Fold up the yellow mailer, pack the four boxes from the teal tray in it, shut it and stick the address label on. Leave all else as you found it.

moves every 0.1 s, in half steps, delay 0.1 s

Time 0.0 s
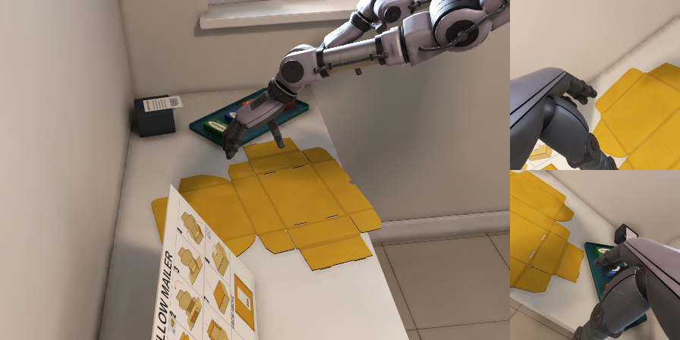C535 R552683631500600500400500492096t515488623i526605624m505606625r484606622l460602603e655616633 L493680534500600500600500508096t515512623i526395624m505394625r484394622l460398603e586598502

hold
Lm500502500
Lm500519499r501511501l500502501
Lm500544485r504542494l505524507
Lm500556462r505563467l511553495
Li500501500m500542456r504552447l512561467
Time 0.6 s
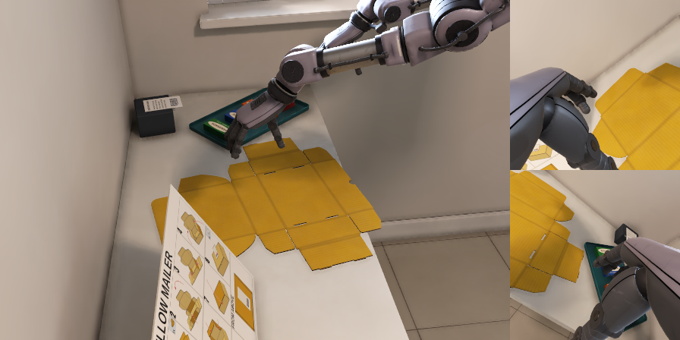C535 R552683631500600500400500492096t515488623i526605624m505606625r484606622l460602603e655616633 L493680534500600500600500508081t515512623i526395624m505438610r488436614l466424610e586598502

Lm500519468r501524456l507540453
Lr500504478l502511465
Li500499500m500501494r500501493l499498484
Lm500500495r500500495l500499494
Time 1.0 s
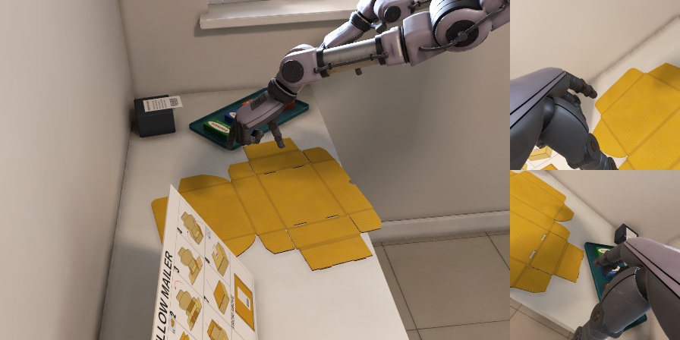C535 R552683631500600500400500492096t515488623i526605624m505606625r484606622l460602603e655616633 L493680534500600500600500508071t515512623i526396625m505457579r489460571l473463564e586598502

Rm500498500
Rm500481499r501490501l500498501 Lr500499498
Rm500456485r504458494l505476507 Ll500500499
Rm500444462r505437467l511447495
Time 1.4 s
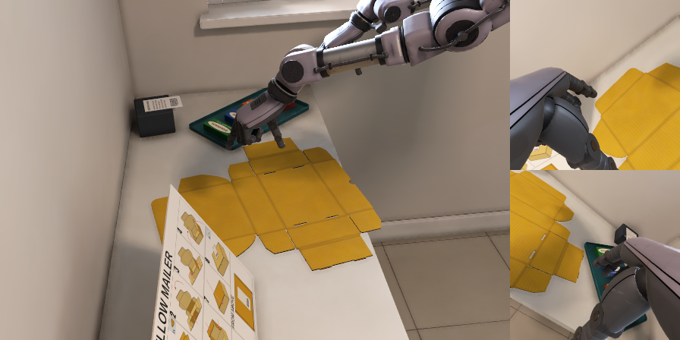C535 R552683631500600500400500492092t515488623i526605624m505585623r485591623l462596606e655616633 L493680534500600500600500508072t515512623i526395625m505457574r489460566l473463560e586598502

Ri500499500m500458456r504448447l512439467
Rm500481468r501476456l507460453
Rr500495478l502489465
Ri500501500m500499493r500499493l499502484
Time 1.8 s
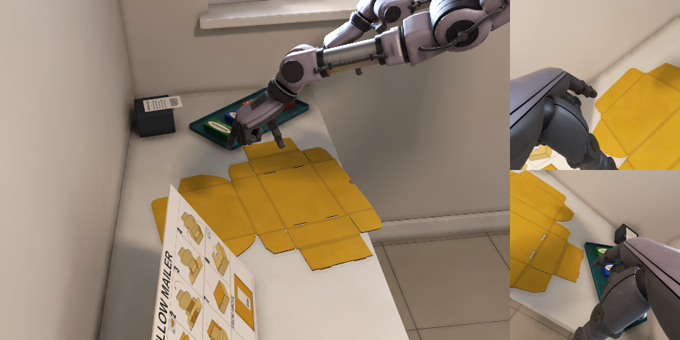C535 R552683631500600500400500492071t515488623i526604625m505544580r489540572l474536570e655616633 L493680534500600500600500508072t515512623i526395625m505457574r489460566l473462560e586598502

Rm500500495r500500495l500501494
R496498501501500502500r500501496
R483488506502502508500
R460472512503506518500l500500499
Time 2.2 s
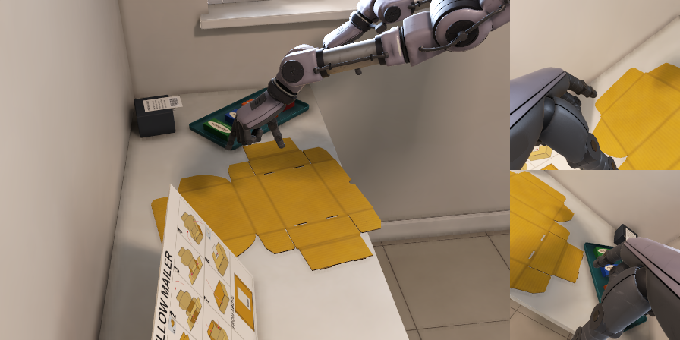C535 R551682632498600500400498492072t515488623i526605625m505544574r489540566l473537560e655616633 L493680534500600500600500508072t515512623i526395625m505457574r489460566l473462560e586598502

R435450519504508530500
R413426523503510543500
R400402520501508553500
R395378509499502560500
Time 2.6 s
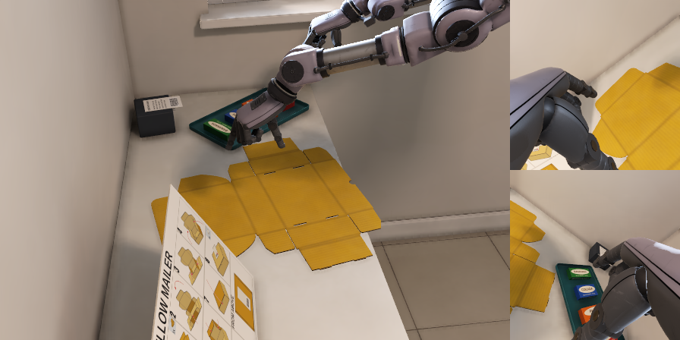C535 R533668636470595503405470498072t515488623i526605625m505544574r489540566l473538560e650616635 L493680534500600500600500508072t515512623i526395625m505457574r489460566l473462560e586598502

R395356492499492566500
R408348472497482567500
R427348451494472564500
R452362440497464552500
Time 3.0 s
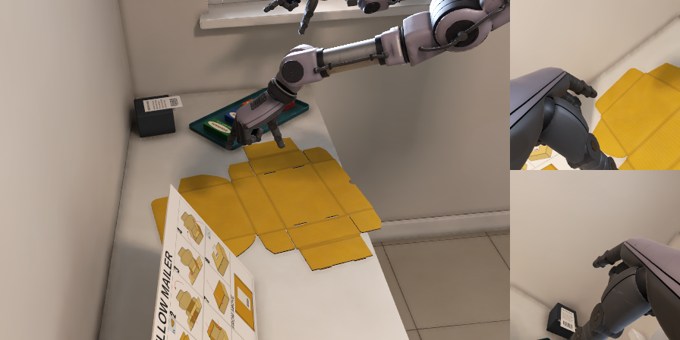C535 R514640633435576497425435492072t515488623i526605625m505544574r489540566l473538560e645616636 L493680534500600500600500508072t515512623i526395625m505457574r489460566l473462560e586598502

R471382435502458539500
R491420432506454523500
R505448433509454510500
R513470439511458501500
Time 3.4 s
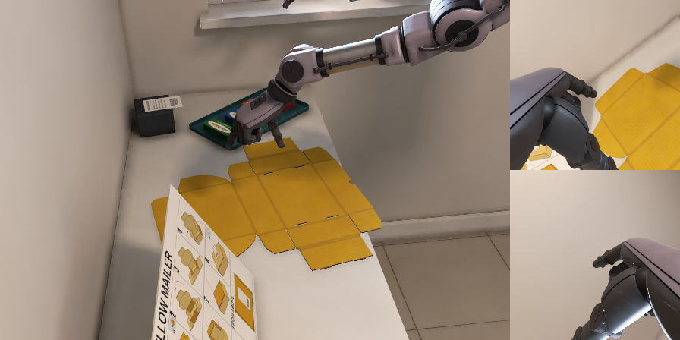C535 R509617618422558476448419471072t515488623i526605625m505544574r489540566l473538560e638613641 L493680534500600500600500508072t515512623i526395625m505457574r489460566l473462560e586598502

R517490452509464496500
R518502464508472492500
R514506476508478492500
R508504490505488495500
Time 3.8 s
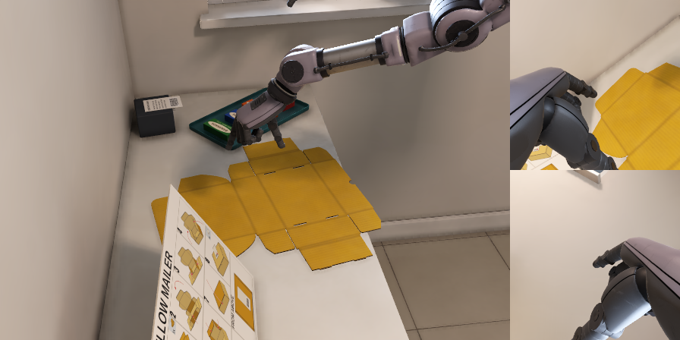C535 R513616608433564463454425453072t515488623i526605625m505544574r489540566l473538560e633609646 L493680534500600500600500508072t515512623i526395625m505457574r489460566l473462560e586598502

R503502497
hold
hold
hold
R516512481508486498500t500503501i500497501 L493512458494488508500t500497501i500503501
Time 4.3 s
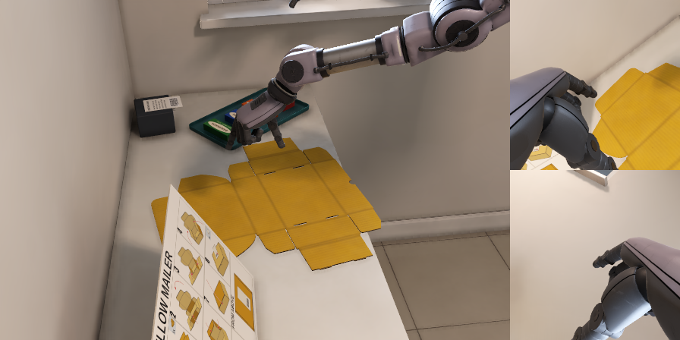C535 R513616607434565462454425452072t515488623i526605625m505544574r489540566l473538560e633609646 L493680534500600500600500508072t515512623i526395625m505457574r489460566l473462560e586598502

R534524462517474495500t500507501i499493501 L489524418489478515500t500493501i499507501
R542534456521470494500t500510501i499490501 L489530393487474520500t500490501i499510501
R545536459521468494500t500511500i499490500 L488522396487474522500t500489500i499510500
R545538468521468495500t500510499i499490498 L488516398488476524500t500490499i499510498
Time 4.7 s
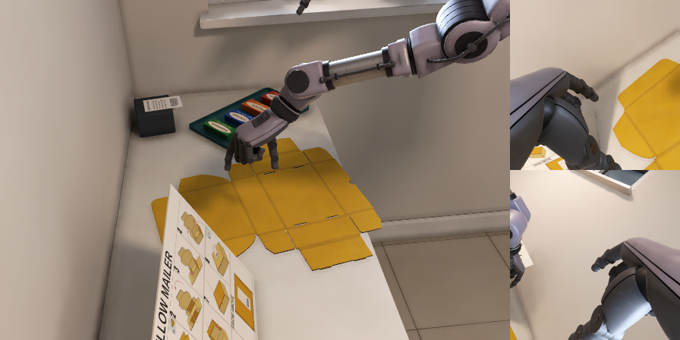C535 R522623599444572459464434434056t515498624i525595626m505544574r489540566l473538560e633609646 L490685515488599491596514525056t515502624i525405626m505457574r489460566l473462560e589604497

R546540472521470493500t500510493i499490493 L490512397488478524500t500490493i499510493
R550542477522470488500t500511489i499490489 L493508394488480526500t500489489i499510489
R551544481522470488500t500511485i499490486 L495502394487482528500t500489485i499510486
R550544487522470488500t500508495i500497499 L498498395487486528500t500492495i500503499
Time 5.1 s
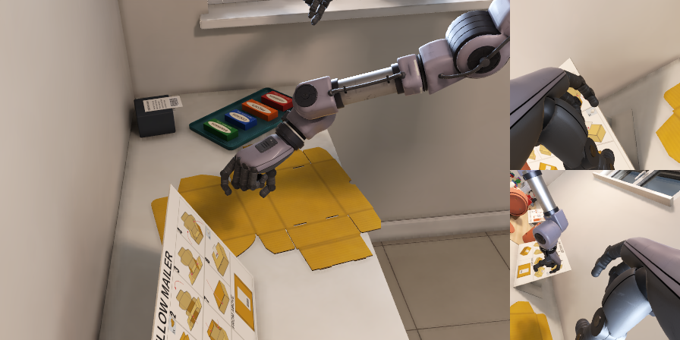C535 R531630594456580460474446420037t515510616i524582617m505544574r489540566l473538560e633609646 L488686495474595481588531535037t515490616i524418617m505457574r489460566l473462560e592608493

R553548490523472486500t500509499i499491498m500500498r500500498l500500498 L501494392487488528500t500491499i499509498m500500498r500500498l500500498
R551546497523474484500t500500498i500499497m500500501r500501500l500499500 L504488394487488530500t500500498i500501497m500500501r500500499l500501500
R552544503525474483500t500500499i500499499m500500501r500501500l500500501 L506482397487490530500t500500499i500501499m500500501l500500501
R552544509524474481500t501507497i500495499m500500498r500500499l500500499 L511476398487494530500t501493497i500505499m500500498r500500499l500500499
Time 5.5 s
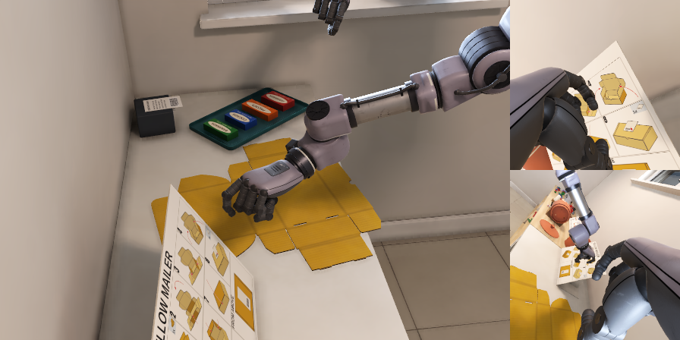C535 R544642593473591469489465407028t515517610i523576612m505543574r489541566l473537559e633609646 L488684470455584469575554539028t515483610i524424612m505457574r489460565l473463559e599614487

R552542511524476481500t500499498i500501498m500500499r500499501l500501500 L515468397487496530500t500501498i500499498m500499500r500500501l500499500
R552540516524478481500t500502499i500497498r500499500 L519462404487500530500t500498499i500503498m500500499r500500501
R553538521526480479500t499495499i500504498m500500502r500500501l500500501 L522456408487502530500t499505499i500496498m500500502l500500501
R552538526526480479500i500502499 L524448409485506531500i500498499
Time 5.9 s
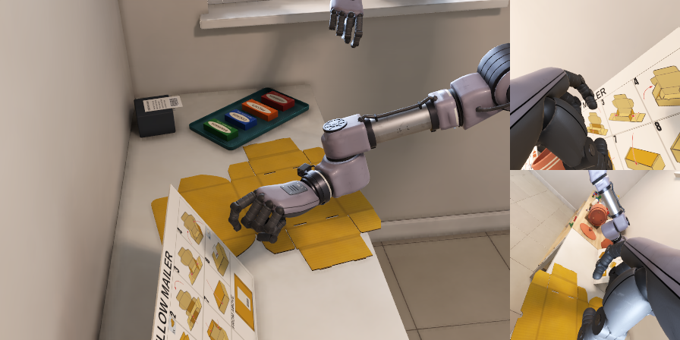C535 R554650597488597481499480402025t516519609i523574611m505543573r489540566l473538559e633609646 L490677451441571463563570534025t516481609i523426611m505456573r489460566l473462559e605618482

R548532525524482479500 L526440415485510531500m500500501
R529518517515488486500 L529432427485514531500
R510506508 L533426436485518531500
L535422450486522526500
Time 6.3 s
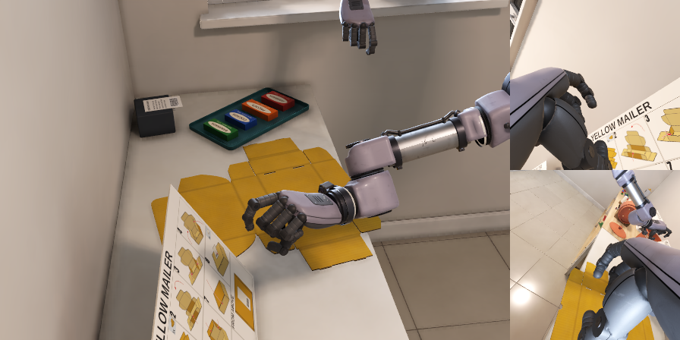C535 R563655601501600493508493401029t515516609i524576610m505544574r489540566l473538559e632609646 L495663434424553462548585522029t515484609i524424610m505456575r489460566l473462559e614622474

L535422466487526522500
L535426485488530518500
L537434499487534514500
L538440513487538507500
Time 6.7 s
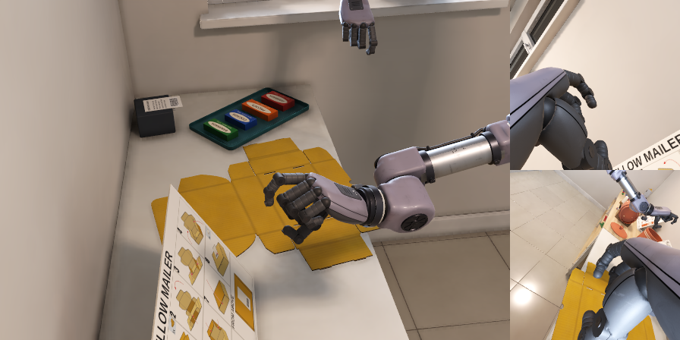C535 R563655602501600493508493401029t515516609i524576610m505544574r489540566l473538559e632609646 L502647429411539475539592505029t515484609i524424610m505456575r489460566l473462559e625625466

L537448523490538501500
L540458535491536496500
L542468541492536492500
L544480549490536486500
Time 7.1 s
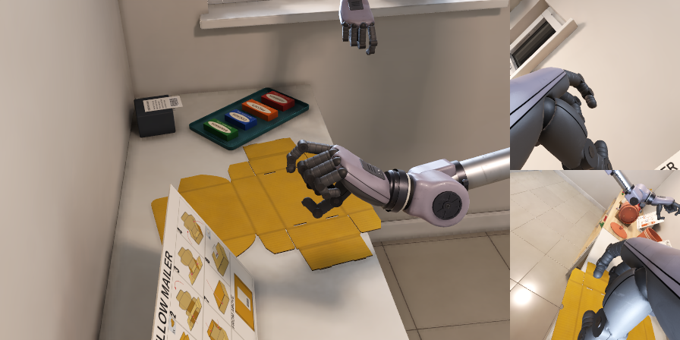C535 R563655601501600493508493401029t515516609i524576610m505544574r489540566l473538559e632609646 L510637435408538495539591487029t515484609i524424610m505456575r489460566l473462559e636626458

L546488550491534482500
L548500552492530477500
L550508551492526475500
L555514552489524472500
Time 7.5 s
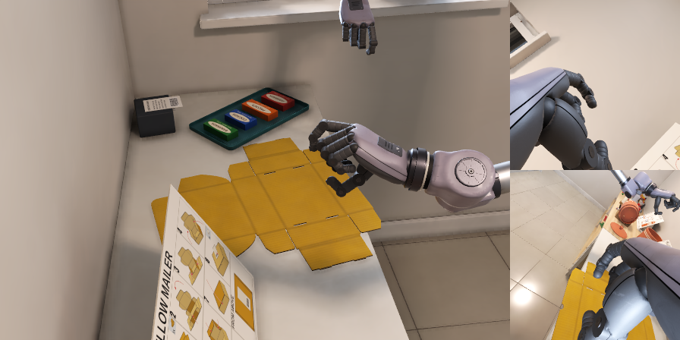C535 R563655601501600493508493401029t515516609i524576610m505544574r489540566l473538559e632609646 L520636447415552512547583472029t515484609i524424610m505456575r489460566l473462559e647625451

L558520549491524471500
L564526548490522470500
L570528548488522470500
L578530546486522471500
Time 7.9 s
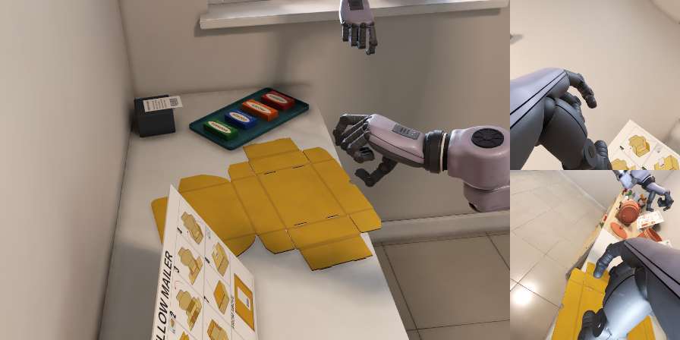C535 R563655601501600493508493401029t515516609i524576610m505544574r489540566l473538559e632609646 L533641457431570519558569457029t515484609i524424610m505456575r489460566l473462559e657621444

L583528543486524471500
L590526543486526471500
L591522541487526472500
L592520538487526474500
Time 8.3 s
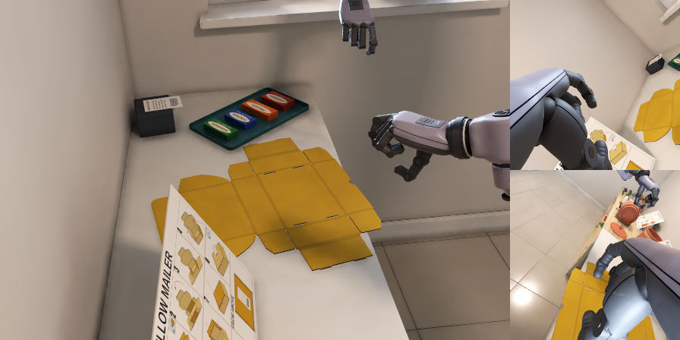C535 R563655601501600493508493401029t515516609i524576610m505544574r489540566l473538559e632609646 L552647466450584520562551441029t515484609i524424610m505456575r489460566l473462559e667615435

L596518537487528474500
L599518532487526472500
L598518528487524472500
L599516524485524473500
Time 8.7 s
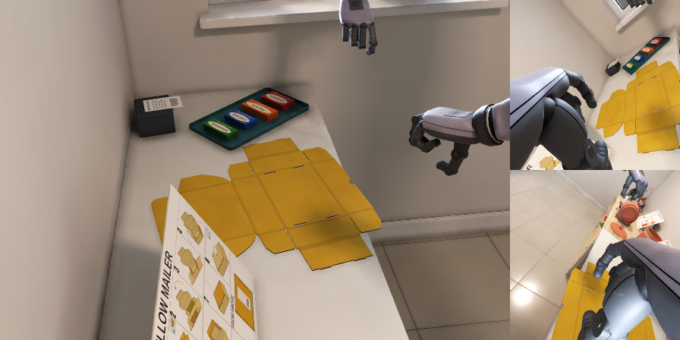C535 R563655601501600493508493401029t515516609i524576610m505544574r489540566l473538559e632609646 L573652473470594518558533426029t515484609i524424610m505456575r489460566l473462559e675607428

L600514520484522471500
L603512515484522471500
L598510510485520473500
L561506505489512482500
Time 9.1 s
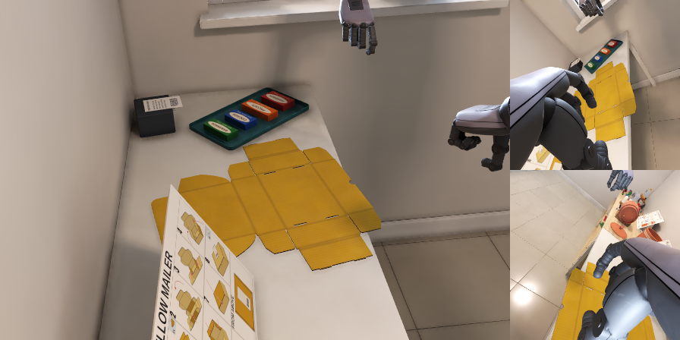C535 R563655601501600493508493401029t515516609i524576610m505544574r489540566l473538559e632609646 L597655477493599508550511414029t515484609i524424610m505456575r489460566l473462559e681596419

L523502502
hold
hold
hold
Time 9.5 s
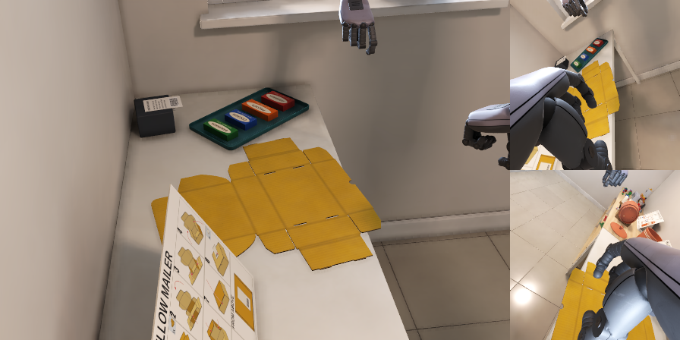C535 R563655601501600493508493401029t515516609i524576610m505544574r489540566l473538559e632609646 L600655477496600506548507413029t515484609i524424610m505456575r489460566l473462559e681595418

B506496500
B517489500
R496498501 B529481499
B539474499
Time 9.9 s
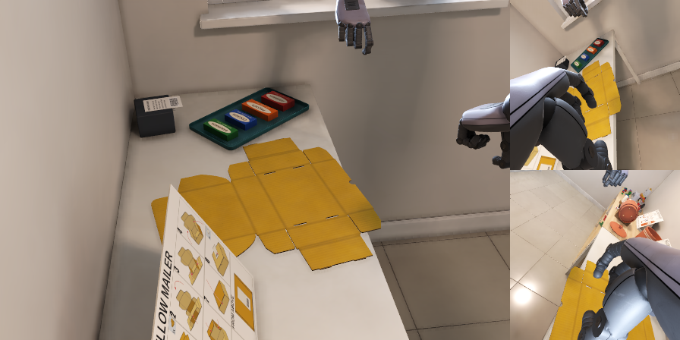C535 R556656605501600493508493401029t515516609i524576610m505544574r489540566l473538559e626609650 L594655481496600506548507413029t515484609i524424610m505456575r489460566l473462559e674595422

B546469498
B552465498
B554464498
B551466499
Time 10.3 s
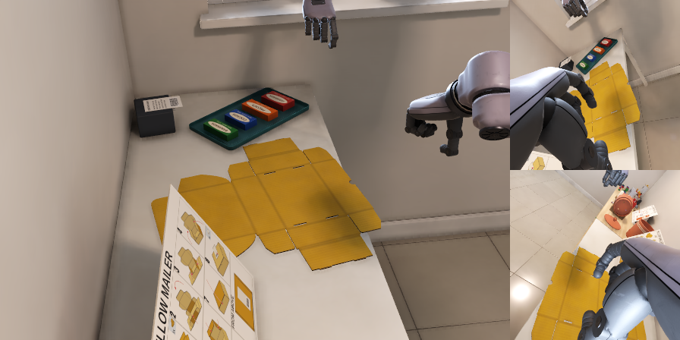C535 R537655616501600493508493401029t515516609i524576610m505544574r489540566l473538559e610609658 L574655492496600506548507412029t515484609i524424610m505456575r489460566l473462559e658595431

B546469499
B539474499
B529481499
B518488500
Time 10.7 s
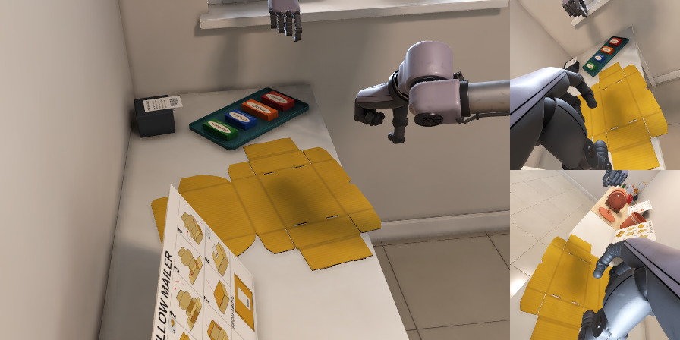C535 R518655627501600493507493400029t515516609i524576610m505544574r489540566l473538559e590609670 L555655503497600506547507412029t515484609i524424610m505456575r489460566l473462559e637595442

hold
hold
hold
hold
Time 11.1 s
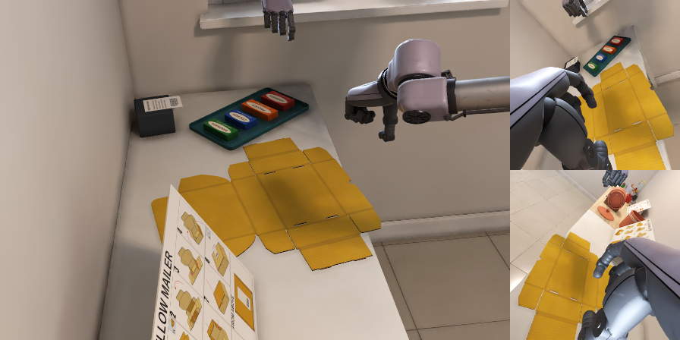C535 R516655628501600493507493401029t515516609i524576610m505544574r489540566l473538559e586609673 L552655504497600506548507412029t515484609i524424610m505456575r489460566l473462559e632595445

hold
hold
hold
R500504500 L500504500
R500512500e500512500 L500512500e500512500
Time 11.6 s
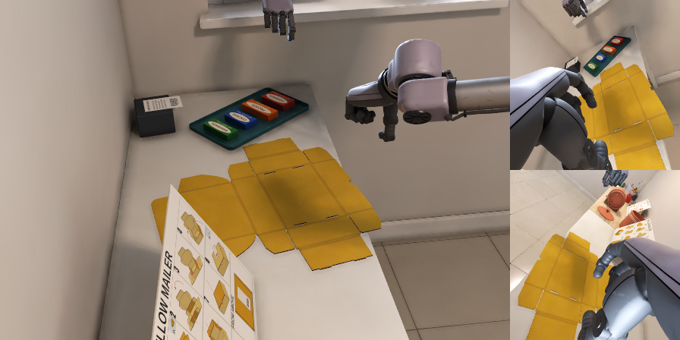C535 R516655629501600493507493401029t515516609i524576610m505544574r489540566l473538559e586609673 L552655504497600506547507412029t515484609i524424610m505456575r489460566l473462559e632595445

R500524500e500524500 L500522500e499524498
R500534500e501536502 L500534500e499534496
R500542500e500542500 L500542500e500544500
R500550500e501546498 L500552500e502550508
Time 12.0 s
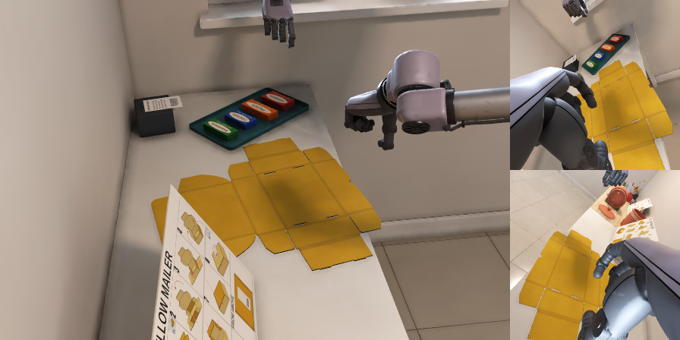C535 R515661629501600493507493401029t515516609i524576610m505544574r489540566l473538559e585614672 L552661504497600506547507412029t515484609i524424610m505456575r489460566l473462559e632599445

R500554500e501548496 L500554500e505552511
R500548500e501546498 L500548500e502548506
R500544500e500544500 L500544500e500544500
R500542500e500542500 L500542500e499542498
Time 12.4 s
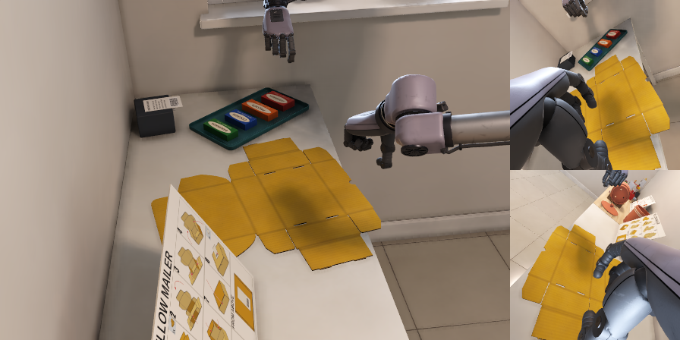C535 R516672629501600493507493401029t515516609i524576610m505544574r489540566l473538559e586623672 L552672504497600506548507412029t515484609i524424610m505456575r489460566l473462559e633610447

R500544500e500544500 L500544500e500544500
R500540500e500542500 L500540500e499542498
R500540500e500542500 L500540500e500542500
R500540500e500542500 L500540500e499540498
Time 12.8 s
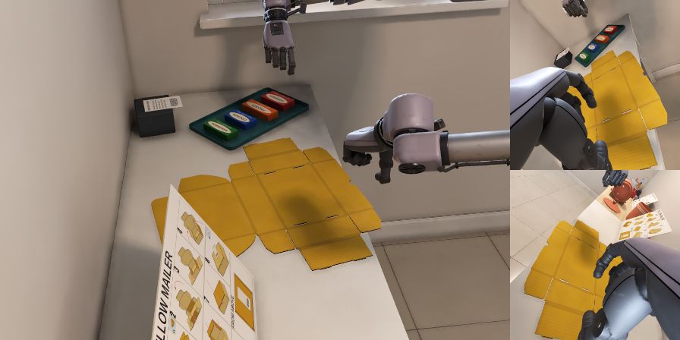C535 R515682629501600493507493401029t515516609i524576610m505544574r489540566l473538559e586634672 L552682504497600506547507412029t515484609i524424610m505456575r489460566l473462559e633621447

R500544500e500544500 L500544500e500542500
R500542500e500544500 L500542500e500544500
R500542500e500542500 L500542500e500542500
R500542500e500542500 L500542500e499542498
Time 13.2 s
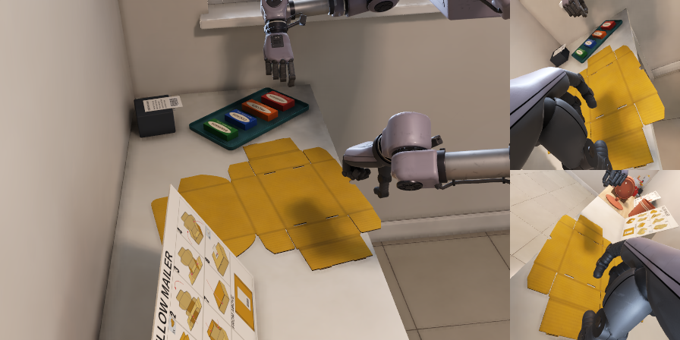C535 R515690629501600493507493401029t515516609i524576610m505544574r489540566l473538559e586641672 L552690504497600506547507412029t515484609i524424610m505456575r489460566l473462559e633628447

R500542500e500542500 L500542500e500542500
R500542500e500544500 L500542500e500544500
R500542500e500542500 L500542500e499542498
R500542500e500542500 L500542500e499542498
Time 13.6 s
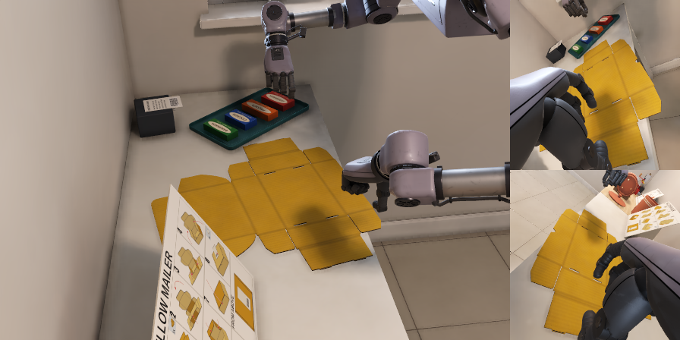C535 R515699629501600493507493401029t515516609i524576610m505544574r489540566l473538559e586650672 L552699504497600506547507412029t515484609i524424610m505456575r489460566l473462559e633637447

R500540500e501542502 L500540500e499540496
R500532500e500540506 L500532500e494534487
R500518500e499526504 L500518500e495520489
hold
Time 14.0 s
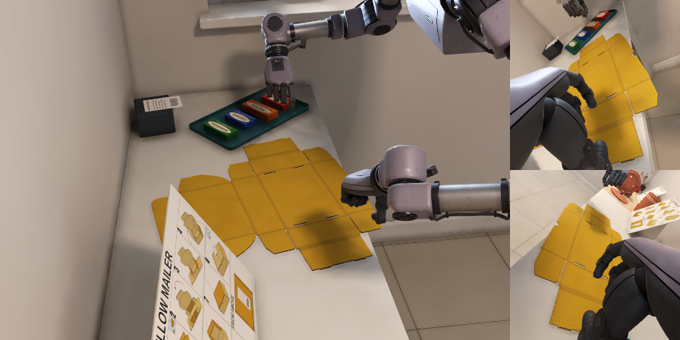C535 R516707629501600493507493401029t515516609i524576610m505544574r489540566l473538559e585660673 L552707504497600506548507412029t515484609i524424610m505456575r489460566l473462559e632646445

L500502500
hold
hold
hold
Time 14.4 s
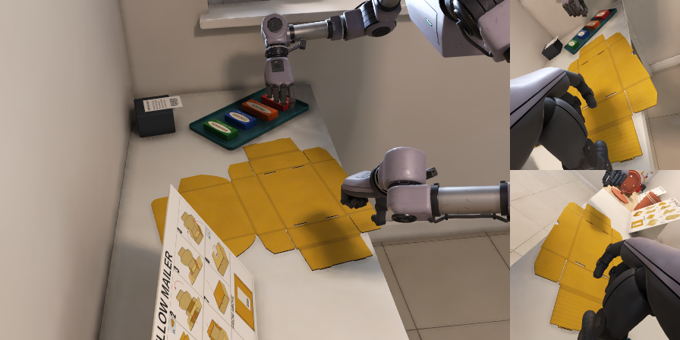C535 R515707629501600493507493401029t515516609i524576610m505544574r489540566l473538559e585660673 L552707504497600506547507412029t515484609i524424610m505456575r489460566l473462559e632646445

R501532498 L500532500
R503564497 L502562501
R505578497 L505576503
R503578497 L503576503
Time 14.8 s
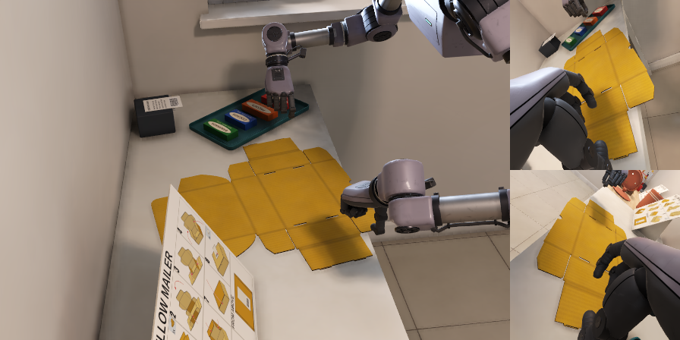C535 R516715628501600493507493401029t515516609i524576610m505544574r489540566l473538559e586663670 L552715504497600506547507412029t515484609i524424610m505456575r489460566l473462559e635651451

R501578496 L501576502
R501574498501500502500 L501574502
R501560498 L502562501
R501546498 L501546502
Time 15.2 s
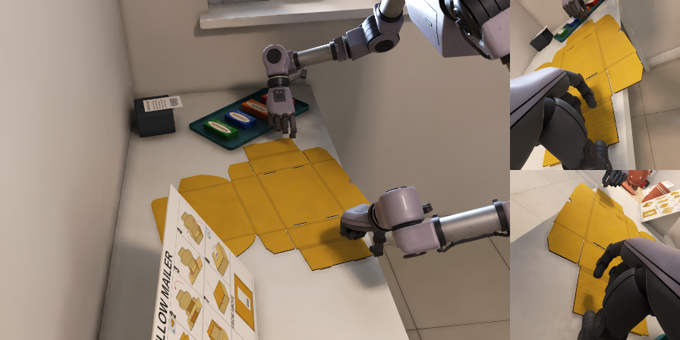C535 R516731628501600493508493401029t515516609i524576610m505544574r489540566l473538559e586668662 L553731505497600506547507412029t515484609i524424610m505456575r489460566l473462559e637660464

R499530496 L499530502
R501520496 L499520502
R501508498 L499508502
hold
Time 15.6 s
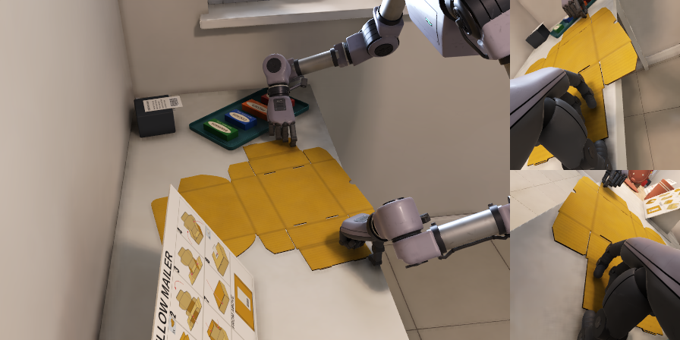C535 R516736627501600493508493401029t515516608i524576609m505544574r489540566l473538559e585670659 L552736505497600506547507412029t515484608i524424609m505456575r489460566l473462559e636664469

L500504500t501500500
Rt500500501
R501506498 L500504500t501500501
R503506495 L499502504
R506504490 L498502509i500499501
R505504488 L498502509
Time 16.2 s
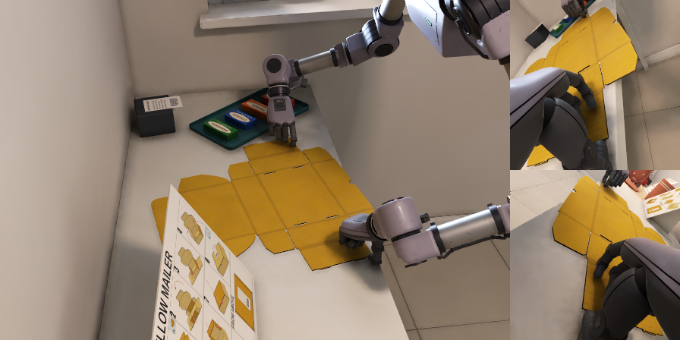C535 R516736627500600494508494401028t515516608i524575609m505544574r489540566l473538559e586670659 L552736506497600506547507412028t516484608i524424609m505456575r489460566l473462559e636664470

R508504490i500502501 Li500498501
R517504487498504499500t501501501 L498502492500504500500t500499501
R530506482498508499500 L494502479500508500500
R548506471498514501500 L488502462500512500500
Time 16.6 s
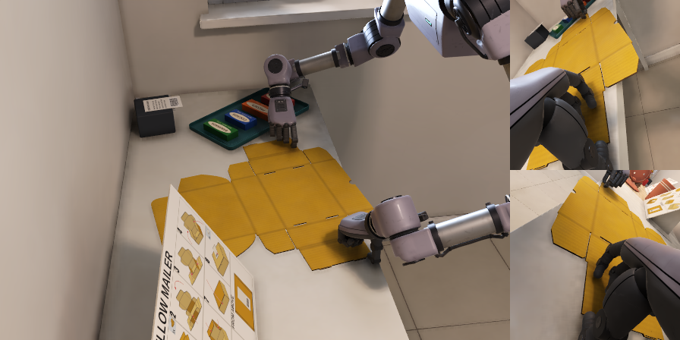C535 R517736625500600494507494400030t514515609i524576610m505544574r489540566l473538559e587670659 L552736506497600506546507412029t516485608i524424610m505456575r489460566l473462559e635664470

R559506466498518501500t502503500 L481502453500516500500
R559506466498518499500 L476502457500518500500t499498500
R549506473498518499500t503503500 L470502465500516500500
R532506481498516499500t503504500 L467502478500514500500t500496500i500503499m500500498r500500499l500500499
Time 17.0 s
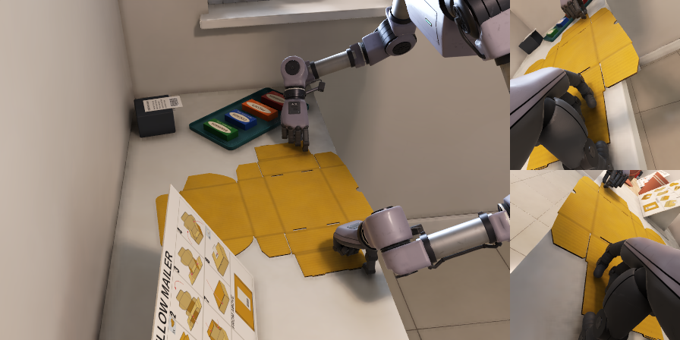C535 R527736620499600494496494400030t514515608i524577610m505544574r489540566l473538559e599669660 L548736498498600506536507407030t516485609i524423610m505456575r489460566l473462559e629664464

R520506489498512499500 L468502488500510500500t500495500i500504499m500500497r500500497l500500498
R509506495500508500500i500499500 L475502498500506500500m500500497l500500497
R504506499 L484502500500504500500t500498500i500498500m500500501r500500501l500500501
R503504505t504505500 L493502498
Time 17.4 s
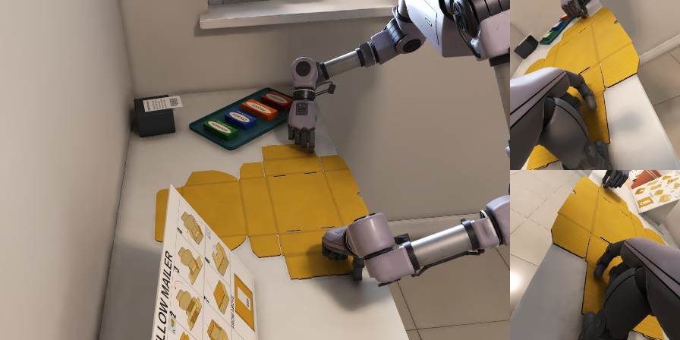C535 R531736618499600494488494401030t515515608i524577610m505544574r489540566l473538559e605668660 L541736495498600506529506405028t516485609i523427609m505456572r489460563l473462557e620667464

R503502510498502499500 L498498492
R503488510 L500484492m500500501r500500501
R505472503 L503470497
R517474479t499499500 L514474521
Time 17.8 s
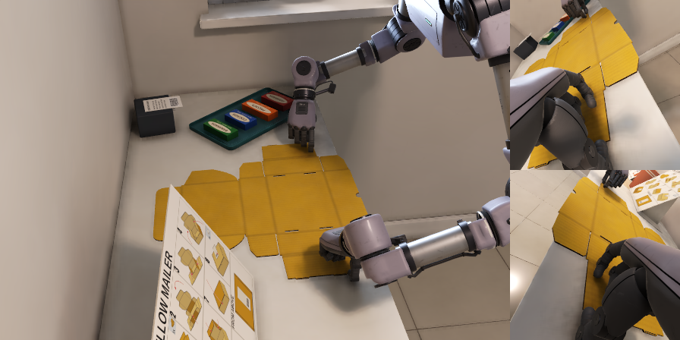C535 R531735619499600493487493401026t518519608i524576610m505544574r489540566l473538559e605667662 L541735494498600506528507404028t516483609i524423609m505456574r489460566l473462559e620667463

R534486456t497497500 L525488547
R545496444 L533496562
R545496443 L535496563t500501500
R542496441 L534496565
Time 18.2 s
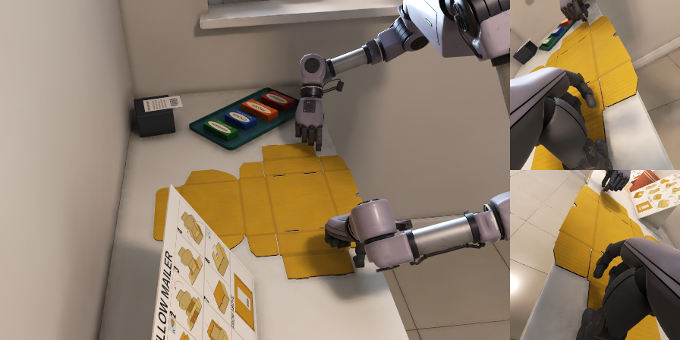C535 R537732612499600493487493401027t516518608i524576610m505544574r489540566l473538559e610667660 L545731501498600506528506404028t516483609i524423609m505456574r489460566l473462559e625666465

R540496448 L530496558
R525498469 L519498539
R507498488
L498500501
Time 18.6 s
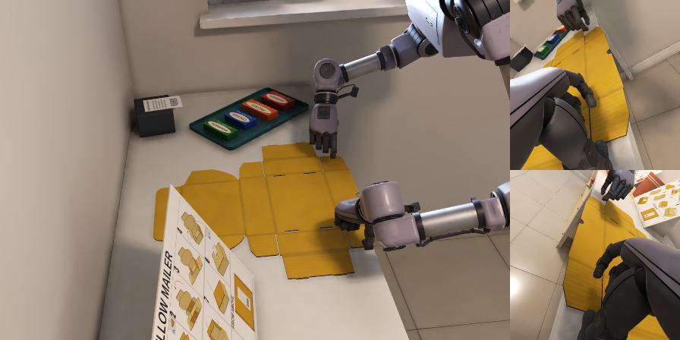C535 R545731602499600493487493401028t515517608i524576610m505544574r489540566l473538559e618669653 L552730513498600506529506404029t516484609i524423609m505456574r489460566l473462559e631668474

hold
hold
hold
R502502499 L500502500
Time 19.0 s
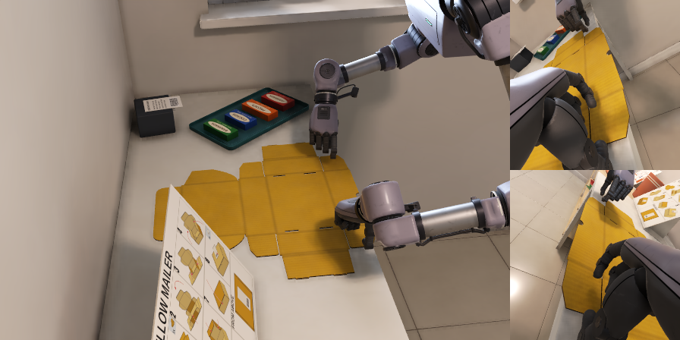C535 R544731602499600493487493401028t515517608i524576610m505544574r489540566l473538559e617669653 L551730513498600506528507404029t516484609i524423609m505456574r489460566l473462559e631668473

R502502499
hold
L502500499
hold
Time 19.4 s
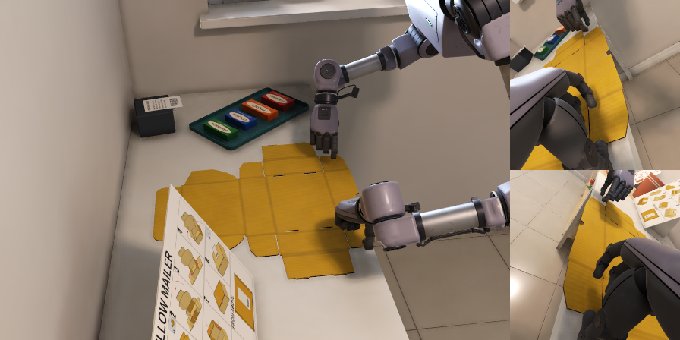C535 R544731602499600493487493401028t515517608i524576610m505544574r489540566l473538559e618669653 L551731513498600506528507404029t516484609i524423609m505456574r489460566l473462559e631668474

hold
R500516500 L500516500
R498532499 L499532502
R499530496 L499530504
R498520494 L500520506
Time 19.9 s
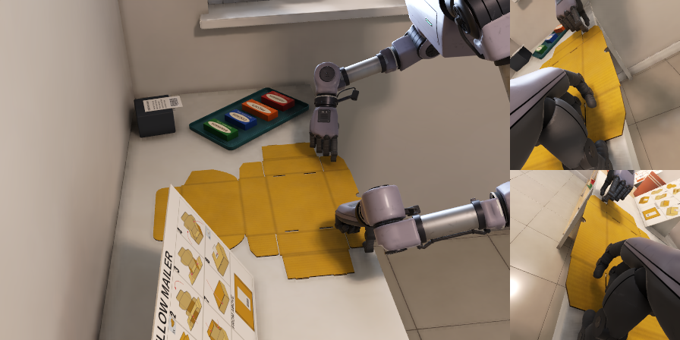C535 R544734602499600493487493401028t515517608i524576610m505544574r489540566l473538559e617670651 L551734513498600507528507404029t516484609i524423609m505456574r489460566l473462559e631669475

R499508490 L500508508
R501504487 L499502511
R501504487 L501502510
R501504489i500502501 L500502508
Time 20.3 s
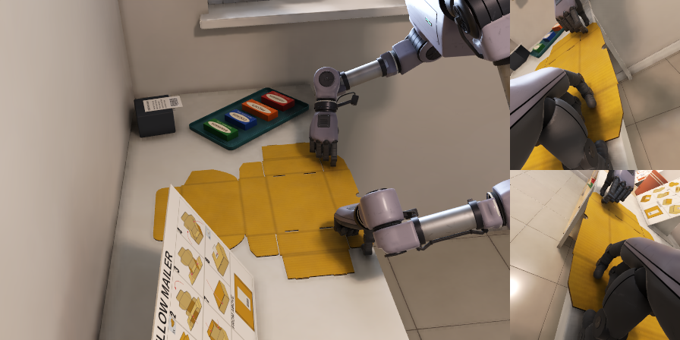C535 R544736600499600493487493401028t515517608i523575609m505544574r489540566l473538559e617671648 L551736515498600506528507404029t516484608i524423609m505456574r489460566l473462559e631670478

R502502491t500500501 L502498506t500499500
R500496494 L501494504t500498500
R500490494 L501488504
R500482494t501502500 L499480504t501496499
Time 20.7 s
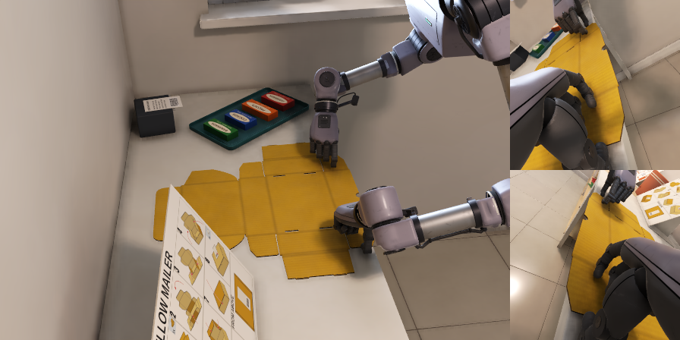C535 R544736599499600493487493401031t515515609i524577610m505544574r489540566l473538559e618671648 L551736516498600506528506404031t515486609i524423609m505456574r489460566l473462559e631670478

R502472491500500500500t501503499 L500472508
R501466489i500499500 L499466511
R502464483t502505498 L498464517t502495498
R501466479t502506498 L497464521t502494498
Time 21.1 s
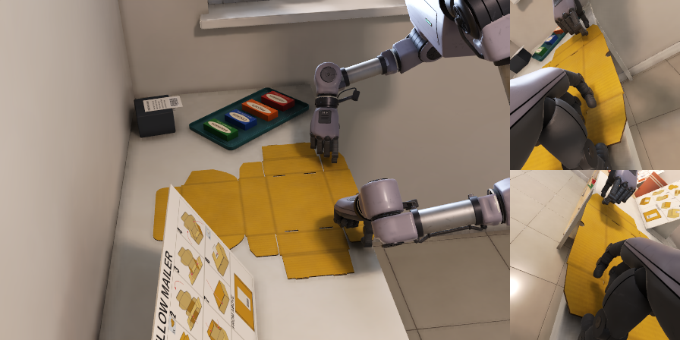C535 R545730598499600494487494401032t514513610i524577610m505544574r489540566l473538559e618670649 L551730517498600506528506404031t514486609i524423609m505456574r489460566l473462559e632669477

R503466472t502507497 L497466528
R503468466t502508497 L499468533t502493498
R504474460 L498474538
R505480455t502508498 L498482540t502493498
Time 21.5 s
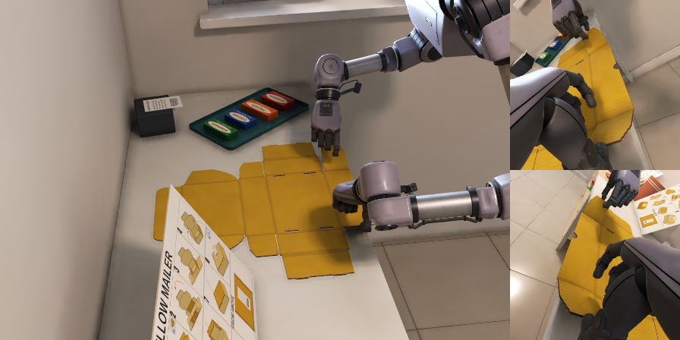C535 R545722593499600494488494401031t515514608i524576610m505544574r489540566l473538559e619671646 L551722522498600505528506404031t515485608i524423609m505456574r489460566l473462559e632670480

R504490453 L499490542t501493498
R505498455 L499496542t501495499
R505504457 L499502542
R506506459496500501500 L498504540504498501500t500500502
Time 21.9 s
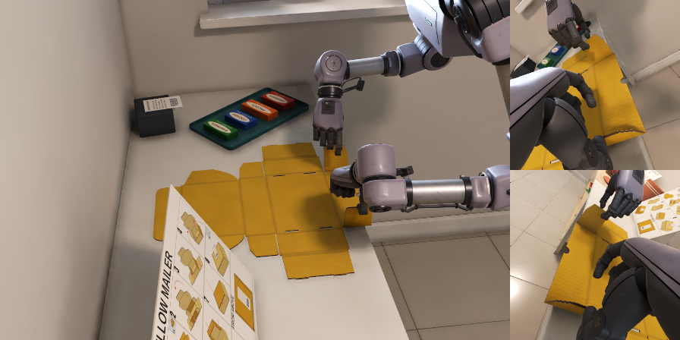C535 R545718585499600494487494401024t517521606i524576610m505544574r489540566l473538559e620674636 L550718530498600506528506404023t517478606i524423609m505456574r489460566l473462559e631673490

R505510464490500501500t499498502 L499506535509498504500t499502502
R504510468482500503500t498496502 L501508533516500504500t498505503
R505512472474500503500t497494503 L501510529524500506500t498506503
R504512476470500504500t497492503 L500512525529500509500t498508503
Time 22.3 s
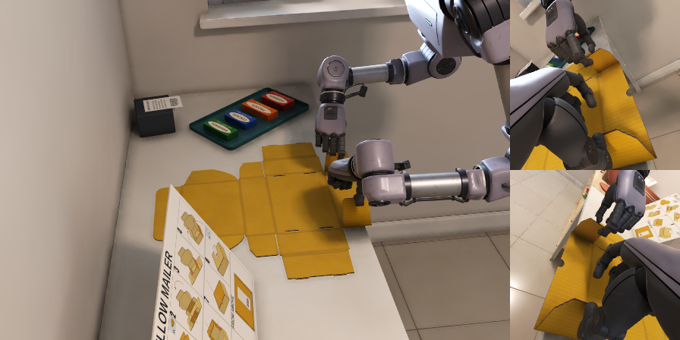C535 R546719578499599488487488402021t518524606i524576610m505544574r489540566l473538559e622674630 L549718537497599511529512405022t517477606i524423609m505456574r489460566l473462559e632674496

R502506485478500504500t498495502 L500506515520500507500t499506502
Rt499496501 Lt499504501
hold
Rt500499500
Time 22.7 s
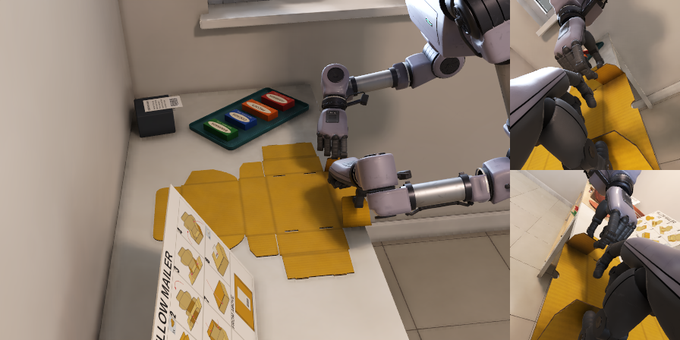C535 R546720574497597474488474404029t514515609i524576610m505544574r489540566l473538559e623674630 L549720541493597524528525407030t515485609i524423609m505456574r489460566l473462559e634674497

Rt501500499 Lt500500499
R503504495494500500500 L501504504507500502500t500499499
R502510485478500502500t501501499 L500510515522500506500
R504516478466500503500 L500516523534500510500t501498499
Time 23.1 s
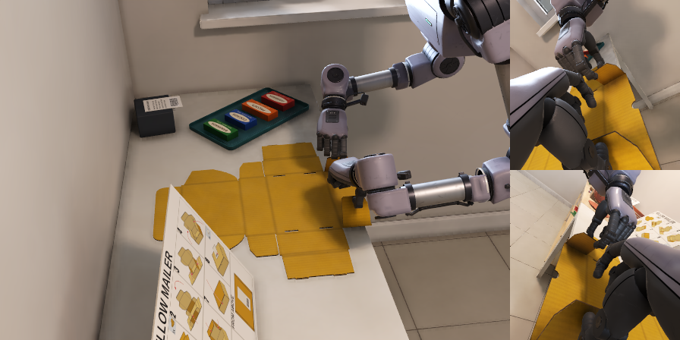C535 R546720574497596473488473405030t515515609i524576610m505544574r489540566l473538559e623674630 L549720541492596526528527408031t515486609i524423609m505456574r489460566l473462559e634673497

R504522478462500506500t501501500 L500522523536500511500
R504528482468500504500t501501500 L501530518532500510500
R501536487478500504500 L499536511520500507500t500499500
R500536494t500501500 L499536504509500504500
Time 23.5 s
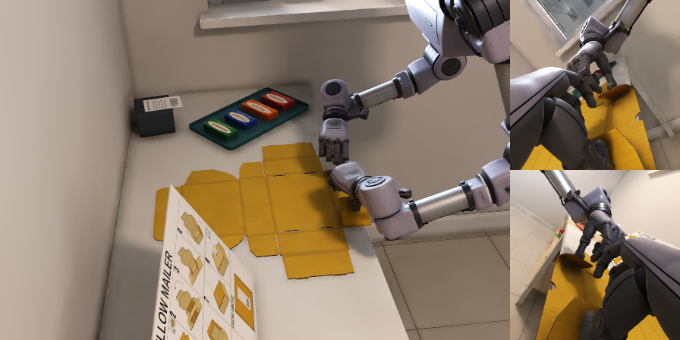C535 R547725568494585448489448415029t516516608i524576610m505544574r489540566l473538559e622675626 L549725546485585550524552418029t515484608i524423609m505456574r489460566l473462559e633674501

R499526498496500501500 L499526502
R500514500 L501516502t500500501
R500508500
R499494504508500498500 L500490494493500498500
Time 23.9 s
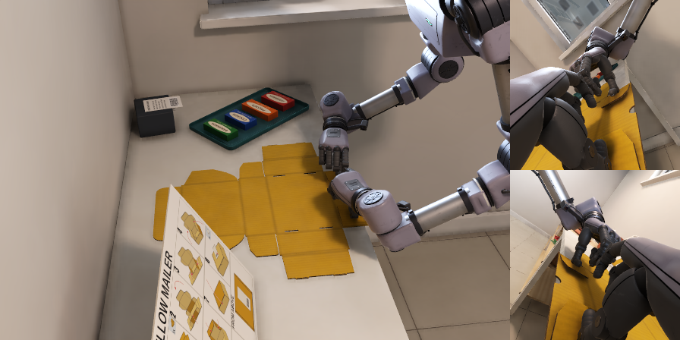C535 R547729568493584446490445417027t516518608i524576610m505544574r489540566l473538559e621675625 L548729547484584552524554419028t515483608i524423609m505456574r489460566l473462559e631675502

R498466515522500496500 L502462483481500493500
R496448530532500496500 L502446468470500489500
R496456547536500497500 L504458451464500489500
R493474560538500496500 L503474441462500489500
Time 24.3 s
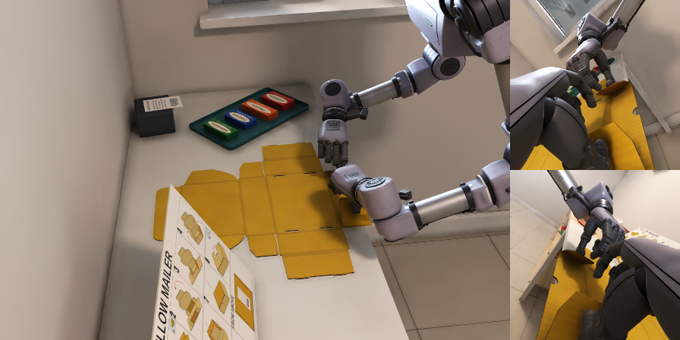C535 R547724571495591458489458410028t516517608i524576610m505544574r489540566l473538559e623674629 L549723543488590541526543413028t515483609i524423609m505456574r489460566l473462559e634674498

R492488564536500495500 L504488437464500489500
R474496559532500496500 L483496438471500491500
R436502546524500498500 L443502443478500494500
R401504531514500498500 L406506451484500496500
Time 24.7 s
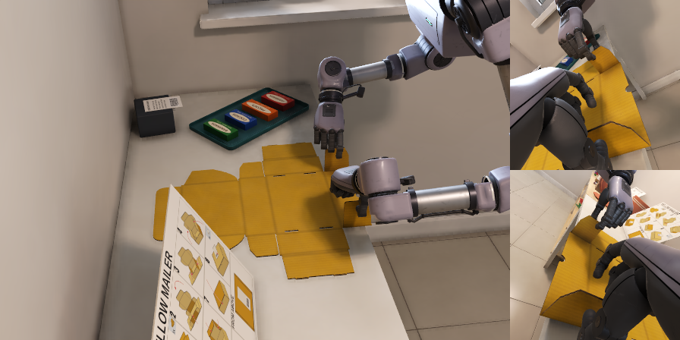C535 R543721587498599485488485402028t516517608i524576610m505544574r489540566l473538559e615674642 L548720528496599515528515405028t515483609i524423609m505456574r489460566l473462559e628673483

R383506527510500499500 L391506455489500497500
R386512524508500498500 L394512458493500498500
R396520520506500498500 L399520463496500499500
R393526516 L398526465
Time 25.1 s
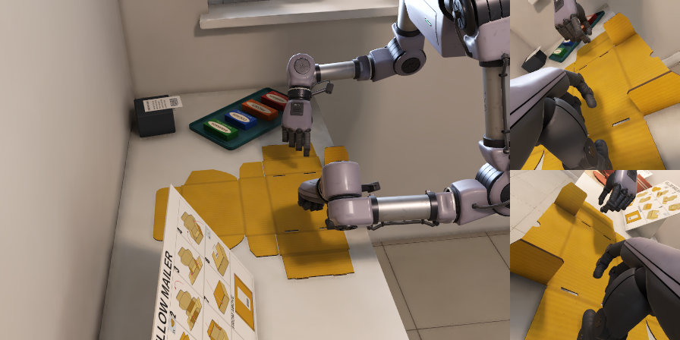C535 R523722592499600491487491401028t516517608i524576610m505544574r489540566l473538559e598677641 L528722519498600508529508405028t515483609i524423609m505456574r489460566l473462559e611676481

R392528514 L396526468498500501500
R391530517 L394530466
R391530517 L394530466
R412522513 L417524475
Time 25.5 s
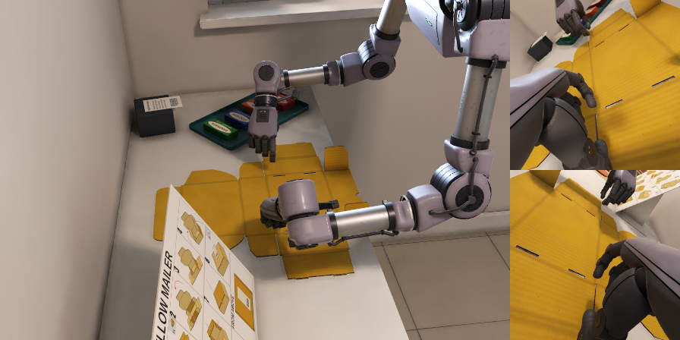C535 R497729596500600493488493401028t516517608i524576610m505544574r489540566l473538559e571676637 L504728511499600507529507404028t515483609i524423609m505456574r489460566l473462559e583676482

R454512506 L457512487
hold
hold
hold
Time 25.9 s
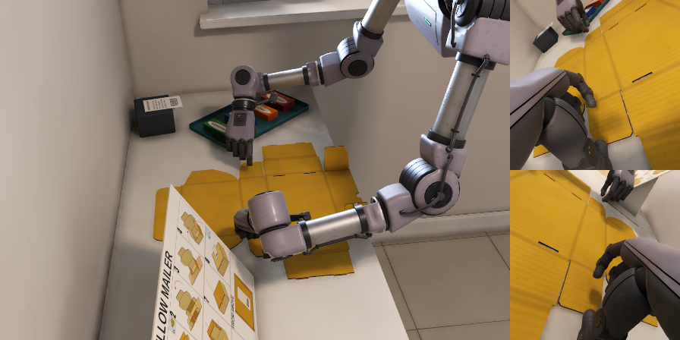C535 R488731597500600493488493401028t516517608i524576610m505544574r489540566l473538559e565675636 L495730508498600507529507404028t515483609i524423609m505456574r489460566l473462559e577675482

R499516498 L498516501
R501532498 L501532502
R505530497 L503532503
R503518495 L501518504
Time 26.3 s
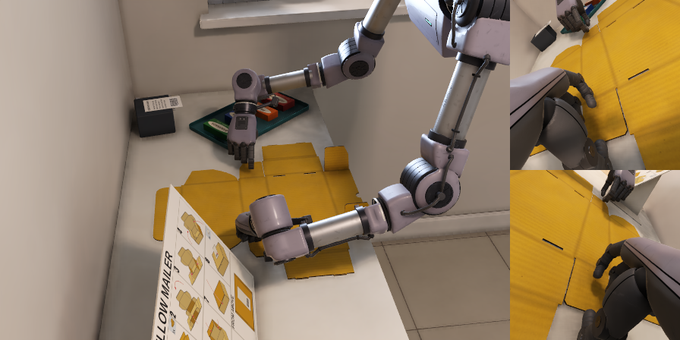C535 R489735597499600493487493401028t516517608i524576610m505544574r489540566l473538559e565675634 L496735509498600507529507405028t515483609i524423609m505456574r489460566l473462559e577675484

R499508490 L498508509
R501506487i500501500 L499504513
R503504487 L501502512
R504504491i500502501 L502502508
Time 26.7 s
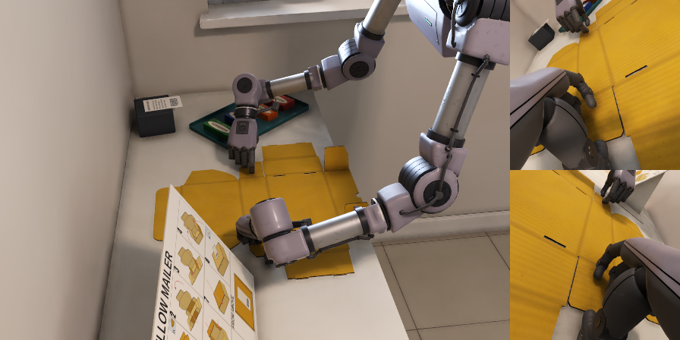C535 R489736595499600493488493401028t516517608i523575609m505544574r489540566l473538559e565675633 L495736510498600507529507404029t515484608i524423609m505456574r489460566l473462559e577675485

R504502493t500500501i500502501 L502500506t500499500
R502496493 L502496506
R502490493i500502500 L502488506t501498499
R502482493t501502500i500500499 L502480506t501497499
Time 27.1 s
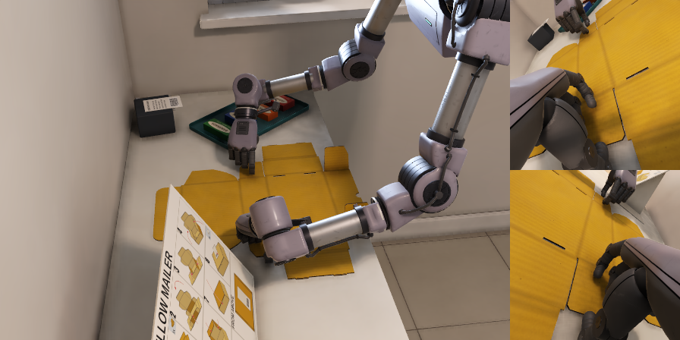C535 R489736594499600493488493401031t515515609i524577610m505544574r489540566l473538559e565675633 L496735511498600506529507404031t515486609i524423609m505456574r489460566l473462559e577675485

R502472491t501503499i500499500 L500472508
R501466489i500499500 L499468513t501496498
R502464483t501505498 L500464516
R502464477 L500464523t501495498
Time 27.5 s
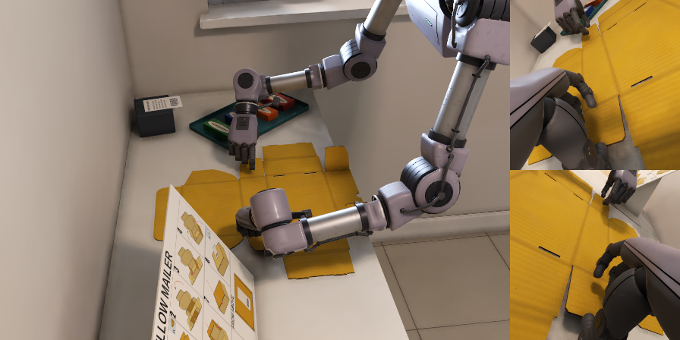C535 R489731594499600493488493401032t515513610i524576610m505544574r489540566l473538559e566675633 L496730512498600506529506404031t515486609i524423609m505456574r489460566l473462559e578675485

R502466470t502506498 L498466530
R505470464t502507498 L497470536t502495498
R506476459t501507498 L498476540
R507482455t501507498 L499482544
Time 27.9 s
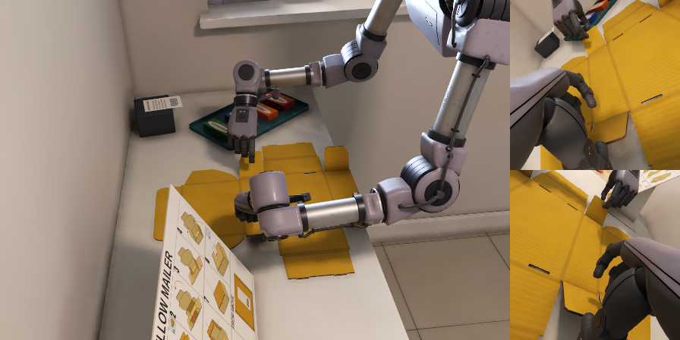C535 R489722589499600494488494401031t516514609i524576610m505544574r489540566l473538559e566676630 L495722517498600506529506404029t516484608i524423609m505456574r489460566l473462559e578676487

R507490455t500507498 L499490544
R508498454t500506499 L499496544t499498500
R508504454t499503500 L501502541
R508508459t498501501 L502506537t498501501
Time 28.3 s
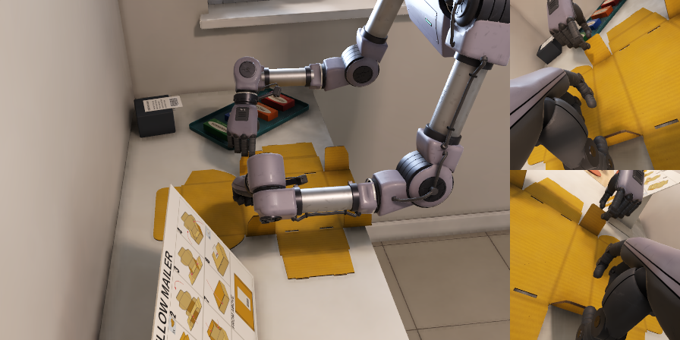C535 R490718580499600494488494401024t518521606i524576610m505544574r489540566l473538559e566677624 L494718525498600506529506404025t517480606i524423609m505456574r489460566l473462559e577677494

R507510463492500500500t497498502 L501508535509500502500t498502502
R506510469482500503500t497496502 L501510533518500504500t498503502
R505512474474500503500t497494502 L502512531525500508500t497505502
R504514476470500504500t497493502 L500514525527500509500
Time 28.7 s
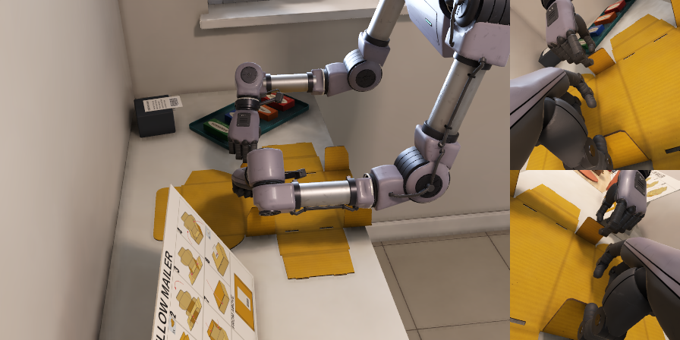C535 R491718573499599488488488401022t516523606i524576610m505544574r489540566l473538559e567677621 L494718532497599511529512405024t517479607i524423609m505456574r489460566l473462559e577677497

R504506482478500504500t499495501 L502512514520500507500t498506502
hold
Lt500502501
hold
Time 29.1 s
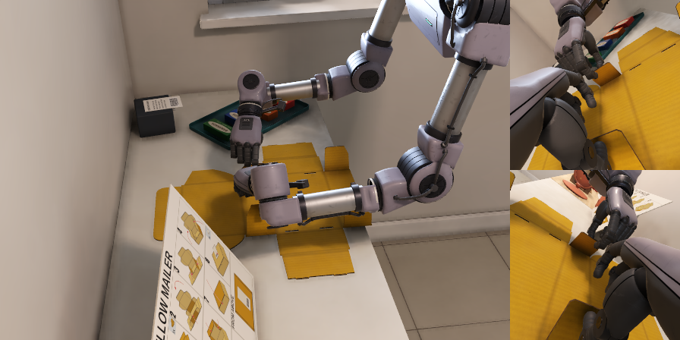C535 R491720569497597474488474404030t514515608i524576610m505544574r489540566l473538559e569678621 L494720536493597525528526407030t514485609i524423609m505456574r489460566l473462559e579678497

R500502500t501500500
R501504496494500500500 L499504504507500502500t501499500
R502510485478500502500t501501500 L500508515520500505500
R504516478466500505500 L500516523534500510500t501498500
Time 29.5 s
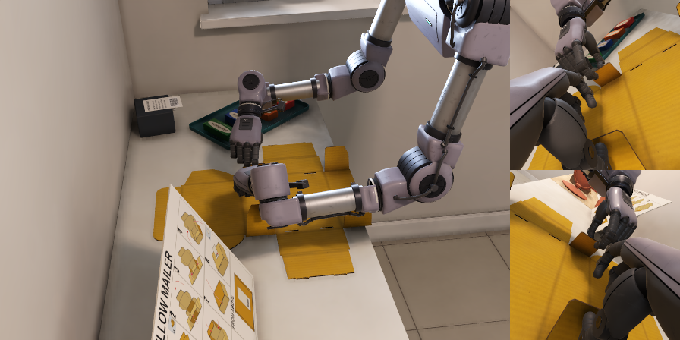C535 R491720569497596473488473405030t515515609i524576610m505544574r489540566l473538559e569678621 L493720536492596526528527408031t514486609i524423609m505456574r489460566l473462559e579678497

R504522478462500506500 L502522522536500511500
R502528483468502504500t501501500 L500530516532500510500
R501538489478502502500 L499536511520500507500t501499499
R500536494490500501500 L500536506511500503500
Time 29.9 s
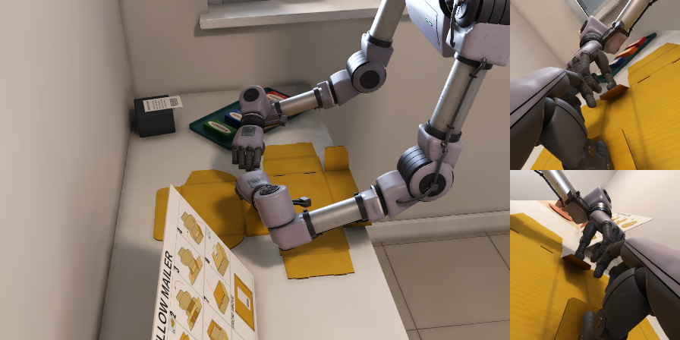C535 R492725564493585448489448415029t515516608i524576610m505544574r489540566l473538559e568678619 L493725542485585550524552418029t515484609i524423609m505456574r489460566l473462559e578678499

R499526498496500501500 L501526504
R500516500 L500516500
hold
R502494506508500500500 L500492494493500498500
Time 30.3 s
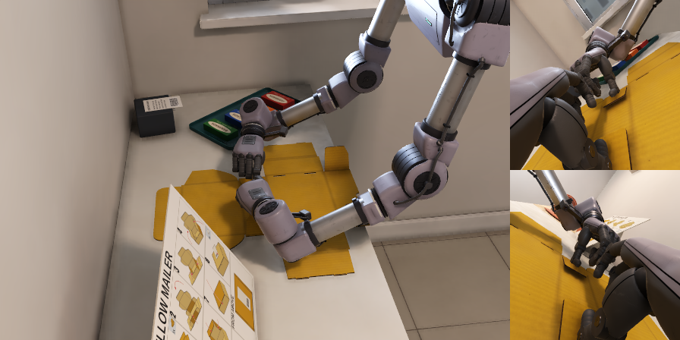C535 R491729563493584446489445417028t517517608i524576610m505544574r489540566l473538559e567677619 L493729542485584552524555420028t516483608i524423609m505456574r489460566l473462559e577677499

R500466516520500497500t499499500 L502464483480500493500
R498448532532500496500t499499500 L502446468469500492500
R494456547536500495500 L502454452464500489500
R493476558538500494500 L503476441464500489500
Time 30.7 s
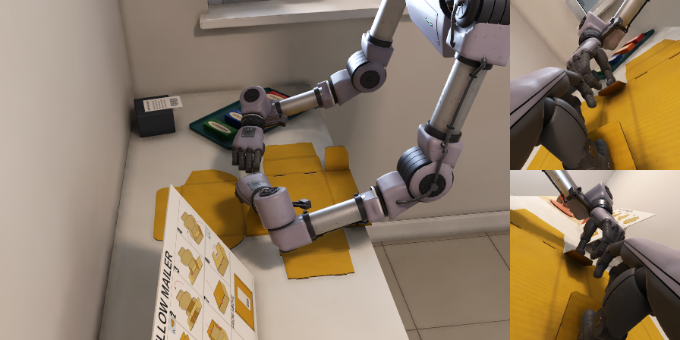C535 R491723567494591458488458410028t516517608i524576610m505544574r489540566l473538559e570678621 L493723538488590541526543413028t516483608i524423609m505456574r489460566l473462559e579678497

R492488564538500494500 L504488437464500489500
R509494564534498495500 L519496439466500490500
R540502558524498498500 L549502450477500492500
R567508557516500498500 L575508455486500493500
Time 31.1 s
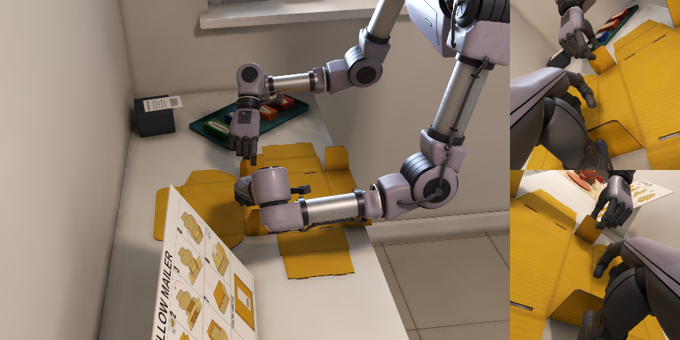C535 R492720582498599485487485402028t515517608i524576610m505544574r489540566l473538559e571677630 L496720523495599514529515405028t516483608i524423609m505456574r489460566l473462559e582677489

R574514559510500497500 L582514451489500497500
R561518566508500498500 L572518444493500498500
R546522573 L558520437
R541524576 L554524432498502499500
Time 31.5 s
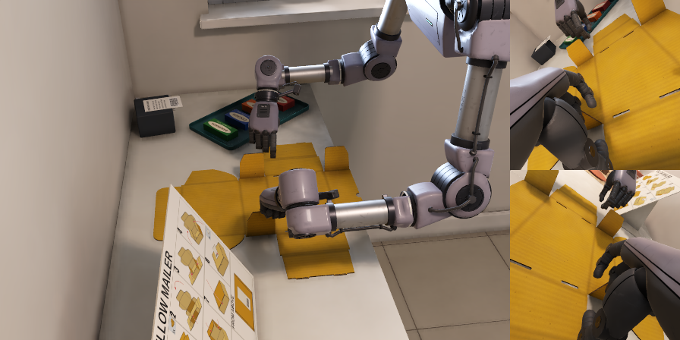C535 R506723596499600493487493401028t515517608i524576610m505544574r489540566l473538559e583677642 L512723512498600507529508405028t516483608i524423609m505456574r489460566l473462559e596676478

R540528580 L553528428
R541530582 L553530426500500500500
R540528580 L551530426
R532522564 L540522442
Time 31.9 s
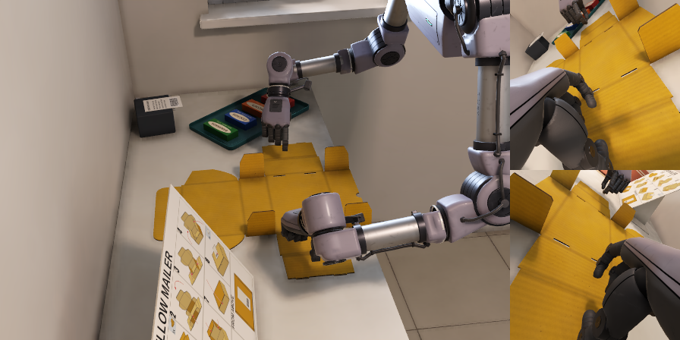C535 R513728611499600493487493401028t515517608i524576610m505544574r489540566l473538559e589673653 L522728499498600507529507404028t516483608i524423609m505456574r489460566l473462559e604672469

R515512533 L521512470
hold
R498500499
hold
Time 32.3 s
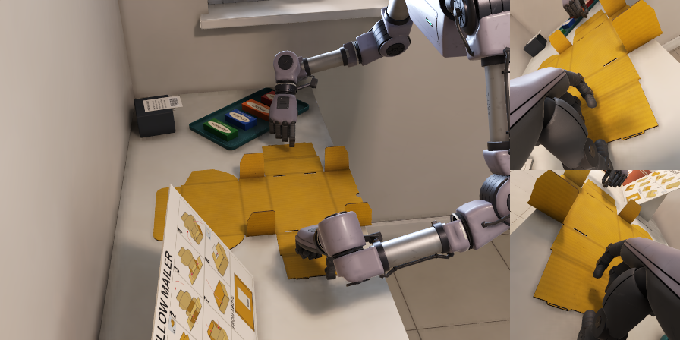C535 R517731619499600493487493401029t515517608i524576610m505544574r489540566l473538559e593670659 L527731491498600507529507404028t516483608i524423609m505456574r489460566l473462559e609669463

hold
hold
hold
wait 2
R501516498 L501516502
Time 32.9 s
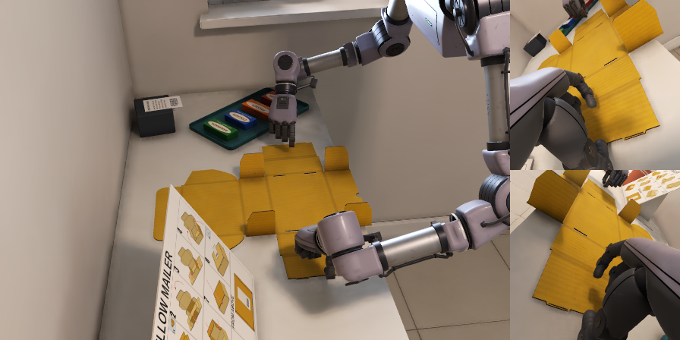C535 R517731619499600493487493401029t515517608i524576610m505544574r489540566l473538559e593670659 L527731491498600507529507404028t516483608i524423609m505456574r489460566l473462559e609669463

R503530495 L502530501
R503530495 L503530503
R501520496 L499520504
R500510492 L498510509
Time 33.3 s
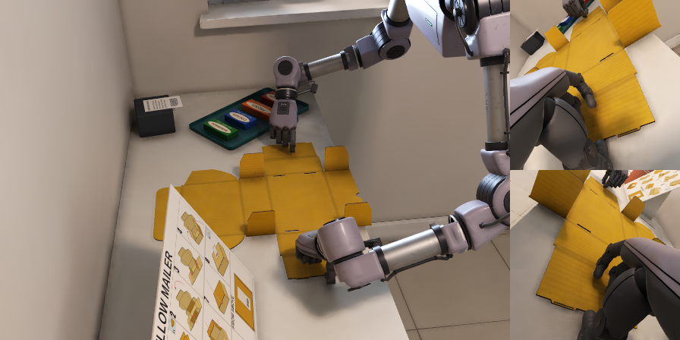C535 R518735618499600493487493401029t515517608i524576610m505544574r489540566l473538559e593671657 L528735492498600507529507404028t516483608i524423609m505456574r489460566l473462559e608670466

R501504487 L497502511
R503504487 L501502510t499500501
R504504491 L500500508i500500501
R502502491 L502498508
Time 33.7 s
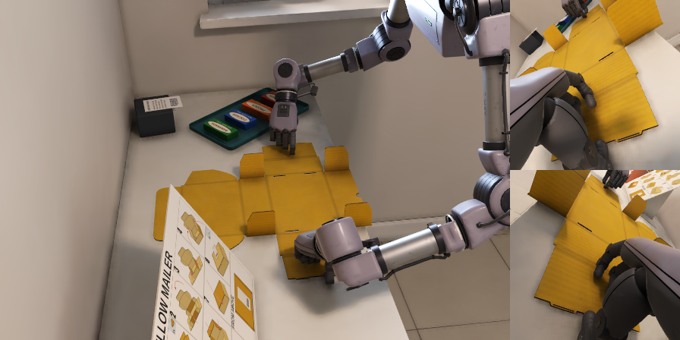C535 R517736617499600493487493401029t515515608i524576609m505544574r489540566l473538559e593672655 L527736493498600506529507404030t516485608i524423609m505456574r489460566l473462559e608671467

R502498493 L502494506
R502490493t501502500 L501488504t500497500
R502482493t501503500 L500480506t501496499
R500472492t501504499 L498472509
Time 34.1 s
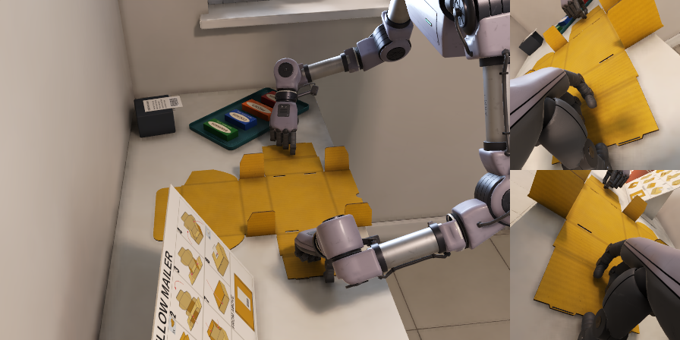C535 R518735616499600493487493401031t515514609i524576610m505544574r489540566l473538559e593672656 L527734494498600506529507404031t514486610i524423610m505456574r489460566l473462559e608671466

R501468489 L499468511t502495498
R502466483t502506498 L498466515t502494498
R503466479 L499466521t502493497
R502468475t502507497 L498470525
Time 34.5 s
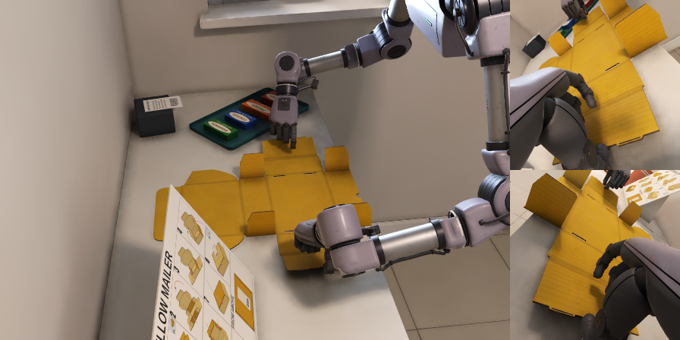C535 R518728615499600493487493401032t514513610i524576610m505544574r489540566l473538559e594671657 L527728495498600506528506404032t515487610i524423610m505456574r489460566l473462559e609670465

R502472470t503508497 L498472532t502492497
R503476464t502509496 L497476536t502492497
R504482462t502509497 L500482537
R504488462 L499490535
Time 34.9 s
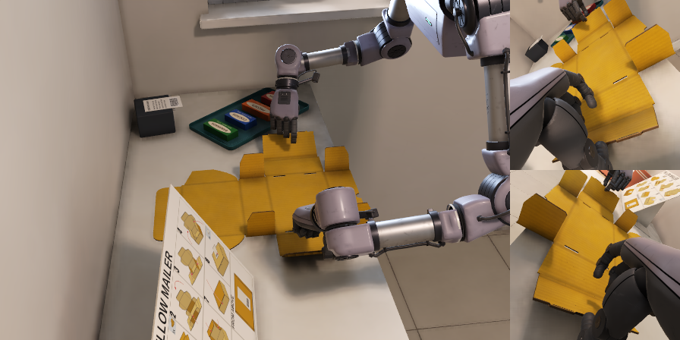C535 R518722611499600494488494401030t516515608i524576610m505544574r489540566l473538559e594671657 L527722499498600506528506404029t516484608i524423610m505456574r489460566l473462559e609670465

R505494465 L500496531
R504502478 L501500520
R504504491t500501501 Lt500499501
R502500508t499500501 L502498493t499500501
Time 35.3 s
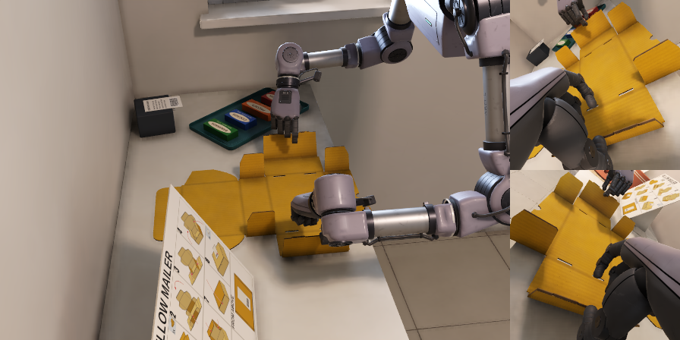C535 R518719605499600494487494401024t517521606i524576610m505544574r489540566l473538559e594673653 L526719505498600506529506404024t517479606i524423610m505456574r489460566l473462559e608672469

R500496523t499499502 L504496476t499501502
R497506544494500502500t499497502 L507506455507500502500t499503502
R495524559488500501500t499496501 L505522441511500503500t499504501
R497546557484500502500 L506544445516500504500
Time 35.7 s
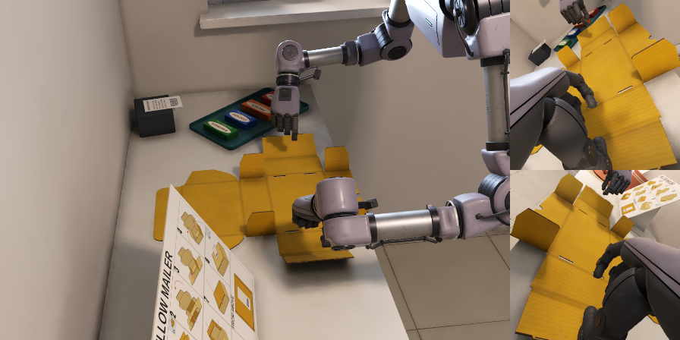C535 R518719609499600492487492401025t516520608i524576610m505544574r489540566l473538559e594671658 L527719501498600508528508405025t516480608i524423610m505456574r489460566l473462559e609670464

R499558542482500503500 L504558460518500506500t500502500
R500558516482500503500 L504560482516500506500
R499550498486500502500 L500550500512500505500
R500530494 L500530506507500502500
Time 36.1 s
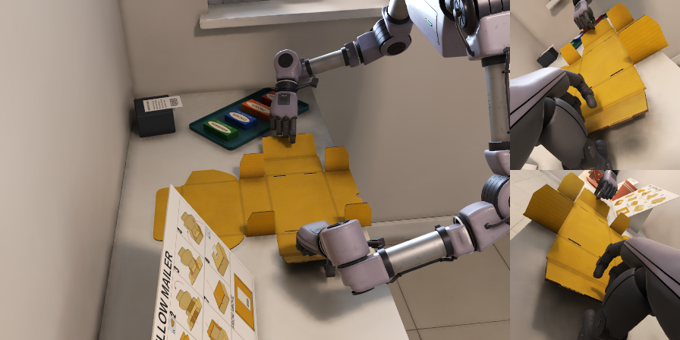C535 R518730618498598479488479403028t515517608i524576610m505544574r489540566l473538559e594670659 L528730492494598520528521406029t515484608i524423610m505456574r489460566l473462559e609669463

R499512496498500501500
hold
L500500500
hold
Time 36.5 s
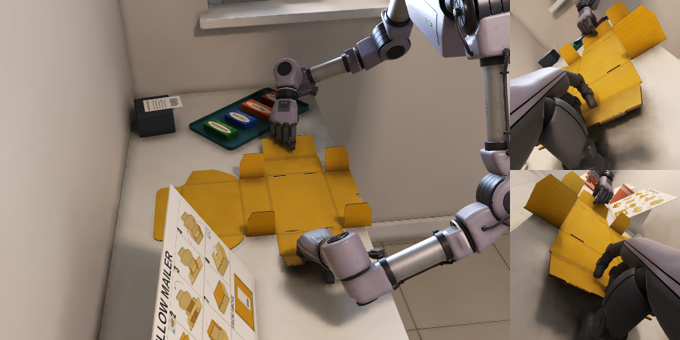C535 R518734617497597476488476404028t515517608i524576610m505544574r489540566l473538559e593671657 L527733493493597523528524407029t515484608i524423610m505456574r489460566l473462559e608670466

hold
R501500502
L498500499
hold
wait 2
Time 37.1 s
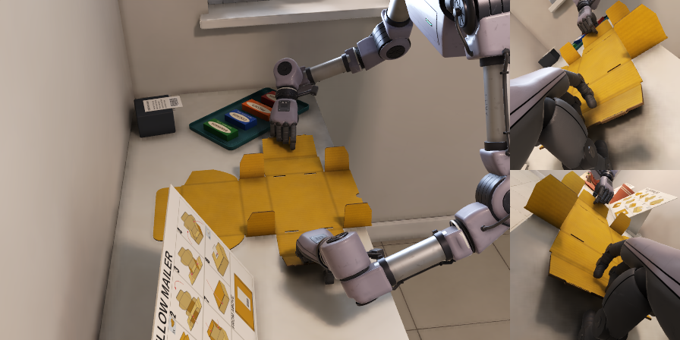C535 R518734617497597476488476404028t515517608i524576610m505544575r489540566l473538559e593671657 L527733493493597523528524407029t515484608i524423610m505456574r489460566l473462559e608670466

R502480475492500502500 L498480525507500502500
R504460451484502502500 L496460549516500504500
R505462449482500503500 L497462551518500506500
R504474462484500502500 L500474539516500506500
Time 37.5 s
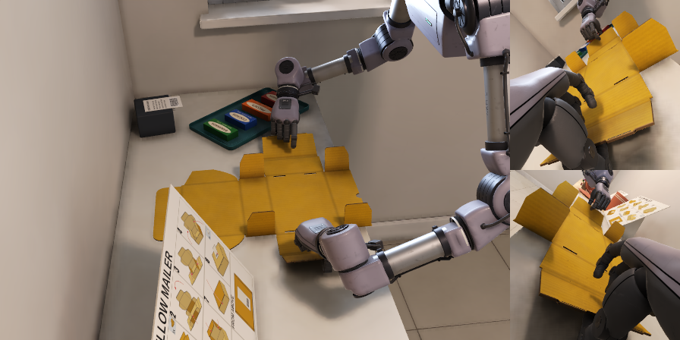C535 R518729610496595469487469406028t515517608i524576610m505544575r489540566l473538559e594672656 L526728500491595530527531409029t515484608i524424610m505456574r489460566l473462559e609671467

R503476466494500502500t500500501 L499476533507500502500
R503472466506500498500 L497472534493500498500
R502462462520500497500 L495462536480500493500t500499500
R501454456528500497500 L495456543473500491500
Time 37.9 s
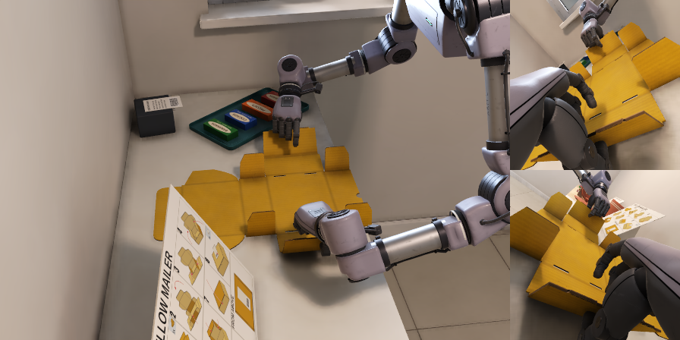C535 R519723603496595469488468406029t515516609i524576610m505544575r489540566l473538559e596673653 L526723507491595530527531409029t515484608i524424610m505456574r489460566l473462559e611672470

R502456452530500496500 L494456549471500491500
R503460449528500497500 L495460551473500493500
R503464448522500496500t501502499 L496464553480500495500
R503470448512500497500 L496468553488500495500
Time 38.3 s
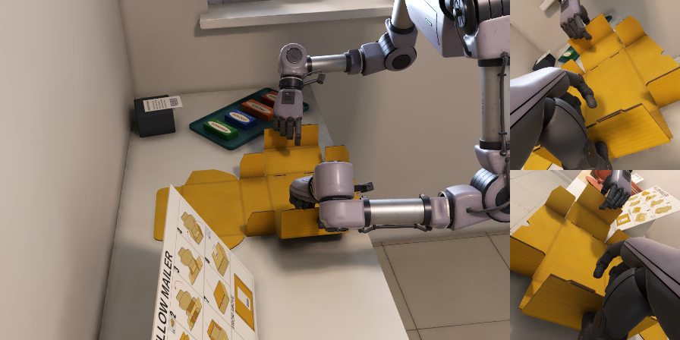C535 R520714594498599490487489401030t515515609i524576610m505544575r489540566l473538559e595675647 L526714516496599510528511405030t515485609i524424610m505456574r489460566l473462559e609675475

R504474445 L494474553t501498499
R504480447t502504498 L494480553t502497499
R504490451t502505498r500499499 L496490547t502496499
R504498462t502506498 L498496538t502495499
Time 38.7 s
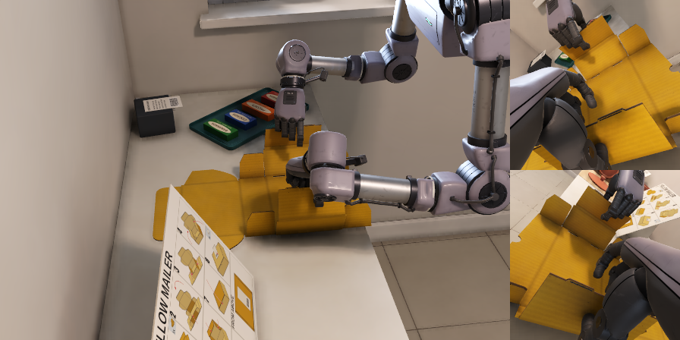C535 R520708582499600494488494401032t515513609i524576610m505544575r489541567l473538559e594679632 L524708528498600505528506404031t514486609i524424610m505456574r489459567l473462559e604679489

R502504477498502499500t502506498r500498499 L500502523
R500506494t502507498 L500504506t503494499r500502498
R499498519 L503498479
R497490544t502507497r500497499l500500501 L505488455t503493499
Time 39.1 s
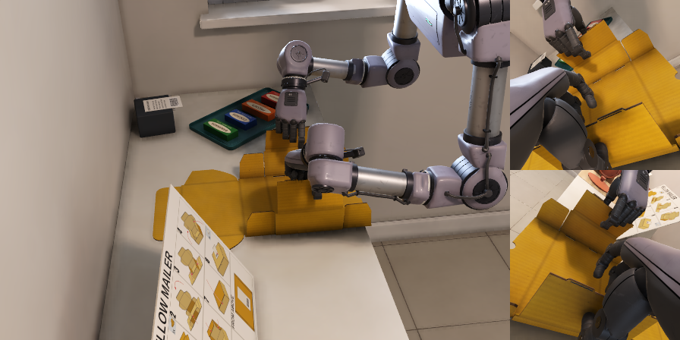C535 R521707580498600494487494401030t515515609i524576610m505544575r489541566l473538559e594680629 L524707530498600505528506404031t515486609i524424610m505456574r489460566l473462559e604680492

R496486563 L505484434t502494498
R493484576 L507482424
R494478578 L506478422
R494472572t500501500r500501500 L506472430t500499500
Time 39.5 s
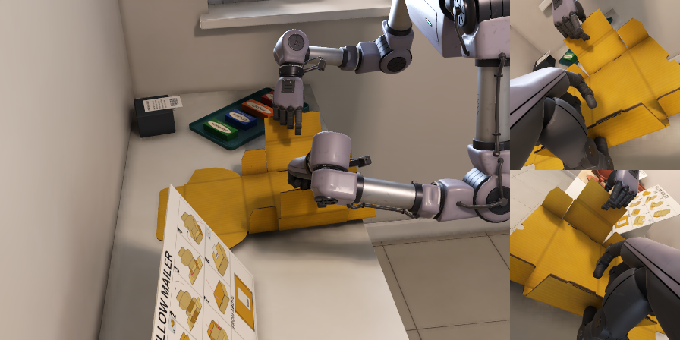C535 R519704594499600493487493401025t517520606i524576610m505544575r489538565l473538560e592676645 L525704516498600507528507404025t517480607i524424610m505456574r489461565l473462559e605675476

R497480544t499497501 L503480458t499503501r500499501
Rt499496502r500502501 Lt498504501
L499502498
Rt499498501
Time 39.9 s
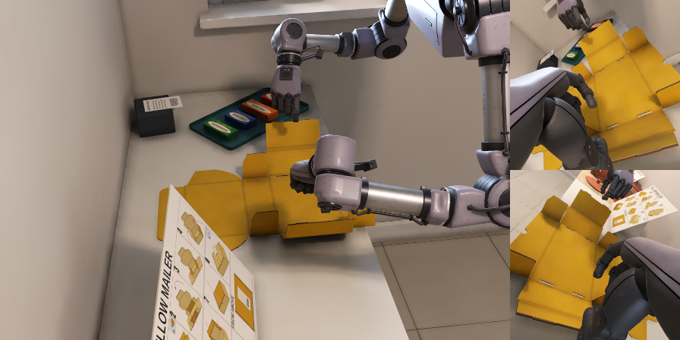C535 R519701601499600493487493401027t516518608i524576610m505544575r489540566l473538560e590671657 L526700509498600507528507404028t516483608i524424610m505456574r489460566l473462559e605670464

hold
L500500500t500502504i500497505m500500504r500500501
Lt500509512i501488513m500497521r500502513l500502505
Lt500519515i502478514m500477542r500489539l500500526
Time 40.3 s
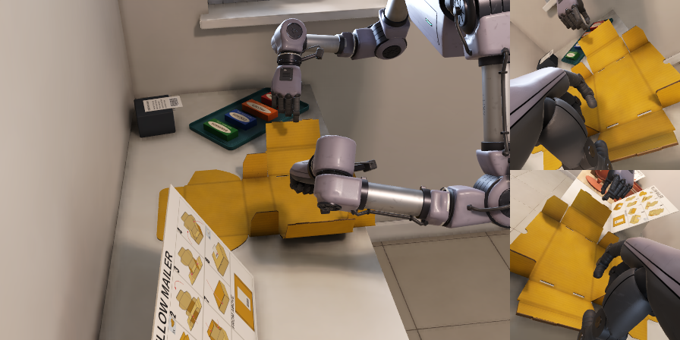C535 R519701601499600493487493401028t515517608i524576610m505544575r489540566l473538560e590671657 L526700509498600507528507404030t515484610i524421613m505457577r489460567l473462560e605670464

Lt500525511i502479509m500445545r497453554l496475546
Li501484501m500447529r495436541l489445541
Li501493499m500464509r496452518l488441519
Lt500504499m500482500r498478500
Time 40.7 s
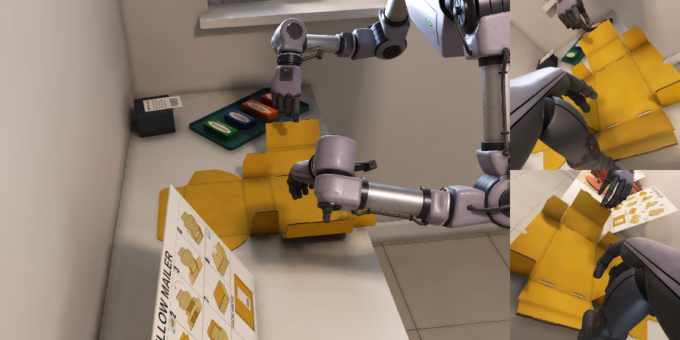C535 R519701601499600493487493401028t515517608i524576610m505544575r489540566l473538560e590671657 L526700509498600507528507404096t515510624i526395624m505403626r485405624l464416610e605670464

Lr499489498l496483494
Ll498492496
Ri500501501
Rt500497506i500505508m500500507r500499503
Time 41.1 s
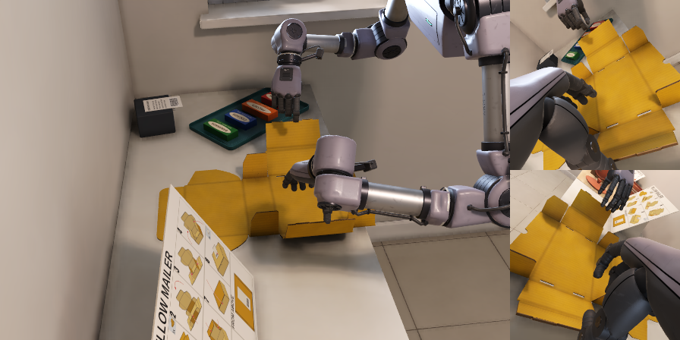C535 R519701601499600493487493401028t515517608i524576610m505544575r489540566l473538560e590671657 L526700509498600507528507404096t515512623i526394624m505394625r484395622l461399604e605670464

Rt500488513i501516514m500506526r501497518l501498510
Rt500477515i502524513m500531546r499519546l499506534
Rt500475508i502521506m500554541r496552552l494535548
Rt500483502i501510502m500550524r495566535l488561534
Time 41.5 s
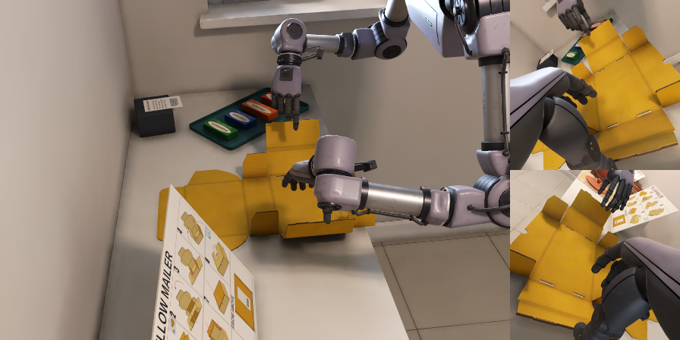C535 R519701601499600493487493401063t515500624i525598625m505558612r489544600l474537583e590671657 L526700509498600507528507404096t515512623i526394624m505394625r484394622l460398603e605670464

Rm500530505r496549510
Ri500502500m500516500r498521499
Rt500499500r499508499l498511495
Rm500506500l498508496
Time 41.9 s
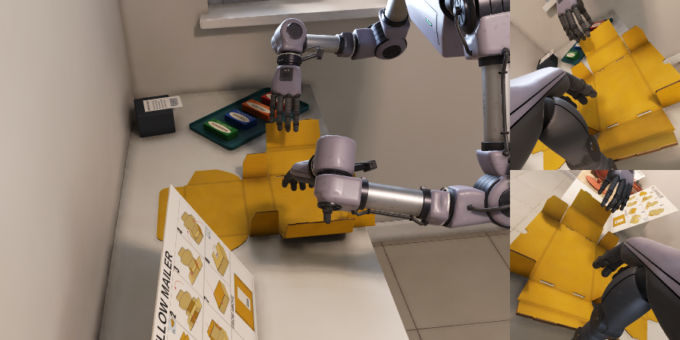C535 R519701601499600493487493401096t515488623i526605625m505603625r484604622l462595607e590671657 L526700509498600507528507404096t515512623i526394624m505394625r484394622l460398603e605670464

R508500500501498504500t500507501i499495501m500494500r500497500l501497501 L494500502500502500500t500492501i499507501m500503500r500503500l500502501
R524498496502496514500t500511501i499491501m500489500r501492500l502492503 L479498506499504498500t500489501i499511501m500507500r501506500l501504502
R537496492502496522500t500513501i499489500m500488500r501489499l502492504 L467496509501506496500t500487501i499512501m500510500r501509500l501507504
R543494491500494525500t500511500i499493499m500490500r501490499l501495502 L464496512501508496500t500488500i499511500m500511500r501510500l501507503
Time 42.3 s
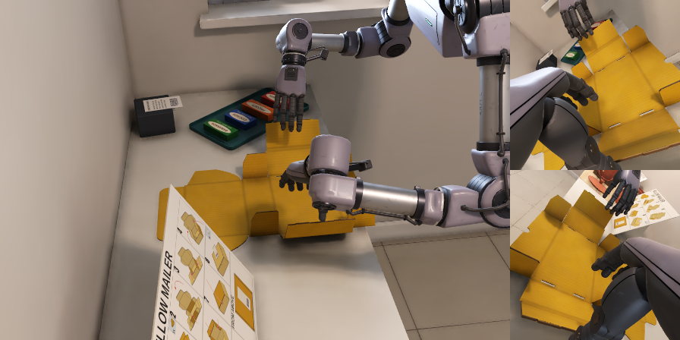C535 R522701601493600494489493401086t515496624i525597627m505597625r484600622l462592608e593670658 L523700509499600507527507404087t515503624i525403625m505399625r484398622l461401604e603671465

R545494490500494525500t500511500i499493499m500490500r501490500l501495501 L463496510499508496500t500489500i499510500m500511500r501511500
R543496491500494525500t500511500i499492500m500489500r501490500l502492501 L461496510499508496500t500489500i499511500m500511500r501511500l501505502
R543496491500494525500t500512500i499490500m500489500r501489500l502490500 L461496510501508496500t500492500i499511500m500511500r501511500l501506502
R543496491500494525500t500505500i499490500m500493500r501489500l501495500 L463498510501508498500t500493500i500505500m500511500r501511500l502508502
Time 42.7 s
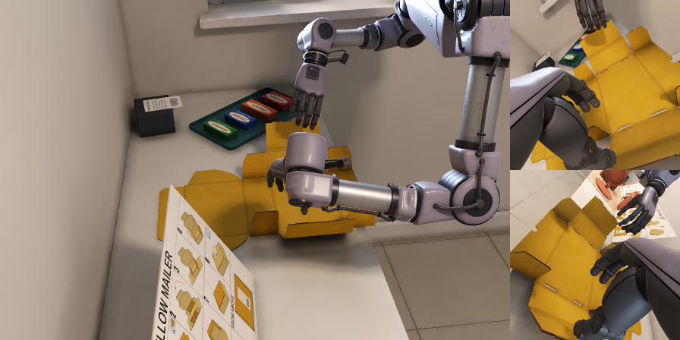C535 R530699599475597494494492400061t515510624i524587625m505584625r486587622l464584609e606666664 L515699511503600507521506402060t515490624i524416625m505412625r486412622l462408608e592673472

R543496491500494525500t500503500i500495500m500495500r500495500l501495500 L465498509499508498500i500505500m500505500r501510500l502510501
R543498491500494525500t500503500i500495500m500496500r500495500l501497500 L463496510499508496500t500497500i500503500m500505500r500505500
R543498491500494525500i500496500 L461496510499508496500t500497500m500504500r500503500l501505500
R541496491500494525500t500502500i500498500m500499500r500497500 L463496510501508496500t500495500i500503500m500503500l501505500
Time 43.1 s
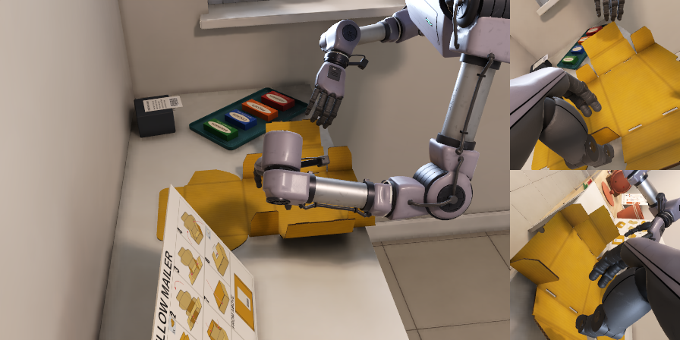C535 R539698597458591493500492400048t515515624i523579625m505577625r486579622l466578609e620659668 L508699513506600507515506401048t515484624i523423625m505421625r486422622l465419609e581674478

R543498489500494525500t501511498i500494499m500496499 L465500509501508496500t500501500i500501500m500501500l500502500
R541500489500494525500t500501500i500499500m500499500 L464504512499508496500t500499500i500502500m500501500l501502500
R536504488500494525500 L473512514499506496500t500501500i500499500
R528512488500496525500 L484522517501504498500
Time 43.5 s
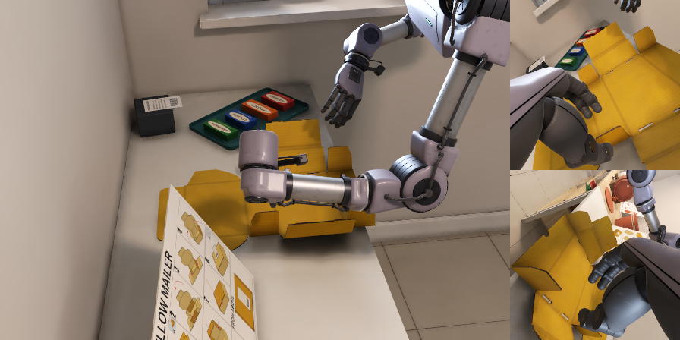C535 R547698594443581491506493400039t516521624i523575625m505575625r487577622l466577609e634651667 L500699516510599507510506401044t515483624i523425625m505423625r487423622l465422609e571673483

R519524487498498525500m500501500 L498530515499504498500i500499500l500501500
R510536483498500525500 L504534514499502496500
R500544484498500525500 L506534513
R493548481499500527500 L506534513
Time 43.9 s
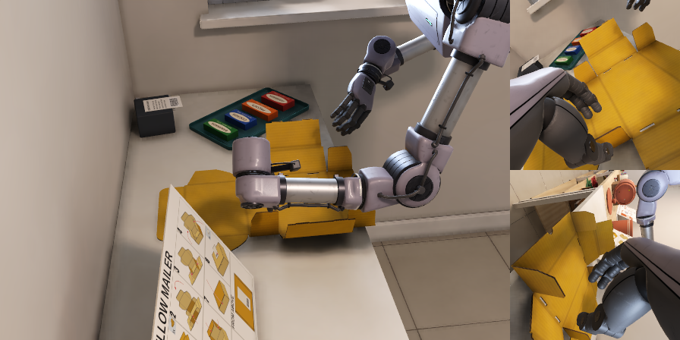C535 R550703591429570490508494400043t515518624i523576625m505576625r487577622l466577609e649649650 L500706519513599507508506400044t515483624i523424625m505424625r487423622l466423609e569673487

R494538485499500521500 L507526511499500498500
R498520492501500512500 L505514505
hold
hold
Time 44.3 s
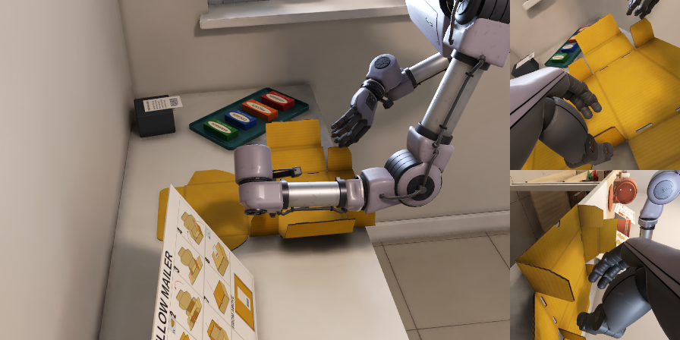C535 R548709589421560490508494401043t515518624i523576625m505576625r487577622l466577609e654652632 L501710521514599506508505400044t515483624i523424625m505424625r487423622l466423609e570674489

hold
R499510498501500504500t500503500i500497500m500497500r500497500l501496500 L500510500t500497500i500503500m500503500r500504500l501503500
R499520496501502510500t500505500i500495500m500495500r500495500l501495500 L499520502501500498500t500495500i500505500m500505500r500505500l501505500
R498526494501502512500m500495500l501495500 L501524502i500505500m500505500r500505500l501505500
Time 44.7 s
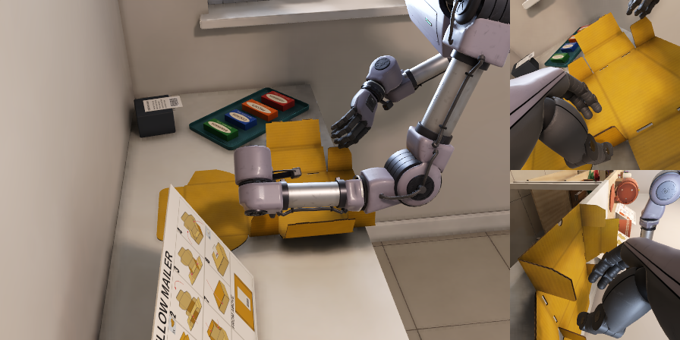C535 R548710589420559490508495400041t515519624i523575625m505575625r487575622l466575609e655652631 L501712521514599507508505400041t515482624i523425625m505425625r487425622l466425609e570674489

R498526494501500512500t500504500i500495500m500495500r500495500l501495500 L500522500t500496500i500505500m500505500r500506500l501505500
R499524496502500514500t500504500i500495500m500495500r500495500l501495500 L499524502t500496500i500505500m500505500r500506500l501505500
R499524498502500514500t500504500i500495500m500495500r500495500l501495500 L499524502499500498500t500496500i500505500m500505500r501506500l501505500
R499526496501500512500t500504500i500495500m500495500r500495500l501495500 L499522502t500496500i500505500m500505500r501506500l501505500
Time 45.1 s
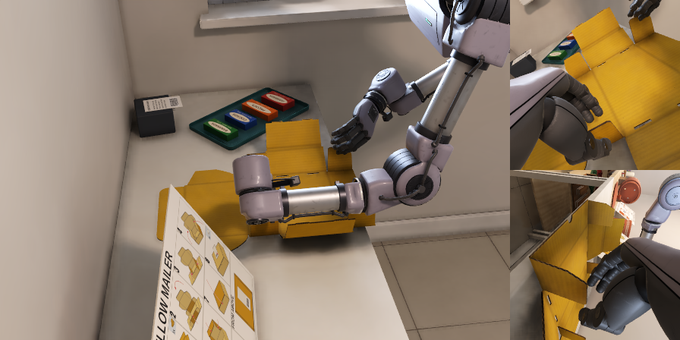C535 R548715588414550491508496400029t515524624i522568625m505568625r487569622l467569609e655653623 L501717521515599507508506400029t515476624i522432625m505432625r487432622l467431609e570674490

R497526497501502512500t500504500i500495500m500495500r500495500l501495500 L499522502501500498500t500496500i500505500m500505500r501506500l501505500
R499526496503502512500t500504500i500495500m500495500r500495500l501496500 L499522502t500496500i500505500m500505500r501506500l501505500
R499524496503500512500t500505500i500495500m500495500r500495500l501496500 L501522502499500498500t500496500i499505500m500505500r501506500l501505500
R499514498t500505500i500495500m500495500r500495500l501496500 L500514500t500495500i499505500m500505500r501506500l501505500
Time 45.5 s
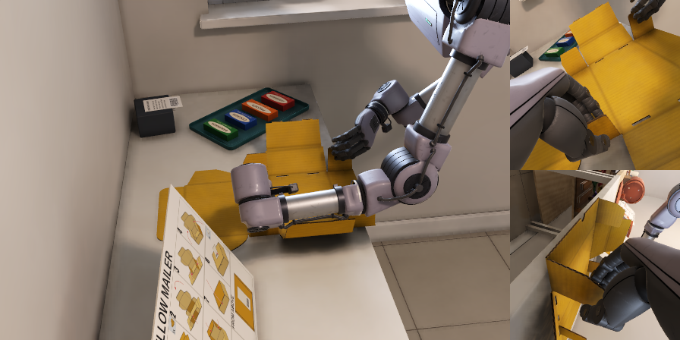C535 R547720587410543492508498400019t515529624i522562625m505562625r488563622l469563609e653655617 L501721522517598507508506401019t515472624i522438625m505438625r488440622l469437609e569674491

Rt500505500i500495500m500495500r500495500l501496500 Lt500495500i499506500m500505500r501506500l501505500
R500500500t500505500i499495500m500495500r500495500l501495500 Lt500495500i499506500m500505500r501506499l501505500
Rt500505500i499494500m500495500r500495500l501495500 Lt500495500i499506500m500505500r500505499l501505500
Rt500505500i499494500m500495500r500495500l501495500 Lt500495500i499506500m500505500l501505500
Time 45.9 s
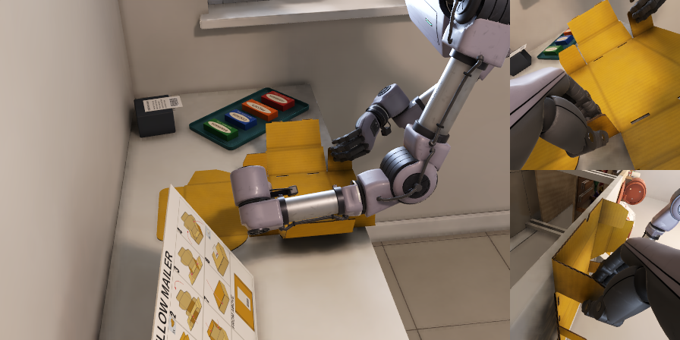C535 R547722587409541492508499400007t515535625i521556626m505556625r488557622l470558609e652656616 L501723522517598507508506400007t515466624i521444626m505444626r489447622l470443609e569674491

Rt500505500i500495500m500495500r500495500l501495500 Lt500495500m500505500
Lt500495498i500504498m500501499l501504500
Rt501512496i499493497m500498498r500494500l501495500 Lt501484494i499509496m500503498r500502499l501504500
Rt503523490i499488494m500495496l501496500 Lt503473488i499514493m500506496r500503499
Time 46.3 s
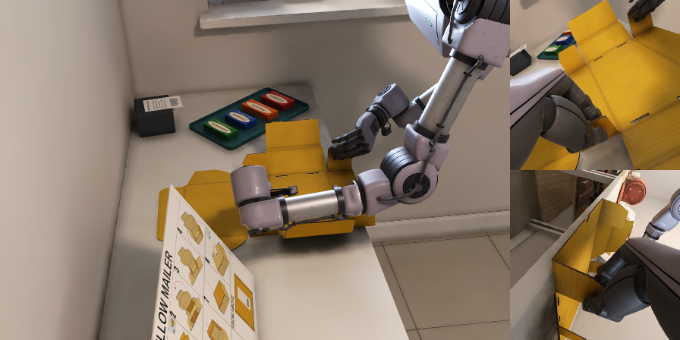C535 R547721587409541492508499400000t515537625i521552626m505552626r489551622l471552609e652656616 L501723522517598507508506400000t515463624i521449625m505448625r489448621l471449610e569674491

Rt504531484i499484492m500493495 Lt504471486i499515493m500507496r500504498
Rt504529485r500495497 Lt504471486i499516492m500508496l500504499
Rt504529486i498482492m500492496r500494497
L501500502t504472487
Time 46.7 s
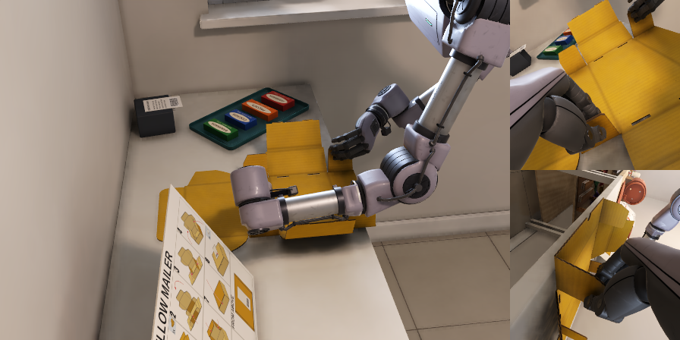C535 R547722587409541492508499400000t515540624i521552625m505552625r489549622l472549609e652656616 L501723522517598507508506400000t515461624i521449625m505449625r489449621l471449610e569674491

R498504501r500496498 L502506501i499516493
R496508499499500498500r500496498 L504510501l500504499
R489506499502500485500
R485502498505500472500 L504510499
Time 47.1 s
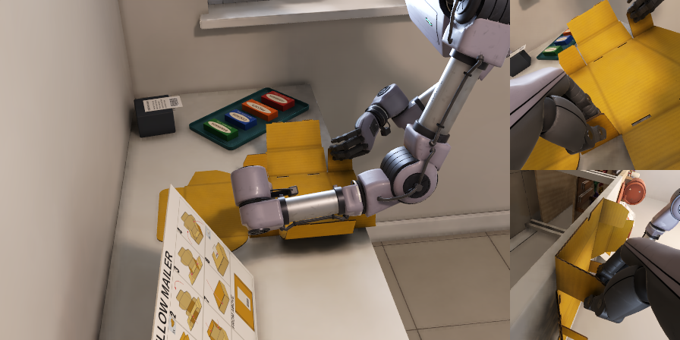C535 R547722587410542492509499400000t515539624i521551625m505551624r489549622l472549609e652656616 L501723522517598507507506400000t515461624i521450625m505449625r489449621l471450610e569674491

R481502499504502470500
R483504498503500474500
R485504498504500476500
R485506500504500476500
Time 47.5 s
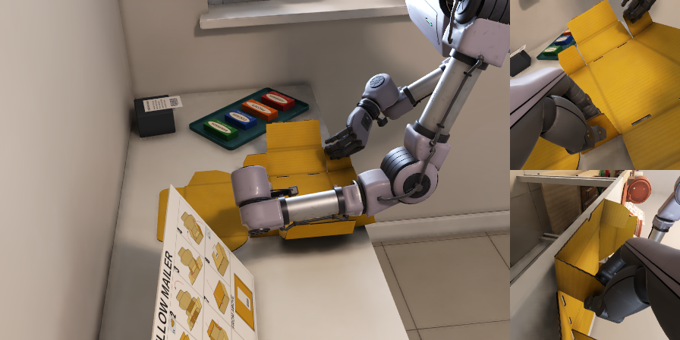C535 R544721586419559493508500400000t515539624i521551625m505551624r489549622l472549609e650657622 L501723522517598507507506400000t515461624i521450625m505449625r489449621l471450610e569674491

R485506500503500479500
R485506498503500479500 Lt505471487i499515493m500506497l500504498
R485508498502500477500
R485508498504500476500
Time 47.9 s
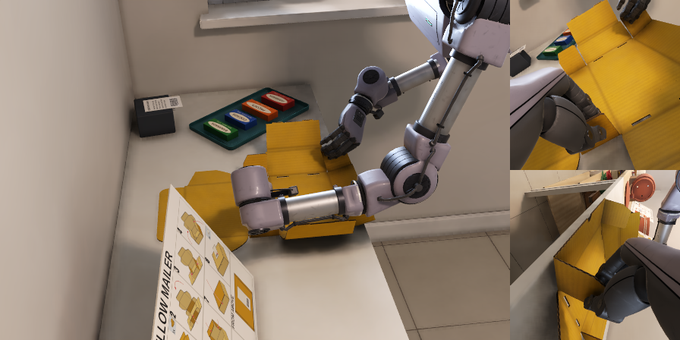C535 R542720586430571495508501400000t515539624i521551625m505551624r489548621l472549609e644661631 L501723522517598507507506400000t515461624i521450625m505449625r489449621l471450609e569674491

R485508500504500476500 Ll499503499
R487510499504502476500
R487510499504502476500 Ll499503499
R487510499504500476500 Ll499503499
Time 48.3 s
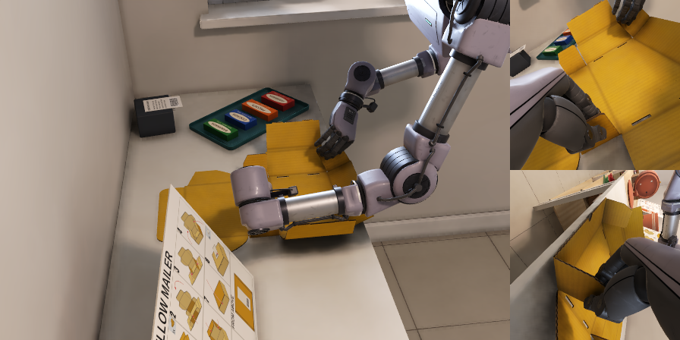C535 R540720586442581498508503400000t515539624i521551625m505551624r489548621l472549609e637666634 L501723522517598507507506400000t515461624i521449625m505449625r489449621l471450609e569674491

R488512501504500476500 Ll499503499
R490512501504502476500 Ll499503499
R490512501504502476500 Ll499503499
R489512499504500476500 Ll499503499
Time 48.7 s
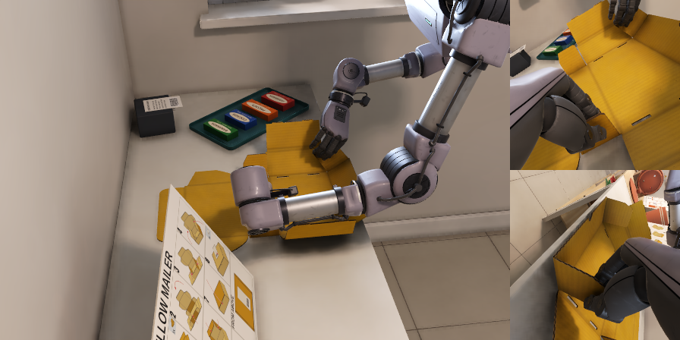C535 R538721586453588500508504400000t515539624i521551625m505551624r489548621l472549609e631669635 L501723522517598507507506400000t515461624i521449625m505449625r489449621l471450609e569674491

R489514499504500476500 Ll499503499
R492514500504502476500 Ll499503499
R492514500504502476500 Ll499503499
R492514500504502476500 Ll499503499
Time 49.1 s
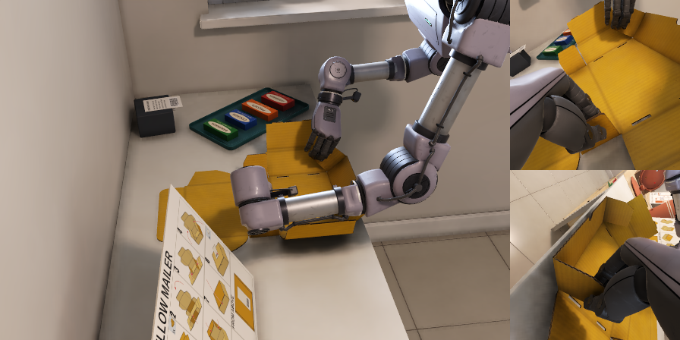C535 R536721586467594502508505400000t515539624i521551625m505551624r489548621l472549609e622674633 L501723522517598507507506400000t515461624i521449625m505449625r489449621l471450609e569674491

R492514500504502476500 Ll499503499
R494516500503502474500 Ll499503499
R494516500503502474500 Ll499503499
R494516500505502474500 Ll499503499
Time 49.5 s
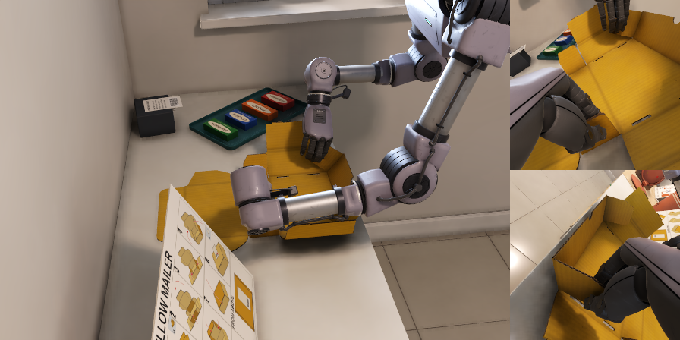C535 R533722585484599504508505400000t515539624i521551625m505551624r489548621l472549609e610678631 L501723522517598507507506400000t515461624i521449625m505449625r489449621l471450609e569674491

R489520499505502474500 Ll499503499
R487526497506502478500 Ll499503499
R487528499506502484500 Ll499503499
R492530500 Ll499503499
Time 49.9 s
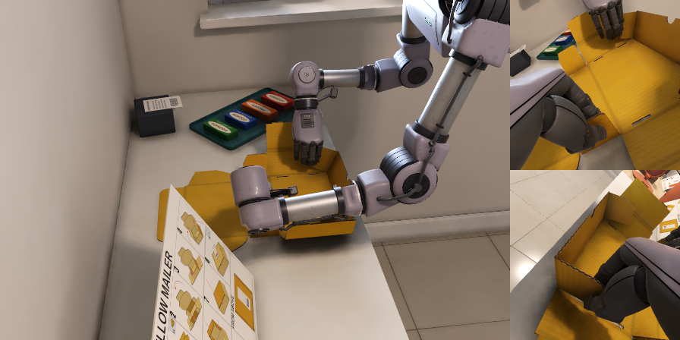C535 R530725585498600507508508401000t515539624i521551625m505551624r489549622l472549609e602679628 L501723522517598507507506400000t515461624i521449625m505449625r489449621l471450609e569674491

R494530502501500498500 Ll499503499
R496532501 Ll499503499
R499532502 Ll499503499
R501532502 Ll499503499
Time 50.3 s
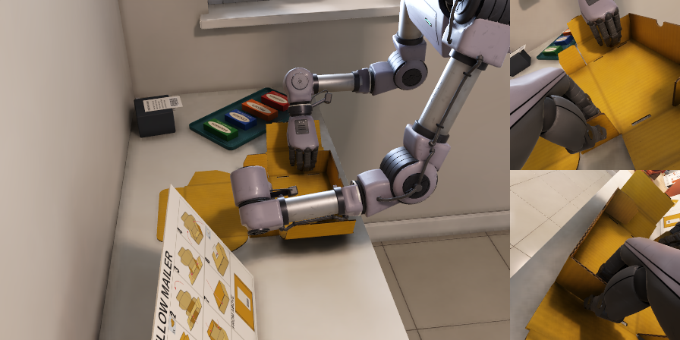C535 R528729585499600508508508401000t515539624i521551625m505551625r489549622l472549609e599680626 L501723522517598507507506400000t515461624i521449625m505449625r489449621l471450609e569674491

Ll499503499
R505520503 Ll499503499
Ll499503499
Ll498503499
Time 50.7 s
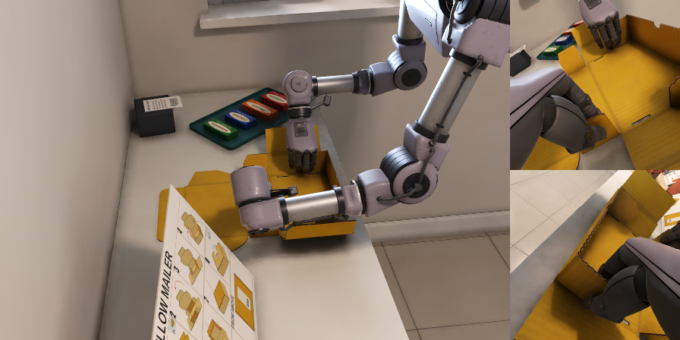C535 R528730585499600508508508401000t515539624i521551625m505551624r489548622l472549609e598680626 L501723522517598507507506400000t515461624i521449625m505449625r489449621l471450609e569674491

Lt505472487l498502499
L508508500498498507500l498502499
L515506502495498520500l498502499
L519504503493498529500r500504498l498502499
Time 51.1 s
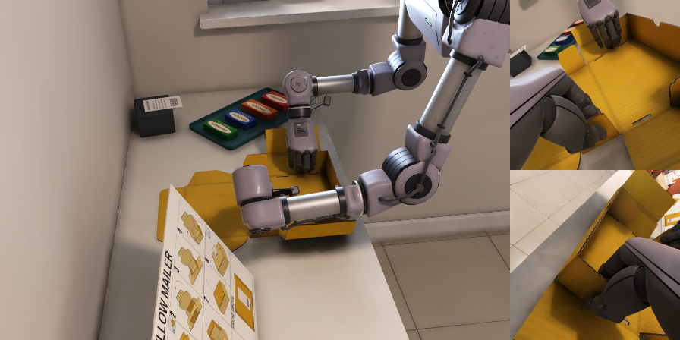C535 R527730585499600508508508401000t515539624i521551625m505551624r489548621l472549609e598680626 L501723522511599506508505400000t515461624i521449625m505449625r489449621l471449609e573675491

L521504503493498527500m500506497l498501500
L519506503496498522500l498501500
L519506503495498520500l498501500
L519506503495500520500l498502499
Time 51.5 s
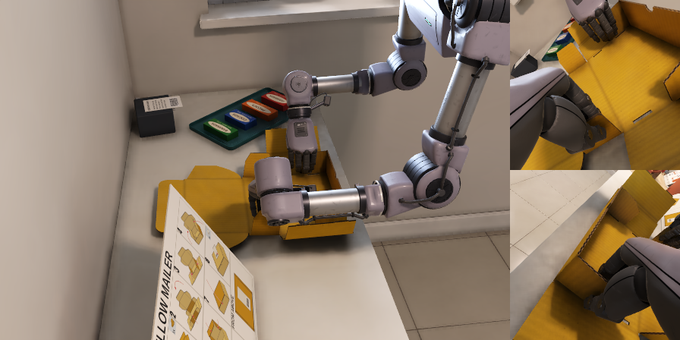C535 R528730585499600508508508401000t515539624i521551625m505551624r489548621l472549609e598680626 L503722522495600502508502400000t515461624i521449625m505448625r489448621l471449609e581677491

L519508503496500522500l498502499
L519508501495500520500l498501500
L521508503495498520500l498500500
L521508503495500520500l498500500
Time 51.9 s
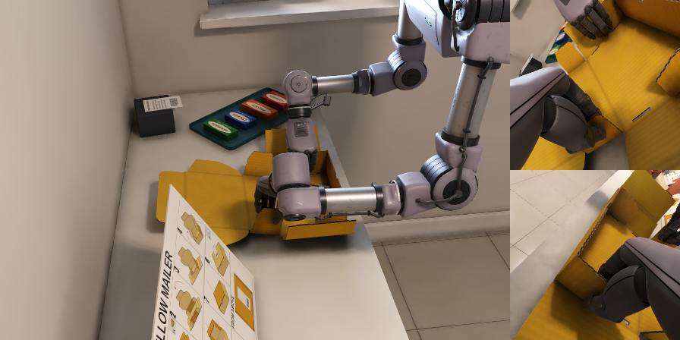C535 R527730585499600508508508401000t515539624i521551625m505551624r489548622l472549609e598680626 L505722523478598498508499400000t515461624i521449625m505448625r489449621l471449608e592679492

L519508503496500522500l498501500
L517508502496500522500l499499500
L519510503495500520500
L519510503495500520500
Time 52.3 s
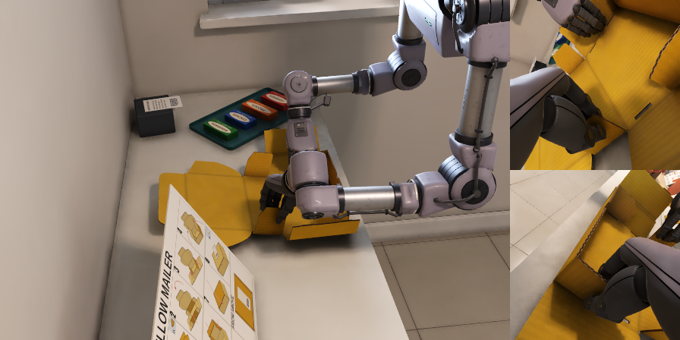C535 R527730585499600508508508401000t515539624i521551625m505551624r489548622l472549609e598680626 L506722523465593495508497400000t515461624i521449625m505448625r489449621l471448608e599680492

L519508503495502520500
L519510501495502520500
L519510503495502520500l499499500
L521512503495502520500
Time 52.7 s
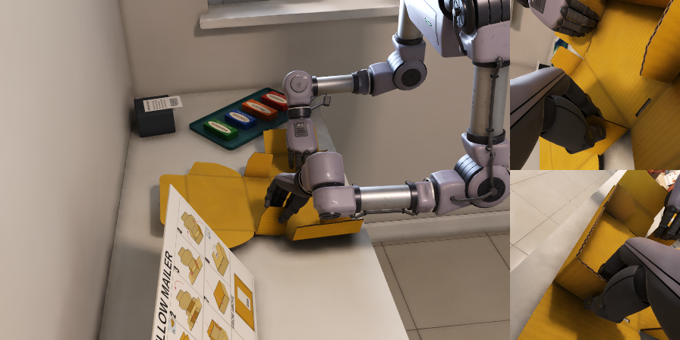C535 R527730585499600508508508401000t515539624i521551625m505551624r489549622l472549609e598680626 L508722524450586491508495400000t514461624i521449625m505448625r489449621l471447608e609679494

L521512503494502522500
L519512501494500522500
L519514503495500520500
L519514503495502520500
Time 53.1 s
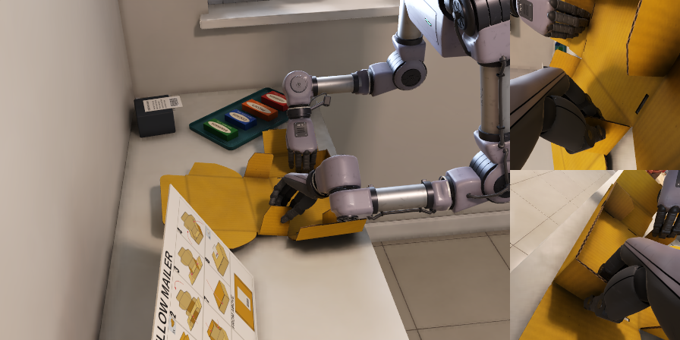C535 R527730585499600508508508401000t515539624i521550625m505551624r489549622l472549609e598680626 L510723524439578488508492401000t514461624i521449625m505448625r489448621l470446608e616679496

L519512503496504522500
L521514503494504522500t508472487i499515493m500507496r500506497l499499500
L521516503494502522500
L523520502493502520500
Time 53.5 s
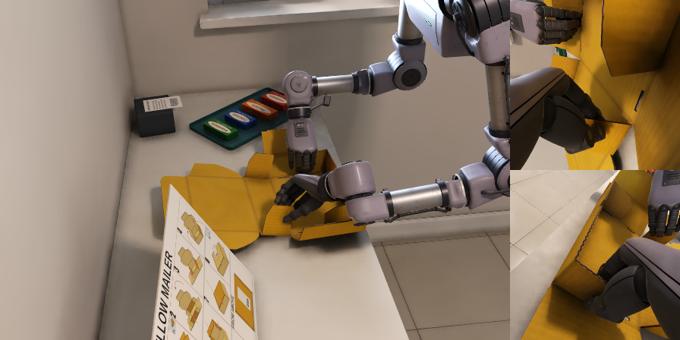C535 R527730585499600508508508401000t515539624i521550625m505551624r489549622l472549609e598680626 L511723524427567487508489401000t514461624i521449625m505448625r489447622l470446608e623677499

L530526502491502521500
L532530504490504515500t505471486i499516492r500504498l499499500
L534534503487502506500
L532536502487500499500
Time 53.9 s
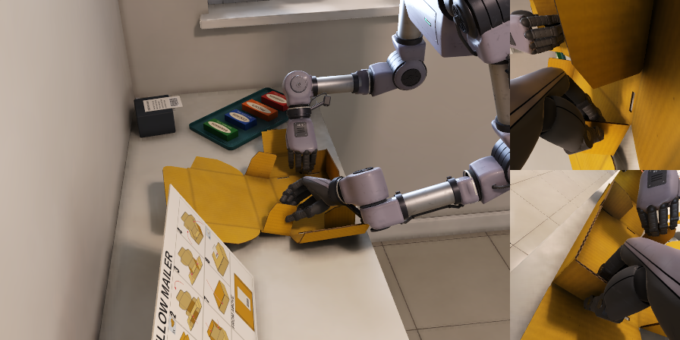C535 R527730585499600508508508401000t515539624i521550625m505551624r489549622l472549609e598680626 L513725525417554484508483402000t508460623i521449625m505448625r489447622l470444608e631675505

L529536500489500497500
L527536501490502494500t511473487m500508495r500504498l499499500
L527534501492502494500
L519524501495500497500i499507497m500509495
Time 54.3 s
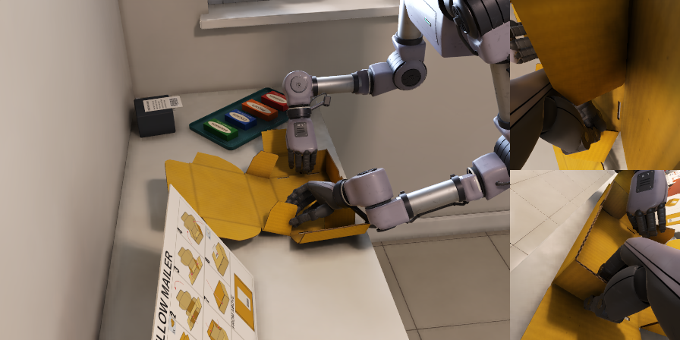C535 R527730585499600508508508401000t515539624i521550625m505551624r489549622l472549609e598680626 L515728525417553480508477403000t507459622i520455623m505447625r489446622l470442609e632675507

L521522501497500497500i499510495l499500500
Lr500505498
hold
Li500502499
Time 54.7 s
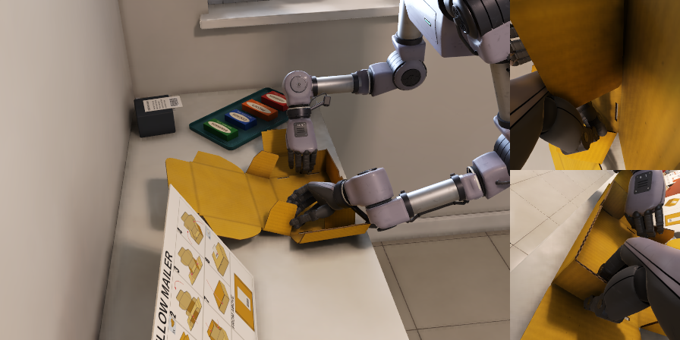C535 R527730585499600508508508401000t515539624i521550625m505551624r489549622l472549609e598680626 L516729525418553479509475404000t507458622i520462619m505446626r489445622l469440609e632675507

Lt510478491m500509496r500505498l500501500
L512510499t505489496i500501499m500504498r500502499
L503502495500500500500t500501500i500500499m500500499r500500499l500500499
L500498492i500499500m500499500r500499500l500499500
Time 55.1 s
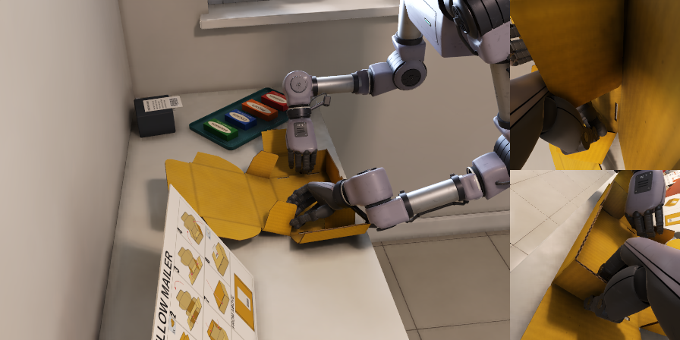C535 R527730585499600508508508401000t515539624i521550625m505551624r489549622l472549609e598680626 L516729525418553479508474404000t507459622i520462619m505445626r488444622l469440609e632675507

L502494491t500501500
L497486490506498492500t502504501i501492502m500497500r500497500l499497501
L494484491510494477500t504508502i501484505m500494500r500495500l499494500
L491482490514492467500t504511501i502479505m500491499r499492500l498492500
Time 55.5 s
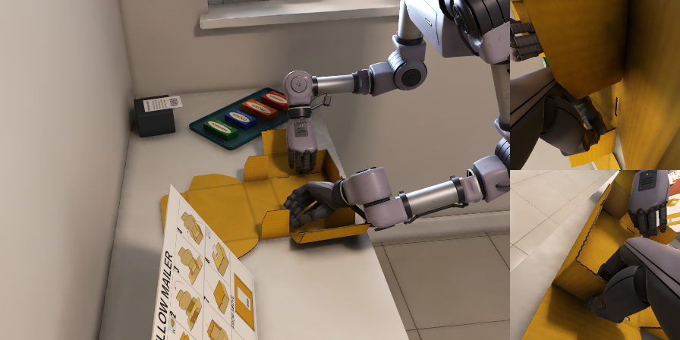C535 R527730585499600508508508401000t514539624i521550625m505551624r489550622l472549609e598680626 L515727523422560480508477403000t508462623i520455621m505443626r488442622l469437609e629676502

L491484490515490465500t504515502i502480504m500490500r499492500l498489500
L489484490515490465500t505516501i501485502m500491500r499491500l498491500
L490484492515492465500t506514501i501491501l499495500
L492486494515492465500t503503500i500495500r500497500l500499500
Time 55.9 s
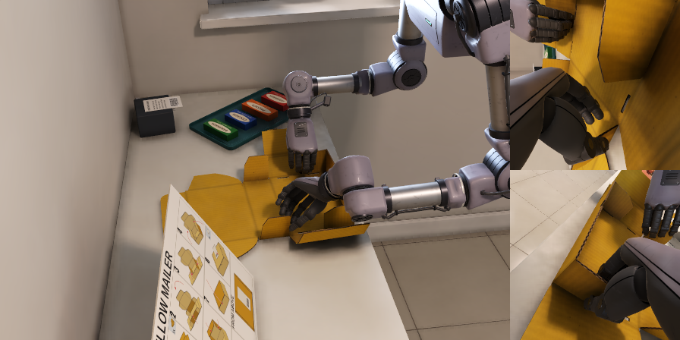C535 R527730585499600508508508401000t514539624i521550625m505551624r489550622l472549609e598680626 L514724522441579483510486401031t515479624i522433625m505432625r487432622l466426609e620678495

L490488492515492465500t500497500l500502500
L488490495517492464500t499495500i500499500l501503500
L488490495517492464500
L490492494515492465500l501503500
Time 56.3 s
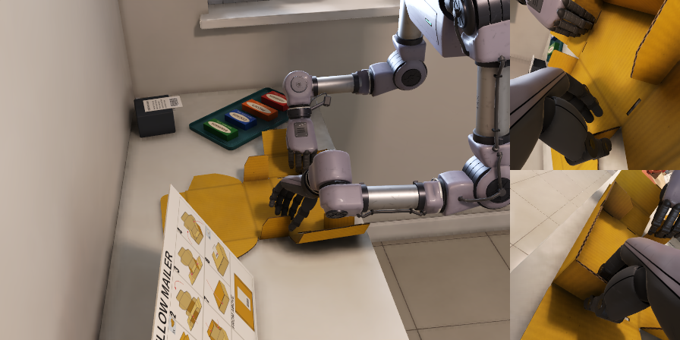C535 R527730585499600508508508401000t514539624i521550625m505551624r489550622l472549609e598680626 L512722521464593490513495401030t515476624i522431625m505431625r487431622l467428609e607679490

L490492494515492465500
L493494498512494474500
L499498498
hold
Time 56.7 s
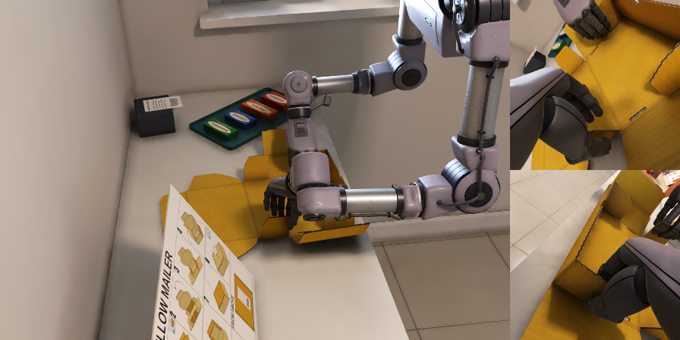C535 R527730585499600508508508401000t514539624i521550625m505551624r489550622l472549609e598680626 L511721520481598497517500401030t515476624i522431625m505431625r487431622l467430609e599679488

hold
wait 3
L504502499
hold
hold
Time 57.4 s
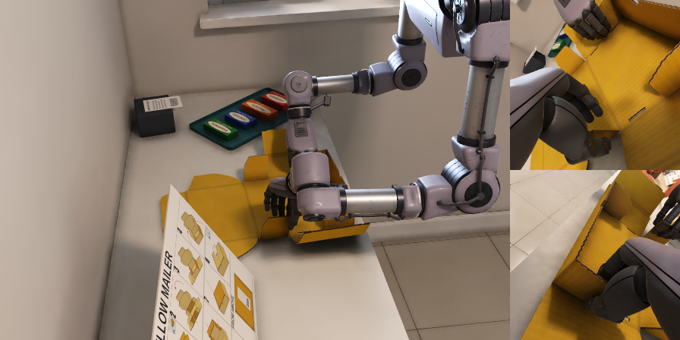C535 R527730585499600508508508401000t514539624i521550625m505551624r489550622l472549609e598680626 L511721520481598497517500401030t515476624i522431625m505431625r487431622l467430609e599679488

hold
L498500499504500491500t500498500i500502500m500503500r500503500l500502500
L493498496508500483500t500496500i500505500m500505500r501506500l501505500
L488496495509500481500t500496500m500505500
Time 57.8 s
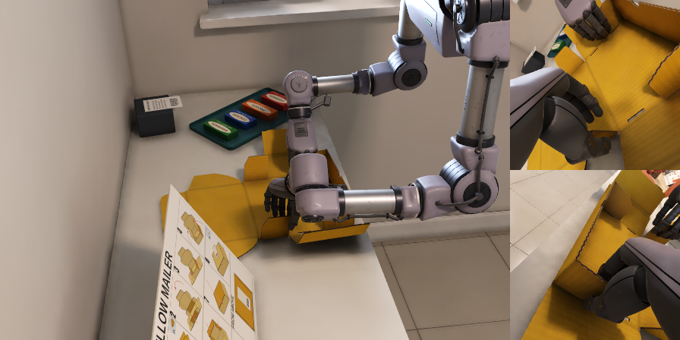C535 R527730585499600508508508401000t514539624i521550625m505551624r489550622l472549609e598680626 L511721520487599499517501401026t515474624i522433625m505433625r487433622l468432609e596679488

L492496494509502481500t500496500i500505500m500505500r501506500l501505500
L492496494509502481500t500496500i500505500m500505500r501506500l501505500
L492496494509502481500t499496500i500505500m500505500r501506500l501505500
L495498497t499496500i500505500m500506500r501506500l501505500
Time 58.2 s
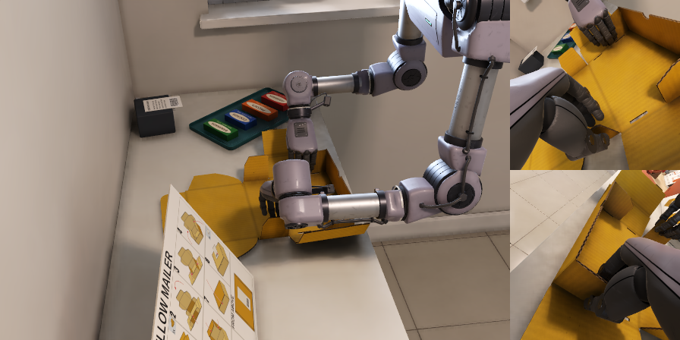C535 R527730585499600508508508401000t514539624i521550625m505551624r489550622l472549609e598680626 L509721519499600505516505402016t515470624i522439625m505439626r488440622l469438609e590678487

L498500501503500495500t500496500i500505500m500506500r501506500l501505500
Lt500496500i500505500m500506500r501506500l501505500
L502500499t500495500i499506500m500506500l501505500
Lt500495500i499506500l501505500
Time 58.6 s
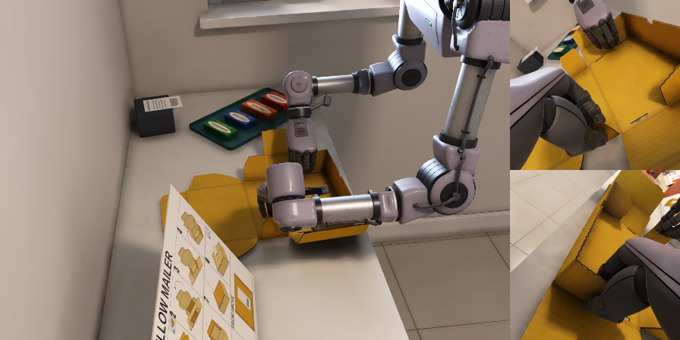C535 R527730585499600508508508401000t514539624i521550625m505551624r489550622l472549609e598680626 L509720519502600507516507402004t515465624i521445626m505447626r489448622l470445609e586677486

Lt500495500
Lt501494498i500503498m500502498r500504499l501505500
Lt502482493i499508496m500505497r500505499l501504500
L506506500499500504500t504472487i499514493m500508495r500505498
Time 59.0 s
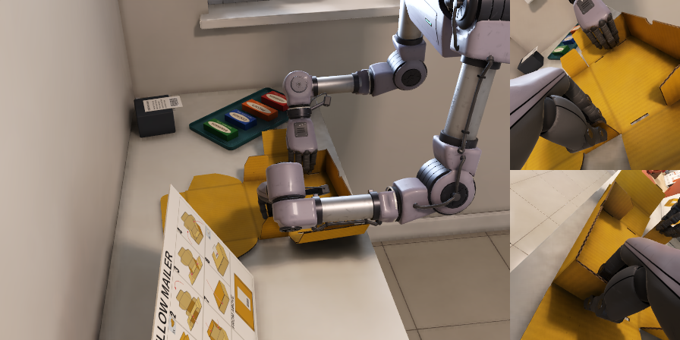C535 R527730585499600508508508401000t514539624i521550625m505551624r489550622l472549609e598680626 L509720519502600507516507402000t515463624i521449625m505448625r489449622l471450610e586677486

L509508502496500509500t504471486i499514493m500509496r500506497l500503499
L516508504492498517500t504471486i499515493m500509496r501507497l500504499
L522508504490498523500r500506497
L526508505489498530500i499514494l500503499
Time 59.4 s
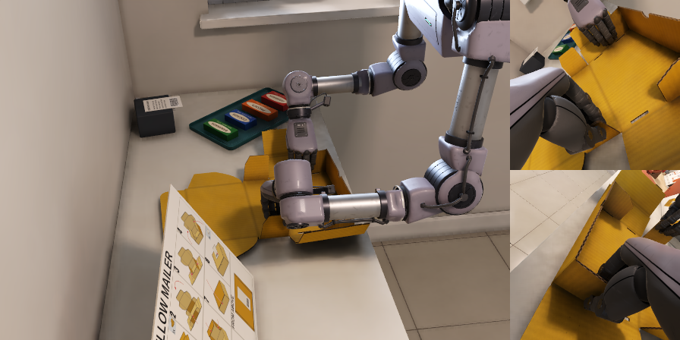C535 R527730585499600508508508401000t514539624i521550625m505551624r489549622l472549609e598680626 L510720520493600504516505401000t514462624i521450624m505449625r489450622l471451610e590678487

L527510507490498532500
L529510509488498532500
L527512507488498532500
L529514507486498535500
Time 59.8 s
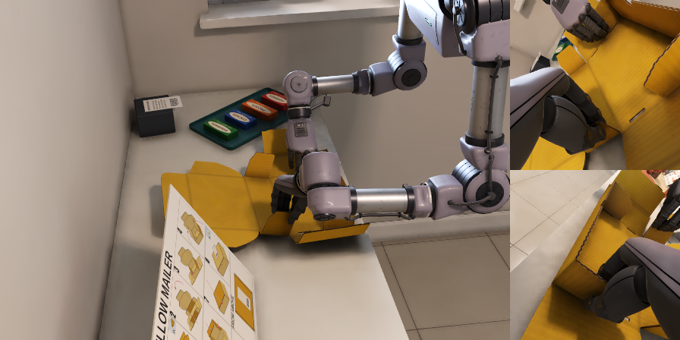C535 R527730585499600508508508401000t514539624i521550625m505551624r489549622l472549609e598680626 L513720521470595495516500401000t514462624i521450625m505449625r489450622l472451609e604679488

L531516506487500537500
L531518508488500539500
L529520509486502539500
L529522509486502539500t506470486l499502499
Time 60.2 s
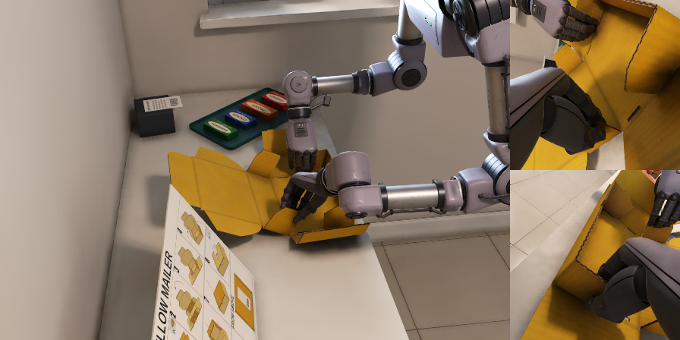C535 R527730585499600508508508401000t514539624i521550625m505551624r489550622l472549609e598680626 L517721522443581487516495401000t514462624i521450625m505450625r489450622l472452609e624676493

L526522505485502537500l499502499
L524522504487502530500r500504498l499501500
L518520504490502525500l498500500
L515518502492502523500l498500500
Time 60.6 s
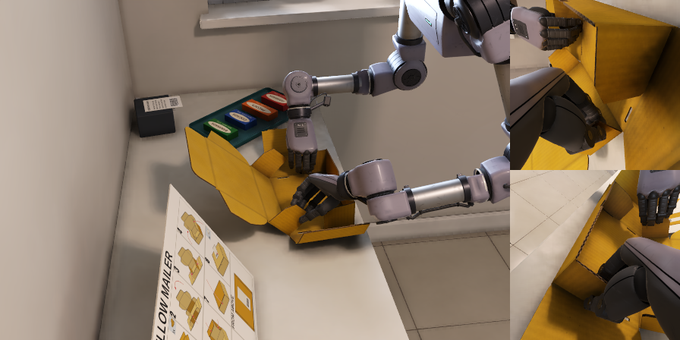C535 R527730585499600508508508401000t514539624i521550625m505551624r489550622l472549609e598680626 L520723523425564482516491402000t514462624i521449625m505450625r489451621l472452609e635673501

L515518502493502519500
L517520502490502511500
L517522502491500505500
L513520501492500500500
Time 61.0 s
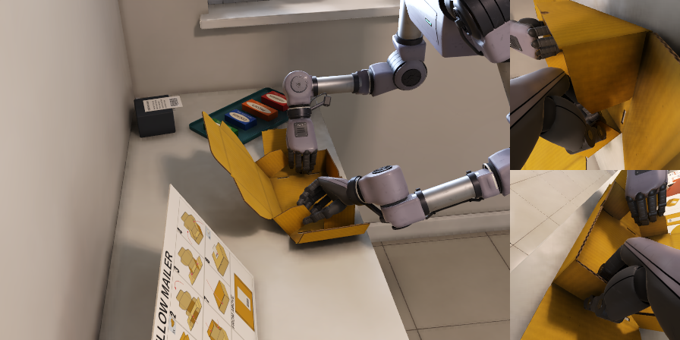C535 R527730585499600508508508401000t514539624i521550625m505551624r489550622l472549609e598680626 L522725524419556479516487402000t514462624i521449625m505450625r489452621l472452609e639672506

L511520501i499515493r500501500
L508516500
hold
hold
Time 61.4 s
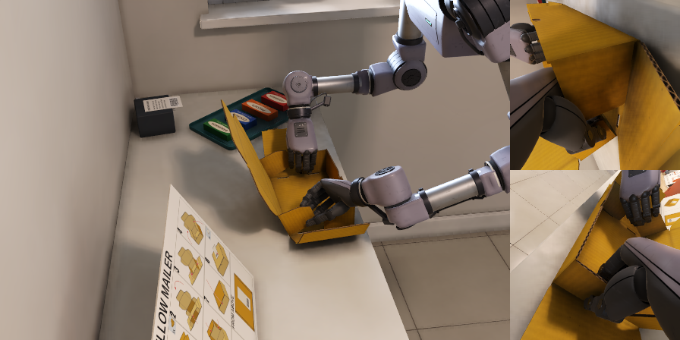C535 R527730585499600508508508401000t514539624i521550625m505551624r489550622l472549609e598680626 L524726524419555478516485403000t515462624i521449625m505450625r489452621l472452609e640671508

hold
L499502498501500498500
L495494497506500498500
L491490496507500496500
L491490496508498490500r500503499
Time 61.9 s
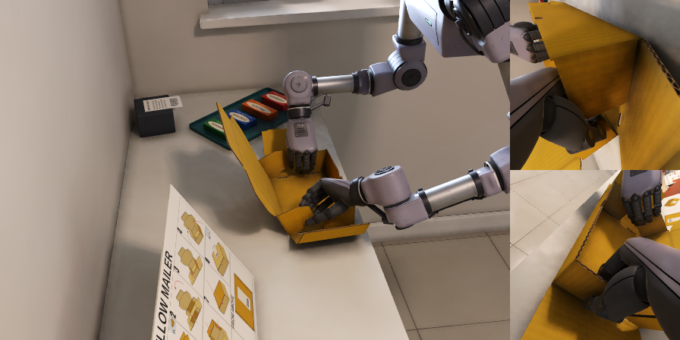C535 R527730585499600508508508401000t514539624i521550625m505551624r489550622l472549609e598680626 L523725524419555479516487402000t515462624i521449625m505450625r489451621l472452609e640671507

L486488495511498478500
L484486494514498467500
L481486493514496461500
L481488491514496461500r500505498
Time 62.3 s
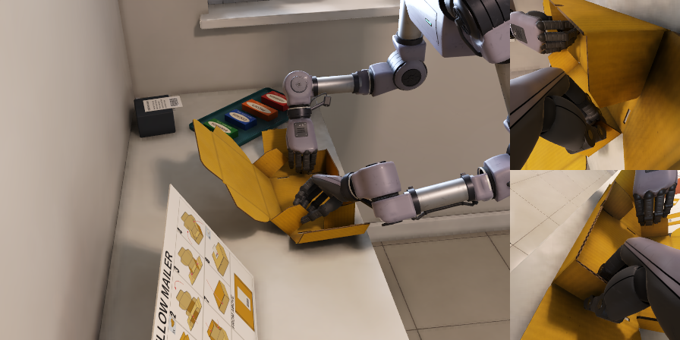C535 R527730585499600508508508401000t514539624i521550625m505551624r489550622l472549609e598680626 L520723523428567483516492402000t515461624i521449625m505449625r489450622l472452609e634673500

L481488491512498461500
L483490492512498466500
L491494496507498480500
hold
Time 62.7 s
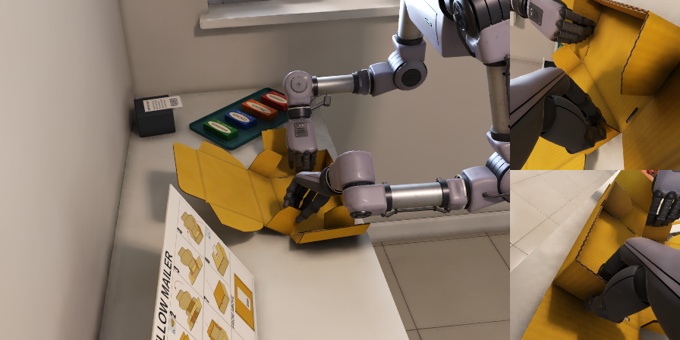C535 R527730585499600508508508401000t514539624i521550625m505552624r489550622l472549609e598680626 L517721522449585488516496401000t515462624i521449625m505449626r489450623l472451609e621677492

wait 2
Lt504477490i499511495m500507496r500505498
Lt501492498i500504499m500502499r500502499
Lt500501500i500499500m500499500r500499500l500499500
hold
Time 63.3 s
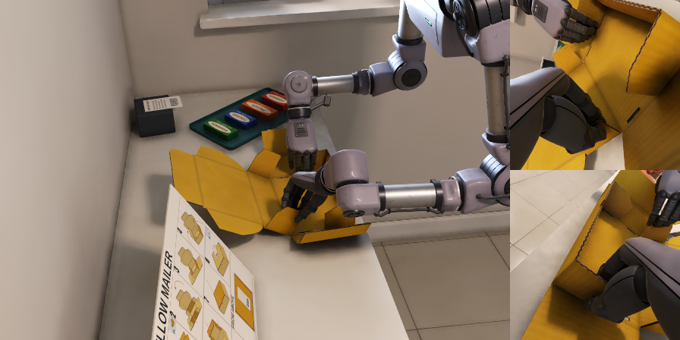C535 R527730585499600508508508401000t514539624i521550625m505552624r489550622l472549609e598680626 L517721522452587489516496401000t515462624i521449625m505449626r489450623l472451609e619677491

Li500499500m500499500r500499500l500498500
Lt500500499i500499500m500499500r500499500
Lt500502500i500497500m500497500r500497500l499497500
Lt500506500i501488501m500492500r499493500l498491501
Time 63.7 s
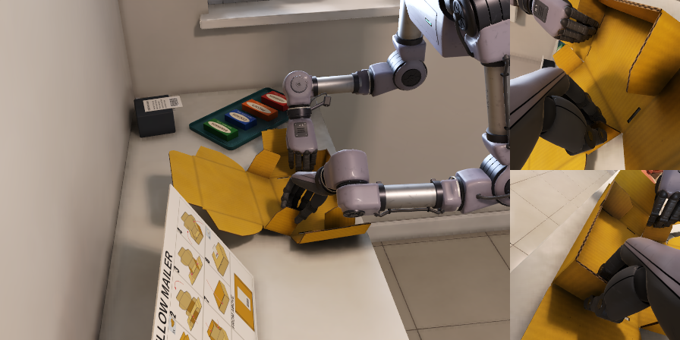C535 R527730585499600508508508401000t514539624i521550625m505552624r489550622l472549609e598680626 L517721522452587489517497401002t514464624i521447626m505447626r489448623l471450609e619677491

Lt501507500i501490500m500490500r499492499l497487501
Lt501505500i501493500r499493499l498491500
Lt500501500r499494499l499495499
Lt500499500l500498500
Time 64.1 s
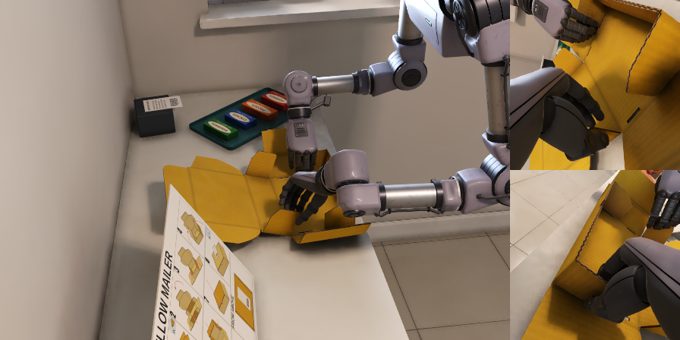C535 R527730585499600508508508401000t514539624i521550625m505552624r489550622l472549609e598680626 L517721522452587489517497401018t515471624i522437626m505438626r488440622l469438610e619677491

L500500500501500498500t500498500r500498500
L496502499502500493500l500499500
L491502496503500489500
L489502497503500487500
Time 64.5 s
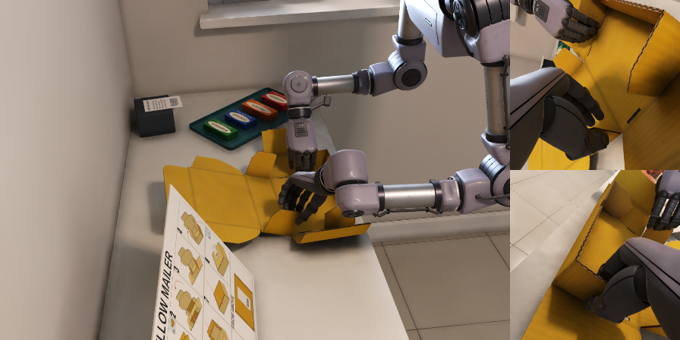C535 R527730585499600508508508401000t514539624i521550625m505552624r489550622l472549609e598680626 L516721522453588490517497401017t515469624i522437626m505437626r488437622l468436610e618678491

L491500496503500487500
L491502496505500486500
L491502496504500484500
L489502497504500484500
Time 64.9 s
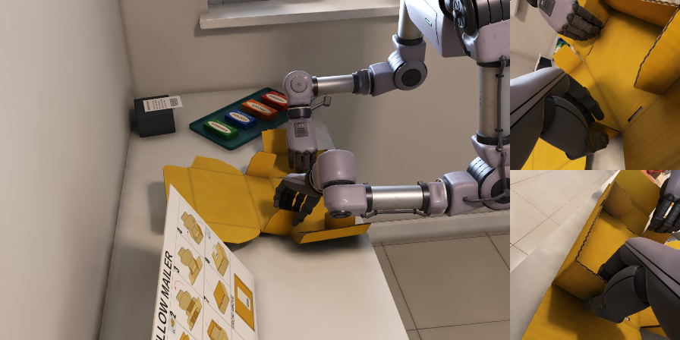C535 R527730585499600508508508401000t514539624i521550625m505552624r489550622l472549609e598680626 L514721521463593492516498401017t515469624i522437626m505437626r488437622l468436609e609679489

L489500499503498487500
hold
L500500500501500498500
hold
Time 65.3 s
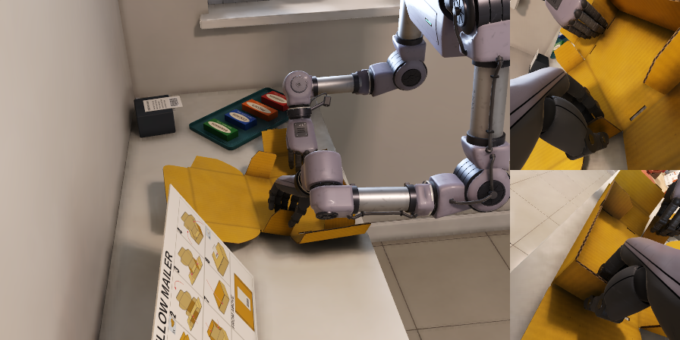C535 R527730585499600508508508401000t514539624i521550625m505552625r489550622l472549609e598680626 L512721521470595493517499401017t515469624i522437626m505437626r488437622l468436609e605679489

hold
R505516503502496499500 L500502500500500494500t500499500i500503500m500503499r500502500l500501500
R505516503502490499500 L499500498501498487500t500496500i499506500m500506499r500505500l501504500
R505516503501488498500
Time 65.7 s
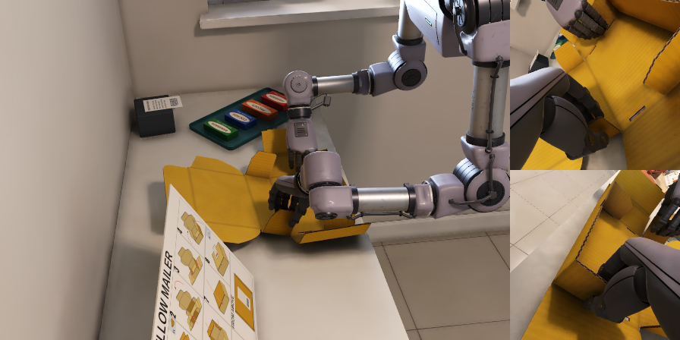C535 R527730585499600508509508401000t514539624i521550625m505551624r489550622l472549609e598680626 L512722521472596494517499401016t515469624i522437626m505437626r488437622l468436609e604679489

R505516503499488498500 Lt500496500i499506500m500505500r500505500l501504500
Lt500496500i499506499m500504500r500505500l501504500
Lt500496500i499506499m500504500r500505500l501504500
R505516503502500499500 Lt500496500m500505500r500505500l501504500
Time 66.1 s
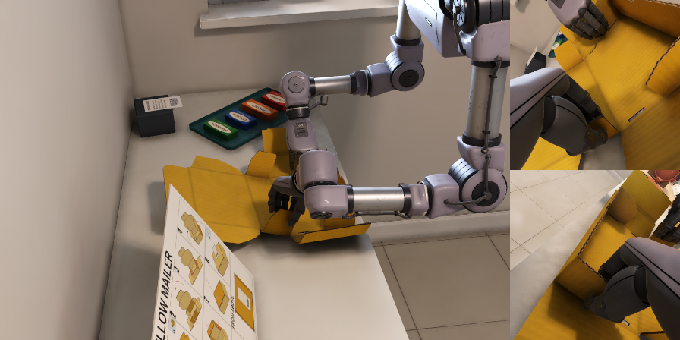C535 R527730585498600507517508402000t515539624i521551625m505551624r489549622l472549609e596680625 L512721521476597494517498402005t515464624i521445626m505444625r488443622l469441609e603679489

Lt500499500i500501500m500499500r500505500l501505500
Lt501489496i500505498m500501499r500505500l501506500
R505516503 L500502500t503477490i499511495m500504497r500504499
R505516503 L502506499t504470485i499515492m500507496r500505498
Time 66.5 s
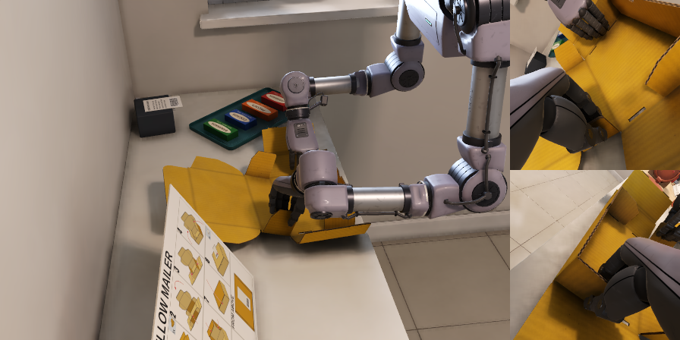C535 R527730584498600508517508402000t515539624i521551625m505551624r489549622l472549609e596680625 L512721521476597494517498402001t515463625i521447625m505446625r489448622l471447609e603679489

L504510501499500504500t504472486i499515493r501507497l500502499
L509510502497500511500i499515493m500507497l500503499
L513510503494500516500m500506498
L516512504493500519500l500501500
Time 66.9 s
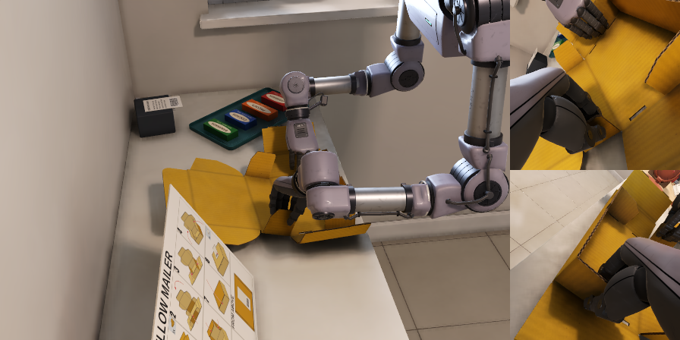C535 R527730584498600508517508402000t515539624i521551625m505551624r489549622l472549609e596680625 L512722521472596493517498401000t515460623i521448625m505448624r489448622l471449609e605679490

L516512504493500520500l500501500
L515512502493500519500
L515514502493500519500
L515514502493500520500l500502499
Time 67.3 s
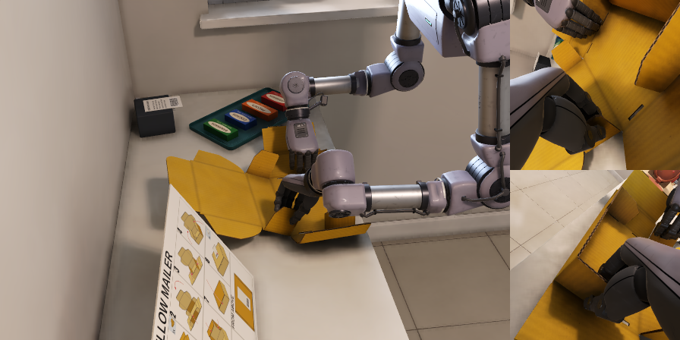C535 R527730584498600508517508402000t515539624i521551625m505551624r489549622l472549609e596680625 L514722522459590489517496402000t515460623i521448625m505448624r489449622l471449609e613679491

L517514502493500520500
L515514502493500519500
L513514503493502519500
L513514501493502520500r501507497l499500500
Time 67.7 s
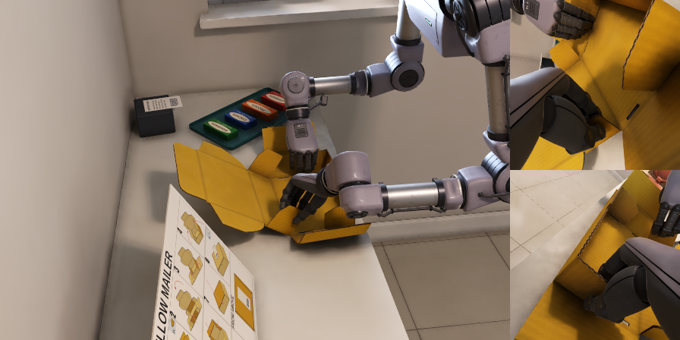C535 R527730584498600508517508402000t515539624i521551625m505551624r489549622l472549609e596680625 L516722522446583485518494402000t515460623i521448625m505448624r489449622l471450609e621677494

L513516501491502521500
L515516502491502521500
L513518503492502523500
L513518503492502523500
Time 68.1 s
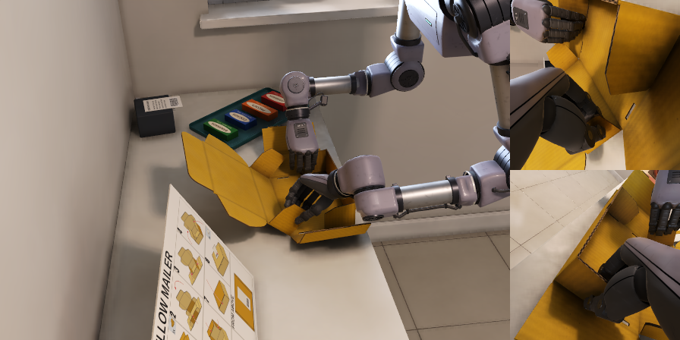C535 R527730584498600508517508402000t515539624i521551625m505551624r489549622l472549609e596680625 L518723523432571482517491402000t515460623i521448625m505448624r489450622l471450609e631675499

L513518501491502521500
L515522502489502520500
L519526501486502518500
L519528503486502510500
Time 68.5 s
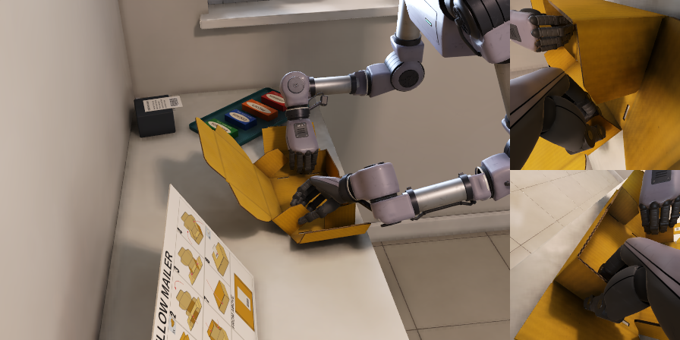C535 R527730584498600508517508402000t515539624i521551625m505551624r489549622l472549609e596680625 L520724523423560479517488402000t515460623i521448625m505448624r489450622l471450609e636673504

L515530502488500501500
L511530503489500497500
L511530501489500497500
L508528500491500498500
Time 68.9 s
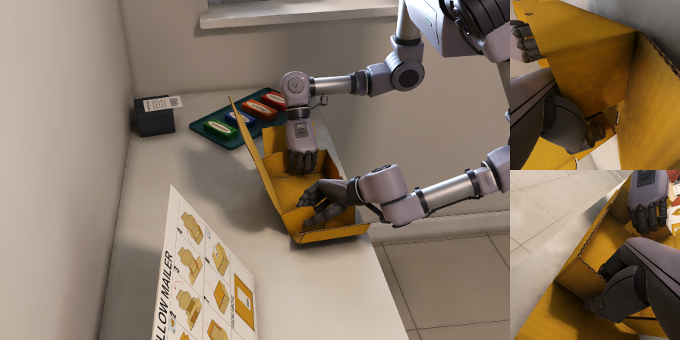C535 R527730584498600508517508402000t515539624i521551625m505551624r489549622l472549609e596680625 L523728524420554474517479404000t515460623i521447625m505449624r489453621l471450609e639671509

L506524500493500498500
L504520501495500497500
hold
hold
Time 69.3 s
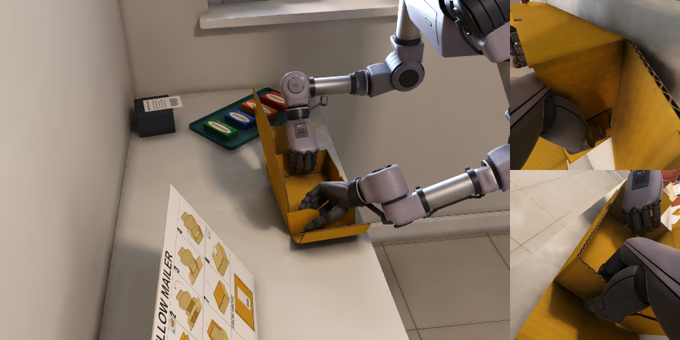C535 R527730584498600508517508402000t515539624i521551625m505551624r489549622l472549609e596680625 L524729524421555472517476404000t515460623i521447625m505450623r489453620l471450609e639671509

hold
hold
hold
R502508501t502519493i499490496m500495498r500497499
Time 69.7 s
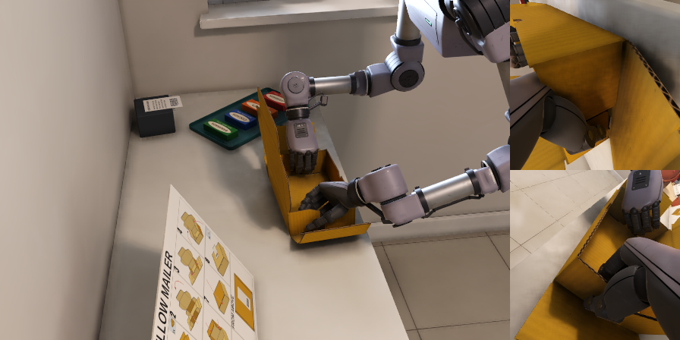C535 R527730584498600508517508402000t515539624i521551625m505551624r489549622l472549609e596680625 L524730524422556472516476404000t515460623i521447625m505450623r489453620l471450609e639671509

R502500501500500500500t500503499i500498499m500499500r500499500
R504492501t500499500i500501500m500501500r500501500
R504478501l500501500
R494446502496500499500t500500499m500501499r500501499l500502500
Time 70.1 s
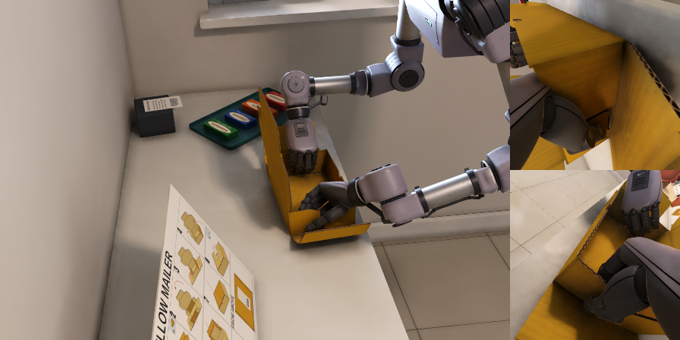C535 R528730584498600508517508402000t514537624i521552626m505552625r489550622l472549609e596680625 L524730524422556472517475404000t515460623i521447625m505450623r489454620l471450609e639672509

R482418503491500498500t500500499i500501500r500501499
R473402514487500497500t500496500i500504500m500504500r500504500l499504500
R474406528482500496500t500493500i501511500m500509500r499510500l498508500
R479420553478500494500t500490501i501513499m500512501r499515501l497515500
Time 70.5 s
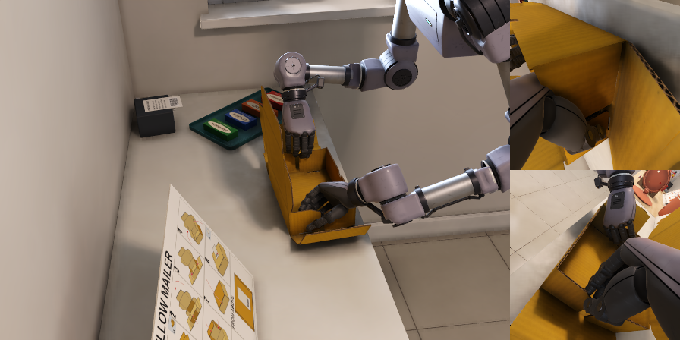C535 R525714585499600502517502401003t514536624i521555626m505554625r489552622l471551609e591680629 L524730524422556472517475405000t516460623i521447625m505450623r489454620l471450609e639671509

R483440577473500493500t501489500i501512499m500512500r499511500l496517500
R484466595469500494500t501489500i501510499m500511500r499511500
R480490605469500494500t500489500i501510500m500511500r499509499l498510500
R478514605469500494500t500489500i501511500m500511500r499510500l498511500
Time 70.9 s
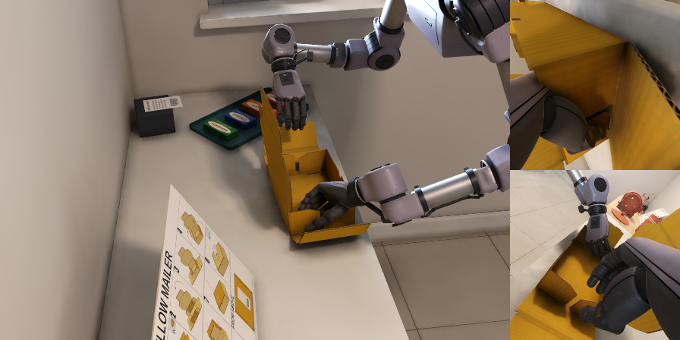C535 R520701599503599483517483403030t515524624i522569625m505568625r488566622l467568609e584674651 L524730524422556471517475405000t515460623i521447625m505450623r489454620l471450609e639671509

R476528604470500496500m500508500r499511500
R475536602472502495500m500505500l499507500
R478534595474502497500
R487522561485500498500
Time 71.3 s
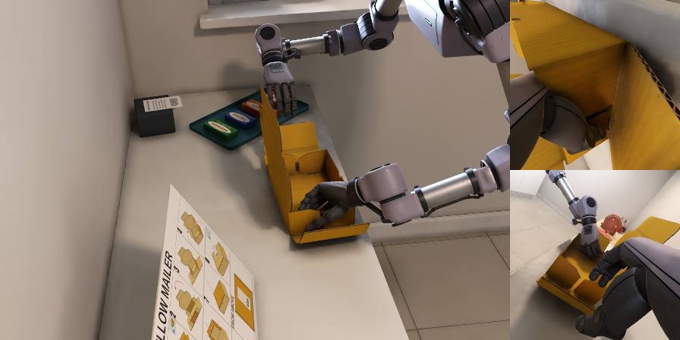C535 R515705619507592462516461409051t515514624i523579625m505579625r486579622l465579609e582666664 L524730524422556471517475405000t515460623i521447625m505450623r489454620l471450609e639672509

hold
R502506501500500500500
hold
R502502501
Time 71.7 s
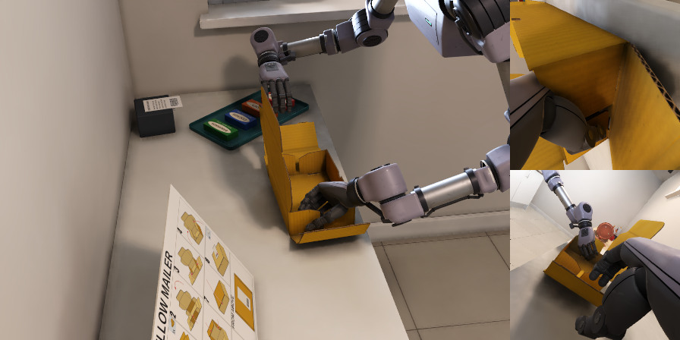C535 R514707627508589455516455412052t515513624i523580625m505580625r486580622l465581610e579665666 L524730524422556471517475405000t515460623i521447625m505450623r489454620l471450609e639672509

hold
hold
R502502499
R504502499
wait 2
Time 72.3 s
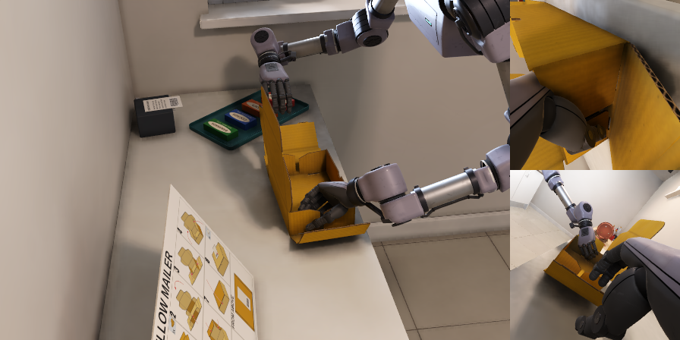C535 R514707627508589455515455412052t515513624i523580625m505580625r486580622l465581610e579665666 L524730524422556471517475405000t515460623i521447625m505450623r489454620l471450609e639672509

hold
R502532499
R503560497
R505574495498500499500
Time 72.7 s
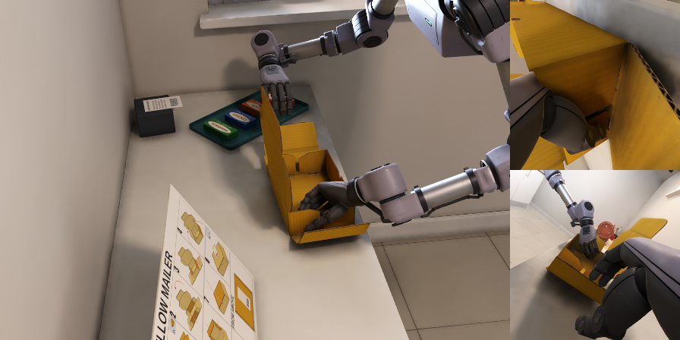C535 R514712627508589456515455412052t515513624i523580625m505580625r486580622l465581610e579665665 L524730524422556471517475405000t515460623i521447625m505450623r489454620l471450609e639672509

R505568495
R507542486498500499500
R507512473496500499500
R508492461494500500500
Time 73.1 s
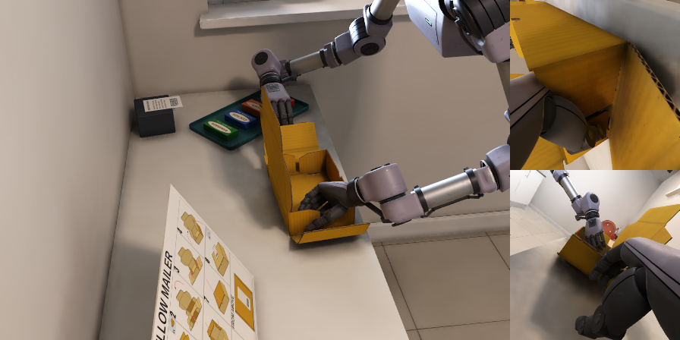C535 R515723624508588453515452413052t515513624i523580625m505580625r486580622l465581610e576669659 L524730524422556471517475405000t515460623i521447625m505450623r489454620l471450609e639672509

R510484452494502500500
R511480447493502498500
R513478447491500498500
R512472443482500496500
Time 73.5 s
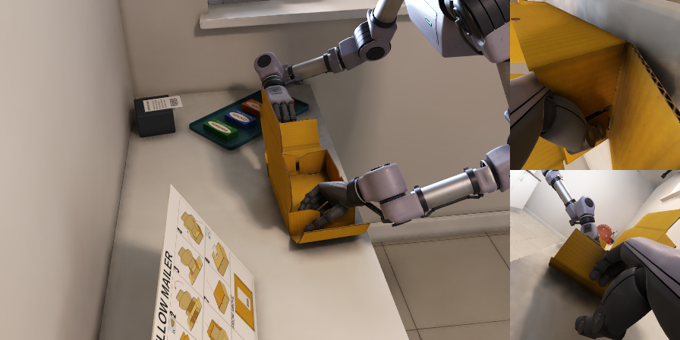C535 R516719614509586449514448415052t515513624i523580625m505580625r486580622l465581610e579671656 L524730524422556471517475405000t515460623i521447625m505450623r489454620l471450609e639672509

R513468439476500496500
R513470434478500496500
R516476429482500496500
R515488426491500498500
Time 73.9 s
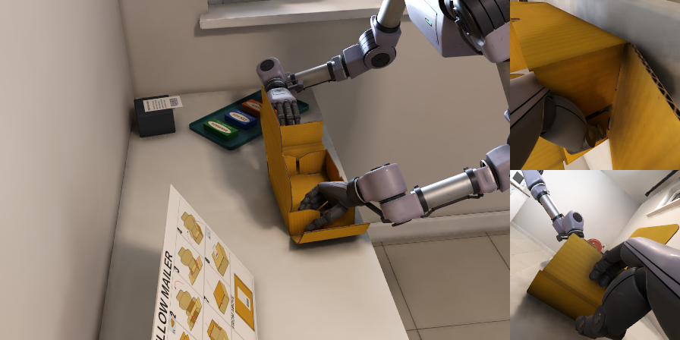C535 R519712599511576436513436425052t515513624i523579625m505580625r486580622l465581610e583675647 L524730524422556471517475405000t515460623i521447625m505450623r489454620l471450609e639672509

R515498426502500499500
R513504432515500502500i500502501
R513506441524500506500
R510506454533500506500
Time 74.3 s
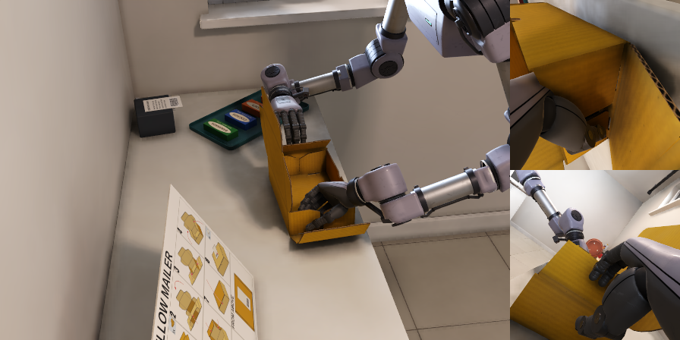C535 R521712585510582443514443419052t515513624i523580625m505580625r486580622l465581610e587678638 L524730524422556471517475405000t515460623i521447625m505450623r489454620l471450609e639672509

R509508463537500507500
R505512474539500506500m500501501
R506514482539500506500
R505516488539500506500i500499500
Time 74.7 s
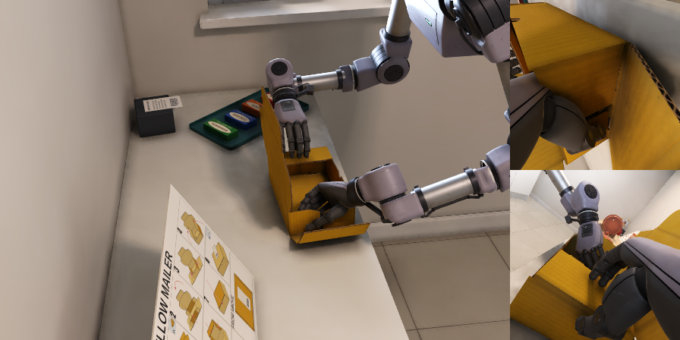C535 R522715580506595468516468407052t515513624i524581626m505580625r486580622l465581610e588679633 L524730524422556471517475405000t515460623i521447625m505450623r489454620l471450609e639672509

R504516491537500507500
R503512495524500504500
hold
hold
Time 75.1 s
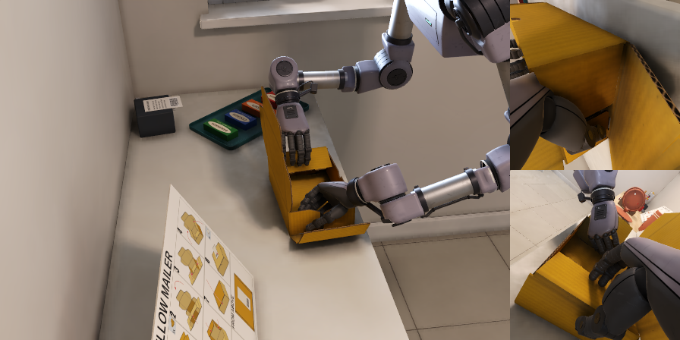C535 R522717579502599485516485402052t515513624i523580626m505580625r486580622l465581610e589680628 L524730524422556471517475405000t515460623i521447625m505450623r489454620l471450609e639672509

Rm500501500
hold
R501506498503500505500t500504500i500496500m500497500r500497500l500498500 L504512501500502500500
R501514498513502517500t500505500i500495500m500495500r500495500l501496500 L502510501502500491500
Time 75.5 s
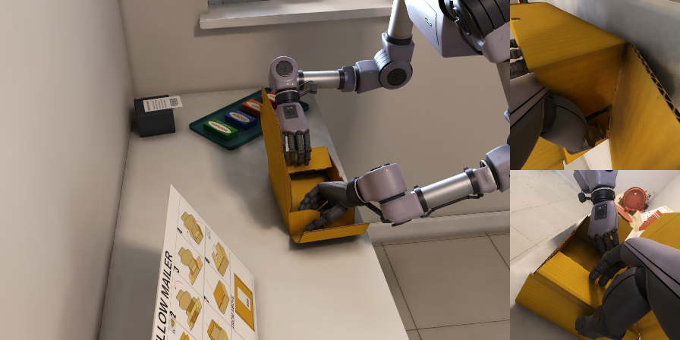C535 R522717579502599485516485402053t515513624i523580626m505581625r486580622l465581610e589680628 L524730524423556471517475405000t515460623i521447625m505450623r489454620l471450609e639672509

R499522496518502528500t500505500i500495500l501496500 L502508499503498489500
R496524499516502535500t500504500i499494500m500495500r500495500l501496500 L499506498502498493500
R490522503512502538500t500504500i500500499m500495500r500495500l501496500 L500506500
R490520503508500537500t500499500i500501500m500495500r500495500l501496500
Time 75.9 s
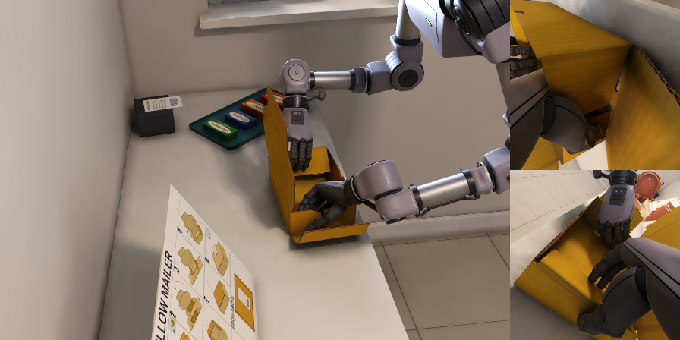C535 R520721580478597497516501401041t515518624i523574626m505574625r487574622l466575610e598680625 L524730524427561471517475405000t515460623i521447625m505450623r489453620l471450609e637673508

R490518503502498539500m500495500r500495500l501496500
R493514504498498540500t500503500i500498500m500499500l501496500
R494510508494498539500t500508499i500495499m500499499
R494506508487500537500m500499499l500498500
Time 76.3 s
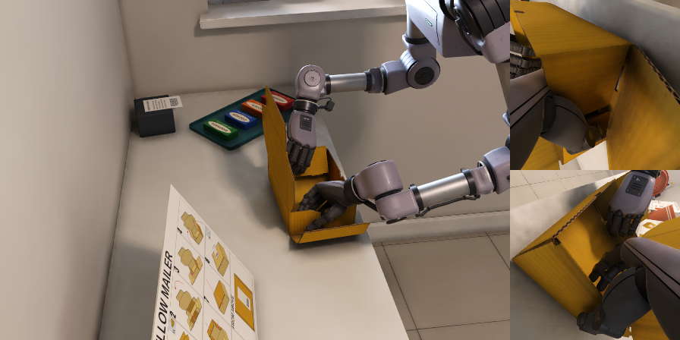C535 R518724580455589497517505402040t515519624i523577626m505572626r487569622l467571610e606679626 L524730524426561471517475405000t515460623i521447625m505450623r489453620l471450609e637672508

R494504510482500532500t500506499i500494499m500498499r500499500l500498500
R498502509482500526500m500498500r500498500
R498500507485500521500t500503500l500498500
R499498504486502518500i500494500m500499500
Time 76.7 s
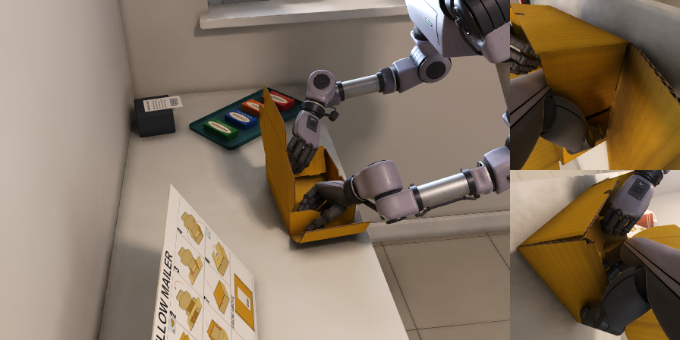C535 R516723581436576485517495402031t515526623i523575625m505570625r487567622l467569610e616676630 L524730524426561471517475405000t515460623i521447625m505450623r489453620l471450609e637672508

R500498506486502516500t500502500m500499500r500499500l500498500
R500500506484502517500t500502500i499494500m500498500r500498500
R502502506483502515500t500502500i499494499l500498500
R501500504483502515500t500502500i499493499m500498500r500498500l500498500
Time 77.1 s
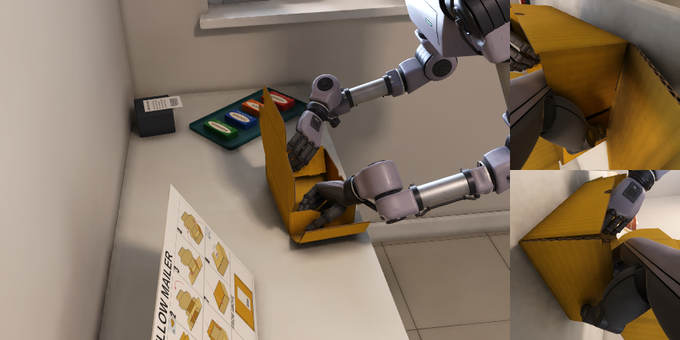C535 R516723582429567479517487402028t515528623i523574626m505568625r488566622l468567610e618676630 L524730524426561471517475405000t515460623i521447625m505450623r489453620l471450609e637672508

R500500506483504513500t500504499i499492499m500497500r500498500l500498500
R500500506488504509500t500505499i499492499l500498500
R499502504495502503500t500506499i499492499m500497500r500498500l500498500
Rt501506498i499491498m500496499
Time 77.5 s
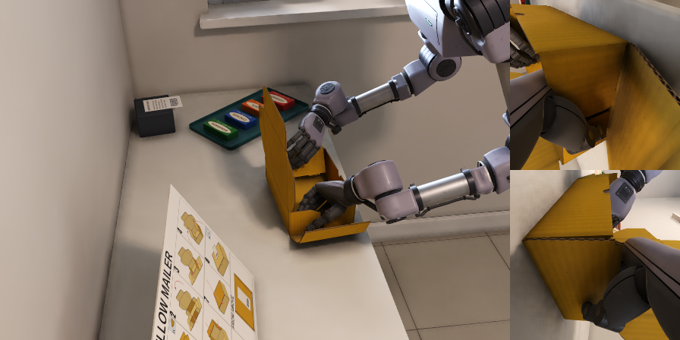C535 R516723582423559474516478404023t515531623i523571626m505567625r488564622l468565610e621675628 L524730524427561471517475405000t515460623i521447625m505450623r489453620l471450609e637672508

Rt501507498i499491498m500495499r500498500l500498500
R501500502500500500500t501508498i499491498m500495499r500498500l500498500 L501500502500500500500
Rt501508498i499492498m500495498
Rt501509497i499492498m500495498l500499500
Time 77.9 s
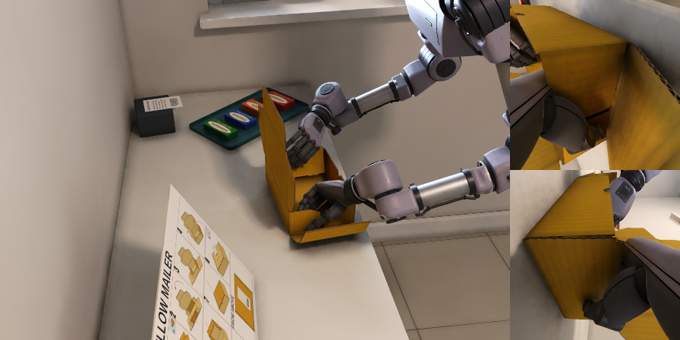C535 R516723583423558473516477404017t515534623i522567625m505564625r488561622l469562609e621675628 L524730524426561471517475405000t516460623i521446625m505449624r489453621l471450609e637672508

Rt501511497i499491498m500494498r500499500l500499500
Rt501512496i499490498
R500500500498500501500t501513496m500494498r500499500l500499500 L499502498
R497498503491502505500t502515495i499489497m500493498r500498500l500499500 L499506498
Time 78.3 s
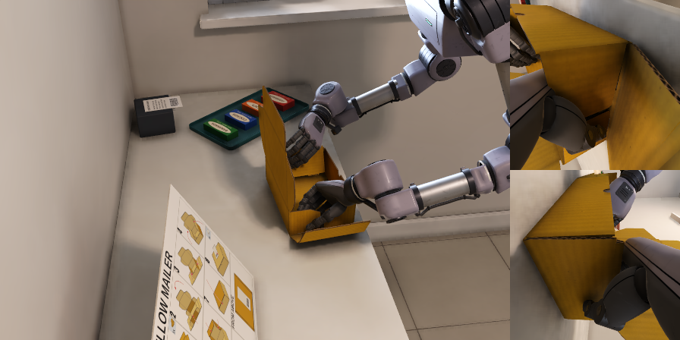C535 R516723583423558473516477404016t515534623i522566625m505564625r488561622l469561609e621675628 L524730524426561471517475405000t516460623i521446625m505449624r489453621l471450609e637672508

R495496503485502506500t502516495i499489497l500499500 L499508498499500498500
R495498503483502505500t503517494i499488497m500492497r500495498l500499500
R497500505486502502500
R499498504492500500500t504519493i499487496m500490496r501493497l500499500
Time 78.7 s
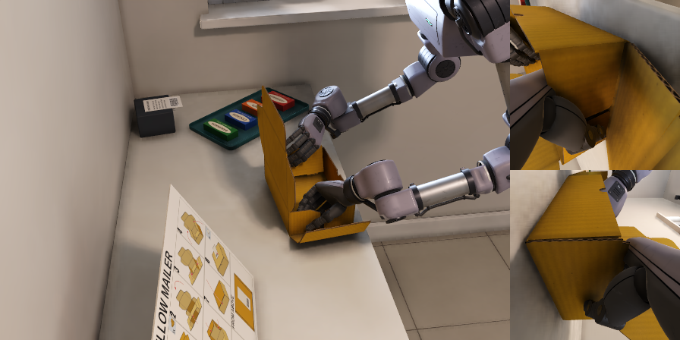C535 R515722583421553469516468407015t514535623i522566625m505564626r488562623l469560609e620675627 L524730524427561471517475405000t515460623i521447625m505450623r489453621l471450609e637672508

hold
R499498502t504521492i499486496m500489496l500499500
Rt505522491
Rt505523491i499494500m500493500r499508500l499506500
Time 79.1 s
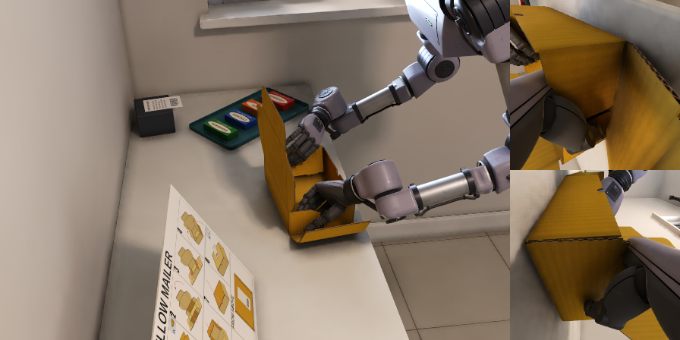C535 R515722583422553467516466407014t514535623i522565625m505564626r488562622l469559609e619676627 L524730524427561471517475405000t515460623i521447625m505449624r489453621l471450609e637672508

Ri499488496m500488495r499507499l498511501
Rt505522491m500487494l498511501
Ri499485495m500485492r499506500l498511500
Ri499487496m500486493r500502501l498509500
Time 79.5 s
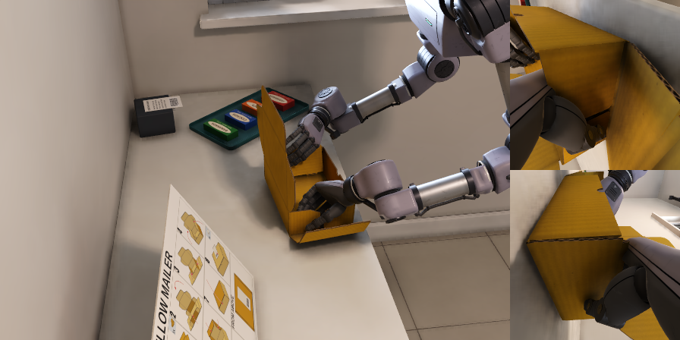C535 R515722583422553467516466407014t514536623i522565626m505564626r487569621l467570610e619676627 L523730524427561471517475405000t515460623i521447625m505450623r489453621l471450609e637672508

Rl498509499
Rm500487494l499506499
Rr500499500
hold
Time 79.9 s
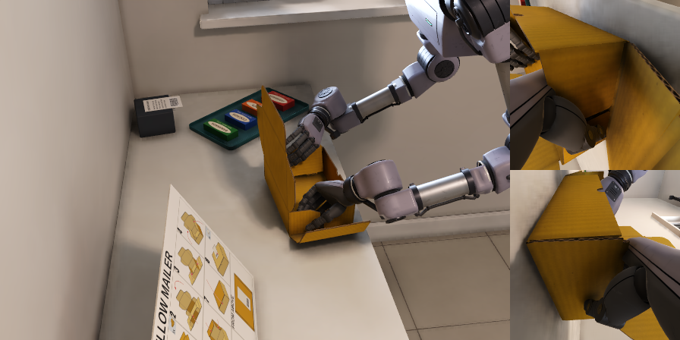C535 R515722583422553467516466407014t514536623i522565626m505564626r487570622l465580609e619676627 L523730524427561471517475405000t515460623i521447625m505450623r489453621l471450609e637672508

hold
R502506499502502499500 L502508499501502502500
R501512498504502501500 L502508499499504504500
R501514498504500501500 L501508498499502504500
R503516497506500500500
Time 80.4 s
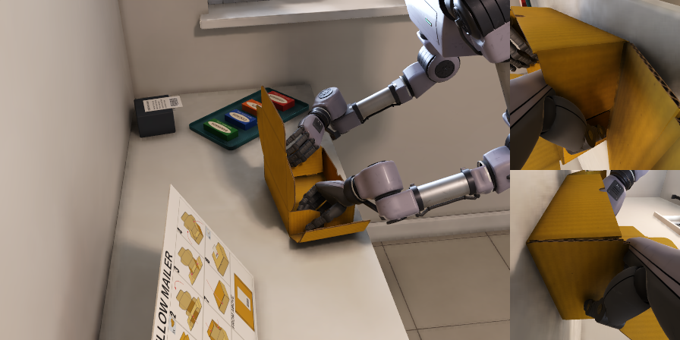C535 R515723583421553469516468407013t514536623i522565626m505564626r487570622l465580609e620676627 L523730525426560471517475405000t516460623i521447625m505450623r489453621l471450609e637672508

R503520495506500500500
R503522495506500498500
R503524495508500498500
R504526493510500499500
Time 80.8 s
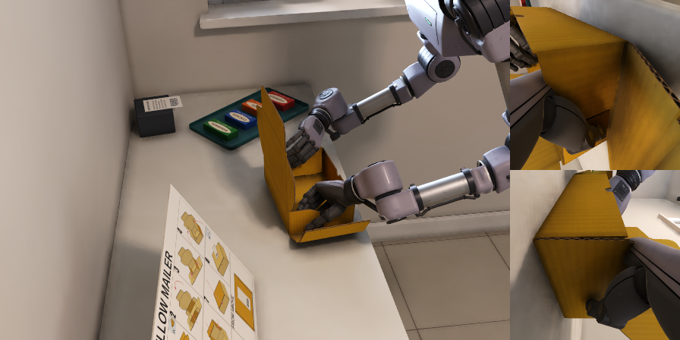C535 R515724583420553470516471406010t512538622i522563625m505563625r487570622l465580609e620675626 L523730525426560471517476405000t516460623i521447625m505450623r489453621l471450609e637672508

R504528493513500501500
R504530491513500501500
hold
Ri499493497
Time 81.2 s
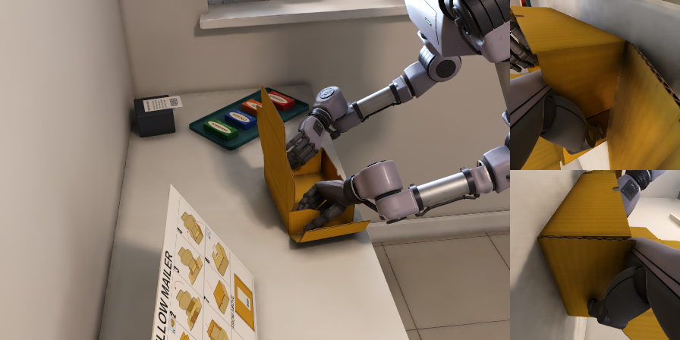C535 R514725583421556476515479403005t511539621i521557623m505560624r487570622l465580609e620675626 L523730525426560471517476405000t516460623i521446625m505450623r489453621l471450609e637672508

Ri499493497m500491496
Ri499492497
Ri499491496m500490495
R504524493503498505500
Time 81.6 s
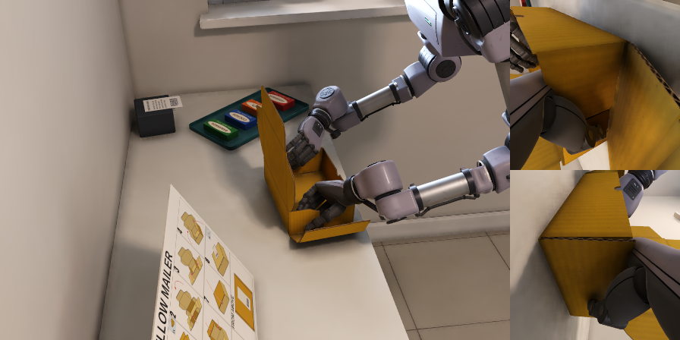C535 R514725583421557476515479403004t510538621i521555623m505558623r487570622l465580609e620675626 L523730525426560471517476405000t516460623i521446625m505450623r489453621l471450609e637672508

R504526493506498507500i499490495
hold
R504526493502498506500
hold
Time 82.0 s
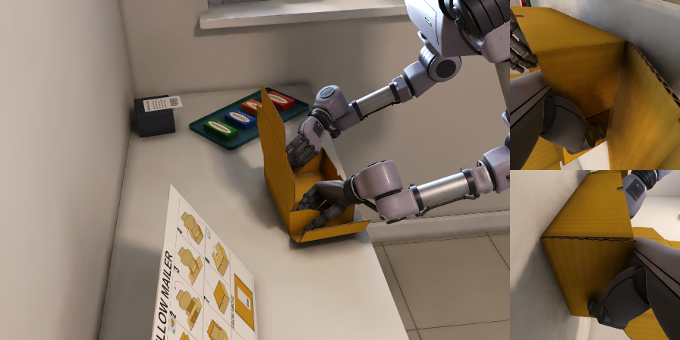C535 R514726583421557477515482403004t510538622i521555622m505558623r487570622l465580609e620675626 L523730525426560471517476405000t516460623i521446625m505450623r489453621l471450609e637672508

hold
R504524493
R504524493502498506500
R504526493504498507500
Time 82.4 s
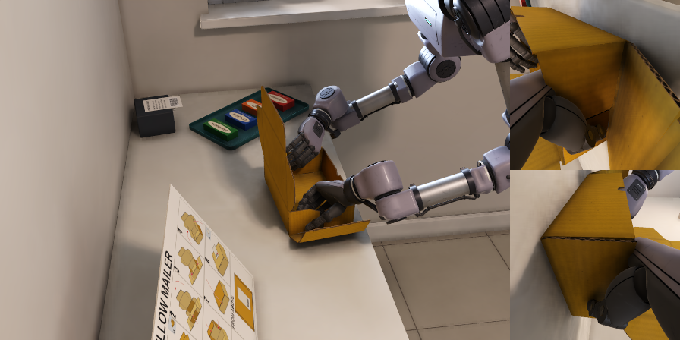C535 R514726583421557477515483403004t510538622i521555622m505558623r487570622l465580609e620675626 L523730525426560471517476405000t516460623i521447625m505450623r489453621l471450609e637672508

R504528493506498507500
hold
hold
R502520493495498505500 L501504496500502500500t502477490i499515494m500504498
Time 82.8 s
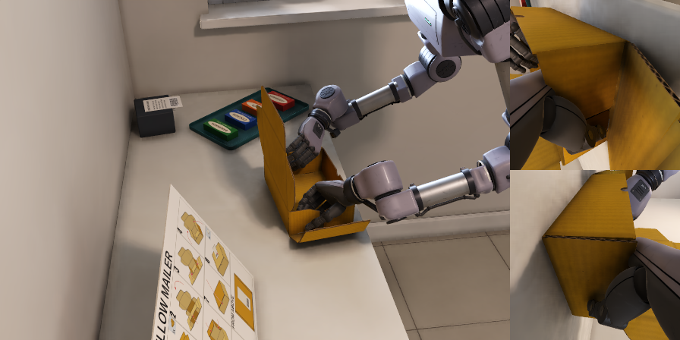C535 R514726583421558479516485402004t510538622i521555622m505558623r487570622l465580609e620675626 L523730525426560471517476405000t516460623i521446625m505450623r489453621l471450609e637672508

R499514496491498505500 L499500498500500500500t501490497i499506498m500502499r500501500
R499510496491498506500 L502492499t500501500i500500499m500499500r500499500
R499508496 L506482500502500499500i500499500l500499500
R499508496 L510466497509498487500m500499500r500499500
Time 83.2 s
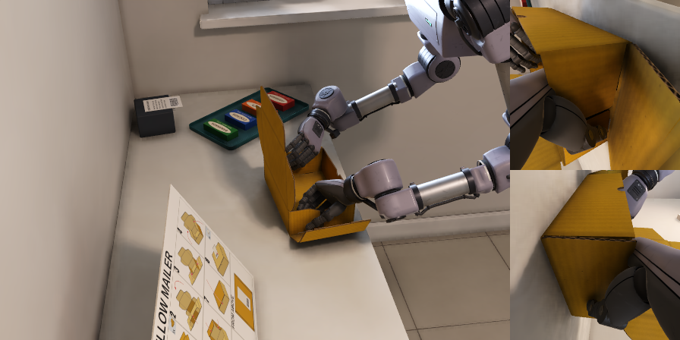C535 R514726583421557476516481403004t511537622i521555622m505558623r487570622l465580609e620676627 L524729525426561471517476405000t516462624i521445625m505449624r489453621l471450609e637673508

L512456497516496475500t500500499i500499500m500499500r500499500l500498500
L512450497521494470500t500502500i500498500m500498500r500497500l499497500
L514452496522492467500t500506500i501493500m500493501r499493500l499495500
L515454496522492467500t499510501i501490500m500489501r499483501l497487500
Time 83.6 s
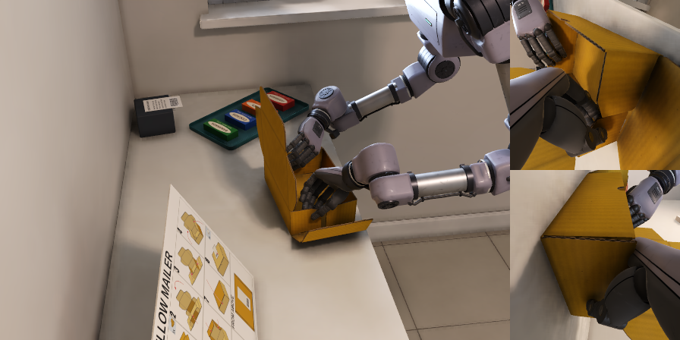C535 R514726583421556476517481403004t511537622i521555622m505558623r487570622l465580609e620676627 L527721525439576477517484403003t516464623i521443626m505447624r489450621l471447609e636673502

L513454494522492467500t499512501i501489500m500488501r498482501l497484501
L512456493522494467500t499512501i501489500m500487501r499488500l497487501
L513456486522496467500t500512500i501489500m500487501r499488500l498489501
L513458478524496467500t500512500i501489500m500487500r499489500l498489500
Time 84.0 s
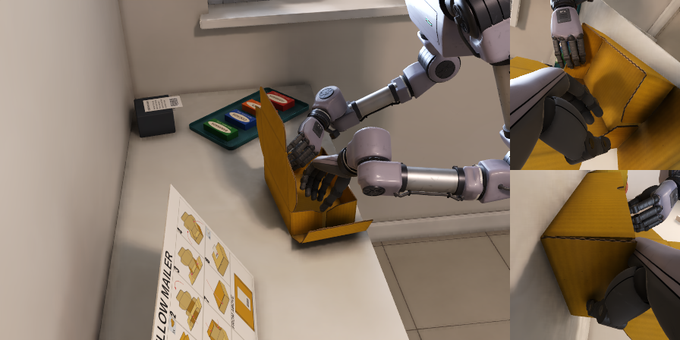C535 R514726583421556476516481403004t511537622i521555622m505558623r487570622l465580609e620676626 L531711524462592490519497402035t515479625i523428626m505430625r487431621l467430610e627674487

L510460468524498467500i501491500m500490500r499489500l498489499
L509462456525500469500r499493500
L510466445527502470500t500501500i500498500
L514476430530502473500l500499500
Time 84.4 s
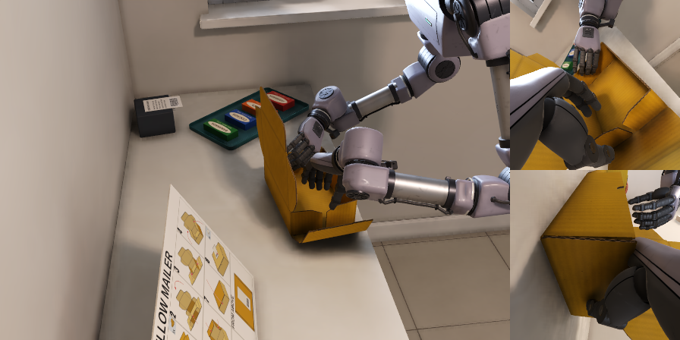C535 R514726583421556476516481403004t511537622i521555622m505558623r487570622l465580609e620676626 L534703518482598505521508403052t515487624i523420626m505420625r486420622l465419609e620671472

L515486415532504479500
L515504401533502491500
L516520388535500501500
L518534381536500505500
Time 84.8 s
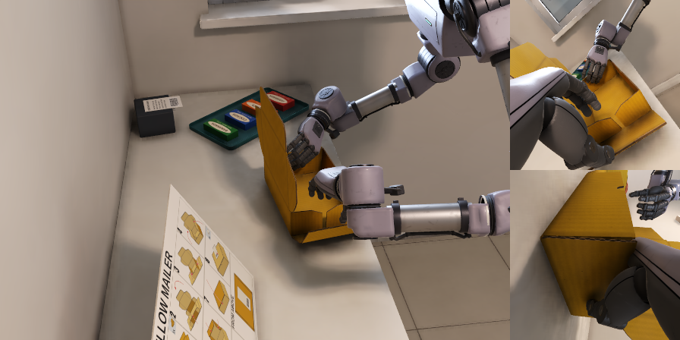C535 R514726583421556476516481403004t511537622i521555622m505558623r487570622l465580609e620676626 L537701500494596528520529407052t515486624i523420626m505420625r486420622l465419609e618659452

L516534390533500508500
L509522433519498507500
L504512476
hold
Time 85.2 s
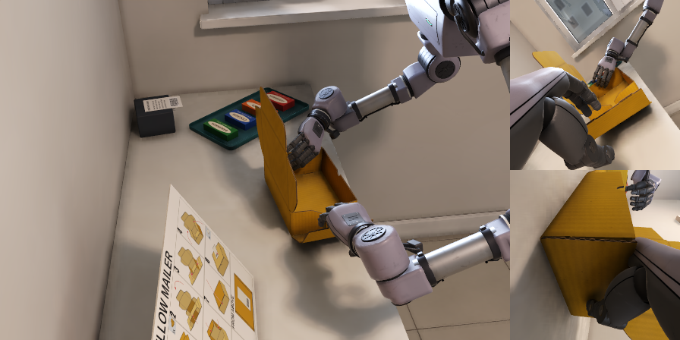C535 R514726583421556476516481403004t511537622i521555622m505558623r487570622l465580609e620676626 L540705483490588546519548414052t515487624i523420626m505420625r486420622l465419609e620652445

L502504499500500500500
L502502499500500500500
L500508500
L504532501
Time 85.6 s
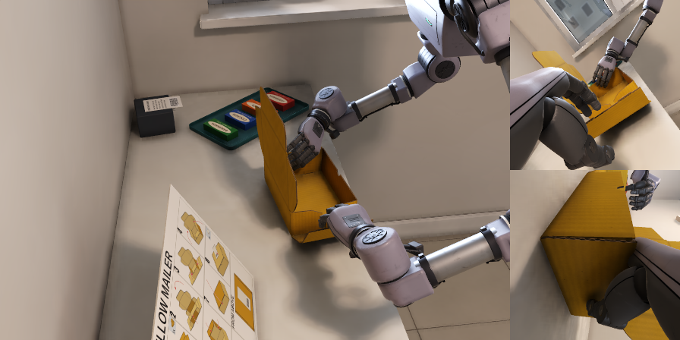C535 R514726583421556476516481403004t511537622i521555622m505558623r487570622l465580609e620676626 L540706483490588546519547414052t515487624i523420626m505420625r486420622l465419609e620652445

L509558504500498500500
L512574507
L508572508500498500500
L502544516
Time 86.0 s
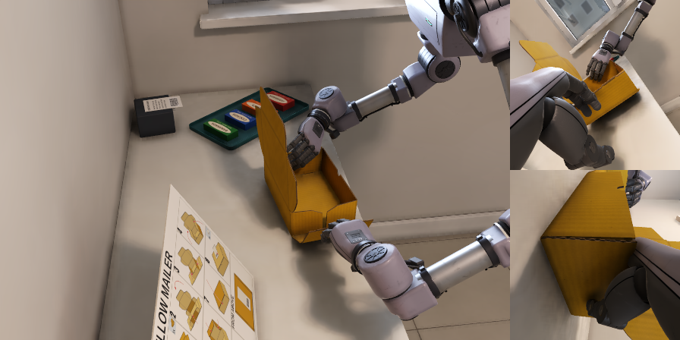C535 R514726583421556476516481403004t511537622i521555622m505558623r487570622l465580609e620676626 L542718484489588546520548414052t515487624i523420626m505420625r486420622l465419609e620658451

L496512524502500499500
L491492536504500501500
L489486544507500502500
L488484549507500502500
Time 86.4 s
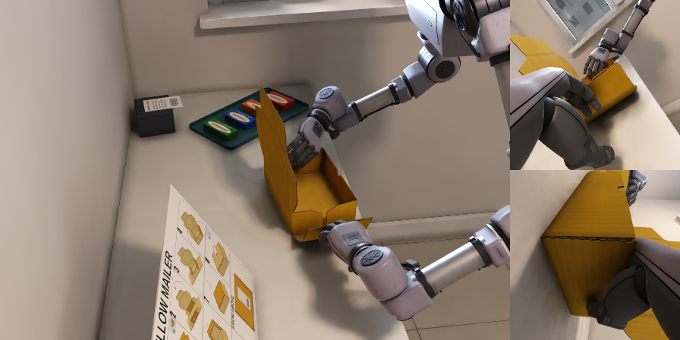C535 R514726583421556476516481403004t511537622i521555622m505558623r487570622l465580609e620676626 L540720492489586549520550416052t515486624i523420626m505420625r486420622l465419609e619664458

L488482547509500502500
L487474551516500504500
L487468559522500506500
L486470564522500504500
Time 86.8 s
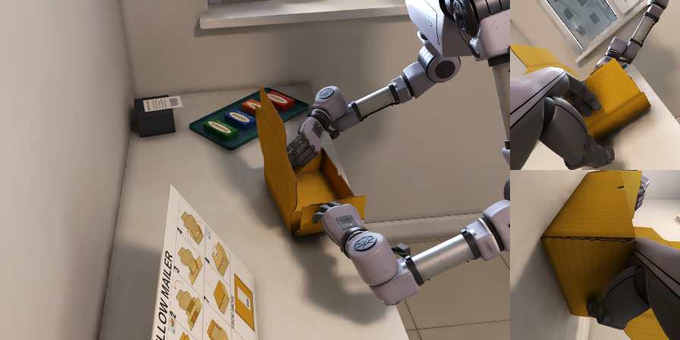C535 R514726583421556476516481403004t511537622i521555622m505558623r487570622l465580609e620676626 L538716501487582556519558420052t515486624i523420626m505420625r486420622l465419609e619667462

L483476569518500504500
L482486573
L482496573498500499500
L483502569484500496500
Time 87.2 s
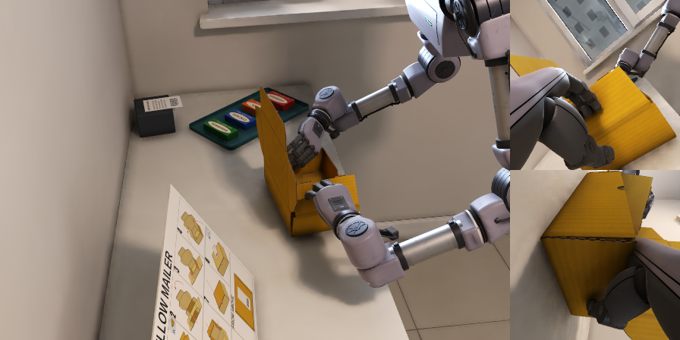C535 R514726583421556476516481403004t511537622i521555622m505558623r487570622l465580609e620676626 L534711518485576563518565426051t515486624i523421626m505420625r486420622l465419609e617673475

L485506560476500494500i500498500
L489506544469500492500
L492508533464500491500
L496510522463500491500
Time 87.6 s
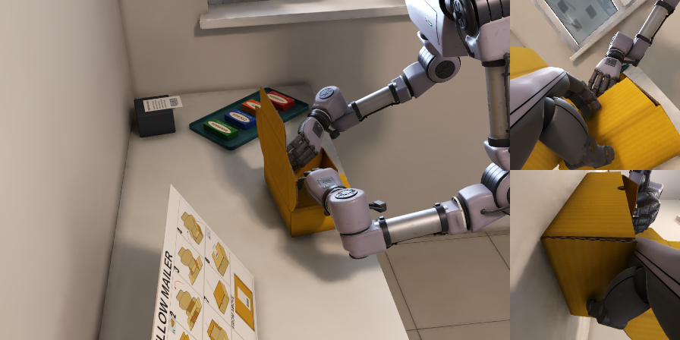C535 R514726583421556476516481403004t511537622i521555622m505558623r487570622l465580609e620676626 L532713528490589545521546414051t515486624i524419626m505421625r486420622l465419609e616676482

L496512516461500492500i500501500
L497516511461500492500
L496516509463500491500m500498501
L499512504478500494500
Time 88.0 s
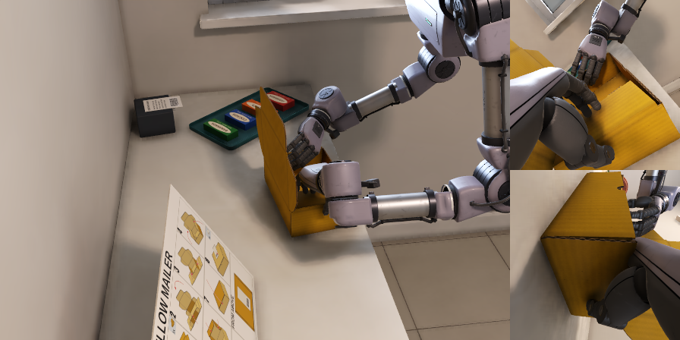C535 R514726583421556476516481403004t511537622i521555622m505558623r487570622l465580609e620676626 L531716530495598519523519405051t515486624i523420626m505420625r486420622l465419609e613678488

L501504502491500496500
Lm500499500
hold
L499504498497500503500t500498500i500502500m500502500r500502500l501502500
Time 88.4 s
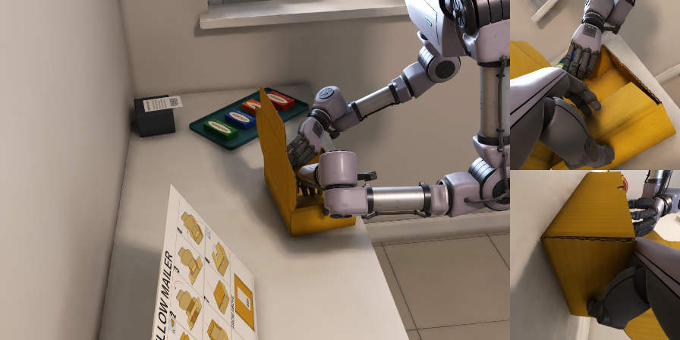C535 R514726583421556476516481403004t511537622i521555622m505558623r487570622l465580609e620676626 L531717530497599515523515404052t515486624i523420626m505419625r486420622l465419609e612678489

L497512497486500510500t500495500i500505500m500505500r500505500l501506500
L495518497476498517500
L493522496471498522500t500495500i499505500m500505500r500505500l501505500
L493524496472498526500t500501500i500501500m500505500r500505500l501505500
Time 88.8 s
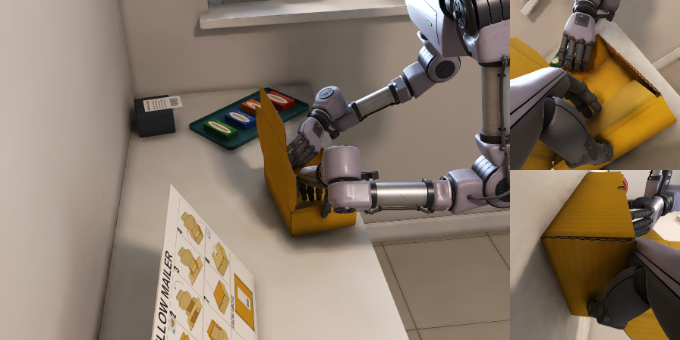C535 R514726583421556476516481403004t511537622i521555622m505558623r487570622l465580609e620676626 L530719529488599503523506403045t515483625i523423626m505423625r487424622l466424609e615678491

L492522494477500531500m500505500r500505500l501505500
L492520494480500534500i500499500m500505500r500505500l501505500
L494514491485502535500t500495499i500503499m500501499
L495510491489502538500t501491499i500506499m500501499l500501500
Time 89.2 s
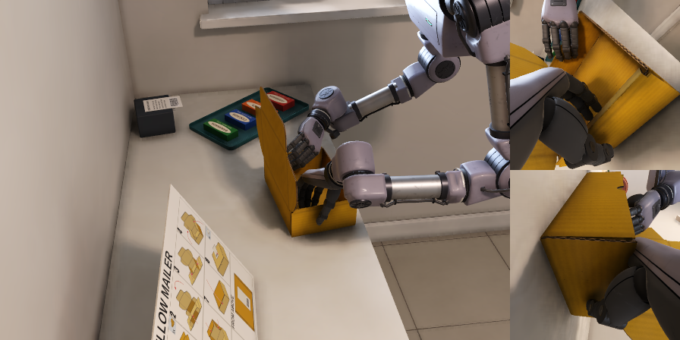C535 R514726583421556476516481403004t511538622i521555622m505558623r487570622l465580609e620676626 L527723527467593488523495403044t515484625i523423626m505428626r487430622l467430609e623677497

L497506488496502540500m500501499r500501500
L499504488502500539500t500495500m500501500r500501500l500501500
L499502490504500532500t500497500i500506500m500502500r500502500l500502500
L502498491507500525500t500497500m500502500r500502500
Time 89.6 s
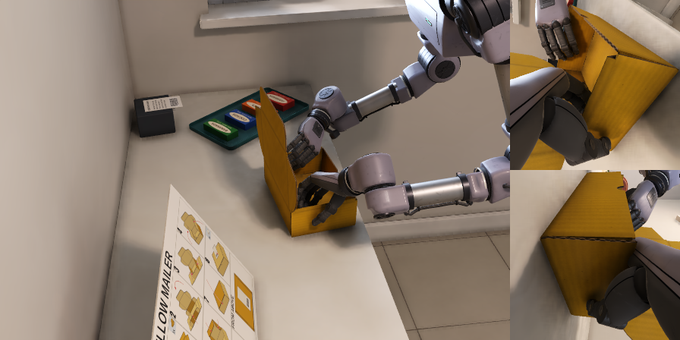C535 R514726583421556476516481403004t511538622i521555622m505558623r487570622l465580609e620676626 L526724525440579487523501403033t515475624i523425625m505429625r487432622l467431609e635673498

L500498494506498523500i499506499m500503500r500502500l500502500
L502500493506498523500t500497499i499507499m500503500r500503500l501502500
L503500495508498521500l501502500
L502500493510498520500t500497499i499507499m500502500r500502500l500502500
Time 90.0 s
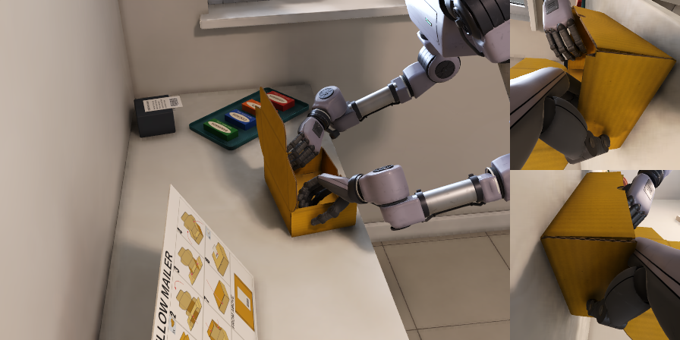C535 R514726583421556476516481403004t511538622i521555622m505558623r487570622l465580609e620676626 L526723525430571490523509403028t516472623i523427625m505432625r488435622l468434609e639671500

L502500493510498520500t500496500i499507499m500502500
L502500493510498520500t500496500i499508499r500501500l500501500
L502498491514496521500t500495499i499509498m500503499r500501500l500501500
L503498489518494522500t500494498i499510498m500504499r500502500l500502500
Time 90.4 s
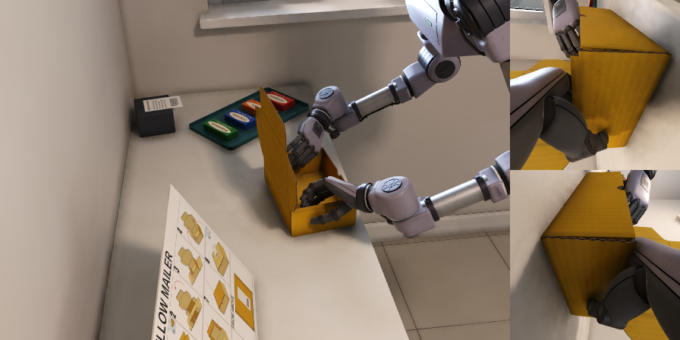C535 R514726583421556476516481403004t511538622i521555622m505558623r487570622l465580609e620676626 L526722524420559495522523405021t516467623i523430625m505433625r488436622l468435609e641670506

L501500489517496516500t500494498i499510498m500505499r500503500l501503500
L500500492513498509500t501495499i499510498r500502500
L498500494507500504500t501495499i499510498r500503499
Lt501494499i499511498m500506499r500504499
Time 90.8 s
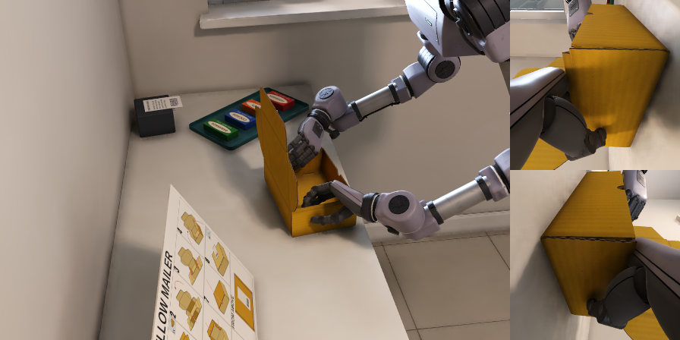C535 R514726583421556476516481403004t511538622i521556622m505559623r487570622l465580609e620676626 L526722523415553499522534408016t516463622i522432625m505434625r488436622l469438609e641670508

Lt501493498m500507498l500501500
Lt501491497i499512497m500508498
Lt502490497i499506500m500506500r499493500l499493500
Li499511497m500511496r499494499l498490501
Ll498490501
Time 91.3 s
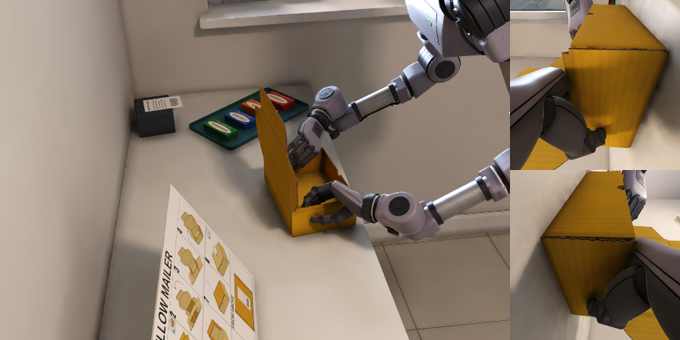C535 R514726583421556476516481403004t511538622i521555622m505559623r487570622l465580609e620676626 L526722523415553500522534409014t516462622i522432626m505434627r488434622l468435609e641670508

Lt502492497i499513496r500496500l498490500
Li499511497r500498501l498490500
Lt502491497r500499501l498492499
hold
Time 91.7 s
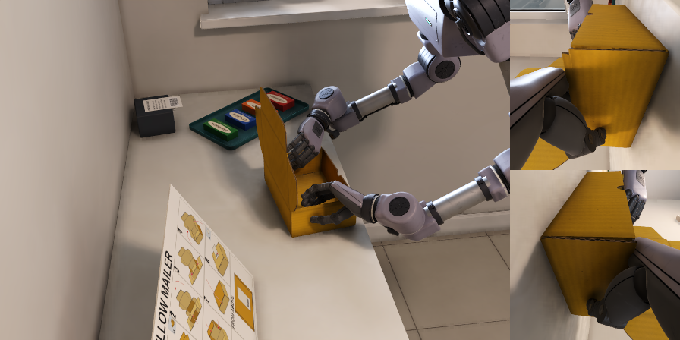C535 R514726583421556476516481403004t511538622i521556622m505559623r487570622l465580609e620676626 L526722523415552500521534409014t516462622i522433626m505435626r487429622l466424610e641670508

Lr500501500
hold
hold
L499504496498500499500
L499510496496500499500
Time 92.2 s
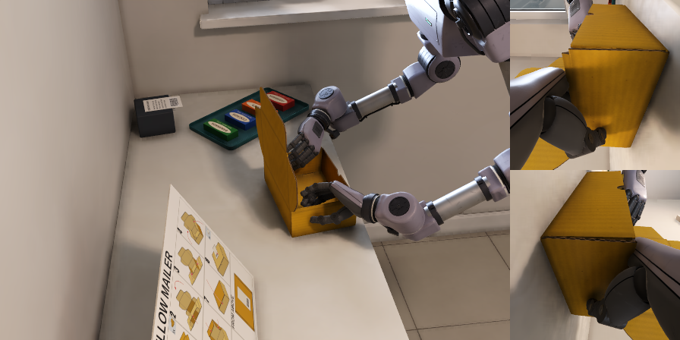C535 R514726583421556476516481403004t511538622i521555622m505559623r487570622l465580609e620676626 L526722523415553500522534408014t515462622i522433626m505435626r487430622l465419609e641670508

L499516498495500497500
L499520498493500498500
L500522500493500498500
L500524500493500496500
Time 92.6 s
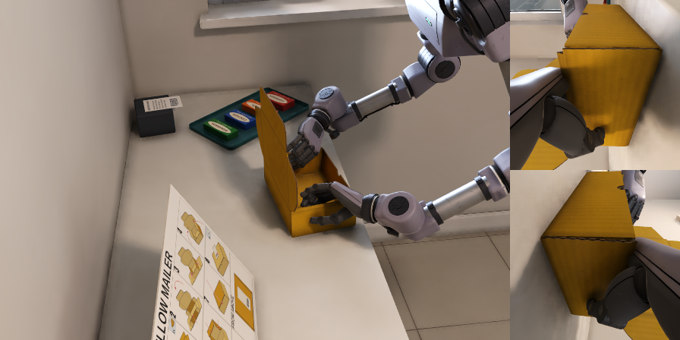C535 R514726583421556476516481403004t511538622i521555622m505559623r487570622l465580609e620676626 L526724523415552498521531407012t514462622i522434625m505435625r487430622l465419609e641670508

L500524500490500494500
L500526500488500495500
L501528502487500497500
R500508500 L501528502487500499500i499507498
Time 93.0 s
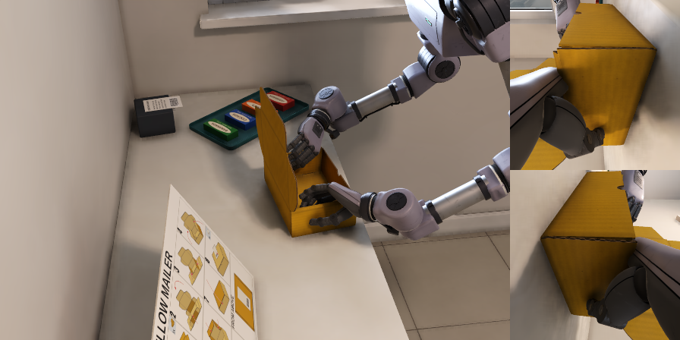C535 R514726583421556476516481403004t511538622i521555622m505559623r487570622l465580609e620675626 L525725523417556495523525406008t513462622i522439624m505437624r487430622l465419609e641670509

L501526502i499506498
Li500505498m500506498
Li499506497
Li499507497
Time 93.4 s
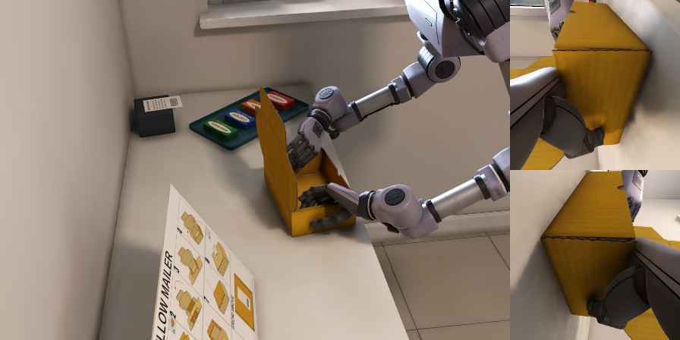C535 R514726583421556476516481403004t511538622i521555622m505559623r487570622l465580609e620676626 L526726523419558492525522406005t513462622i521443623m505440624r487430622l465419609e641670509

Rt506515495i499492497m500493497 L500516500t503493498i500506498m500505499
R500504500501500502500t502505499i500497499m500497499 L500510500497502505500t501498499i500502499m500501499
R500498500500500500500t500499500i500501500m500501500 L499502498500500500500t500501500i500499500m500499500
R499494498r500501500l500501500 L499496498i500499500r500499500l500499500
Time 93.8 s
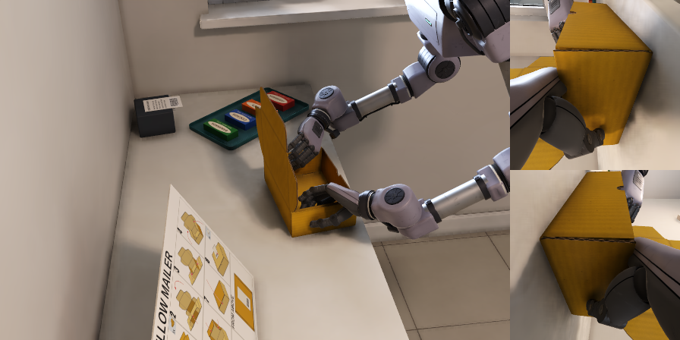C535 R514726583422557476516482403005t511537622i521556623m505559624r487570622l465580609e620676626 L526726523420559492525521406006t513463622i521443623m505439624r487430622l465419609e641670508

R499490498t500499500i500501500r500502500l500502500 L498490499t500501500i500499500m500499500r500498500l500498500
R500482500m500500499 L498480501t500501500i500499500
R501472502502500499500t500497500i500503500m500503500r500504500l499504500 L499472502498502501500t500503500i500497500m500497499r500496500l499496500
R498462501510498489500t502491501i501509501m500508501r499506500l499506500 L501464504494502487500t501509501i501491501m500491500r499494500l499494500
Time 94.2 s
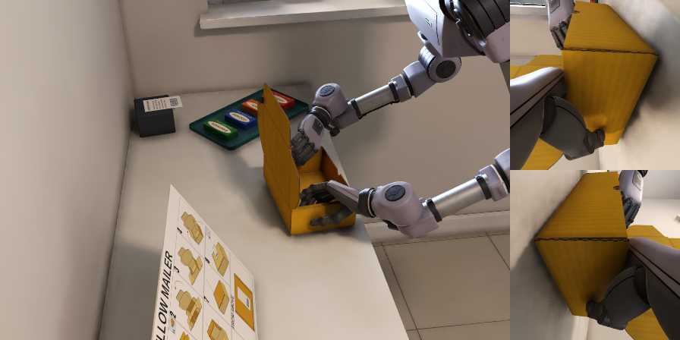C535 R514723583421557476516482403009t511535622i521558623m505561623r487572622l465582609e620676627 L526723523420559492525522406010t513464622i522440623m505438624r487428622l465418609e642670508

R495458497520496480500t503485501i501514502m500513501r499508499l498508499 L501456504489502476500t501514502i501487502m500488501r499492499l498493499
R493456498526494474500t503484502i501516502m500514501r499509499l498508498 L501454502487502468500t501516502i501486502m500488501r499492499l499494499
R494458502526496472500t502485501i501515501m500513501r499510499l498508497 L502456501487502466500t501512501r500496499
R495458512525498470500t501487501i501514501m500512501r499510500l498507497 L507456496488500464500i500495500r500499500l500499500
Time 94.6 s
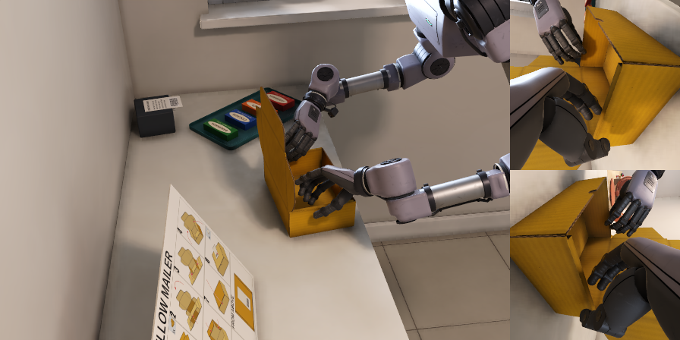C535 R514714583431570484517494402039t514520624i523573625m505575625r486582622l463592608e618675632 L527715524431571488527510404038t514479624i523426625m505425625r486419622l463409608e642669499

R492460525525502470500t501489500i501512500m500510500r499509500l499507497 L513458488490496463500t501503500r500502500l500502501
R490468555518510474500i501507500r500505500l499504498 L522462475497492464500i500499500m500499500r500503500
R489480582511518478500t500496500m500503500r500501500l500501500 L534466464505488465500i500499500r500503500l501503501
R491494598502522485500t500498500r500498500 L548476454513484470500
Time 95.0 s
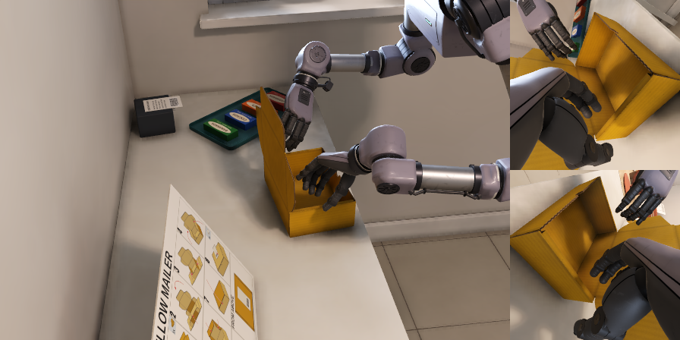C535 R513707591445583498513506401064t515508624i524587625m505586625r485591622l461599605e607676641 L531707520451585482531498405046t515483624i523423625m505423625r486420621l463410609e636670486

R491502604495526491500l500498501 L554482446518480474500l501503500
R491506606494526493500r500497500l500498501 L557486441521478478500t500501500
R489506606495526495500l500499501 L559488441523478479500l500502500
R487506605495526495500r500498500l500499501 L557490441522478482500l500502500
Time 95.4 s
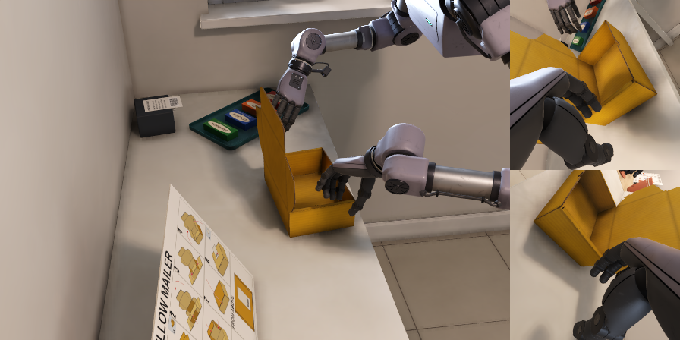C535 R511707613452587505496503400065t515507624i524587625m505587625r485589622l461597606e603665666 L543704509470595489544503410046t515484624i523422625m505422625r486422621l464414609e635657458

R488508609497528495500l500498501 L553490442520480482500l501503500
R490508608497528497500 L534494464513486488500
R490506602497526497500l500498501 Ll500502500
R493504568498516499500 Ll500502500
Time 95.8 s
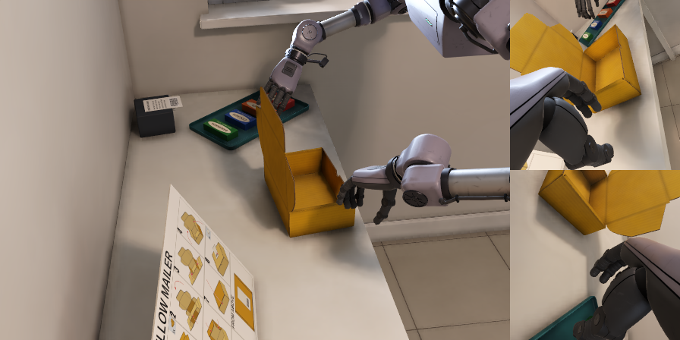C535 R508709638457590511474500404065t515507624i524587625m505587625r486587622l462594607e602644687 L552702500481598498555509417047t515484624i523422625m505422625r486422621l464417609e628627431

R497502526500506500500l501498501 L501502502500500500500l501503500
Rl501498501
Rl501497501 Ll501503500
L501500502
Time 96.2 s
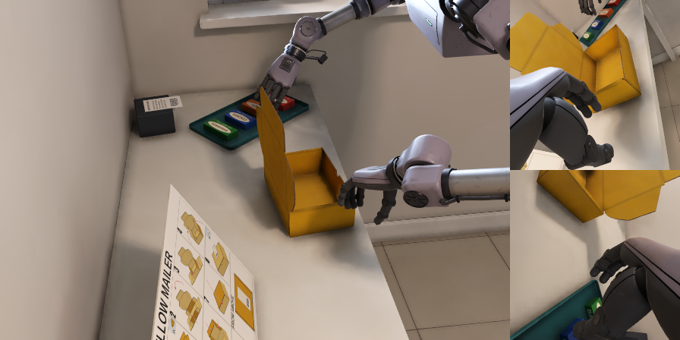C535 R508709641458590512471499404065t515507624i524587625m505587625r486587622l462592608e602642689 L552702500481598498555509417047t515484624i523422625m505422625r486422621l465420609e628627431

Rl501498501
Rl500498501
R499498498l501497501
hold
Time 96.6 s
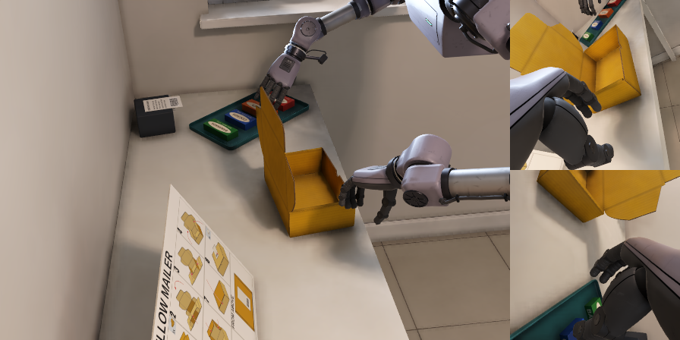C535 R508709641458590512471500404065t515507624i524587625m505587625r486587622l463589609e602642688 L552702500481598498555509417047t515484624i523422625m505422625r486422621l465422609e628627431

hold
hold
B500501499
B502510489
B505524473
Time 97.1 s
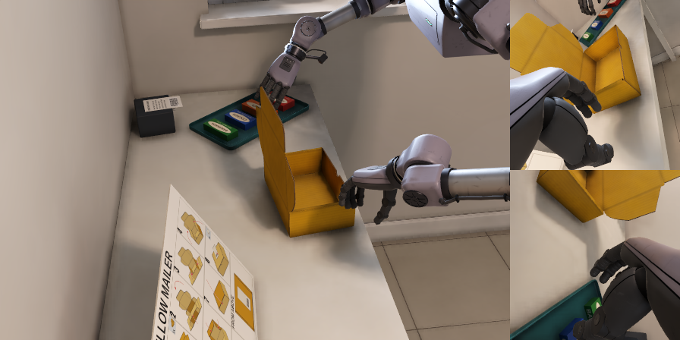C535 R508709641458590512471500404065t515507624i524587625m505587625r486587622l464587610e602642689 L552702501481598498555509417047t515484624i523422625m505422625r486422621l465422609e628627431

B508540456
B510548447
B510547447
B508537458
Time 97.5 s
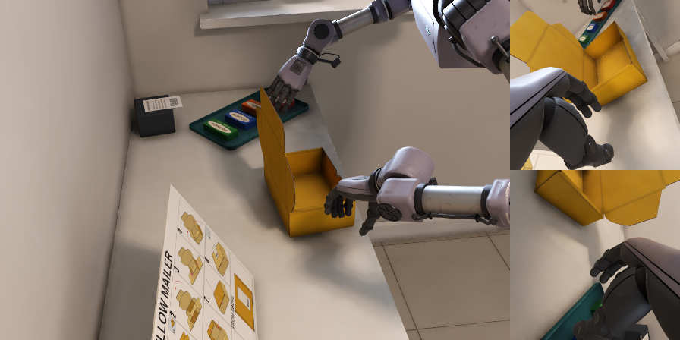C535 R518709635460590518457499410065t515507624i524587625m505587625r486587622l464587610e618642669 L541702489481598500542509410047t515484624i523422625m505422625r486422621l465422609e605627410

B505521476
hold
hold
hold
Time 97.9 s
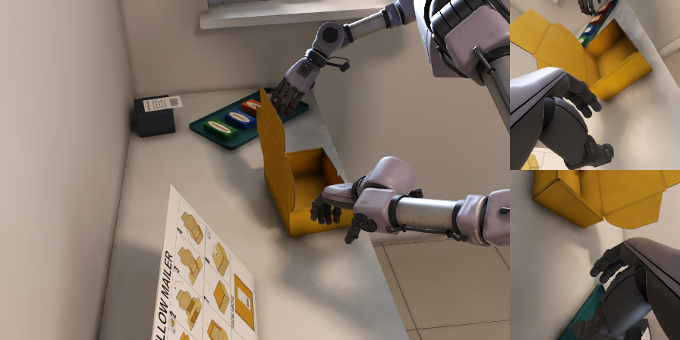C535 R520709633461590520453499412065t515507624i524587625m505587625r486587622l464587610e622642662 L537702487481598502538509408047t515484624i523422625m505422625r486422621l465422609e598627404

hold
hold
hold
R501500506500502500500
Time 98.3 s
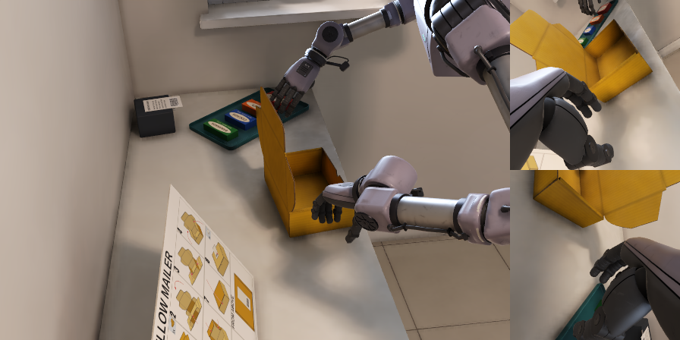C535 R520709634461590520454500411065t515507624i524587625m505587625r486587622l464587610e621642663 L537702488481598502538509408047t515484624i523422625m505422625r486422621l465422609e598627405

R503502539497510499500
R508504572496518497500
R509504591496522495500
R509504591496522495500
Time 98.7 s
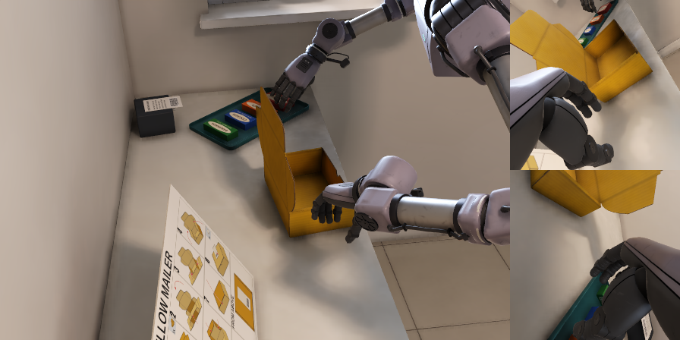C535 R521709644464591522446499416065t515507624i524587625m505587625r486587622l464587610e621637666 L537702487481598502538509408047t515484624i523422625m505422625r486422621l465422609e598627405

R509506591494522496500
R511506595496522497500
R510506593496522497500
R507506588496522497500
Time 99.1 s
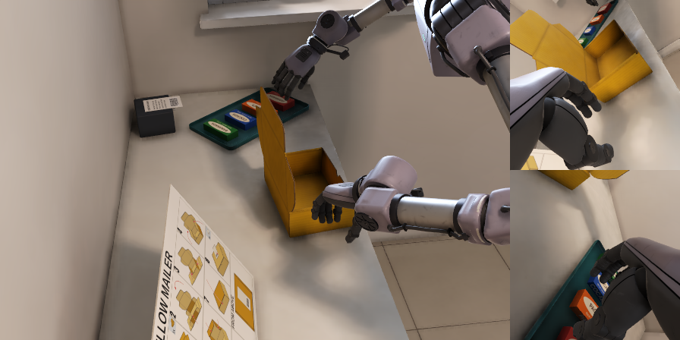C535 R523710664470593523433497425065t515507624i524587625m505587625r486587622l464587610e621629670 L537702487481598502538509408047t515484624i523422625m505422625r486422621l465422609e598627405

R506504553497514499500
R502500519500506500500
hold
R499500498
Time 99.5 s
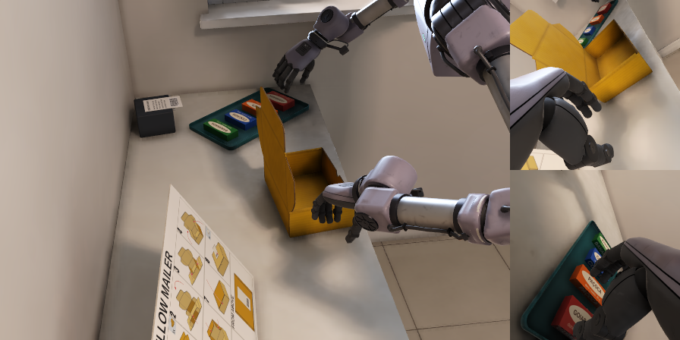C535 R524711673473593524427496432065t515507624i524587625m505587625r486587622l464587610e620626672 L537702487481598502538509408047t515484624i523422625m505422625r486422621l465422609e598627405

R496504502
R478528519
R458554538
R451568541
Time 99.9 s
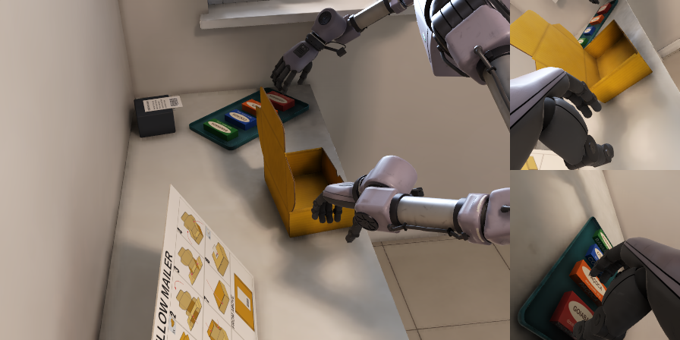C535 R520717677473593524427496431065t515507624i524587625m505587625r486587622l464587610e618639666 L537702488481598501538509408047t515484624i523422625m505422625r486422621l465422609e598627405

R454566542
R467554534
R480540519
R493530508
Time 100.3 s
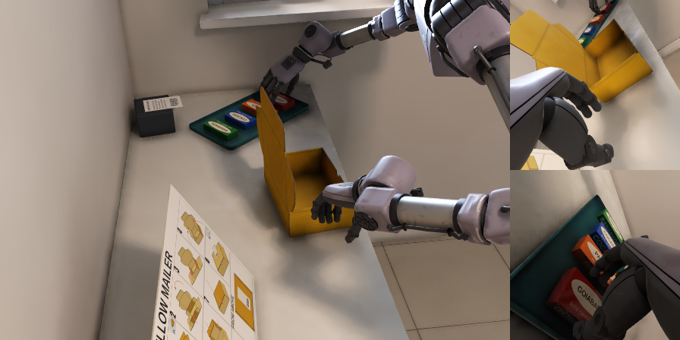C535 R513727684473593523427496431065t515507624i524587625m505587625r486587622l464587610e607652658 L537702487481598501538509408047t515484624i523422625m505422625r486422621l465422609e598627405

R499520503
hold
R500502500
hold
hold
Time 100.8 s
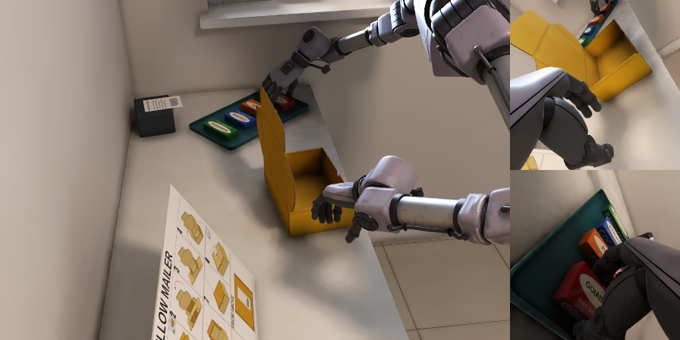C535 R512731684473593524427496431065t515507624i524587625m505586625r486587622l464587610e603655656 L537702487481598502538509408047t515484624i523422625m505422625r486422621l465422609e598627405

Rt500503500i500497500m500497500r500497500l500498500
Rt500505500i499495500m500495500r500495500l501496500
Rt500505500m500495500r500495500
Rt501500500i499495500m500495500r500495500l501497500
Rt500499500i500495500m500495500r500495500l501496500
Ri500495500m500495500r500495500
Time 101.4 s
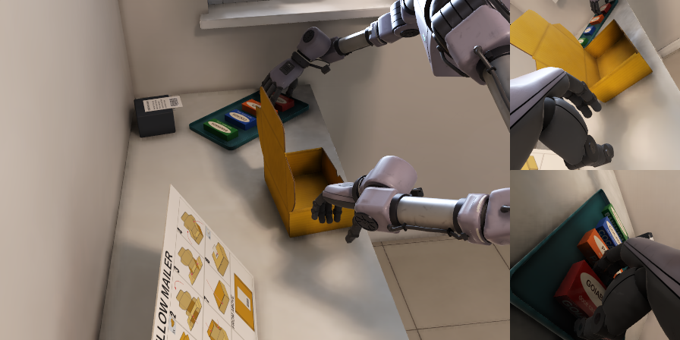C535 R512731684473593524427496431057t515510624i524583625m505581625r486581622l465582610e603655656 L537702487481598502538509408047t515484624i523422625m505422625r486422621l465422609e598627405

Ri500495500m500495500r500495500l501497500
Ri500495500m500498500r500495500l501497500
Ri500495500m500501500r500495500l501497500
Ri500495500m500501500r500495500l501497500
Ri500495500r500501500l501497500
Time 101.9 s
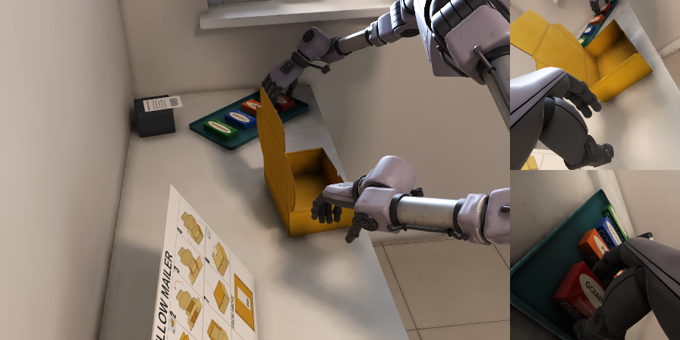C535 R512731684473593524427496431055t515508624i523577625m505578626r487575622l466577610e603655656 L537702487481598502538509408047t515484624i523422625m505422625r486422621l465422609e598627405

Ri500495500r500501500l501497500
Ri500498500l501497500
Rt500506500m500498500r500499500l501497500
Rt500511499i500496499m500497499
Rt501514499i500494499m500496499r500498500
Rt501512499i499493499
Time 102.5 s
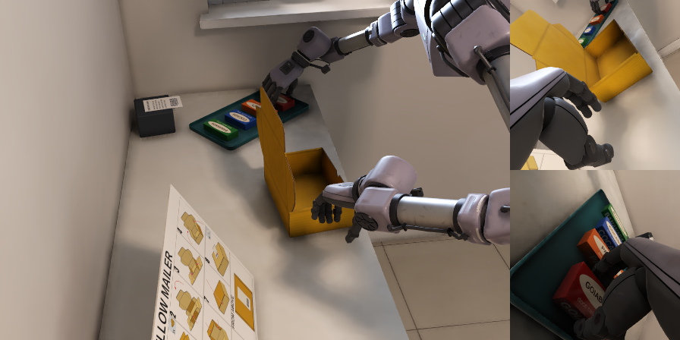C535 R512731684473593524427496431052t515509624i523576625m505577625r487576622l467572610e603655656 L537702487481598502538509408047t515484624i523422625m505422625r486422621l465422609e598627405

Rt501512499i499491499m500495499r500497499l500498500
R501498502
R501488502t500512499
R506472495
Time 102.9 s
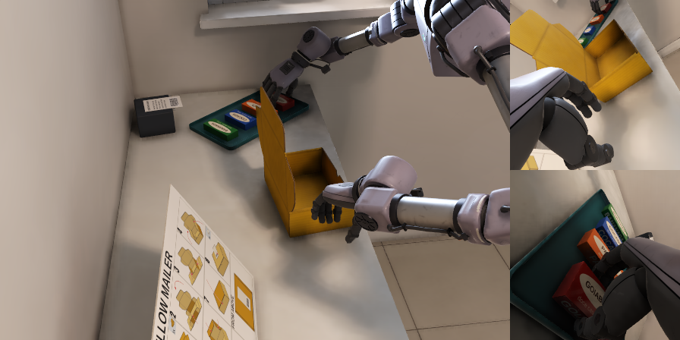C535 R512731684473593524427496432050t515511624i523575625m505576625r487574621l467570610e604655656 L537702487481598501538509408047t515484624i523422625m505422625r486422621l465422609e598627405

R519448480
R536432465
R547422450
R545426436500496500500
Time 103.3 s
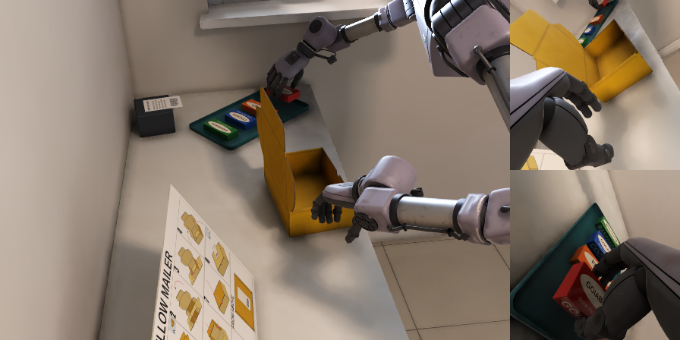C535 R519717678473593525427497432050t515511624i523575625m505576625r487574621l467570610e617640665 L537702487481598502538509408047t515484624i523422625m505422625r486422621l465422609e598627405

R533440413500486500500
R518462400497478499500
R506480388497470499500
R497492388498468501500
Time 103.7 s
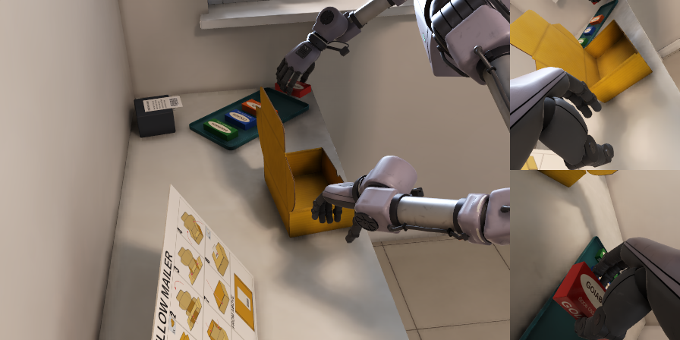C535 R524708658470593520437497422050t515511624i523575625m505576625r487574621l467570610e620625672 L537702487481598502538509408047t515484624i523422625m505422625r486422621l465422609e598627405

R493498390500466500500
R492498388500466500500
R491496391500466500500
R492496386497466499500
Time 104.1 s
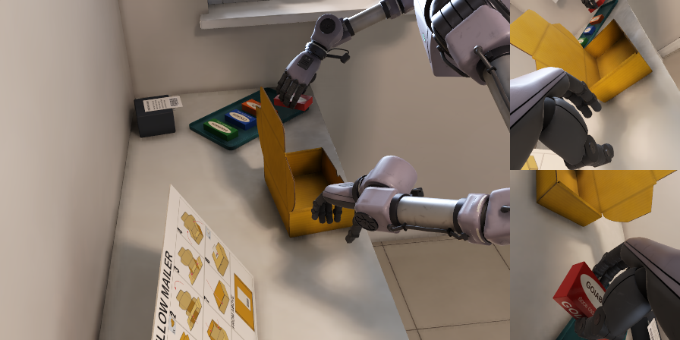C535 R522708637466593514455497411050t515511624i523575625m505576625r487574621l467570610e621635667 L537702487481598501538509408047t515484624i523422625m505422625r486422621l465422609e598627405

R492498388497468499500
R494498387499468498500
R502498390500468500500
R513498389500470500500
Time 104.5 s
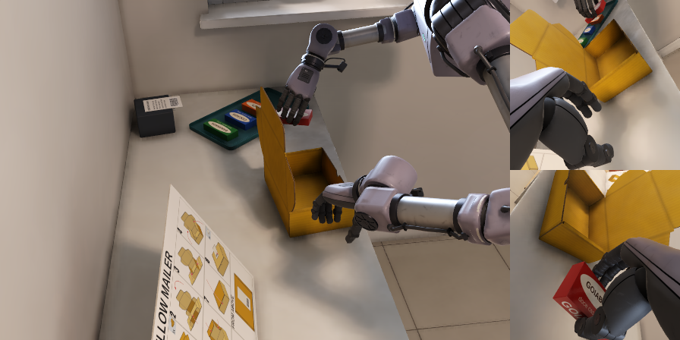C535 R521707613464593506477497403050t515511624i523575625m505576625r487574621l467570610e618654654 L537702487481598501538509408047t515484624i523422625m505422625r486422621l465422609e598627405

R530500392497476499500
R542502399497480499500
R553504403499484498500
R557504403499484498500
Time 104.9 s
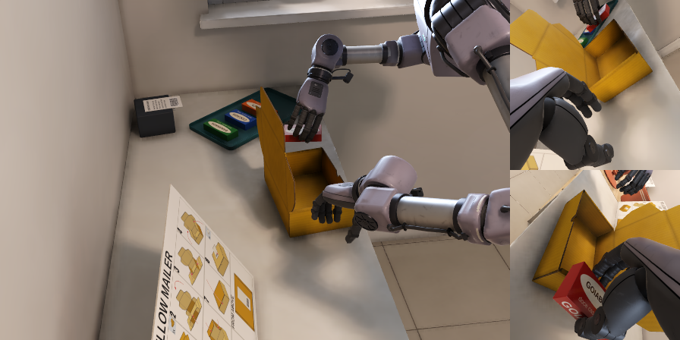C535 R530708589464593499495497400050t515511624i523575625m505576625r487574621l467570610e621669631 L537702487481598501538509408047t515484624i523422625m505422625r486422621l465422609e598627405

R558504401499484498500
R548502416498486501500
R526500456
R508500489
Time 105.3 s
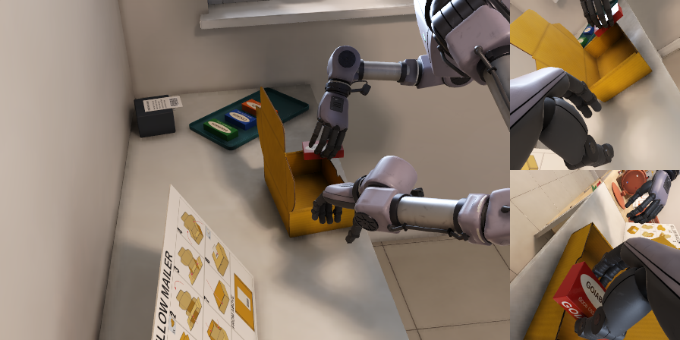C535 R539708572464593496504497400050t515511624i523575625m505576625r487574621l467570610e628673614 L537702487481598501538509408047t515484624i523422625m505422625r486422621l465422609e598627405

R499500503499500498500
hold
hold
B501501503
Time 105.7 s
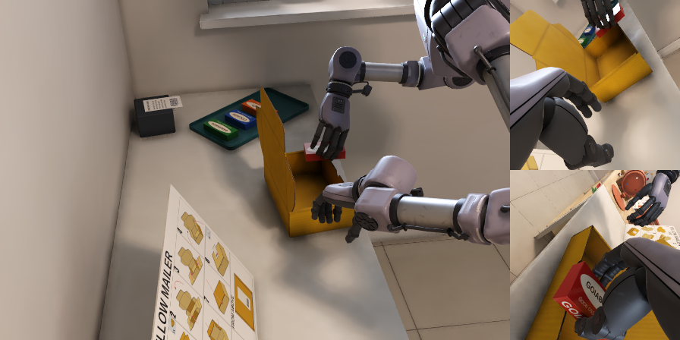C535 R539708572464593495504496400050t515511624i523575625m505576625r487574621l467570610e628673612 L537702487481598501538509408047t515484624i523422625m505422625r486422621l465422609e598627405

B504508516
B508519534
B511527549
B512530554
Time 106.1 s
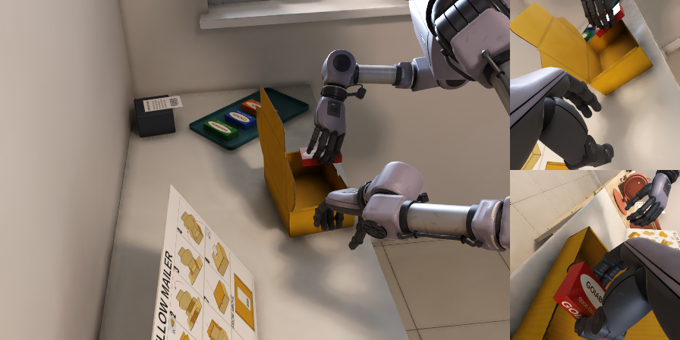C535 R533708561465593492512496401050t515511624i523575625m505576625r487574621l467570610e618673608 L538702476481598500546509412047t515484624i523422625m505422625r486422621l465422609e606627399

B510526546
B507517531
hold
Rt502513499m500497499r500500501
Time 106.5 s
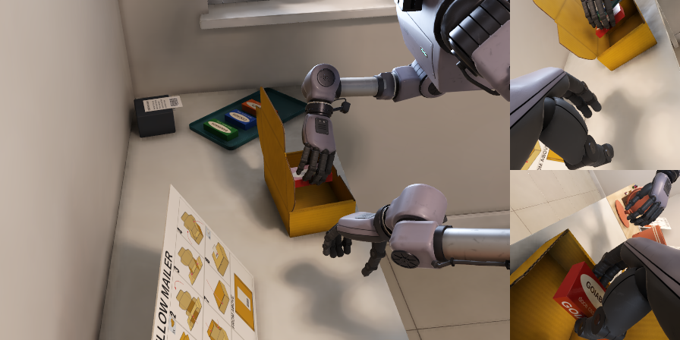C535 R527708546466593489522496402050t515511624i523575625m505576625r487574621l467570610e608673602 L540702462481598498554509417047t515484624i523422625m505422625r486422621l465422609e615627393

hold
hold
Rt501513499r500498500
hold
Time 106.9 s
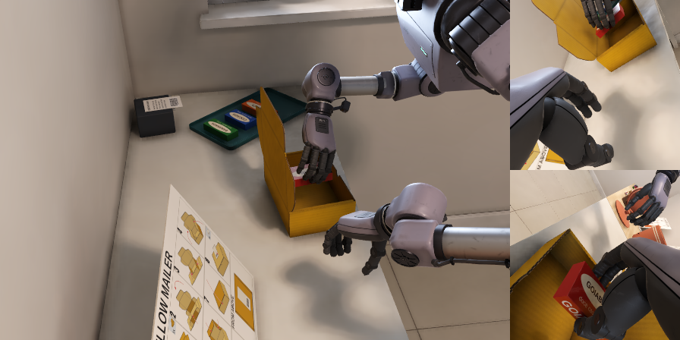C535 R527708547466593489521496402050t516511624i523575625m505576625r487574622l467570610e608673602 L540702463481598498554509416047t515484624i523422625m505422625r486422621l465422609e615627393

hold
R496540499
R493578496
R495580495
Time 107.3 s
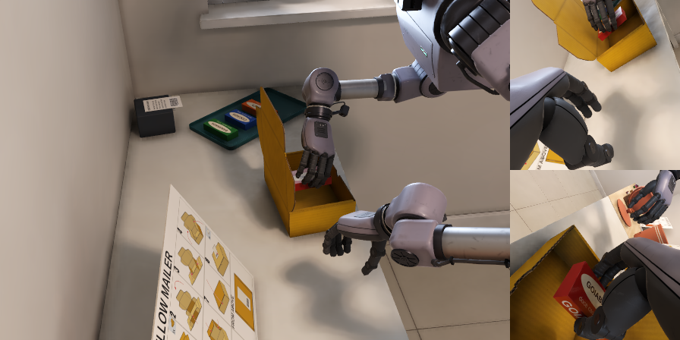C535 R527717547466593489522496402050t516511624i523575625m505576625r487574622l467570610e609674599 L540702463481598498554509416047t515484624i523422625m505422625r486422621l465422609e615627393

R498562499
R499548502
R501542502
R502530499
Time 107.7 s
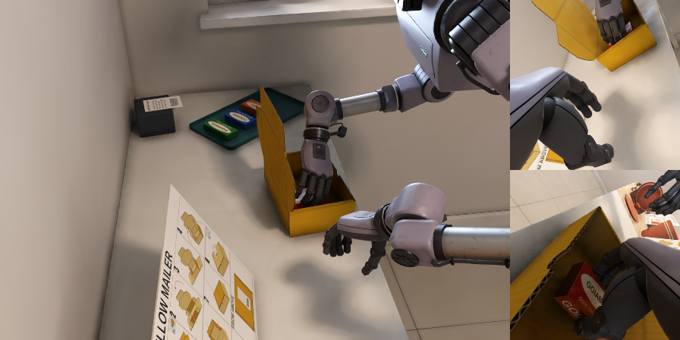C535 R526727547466593489521496402050t516511624i523575625m505576625r487574622l467570610e609674596 L540702463481598498554509416047t515484624i523422625m505422625r486422621l465422609e615627393

R502520499
R500508500
Rt500513499m500497500r500498500
hold
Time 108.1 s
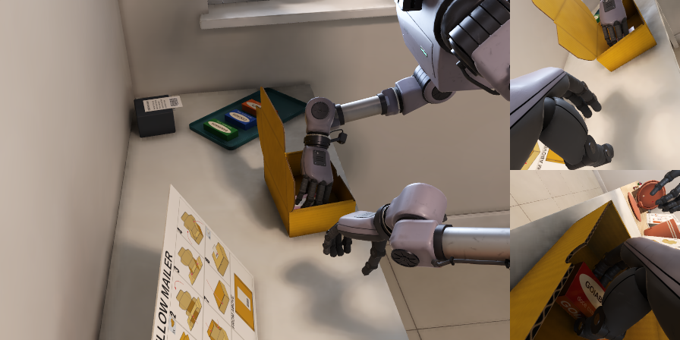C535 R526731547466593489522496402050t515510624i523575626m505576625r487574622l467570610e609675595 L540702463481598498554509416047t515484624i523422625m505422625r486422621l465422609e615627393

hold
Rt500506500i500496500m500499500r500499500
Rt501500500i500501500m500500499r500500499
Rt500499500m500501500r500501500l500501500
hold
Rt500499500i500501500m500501500r500502500l500502500
Ri500501500m500502500r500502500l500502500
Rt500496500i501505500m500505500r499506500l499505500
Ri501508500m500508500r499509500l498509500
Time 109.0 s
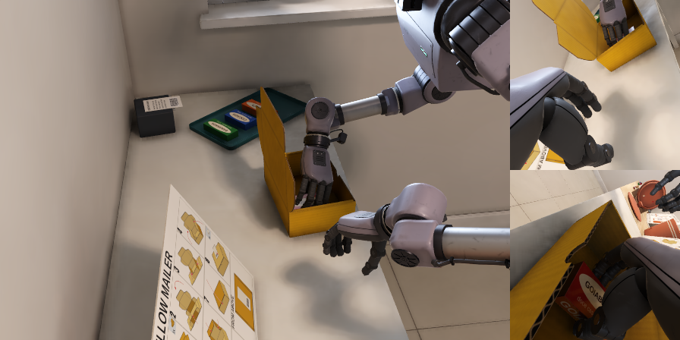C535 R526731547466593489521496402056t516507624i523578626m505579625r487577622l467573610e609675595 L540702463481598498554509416047t515484624i523422625m505422625r486422621l465422609e615627393

Rt500498500r499509500l498509500
Rt500501500l498508500
R500494500t500503500r500502500l499505500
R500484500l499504500
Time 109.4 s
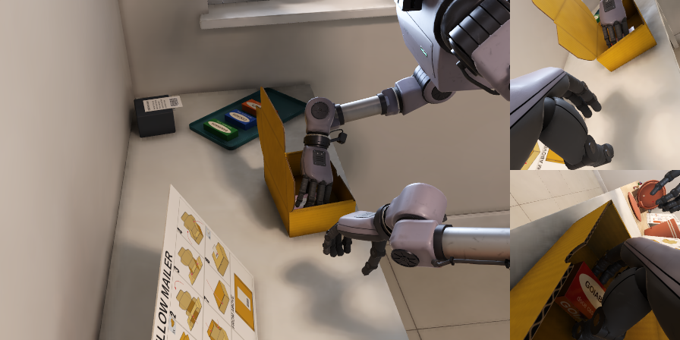C535 R526731547466593489521496402065t516506624i524585626m505585625r486586622l464583610e609675595 L540702463481598498554509416047t515484624i523422625m505422625r486422621l465422609e615627393

R501456504500500492500
R502420508498500480500
R499406527499502473500
R496420559499508475500
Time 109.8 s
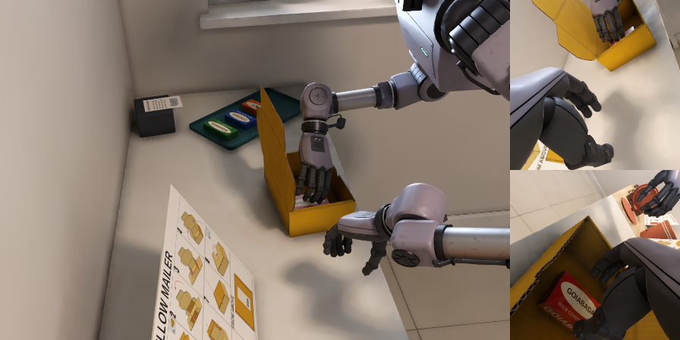C535 R527717549476596489520493402063t516508624i524585626m505585625r486586622l464586610e604675602 L540702463481598498554509416047t515484624i523422625m505422625r486422621l465422609e615627393

R494446589499514482500
R490474607499518490500
R490492611499518496500
R488500611500520500500
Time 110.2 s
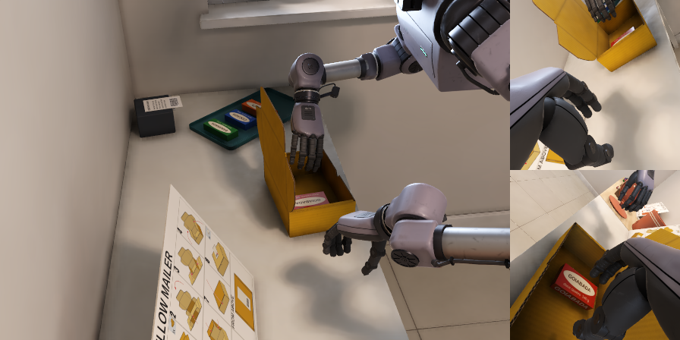C535 R526709569484598490509491401063t516508624i524585626m505585625r486586622l464586610e599662630 L540702463481598498554509416047t515484624i523422625m505422625r486422621l465422609e615627393

R486500614501520502500
R486500614501520502500
R486500614500520500500
R487500616500520500500
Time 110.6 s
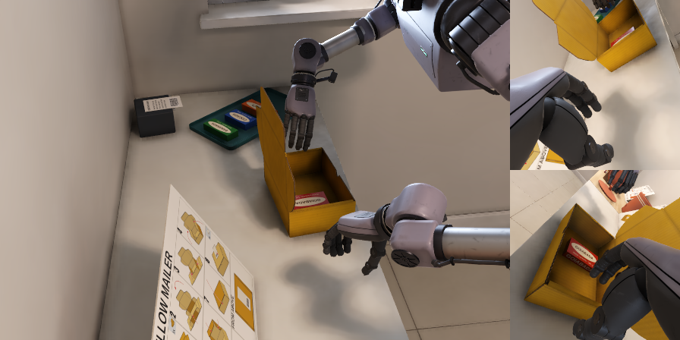C535 R523709590483598492496491401063t516508624i524585626m505585625r486586622l464586610e598645648 L540702463481598498554509416047t515484624i523422625m505422625r486422621l465422609e615627393

R478504608502522501500
R467514597504524499500
R458520587503526497500
R455518585503526497500
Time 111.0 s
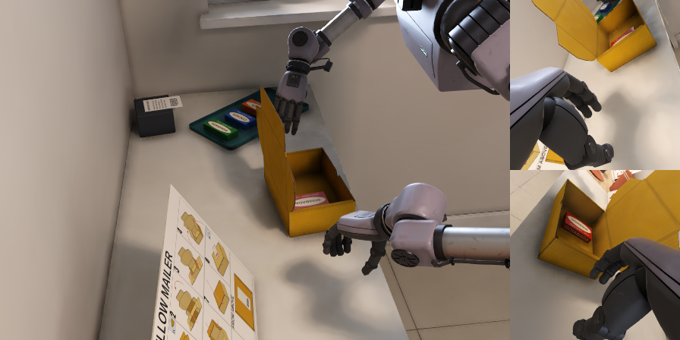C535 R517711613483598495478492403063t516508624i524585626m505585625r486586622l464586610e592626659 L540702463481598498554509416047t515484624i523422625m505422625r486422621l465422609e615627393

R458514587504526499500
R458510589504526499500
R462508587502526499500
R464506587502528499500
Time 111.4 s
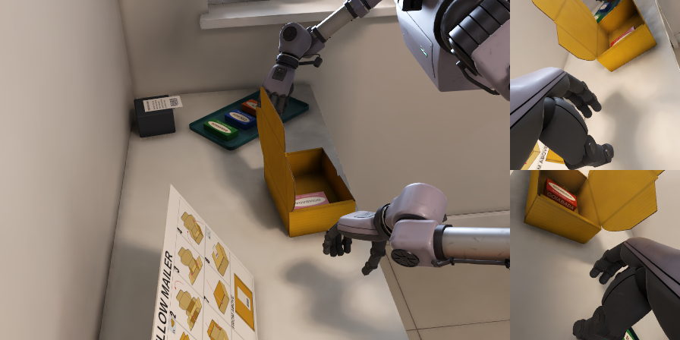C535 R509713630484599500462494408063t516508624i524585626m505585625r486586622l464586610e591626659 L540702463481598498554509416047t515484624i523422625m505422625r486422621l465422609e615627393

R467502590502528501500
R471498589501526502500
R472496593501526502500
R476496592501528504500
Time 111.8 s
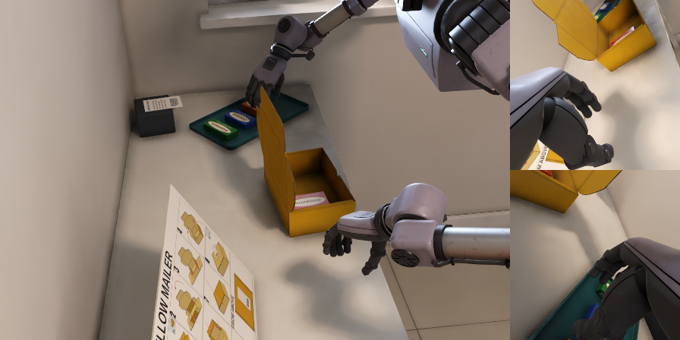C535 R502713651484599503443493418063t516508624i524585626m505585625r486586622l464586610e588628659 L540702463481598498554509416047t515484624i523422625m505422625r486422621l465422609e615627393

R478492591501528504500
R482490592501528504500
R487490572501522504500
R494494537
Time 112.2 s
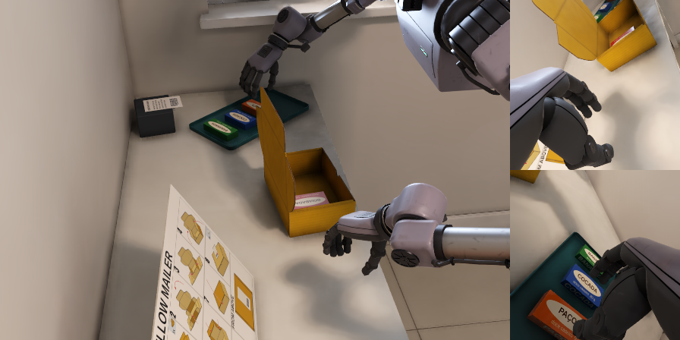C535 R498711668482598506430491430063t516508624i524585626m505585625r486586622l464586610e586629659 L540702463481598498554509416047t515484624i523422625m505422625r486422621l465422609e615627393

hold
hold
hold
R501532502t499503500i500497500m500497500r500497500l500498500
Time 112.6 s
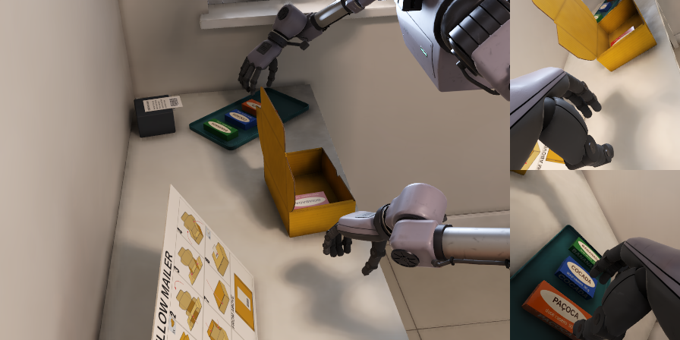C535 R498710670482598507428491431063t516508624i524585626m505585625r486586622l464586610e586628659 L540702463481598498554509416047t515484624i523422625m505422625r486422621l465422609e615627393

R501562502t500508500m500498500l501497500
R501574496t500502500i500499500m500499500r500499500l500501500
R499568496t500503500i500499500m500499500r500499500l500499499
R500552500t500499500
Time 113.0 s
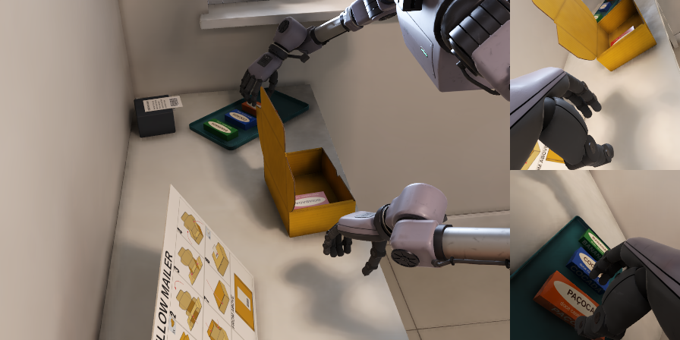C535 R498724670482598506428491431056t515512624i524583626m505583625r486583622l464585610e582644650 L540702463481598498554509416047t515484624i523422625m505422625r486422621l465422609e615627393

R500538500t500499500l500500499
R500526500l500499500
R500516500l500500501
R500508500l500499500
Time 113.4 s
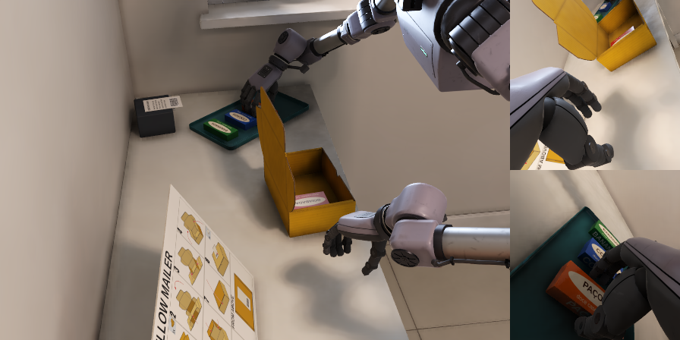C535 R498730670482598506428491431056t515512624i524582626m505583625r486583622l464583609e579648647 L540702463481598498554509416047t515484624i523422625m505422625r486422621l465422609e615627393

hold
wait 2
Rt500503500i500497500m500496500r500497500l501496500
Rt500505500i500495500m500495500r500495500l501494500
Rm500495500r500495500l501494500
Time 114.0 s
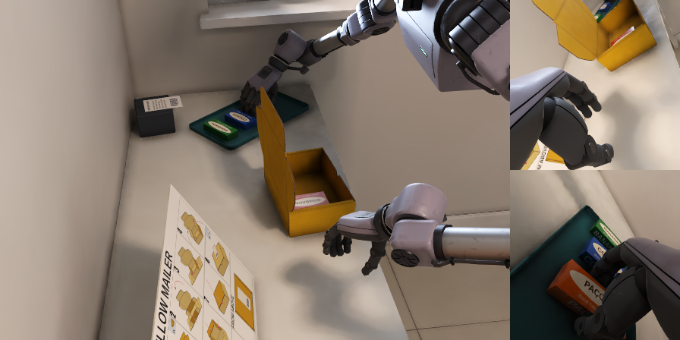C535 R498730670482598507428492431055t515512624i524582626m505582625r486582622l465582609e579649647 L540702463481598498554509416047t515484624i523422625m505422625r486422621l465422609e615627393

Rt500505500i500495500m500495500r500495500l501494500
Rt500504500i499494500m500495500r500495500l501494500
Rt500504500m500495500r500495500l501494500
Rt500499500i499494500m500495500r500495500l501495500
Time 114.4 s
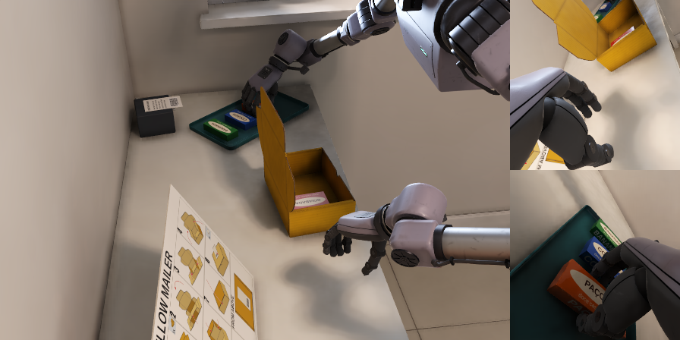C535 R498730670482598507428492431044t515516624i523575626m505576625r487576622l466574609e579649647 L540702463481598498554509416047t515484624i523422625m505422625r486422621l465422609e615627393

Rt500502500i500498500m500500499r501494500
Rt501507499i500497499m500500499r500499500
Rt501513498i500496498m500500499r500499500
Rt501514498i500495499m500498500r500498499
Ri500494499m500496500l500499500
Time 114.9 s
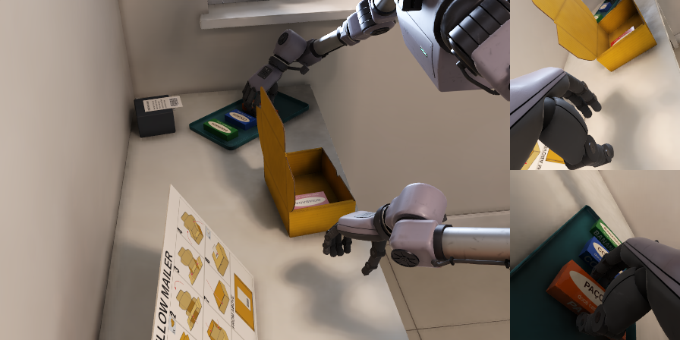C535 R498731670482598507428492431041t515517624i523573625m505574625r487573622l467569609e579649647 L540702463481598498554509416047t515484624i523422625m505422625r486422621l465422609e615627393

R500496500
R500486500r500498499
R499468502m500497499
R499450502
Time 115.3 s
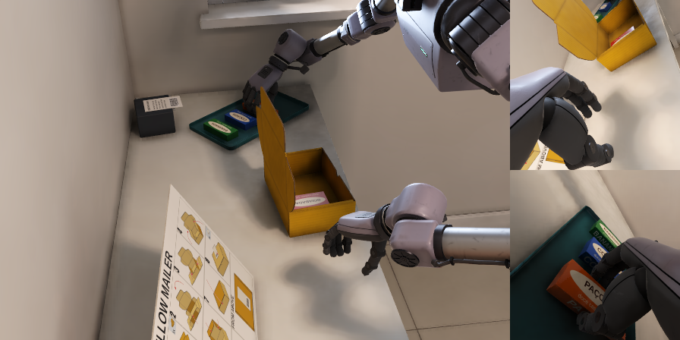C535 R498729670482598507428492431041t515517624i523573625m505573625r487573622l467568609e579648647 L540702463481598498554509416047t515484624i523422625m505422625r486422621l465422609e615627393

R500450484500492500500
R502464449500478500500
R502478425498466501500
R503480414498460501500r500499500
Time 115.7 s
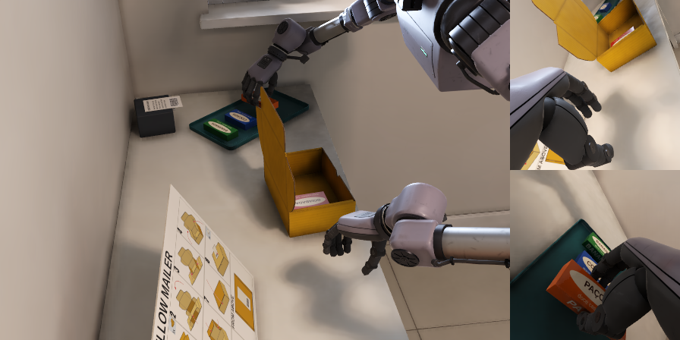C535 R498720666482598506433492426041t515517624i523573625m505573625r487573621l468568609e584641653 L540702464481598498554509416047t515484624i523422625m505422625r486422621l465422609e615627393

R505480415500460500500
R511478412500460500500
R520478407498462501500
R529478403498462501500
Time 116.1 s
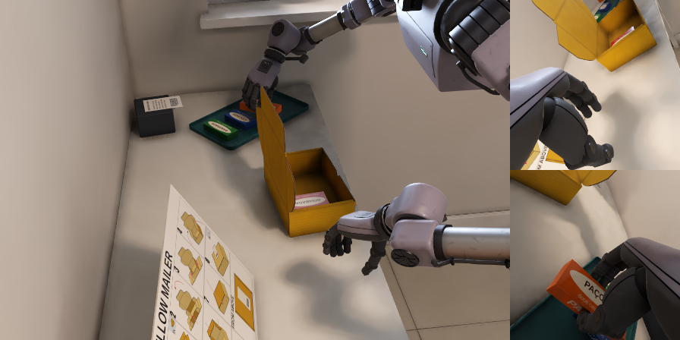C535 R500716645481598500460492409041t515517624i523573625m505573625r487573622l468568609e586637654 L540702463481598498554509416047t515484624i523422625m505422625r486422621l465422609e615627393

R537480402500468500500
R545478400499472498500
R550478403498480499500
R553478406498486501500
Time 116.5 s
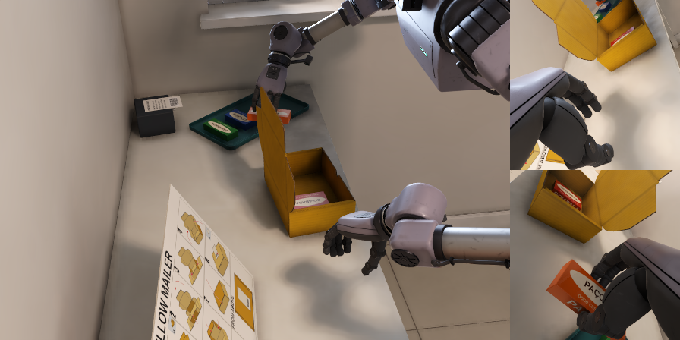C535 R508711624481598496481492402041t515517624i523573625m505573625r487573622l468568609e589631657 L540702463481598498554509416047t515484624i523422625m505422625r486422621l465422609e615627393

R553482406498490501500
R550484403498488499500
R540488397498484499500
R524494394498478501500
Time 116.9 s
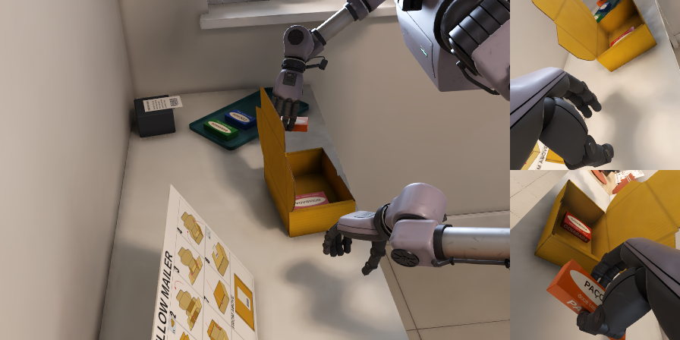C535 R519708604482598494490492401041t515517624i523573625m505573625r487573622l468568609e593630657 L540702463481598498554509416047t515484624i523422625m505422625r486422621l465422609e615627393

R515500390500474500500
R509504390500472500500
R504504389499472498500
R504504389499470498500
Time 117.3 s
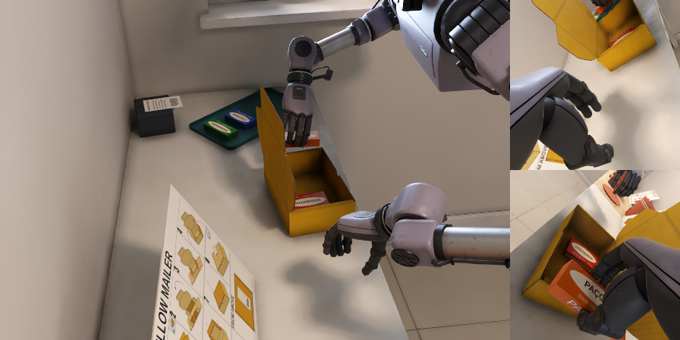C535 R522708581483598491508492401041t515517624i523573625m505573625r487573622l468568609e595656638 L540702463481598498554509416047t515484624i523422625m505422625r486422621l465422609e615627393

R503502414499476498500
R500500456
hold
Rt499512498
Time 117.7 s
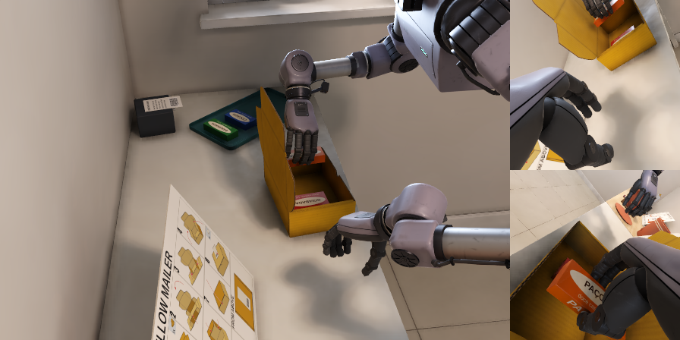C535 R523708567485598489521492403041t515517624i523573625m505573625r487573622l468568609e593667624 L540702463481598498554509416047t515484624i523422625m505422625r486422621l465422609e615627393

R500500500498500501500
hold
hold
R495538495
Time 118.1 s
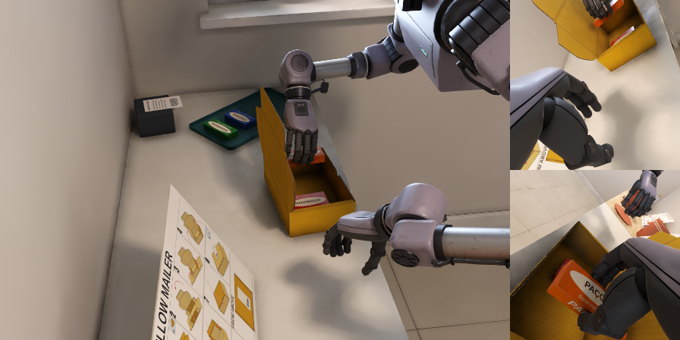C535 R523708567485598488521491403041t514517624i523573625m505573625r487574622l468568609e594667625 L540702463481598498554509416047t515484624i523422625m505422625r486422621l465422609e615627393

R489576491
R491584490t501511499m500496499
R497564497
R499548502
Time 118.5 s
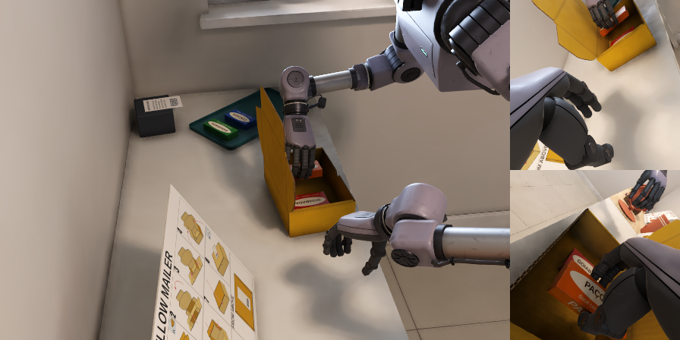C535 R521722565485598488521491403041t514517624i523573625m505573625r487574622l468568609e594672616 L540702463481598498554509416047t515484624i523422625m505422625r486422621l465422609e615627393

R501540502
R500530500
R500520500
hold
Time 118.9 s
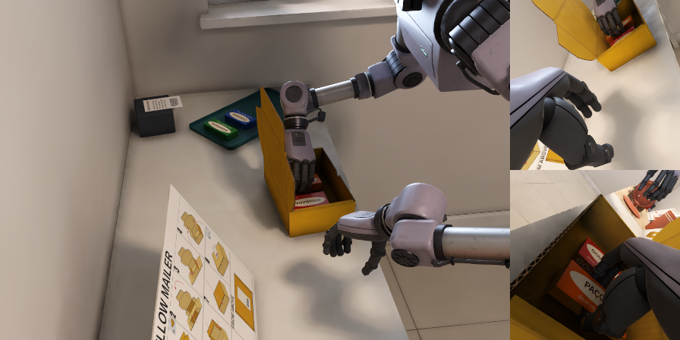C535 R521730566485598488521491403041t514517624i523573625m505573625r487574622l468568609e595673613 L540702463481598498554509416047t515484624i523422625m505422625r486422621l465422609e615627393

R500502500t502512498
hold
hold
R500500500t501509499i500496499m500497499r500499500
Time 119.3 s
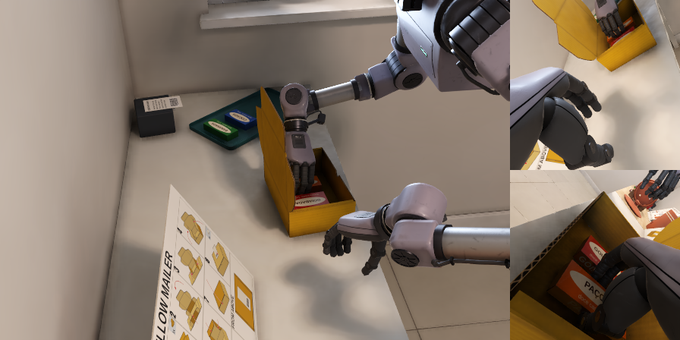C535 R521731566485598488521491403041t515517624i523573625m505573625r487574622l468568609e595673613 L540702463481598498554509416047t515484624i523422625m505422625r486422621l465422609e615627393

Rt500503500i500499500m500499500
Rt500499500i500501500m500501500r500501500
Rl500501500
Rt500499500i500501500m500501500r500501500l500502500
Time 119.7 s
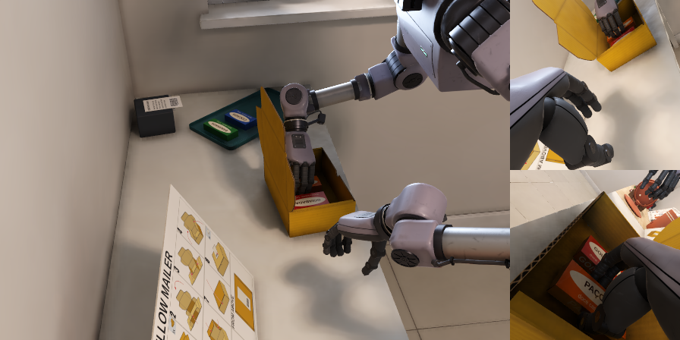C535 R521731566485598488521491403043t515516624i523574625m505574625r487574622l468568609e595673613 L540702463481598498554509416047t515484624i523422625m505422625r486422621l465422609e615627393

Rt500499500i500501500m500501500r500502500
Rt500497500i500503500m500503500r500503500l499504500
Rt500493500i501507500m500507500r499507500l498508500
Rt500490500i501509500m500509500r499509500l497514500
Rt500491500m500509500l498510500
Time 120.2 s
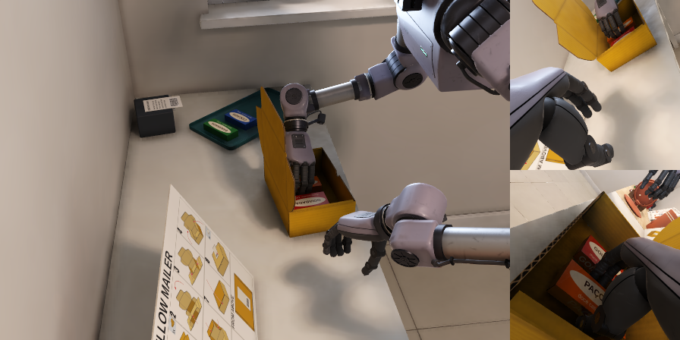C535 R521731566485598488521491403055t515510625i524581626m505580625r486581622l466578609e595673613 L540702463481598498554509416047t515484624i523422625m505422625r486422621l465422609e615627393

Rt500493499m500507500l499505500
Rt500498500m500505500r500501500l499503500
R500498500t501500500m500504500
R500488500t501503500
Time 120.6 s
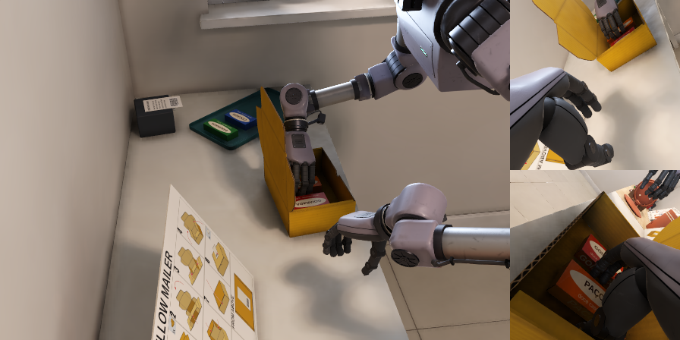C535 R521731566485598488521491403065t515505624i524584625m505586625r486585622l464584609e595673613 L540702463481598498554509416047t515484624i523422625m505422625r486422621l465422609e615627393

R502474499t500504500
R504442505t500503500m500498500
R506412515500502500500m500497500
R506412542500510500500
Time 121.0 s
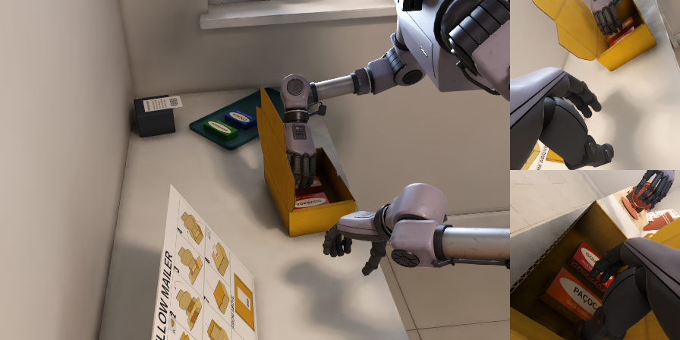C535 R522722566485598488521491403062t515508624i524584625m505587625r486585622l464585609e595672616 L540702463481598498554509416047t515484624i523422625m505422625r486422621l465422609e615627393

R505432569500518500500
R501460593500524500500
R496484605500526500500
R491496610500530500500
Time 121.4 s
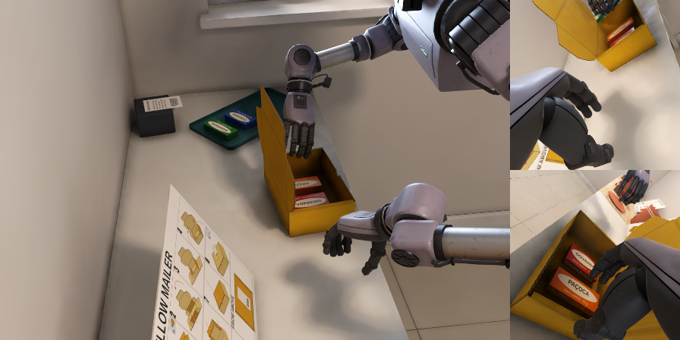C535 R522709581483598490508492401061t515508624i524584625m505585625r486585622l464585609e596657638 L540702463481598498554509416047t515484624i523422625m505422625r486422621l465422609e615627393

R487500610500530500500
R477500610500532500500
R465502605500532500500
R452504596502534501500
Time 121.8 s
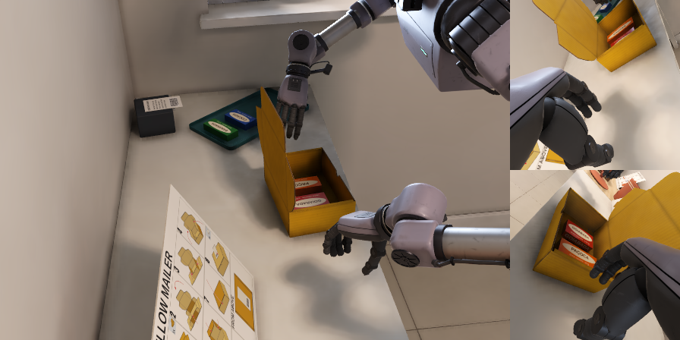C535 R518709604482598493486491401061t515508624i524584625m505585625r486585622l464585609e594632656 L540702464481598498554509416047t515484624i523422625m505422625r486422621l465422609e615627393

R443504593502534501500
R438504590501534502500
R434504589501534502500
R434504589502534501500
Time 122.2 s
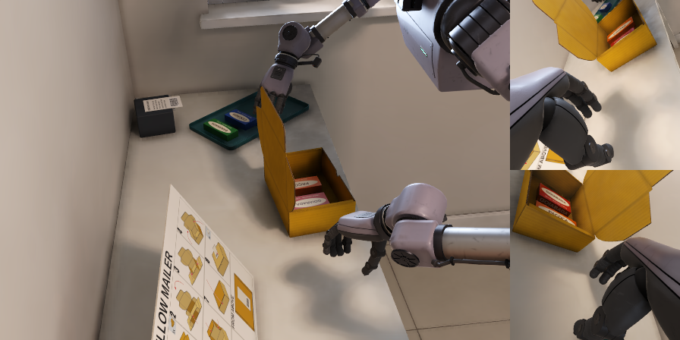C535 R505709626481598499460491409061t515508624i524584625m505585625r486585622l464585609e590627659 L540702463481598498554509416047t515484624i523422625m505422625r486422621l465422609e615627393

R434504589502534501500
R436504589500534500500
R434506589500534500500
R435504587502532501500
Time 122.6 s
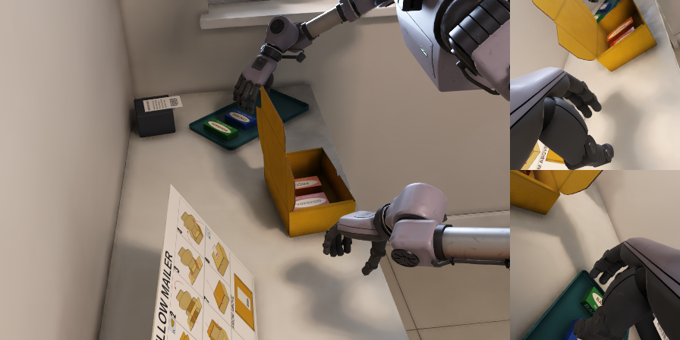C535 R493710643481598502441491420061t515508624i524584625m505585625r486585622l464585609e586633657 L540702463481598498554509416047t515484624i523422625m505422625r486422621l465422609e615627393

R438504582502532501500
R460502551502520499500
hold
hold
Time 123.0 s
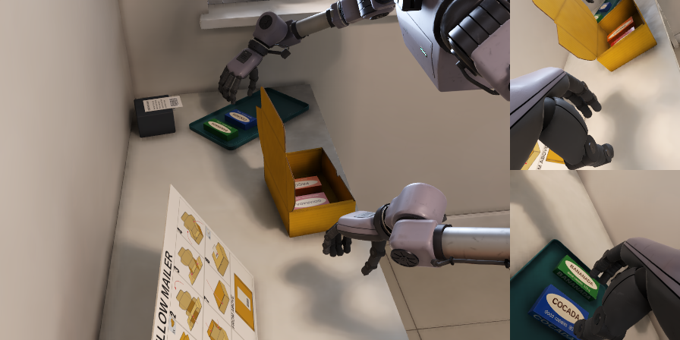C535 R482710656482598506428491431061t515508624i524584625m505585625r486585622l464585609e579640653 L540702463481598498554509416047t515484624i523422625m505422625r486422621l465422609e615627393

R502502499
R501506502
R501532502500502500500
R500560500
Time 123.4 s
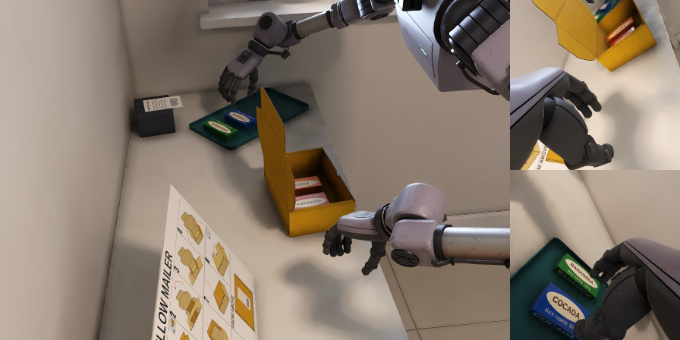C535 R483711656482598507428492431061t515508624i524584625m505585625r486585622l464585609e578640653 L540702463481598498554509416047t515484624i523422625m505422625r486422621l465422609e615627393

R501574498
R499566498
R500552500
R500538500
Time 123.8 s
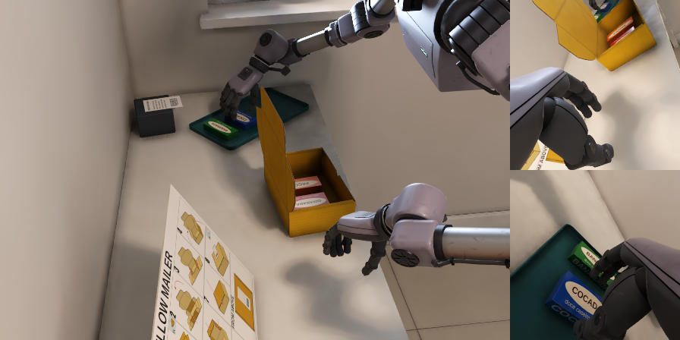C535 R483727656482598507428491431061t515508624i524584625m505585625r486585622l464585609e573652644 L540702463481598498554509416047t515484624i523422625m505422625r486422621l465422609e615627393

R500524500
R500518500
hold
hold
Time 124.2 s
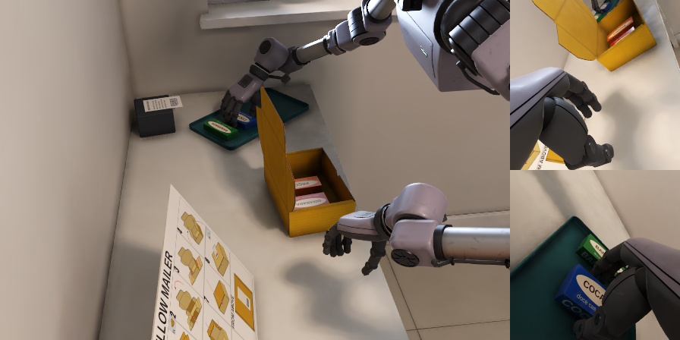C535 R483730656482598507428492432062t515508624i524584625m505585625r486585622l464585609e572654642 L540702463481598498554509416047t515484624i523422625m505422625r486422621l465422609e615627393

Rt500501500
hold
Rt500502500i500498500m500498500r500498500l500498500
R500502500t500506500i500495500m500495500r500495500l501495500
Rl501495500
Ri500495500m500495500r500495500l501495500
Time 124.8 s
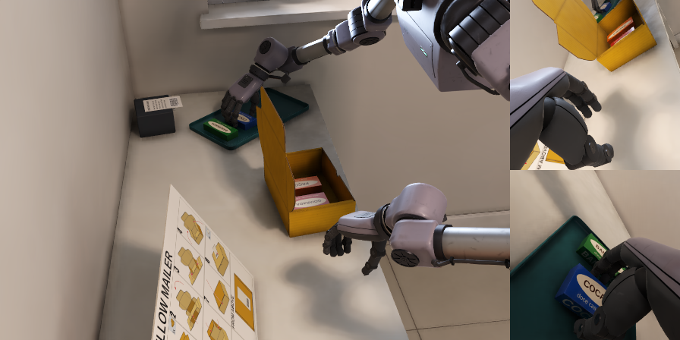C535 R483730657483598507427492432055t515511624i524580625m505581625r486581622l465581609e572654642 L540702463481598498554509416047t515484624i523422625m505422625r486422621l465422609e615627393

Rt500505500i500495500m500495500r500495500l501495500
Ri500495500m500495500r500495500l501495500
Rt500505500i500495500m500495500r500495500l501495500
Rt501500500i500498500m500495500r500495500l501495500
Rt501504500m500501500r500499500
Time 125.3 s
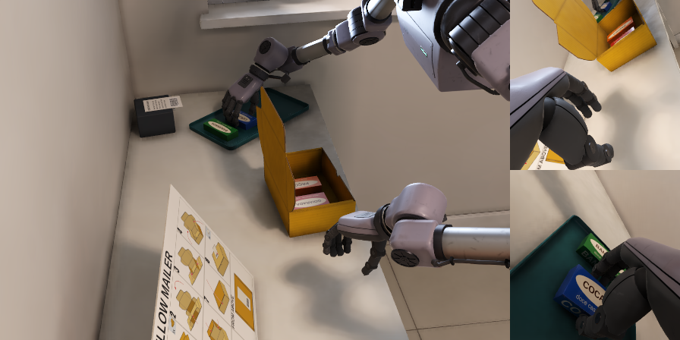C535 R483731656483598507428492432048t514513624i523575626m505576625r487576622l466574609e572654642 L540702463481598498554509416047t515484624i523422625m505422625r486422621l465422609e615627393

Rt501509499i500497499m500500499r500499500
Rt501514499i500495499m500500499r500499499
Rm500497499
Rt501513499i499493499m500496500l500499500
hold
R499500498r500499500l500499500
R499492498
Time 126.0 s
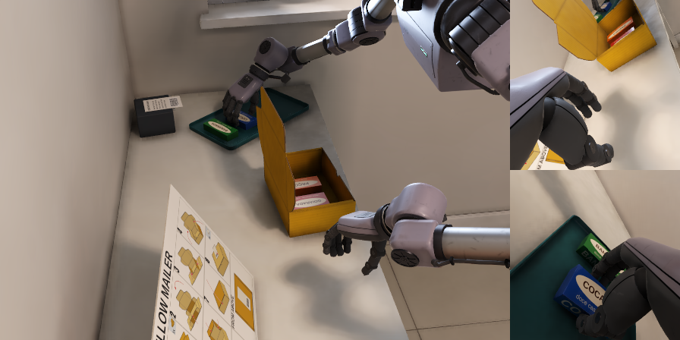C535 R483731656483598507428492432046t514514624i523575625m505575625r487576622l467571609e572654642 L540702463481598498554509416047t515484624i523422625m505422625r486422621l465422609e615627393

R500480500
R500460500
R504448499501498502500
R515452481500484500500
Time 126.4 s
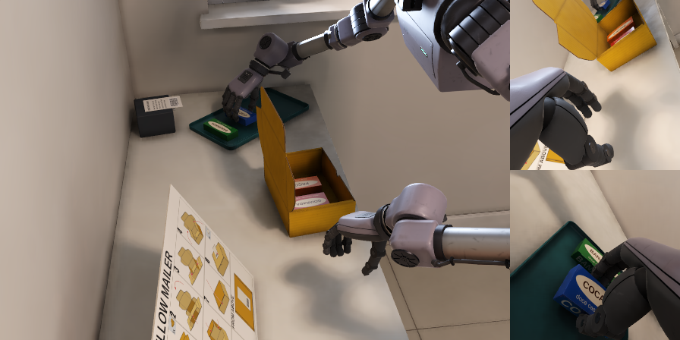C535 R483723656482598507428492431046t514515624i523575625m505575625r487576622l467571609e575650646 L540702463481598498554509416047t515484624i523422625m505422625r486422621l465422609e615627393

R530466458498470501500
R540474441498460501500
R548476433500460500500
R554476425500464500500
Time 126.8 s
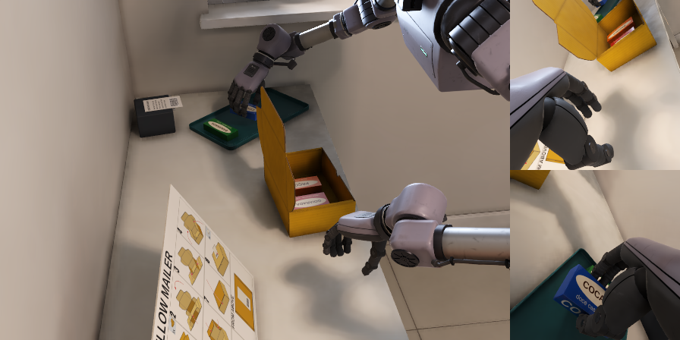C535 R491717645481598503447492415046t514515624i523575625m505575625r487576622l467571609e582644650 L540702463481598498554509416047t515484624i523422625m505422625r486422621l465422609e615627393

R560476417498466499500
R563478412498468499500
R563478412500472500500
R563478412500474500500
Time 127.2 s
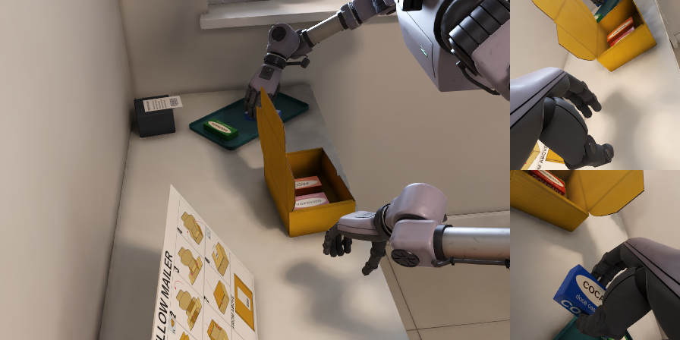C535 R502713629481598498466492406046t514515624i523575625m505575625r487576622l467571609e587637654 L540702463481598498554509416047t515484624i523422625m505422625r486422621l465422609e615627393

R563478412498476499500
R558480409498478499500
R555482406498478501500
R543488403498480501500
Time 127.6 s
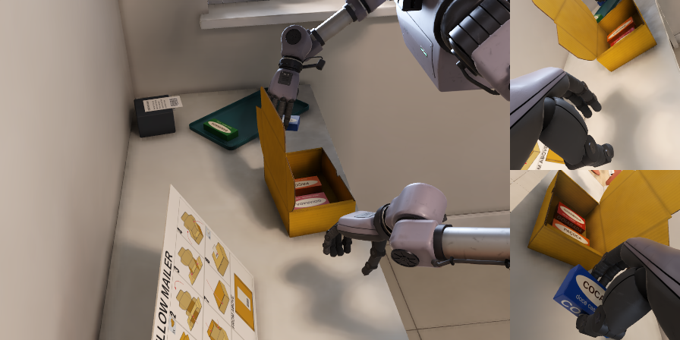C535 R515709610481598495482492402046t514515624i523575625m505575625r487576622l467571609e591628658 L540702463481598498554509416047t515484624i523422625m505422625r486422621l465422609e615627393

R535492395498480499500
R523498390499480498500
R514502388500480500500
R510502389500480500500
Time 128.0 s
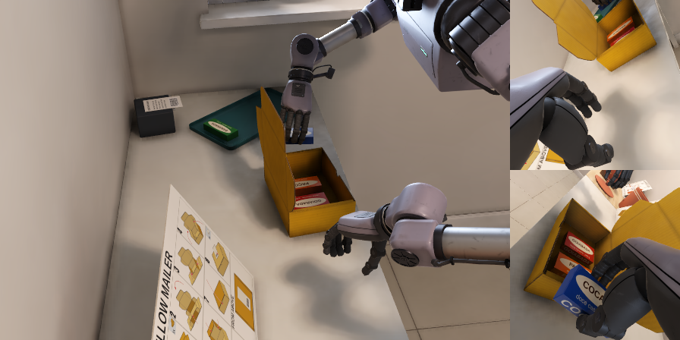C535 R522707588482598492497492400046t515515624i523575625m505575625r487576622l467571609e596640651 L540702463481598498554509416047t515484624i523422625m505422625r486422621l465422609e615627393

R510502389499480498500
R509502392499480498500
R510502389498480501500
R510502387498482501500
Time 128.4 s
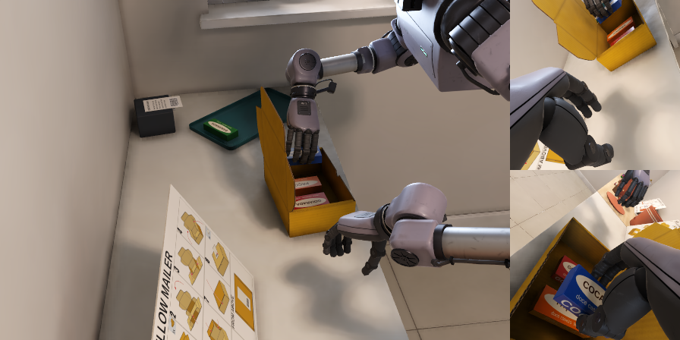C535 R524708565483598490511492401046t515515624i523575625m505575625r487576622l467571609e597664628 L540702463481598498554509416047t515484624i523422625m505422625r486422621l465422609e615627393

R510500395499482498500
R507498436499488498500
R502498477
hold
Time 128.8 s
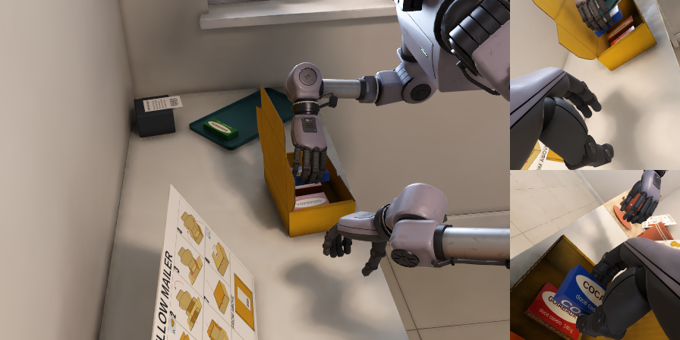C535 R526708547485598488521492403046t515515624i523575625m505575625r487576622l467571609e597677600 L540702463481598498554509416047t515484624i523422625m505422625r486422621l465422609e615627393

hold
R497542497
R496580495
R501578496
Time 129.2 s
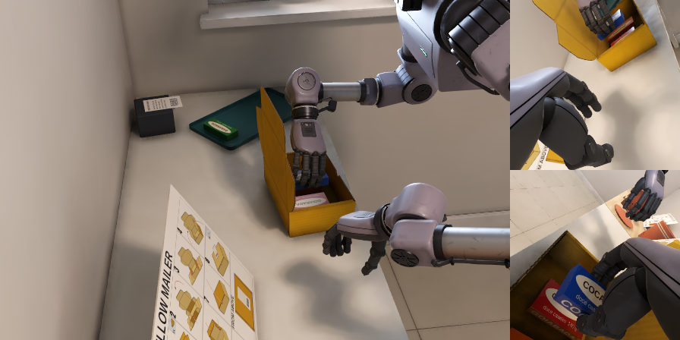C535 R525716547485598488521491403046t515515624i523575625m505575625r487576622l467571609e599677598 L540702463481598498554509416047t515484624i523422625m505422625r486422621l465422609e615627393

R500554500
R499530502
R498518501
R500510500
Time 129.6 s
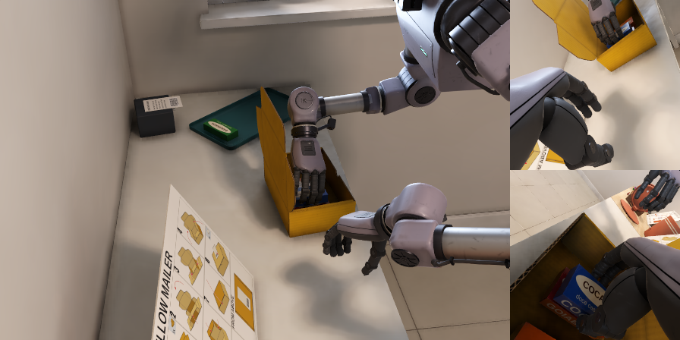C535 R525724547485598488521491403046t515515624i523575625m505575625r487576622l467571609e599677596 L540702463481598498554509416047t515484624i523422625m505422625r486422621l465422609e615627393

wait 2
R500500500
Rt500509499i500495499m500497499
Rt500503500i500498500m500499500r500499500
Rt500499500i500501500m500501500r500501500
Rl500501500
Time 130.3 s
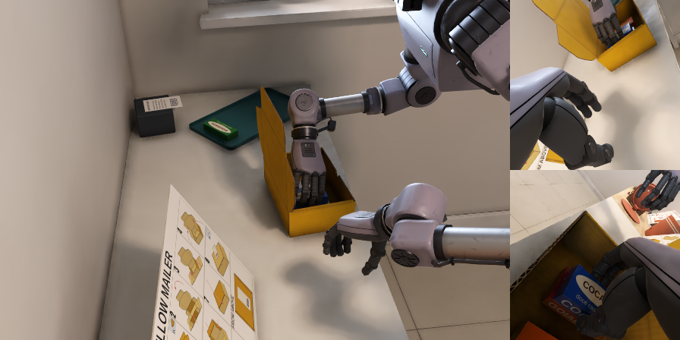C535 R526725547485598488521491403047t514514624i523575625m505576625r487576622l467571609e599677596 L540702463481598498554509416047t515484624i523422625m505422625r486422621l465422609e615627393

Rt500499500i500501500m500501500r500501500l500502500
Ri500501500m500501500r500502500
Rt500497500i500503500m500503500r500503500l499504500
Rt500495500i501506500m500506500r499506500l499507500
Rt501497500l498510500
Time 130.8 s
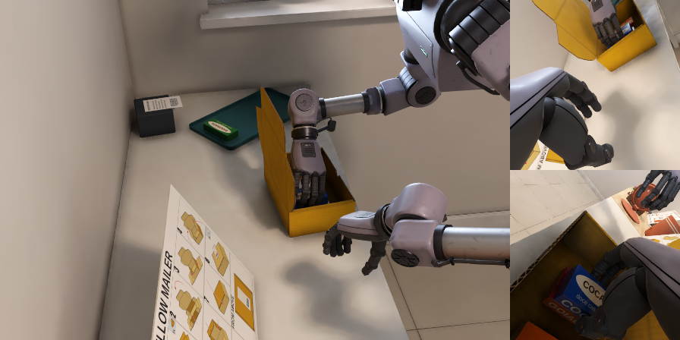C535 R526725547485598488521491403052t514511624i523578625m505579626r486579622l466574609e599677596 L540702463481598498554509416047t515484624i523422625m505422625r486422621l465422609e615627393

Rt501500500
R500498500r500501500
R500488500
R501472502
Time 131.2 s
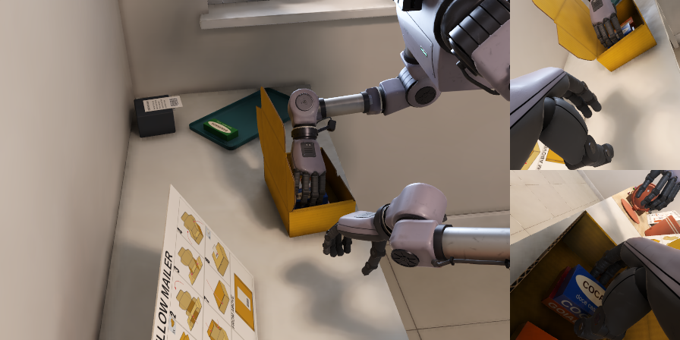C535 R525724547485598488521491403058t515510624i524583625m505583625r486583622l464583609e599677596 L540702463481598498554509416047t515484624i523422625m505422625r486422621l465422609e615627393

R506442513500502500500
R509422533500504500500
R504436565500510500500
R495464595500516500500
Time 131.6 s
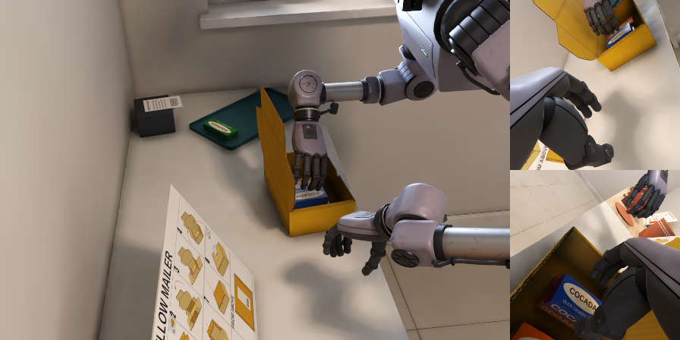C535 R527712551484598488519491402057t515510624i524583625m505583625r486583622l464583609e600676602 L540702463481598498554509416047t515484624i523422625m505422625r486422621l465422609e615627393

R490488611500518500500
R487496616500520500500
R486500614500520500500
R488500611500520500500
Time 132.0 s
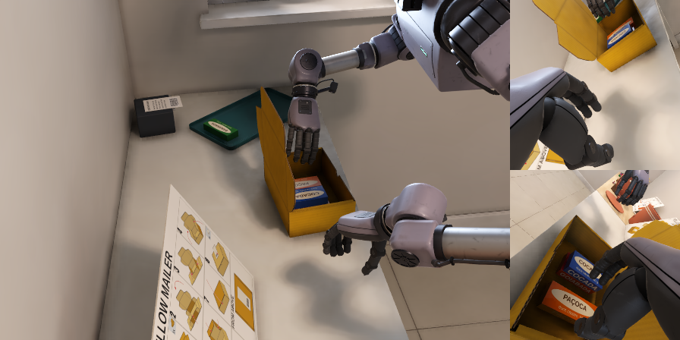C535 R524709574483598490506491401057t515510624i524583625m505583625r486583622l464583609e599661632 L540702463481598498554509416047t515484624i523422625m505422625r486422621l465422609e615627393

R488500611500520500500
R483500611501522502500
R469500606502524501500
R453502600502528501500
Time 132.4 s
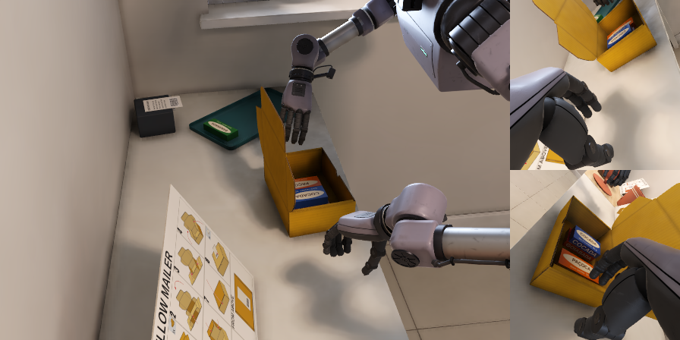C535 R521709597482598492490491401057t515510624i524583625m505583625r486583622l464583609e596638653 L540702463481598498554509416047t515484624i523422625m505422625r486422621l465422609e615627393

R433504585501530502500
R420506576500532500500
R411504567502534499500
R408504563502534501500
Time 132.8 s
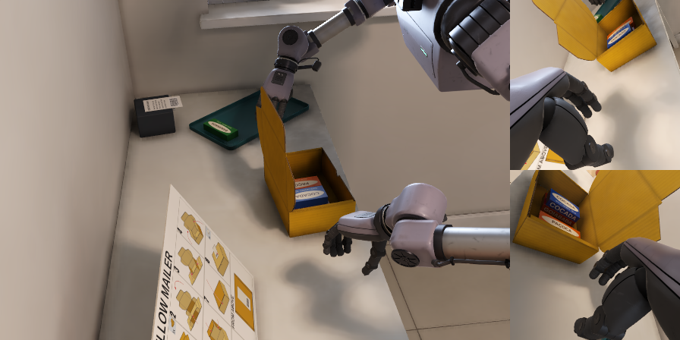C535 R507709615482598496469491405057t515510624i524583625m505583625r486583622l464583609e591632657 L540702463481598498554509416047t515484624i523422625m505422625r486422621l465422609e615627393

R408504563501534502500
R410506563501534502500
R406506564502534499500
R405504562502534499500
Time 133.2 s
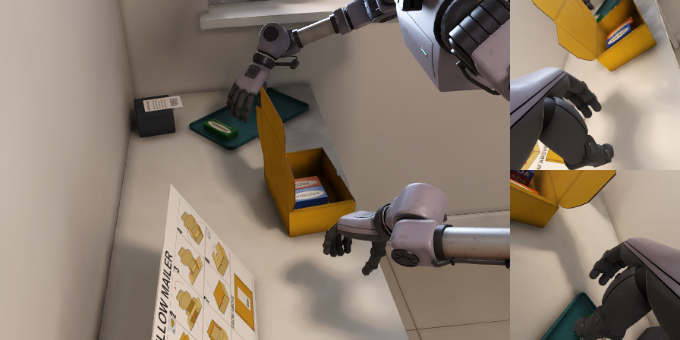C535 R487710629481598501447491416057t515510624i524583625m505583625r486583622l464583609e584642652 L540702463481598498554509416047t515484624i523422625m505422625r486422621l465422609e615627393

R403504562500534500500
R412504558501532502500
R446504536502520501500
R480502512
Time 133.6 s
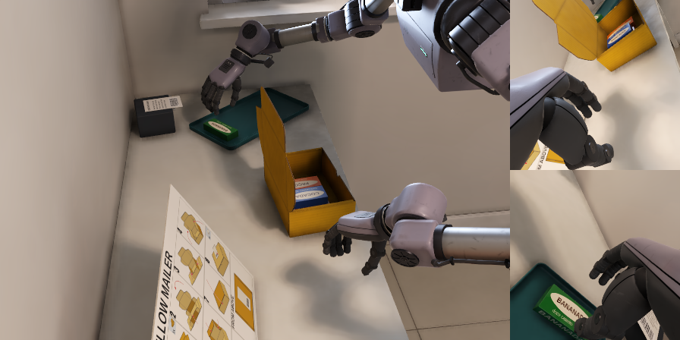C535 R469711642482598505429491430057t515510624i524583625m505583625r486583622l464583609e570650645 L540702463481598498554509416047t515484624i523422625m505422625r486422621l465422609e615627393

hold
hold
R498532499500502500500t500502500i500498500m500498500r500498500l500499500
R498562499t500505500m500499500
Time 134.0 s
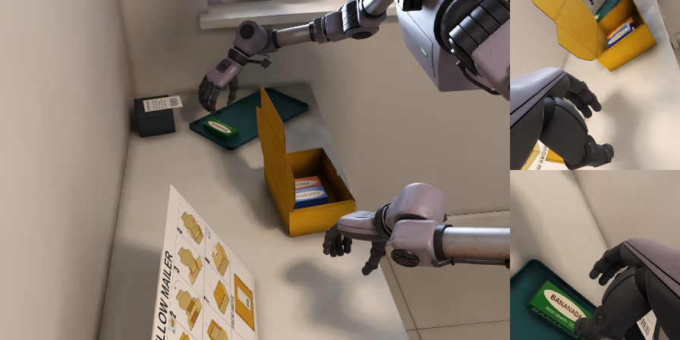C535 R468713643482598507428491431057t515511624i524582625m505583625r486583622l464583609e567651643 L540702464481598498554509416047t515484624i523422625m505422625r486422621l465422609e615627393

R501576496t500502500i500499500m500499500r500499500
R501566496m500499500r500499500
R500554500
R498538501
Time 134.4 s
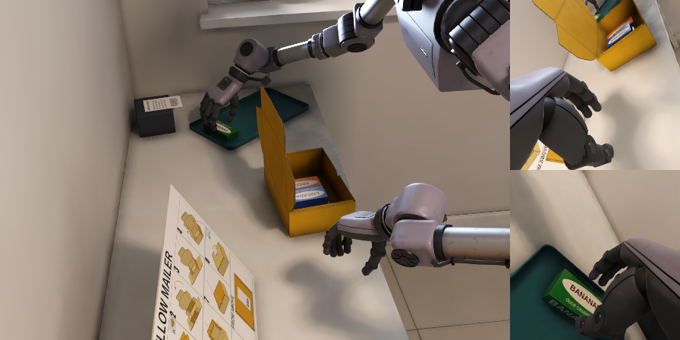C535 R468727642482598506428491431053t515513624i524581625m505581626r486581622l465582609e563657636 L540702463481598498554509416047t515484624i523422625m505422625r486422621l465422609e615627393

R500526500
R500516500
R501508502
hold
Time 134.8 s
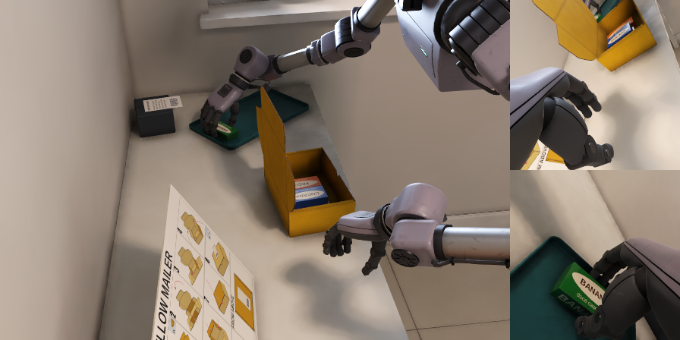C535 R467730642482598507428491431053t515513624i524581625m505581626r486581622l465582609e561659634 L540702463481598498554509416047t515484624i523422625m505422625r486422621l465422609e615627393

hold
Rt499501500i500498500m500498500r500498500l500498500
Rt500505500i500495500m500495500r500495500l501495500
Rm500495500
Ri500495500m500495500r500495500l501495500
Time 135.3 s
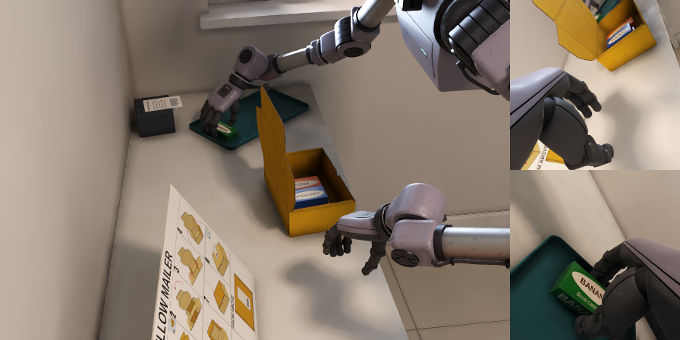C535 R468730642482598507428492432051t515513624i523579625m505579626r486579622l465580609e561659634 L540702463481598498554509416047t515484624i523422625m505422625r486422621l465422609e615627393

Rt500504500i500495500m500495500r500495500l501495500
R501504498t500504500i500495500m500494500r500495500l501495500
Rt500499500i500495500m500494500r500495500l501495500
Rt500502500i500499500m500499500r500499500l501495500
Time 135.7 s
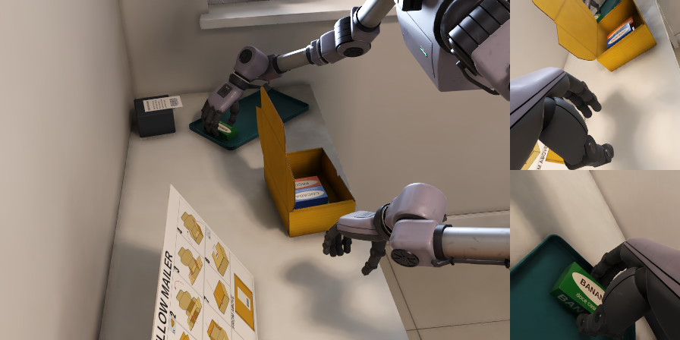C535 R468730642482598507428492431043t515515624i523573626m505573626r487573622l467573609e562659634 L540702463481598498554509416047t515484624i523422625m505422625r486422621l465422609e615627393

Rt501507499i500498499m500500499r500499500
Rt501513499i500497499m500499499r500499499
Rt501514498i500496499
Ri500495499m500496499
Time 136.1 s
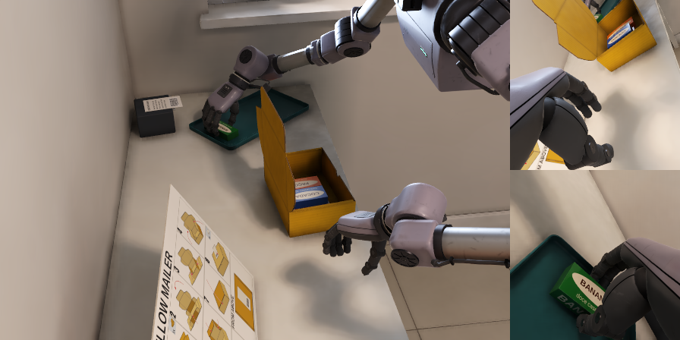C535 R468731642482598507428492431042t515516624i523572625m505573625r487573622l467569609e562659634 L540702464481598498554509416047t515484624i523422625m505422625r486422621l465422609e615627393

R499502498i500494499l500499500
R499494498m500495499
R501482498
R500456500r500499500
R501434502t501511499i500495499m500496499
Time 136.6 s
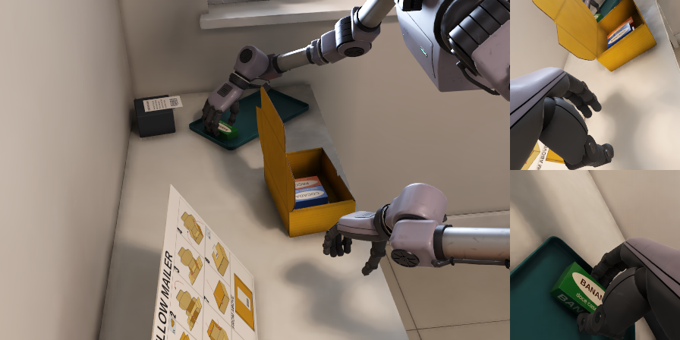C535 R468728642482598507428492431041t515517624i523572625m505572626r487573621l468568609e563657636 L540702463481598498554509416047t515484624i523422625m505422625r486422621l465422609e615627393

R506414498500498500500t501509499m500497499
R516410489500494500500t501511499
R541432470500484500500t501512498m500496499
R567462450498474501500t501513498i500494499
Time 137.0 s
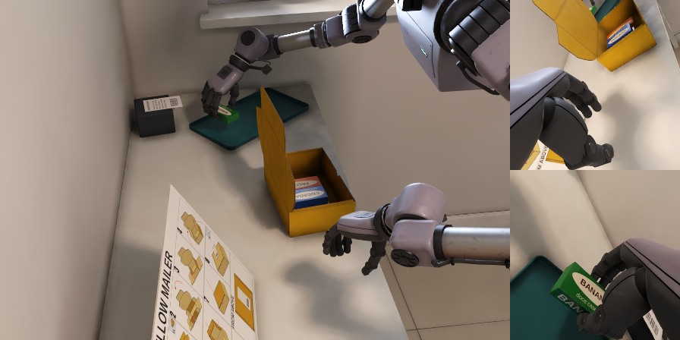C535 R469713641482598507429492430041t515517624i523572625m505573625r487573622l468568609e569651644 L540702463481598498554509416047t515484624i523422625m505422625r486422621l465422609e615627393

R581486442498470499500r500498500
R587494438498468501500
R587498440500468500500
R587500440500466500500
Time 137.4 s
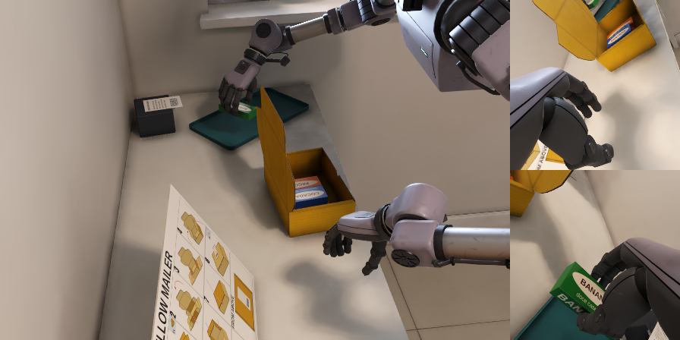C535 R487708628480598503446491416041t515517624i523572625m505573625r487573622l468568609e583640653 L540702463481598498554509416047t515484624i523422625m505422625r486422621l465422609e615627393

R587498438498466499500
R583498439498468499500
R583498441500468500500
R583498439500468500500
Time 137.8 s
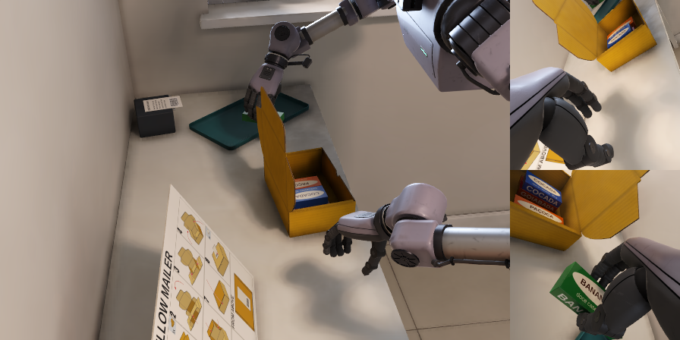C535 R504707615481598498467492406041t515517624i523572625m505573625r487573622l468568609e590630658 L540702463481598498554509416047t515484624i523422625m505422625r486422621l465422609e615627393

R574500430499466498500
R556500420498468499500
R536502407498468501500
R522502400500470500500
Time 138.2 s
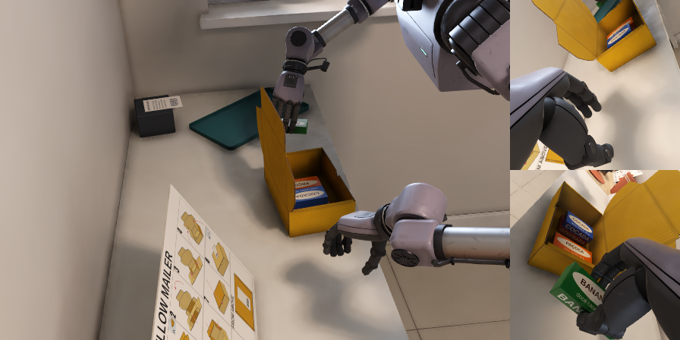C535 R518707602482598494488492401041t515517624i523572625m505573625r487573622l468568609e593631657 L540702463481598498554509416047t515484624i523422625m505422625r486422621l465422609e615627393

R511504397500472500500
R504504395499472498500
R503504393499472498500
R504502401499474498500
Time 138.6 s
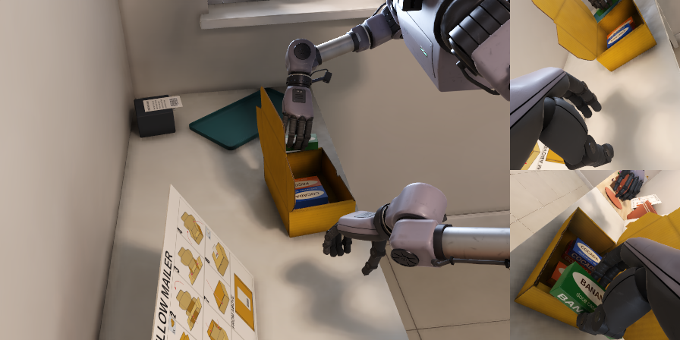C535 R522708578484598490512492401041t515517624i523572625m505573625r487573622l468568609e595660634 L540702463481598498554509416047t515484624i523422625m505422625r486422621l465422609e615627393

R501500437500484500500
hold
R498500501
R499500502498500499500
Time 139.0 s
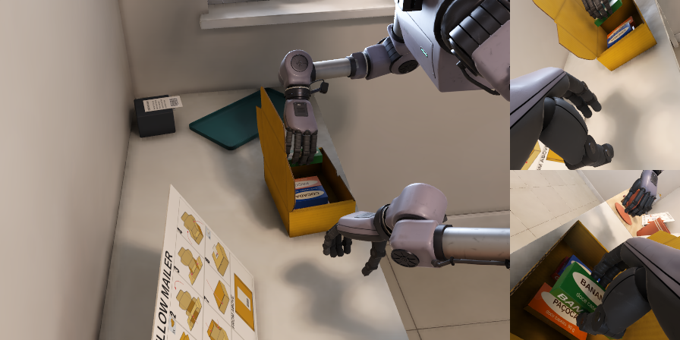C535 R522708567484598489521492403041t515517624i523572625m505573625r487573622l468568609e593667624 L540702463481598498554509416047t515484624i523422625m505422625r486422621l465422609e615627393

hold
hold
R495542497
R492582492
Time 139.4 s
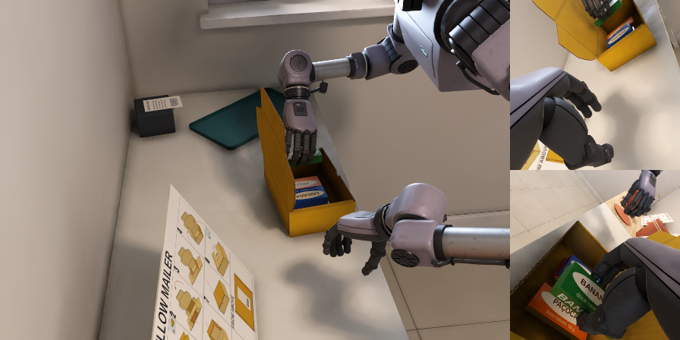C535 R522709567485598488521491403041t515517624i523572625m505573625r487573622l468568609e593668622 L540702463481598498554509416047t515484624i523422625m505422625r486422621l465422609e615627393

R495580489
R499552496
R499530502t500512498r500498499
R499520502
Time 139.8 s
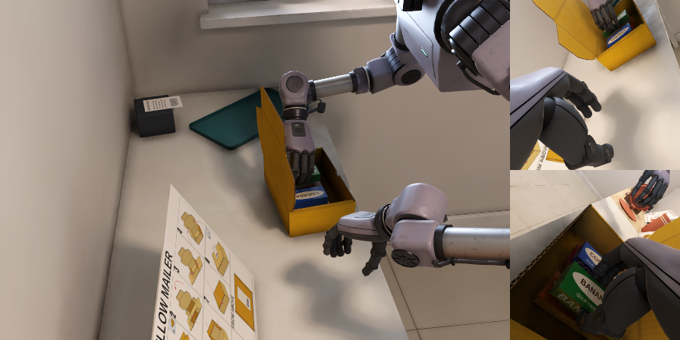C535 R521723565485598487521491403041t515517624i523572625m505573625r487573622l468568609e594672616 L540702463481598498554509416047t515484624i523422625m505422625r486422621l465422609e615627393

R500508500
R500502500
hold
hold
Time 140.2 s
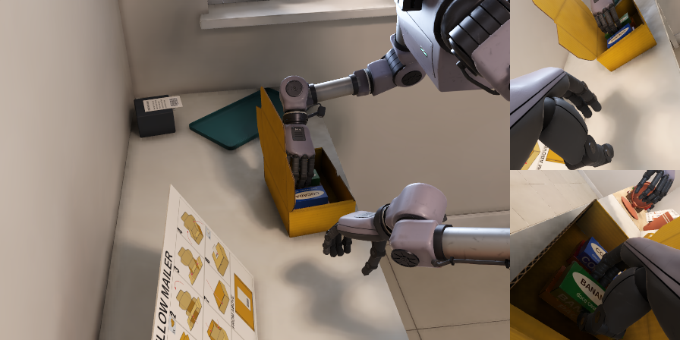C535 R521725566485598488521491403041t515517624i523572625m505573625r487573621l468568609e594672615 L540702463481598498554509416047t515484624i523422625m505422625r486422621l465422609e615627393

Rt500509499i500496500m500497499r500499500
Rt500503500i500499500m500499500
Rt500499500i500501500m500501500r500501500
Rl500501500
Rt500499500i500501500m500501500r500501500l500502500
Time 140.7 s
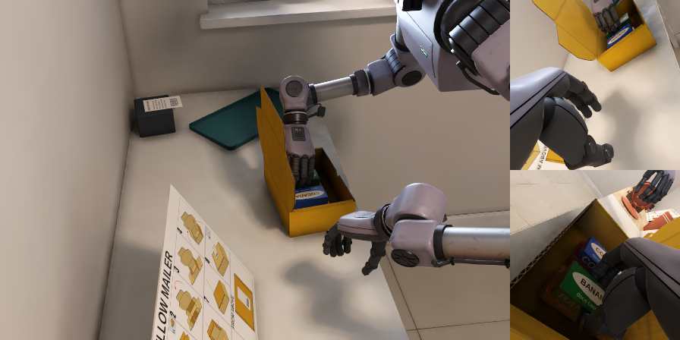C535 R521725566485598488521491403044t515515624i523574625m505574626r487574622l468568609e594672615 L540702463481598498554509416047t515484624i523422625m505422625r486422621l465422609e615627393

Rt500499500i500501500m500501500r500501500
Rt500497500i500503500m500503500r500503500l499504500
Rt500495500i501506500m500507500r499507500l498507500
Rt500497500l498510500
Rt500499500l498509500
hold
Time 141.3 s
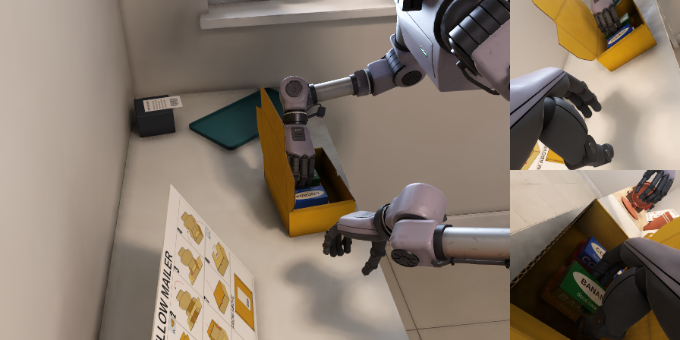C535 R521725566485598488521491403053t515511624i523579625m505580626r486580622l466576610e594672615 L540702463481598498554509416047t515484624i523422625m505422625r486422621l465422609e615627393

Rt500501500i500501500
R500498500
R500488500
R502474501
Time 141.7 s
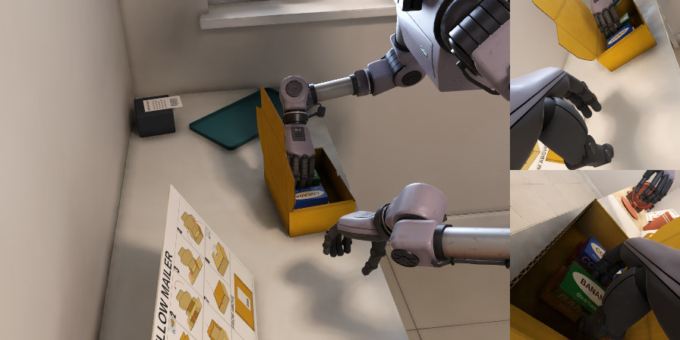C535 R521725566485598488521491403054t515512624i524581625m505581626r486581622l465581609e594672615 L540702463481598498554509416047t515484624i523422625m505422625r486422621l465422609e615627393

R507444509502502499500
R514420521502506499500
R524420547500514500500
R530436570500524500500
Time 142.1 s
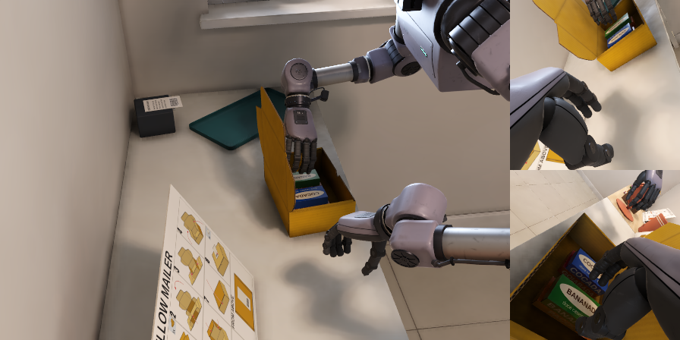C535 R523712569484598489518492402054t515512624i524581625m505581626r486581622l465581609e595668622 L540702463481598498554509416047t515484624i523422625m505422625r486422621l465422609e615627393

R530454577500528500500
R527464573498528501500
R520474557498522501500
R509488531500512500500
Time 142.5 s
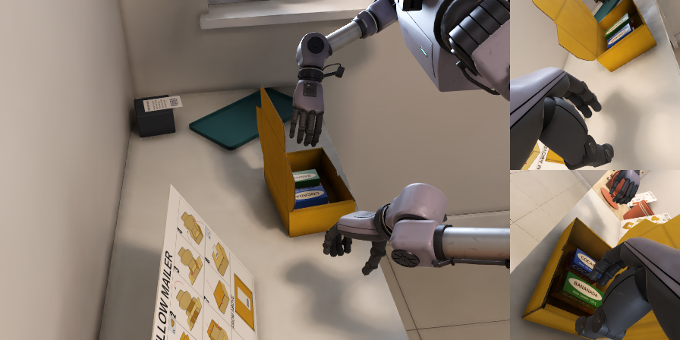C535 R529702585483598492498491400054t515512624i524581625m505581626r486581622l465581609e596632656 L540702464481598498554509416047t515484624i523422625m505422625r486422621l465422609e615627393

R500498508
hold
hold
R501500502 Li500499501
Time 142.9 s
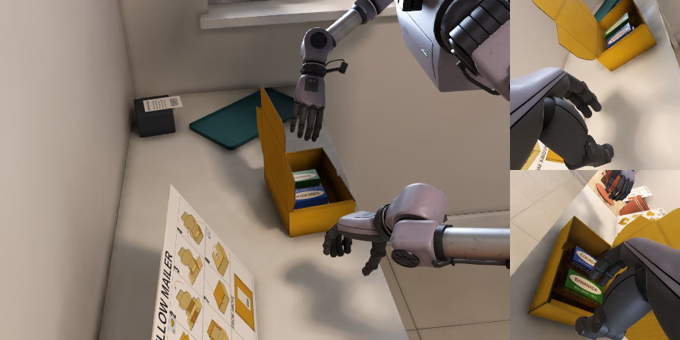C535 R529702586483598492496491400054t515512624i524581625m505581626r486581622l465581609e595628658 L540702463481598498554509416047t515484624i523422625m505422625r486422621l465422609e615627393

Lt500506502i501493502m500510496r500505499l500501500
Lt500515502i502483502m500524482r502521489l503514498
Lt500523500i502479500m500532462r502534470l507534484
Lt500521497i502481497m500523457r502532455l508539462
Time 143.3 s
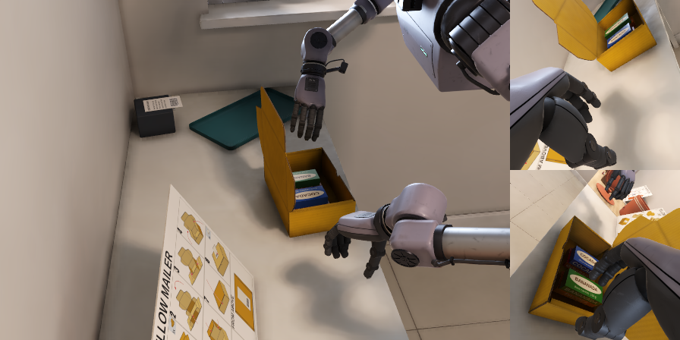C535 R529702586483598492496491400054t515512624i524581625m505581626r486581622l465581609e595628658 L540702463481598498554509416055t515494626i524410628m505440614r488436615l467430608e615627393

Lt500514497m500510469r501517458l504525454
Lr500505478l501507468
Lm500500495r500501492l500500489
Lr500499496l500499496
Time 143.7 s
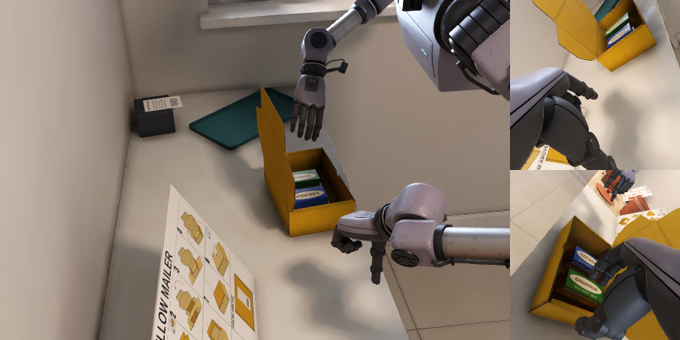C535 R529702586483598492496491400054t515512624i524581625m505581626r486581622l465581609e595628658 L540702463481598498554509416070t515512623i526398625m505456576r489461570l473463562e615627393

Ri500501500m500499499 Lm500500499r500499496
Rt500495501i500506501m500491497r500495499
Rt500486501i501515501m500476483r502478490l503486499
Rt501480500i502517501m500468465r503464471l507465486
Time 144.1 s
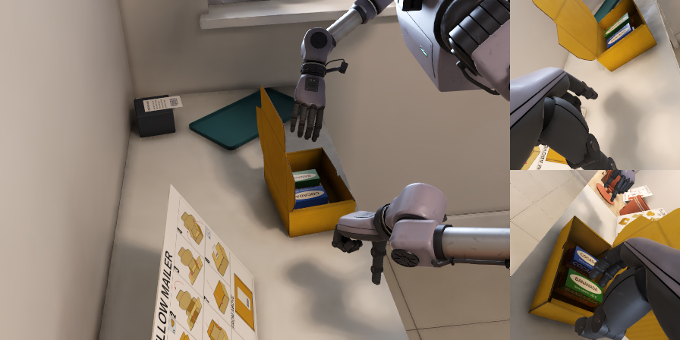C535 R529702586483598492496491400056t515510625i524585626m505576624r486578621l465581610e595628658 L540702463481598498554509416071t515512623i526397625m505456574r489460566l473462559e615627393

Rt500481498i501515499m500473455r502467454l508458464
Ri501510498r501481457l505473456
Rl501492467
Rm500499495l500499486
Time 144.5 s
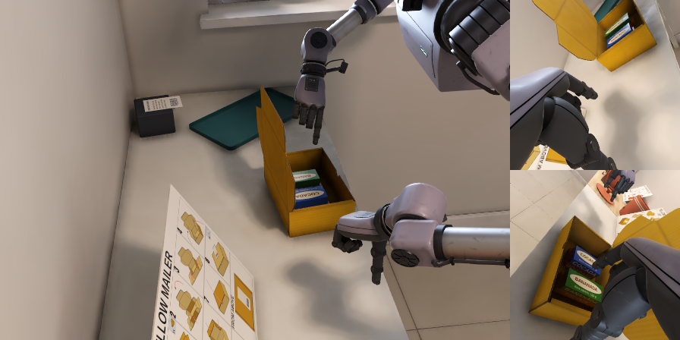C535 R529702586483598492496491400070t515489623i526603625m505544577r489540572l473537570e595628658 L540702463481598498554509416071t515512623i526397625m505456574r489460566l473462559e615627393

Rr500500496l500499494
R500498500r500500498l500500496 L500498500
R500492500e500490500 L500490500e500490500
R500480500e502480499 L500480500e502480501
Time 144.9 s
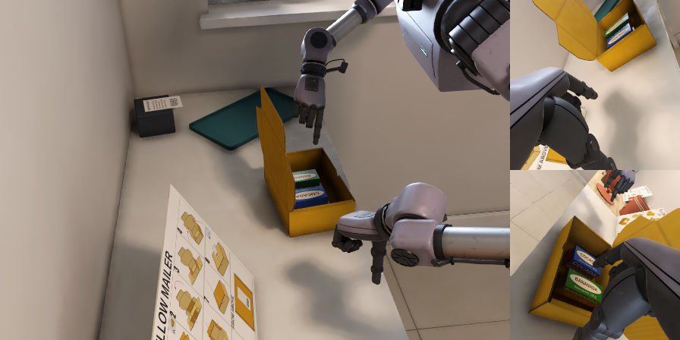C535 R529701586482598492496491400071t514488623i526605625m505543575r489540566l473538559e595627658 L540701463481598498554509416071t515512623i526397625m505456574r489460566l473462559e615626393

R500468500e501470498 L500468500e503470503
R500460500e500458500 L500460500e499458498
R500450500e492442508 L500450500e487442489
R500448500e487436512 L500448500e481436485
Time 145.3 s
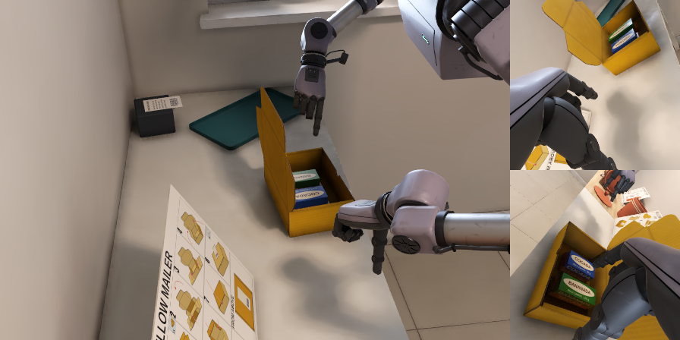C535 R529694586482598492496491400071t514488623i526605625m505543575r489540566l473538559e595622658 L540694463481598498554509416071t515512623i526397625m505456574r489460566l473462559e615620393

R500454500e491446507 L500452500e487444491
R500458500e499454502 L500456500e495454497
R500462500e503462497 L502462499e505462503
R500460500e502460499 L500460500e502460501
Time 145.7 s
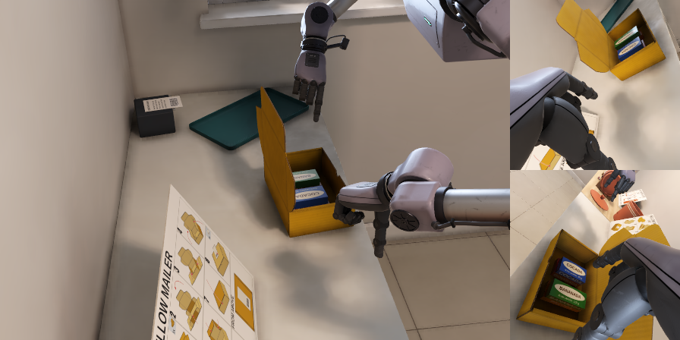C535 R530684586483598492496491400071t514488623i526605625m505543575r489540566l473538559e593610660 L540684463481598498554509416071t515512623i526397625m505456574r489460566l473462559e612609391

R500460500e502462499 L500460500e502462501
R500458500e500456500 L500458500e500458500
R500460500e502462499 L500460500e503462503
R500458500e502458499 L500458500e501458502
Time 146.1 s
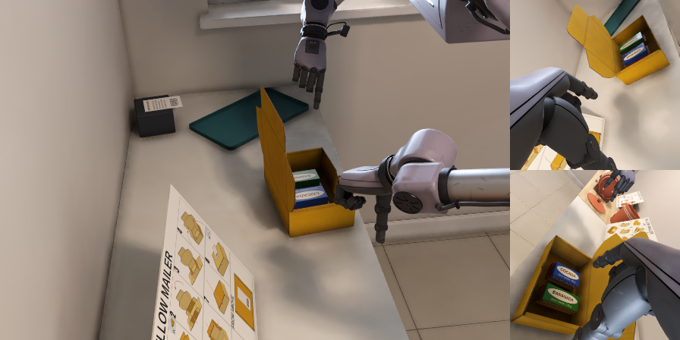C535 R529675586483598492496491400071t514488623i526605625m505543575r489540566l473538559e593602659 L540676463481598498554509416071t515512623i526397625m505456574r489460566l473462559e612600391

R500458500e500458500 L500458500e500456500
R500458500e498456501 L500458500e498456499
R500460500e500458500 L500458500e500458500
R500462500e503462497 L500460500e505462503
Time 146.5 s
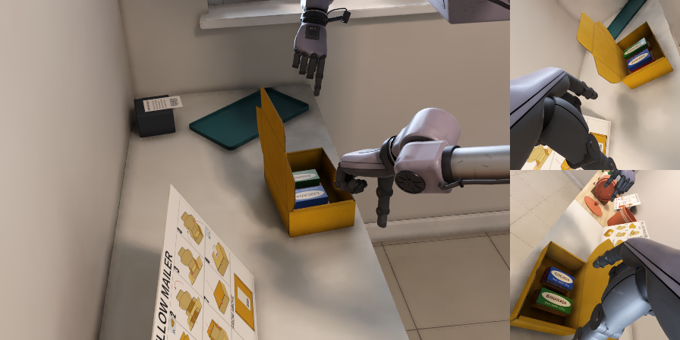C535 R529666586483598492496491400071t514488623i526605625m505543575r489540566l473538559e593592660 L540667463481598498554509416071t515512623i526397625m505456574r489460566l473462559e612591391

R500460500e503462497 L500460500e505462503
R500460500e500460500 L500460500e502460501
R500458500e498458501 L500458500e500458500
R500460500e503462497 L500460500e505462505
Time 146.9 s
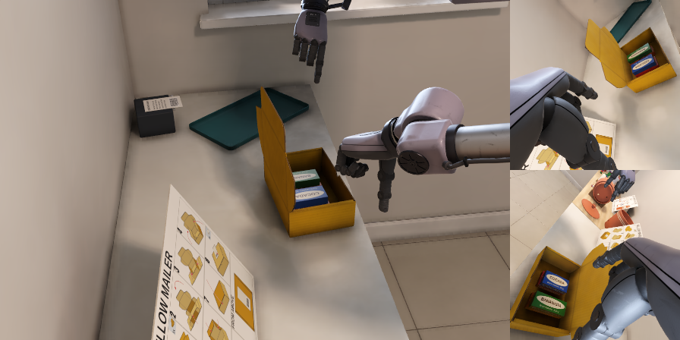C535 R529658586482598492496491400071t514488623i526605625m505543575r489540566l473538559e593584659 L540658463481598498554509416071t515512623i526397625m505456574r489460566l473462559e613583391

R500468500e514478490 L502468499e519478515
R500480500e513488488 L502480499e519488515
R500492500e507496494 L500492500e510496507
Le500498500
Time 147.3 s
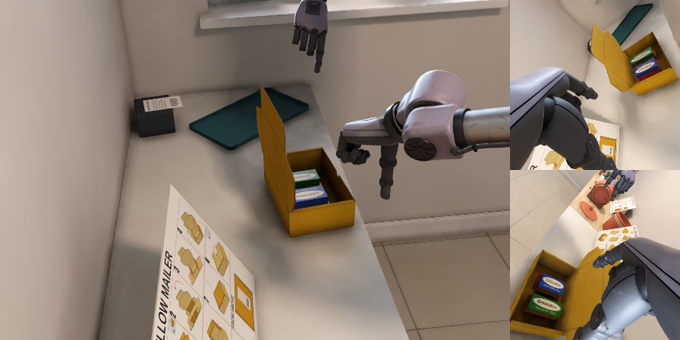C535 R530652586483598492496491400071t514488623i526605625m505543575r489540566l473538559e595579658 L541652463481598498554509416071t515512623i526397625m505456574r489460566l473462559e615577393

hold
hold
hold
B499497501
B494489505
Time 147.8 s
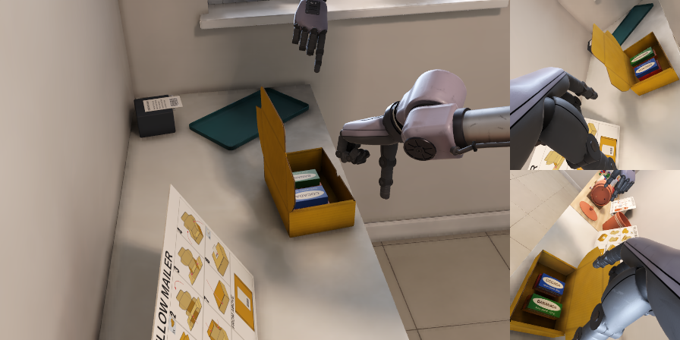C535 R529652586483598492496491400071t514488623i526605625m505543575r489540566l473538559e595579658 L540652463481598498554509416071t515512623i526397625m505456574r489460566l473462559e615577393

B487477510
B480465516
B475454520
B472448523
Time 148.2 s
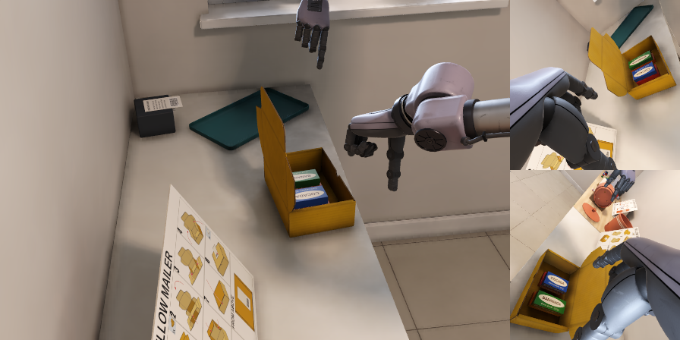C535 R532652593483598492499491400071t514488623i526605625m505543575r489540566l473538559e596579666 L546652470481598498556509418071t515512623i526397625m505456574r489460566l473462559e623577402

L500500502 B470445524
B470445525
B472448523
B477456520
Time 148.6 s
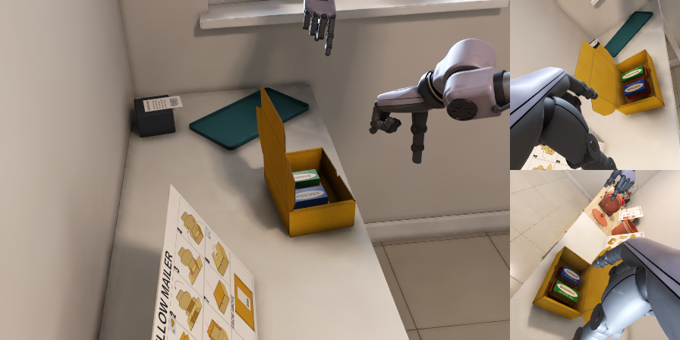C535 R539652615484598490506491401071t514488623i526605625m505543575r489540566l473538559e596579695 L562652494481598496563509423071t515512623i526397625m505456574r489460566l473462559e646577434

B482467515
B488479510
hold
hold
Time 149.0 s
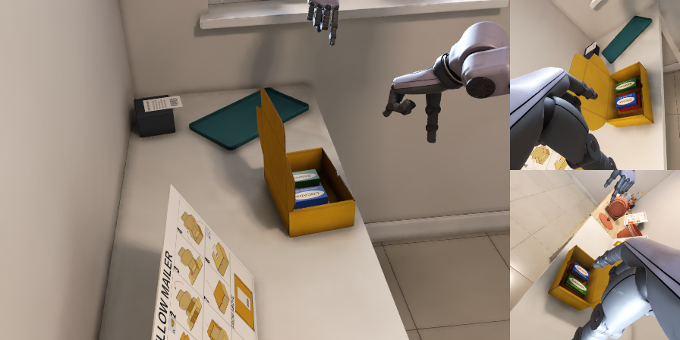C535 R541652626484598490510491401071t514488623i526605625m505543575r489540566l473538559e596579705 L569652506481598495566509425071t515512623i526397625m505456574r489460566l473462559e653577446

hold
hold
hold
hold
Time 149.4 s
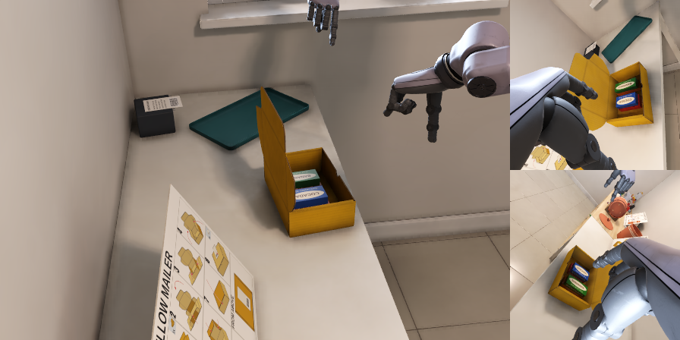C535 R541652625484598490510491401071t514488623i526605625m505543575r489540566l473538559e596579705 L569652505481598495566509425071t515512623i526397625m505456574r489460566l473462559e653577446

R486510486502496498500t501501501i500498501 L482510500500508498500t500498500i500501500
R472522469501492496500t501505501i500495501 L464520505499518494500t500495501i499504500
R463526460503490494500t500508501i499492501 L455524508501524494500t500492501i499507500
R463526460503488494500t500511501i499491500 L453524510501526494500t500490501i499507499
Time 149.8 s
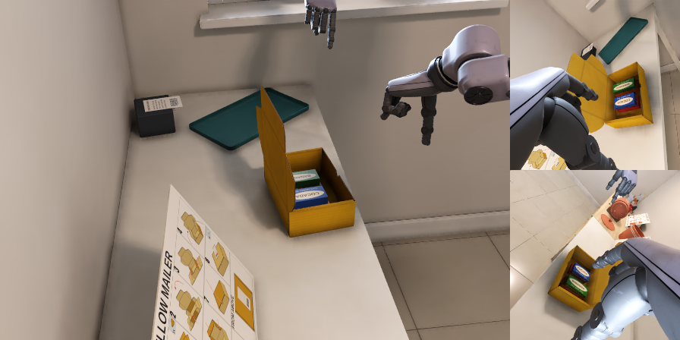C535 R537655621486598490514492401067t515490624i525601626m505543575r489540566l473538559e598598693 L565655505484599496559507420064t515509624i525403627m505456574r489460566l473462559e655594458

R463524460503488494500t500512501i499490500 L453522510503524494500t500489501
R465526460503488494500i499490500 L455522510501524494500t500489500i499505499
R465524460503490494500i499490500 L455524508501524494500t500489500i499507500
R465526462503490494500t500501498i499489500 L455524508501524494500t500489500i499510500
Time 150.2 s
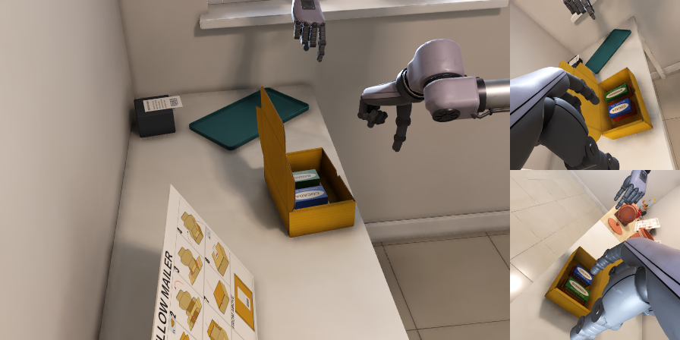C535 R531660614491599491521493402048t515503626i524590626m505543575r489540566l473538559e595612679 L556659507487599500546506412050t515498625i524409626m505456574r489460566l473462559e648609469

R465526462503488494500t500504499i499489500 L455524508501524494500t500489500i499511500
R465526460503488494500t500508500i499489500 L454524506501524494500t500489500i499511500
R465524460503490494500t500510500i500495500 L455524508501522494500t500491500i499511500
R465524462501490496500t500510500i500495500 L457524508501522494500t500493500i499505500
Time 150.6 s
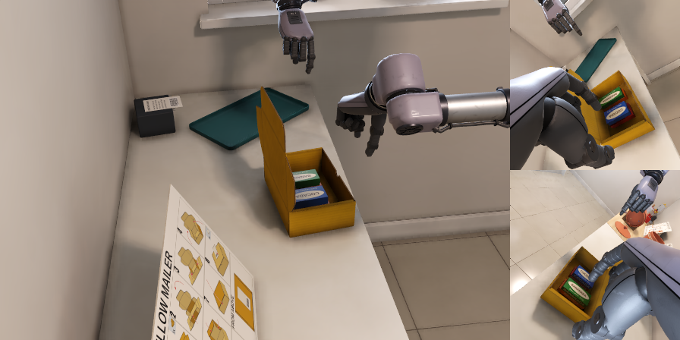C535 R523666605497600493529494405035t515509625i523575626m505543575r489540566l473538559e584624659 L546665509492600504528506404028t515483624i523424626m505456574r489460566l473462559e629623482

R461522463499488496500t500509500i500497500 L455522508501524494500t500499500i500504500
R459520465497486494500t500508500 L455520508501524494500t500498500
R457516467495484495500t500505499i499491498m500500499r500500499 L452516506503522496500t500497499i499506499
R458514471493484495500t500499500i500499500r500501500 L452516504508522497500t500499500i500501500
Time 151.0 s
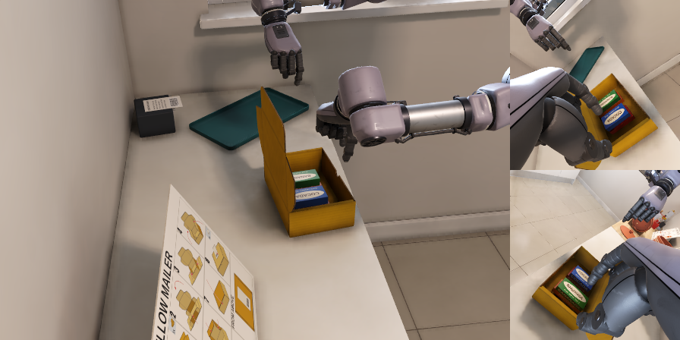C535 R516670598501600492537492407024t515519625i523571626m505543575r489540566l473538559e576627649 L538669511496600505514506401022t515479625i523429626m505456574r489460566l473462559e617626487

R460508475491484495500t499501500i500501500r500500501 L452512502510522499500i500499500
R461506479489484495500r500500501 L452510502510522499500
R463502481487484496500m500500501 L452506502512520500500
R464502485487486496500 L454504500514520502500
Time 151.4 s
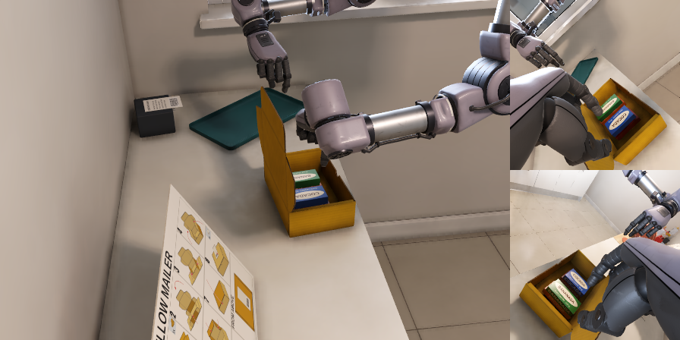C535 R507673592507599485548484414021t515521625i523570626m505543574r489540566l473538559e561624639 L526672512500599513496513401020t515478624i523429626m505456574r489460566l473462559e597625491

R464500485488486498500 L454502500514518502500
R464500485488484498500 L451502498514518502500
R466500484487484496500 L453502498516518502500
R468502486489486495500 L456500500514516502500
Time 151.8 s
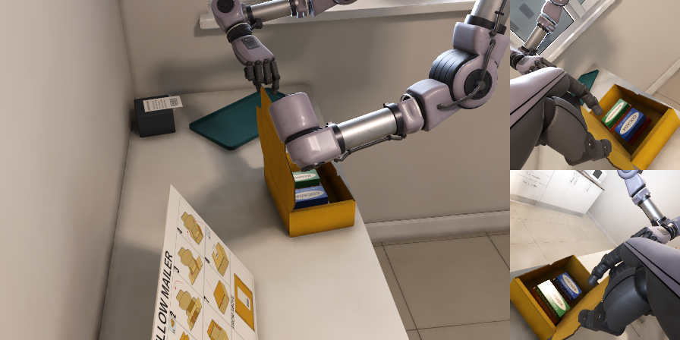C535 R499673588512597477557474422021t515521625i523571626m505543575r489540566l473538559e549619633 L517673512501597525482524405020t515478624i523429626m505456574r489460566l473462559e581620491

R479500493494492499500 L472500500508510501500
R494500497
R502502500500500500500
hold
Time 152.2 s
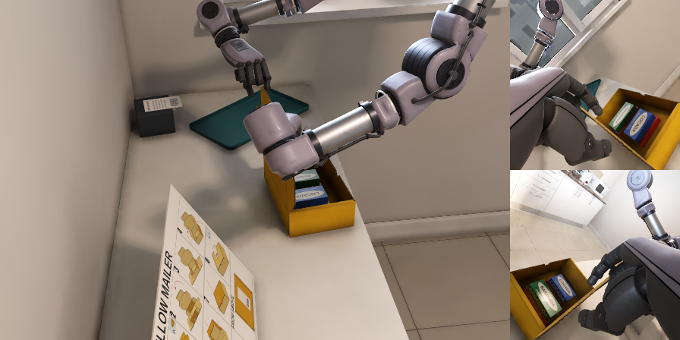C535 R496673586514595474561471426021t515521625i523571626m505543575r489540566l473538559e545617632 L512673513502595530476530408020t515478624i523429626m505456574r489460566l473462559e575617491

hold
hold
R502500502
hold
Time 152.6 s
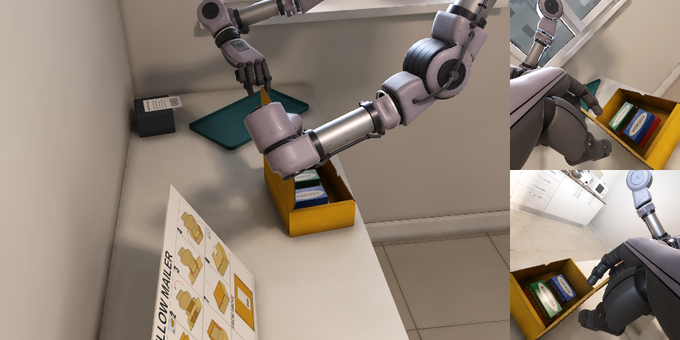C535 R496673586514595474560470426021t515521625i523571626m505543575r489540566l473538559e545617632 L512673513502595530476529407020t515478624i523429626m505456574r489460566l473462559e575617491

L498498500
hold
hold
hold
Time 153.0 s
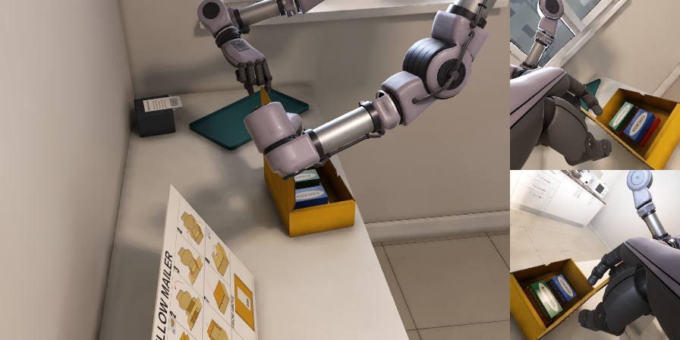C535 R496673586514595474560470426021t515521625i523571626m505543575r489540566l473538559e545617632 L512673513502595530476529407020t515478624i523429626m505456574r489460566l473462559e575617491

R494520497500500498500 L494520499502500498500
R489538495501502496500 L490538499501498496500
R493546493501512496500 L490546503500488498500
R499542494502522500500 L497544506500478500500
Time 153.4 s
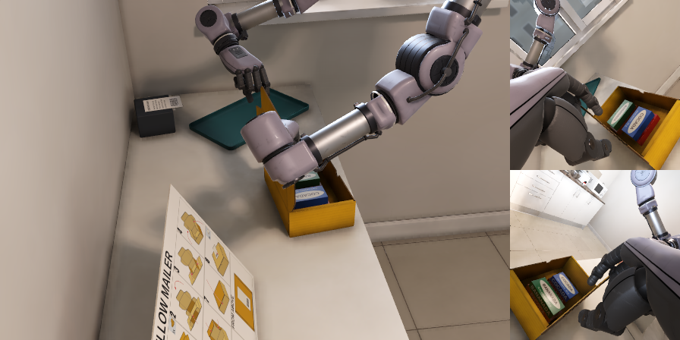C535 R494679585515595473557470424021t515521625i523571626m505543575r489540566l473538559e541614630 L510678513503595530480530407020t515478624i523429626m505456574r489460566l473462559e572615491

R508532497500532500500 L507534505500468500500
R506516499500536500500 L506516503498462500500
R508506503500538498500 L508506503500462498500
R510502503499538496500 L510502503503462496500
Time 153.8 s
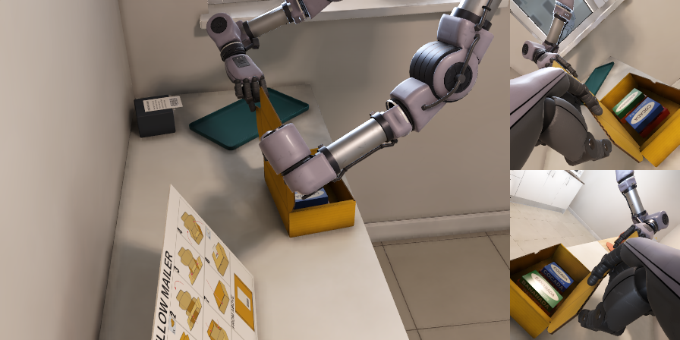C535 R496683585510595471537469412021t514522624i523571626m505543575r489540566l473538559e550620634 L511683514496595530504530405021t515478624i523429626m505456574r489460566l473462559e582621492

R512502502499538496500t501501500 L512502500503462496500
R512502502499538494500 L512502502503462496500
R514502502497538494500 L513500504504462498500
R514502500497538494500 L513500504506462497500t502499500i500501500
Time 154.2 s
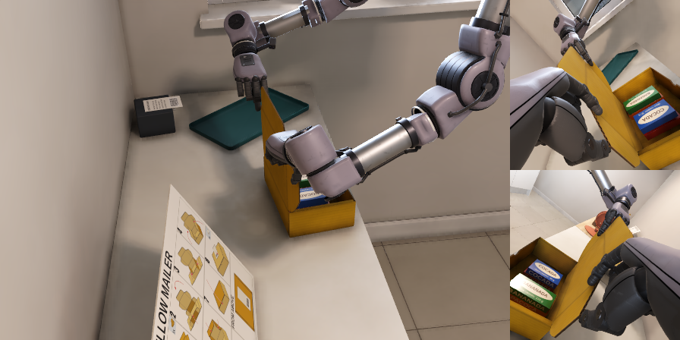C535 R498683585505595468510468406021t514522624i523571626m505543575r489540566l473538559e563625638 L513683514491595531531532410021t513478624i523429626m505456574r489460566l473462559e595625493

R516502500495538495500t502501500 L513502506506462497500
R514500498495538495500 L511500507506462497500
R514500498495538495500t503501500 L511500507506462497500t503499500
R514502496496538497500 L511500509508462497500t504499500
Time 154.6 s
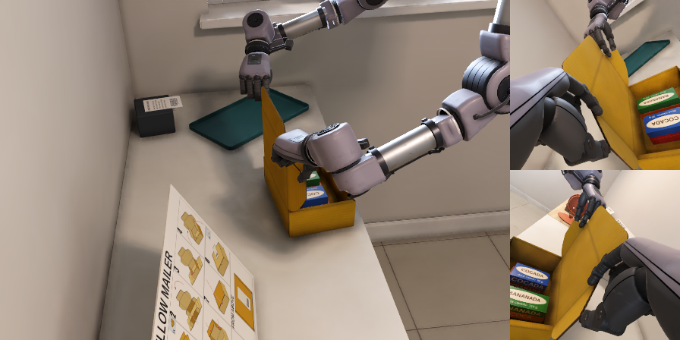C535 R500683585500594465483466408021t514522624i523571626m505543575r489540566l473538559e575628641 L516683515485594531554534423021t513479624i523429626m505456574r489460566l473462559e607628495

R513502494494538497500 L509500509508462499500t504498500
R513502494494538497500t503502500 L509502509508462499500
R513502494493538495500t503502500 L509502511508462499500
R513502492491536495500 L507502511508462499500t503498500
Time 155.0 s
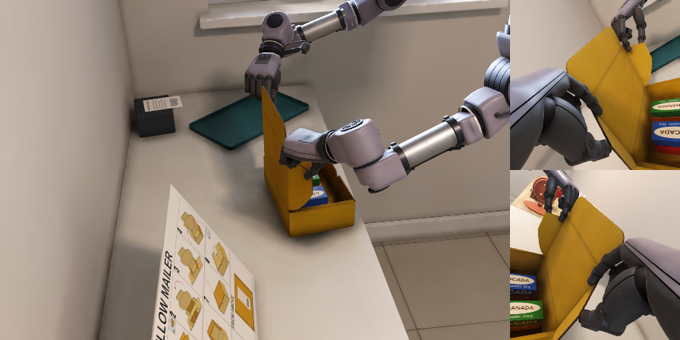C535 R502683585493592463458463417021t514522624i523571626m505543575r489540566l473538559e587629642 L517683517478592531573537442021t515479624i523429626m505456574r489460566l473462559e618629499

R513504492492536497500t503502500 L507502511510464501500
R511502491492536497500 L506502511510464503500
R511504489492536497500 L506502511510464503500
R511504489490534497500 L504502514510464503500t503497499i500500499
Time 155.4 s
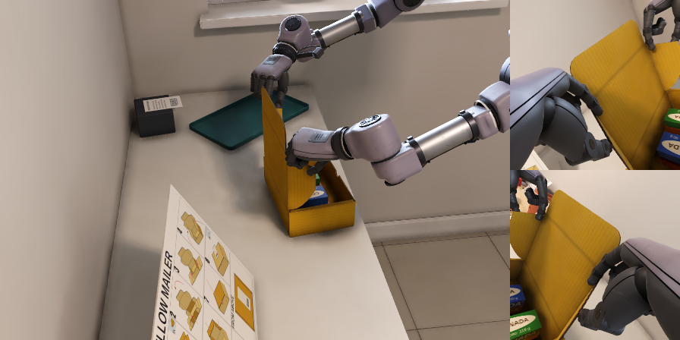C535 R504683583487591460440460431020t515522625i523571626m505543575r489540566l473538559e595630641 L518683519471590531584540463020t515478625i523429626m505456574r489460566l473462559e625630504

R511502489490534499500 L504500514510466503500
R508502487490532499500 L504502514508468503500
R510502481494522501500t502501499 L502500518504480503500t501498500
R509502479498508500500 L499500522t500494499i500505499m500500499r500500499l500500499
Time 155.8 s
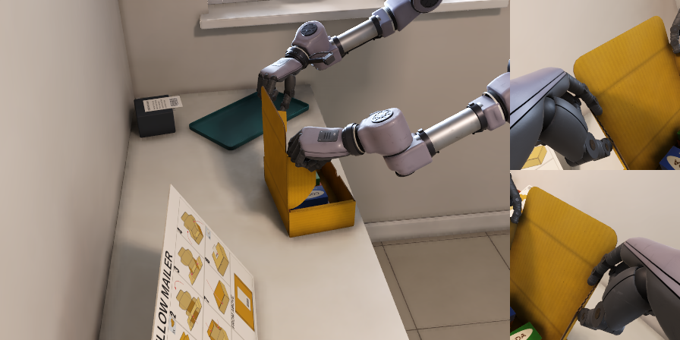C535 R506684581478588457425457450020t516523625i523571626m505543575r489540566l473538559e605630636 L519684522462588529589543486020t516478624i523429625m505456574r489460566l473462559e632630513

R499502494502496502500t501501499 L497500506498504500500t500488498i499511498m500500497r500500497l500500497
R492500513504488501500t501500500 L498500484498512498500t501483496i499515496
R486496520506478501500 L495496476494522497500t500504501i501495502m500500501r500500501l500500501
R487492512508470501500t500499501 L494492483492530497500t500510502
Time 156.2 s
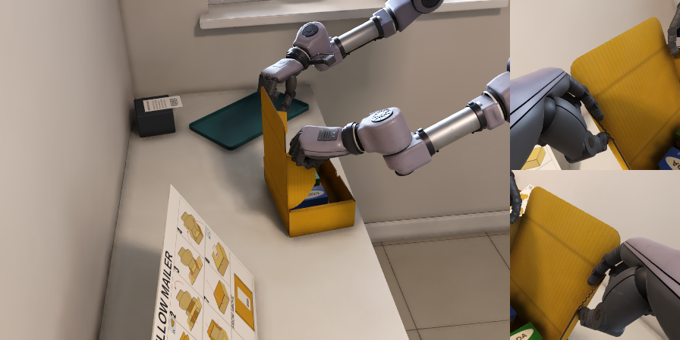C535 R506684581479588458428457446019t516523624i523571626m505543575r489540566l473538559e606630635 L519684522464588530588543481006t515468622i522439623m505456572r489460563l473462557e632630513

R489490509510466501500 L494488487490534499500t501513503i501489503
R491488509510464503500 L498488486490536497500t501508501l500500501
R492482513508464503500t500501500 L498482486490536497500t501505501i500499500
R494472513508464503500 L498472484490536499500t501502500i500501499
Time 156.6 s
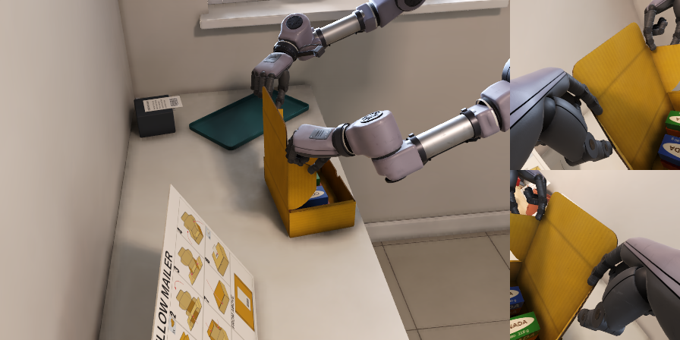C535 R504681584489591461447461425020t516522624i523571626m505543575r489540566l473538559e594630642 L518681518474591531580538454025t515482625i523428626m505456574r489460566l473462559e624629501

R494456519508464503500 L504456481492536501500t501499500
R497448521509466505500 L508450481492534501500t500496499
R498462514504478503500t499500500 L504464485496522501500
Lt499497499
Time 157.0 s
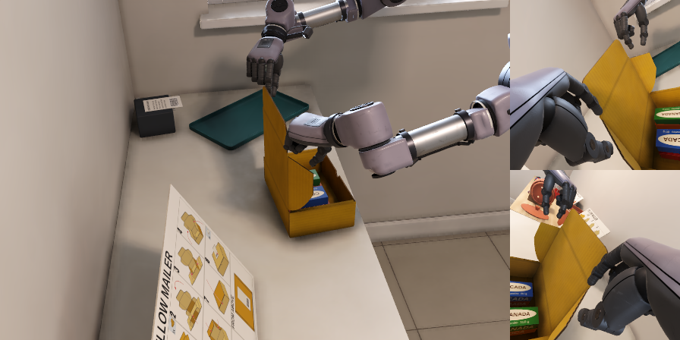C535 R503672587494593464466464413020t516522624i523571626m505543575r489540566l473538559e587628647 L519672515479593530568536436023t515480625i523429625m505456574r489460566l473462559e621628494

hold
L500500502t500499500
hold
hold
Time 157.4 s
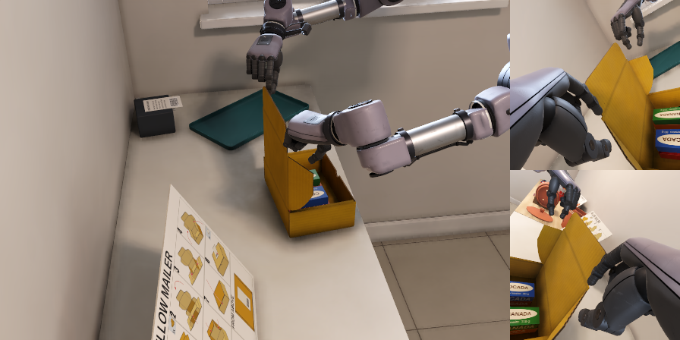C535 R504672588495593464467464413020t515522624i523571626m505543575r489540566l473538559e586628648 L519672515480593531567536435020t515478624i523429625m505456574r489460566l473462559e620628493

R498500498
L498500500
hold
hold
hold
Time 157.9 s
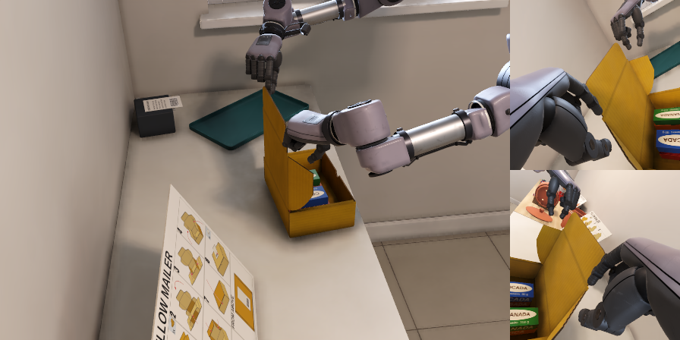C535 R503672587495593464466464413020t515522624i523571626m505543575r489540566l473538559e586628648 L519672515480593531567536435020t515478624i523429625m505456574r489460566l473462559e620628493

R490496501491502489500t500496500i500503500 L493496495511498494500t500504500i500497500
R482494504483504480500 L485494490523496489500
R476494505481504476500i500503500 L478492485528496486500
R476494505481506474500 L482494486528494486500
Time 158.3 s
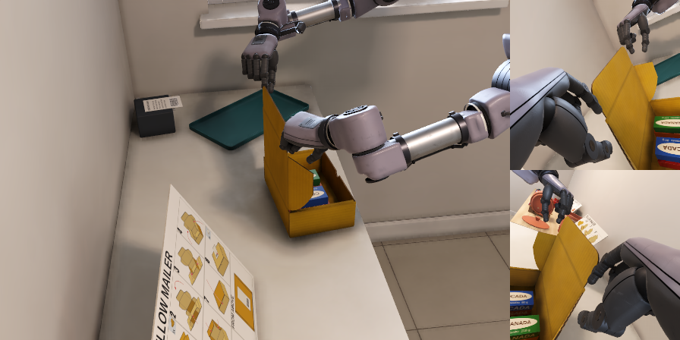C535 R501671588502590456461461417024t515519624i523573626m505543575r489540566l473538559e583628648 L517671514484590541570539440024t515481624i523426625m505456574r489460566l473462559e617628492

R478494503479506475500 L482494486528494486500
R478496503479506477500 L482496486528494486500
R478496503479506477500 L480496486528494486500
R482496498481504476500 L483496494528496486500
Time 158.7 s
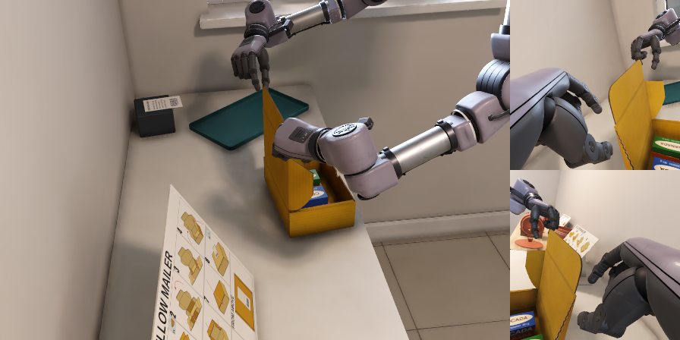C535 R497669588516580443451456425025t515519624i523574626m505543575r489540566l473538559e575627646 L513669511491581558577543452025t515482624i523426625m505456574r489460566l473462559e609627490

R498498466490502485500 L482496531517498492500
R511498430 L481498569
R517500417502496502500 L484500581498504500500
R515500431503492506500 L485500569495508505500
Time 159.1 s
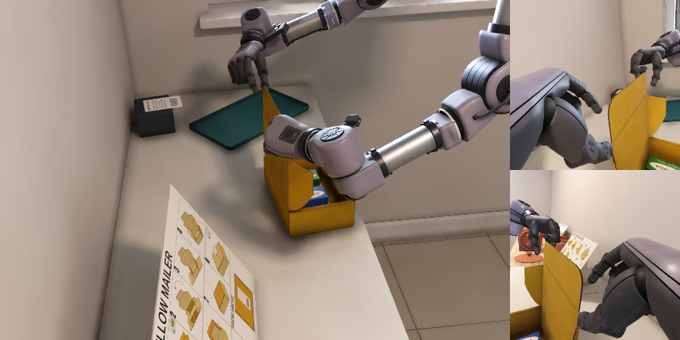C535 R497669578522575438446456428025t515519624i523574626m505543575r489540566l473538559e572627641 L510668520494575566579544458025t515482624i523426625m505456574r489460566l473462559e604627494

R509496448504482514500 L486498550489518511500
R508496467507476521500 L492498535484524516500
R508498483505476524500 L498496518486526518500
R509500493503478522500 L505498509490522517500
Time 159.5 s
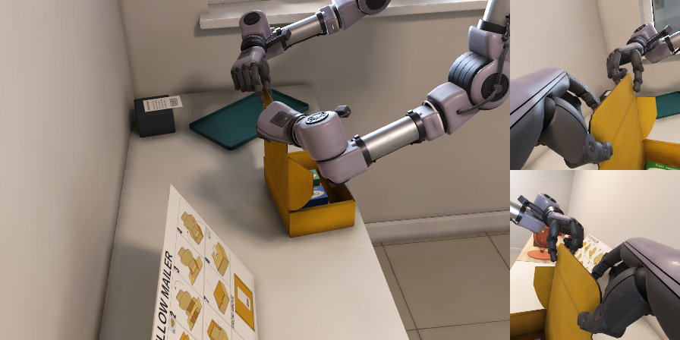C535 R499669569521580444463453420025t515519624i523574626m505543575r489540566l473538559e570628633 L508668530496580560567547442025t515482624i523426625m505456574r489460566l473462559e599628501

R510500499501478520500 L509500505490522519500
R510500501499478520500 L509500505490520519500
R519502504493480521500 L519502504497520523500
R531506508487480522500 L533506504503520526500
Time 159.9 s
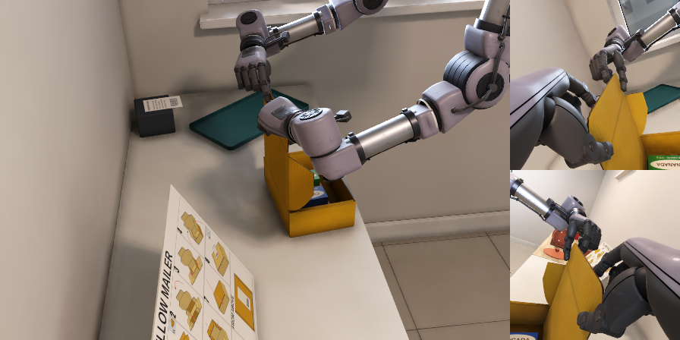C535 R502669569517582445484448416026t516518624i523575626m505543575r489540566l473538559e569628632 L510668531492582556550552431026t516483624i523426625m505456574r489460566l473462559e598628501

R538512513485478522500 L539512503504522528500
R534516512487476524500 L535516504501524526500t498499500
R530516510491476525500 L531516502499524526500t497499500i500502500
R528518511493474525500t497500500i500496500 L528518500495524527500t496498500i500502500
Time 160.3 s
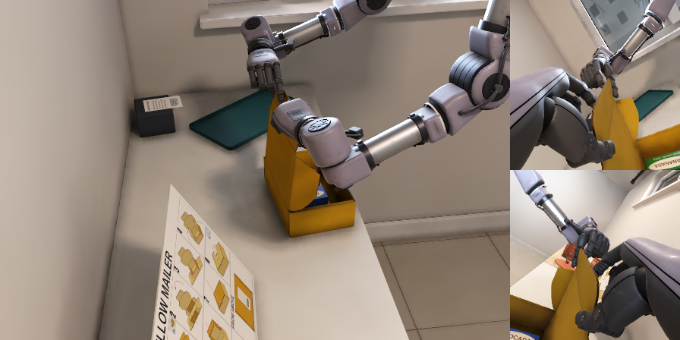C535 R508670570512579440503440420027t518518625i523578626m505543575r489540566l473538559e571628633 L516670532487580559530560426027t518482624i523423626m505456574r489460566l473462559e600628501

R525522509497474527500t497505499m500500499r500500499 L524520501493526525500t497493499i500507499m500500499r500500499l500500499
R519522508500474528500t497510498i499489498m500500497r500500498l500500499 L518520502489526526500t498487498i499514498m500500497r500500497l500500497
R515522506504476528500t499516497i499482497r500500497l500500497 L514520502485524524500t498481496i498522496
R515520504506478529500t500523495i498475494m500500497r500500497 L514520502483522524500t498481495i498521495m500500497r500500497
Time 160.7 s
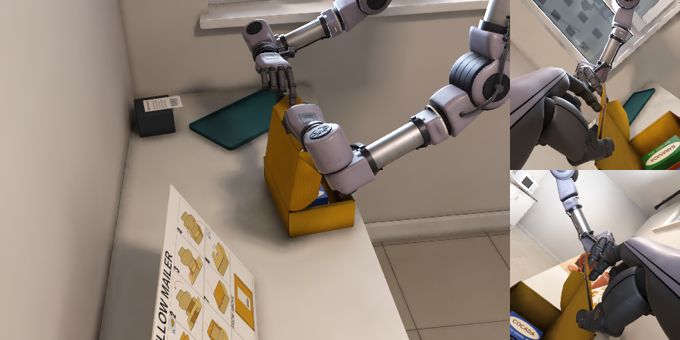C535 R513675572506580440531442425023t517522624i523576626m505543572r489540565l473538558e571628633 L521675532481580557504558419021t519478624i523426625m505456572r489460563l473462557e600628501

R510518503506480531500t499519496i498479495m500500497r500500497 L508518503481522525500t498487497i499514497m500500497r500500497l500500498
R506516499508480531500t498513497i499488497m500500497r500500497l500500498 L504516501479520525500t497493499i499506499m500500497l500500498
R500516498510484531500t498507499i500497500m500500497r500500497l500500498 L498514502477516525500t497497499i500499500m500500497r500500497l500500498
R496516497512486533500t498503499i500503501m500500497r500500497l500500498 L496514502477514525500t497499500i500496501m500500497r500499497l500500498
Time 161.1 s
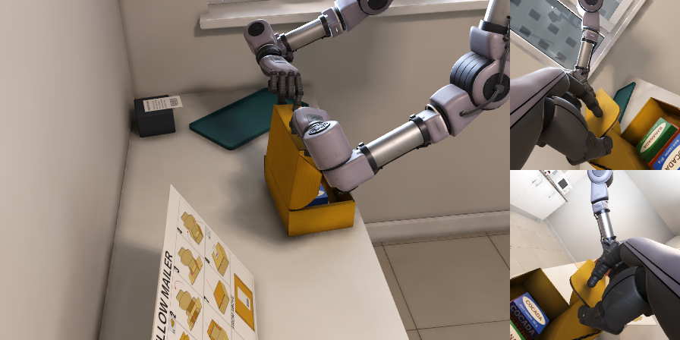C535 R514678573498582443549452428015t518525624i522567624m505544569r489540561l473538556e572628633 L523678532475583550485548414016t518476624i522433624m505456568r489460561l473462555e600628501

R495516495513488535500t498501500i501505501m500500497r500501497l500501498 L494514501475512525500t498500500i501495501m500500497l500499498
R493512495512490531500t497500500 L490510499477510523500t497500500m500500499r500499500l500499499
R493502495505498509500t498500500i501504501r500501500 L492500499493502507500t498500500i500497501m500500502r500500502l500499501
R494492497496506484500t498499500m500500502r500500502l500500501 L494490501510494487500t498500500i500497500m500500503r500500503l500500502
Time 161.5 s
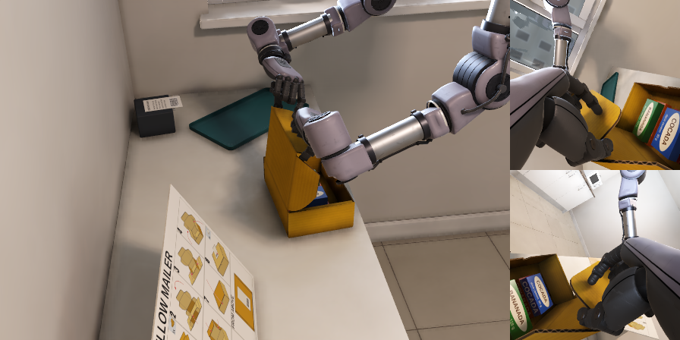C535 R513681573485584448563468429020t517522624i523572625m505544566r488541558l473539553e574629633 L521681532464584540472531409022t517479624i523428625m505456566r488459559l473461553e602629502

R492486497492510473500i500503501m500500503r500500503l500500502 L492484499519490477500t499500500m500500504r500501503l500500503
R490482497492512471500t499500500m500500504r500500503l500499503 L492482497521490475500m500500503r500501503l500501503
R488482498494514469500t499500500i500501500m500500503r500500503 L489482495519488475500t499501500m500500506r500501505l500501504
R486482498494516471500m500500503l500499502 L489482495517486478500
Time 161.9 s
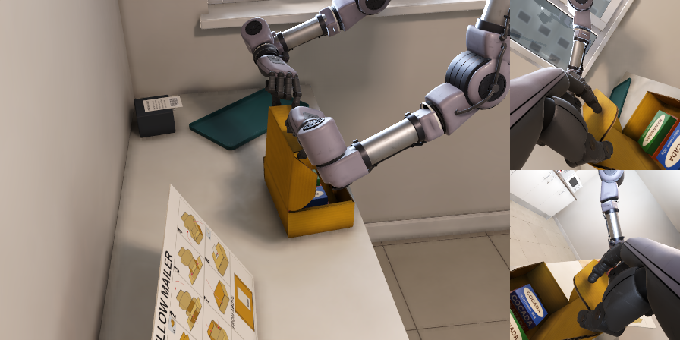C535 R512678572497583444551453428024t516520624i523576626m505543569r489541561l473538556e570628632 L520678532475583550484547413025t516481624i523425625m505456570r489460562l473462557e599628501

R484482500494516472500t499500500r500499502l500500502 L487482492517482478500m500500503l500500502
R484484504494518472500 L488484487517482478500l500500501
R481488512493516475500t500501500m500500501 L491488479518484480500
R485494522491512479500t500503500i500497500 L494492472518488484500
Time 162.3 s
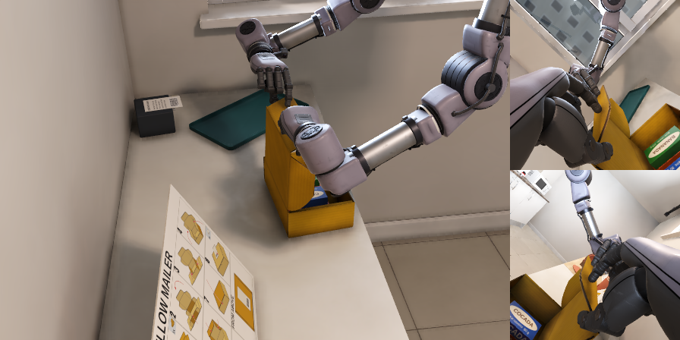C535 R508674573508579440529440425025t515520625i523576625m505543572r489540564l473538558e566627633 L517674529482579558505560420026t515482624i523425625m505456574r489460566l473462559e595627499

R486496528489510481500i500497500m500500499r500500499l500500499 L498496470519490488500
R486496532488510481500t500498500i500499500m500500502r500500502l500500502 L500498468517490490500
R483498543488510481500 L502498455519490489500
R482500551488508483500 L505498447519492491500
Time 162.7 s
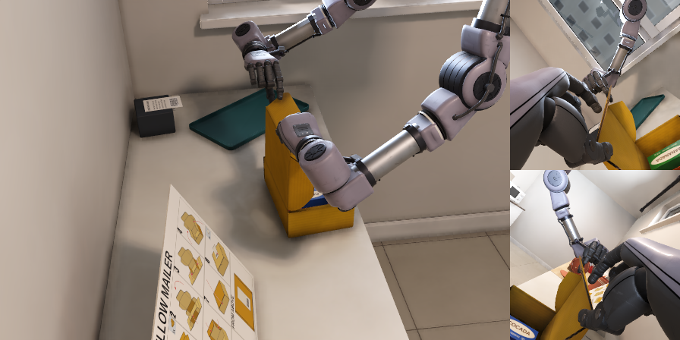C535 R505673580514572432514431429024t515520625i523574625m505543573r489540565l473538559e562625636 L517673522484572568516569430026t515482624i523425625m505456574r489460566l473462559e593625494

R486500534491506491500r500500501 L503500461511494494500
R494500515 L500502484504498498500
hold
hold
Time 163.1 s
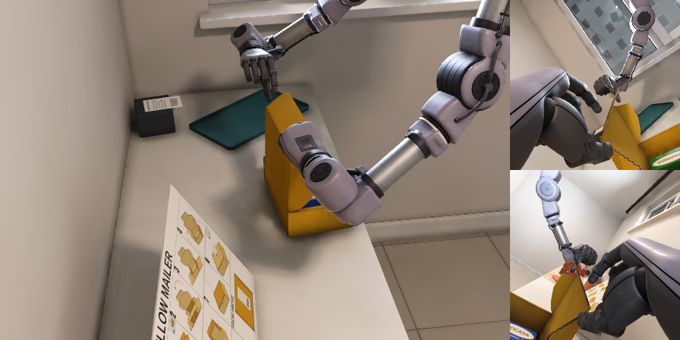C535 R504673584515569429510427432025t515519625i523574625m505543574r489540566l473538560e559624638 L518673517484569571520573434026t515482624i523425625m505456574r489460566l473462559e591624492

hold
hold
L502500502
R502502500
L502502500
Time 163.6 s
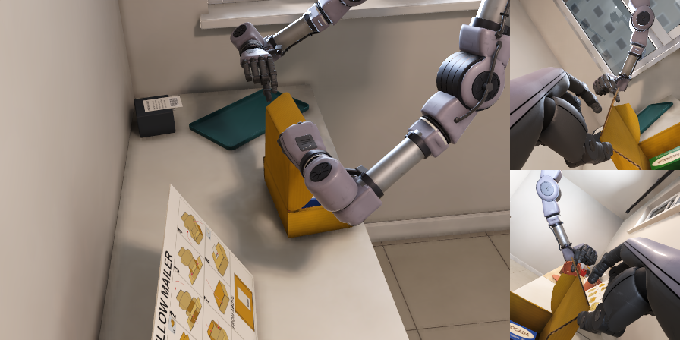C535 R504673584515569429510428432025t515519625i523574625m505543574r489540566l473538560e559624638 L518673517484569571520572434026t515482624i523425625m505456574r489460566l473462559e592624492

hold
L500500500
hold
R500500500506504497500t500496500i500503500 L500500500496496497500t500504500i500496501
R498498500515514494500t500494500i500505500 L498500498487488490500t500505500
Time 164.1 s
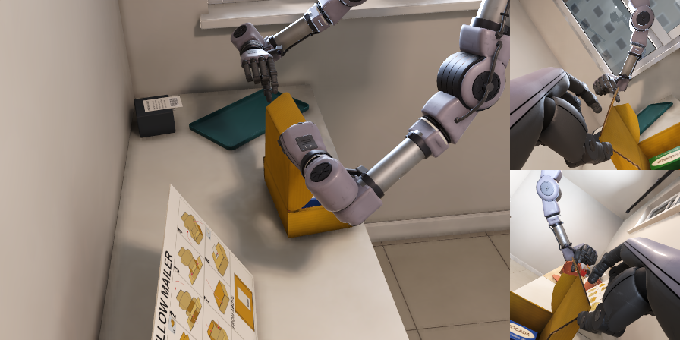C535 R504673584515569429510428431025t515519625i523574625m505543574r489540566l473538560e560624638 L518673517484569571520572434026t515482624i523425625m505456574r489460566l473462559e593624492

R498498502523520493500t500495500 L499498496482480484500i500496500
R499498504525522493500 L499498494480478482500
R495498505527522492500 L497498494480478482500
R494498503527524492500 L496498497480478482500
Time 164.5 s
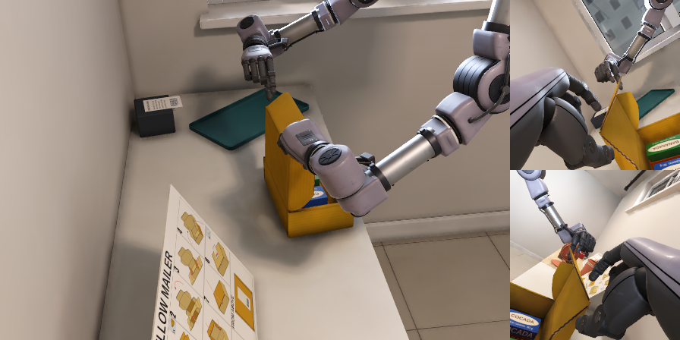C535 R503673585511578438498438422032t515514625i523579625m505543574r489540566l473538560e568626641 L518673516484578560534562429033t515487624i523421626m505456574r489460566l473462559e600626492

R494498503525524493500 L496498499480476482500
R496498502523522493500 L498498496480478482500
R496498501526522495500 L495498495480478484500
R496498501528522494500 L495498495480478484500
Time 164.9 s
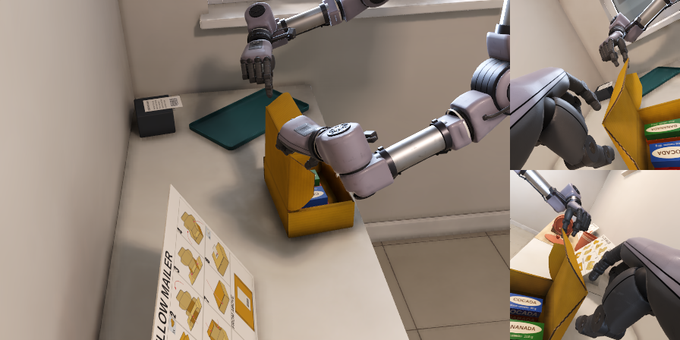C535 R502673586506589455479457412033t515514625i523579625m505543574r489540566l473538560e577627645 L517673515487589543555543428033t515487624i523421625m505456574r489460566l473462559e609627492

R496500502525522493500 L496500497480478482500
R494500503525522493500 L496500497480478482500
R492498503525522493500 L494498497480478482500
R494498501525522493500 L496498497480480482500
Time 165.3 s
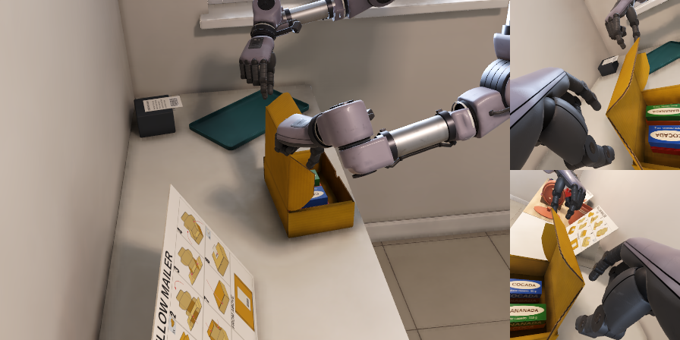C535 R501673587505595470464473410033t515514625i523579625m505543574r489540566l473538560e579628646 L516673514492595529569526433033t515487624i523421625m505456574r489460566l473462559e612627492

R494500501525522493500 L496498497480480482500
R494500501527522492500 L496500497480478482500
R494512499518518486500 L492512499489484481500
R491532491501508476500 L487532506509492479500
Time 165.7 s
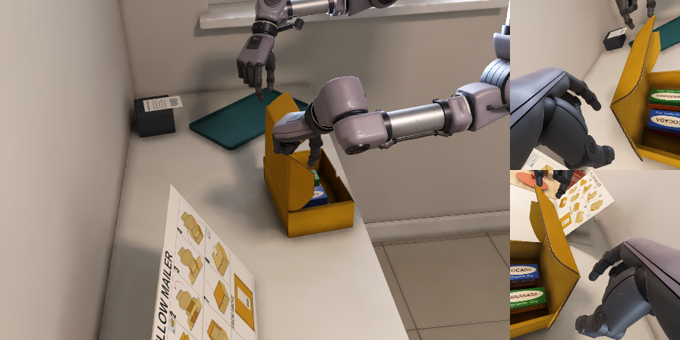C535 R500673588507599487449492414033t515514625i523579625m505543574r489540566l473538560e580628645 L516673512501599514581507442033t515487624i523421625m505456574r489460566l473462559e612628493

R494546483488500473500 L485546512521498479500
R499550480487500477500 L490550517520500483500
R514542480491502489500 L505542524511500494500
R528528482495504505500 L518528530503496508500
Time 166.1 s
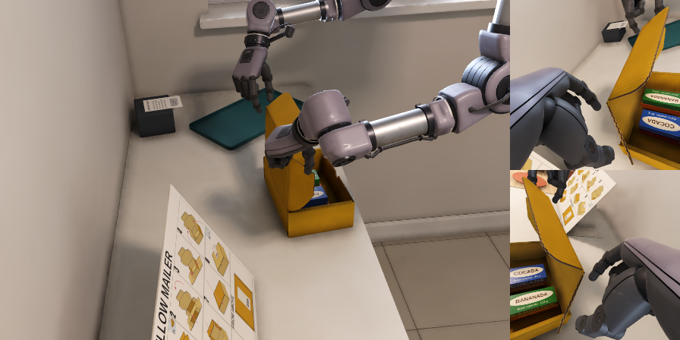C535 R499683585524596483445499416033t515514625i523579625m505543574r489540566l473538560e574628638 L514683515515596525584501445033t515487624i523421625m505456574r489460566l473462559e603628497

R534514483496510515500 L526514529500490514500
R530510484496516513500 L522510527500484514500
R522510483493516509500 L513510524501484510500
R518510482493514505500 L509510523505486507500t501499500
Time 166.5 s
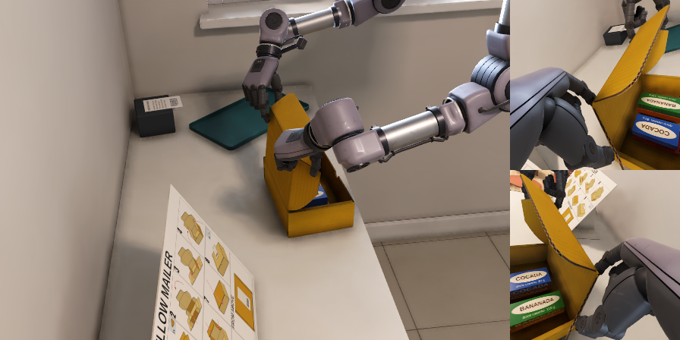C535 R505686581516596479440493420034t515513625i523579625m505543574r489540566l473538560e583630638 L517686520506596526587508450034t514487624i523421625m505456574r489460566l473462559e611630500

R516512482492510503500 L507512521507490505500
R514512482492506501500 L505512522507494505500
R514512484490502501500 L505512524507498505500
R518512484488500502500t502502499 L509512521509500507500t502497500
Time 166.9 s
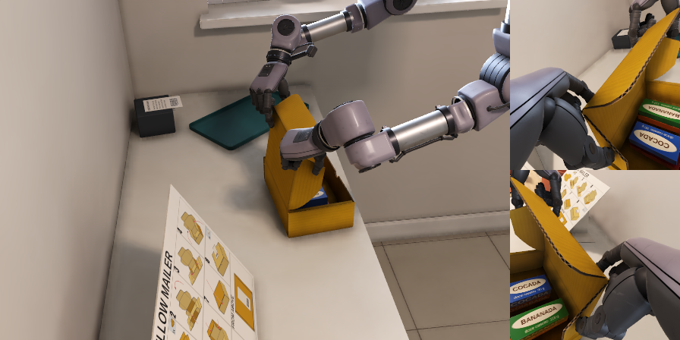C535 R508688577512595472435486425035t514512624i523579625m505543574r489540566l473538560e589631636 L519688526500595530590514458035t514488624i523420625m505456574r489460566l473462559e617630505

R524514487487500508500 L517514520509500511500
R533518494486500516500t502505500m500501502 L528518516509500521500t502495500m500500501
R540524501483498522500 L538522511506502528500t502494500m500500501
R539526505483496522500t502506500 L539526507506504528500
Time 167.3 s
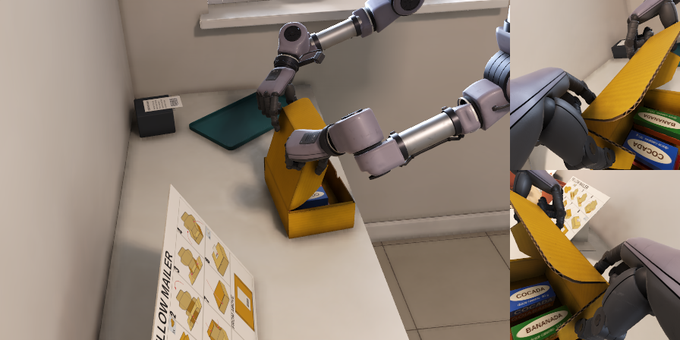C535 R512690575506593464436476427036t515510624i523579625m505543573r489540566l473538560e594631635 L521690529492593536588524458035t515489624i523420625m505456574r489460566l473462559e621631508

R533528508481494523500t502506500 L533528506508506527500
R529530508480490519500m500500501 L531530504511508525500t502496500
R527534509480486517500 L529532504513512523500
R521534505482484514500 L523532503513518521500m500500499
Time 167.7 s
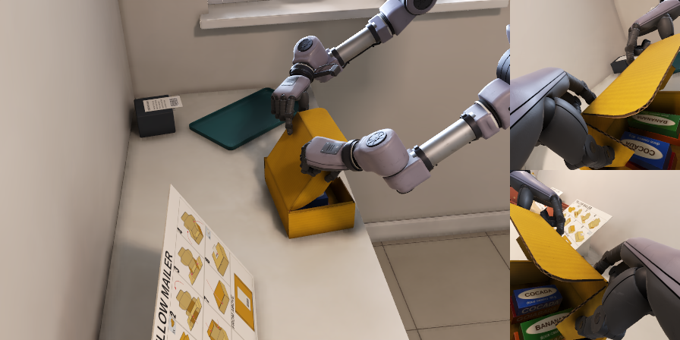C535 R519696577495587450446456428033t515514624i523579625m505544575r489540566l473538560e600630634 L529696531475587543579544456033t515486624i523420625m505456575r489460566l473462559e626630511

R519534506482482514500 L518534502511520521500
R517534508483478512500m500499500 L518536500511522519500t501498500
R513526506487482510500m500500499 L514526498508516515500m500501500
Rt500502500m500500499 L506512499
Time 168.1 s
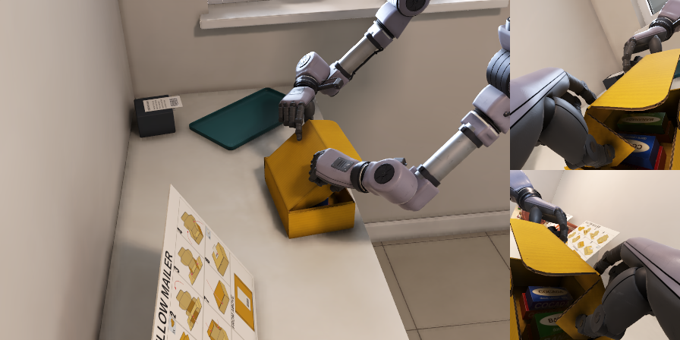C535 R523703578495579439461442428032t516515624i524580626m505544575r489540566l473538560e592631633 L533703531471579553565558450032t516485624i523420625m505456574r489460566l473462559e618631509

R502504500 L502504500500502502500t500499500
Rt500501500
Rt500501501
Rt500500501i500498500 L500500502t500499500
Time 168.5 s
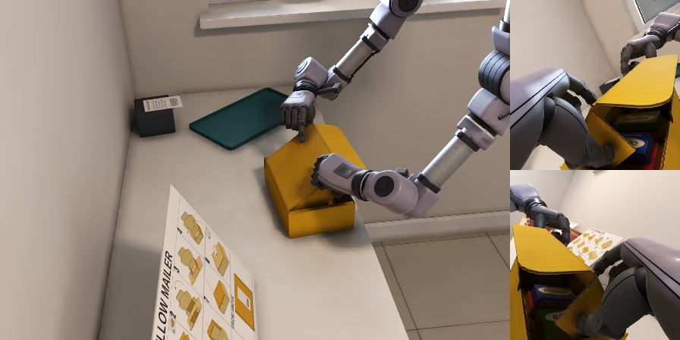C535 R524704578495578438463441429033t515514624i524580626m505544574r489540566l473538560e591631633 L533704531470578555563559449033t516486624i523420625m505457574r489460566l473462559e617631509

hold
Rt500499500i500499500 Lt500501500i500500501m500499500
R500500502t500498500i500501500 L498498500494504497500t500502500i500498501
R501496504t500497499i500502500 L498494498485510494500
R501494506 L496492497481512490500t500502500
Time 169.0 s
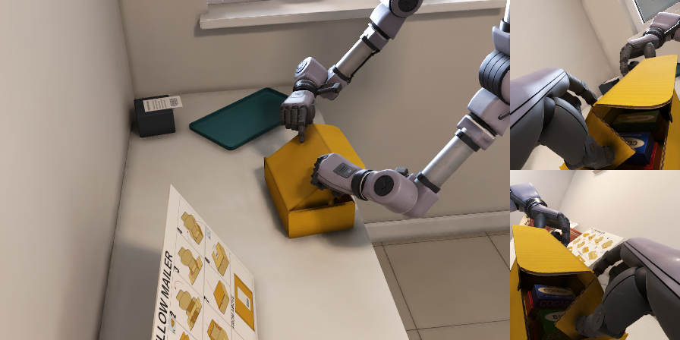C535 R524704578495578438463441428035t515512625i524581626m505544574r489540566l473538560e591631633 L533703531472581552563557446036t515488624i524419626m505456574r489460566l473462559e618631508

R503494506 L496492497479512491500
R507486511501496504500t501499500 L496492499479512491500t500499500i500499499
R514474516501490506500t501500500 L496492501479514491500t501492500i500505499m500501499r500500499l500500499
R519470522499488508500 L496492501481514490500t500491499i499507499m500501498r500500498l500500498
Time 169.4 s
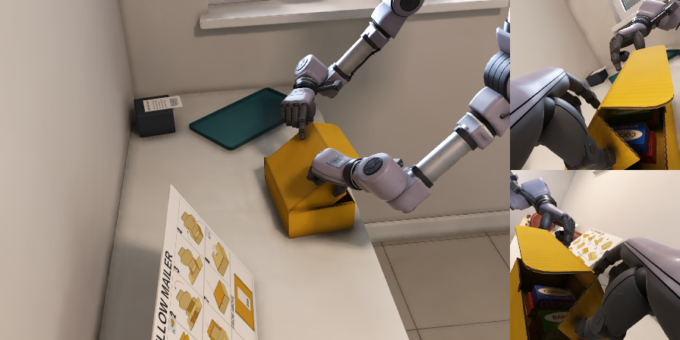C535 R525701580495578438465441428038t515510624i524582626m505544574r489540566l473538560e594631636 L533702530482589541560543433038t515490624i524416626m505456574r489460566l473462559e619631506

R521468521499486508500 L496492499481514490500m500500497r500500497
R524470513499484508500 L498492500481512490500t500494500i499507500m500500497r500500497l500500498
R527470505499484508500 L498494500479512493500m500500497r500500497l500500498
R530470500499484508500 L496494501479512491500t500495500i499508500m500500497r500500497l500500498
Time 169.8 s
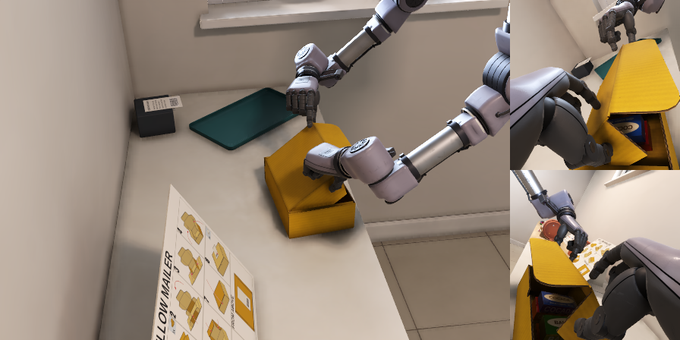C535 R529695584496578438475439425038t515510624i524582626m505544574r489540566l473538560e597630640 L532701530491595531557531423030t515482624i524419625m505456571r489460563l473462557e618630506

R532470498499484508500 L496494501481514490500t500497500m500500497l500500498
R529474492499484508500 L489498506481514490500t500505500i500502500r500499498l500499498
R532478486501484508500 L481502511479512491500t500499500i500504499r500499500l500499499
R534478479499484508500 L476506513479512491500t500507500i500497500m500500501r500499501l500499500
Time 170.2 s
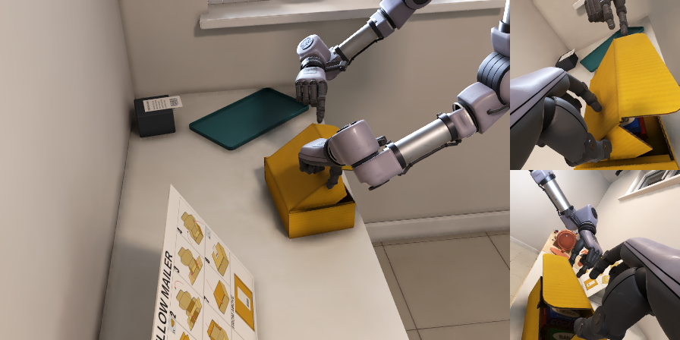C535 R535689583498578437488438423038t515510624i524582626m505544574r489540566l473538560e602629642 L531700529499599517551515415025t515480624i523423626m505456568r489460560l473462555e615631506

R534478479499484508500 L474506516479514491500t500503500i500499500m500500506r500501506l500501505
R529484474499486508500 L476504517481514490500t500506500i500494500
R526490468499488506500 L476504519481512490500t500505500i501493500m500500505
R524494465499488504500 L476506515481512492500i500494500
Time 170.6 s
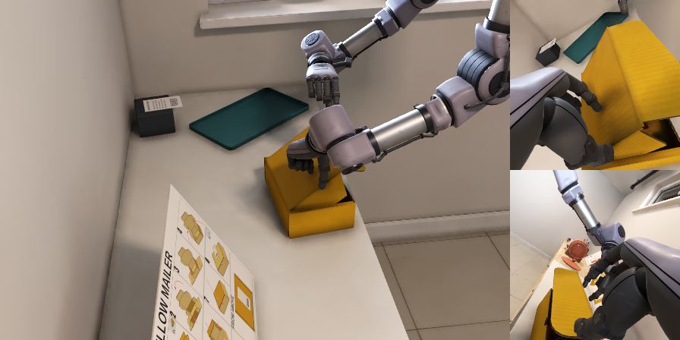C535 R543685577500578438501438422038t515510624i524582626m505544574r489540566l473538560e607629640 L525701532507600500542497409033t515487624i523421625m505457573r489460565l473463559e603630512

R521494461501488506500 L474508516481512492500
R523498445501488506500 L470512520487508494500
R527504426499488506500 L467520524
R527506414499488506500 L463524523498500500500
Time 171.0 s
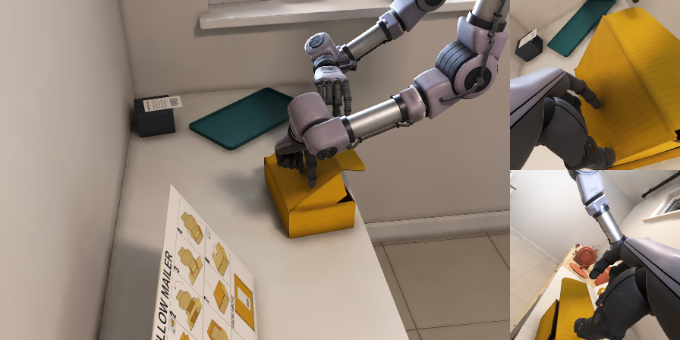C535 R548684567503578438511438422038t515510624i524582626m505544574r489540566l473538560e609629631 L520703536512599488535485408037t515489624i524418625m505457574r489460566l473463559e593628516

R524508418501488506500 L464524521i500498501
R513518446501492504500 L470524516499502504500
R499526478 L474522503497502506500
R492534499498502502500 L480522499497502508500
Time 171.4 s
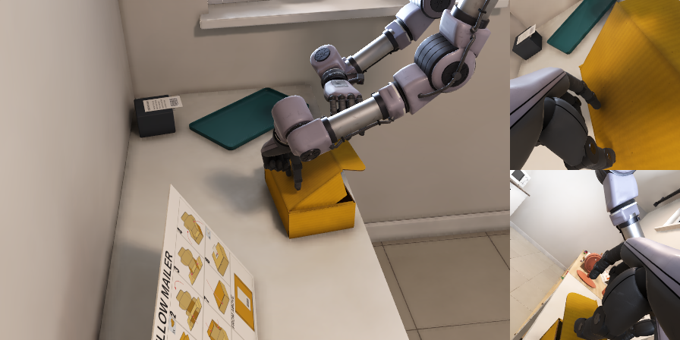C535 R551686553504578438518438423038t515510624i524582626m505544574r489540566l473538560e608630623 L513707539511599488535485408037t515490624i524418626m505457574r489460566l473463559e586626517

R490534501499504506500 L483522496497502508500i500499500
R490530497499506508500t499500500 L485520494497500506500
R490524497499506508500 L487520494497500506500
R490520497499506508500 L494516497
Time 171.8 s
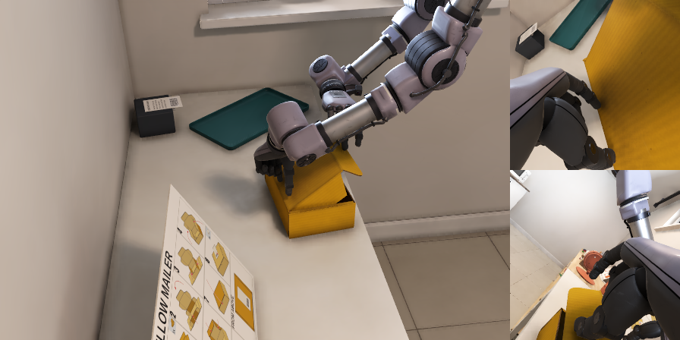C535 R549694553498578437519438424037t516511624i524582626m505544574r489540566l473538560e604630622 L507711539505599486535485408038t515490624i524417626m505457574r489460566l473463559e581624516

R488520498499508508500 L500510498
R485518496497508508500t498498501
R485518496497506508500 Li500500499
R485518496497506508500t498497500
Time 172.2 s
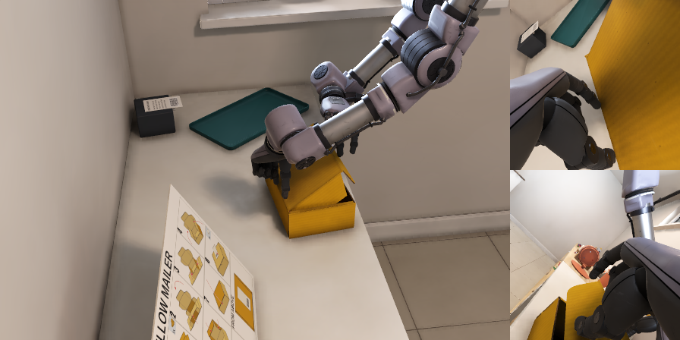C535 R546697552492577436518438423036t516512624i524582626m505544574r489540566l473538560e603630621 L506712538504599486536486408038t515490624i524417626m505457574r489460566l473463559e580624516

R487518496499506508500t498497500 L508504497
R489522495499504506500t497496500 L512502498
R496526497499502504500 L516498500499500496500
R498528500t497495500 L523496503499500494500i500501501
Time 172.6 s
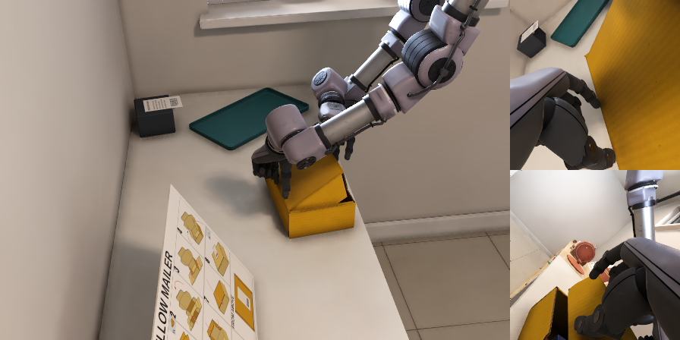C535 R543701552485575436518438423036t516512625i524582626m505544574r489540566l473538560e599631619 L507711538503599486536485408038t515490624i524417625m505457574r489460566l473463559e581624516

R504530501 L529496504501500492500i500501501
R502526502t497496499r500500501 L533498504503500492500i500501501
R500518502 L535500504503500490500
R498510500500498498500 L533504504
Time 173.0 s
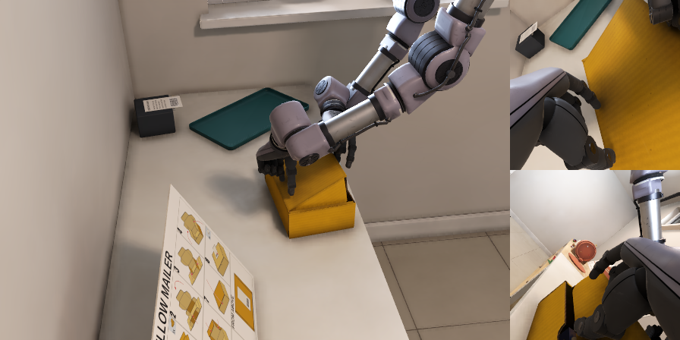C535 R545707552484575436519438423038t515510625i524582626m505544574r489541565l473538560e597631619 L511709539508599487536486408037t515490624i524418626m505457574r489460566l473463559e586626517

R496506501r500499502 L531506506501502492500i500501500
Rt497498500 L529508504501502492500
R494500501502498498500t497499500r500499503
Rr500500501
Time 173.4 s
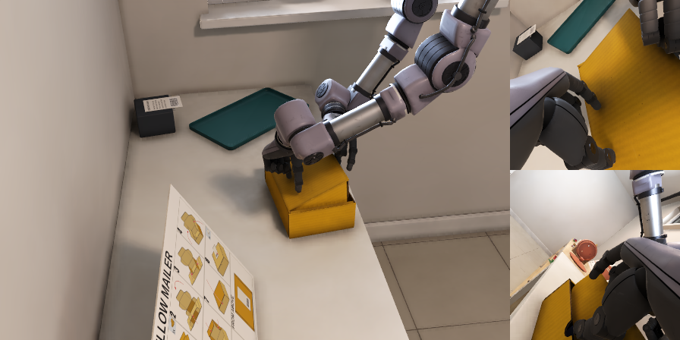C535 R545708552484575436518438423040t515508624i524582626m505544574r489540566l473538560e596631619 L515709540511599489536486408037t515490624i524419625m505457574r489460566l473463559e588627517

Rt497501500r500500499 Li500499500
Rt497502500
R502498502 L510516499498502498500i500498501
R504496501t497503500 L510520497496502501500
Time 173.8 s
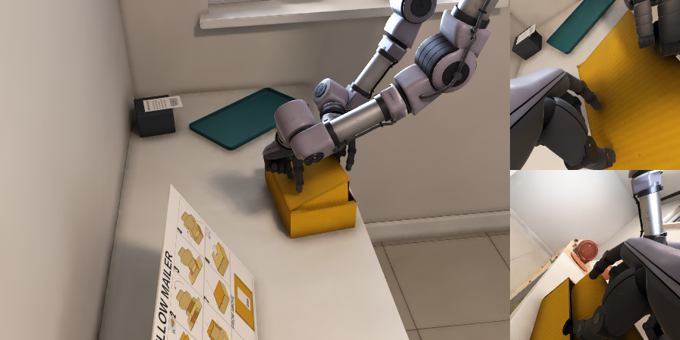C535 R545708552485576436518439423040t515508624i524582626m505544574r489540566l473538560e596631619 L515709540511599489536486408036t515490624i524420625m505457574r489460566l473463559e587627517

R513488508 L509522495
R519476520 L507522495
R522466542t497503499 L507522495496500501500i500496500
R518460564 L506520497
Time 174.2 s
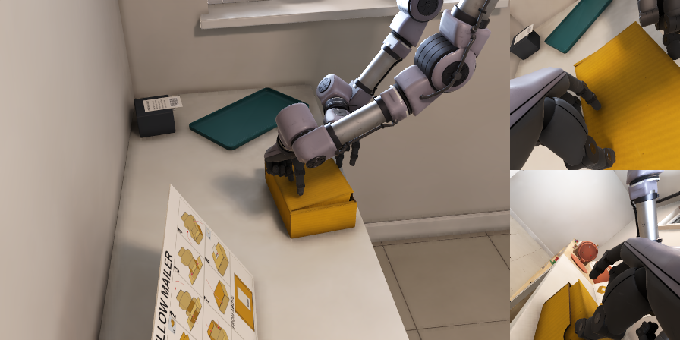C535 R548705555485576436518439423038t513511624i524582626m505544574r489540566l473538560e600631621 L515711540511599489536486408037t515490624i524419626m505457574r489460566l473463559e587626517

R511456583t501500500 L506516499
R496454593t502499500 L504514498
R488454594 L506514497
R487458586
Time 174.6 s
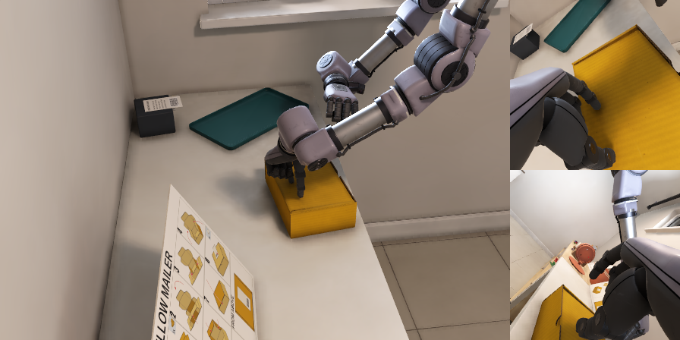C535 R548695572485576436519439423037t514511624i524582626m505544574r489540566l473538560e609629633 L515713540510599489536486408036t515490624i524419625m505457574r489460566l473463559e587626517

R491474554
R497490521 Li500495501
L505512493
Li500494501
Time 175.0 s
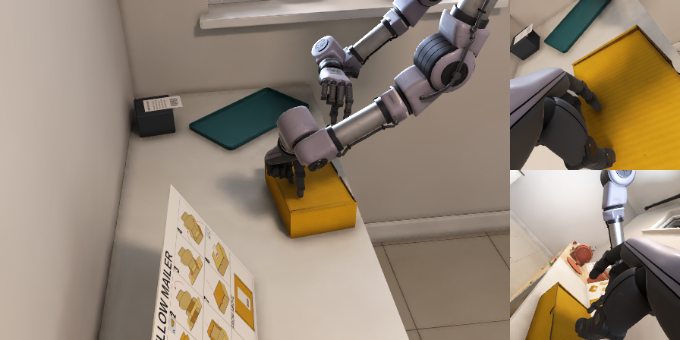C535 R546691582485576436519439423037t514511624i524582626m505544574r489540566l473538560e610628642 L515713540510599489536487408036t515490624i524420625m505457574r489460566l473463559e587626517

hold
Rt501498501i500503501m500500503 Li501494501
Rt501491501i501510501m500503520 Li501493501
Rt500483500i501515500m500519540
Rt500481499i502519498m500549545
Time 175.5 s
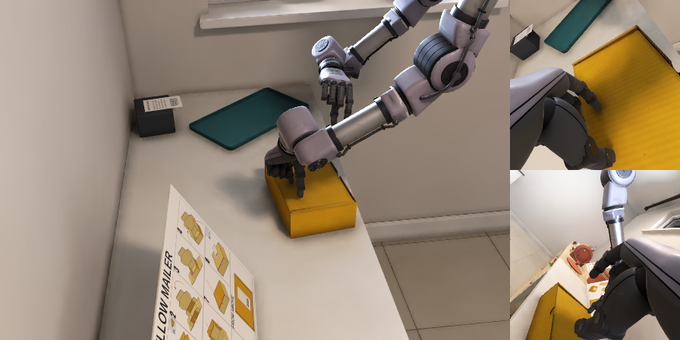C535 R547691582486576436519439423042t515508625i524586626m505543580r489540566l473538560e610628642 L515712540510599489535487407036t515490624i524420626m505457574r489460566l473463559e587626517

Rt500485498m500558531 Li501492500
Ri501508498m500539511
Rm500521500
Rm500508499
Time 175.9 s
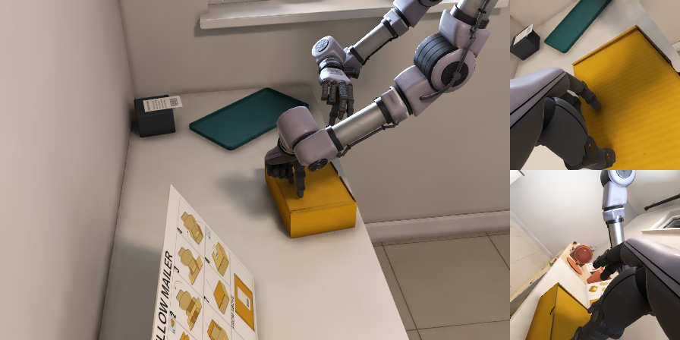C535 R547691582486576436519439423096t515489623i526605625m505599626r489540566l473538560e610628642 L515712540510599489535487407037t515490624i524419626m505457574r489460566l473463559e587626517

Li501492500
hold
R493494521498504500500t500508501i499492501m500495500 L509492493
R477482555494514499500t500511501i499489501m500491500 L514456484496498501500
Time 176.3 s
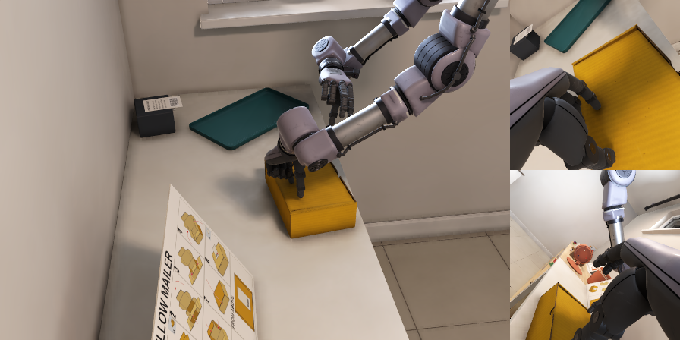C535 R547691582486575436519439423096t515488623i526606624m505606625r489540566l473538560e610628642 L515712540510599489535487407037t515490624i524419625m505457574r489460566l473463559e587626517

R459474572492524499500t500513501i499487501m500489500 L523426473499496504500i500499500
R440478562490532499500t500512500i499489500m500489500 L535422459501494510500i499505500
R428482550486536500500t500512500i499489500m500489500 L549426445504492512500i499506500
R425486546486538500500t500512500i499489500m500489500 L555430442506492511500
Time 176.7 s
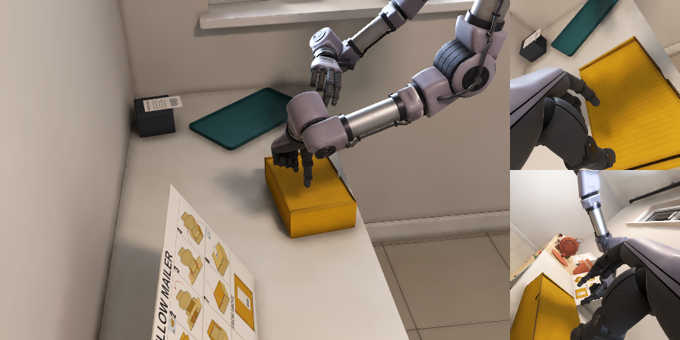C535 R538686594476572435507434425076t515502624i525591625m505595625r489540566l473538560e610626650 L520701535506599489538487408040t515490624i524413626m505457574r489460566l473463559e599630516

R425486544488538500500t500511500i499489500m500489500 L553432445506492513500i500502500
R421486545488540500500t500511500i499489500m500489500 L555430444506492513500i500501500
R423486542486540500500t500510500i499489500m500489500 L557432444506492513500
R423486542486540500500t500509500i499489500m500489500 L555430442506492513500
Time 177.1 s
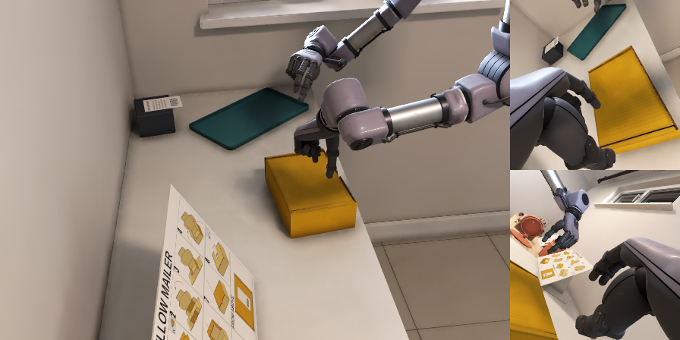C535 R520682604458565437485426434045t515517624i523576625m505579625r489540566l473538560e606626652 L532685522496600493545495411037t515490624i524417626m505457574r489460566l473463559e623630502

R423486542488540500500t500509500i500495500m500489500 L555430442506492513500
R425486542488540500500t500502500i500495500m500495500 L554432447506492513500
R421484545488540500500t500503500m500495500 L556432446506492513500
R423486542488540500500i500498500m500499500 L555432444506492513500
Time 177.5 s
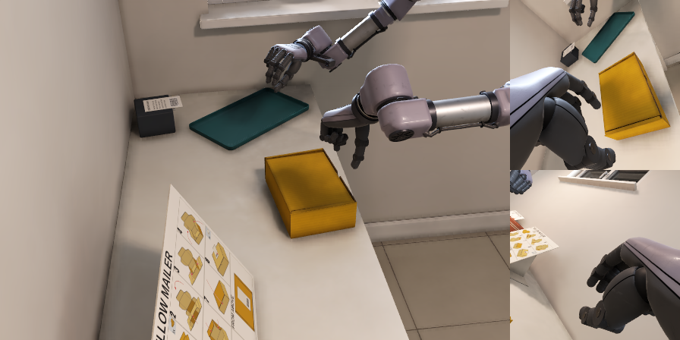C535 R506679612444560443470421446028t515526624i522568625m505568625r489540566l473538560e603627651 L542672512488599496550502413037t515490624i524418626m505457574r489460566l473463559e635624488

R425486540488540502500t501512497i500495498m500494498r500501498l500500498 L541446458506494511500
R425486540486540500500t500501500i500499500m500499500r500501500l500499500 L522472481
R423486542486540500500t500505499i500497500m500497499l500500499 L506492497
R421484543488538500500t501509497i500495499m500495498r500500498l500500498
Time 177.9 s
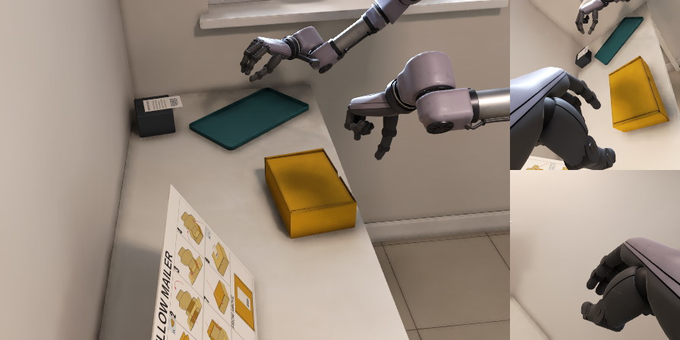C535 R487675623428555457456416467018t515531623i522564625m505565625r489540565l473538559e597628647 L550662503481598498553509416037t515490624i524418626m505457574r489460566l473463559e647610470

R439488530492530499500t500498501i500502501m500501501r500500501l500500501
R468494514496518499500i500504501l500500501
Rm500504502
hold
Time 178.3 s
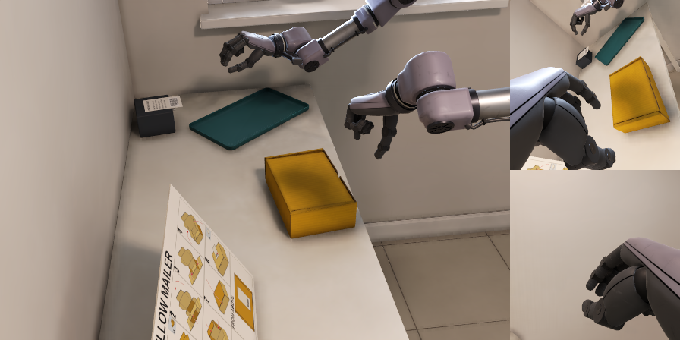C535 R477673629422553466451415479018t516532624i522564625m505564625r489540565l473538559e593629645 L550662504481598498553509416037t515490624i524418626m505457574r489460566l473463559e647610470

hold
Rt500499500
B501500499
B508496494
B519488486
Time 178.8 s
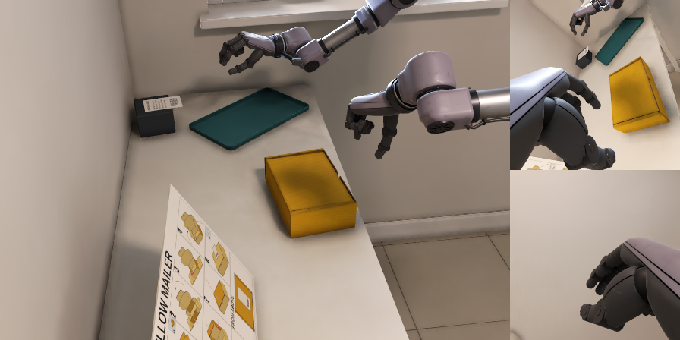C535 R477673629422553467451415480023t515528624i522566626m505566626r489541566l473538559e593629645 L550662504481598498553509416037t515490624i524418626m505457574r489460566l473463559e645610470

B533479476
B543473468
B548470464
B548469463
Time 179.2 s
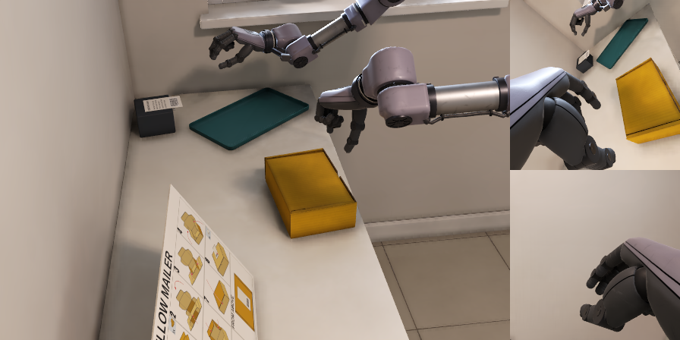C535 R465673645420553473450415483023t515528624i522566626m505566626r489541566l473538559e581629653 L529662515481598500547509412037t515490624i524418626m505457574r489460566l473463559e618610475

B544471466
B536477473
B523485483
B510494493
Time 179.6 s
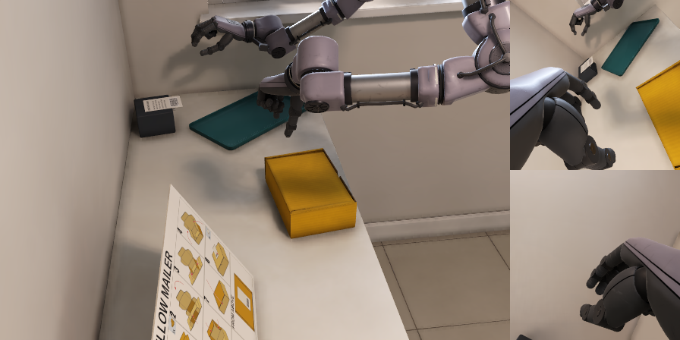C535 R454673665418553480448415487023t515528624i522566626m505566626r489541566l473538559e572629662 L506662530481598501539509408037t515490624i524418626m505457574r489460566l473463559e596610480

hold
hold
hold
hold
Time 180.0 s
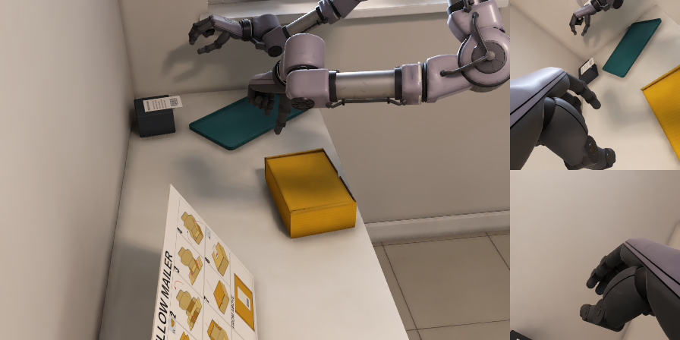C535 R453674667417553481448415488023t515528624i522566626m505566626r489541566l473538559e570629663 L503662531481598502538509408037t515490624i524418626m505457574r489460566l473463559e592610482

hold
hold
R500504500 L500504500
R500512500e500512500 L500512500e500512500
R500526500e500528500 L500526500e499526498
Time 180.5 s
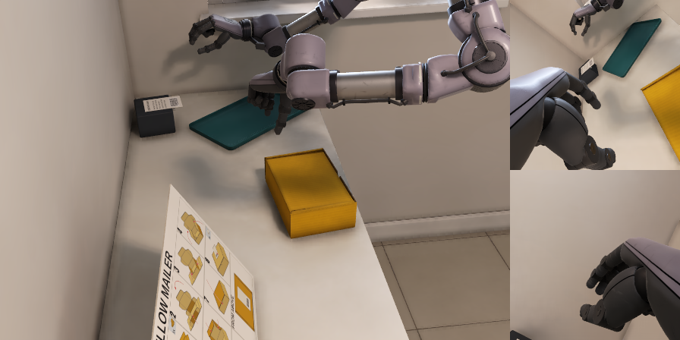C535 R453674667417553481448415488023t515528624i522566626m505566626r489541566l473538559e570629663 L503662531481598502538509408037t515490624i524418626m505457574r489460566l473463559e593611482

R500538500e500540500 L500538500e499540498
R500548500e496544499 L500548500e501546504
R500554500e493546498 L500554500e502550506
R500550500e495544497 L500550500e501546504
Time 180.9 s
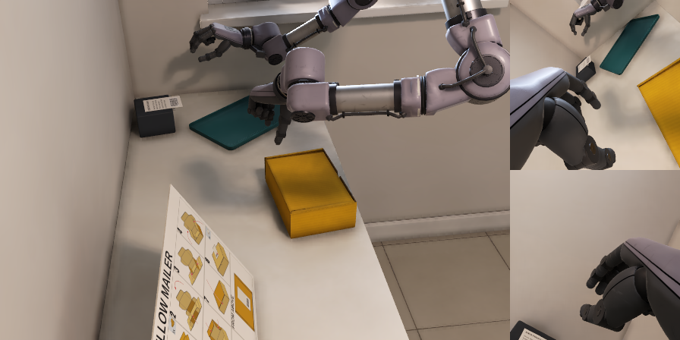C535 R453681667417553481448415488023t515528624i522566626m505566626r489541566l473538559e570636663 L503670531481598502538509408037t515490624i524418626m505457574r489460566l473463559e593618482

R500546500e497544499 L500546500e501544502
R500542500e500542500 L500542500e500542500
R500542500e500542500 L500542500e500542500
R500540500e500542500 L500540500e500542500
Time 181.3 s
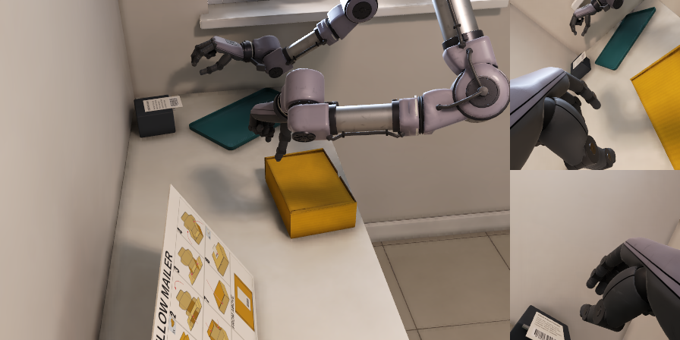C535 R453692667417553481448415488023t515528624i522566626m505566626r489541566l473538559e569646662 L503680531481598502538509408037t515490624i524418626m505457574r489460566l473463559e593628483

R500542500e501542502 L500542500e500542500
R500540500e503542501 L500540500e499542498
R500542500e501542502 L500542500e500542500
R500542500e500542500 L500542500e500542500
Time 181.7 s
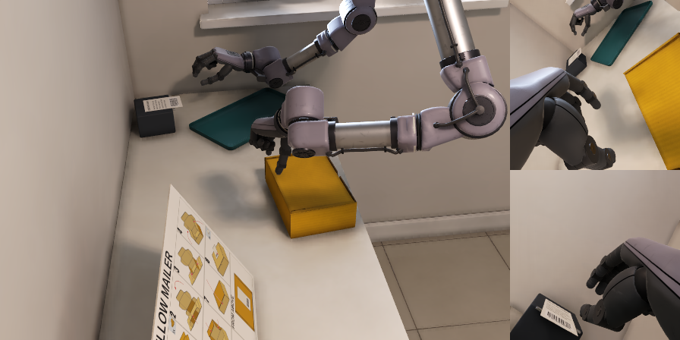C535 R453701667417553481448415488023t515528624i522566626m505566626r489541566l473538559e569656663 L503689531481598502538509408037t515490624i524418626m505457574r489460566l473463559e593638483

R500540500e500542500 L500542500e500542500
R500532500e505540503 L500532500e498536494
R500522500e509534503 L500520500e497528490
L500508500
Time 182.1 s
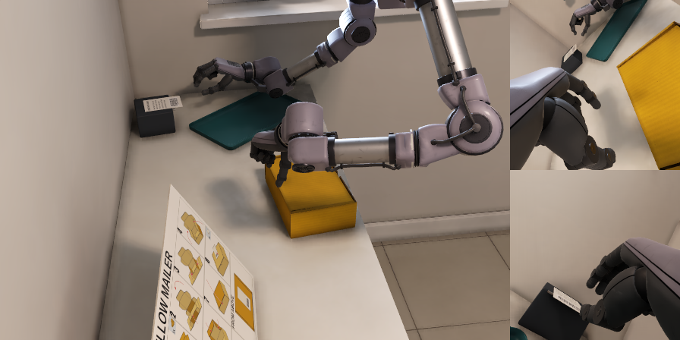C535 R453708667417553481448415488023t515528624i522566626m505566626r489541566l473538559e569663663 L503697531481598502538509408037t515490624i524418626m505457574r489460566l473463559e593645483

hold
hold
hold
R500502500
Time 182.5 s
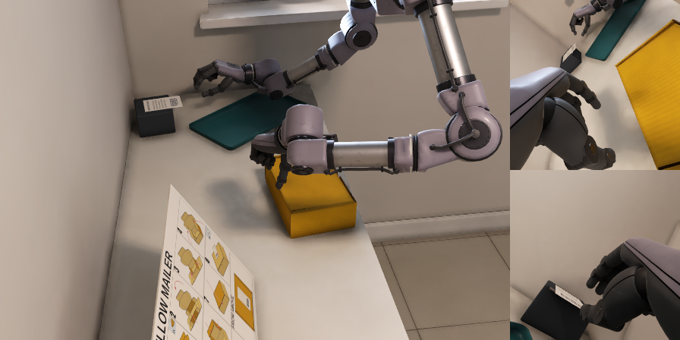C535 R453709667417553481448415488023t515528624i522566626m505566626r489541566l473538559e570665663 L503698531481598502538509408037t515490624i524418626m505457574r489460566l473463559e593646482

R494508500499500503500
R474524496498500507500
R451536490499500509500
R441530485500500506500
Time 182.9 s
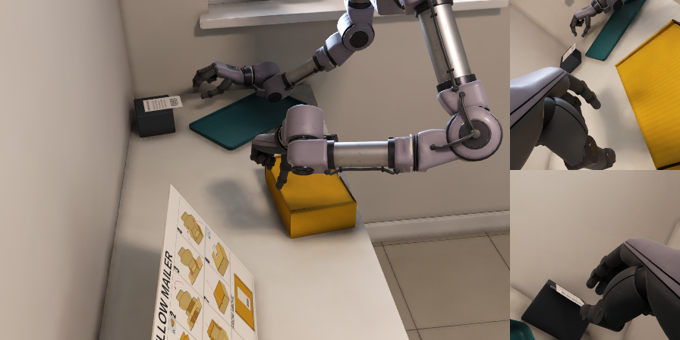C535 R449713667416550481451414489023t515528624i522566626m505566626r489541566l473538559e560666660 L503698532481598502538509408037t515490624i524418626m505457574r489460566l473463559e593646482

R445520486
R457514490500500500500
R467508494
R475502495
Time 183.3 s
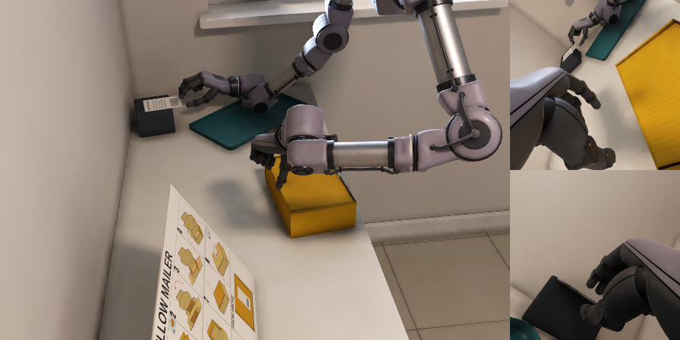C535 R440716664415548481453412489023t515528624i522566626m505566626r489541566l473538559e548664657 L503698531481598502538509408037t515490624i524418626m505457574r489460566l473463559e593646482

R486502496
R495502497
R498500501
hold
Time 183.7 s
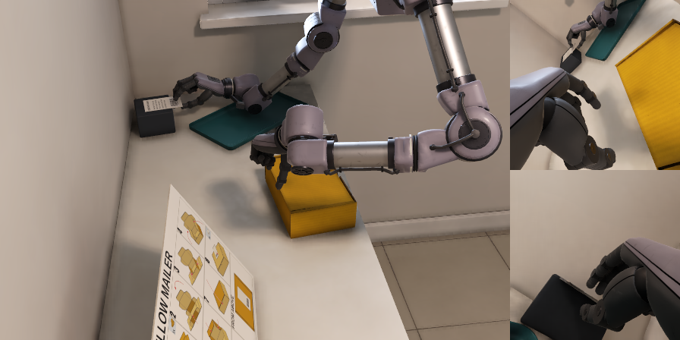C535 R436717663415548481453412489023t515528624i522566626m505566626r489541566l473538559e543663657 L503698531481598502538509408037t515490624i524418626m505457574r489460566l473463559e593646482

hold
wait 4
Rt500503500i500496500m500497500
Rt500505500i499494500m500494500
Rt500505500i499494500
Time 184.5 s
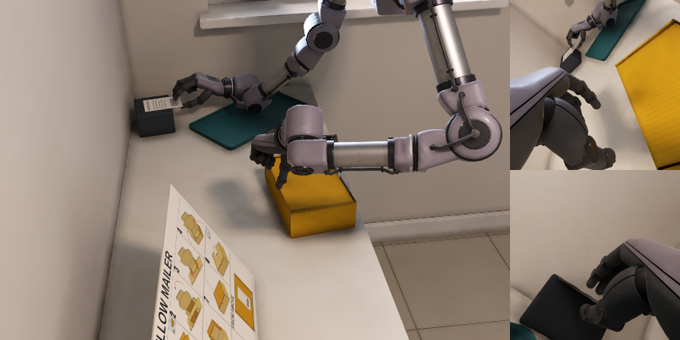C535 R436717664415548481453413489022t515528624i522565626m505565626r489541566l473538559e543663657 L503698531481598502538509408037t515490624i524418626m505457574r489460566l473463559e593646482

Rt500505500i499493500m500494500
Rt500505500i499493500m500494500
Rt500504500i499493500m500494500
Rt500505500i499493499m500494500
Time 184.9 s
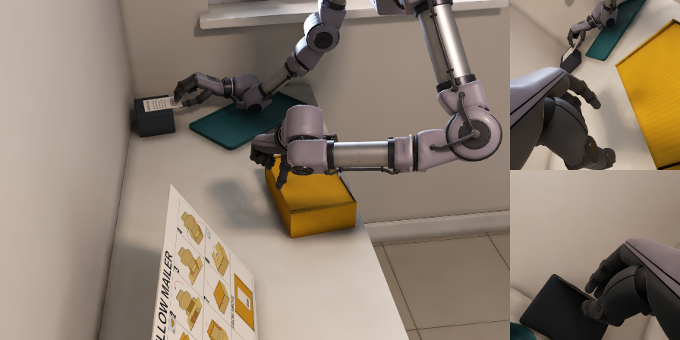C535 R436717664415548481453413489008t515535625i521557626m505558626r489541566l473538559e543663657 L503698531481598502538509408037t515490624i524418626m505457574r489460566l473463559e593646482

Rt500505500i500498499m500499499
R503502501t500505500
Rt500502499i500496499m500497499
Rt500505498i499493498m500494498r500500499l500500499
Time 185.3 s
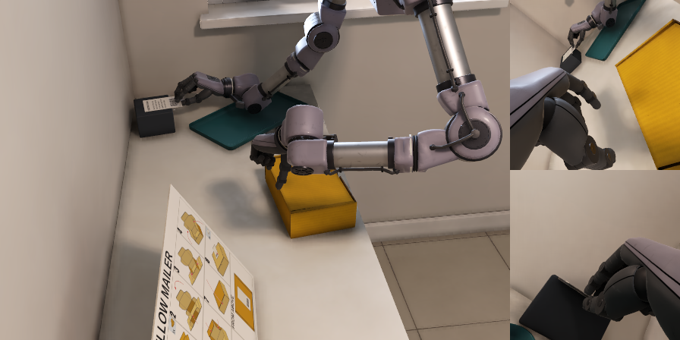C535 R436716664415548481453412489002t515539625i521555626m505555626r489541566l473538559e543663657 L503698531481598502538509408037t515490624i524418626m505457574r489460566l473463559e593646482

Rt501509496i499490497m500492497r500500497l500500497
Rt501513496m500493497
Rr500500497
Rt501512496r500500497l500500498
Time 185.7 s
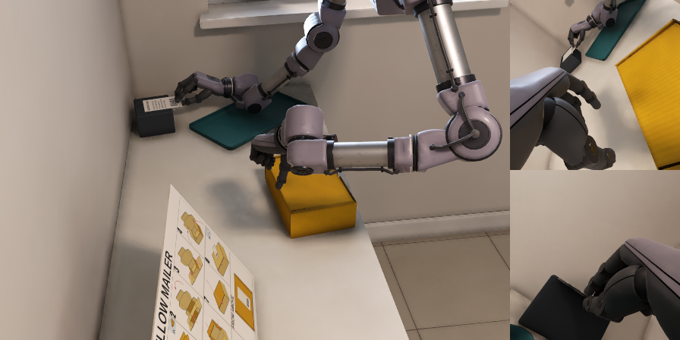C535 R436716664414548481453412489000t515539625i521553626m505554626r489541563l473538557e543663657 L503698531481598502538509408037t515490624i524418626m505457574r489460566l473463559e593646482

Rm500493497l500500498
Rr500500497l500500498
Rr500500497l500500498
Ri499492497l500501498
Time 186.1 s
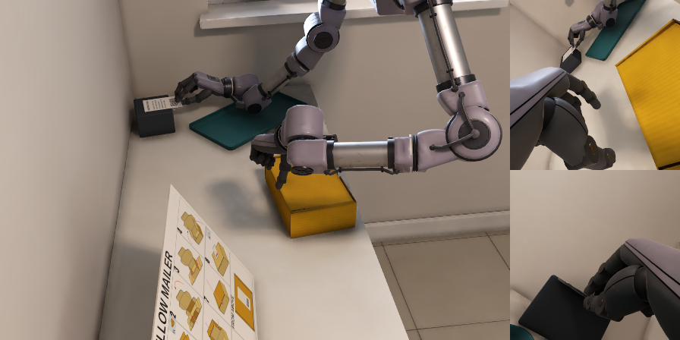C535 R436716664414548481453412489000t515540624i521553626m505554626r489541561l473538555e543663657 L503698531481598502538509408037t515490624i524418626m505457574r489460566l473463559e593646482

Rr500501497l500501498
R507502502
R511498503
R518498505r500501499l500501499
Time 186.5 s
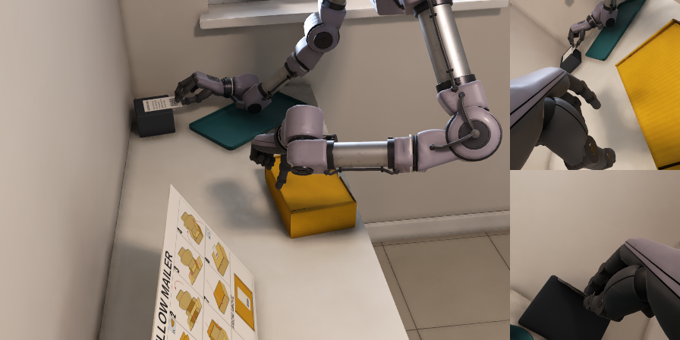C535 R436716664414548481453412489000t515540624i521553626m505554626r488541557l473539553e543663657 L503698531481598502538509408037t515490624i524418626m505457574r489460566l473463559e593646482

R527494506
R538488509
R540472508r500501499l500501499
R538450509
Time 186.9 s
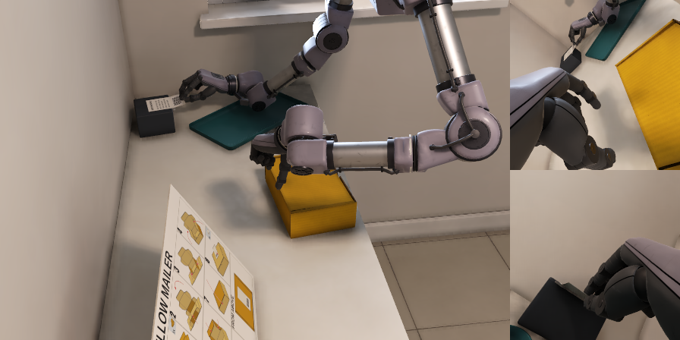C535 R441714665415549481453413489000t515540624i521553626m505553626r488542556l472540552e551665658 L503698532481598502538509408037t515490624i524418626m505457574r489460566l473463559e593646482

R543430510i499492497
R546416507t502509497
R549416497500498500500
R559432475500494500500
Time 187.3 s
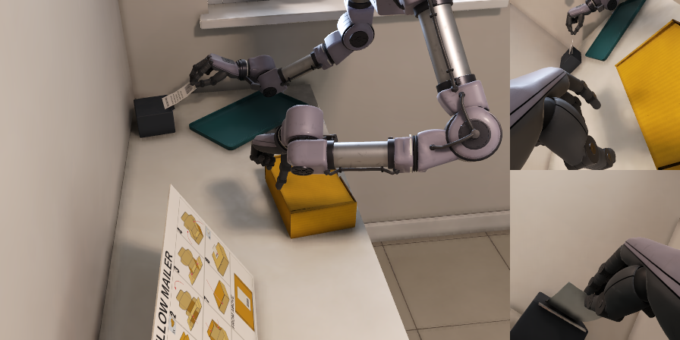C535 R451699667415549481452413489000t515541624i521552626m505552625r488543555l472540551e576664665 L503698532481598502538509408037t515490624i524418626m505457574r489460566l473463559e593646482

R574456456500492500500
R583476443499490498500
R583486438499488498500
R583490438501488497500
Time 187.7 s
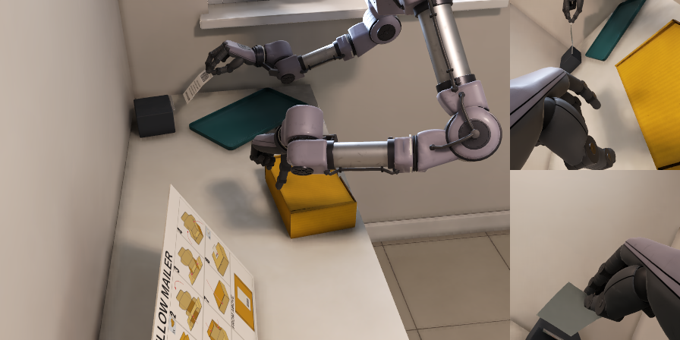C535 R464691659417551477451414486000t515541624i521552626m505552625r488543555l472540551e589662665 L503698531481598502538509408037t515490624i524418626m505457574r489460566l473463559e593646482

R581492439501488497500
R583492436499486498500
R573494444499488498500
R542498468
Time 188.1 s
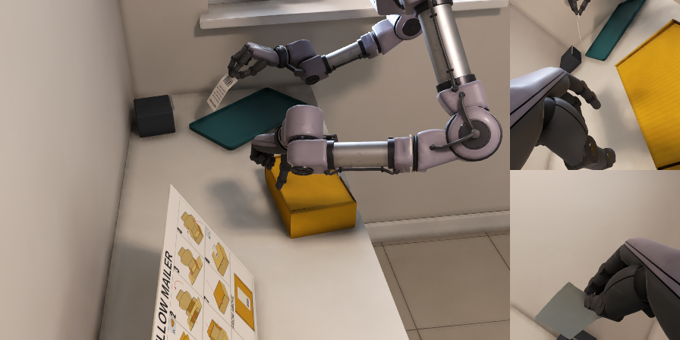C535 R482689646420553471451415482000t515541624i521552626m505552625r488543555l472540551e605657658 L503698531481598502538509408037t515490624i524418626m505457574r489460566l473463559e593646482

R512500490
hold
R498500501500498500500
hold
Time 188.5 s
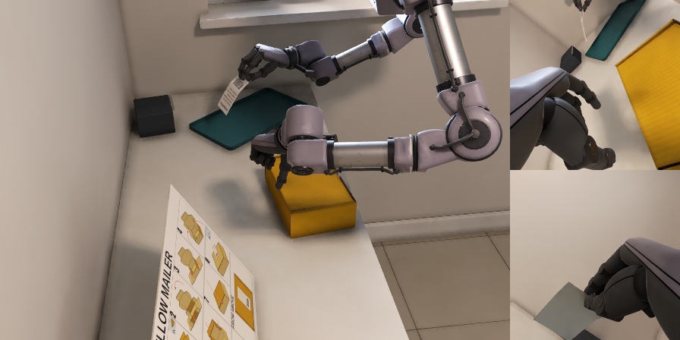C535 R487688641421553469451415480000t515541624i521552626m505552625r488543555l472540551e609655656 L503698532481598502538509408037t515490624i524418626m505457574r489460566l473463559e593646482

hold
B499501500
B497506499
B494515496
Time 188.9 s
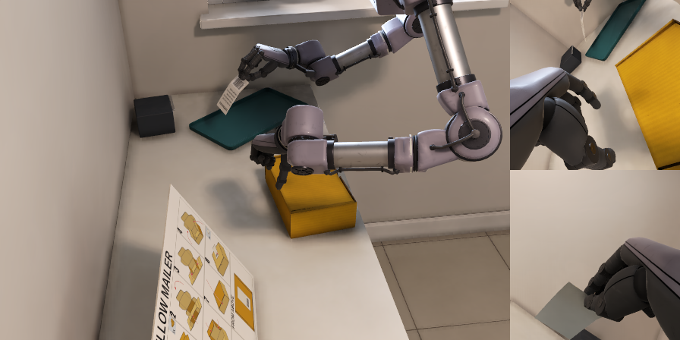C535 R487688641422553468451415480000t515541624i521552626m505552625r488543555l472540551e609655655 L503698531481598502538509408037t515490624i524418626m505457574r489460566l473463559e593646481

B491525493
B488534491
B485541489
B482549487
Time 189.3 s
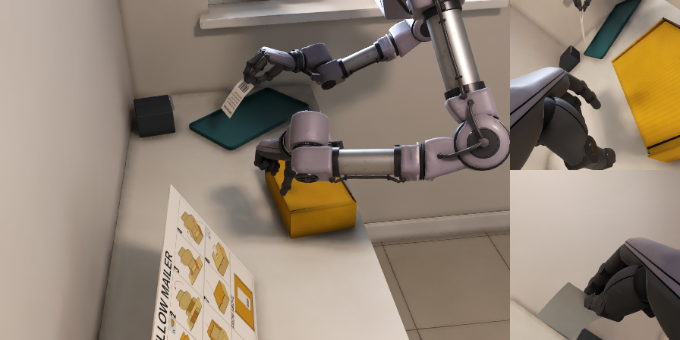C535 R492688634421553469450415481000t515541624i521552626m505552625r488543555l472540551e614655647 L506698524481598502536509407037t515490624i524418626m505457574r489460566l473463559e595646472

B480555485
B478561484
B476564483
B476565483
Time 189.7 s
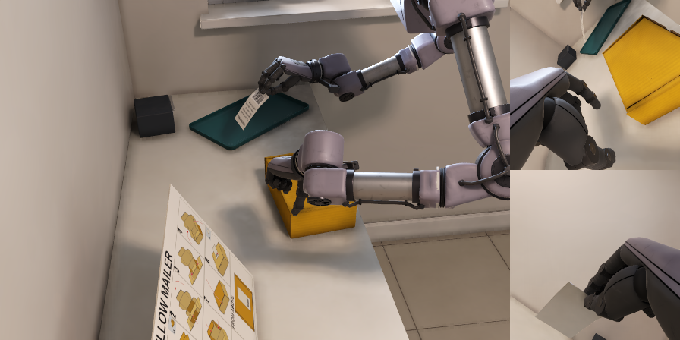C535 R503688615420553473450415483000t515541624i521552626m505552625r488543555l472540551e625655623 L512698505481598503532509406037t515490624i524418626m505457574r489460566l473463559e598646449

B476566482
B476567482
B476564483
B478561484
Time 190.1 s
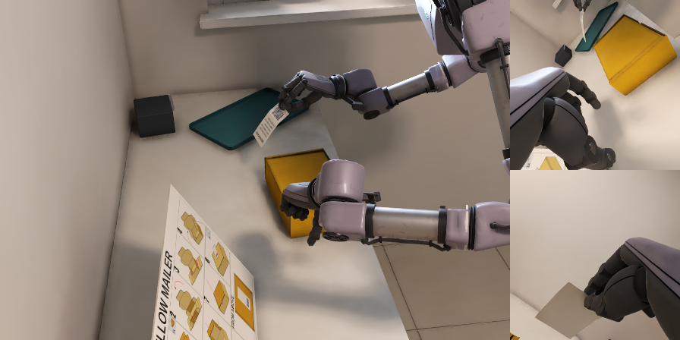C535 R516688588418553477449415486000t515541624i521552626m505552625r488543555l472540551e641655585 L519698477481598504527509404037t515490624i524418626m505457574r489460566l473463559e603646414

B480555485
B482549487
B484542489
B487535491
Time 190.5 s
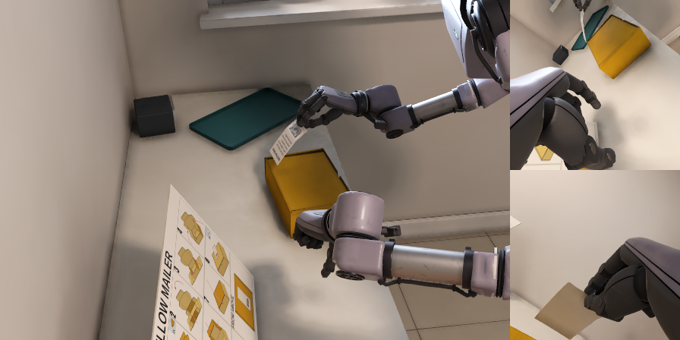C535 R526688568418553481448415488000t515541624i521552626m505552625r488543555l472540551e649655561 L523698457481598505523509403037t515490624i524418626m505457574r489460566l473463559e604646392

B490527493
B493518495
hold
hold
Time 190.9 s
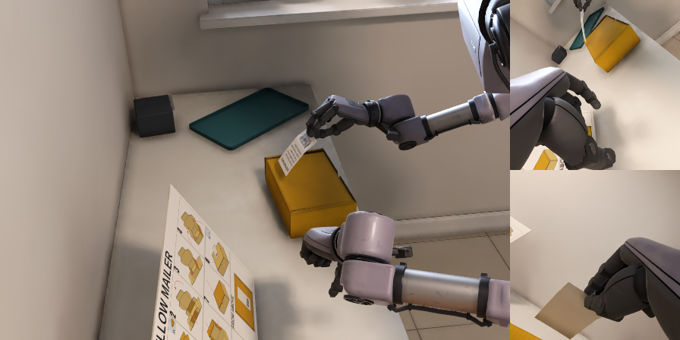C535 R529688558417553483448415489000t515541624i521552626m505552625r488543555l472540551e652655552 L525698448481598505521509403037t515490624i524418626m505457574r489460566l473463559e605646383

hold
hold
hold
hold
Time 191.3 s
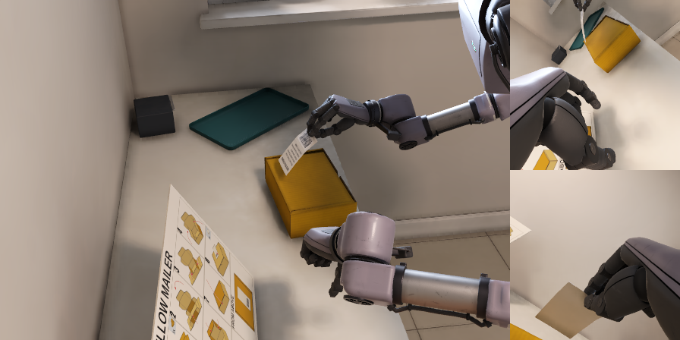C535 R529688559417553483448415489000t515541624i521552626m505552625r488543555l472540551e652655553 L525698448481598505521509403037t515490624i524418626m505457574r489460566l473463559e605646384

hold
R504518498
R507538496
R505540497
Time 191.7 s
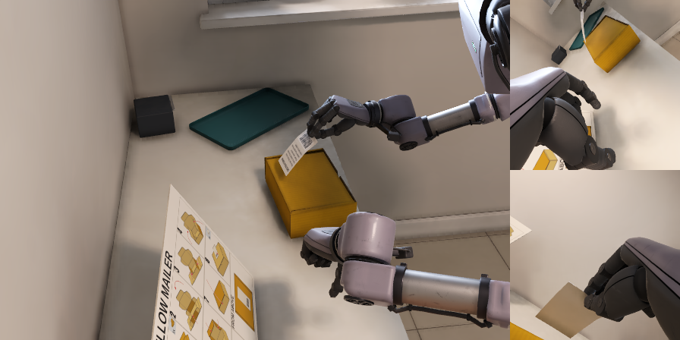C535 R529689559417553483448415489000t515541624i521552626m505552625r488543555l472540551e651655552 L525698449481598505521509403037t515490624i524418626m505457574r489460566l473463559e605646384

R502532499
R503528501
R508530503
R515534503
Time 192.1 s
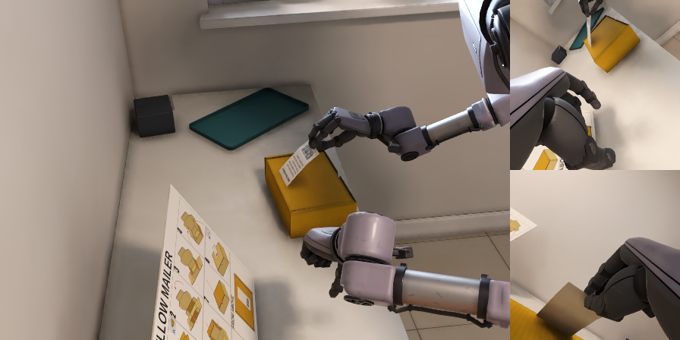C535 R531698559417553483448415489000t515541624i521552626m505552625r488543555l472540551e649657551 L525698448481598505521509403037t515490624i524418626m505457574r489460566l473463559e605646383

R521536505
R521536505
R521536505
R518536504
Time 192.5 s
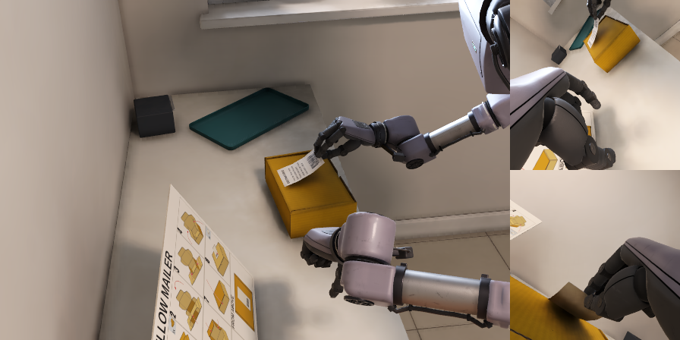C535 R535705560417553483448415489000t515541624i521552626m505552625r488543555l472540551e648657551 L525698448481598505521509403037t515490624i524418626m505457574r489460566l473463559e605646383

R513532504
R510526502
R507518501
R505510502
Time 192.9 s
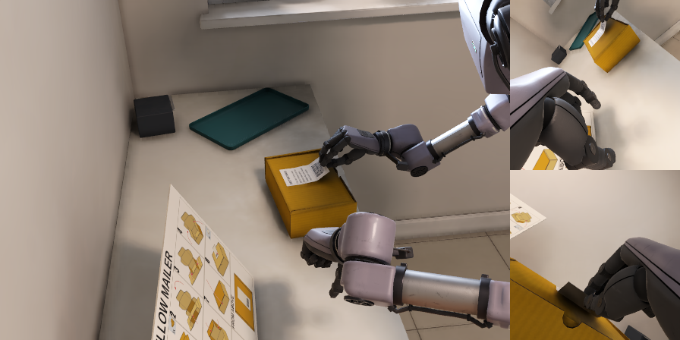C535 R537711560417553483448415489000t515541624i521552626m505552625r488543555l472540551e646658551 L525698448481598505521509403037t515490624i524418626m505457574r489460566l473463559e605646383

Ri499492497m500496499
hold
hold
R501500502t501505499i500496499m500498499
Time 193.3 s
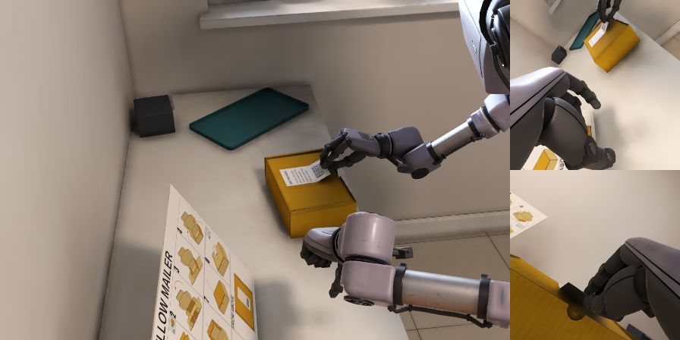C535 R538712560417553483448415489000t515540624i521552626m505552626r488543555l472540551e646658551 L525698448481598505521509403037t515490624i524418626m505457574r489460566l473463559e605646383

R499500503t500501500i500501500m500500499
R499500503501500497500t500499500m500501500
R498498501503500492500i500501500m500501500
R495496498503498480500t500499500i500501500m500501500
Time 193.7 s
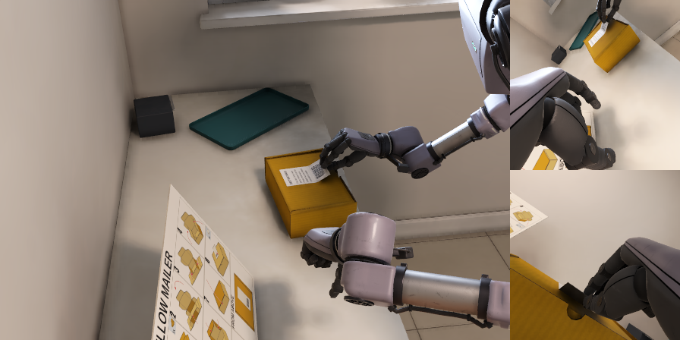C535 R538712561417554483447416489000t516539625i521553626m505552626r488543555l472540551e646658552 L525698448481598505521509403037t515490624i524418626m505457574r489460566l473463559e605646383

R490492498506498472500t499499500i500502500m500502500
R488492499507494467500t500494500i501505500m500505500r500500501
R487492498508490464500t499489500i501510500m500509500r500498505l500499504
R486492498510486463500t500484500i501512500m500511500r500499505
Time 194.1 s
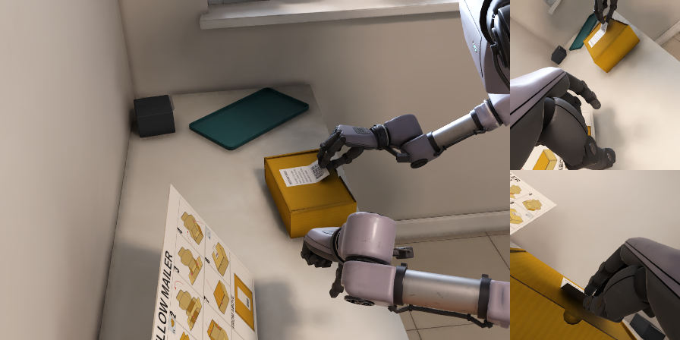C535 R536712560432571483431429483005t515536624i521556626m505556626r488543556l472540551e650655556 L525698448481598505521509403037t515490624i524418626m505457574r489460566l473463559e605646383

R487494496511486465500t500482499i501512500m500512500r500499505l500499504
R487496496513486464500t500481498i501511500m500512500r500499505l500499504
R487498496512486462500t500480498i501511500m500512500r500499505l500499504
R488500495511486465500t500481498i501509500m500509500r500499504l500499504
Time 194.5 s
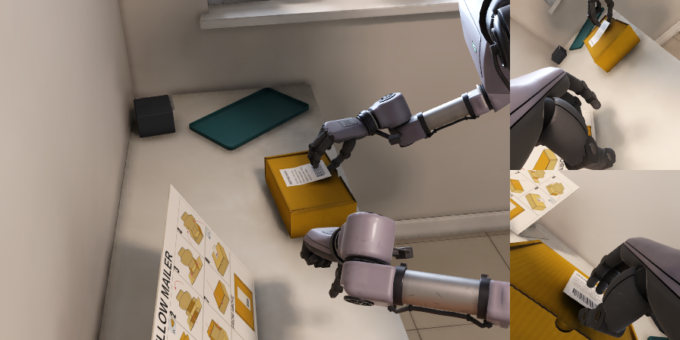C535 R534711559454587485418451471037t516519623i523571626m505571626r489541563l473539556e648654570 L525698448481598505521509403037t515490624i524418626m505457574r489460566l473463559e605646383

R487502493513484464500l500499502
R489504492514484466500t499491500
R490506494514486466500t499500501
R492506493513486468500t500510503
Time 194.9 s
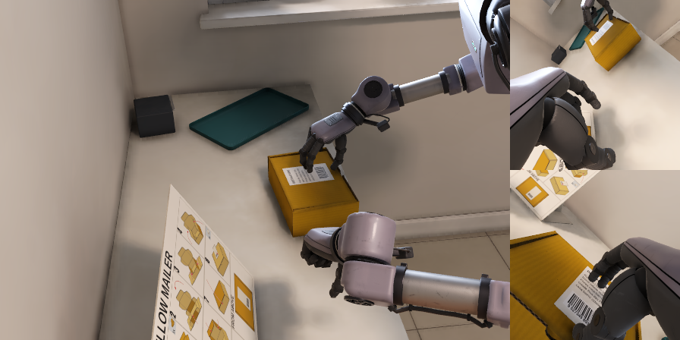C535 R532712558475596490413473460060t515503622i523578626m505578626r489540566l473538559e641653581 L525698448481598505521509403037t515490624i524418626m505457574r489460566l473463559e605646383

R492506493512486471500t500513502
R491504491512486476500
R491504491511486478500
R494504492510492481500
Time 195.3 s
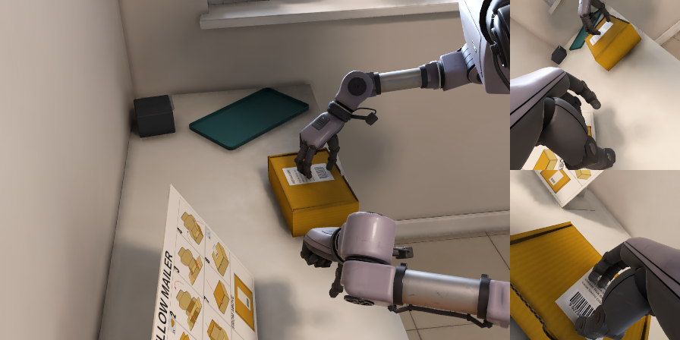C535 R531713557497600499414497449048t515515624i523578626m505578626r489540566l473538559e629658582 L525698448481598505521509403037t515490624i524418626m505457574r489460566l473463559e605646383

R495504496510498484500
R497506499507500487500
R500508500504500491500
Rm500502500
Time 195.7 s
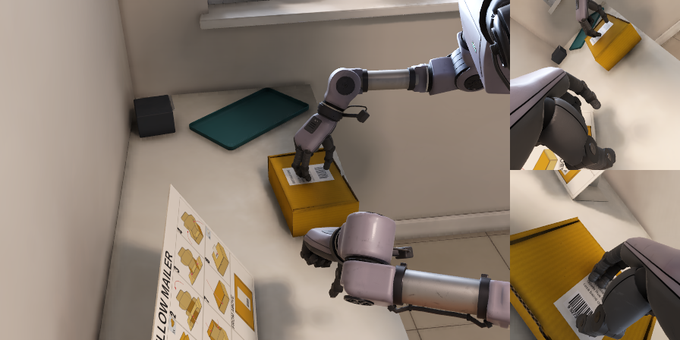C535 R530713556507600504416508447046t515515624i523577625m505576625r489540566l473538559e625659580 L525698448481598505521509403037t515490624i524418626m505457574r489460566l473463559e605646384

hold
Ri500502500
Rm500502500
R505508502502500499500i500503500m500502501
R514506506496500509500
R526502511490502516500m500502501
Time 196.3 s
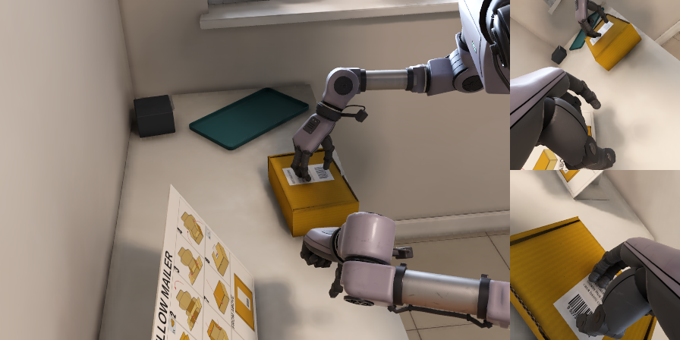C535 R530713556508600505416509447046t515516624i523577625m505577625r489540566l473538559e624660579 L525698448481598505521509403037t515490624i524418626m505457574r489460566l473463559e605646384

R535498515490502516500
R532494515491502514500i500499500
R520486512m500499500
R504484507500500500500
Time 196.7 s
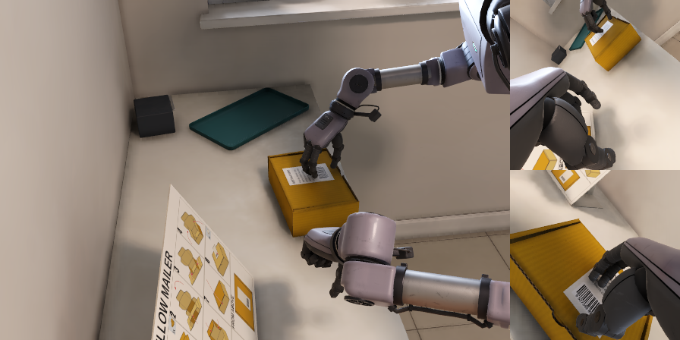C535 R536713559497600498415497448048t515516624i523579625m505579626r489540566l473538559e634654586 L525698448481598505521509403037t515490624i524418626m505457574r489460566l473463559e605646383

R477492503
R459502499
R463514499502500499500
R481520499503500496500
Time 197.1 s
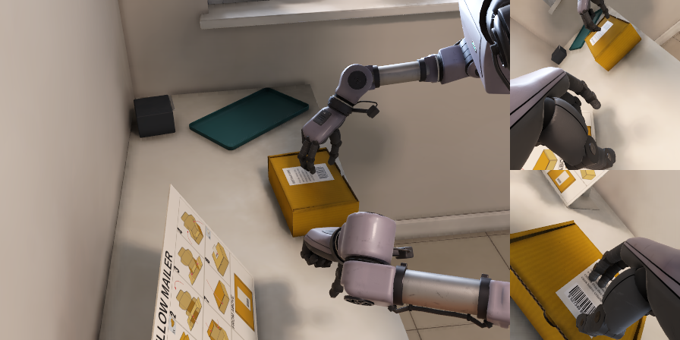C535 R532711560497600498415497448048t515516624i523578625m505578626r489540566l473538559e631655586 L525698448481598505521509403037t515490624i524418626m505457574r489460566l473463559e605646383

R495520498
R499516498
hold
R503508501
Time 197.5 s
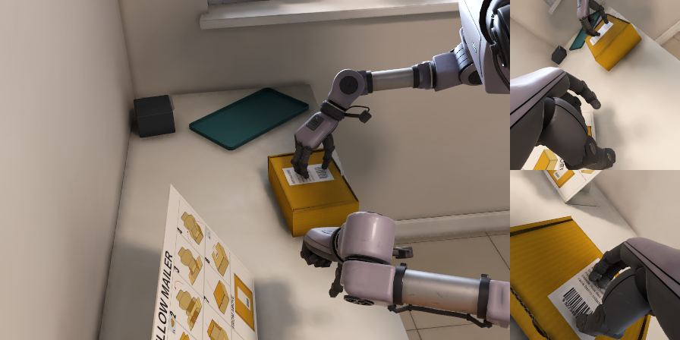C535 R530714559498600499415498448046t515516624i523577625m505576625r489540566l473538559e628657583 L525698448481598505521509403037t515490624i524418626m505457574r489460566l473463559e605646383

R501500502
R496490500m500502501
R475490495m500502501
R457494491
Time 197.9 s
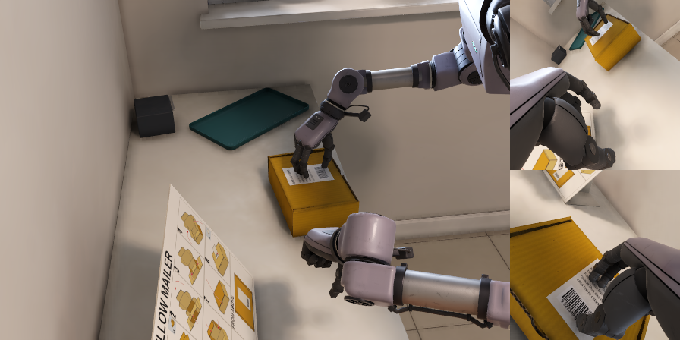C535 R529713559499600499415498448047t515516624i523578625m505578626r489540566l473538559e628657583 L525698448481598505521509403037t515490624i524418626m505457574r489460566l473463559e605646383

R464508492m500500499
R485516497m500499499
R500514500
hold
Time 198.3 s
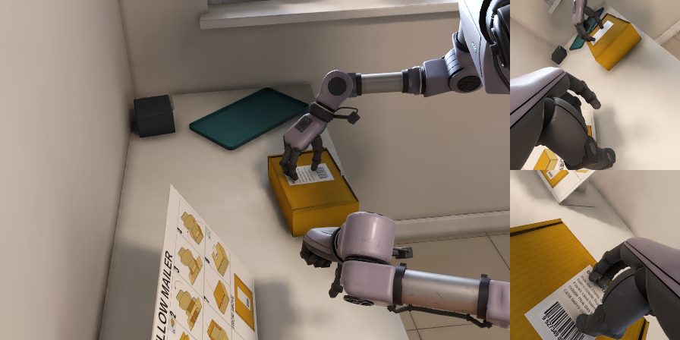C535 R523714558498600499415498448047t515516624i523577625m505577624r489540566l473538559e622660580 L525698448481598505521509403037t515490624i524418626m505457574r489460566l473463559e605646383

Rm500501501
hold
Ri500501501
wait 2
R506498503500500500500m500502501
R511484503499500503500
R527462504496500509500
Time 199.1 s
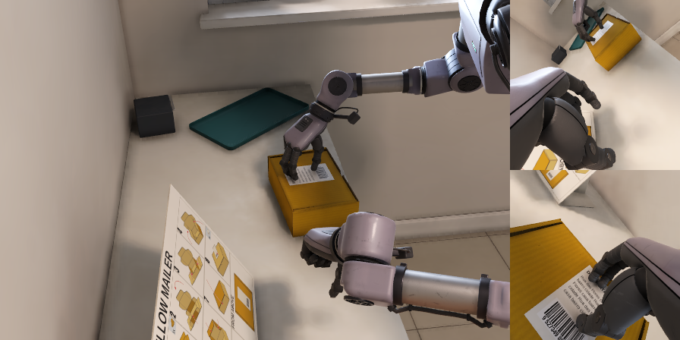C535 R523713558497600498415497447048t515516624i523578626m505578626r489540566l473538559e623659581 L525698448481598505521509403037t515490624i524418626m505457574r489460566l473463559e605646383

R541446506491500514500m500499500
R553440506490500516500
R552440504490500516500
R553440502490500516500
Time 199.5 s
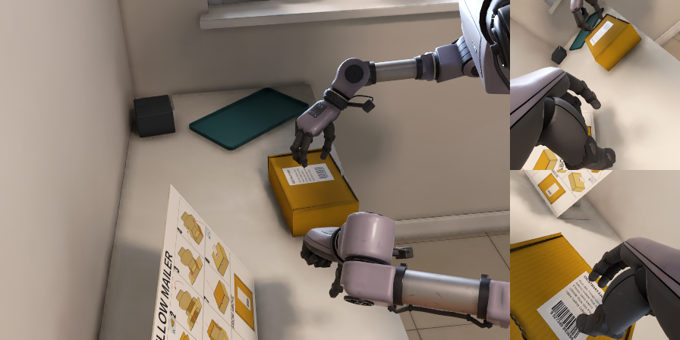C535 R531702559488599493416486448048t515516624i523578626m505578626r489540566l473538559e635649593 L525698448482598505521509403037t515490624i524418626m505457574r489460566l473463559e605646383

R548444502490500514500
R530464502491500509500
R512486501
hold
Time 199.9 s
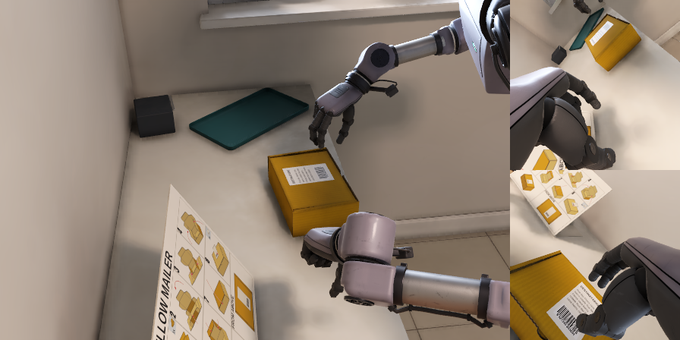C535 R539693559480597488417476449047t515516624i523578626m505578626r489540566l473538559e642639602 L525698449482598505521509403037t515490624i524418626m505457574r489460566l473463559e605646383

R499500498500500500500
hold
hold
hold
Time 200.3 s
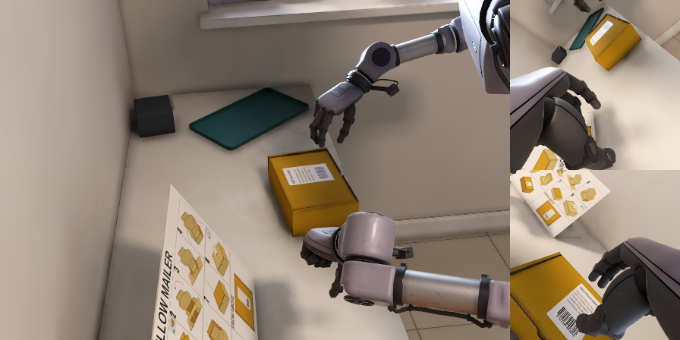C535 R539693559479597487417476449047t515516624i523578626m505578626r489540566l473538559e642638603 L525698448481598505521509403037t515490624i524418626m505457574r489460566l473463559e605646383

hold
hold
hold
hold
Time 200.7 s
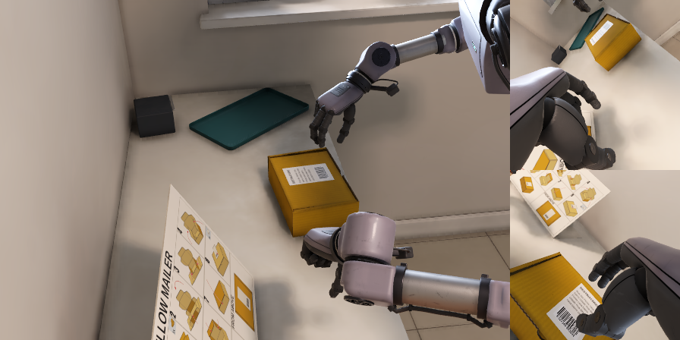C535 R539693559479597487417476449047t515516624i523578626m505578626r489540566l473538559e642638603 L525698448481598505521509403037t515490624i524418626m505457574r489460566l473463559e605646383

hold
hold
hold
hold
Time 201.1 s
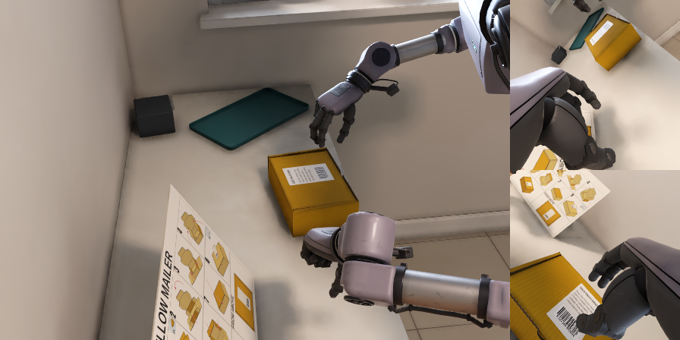C535 R539693559479597487417476449047t515516624i523578626m505578626r489540566l473538559e642638603 L525698448481598505521509403037t515490624i524418626m505457574r489460566l473463559e605646383

done
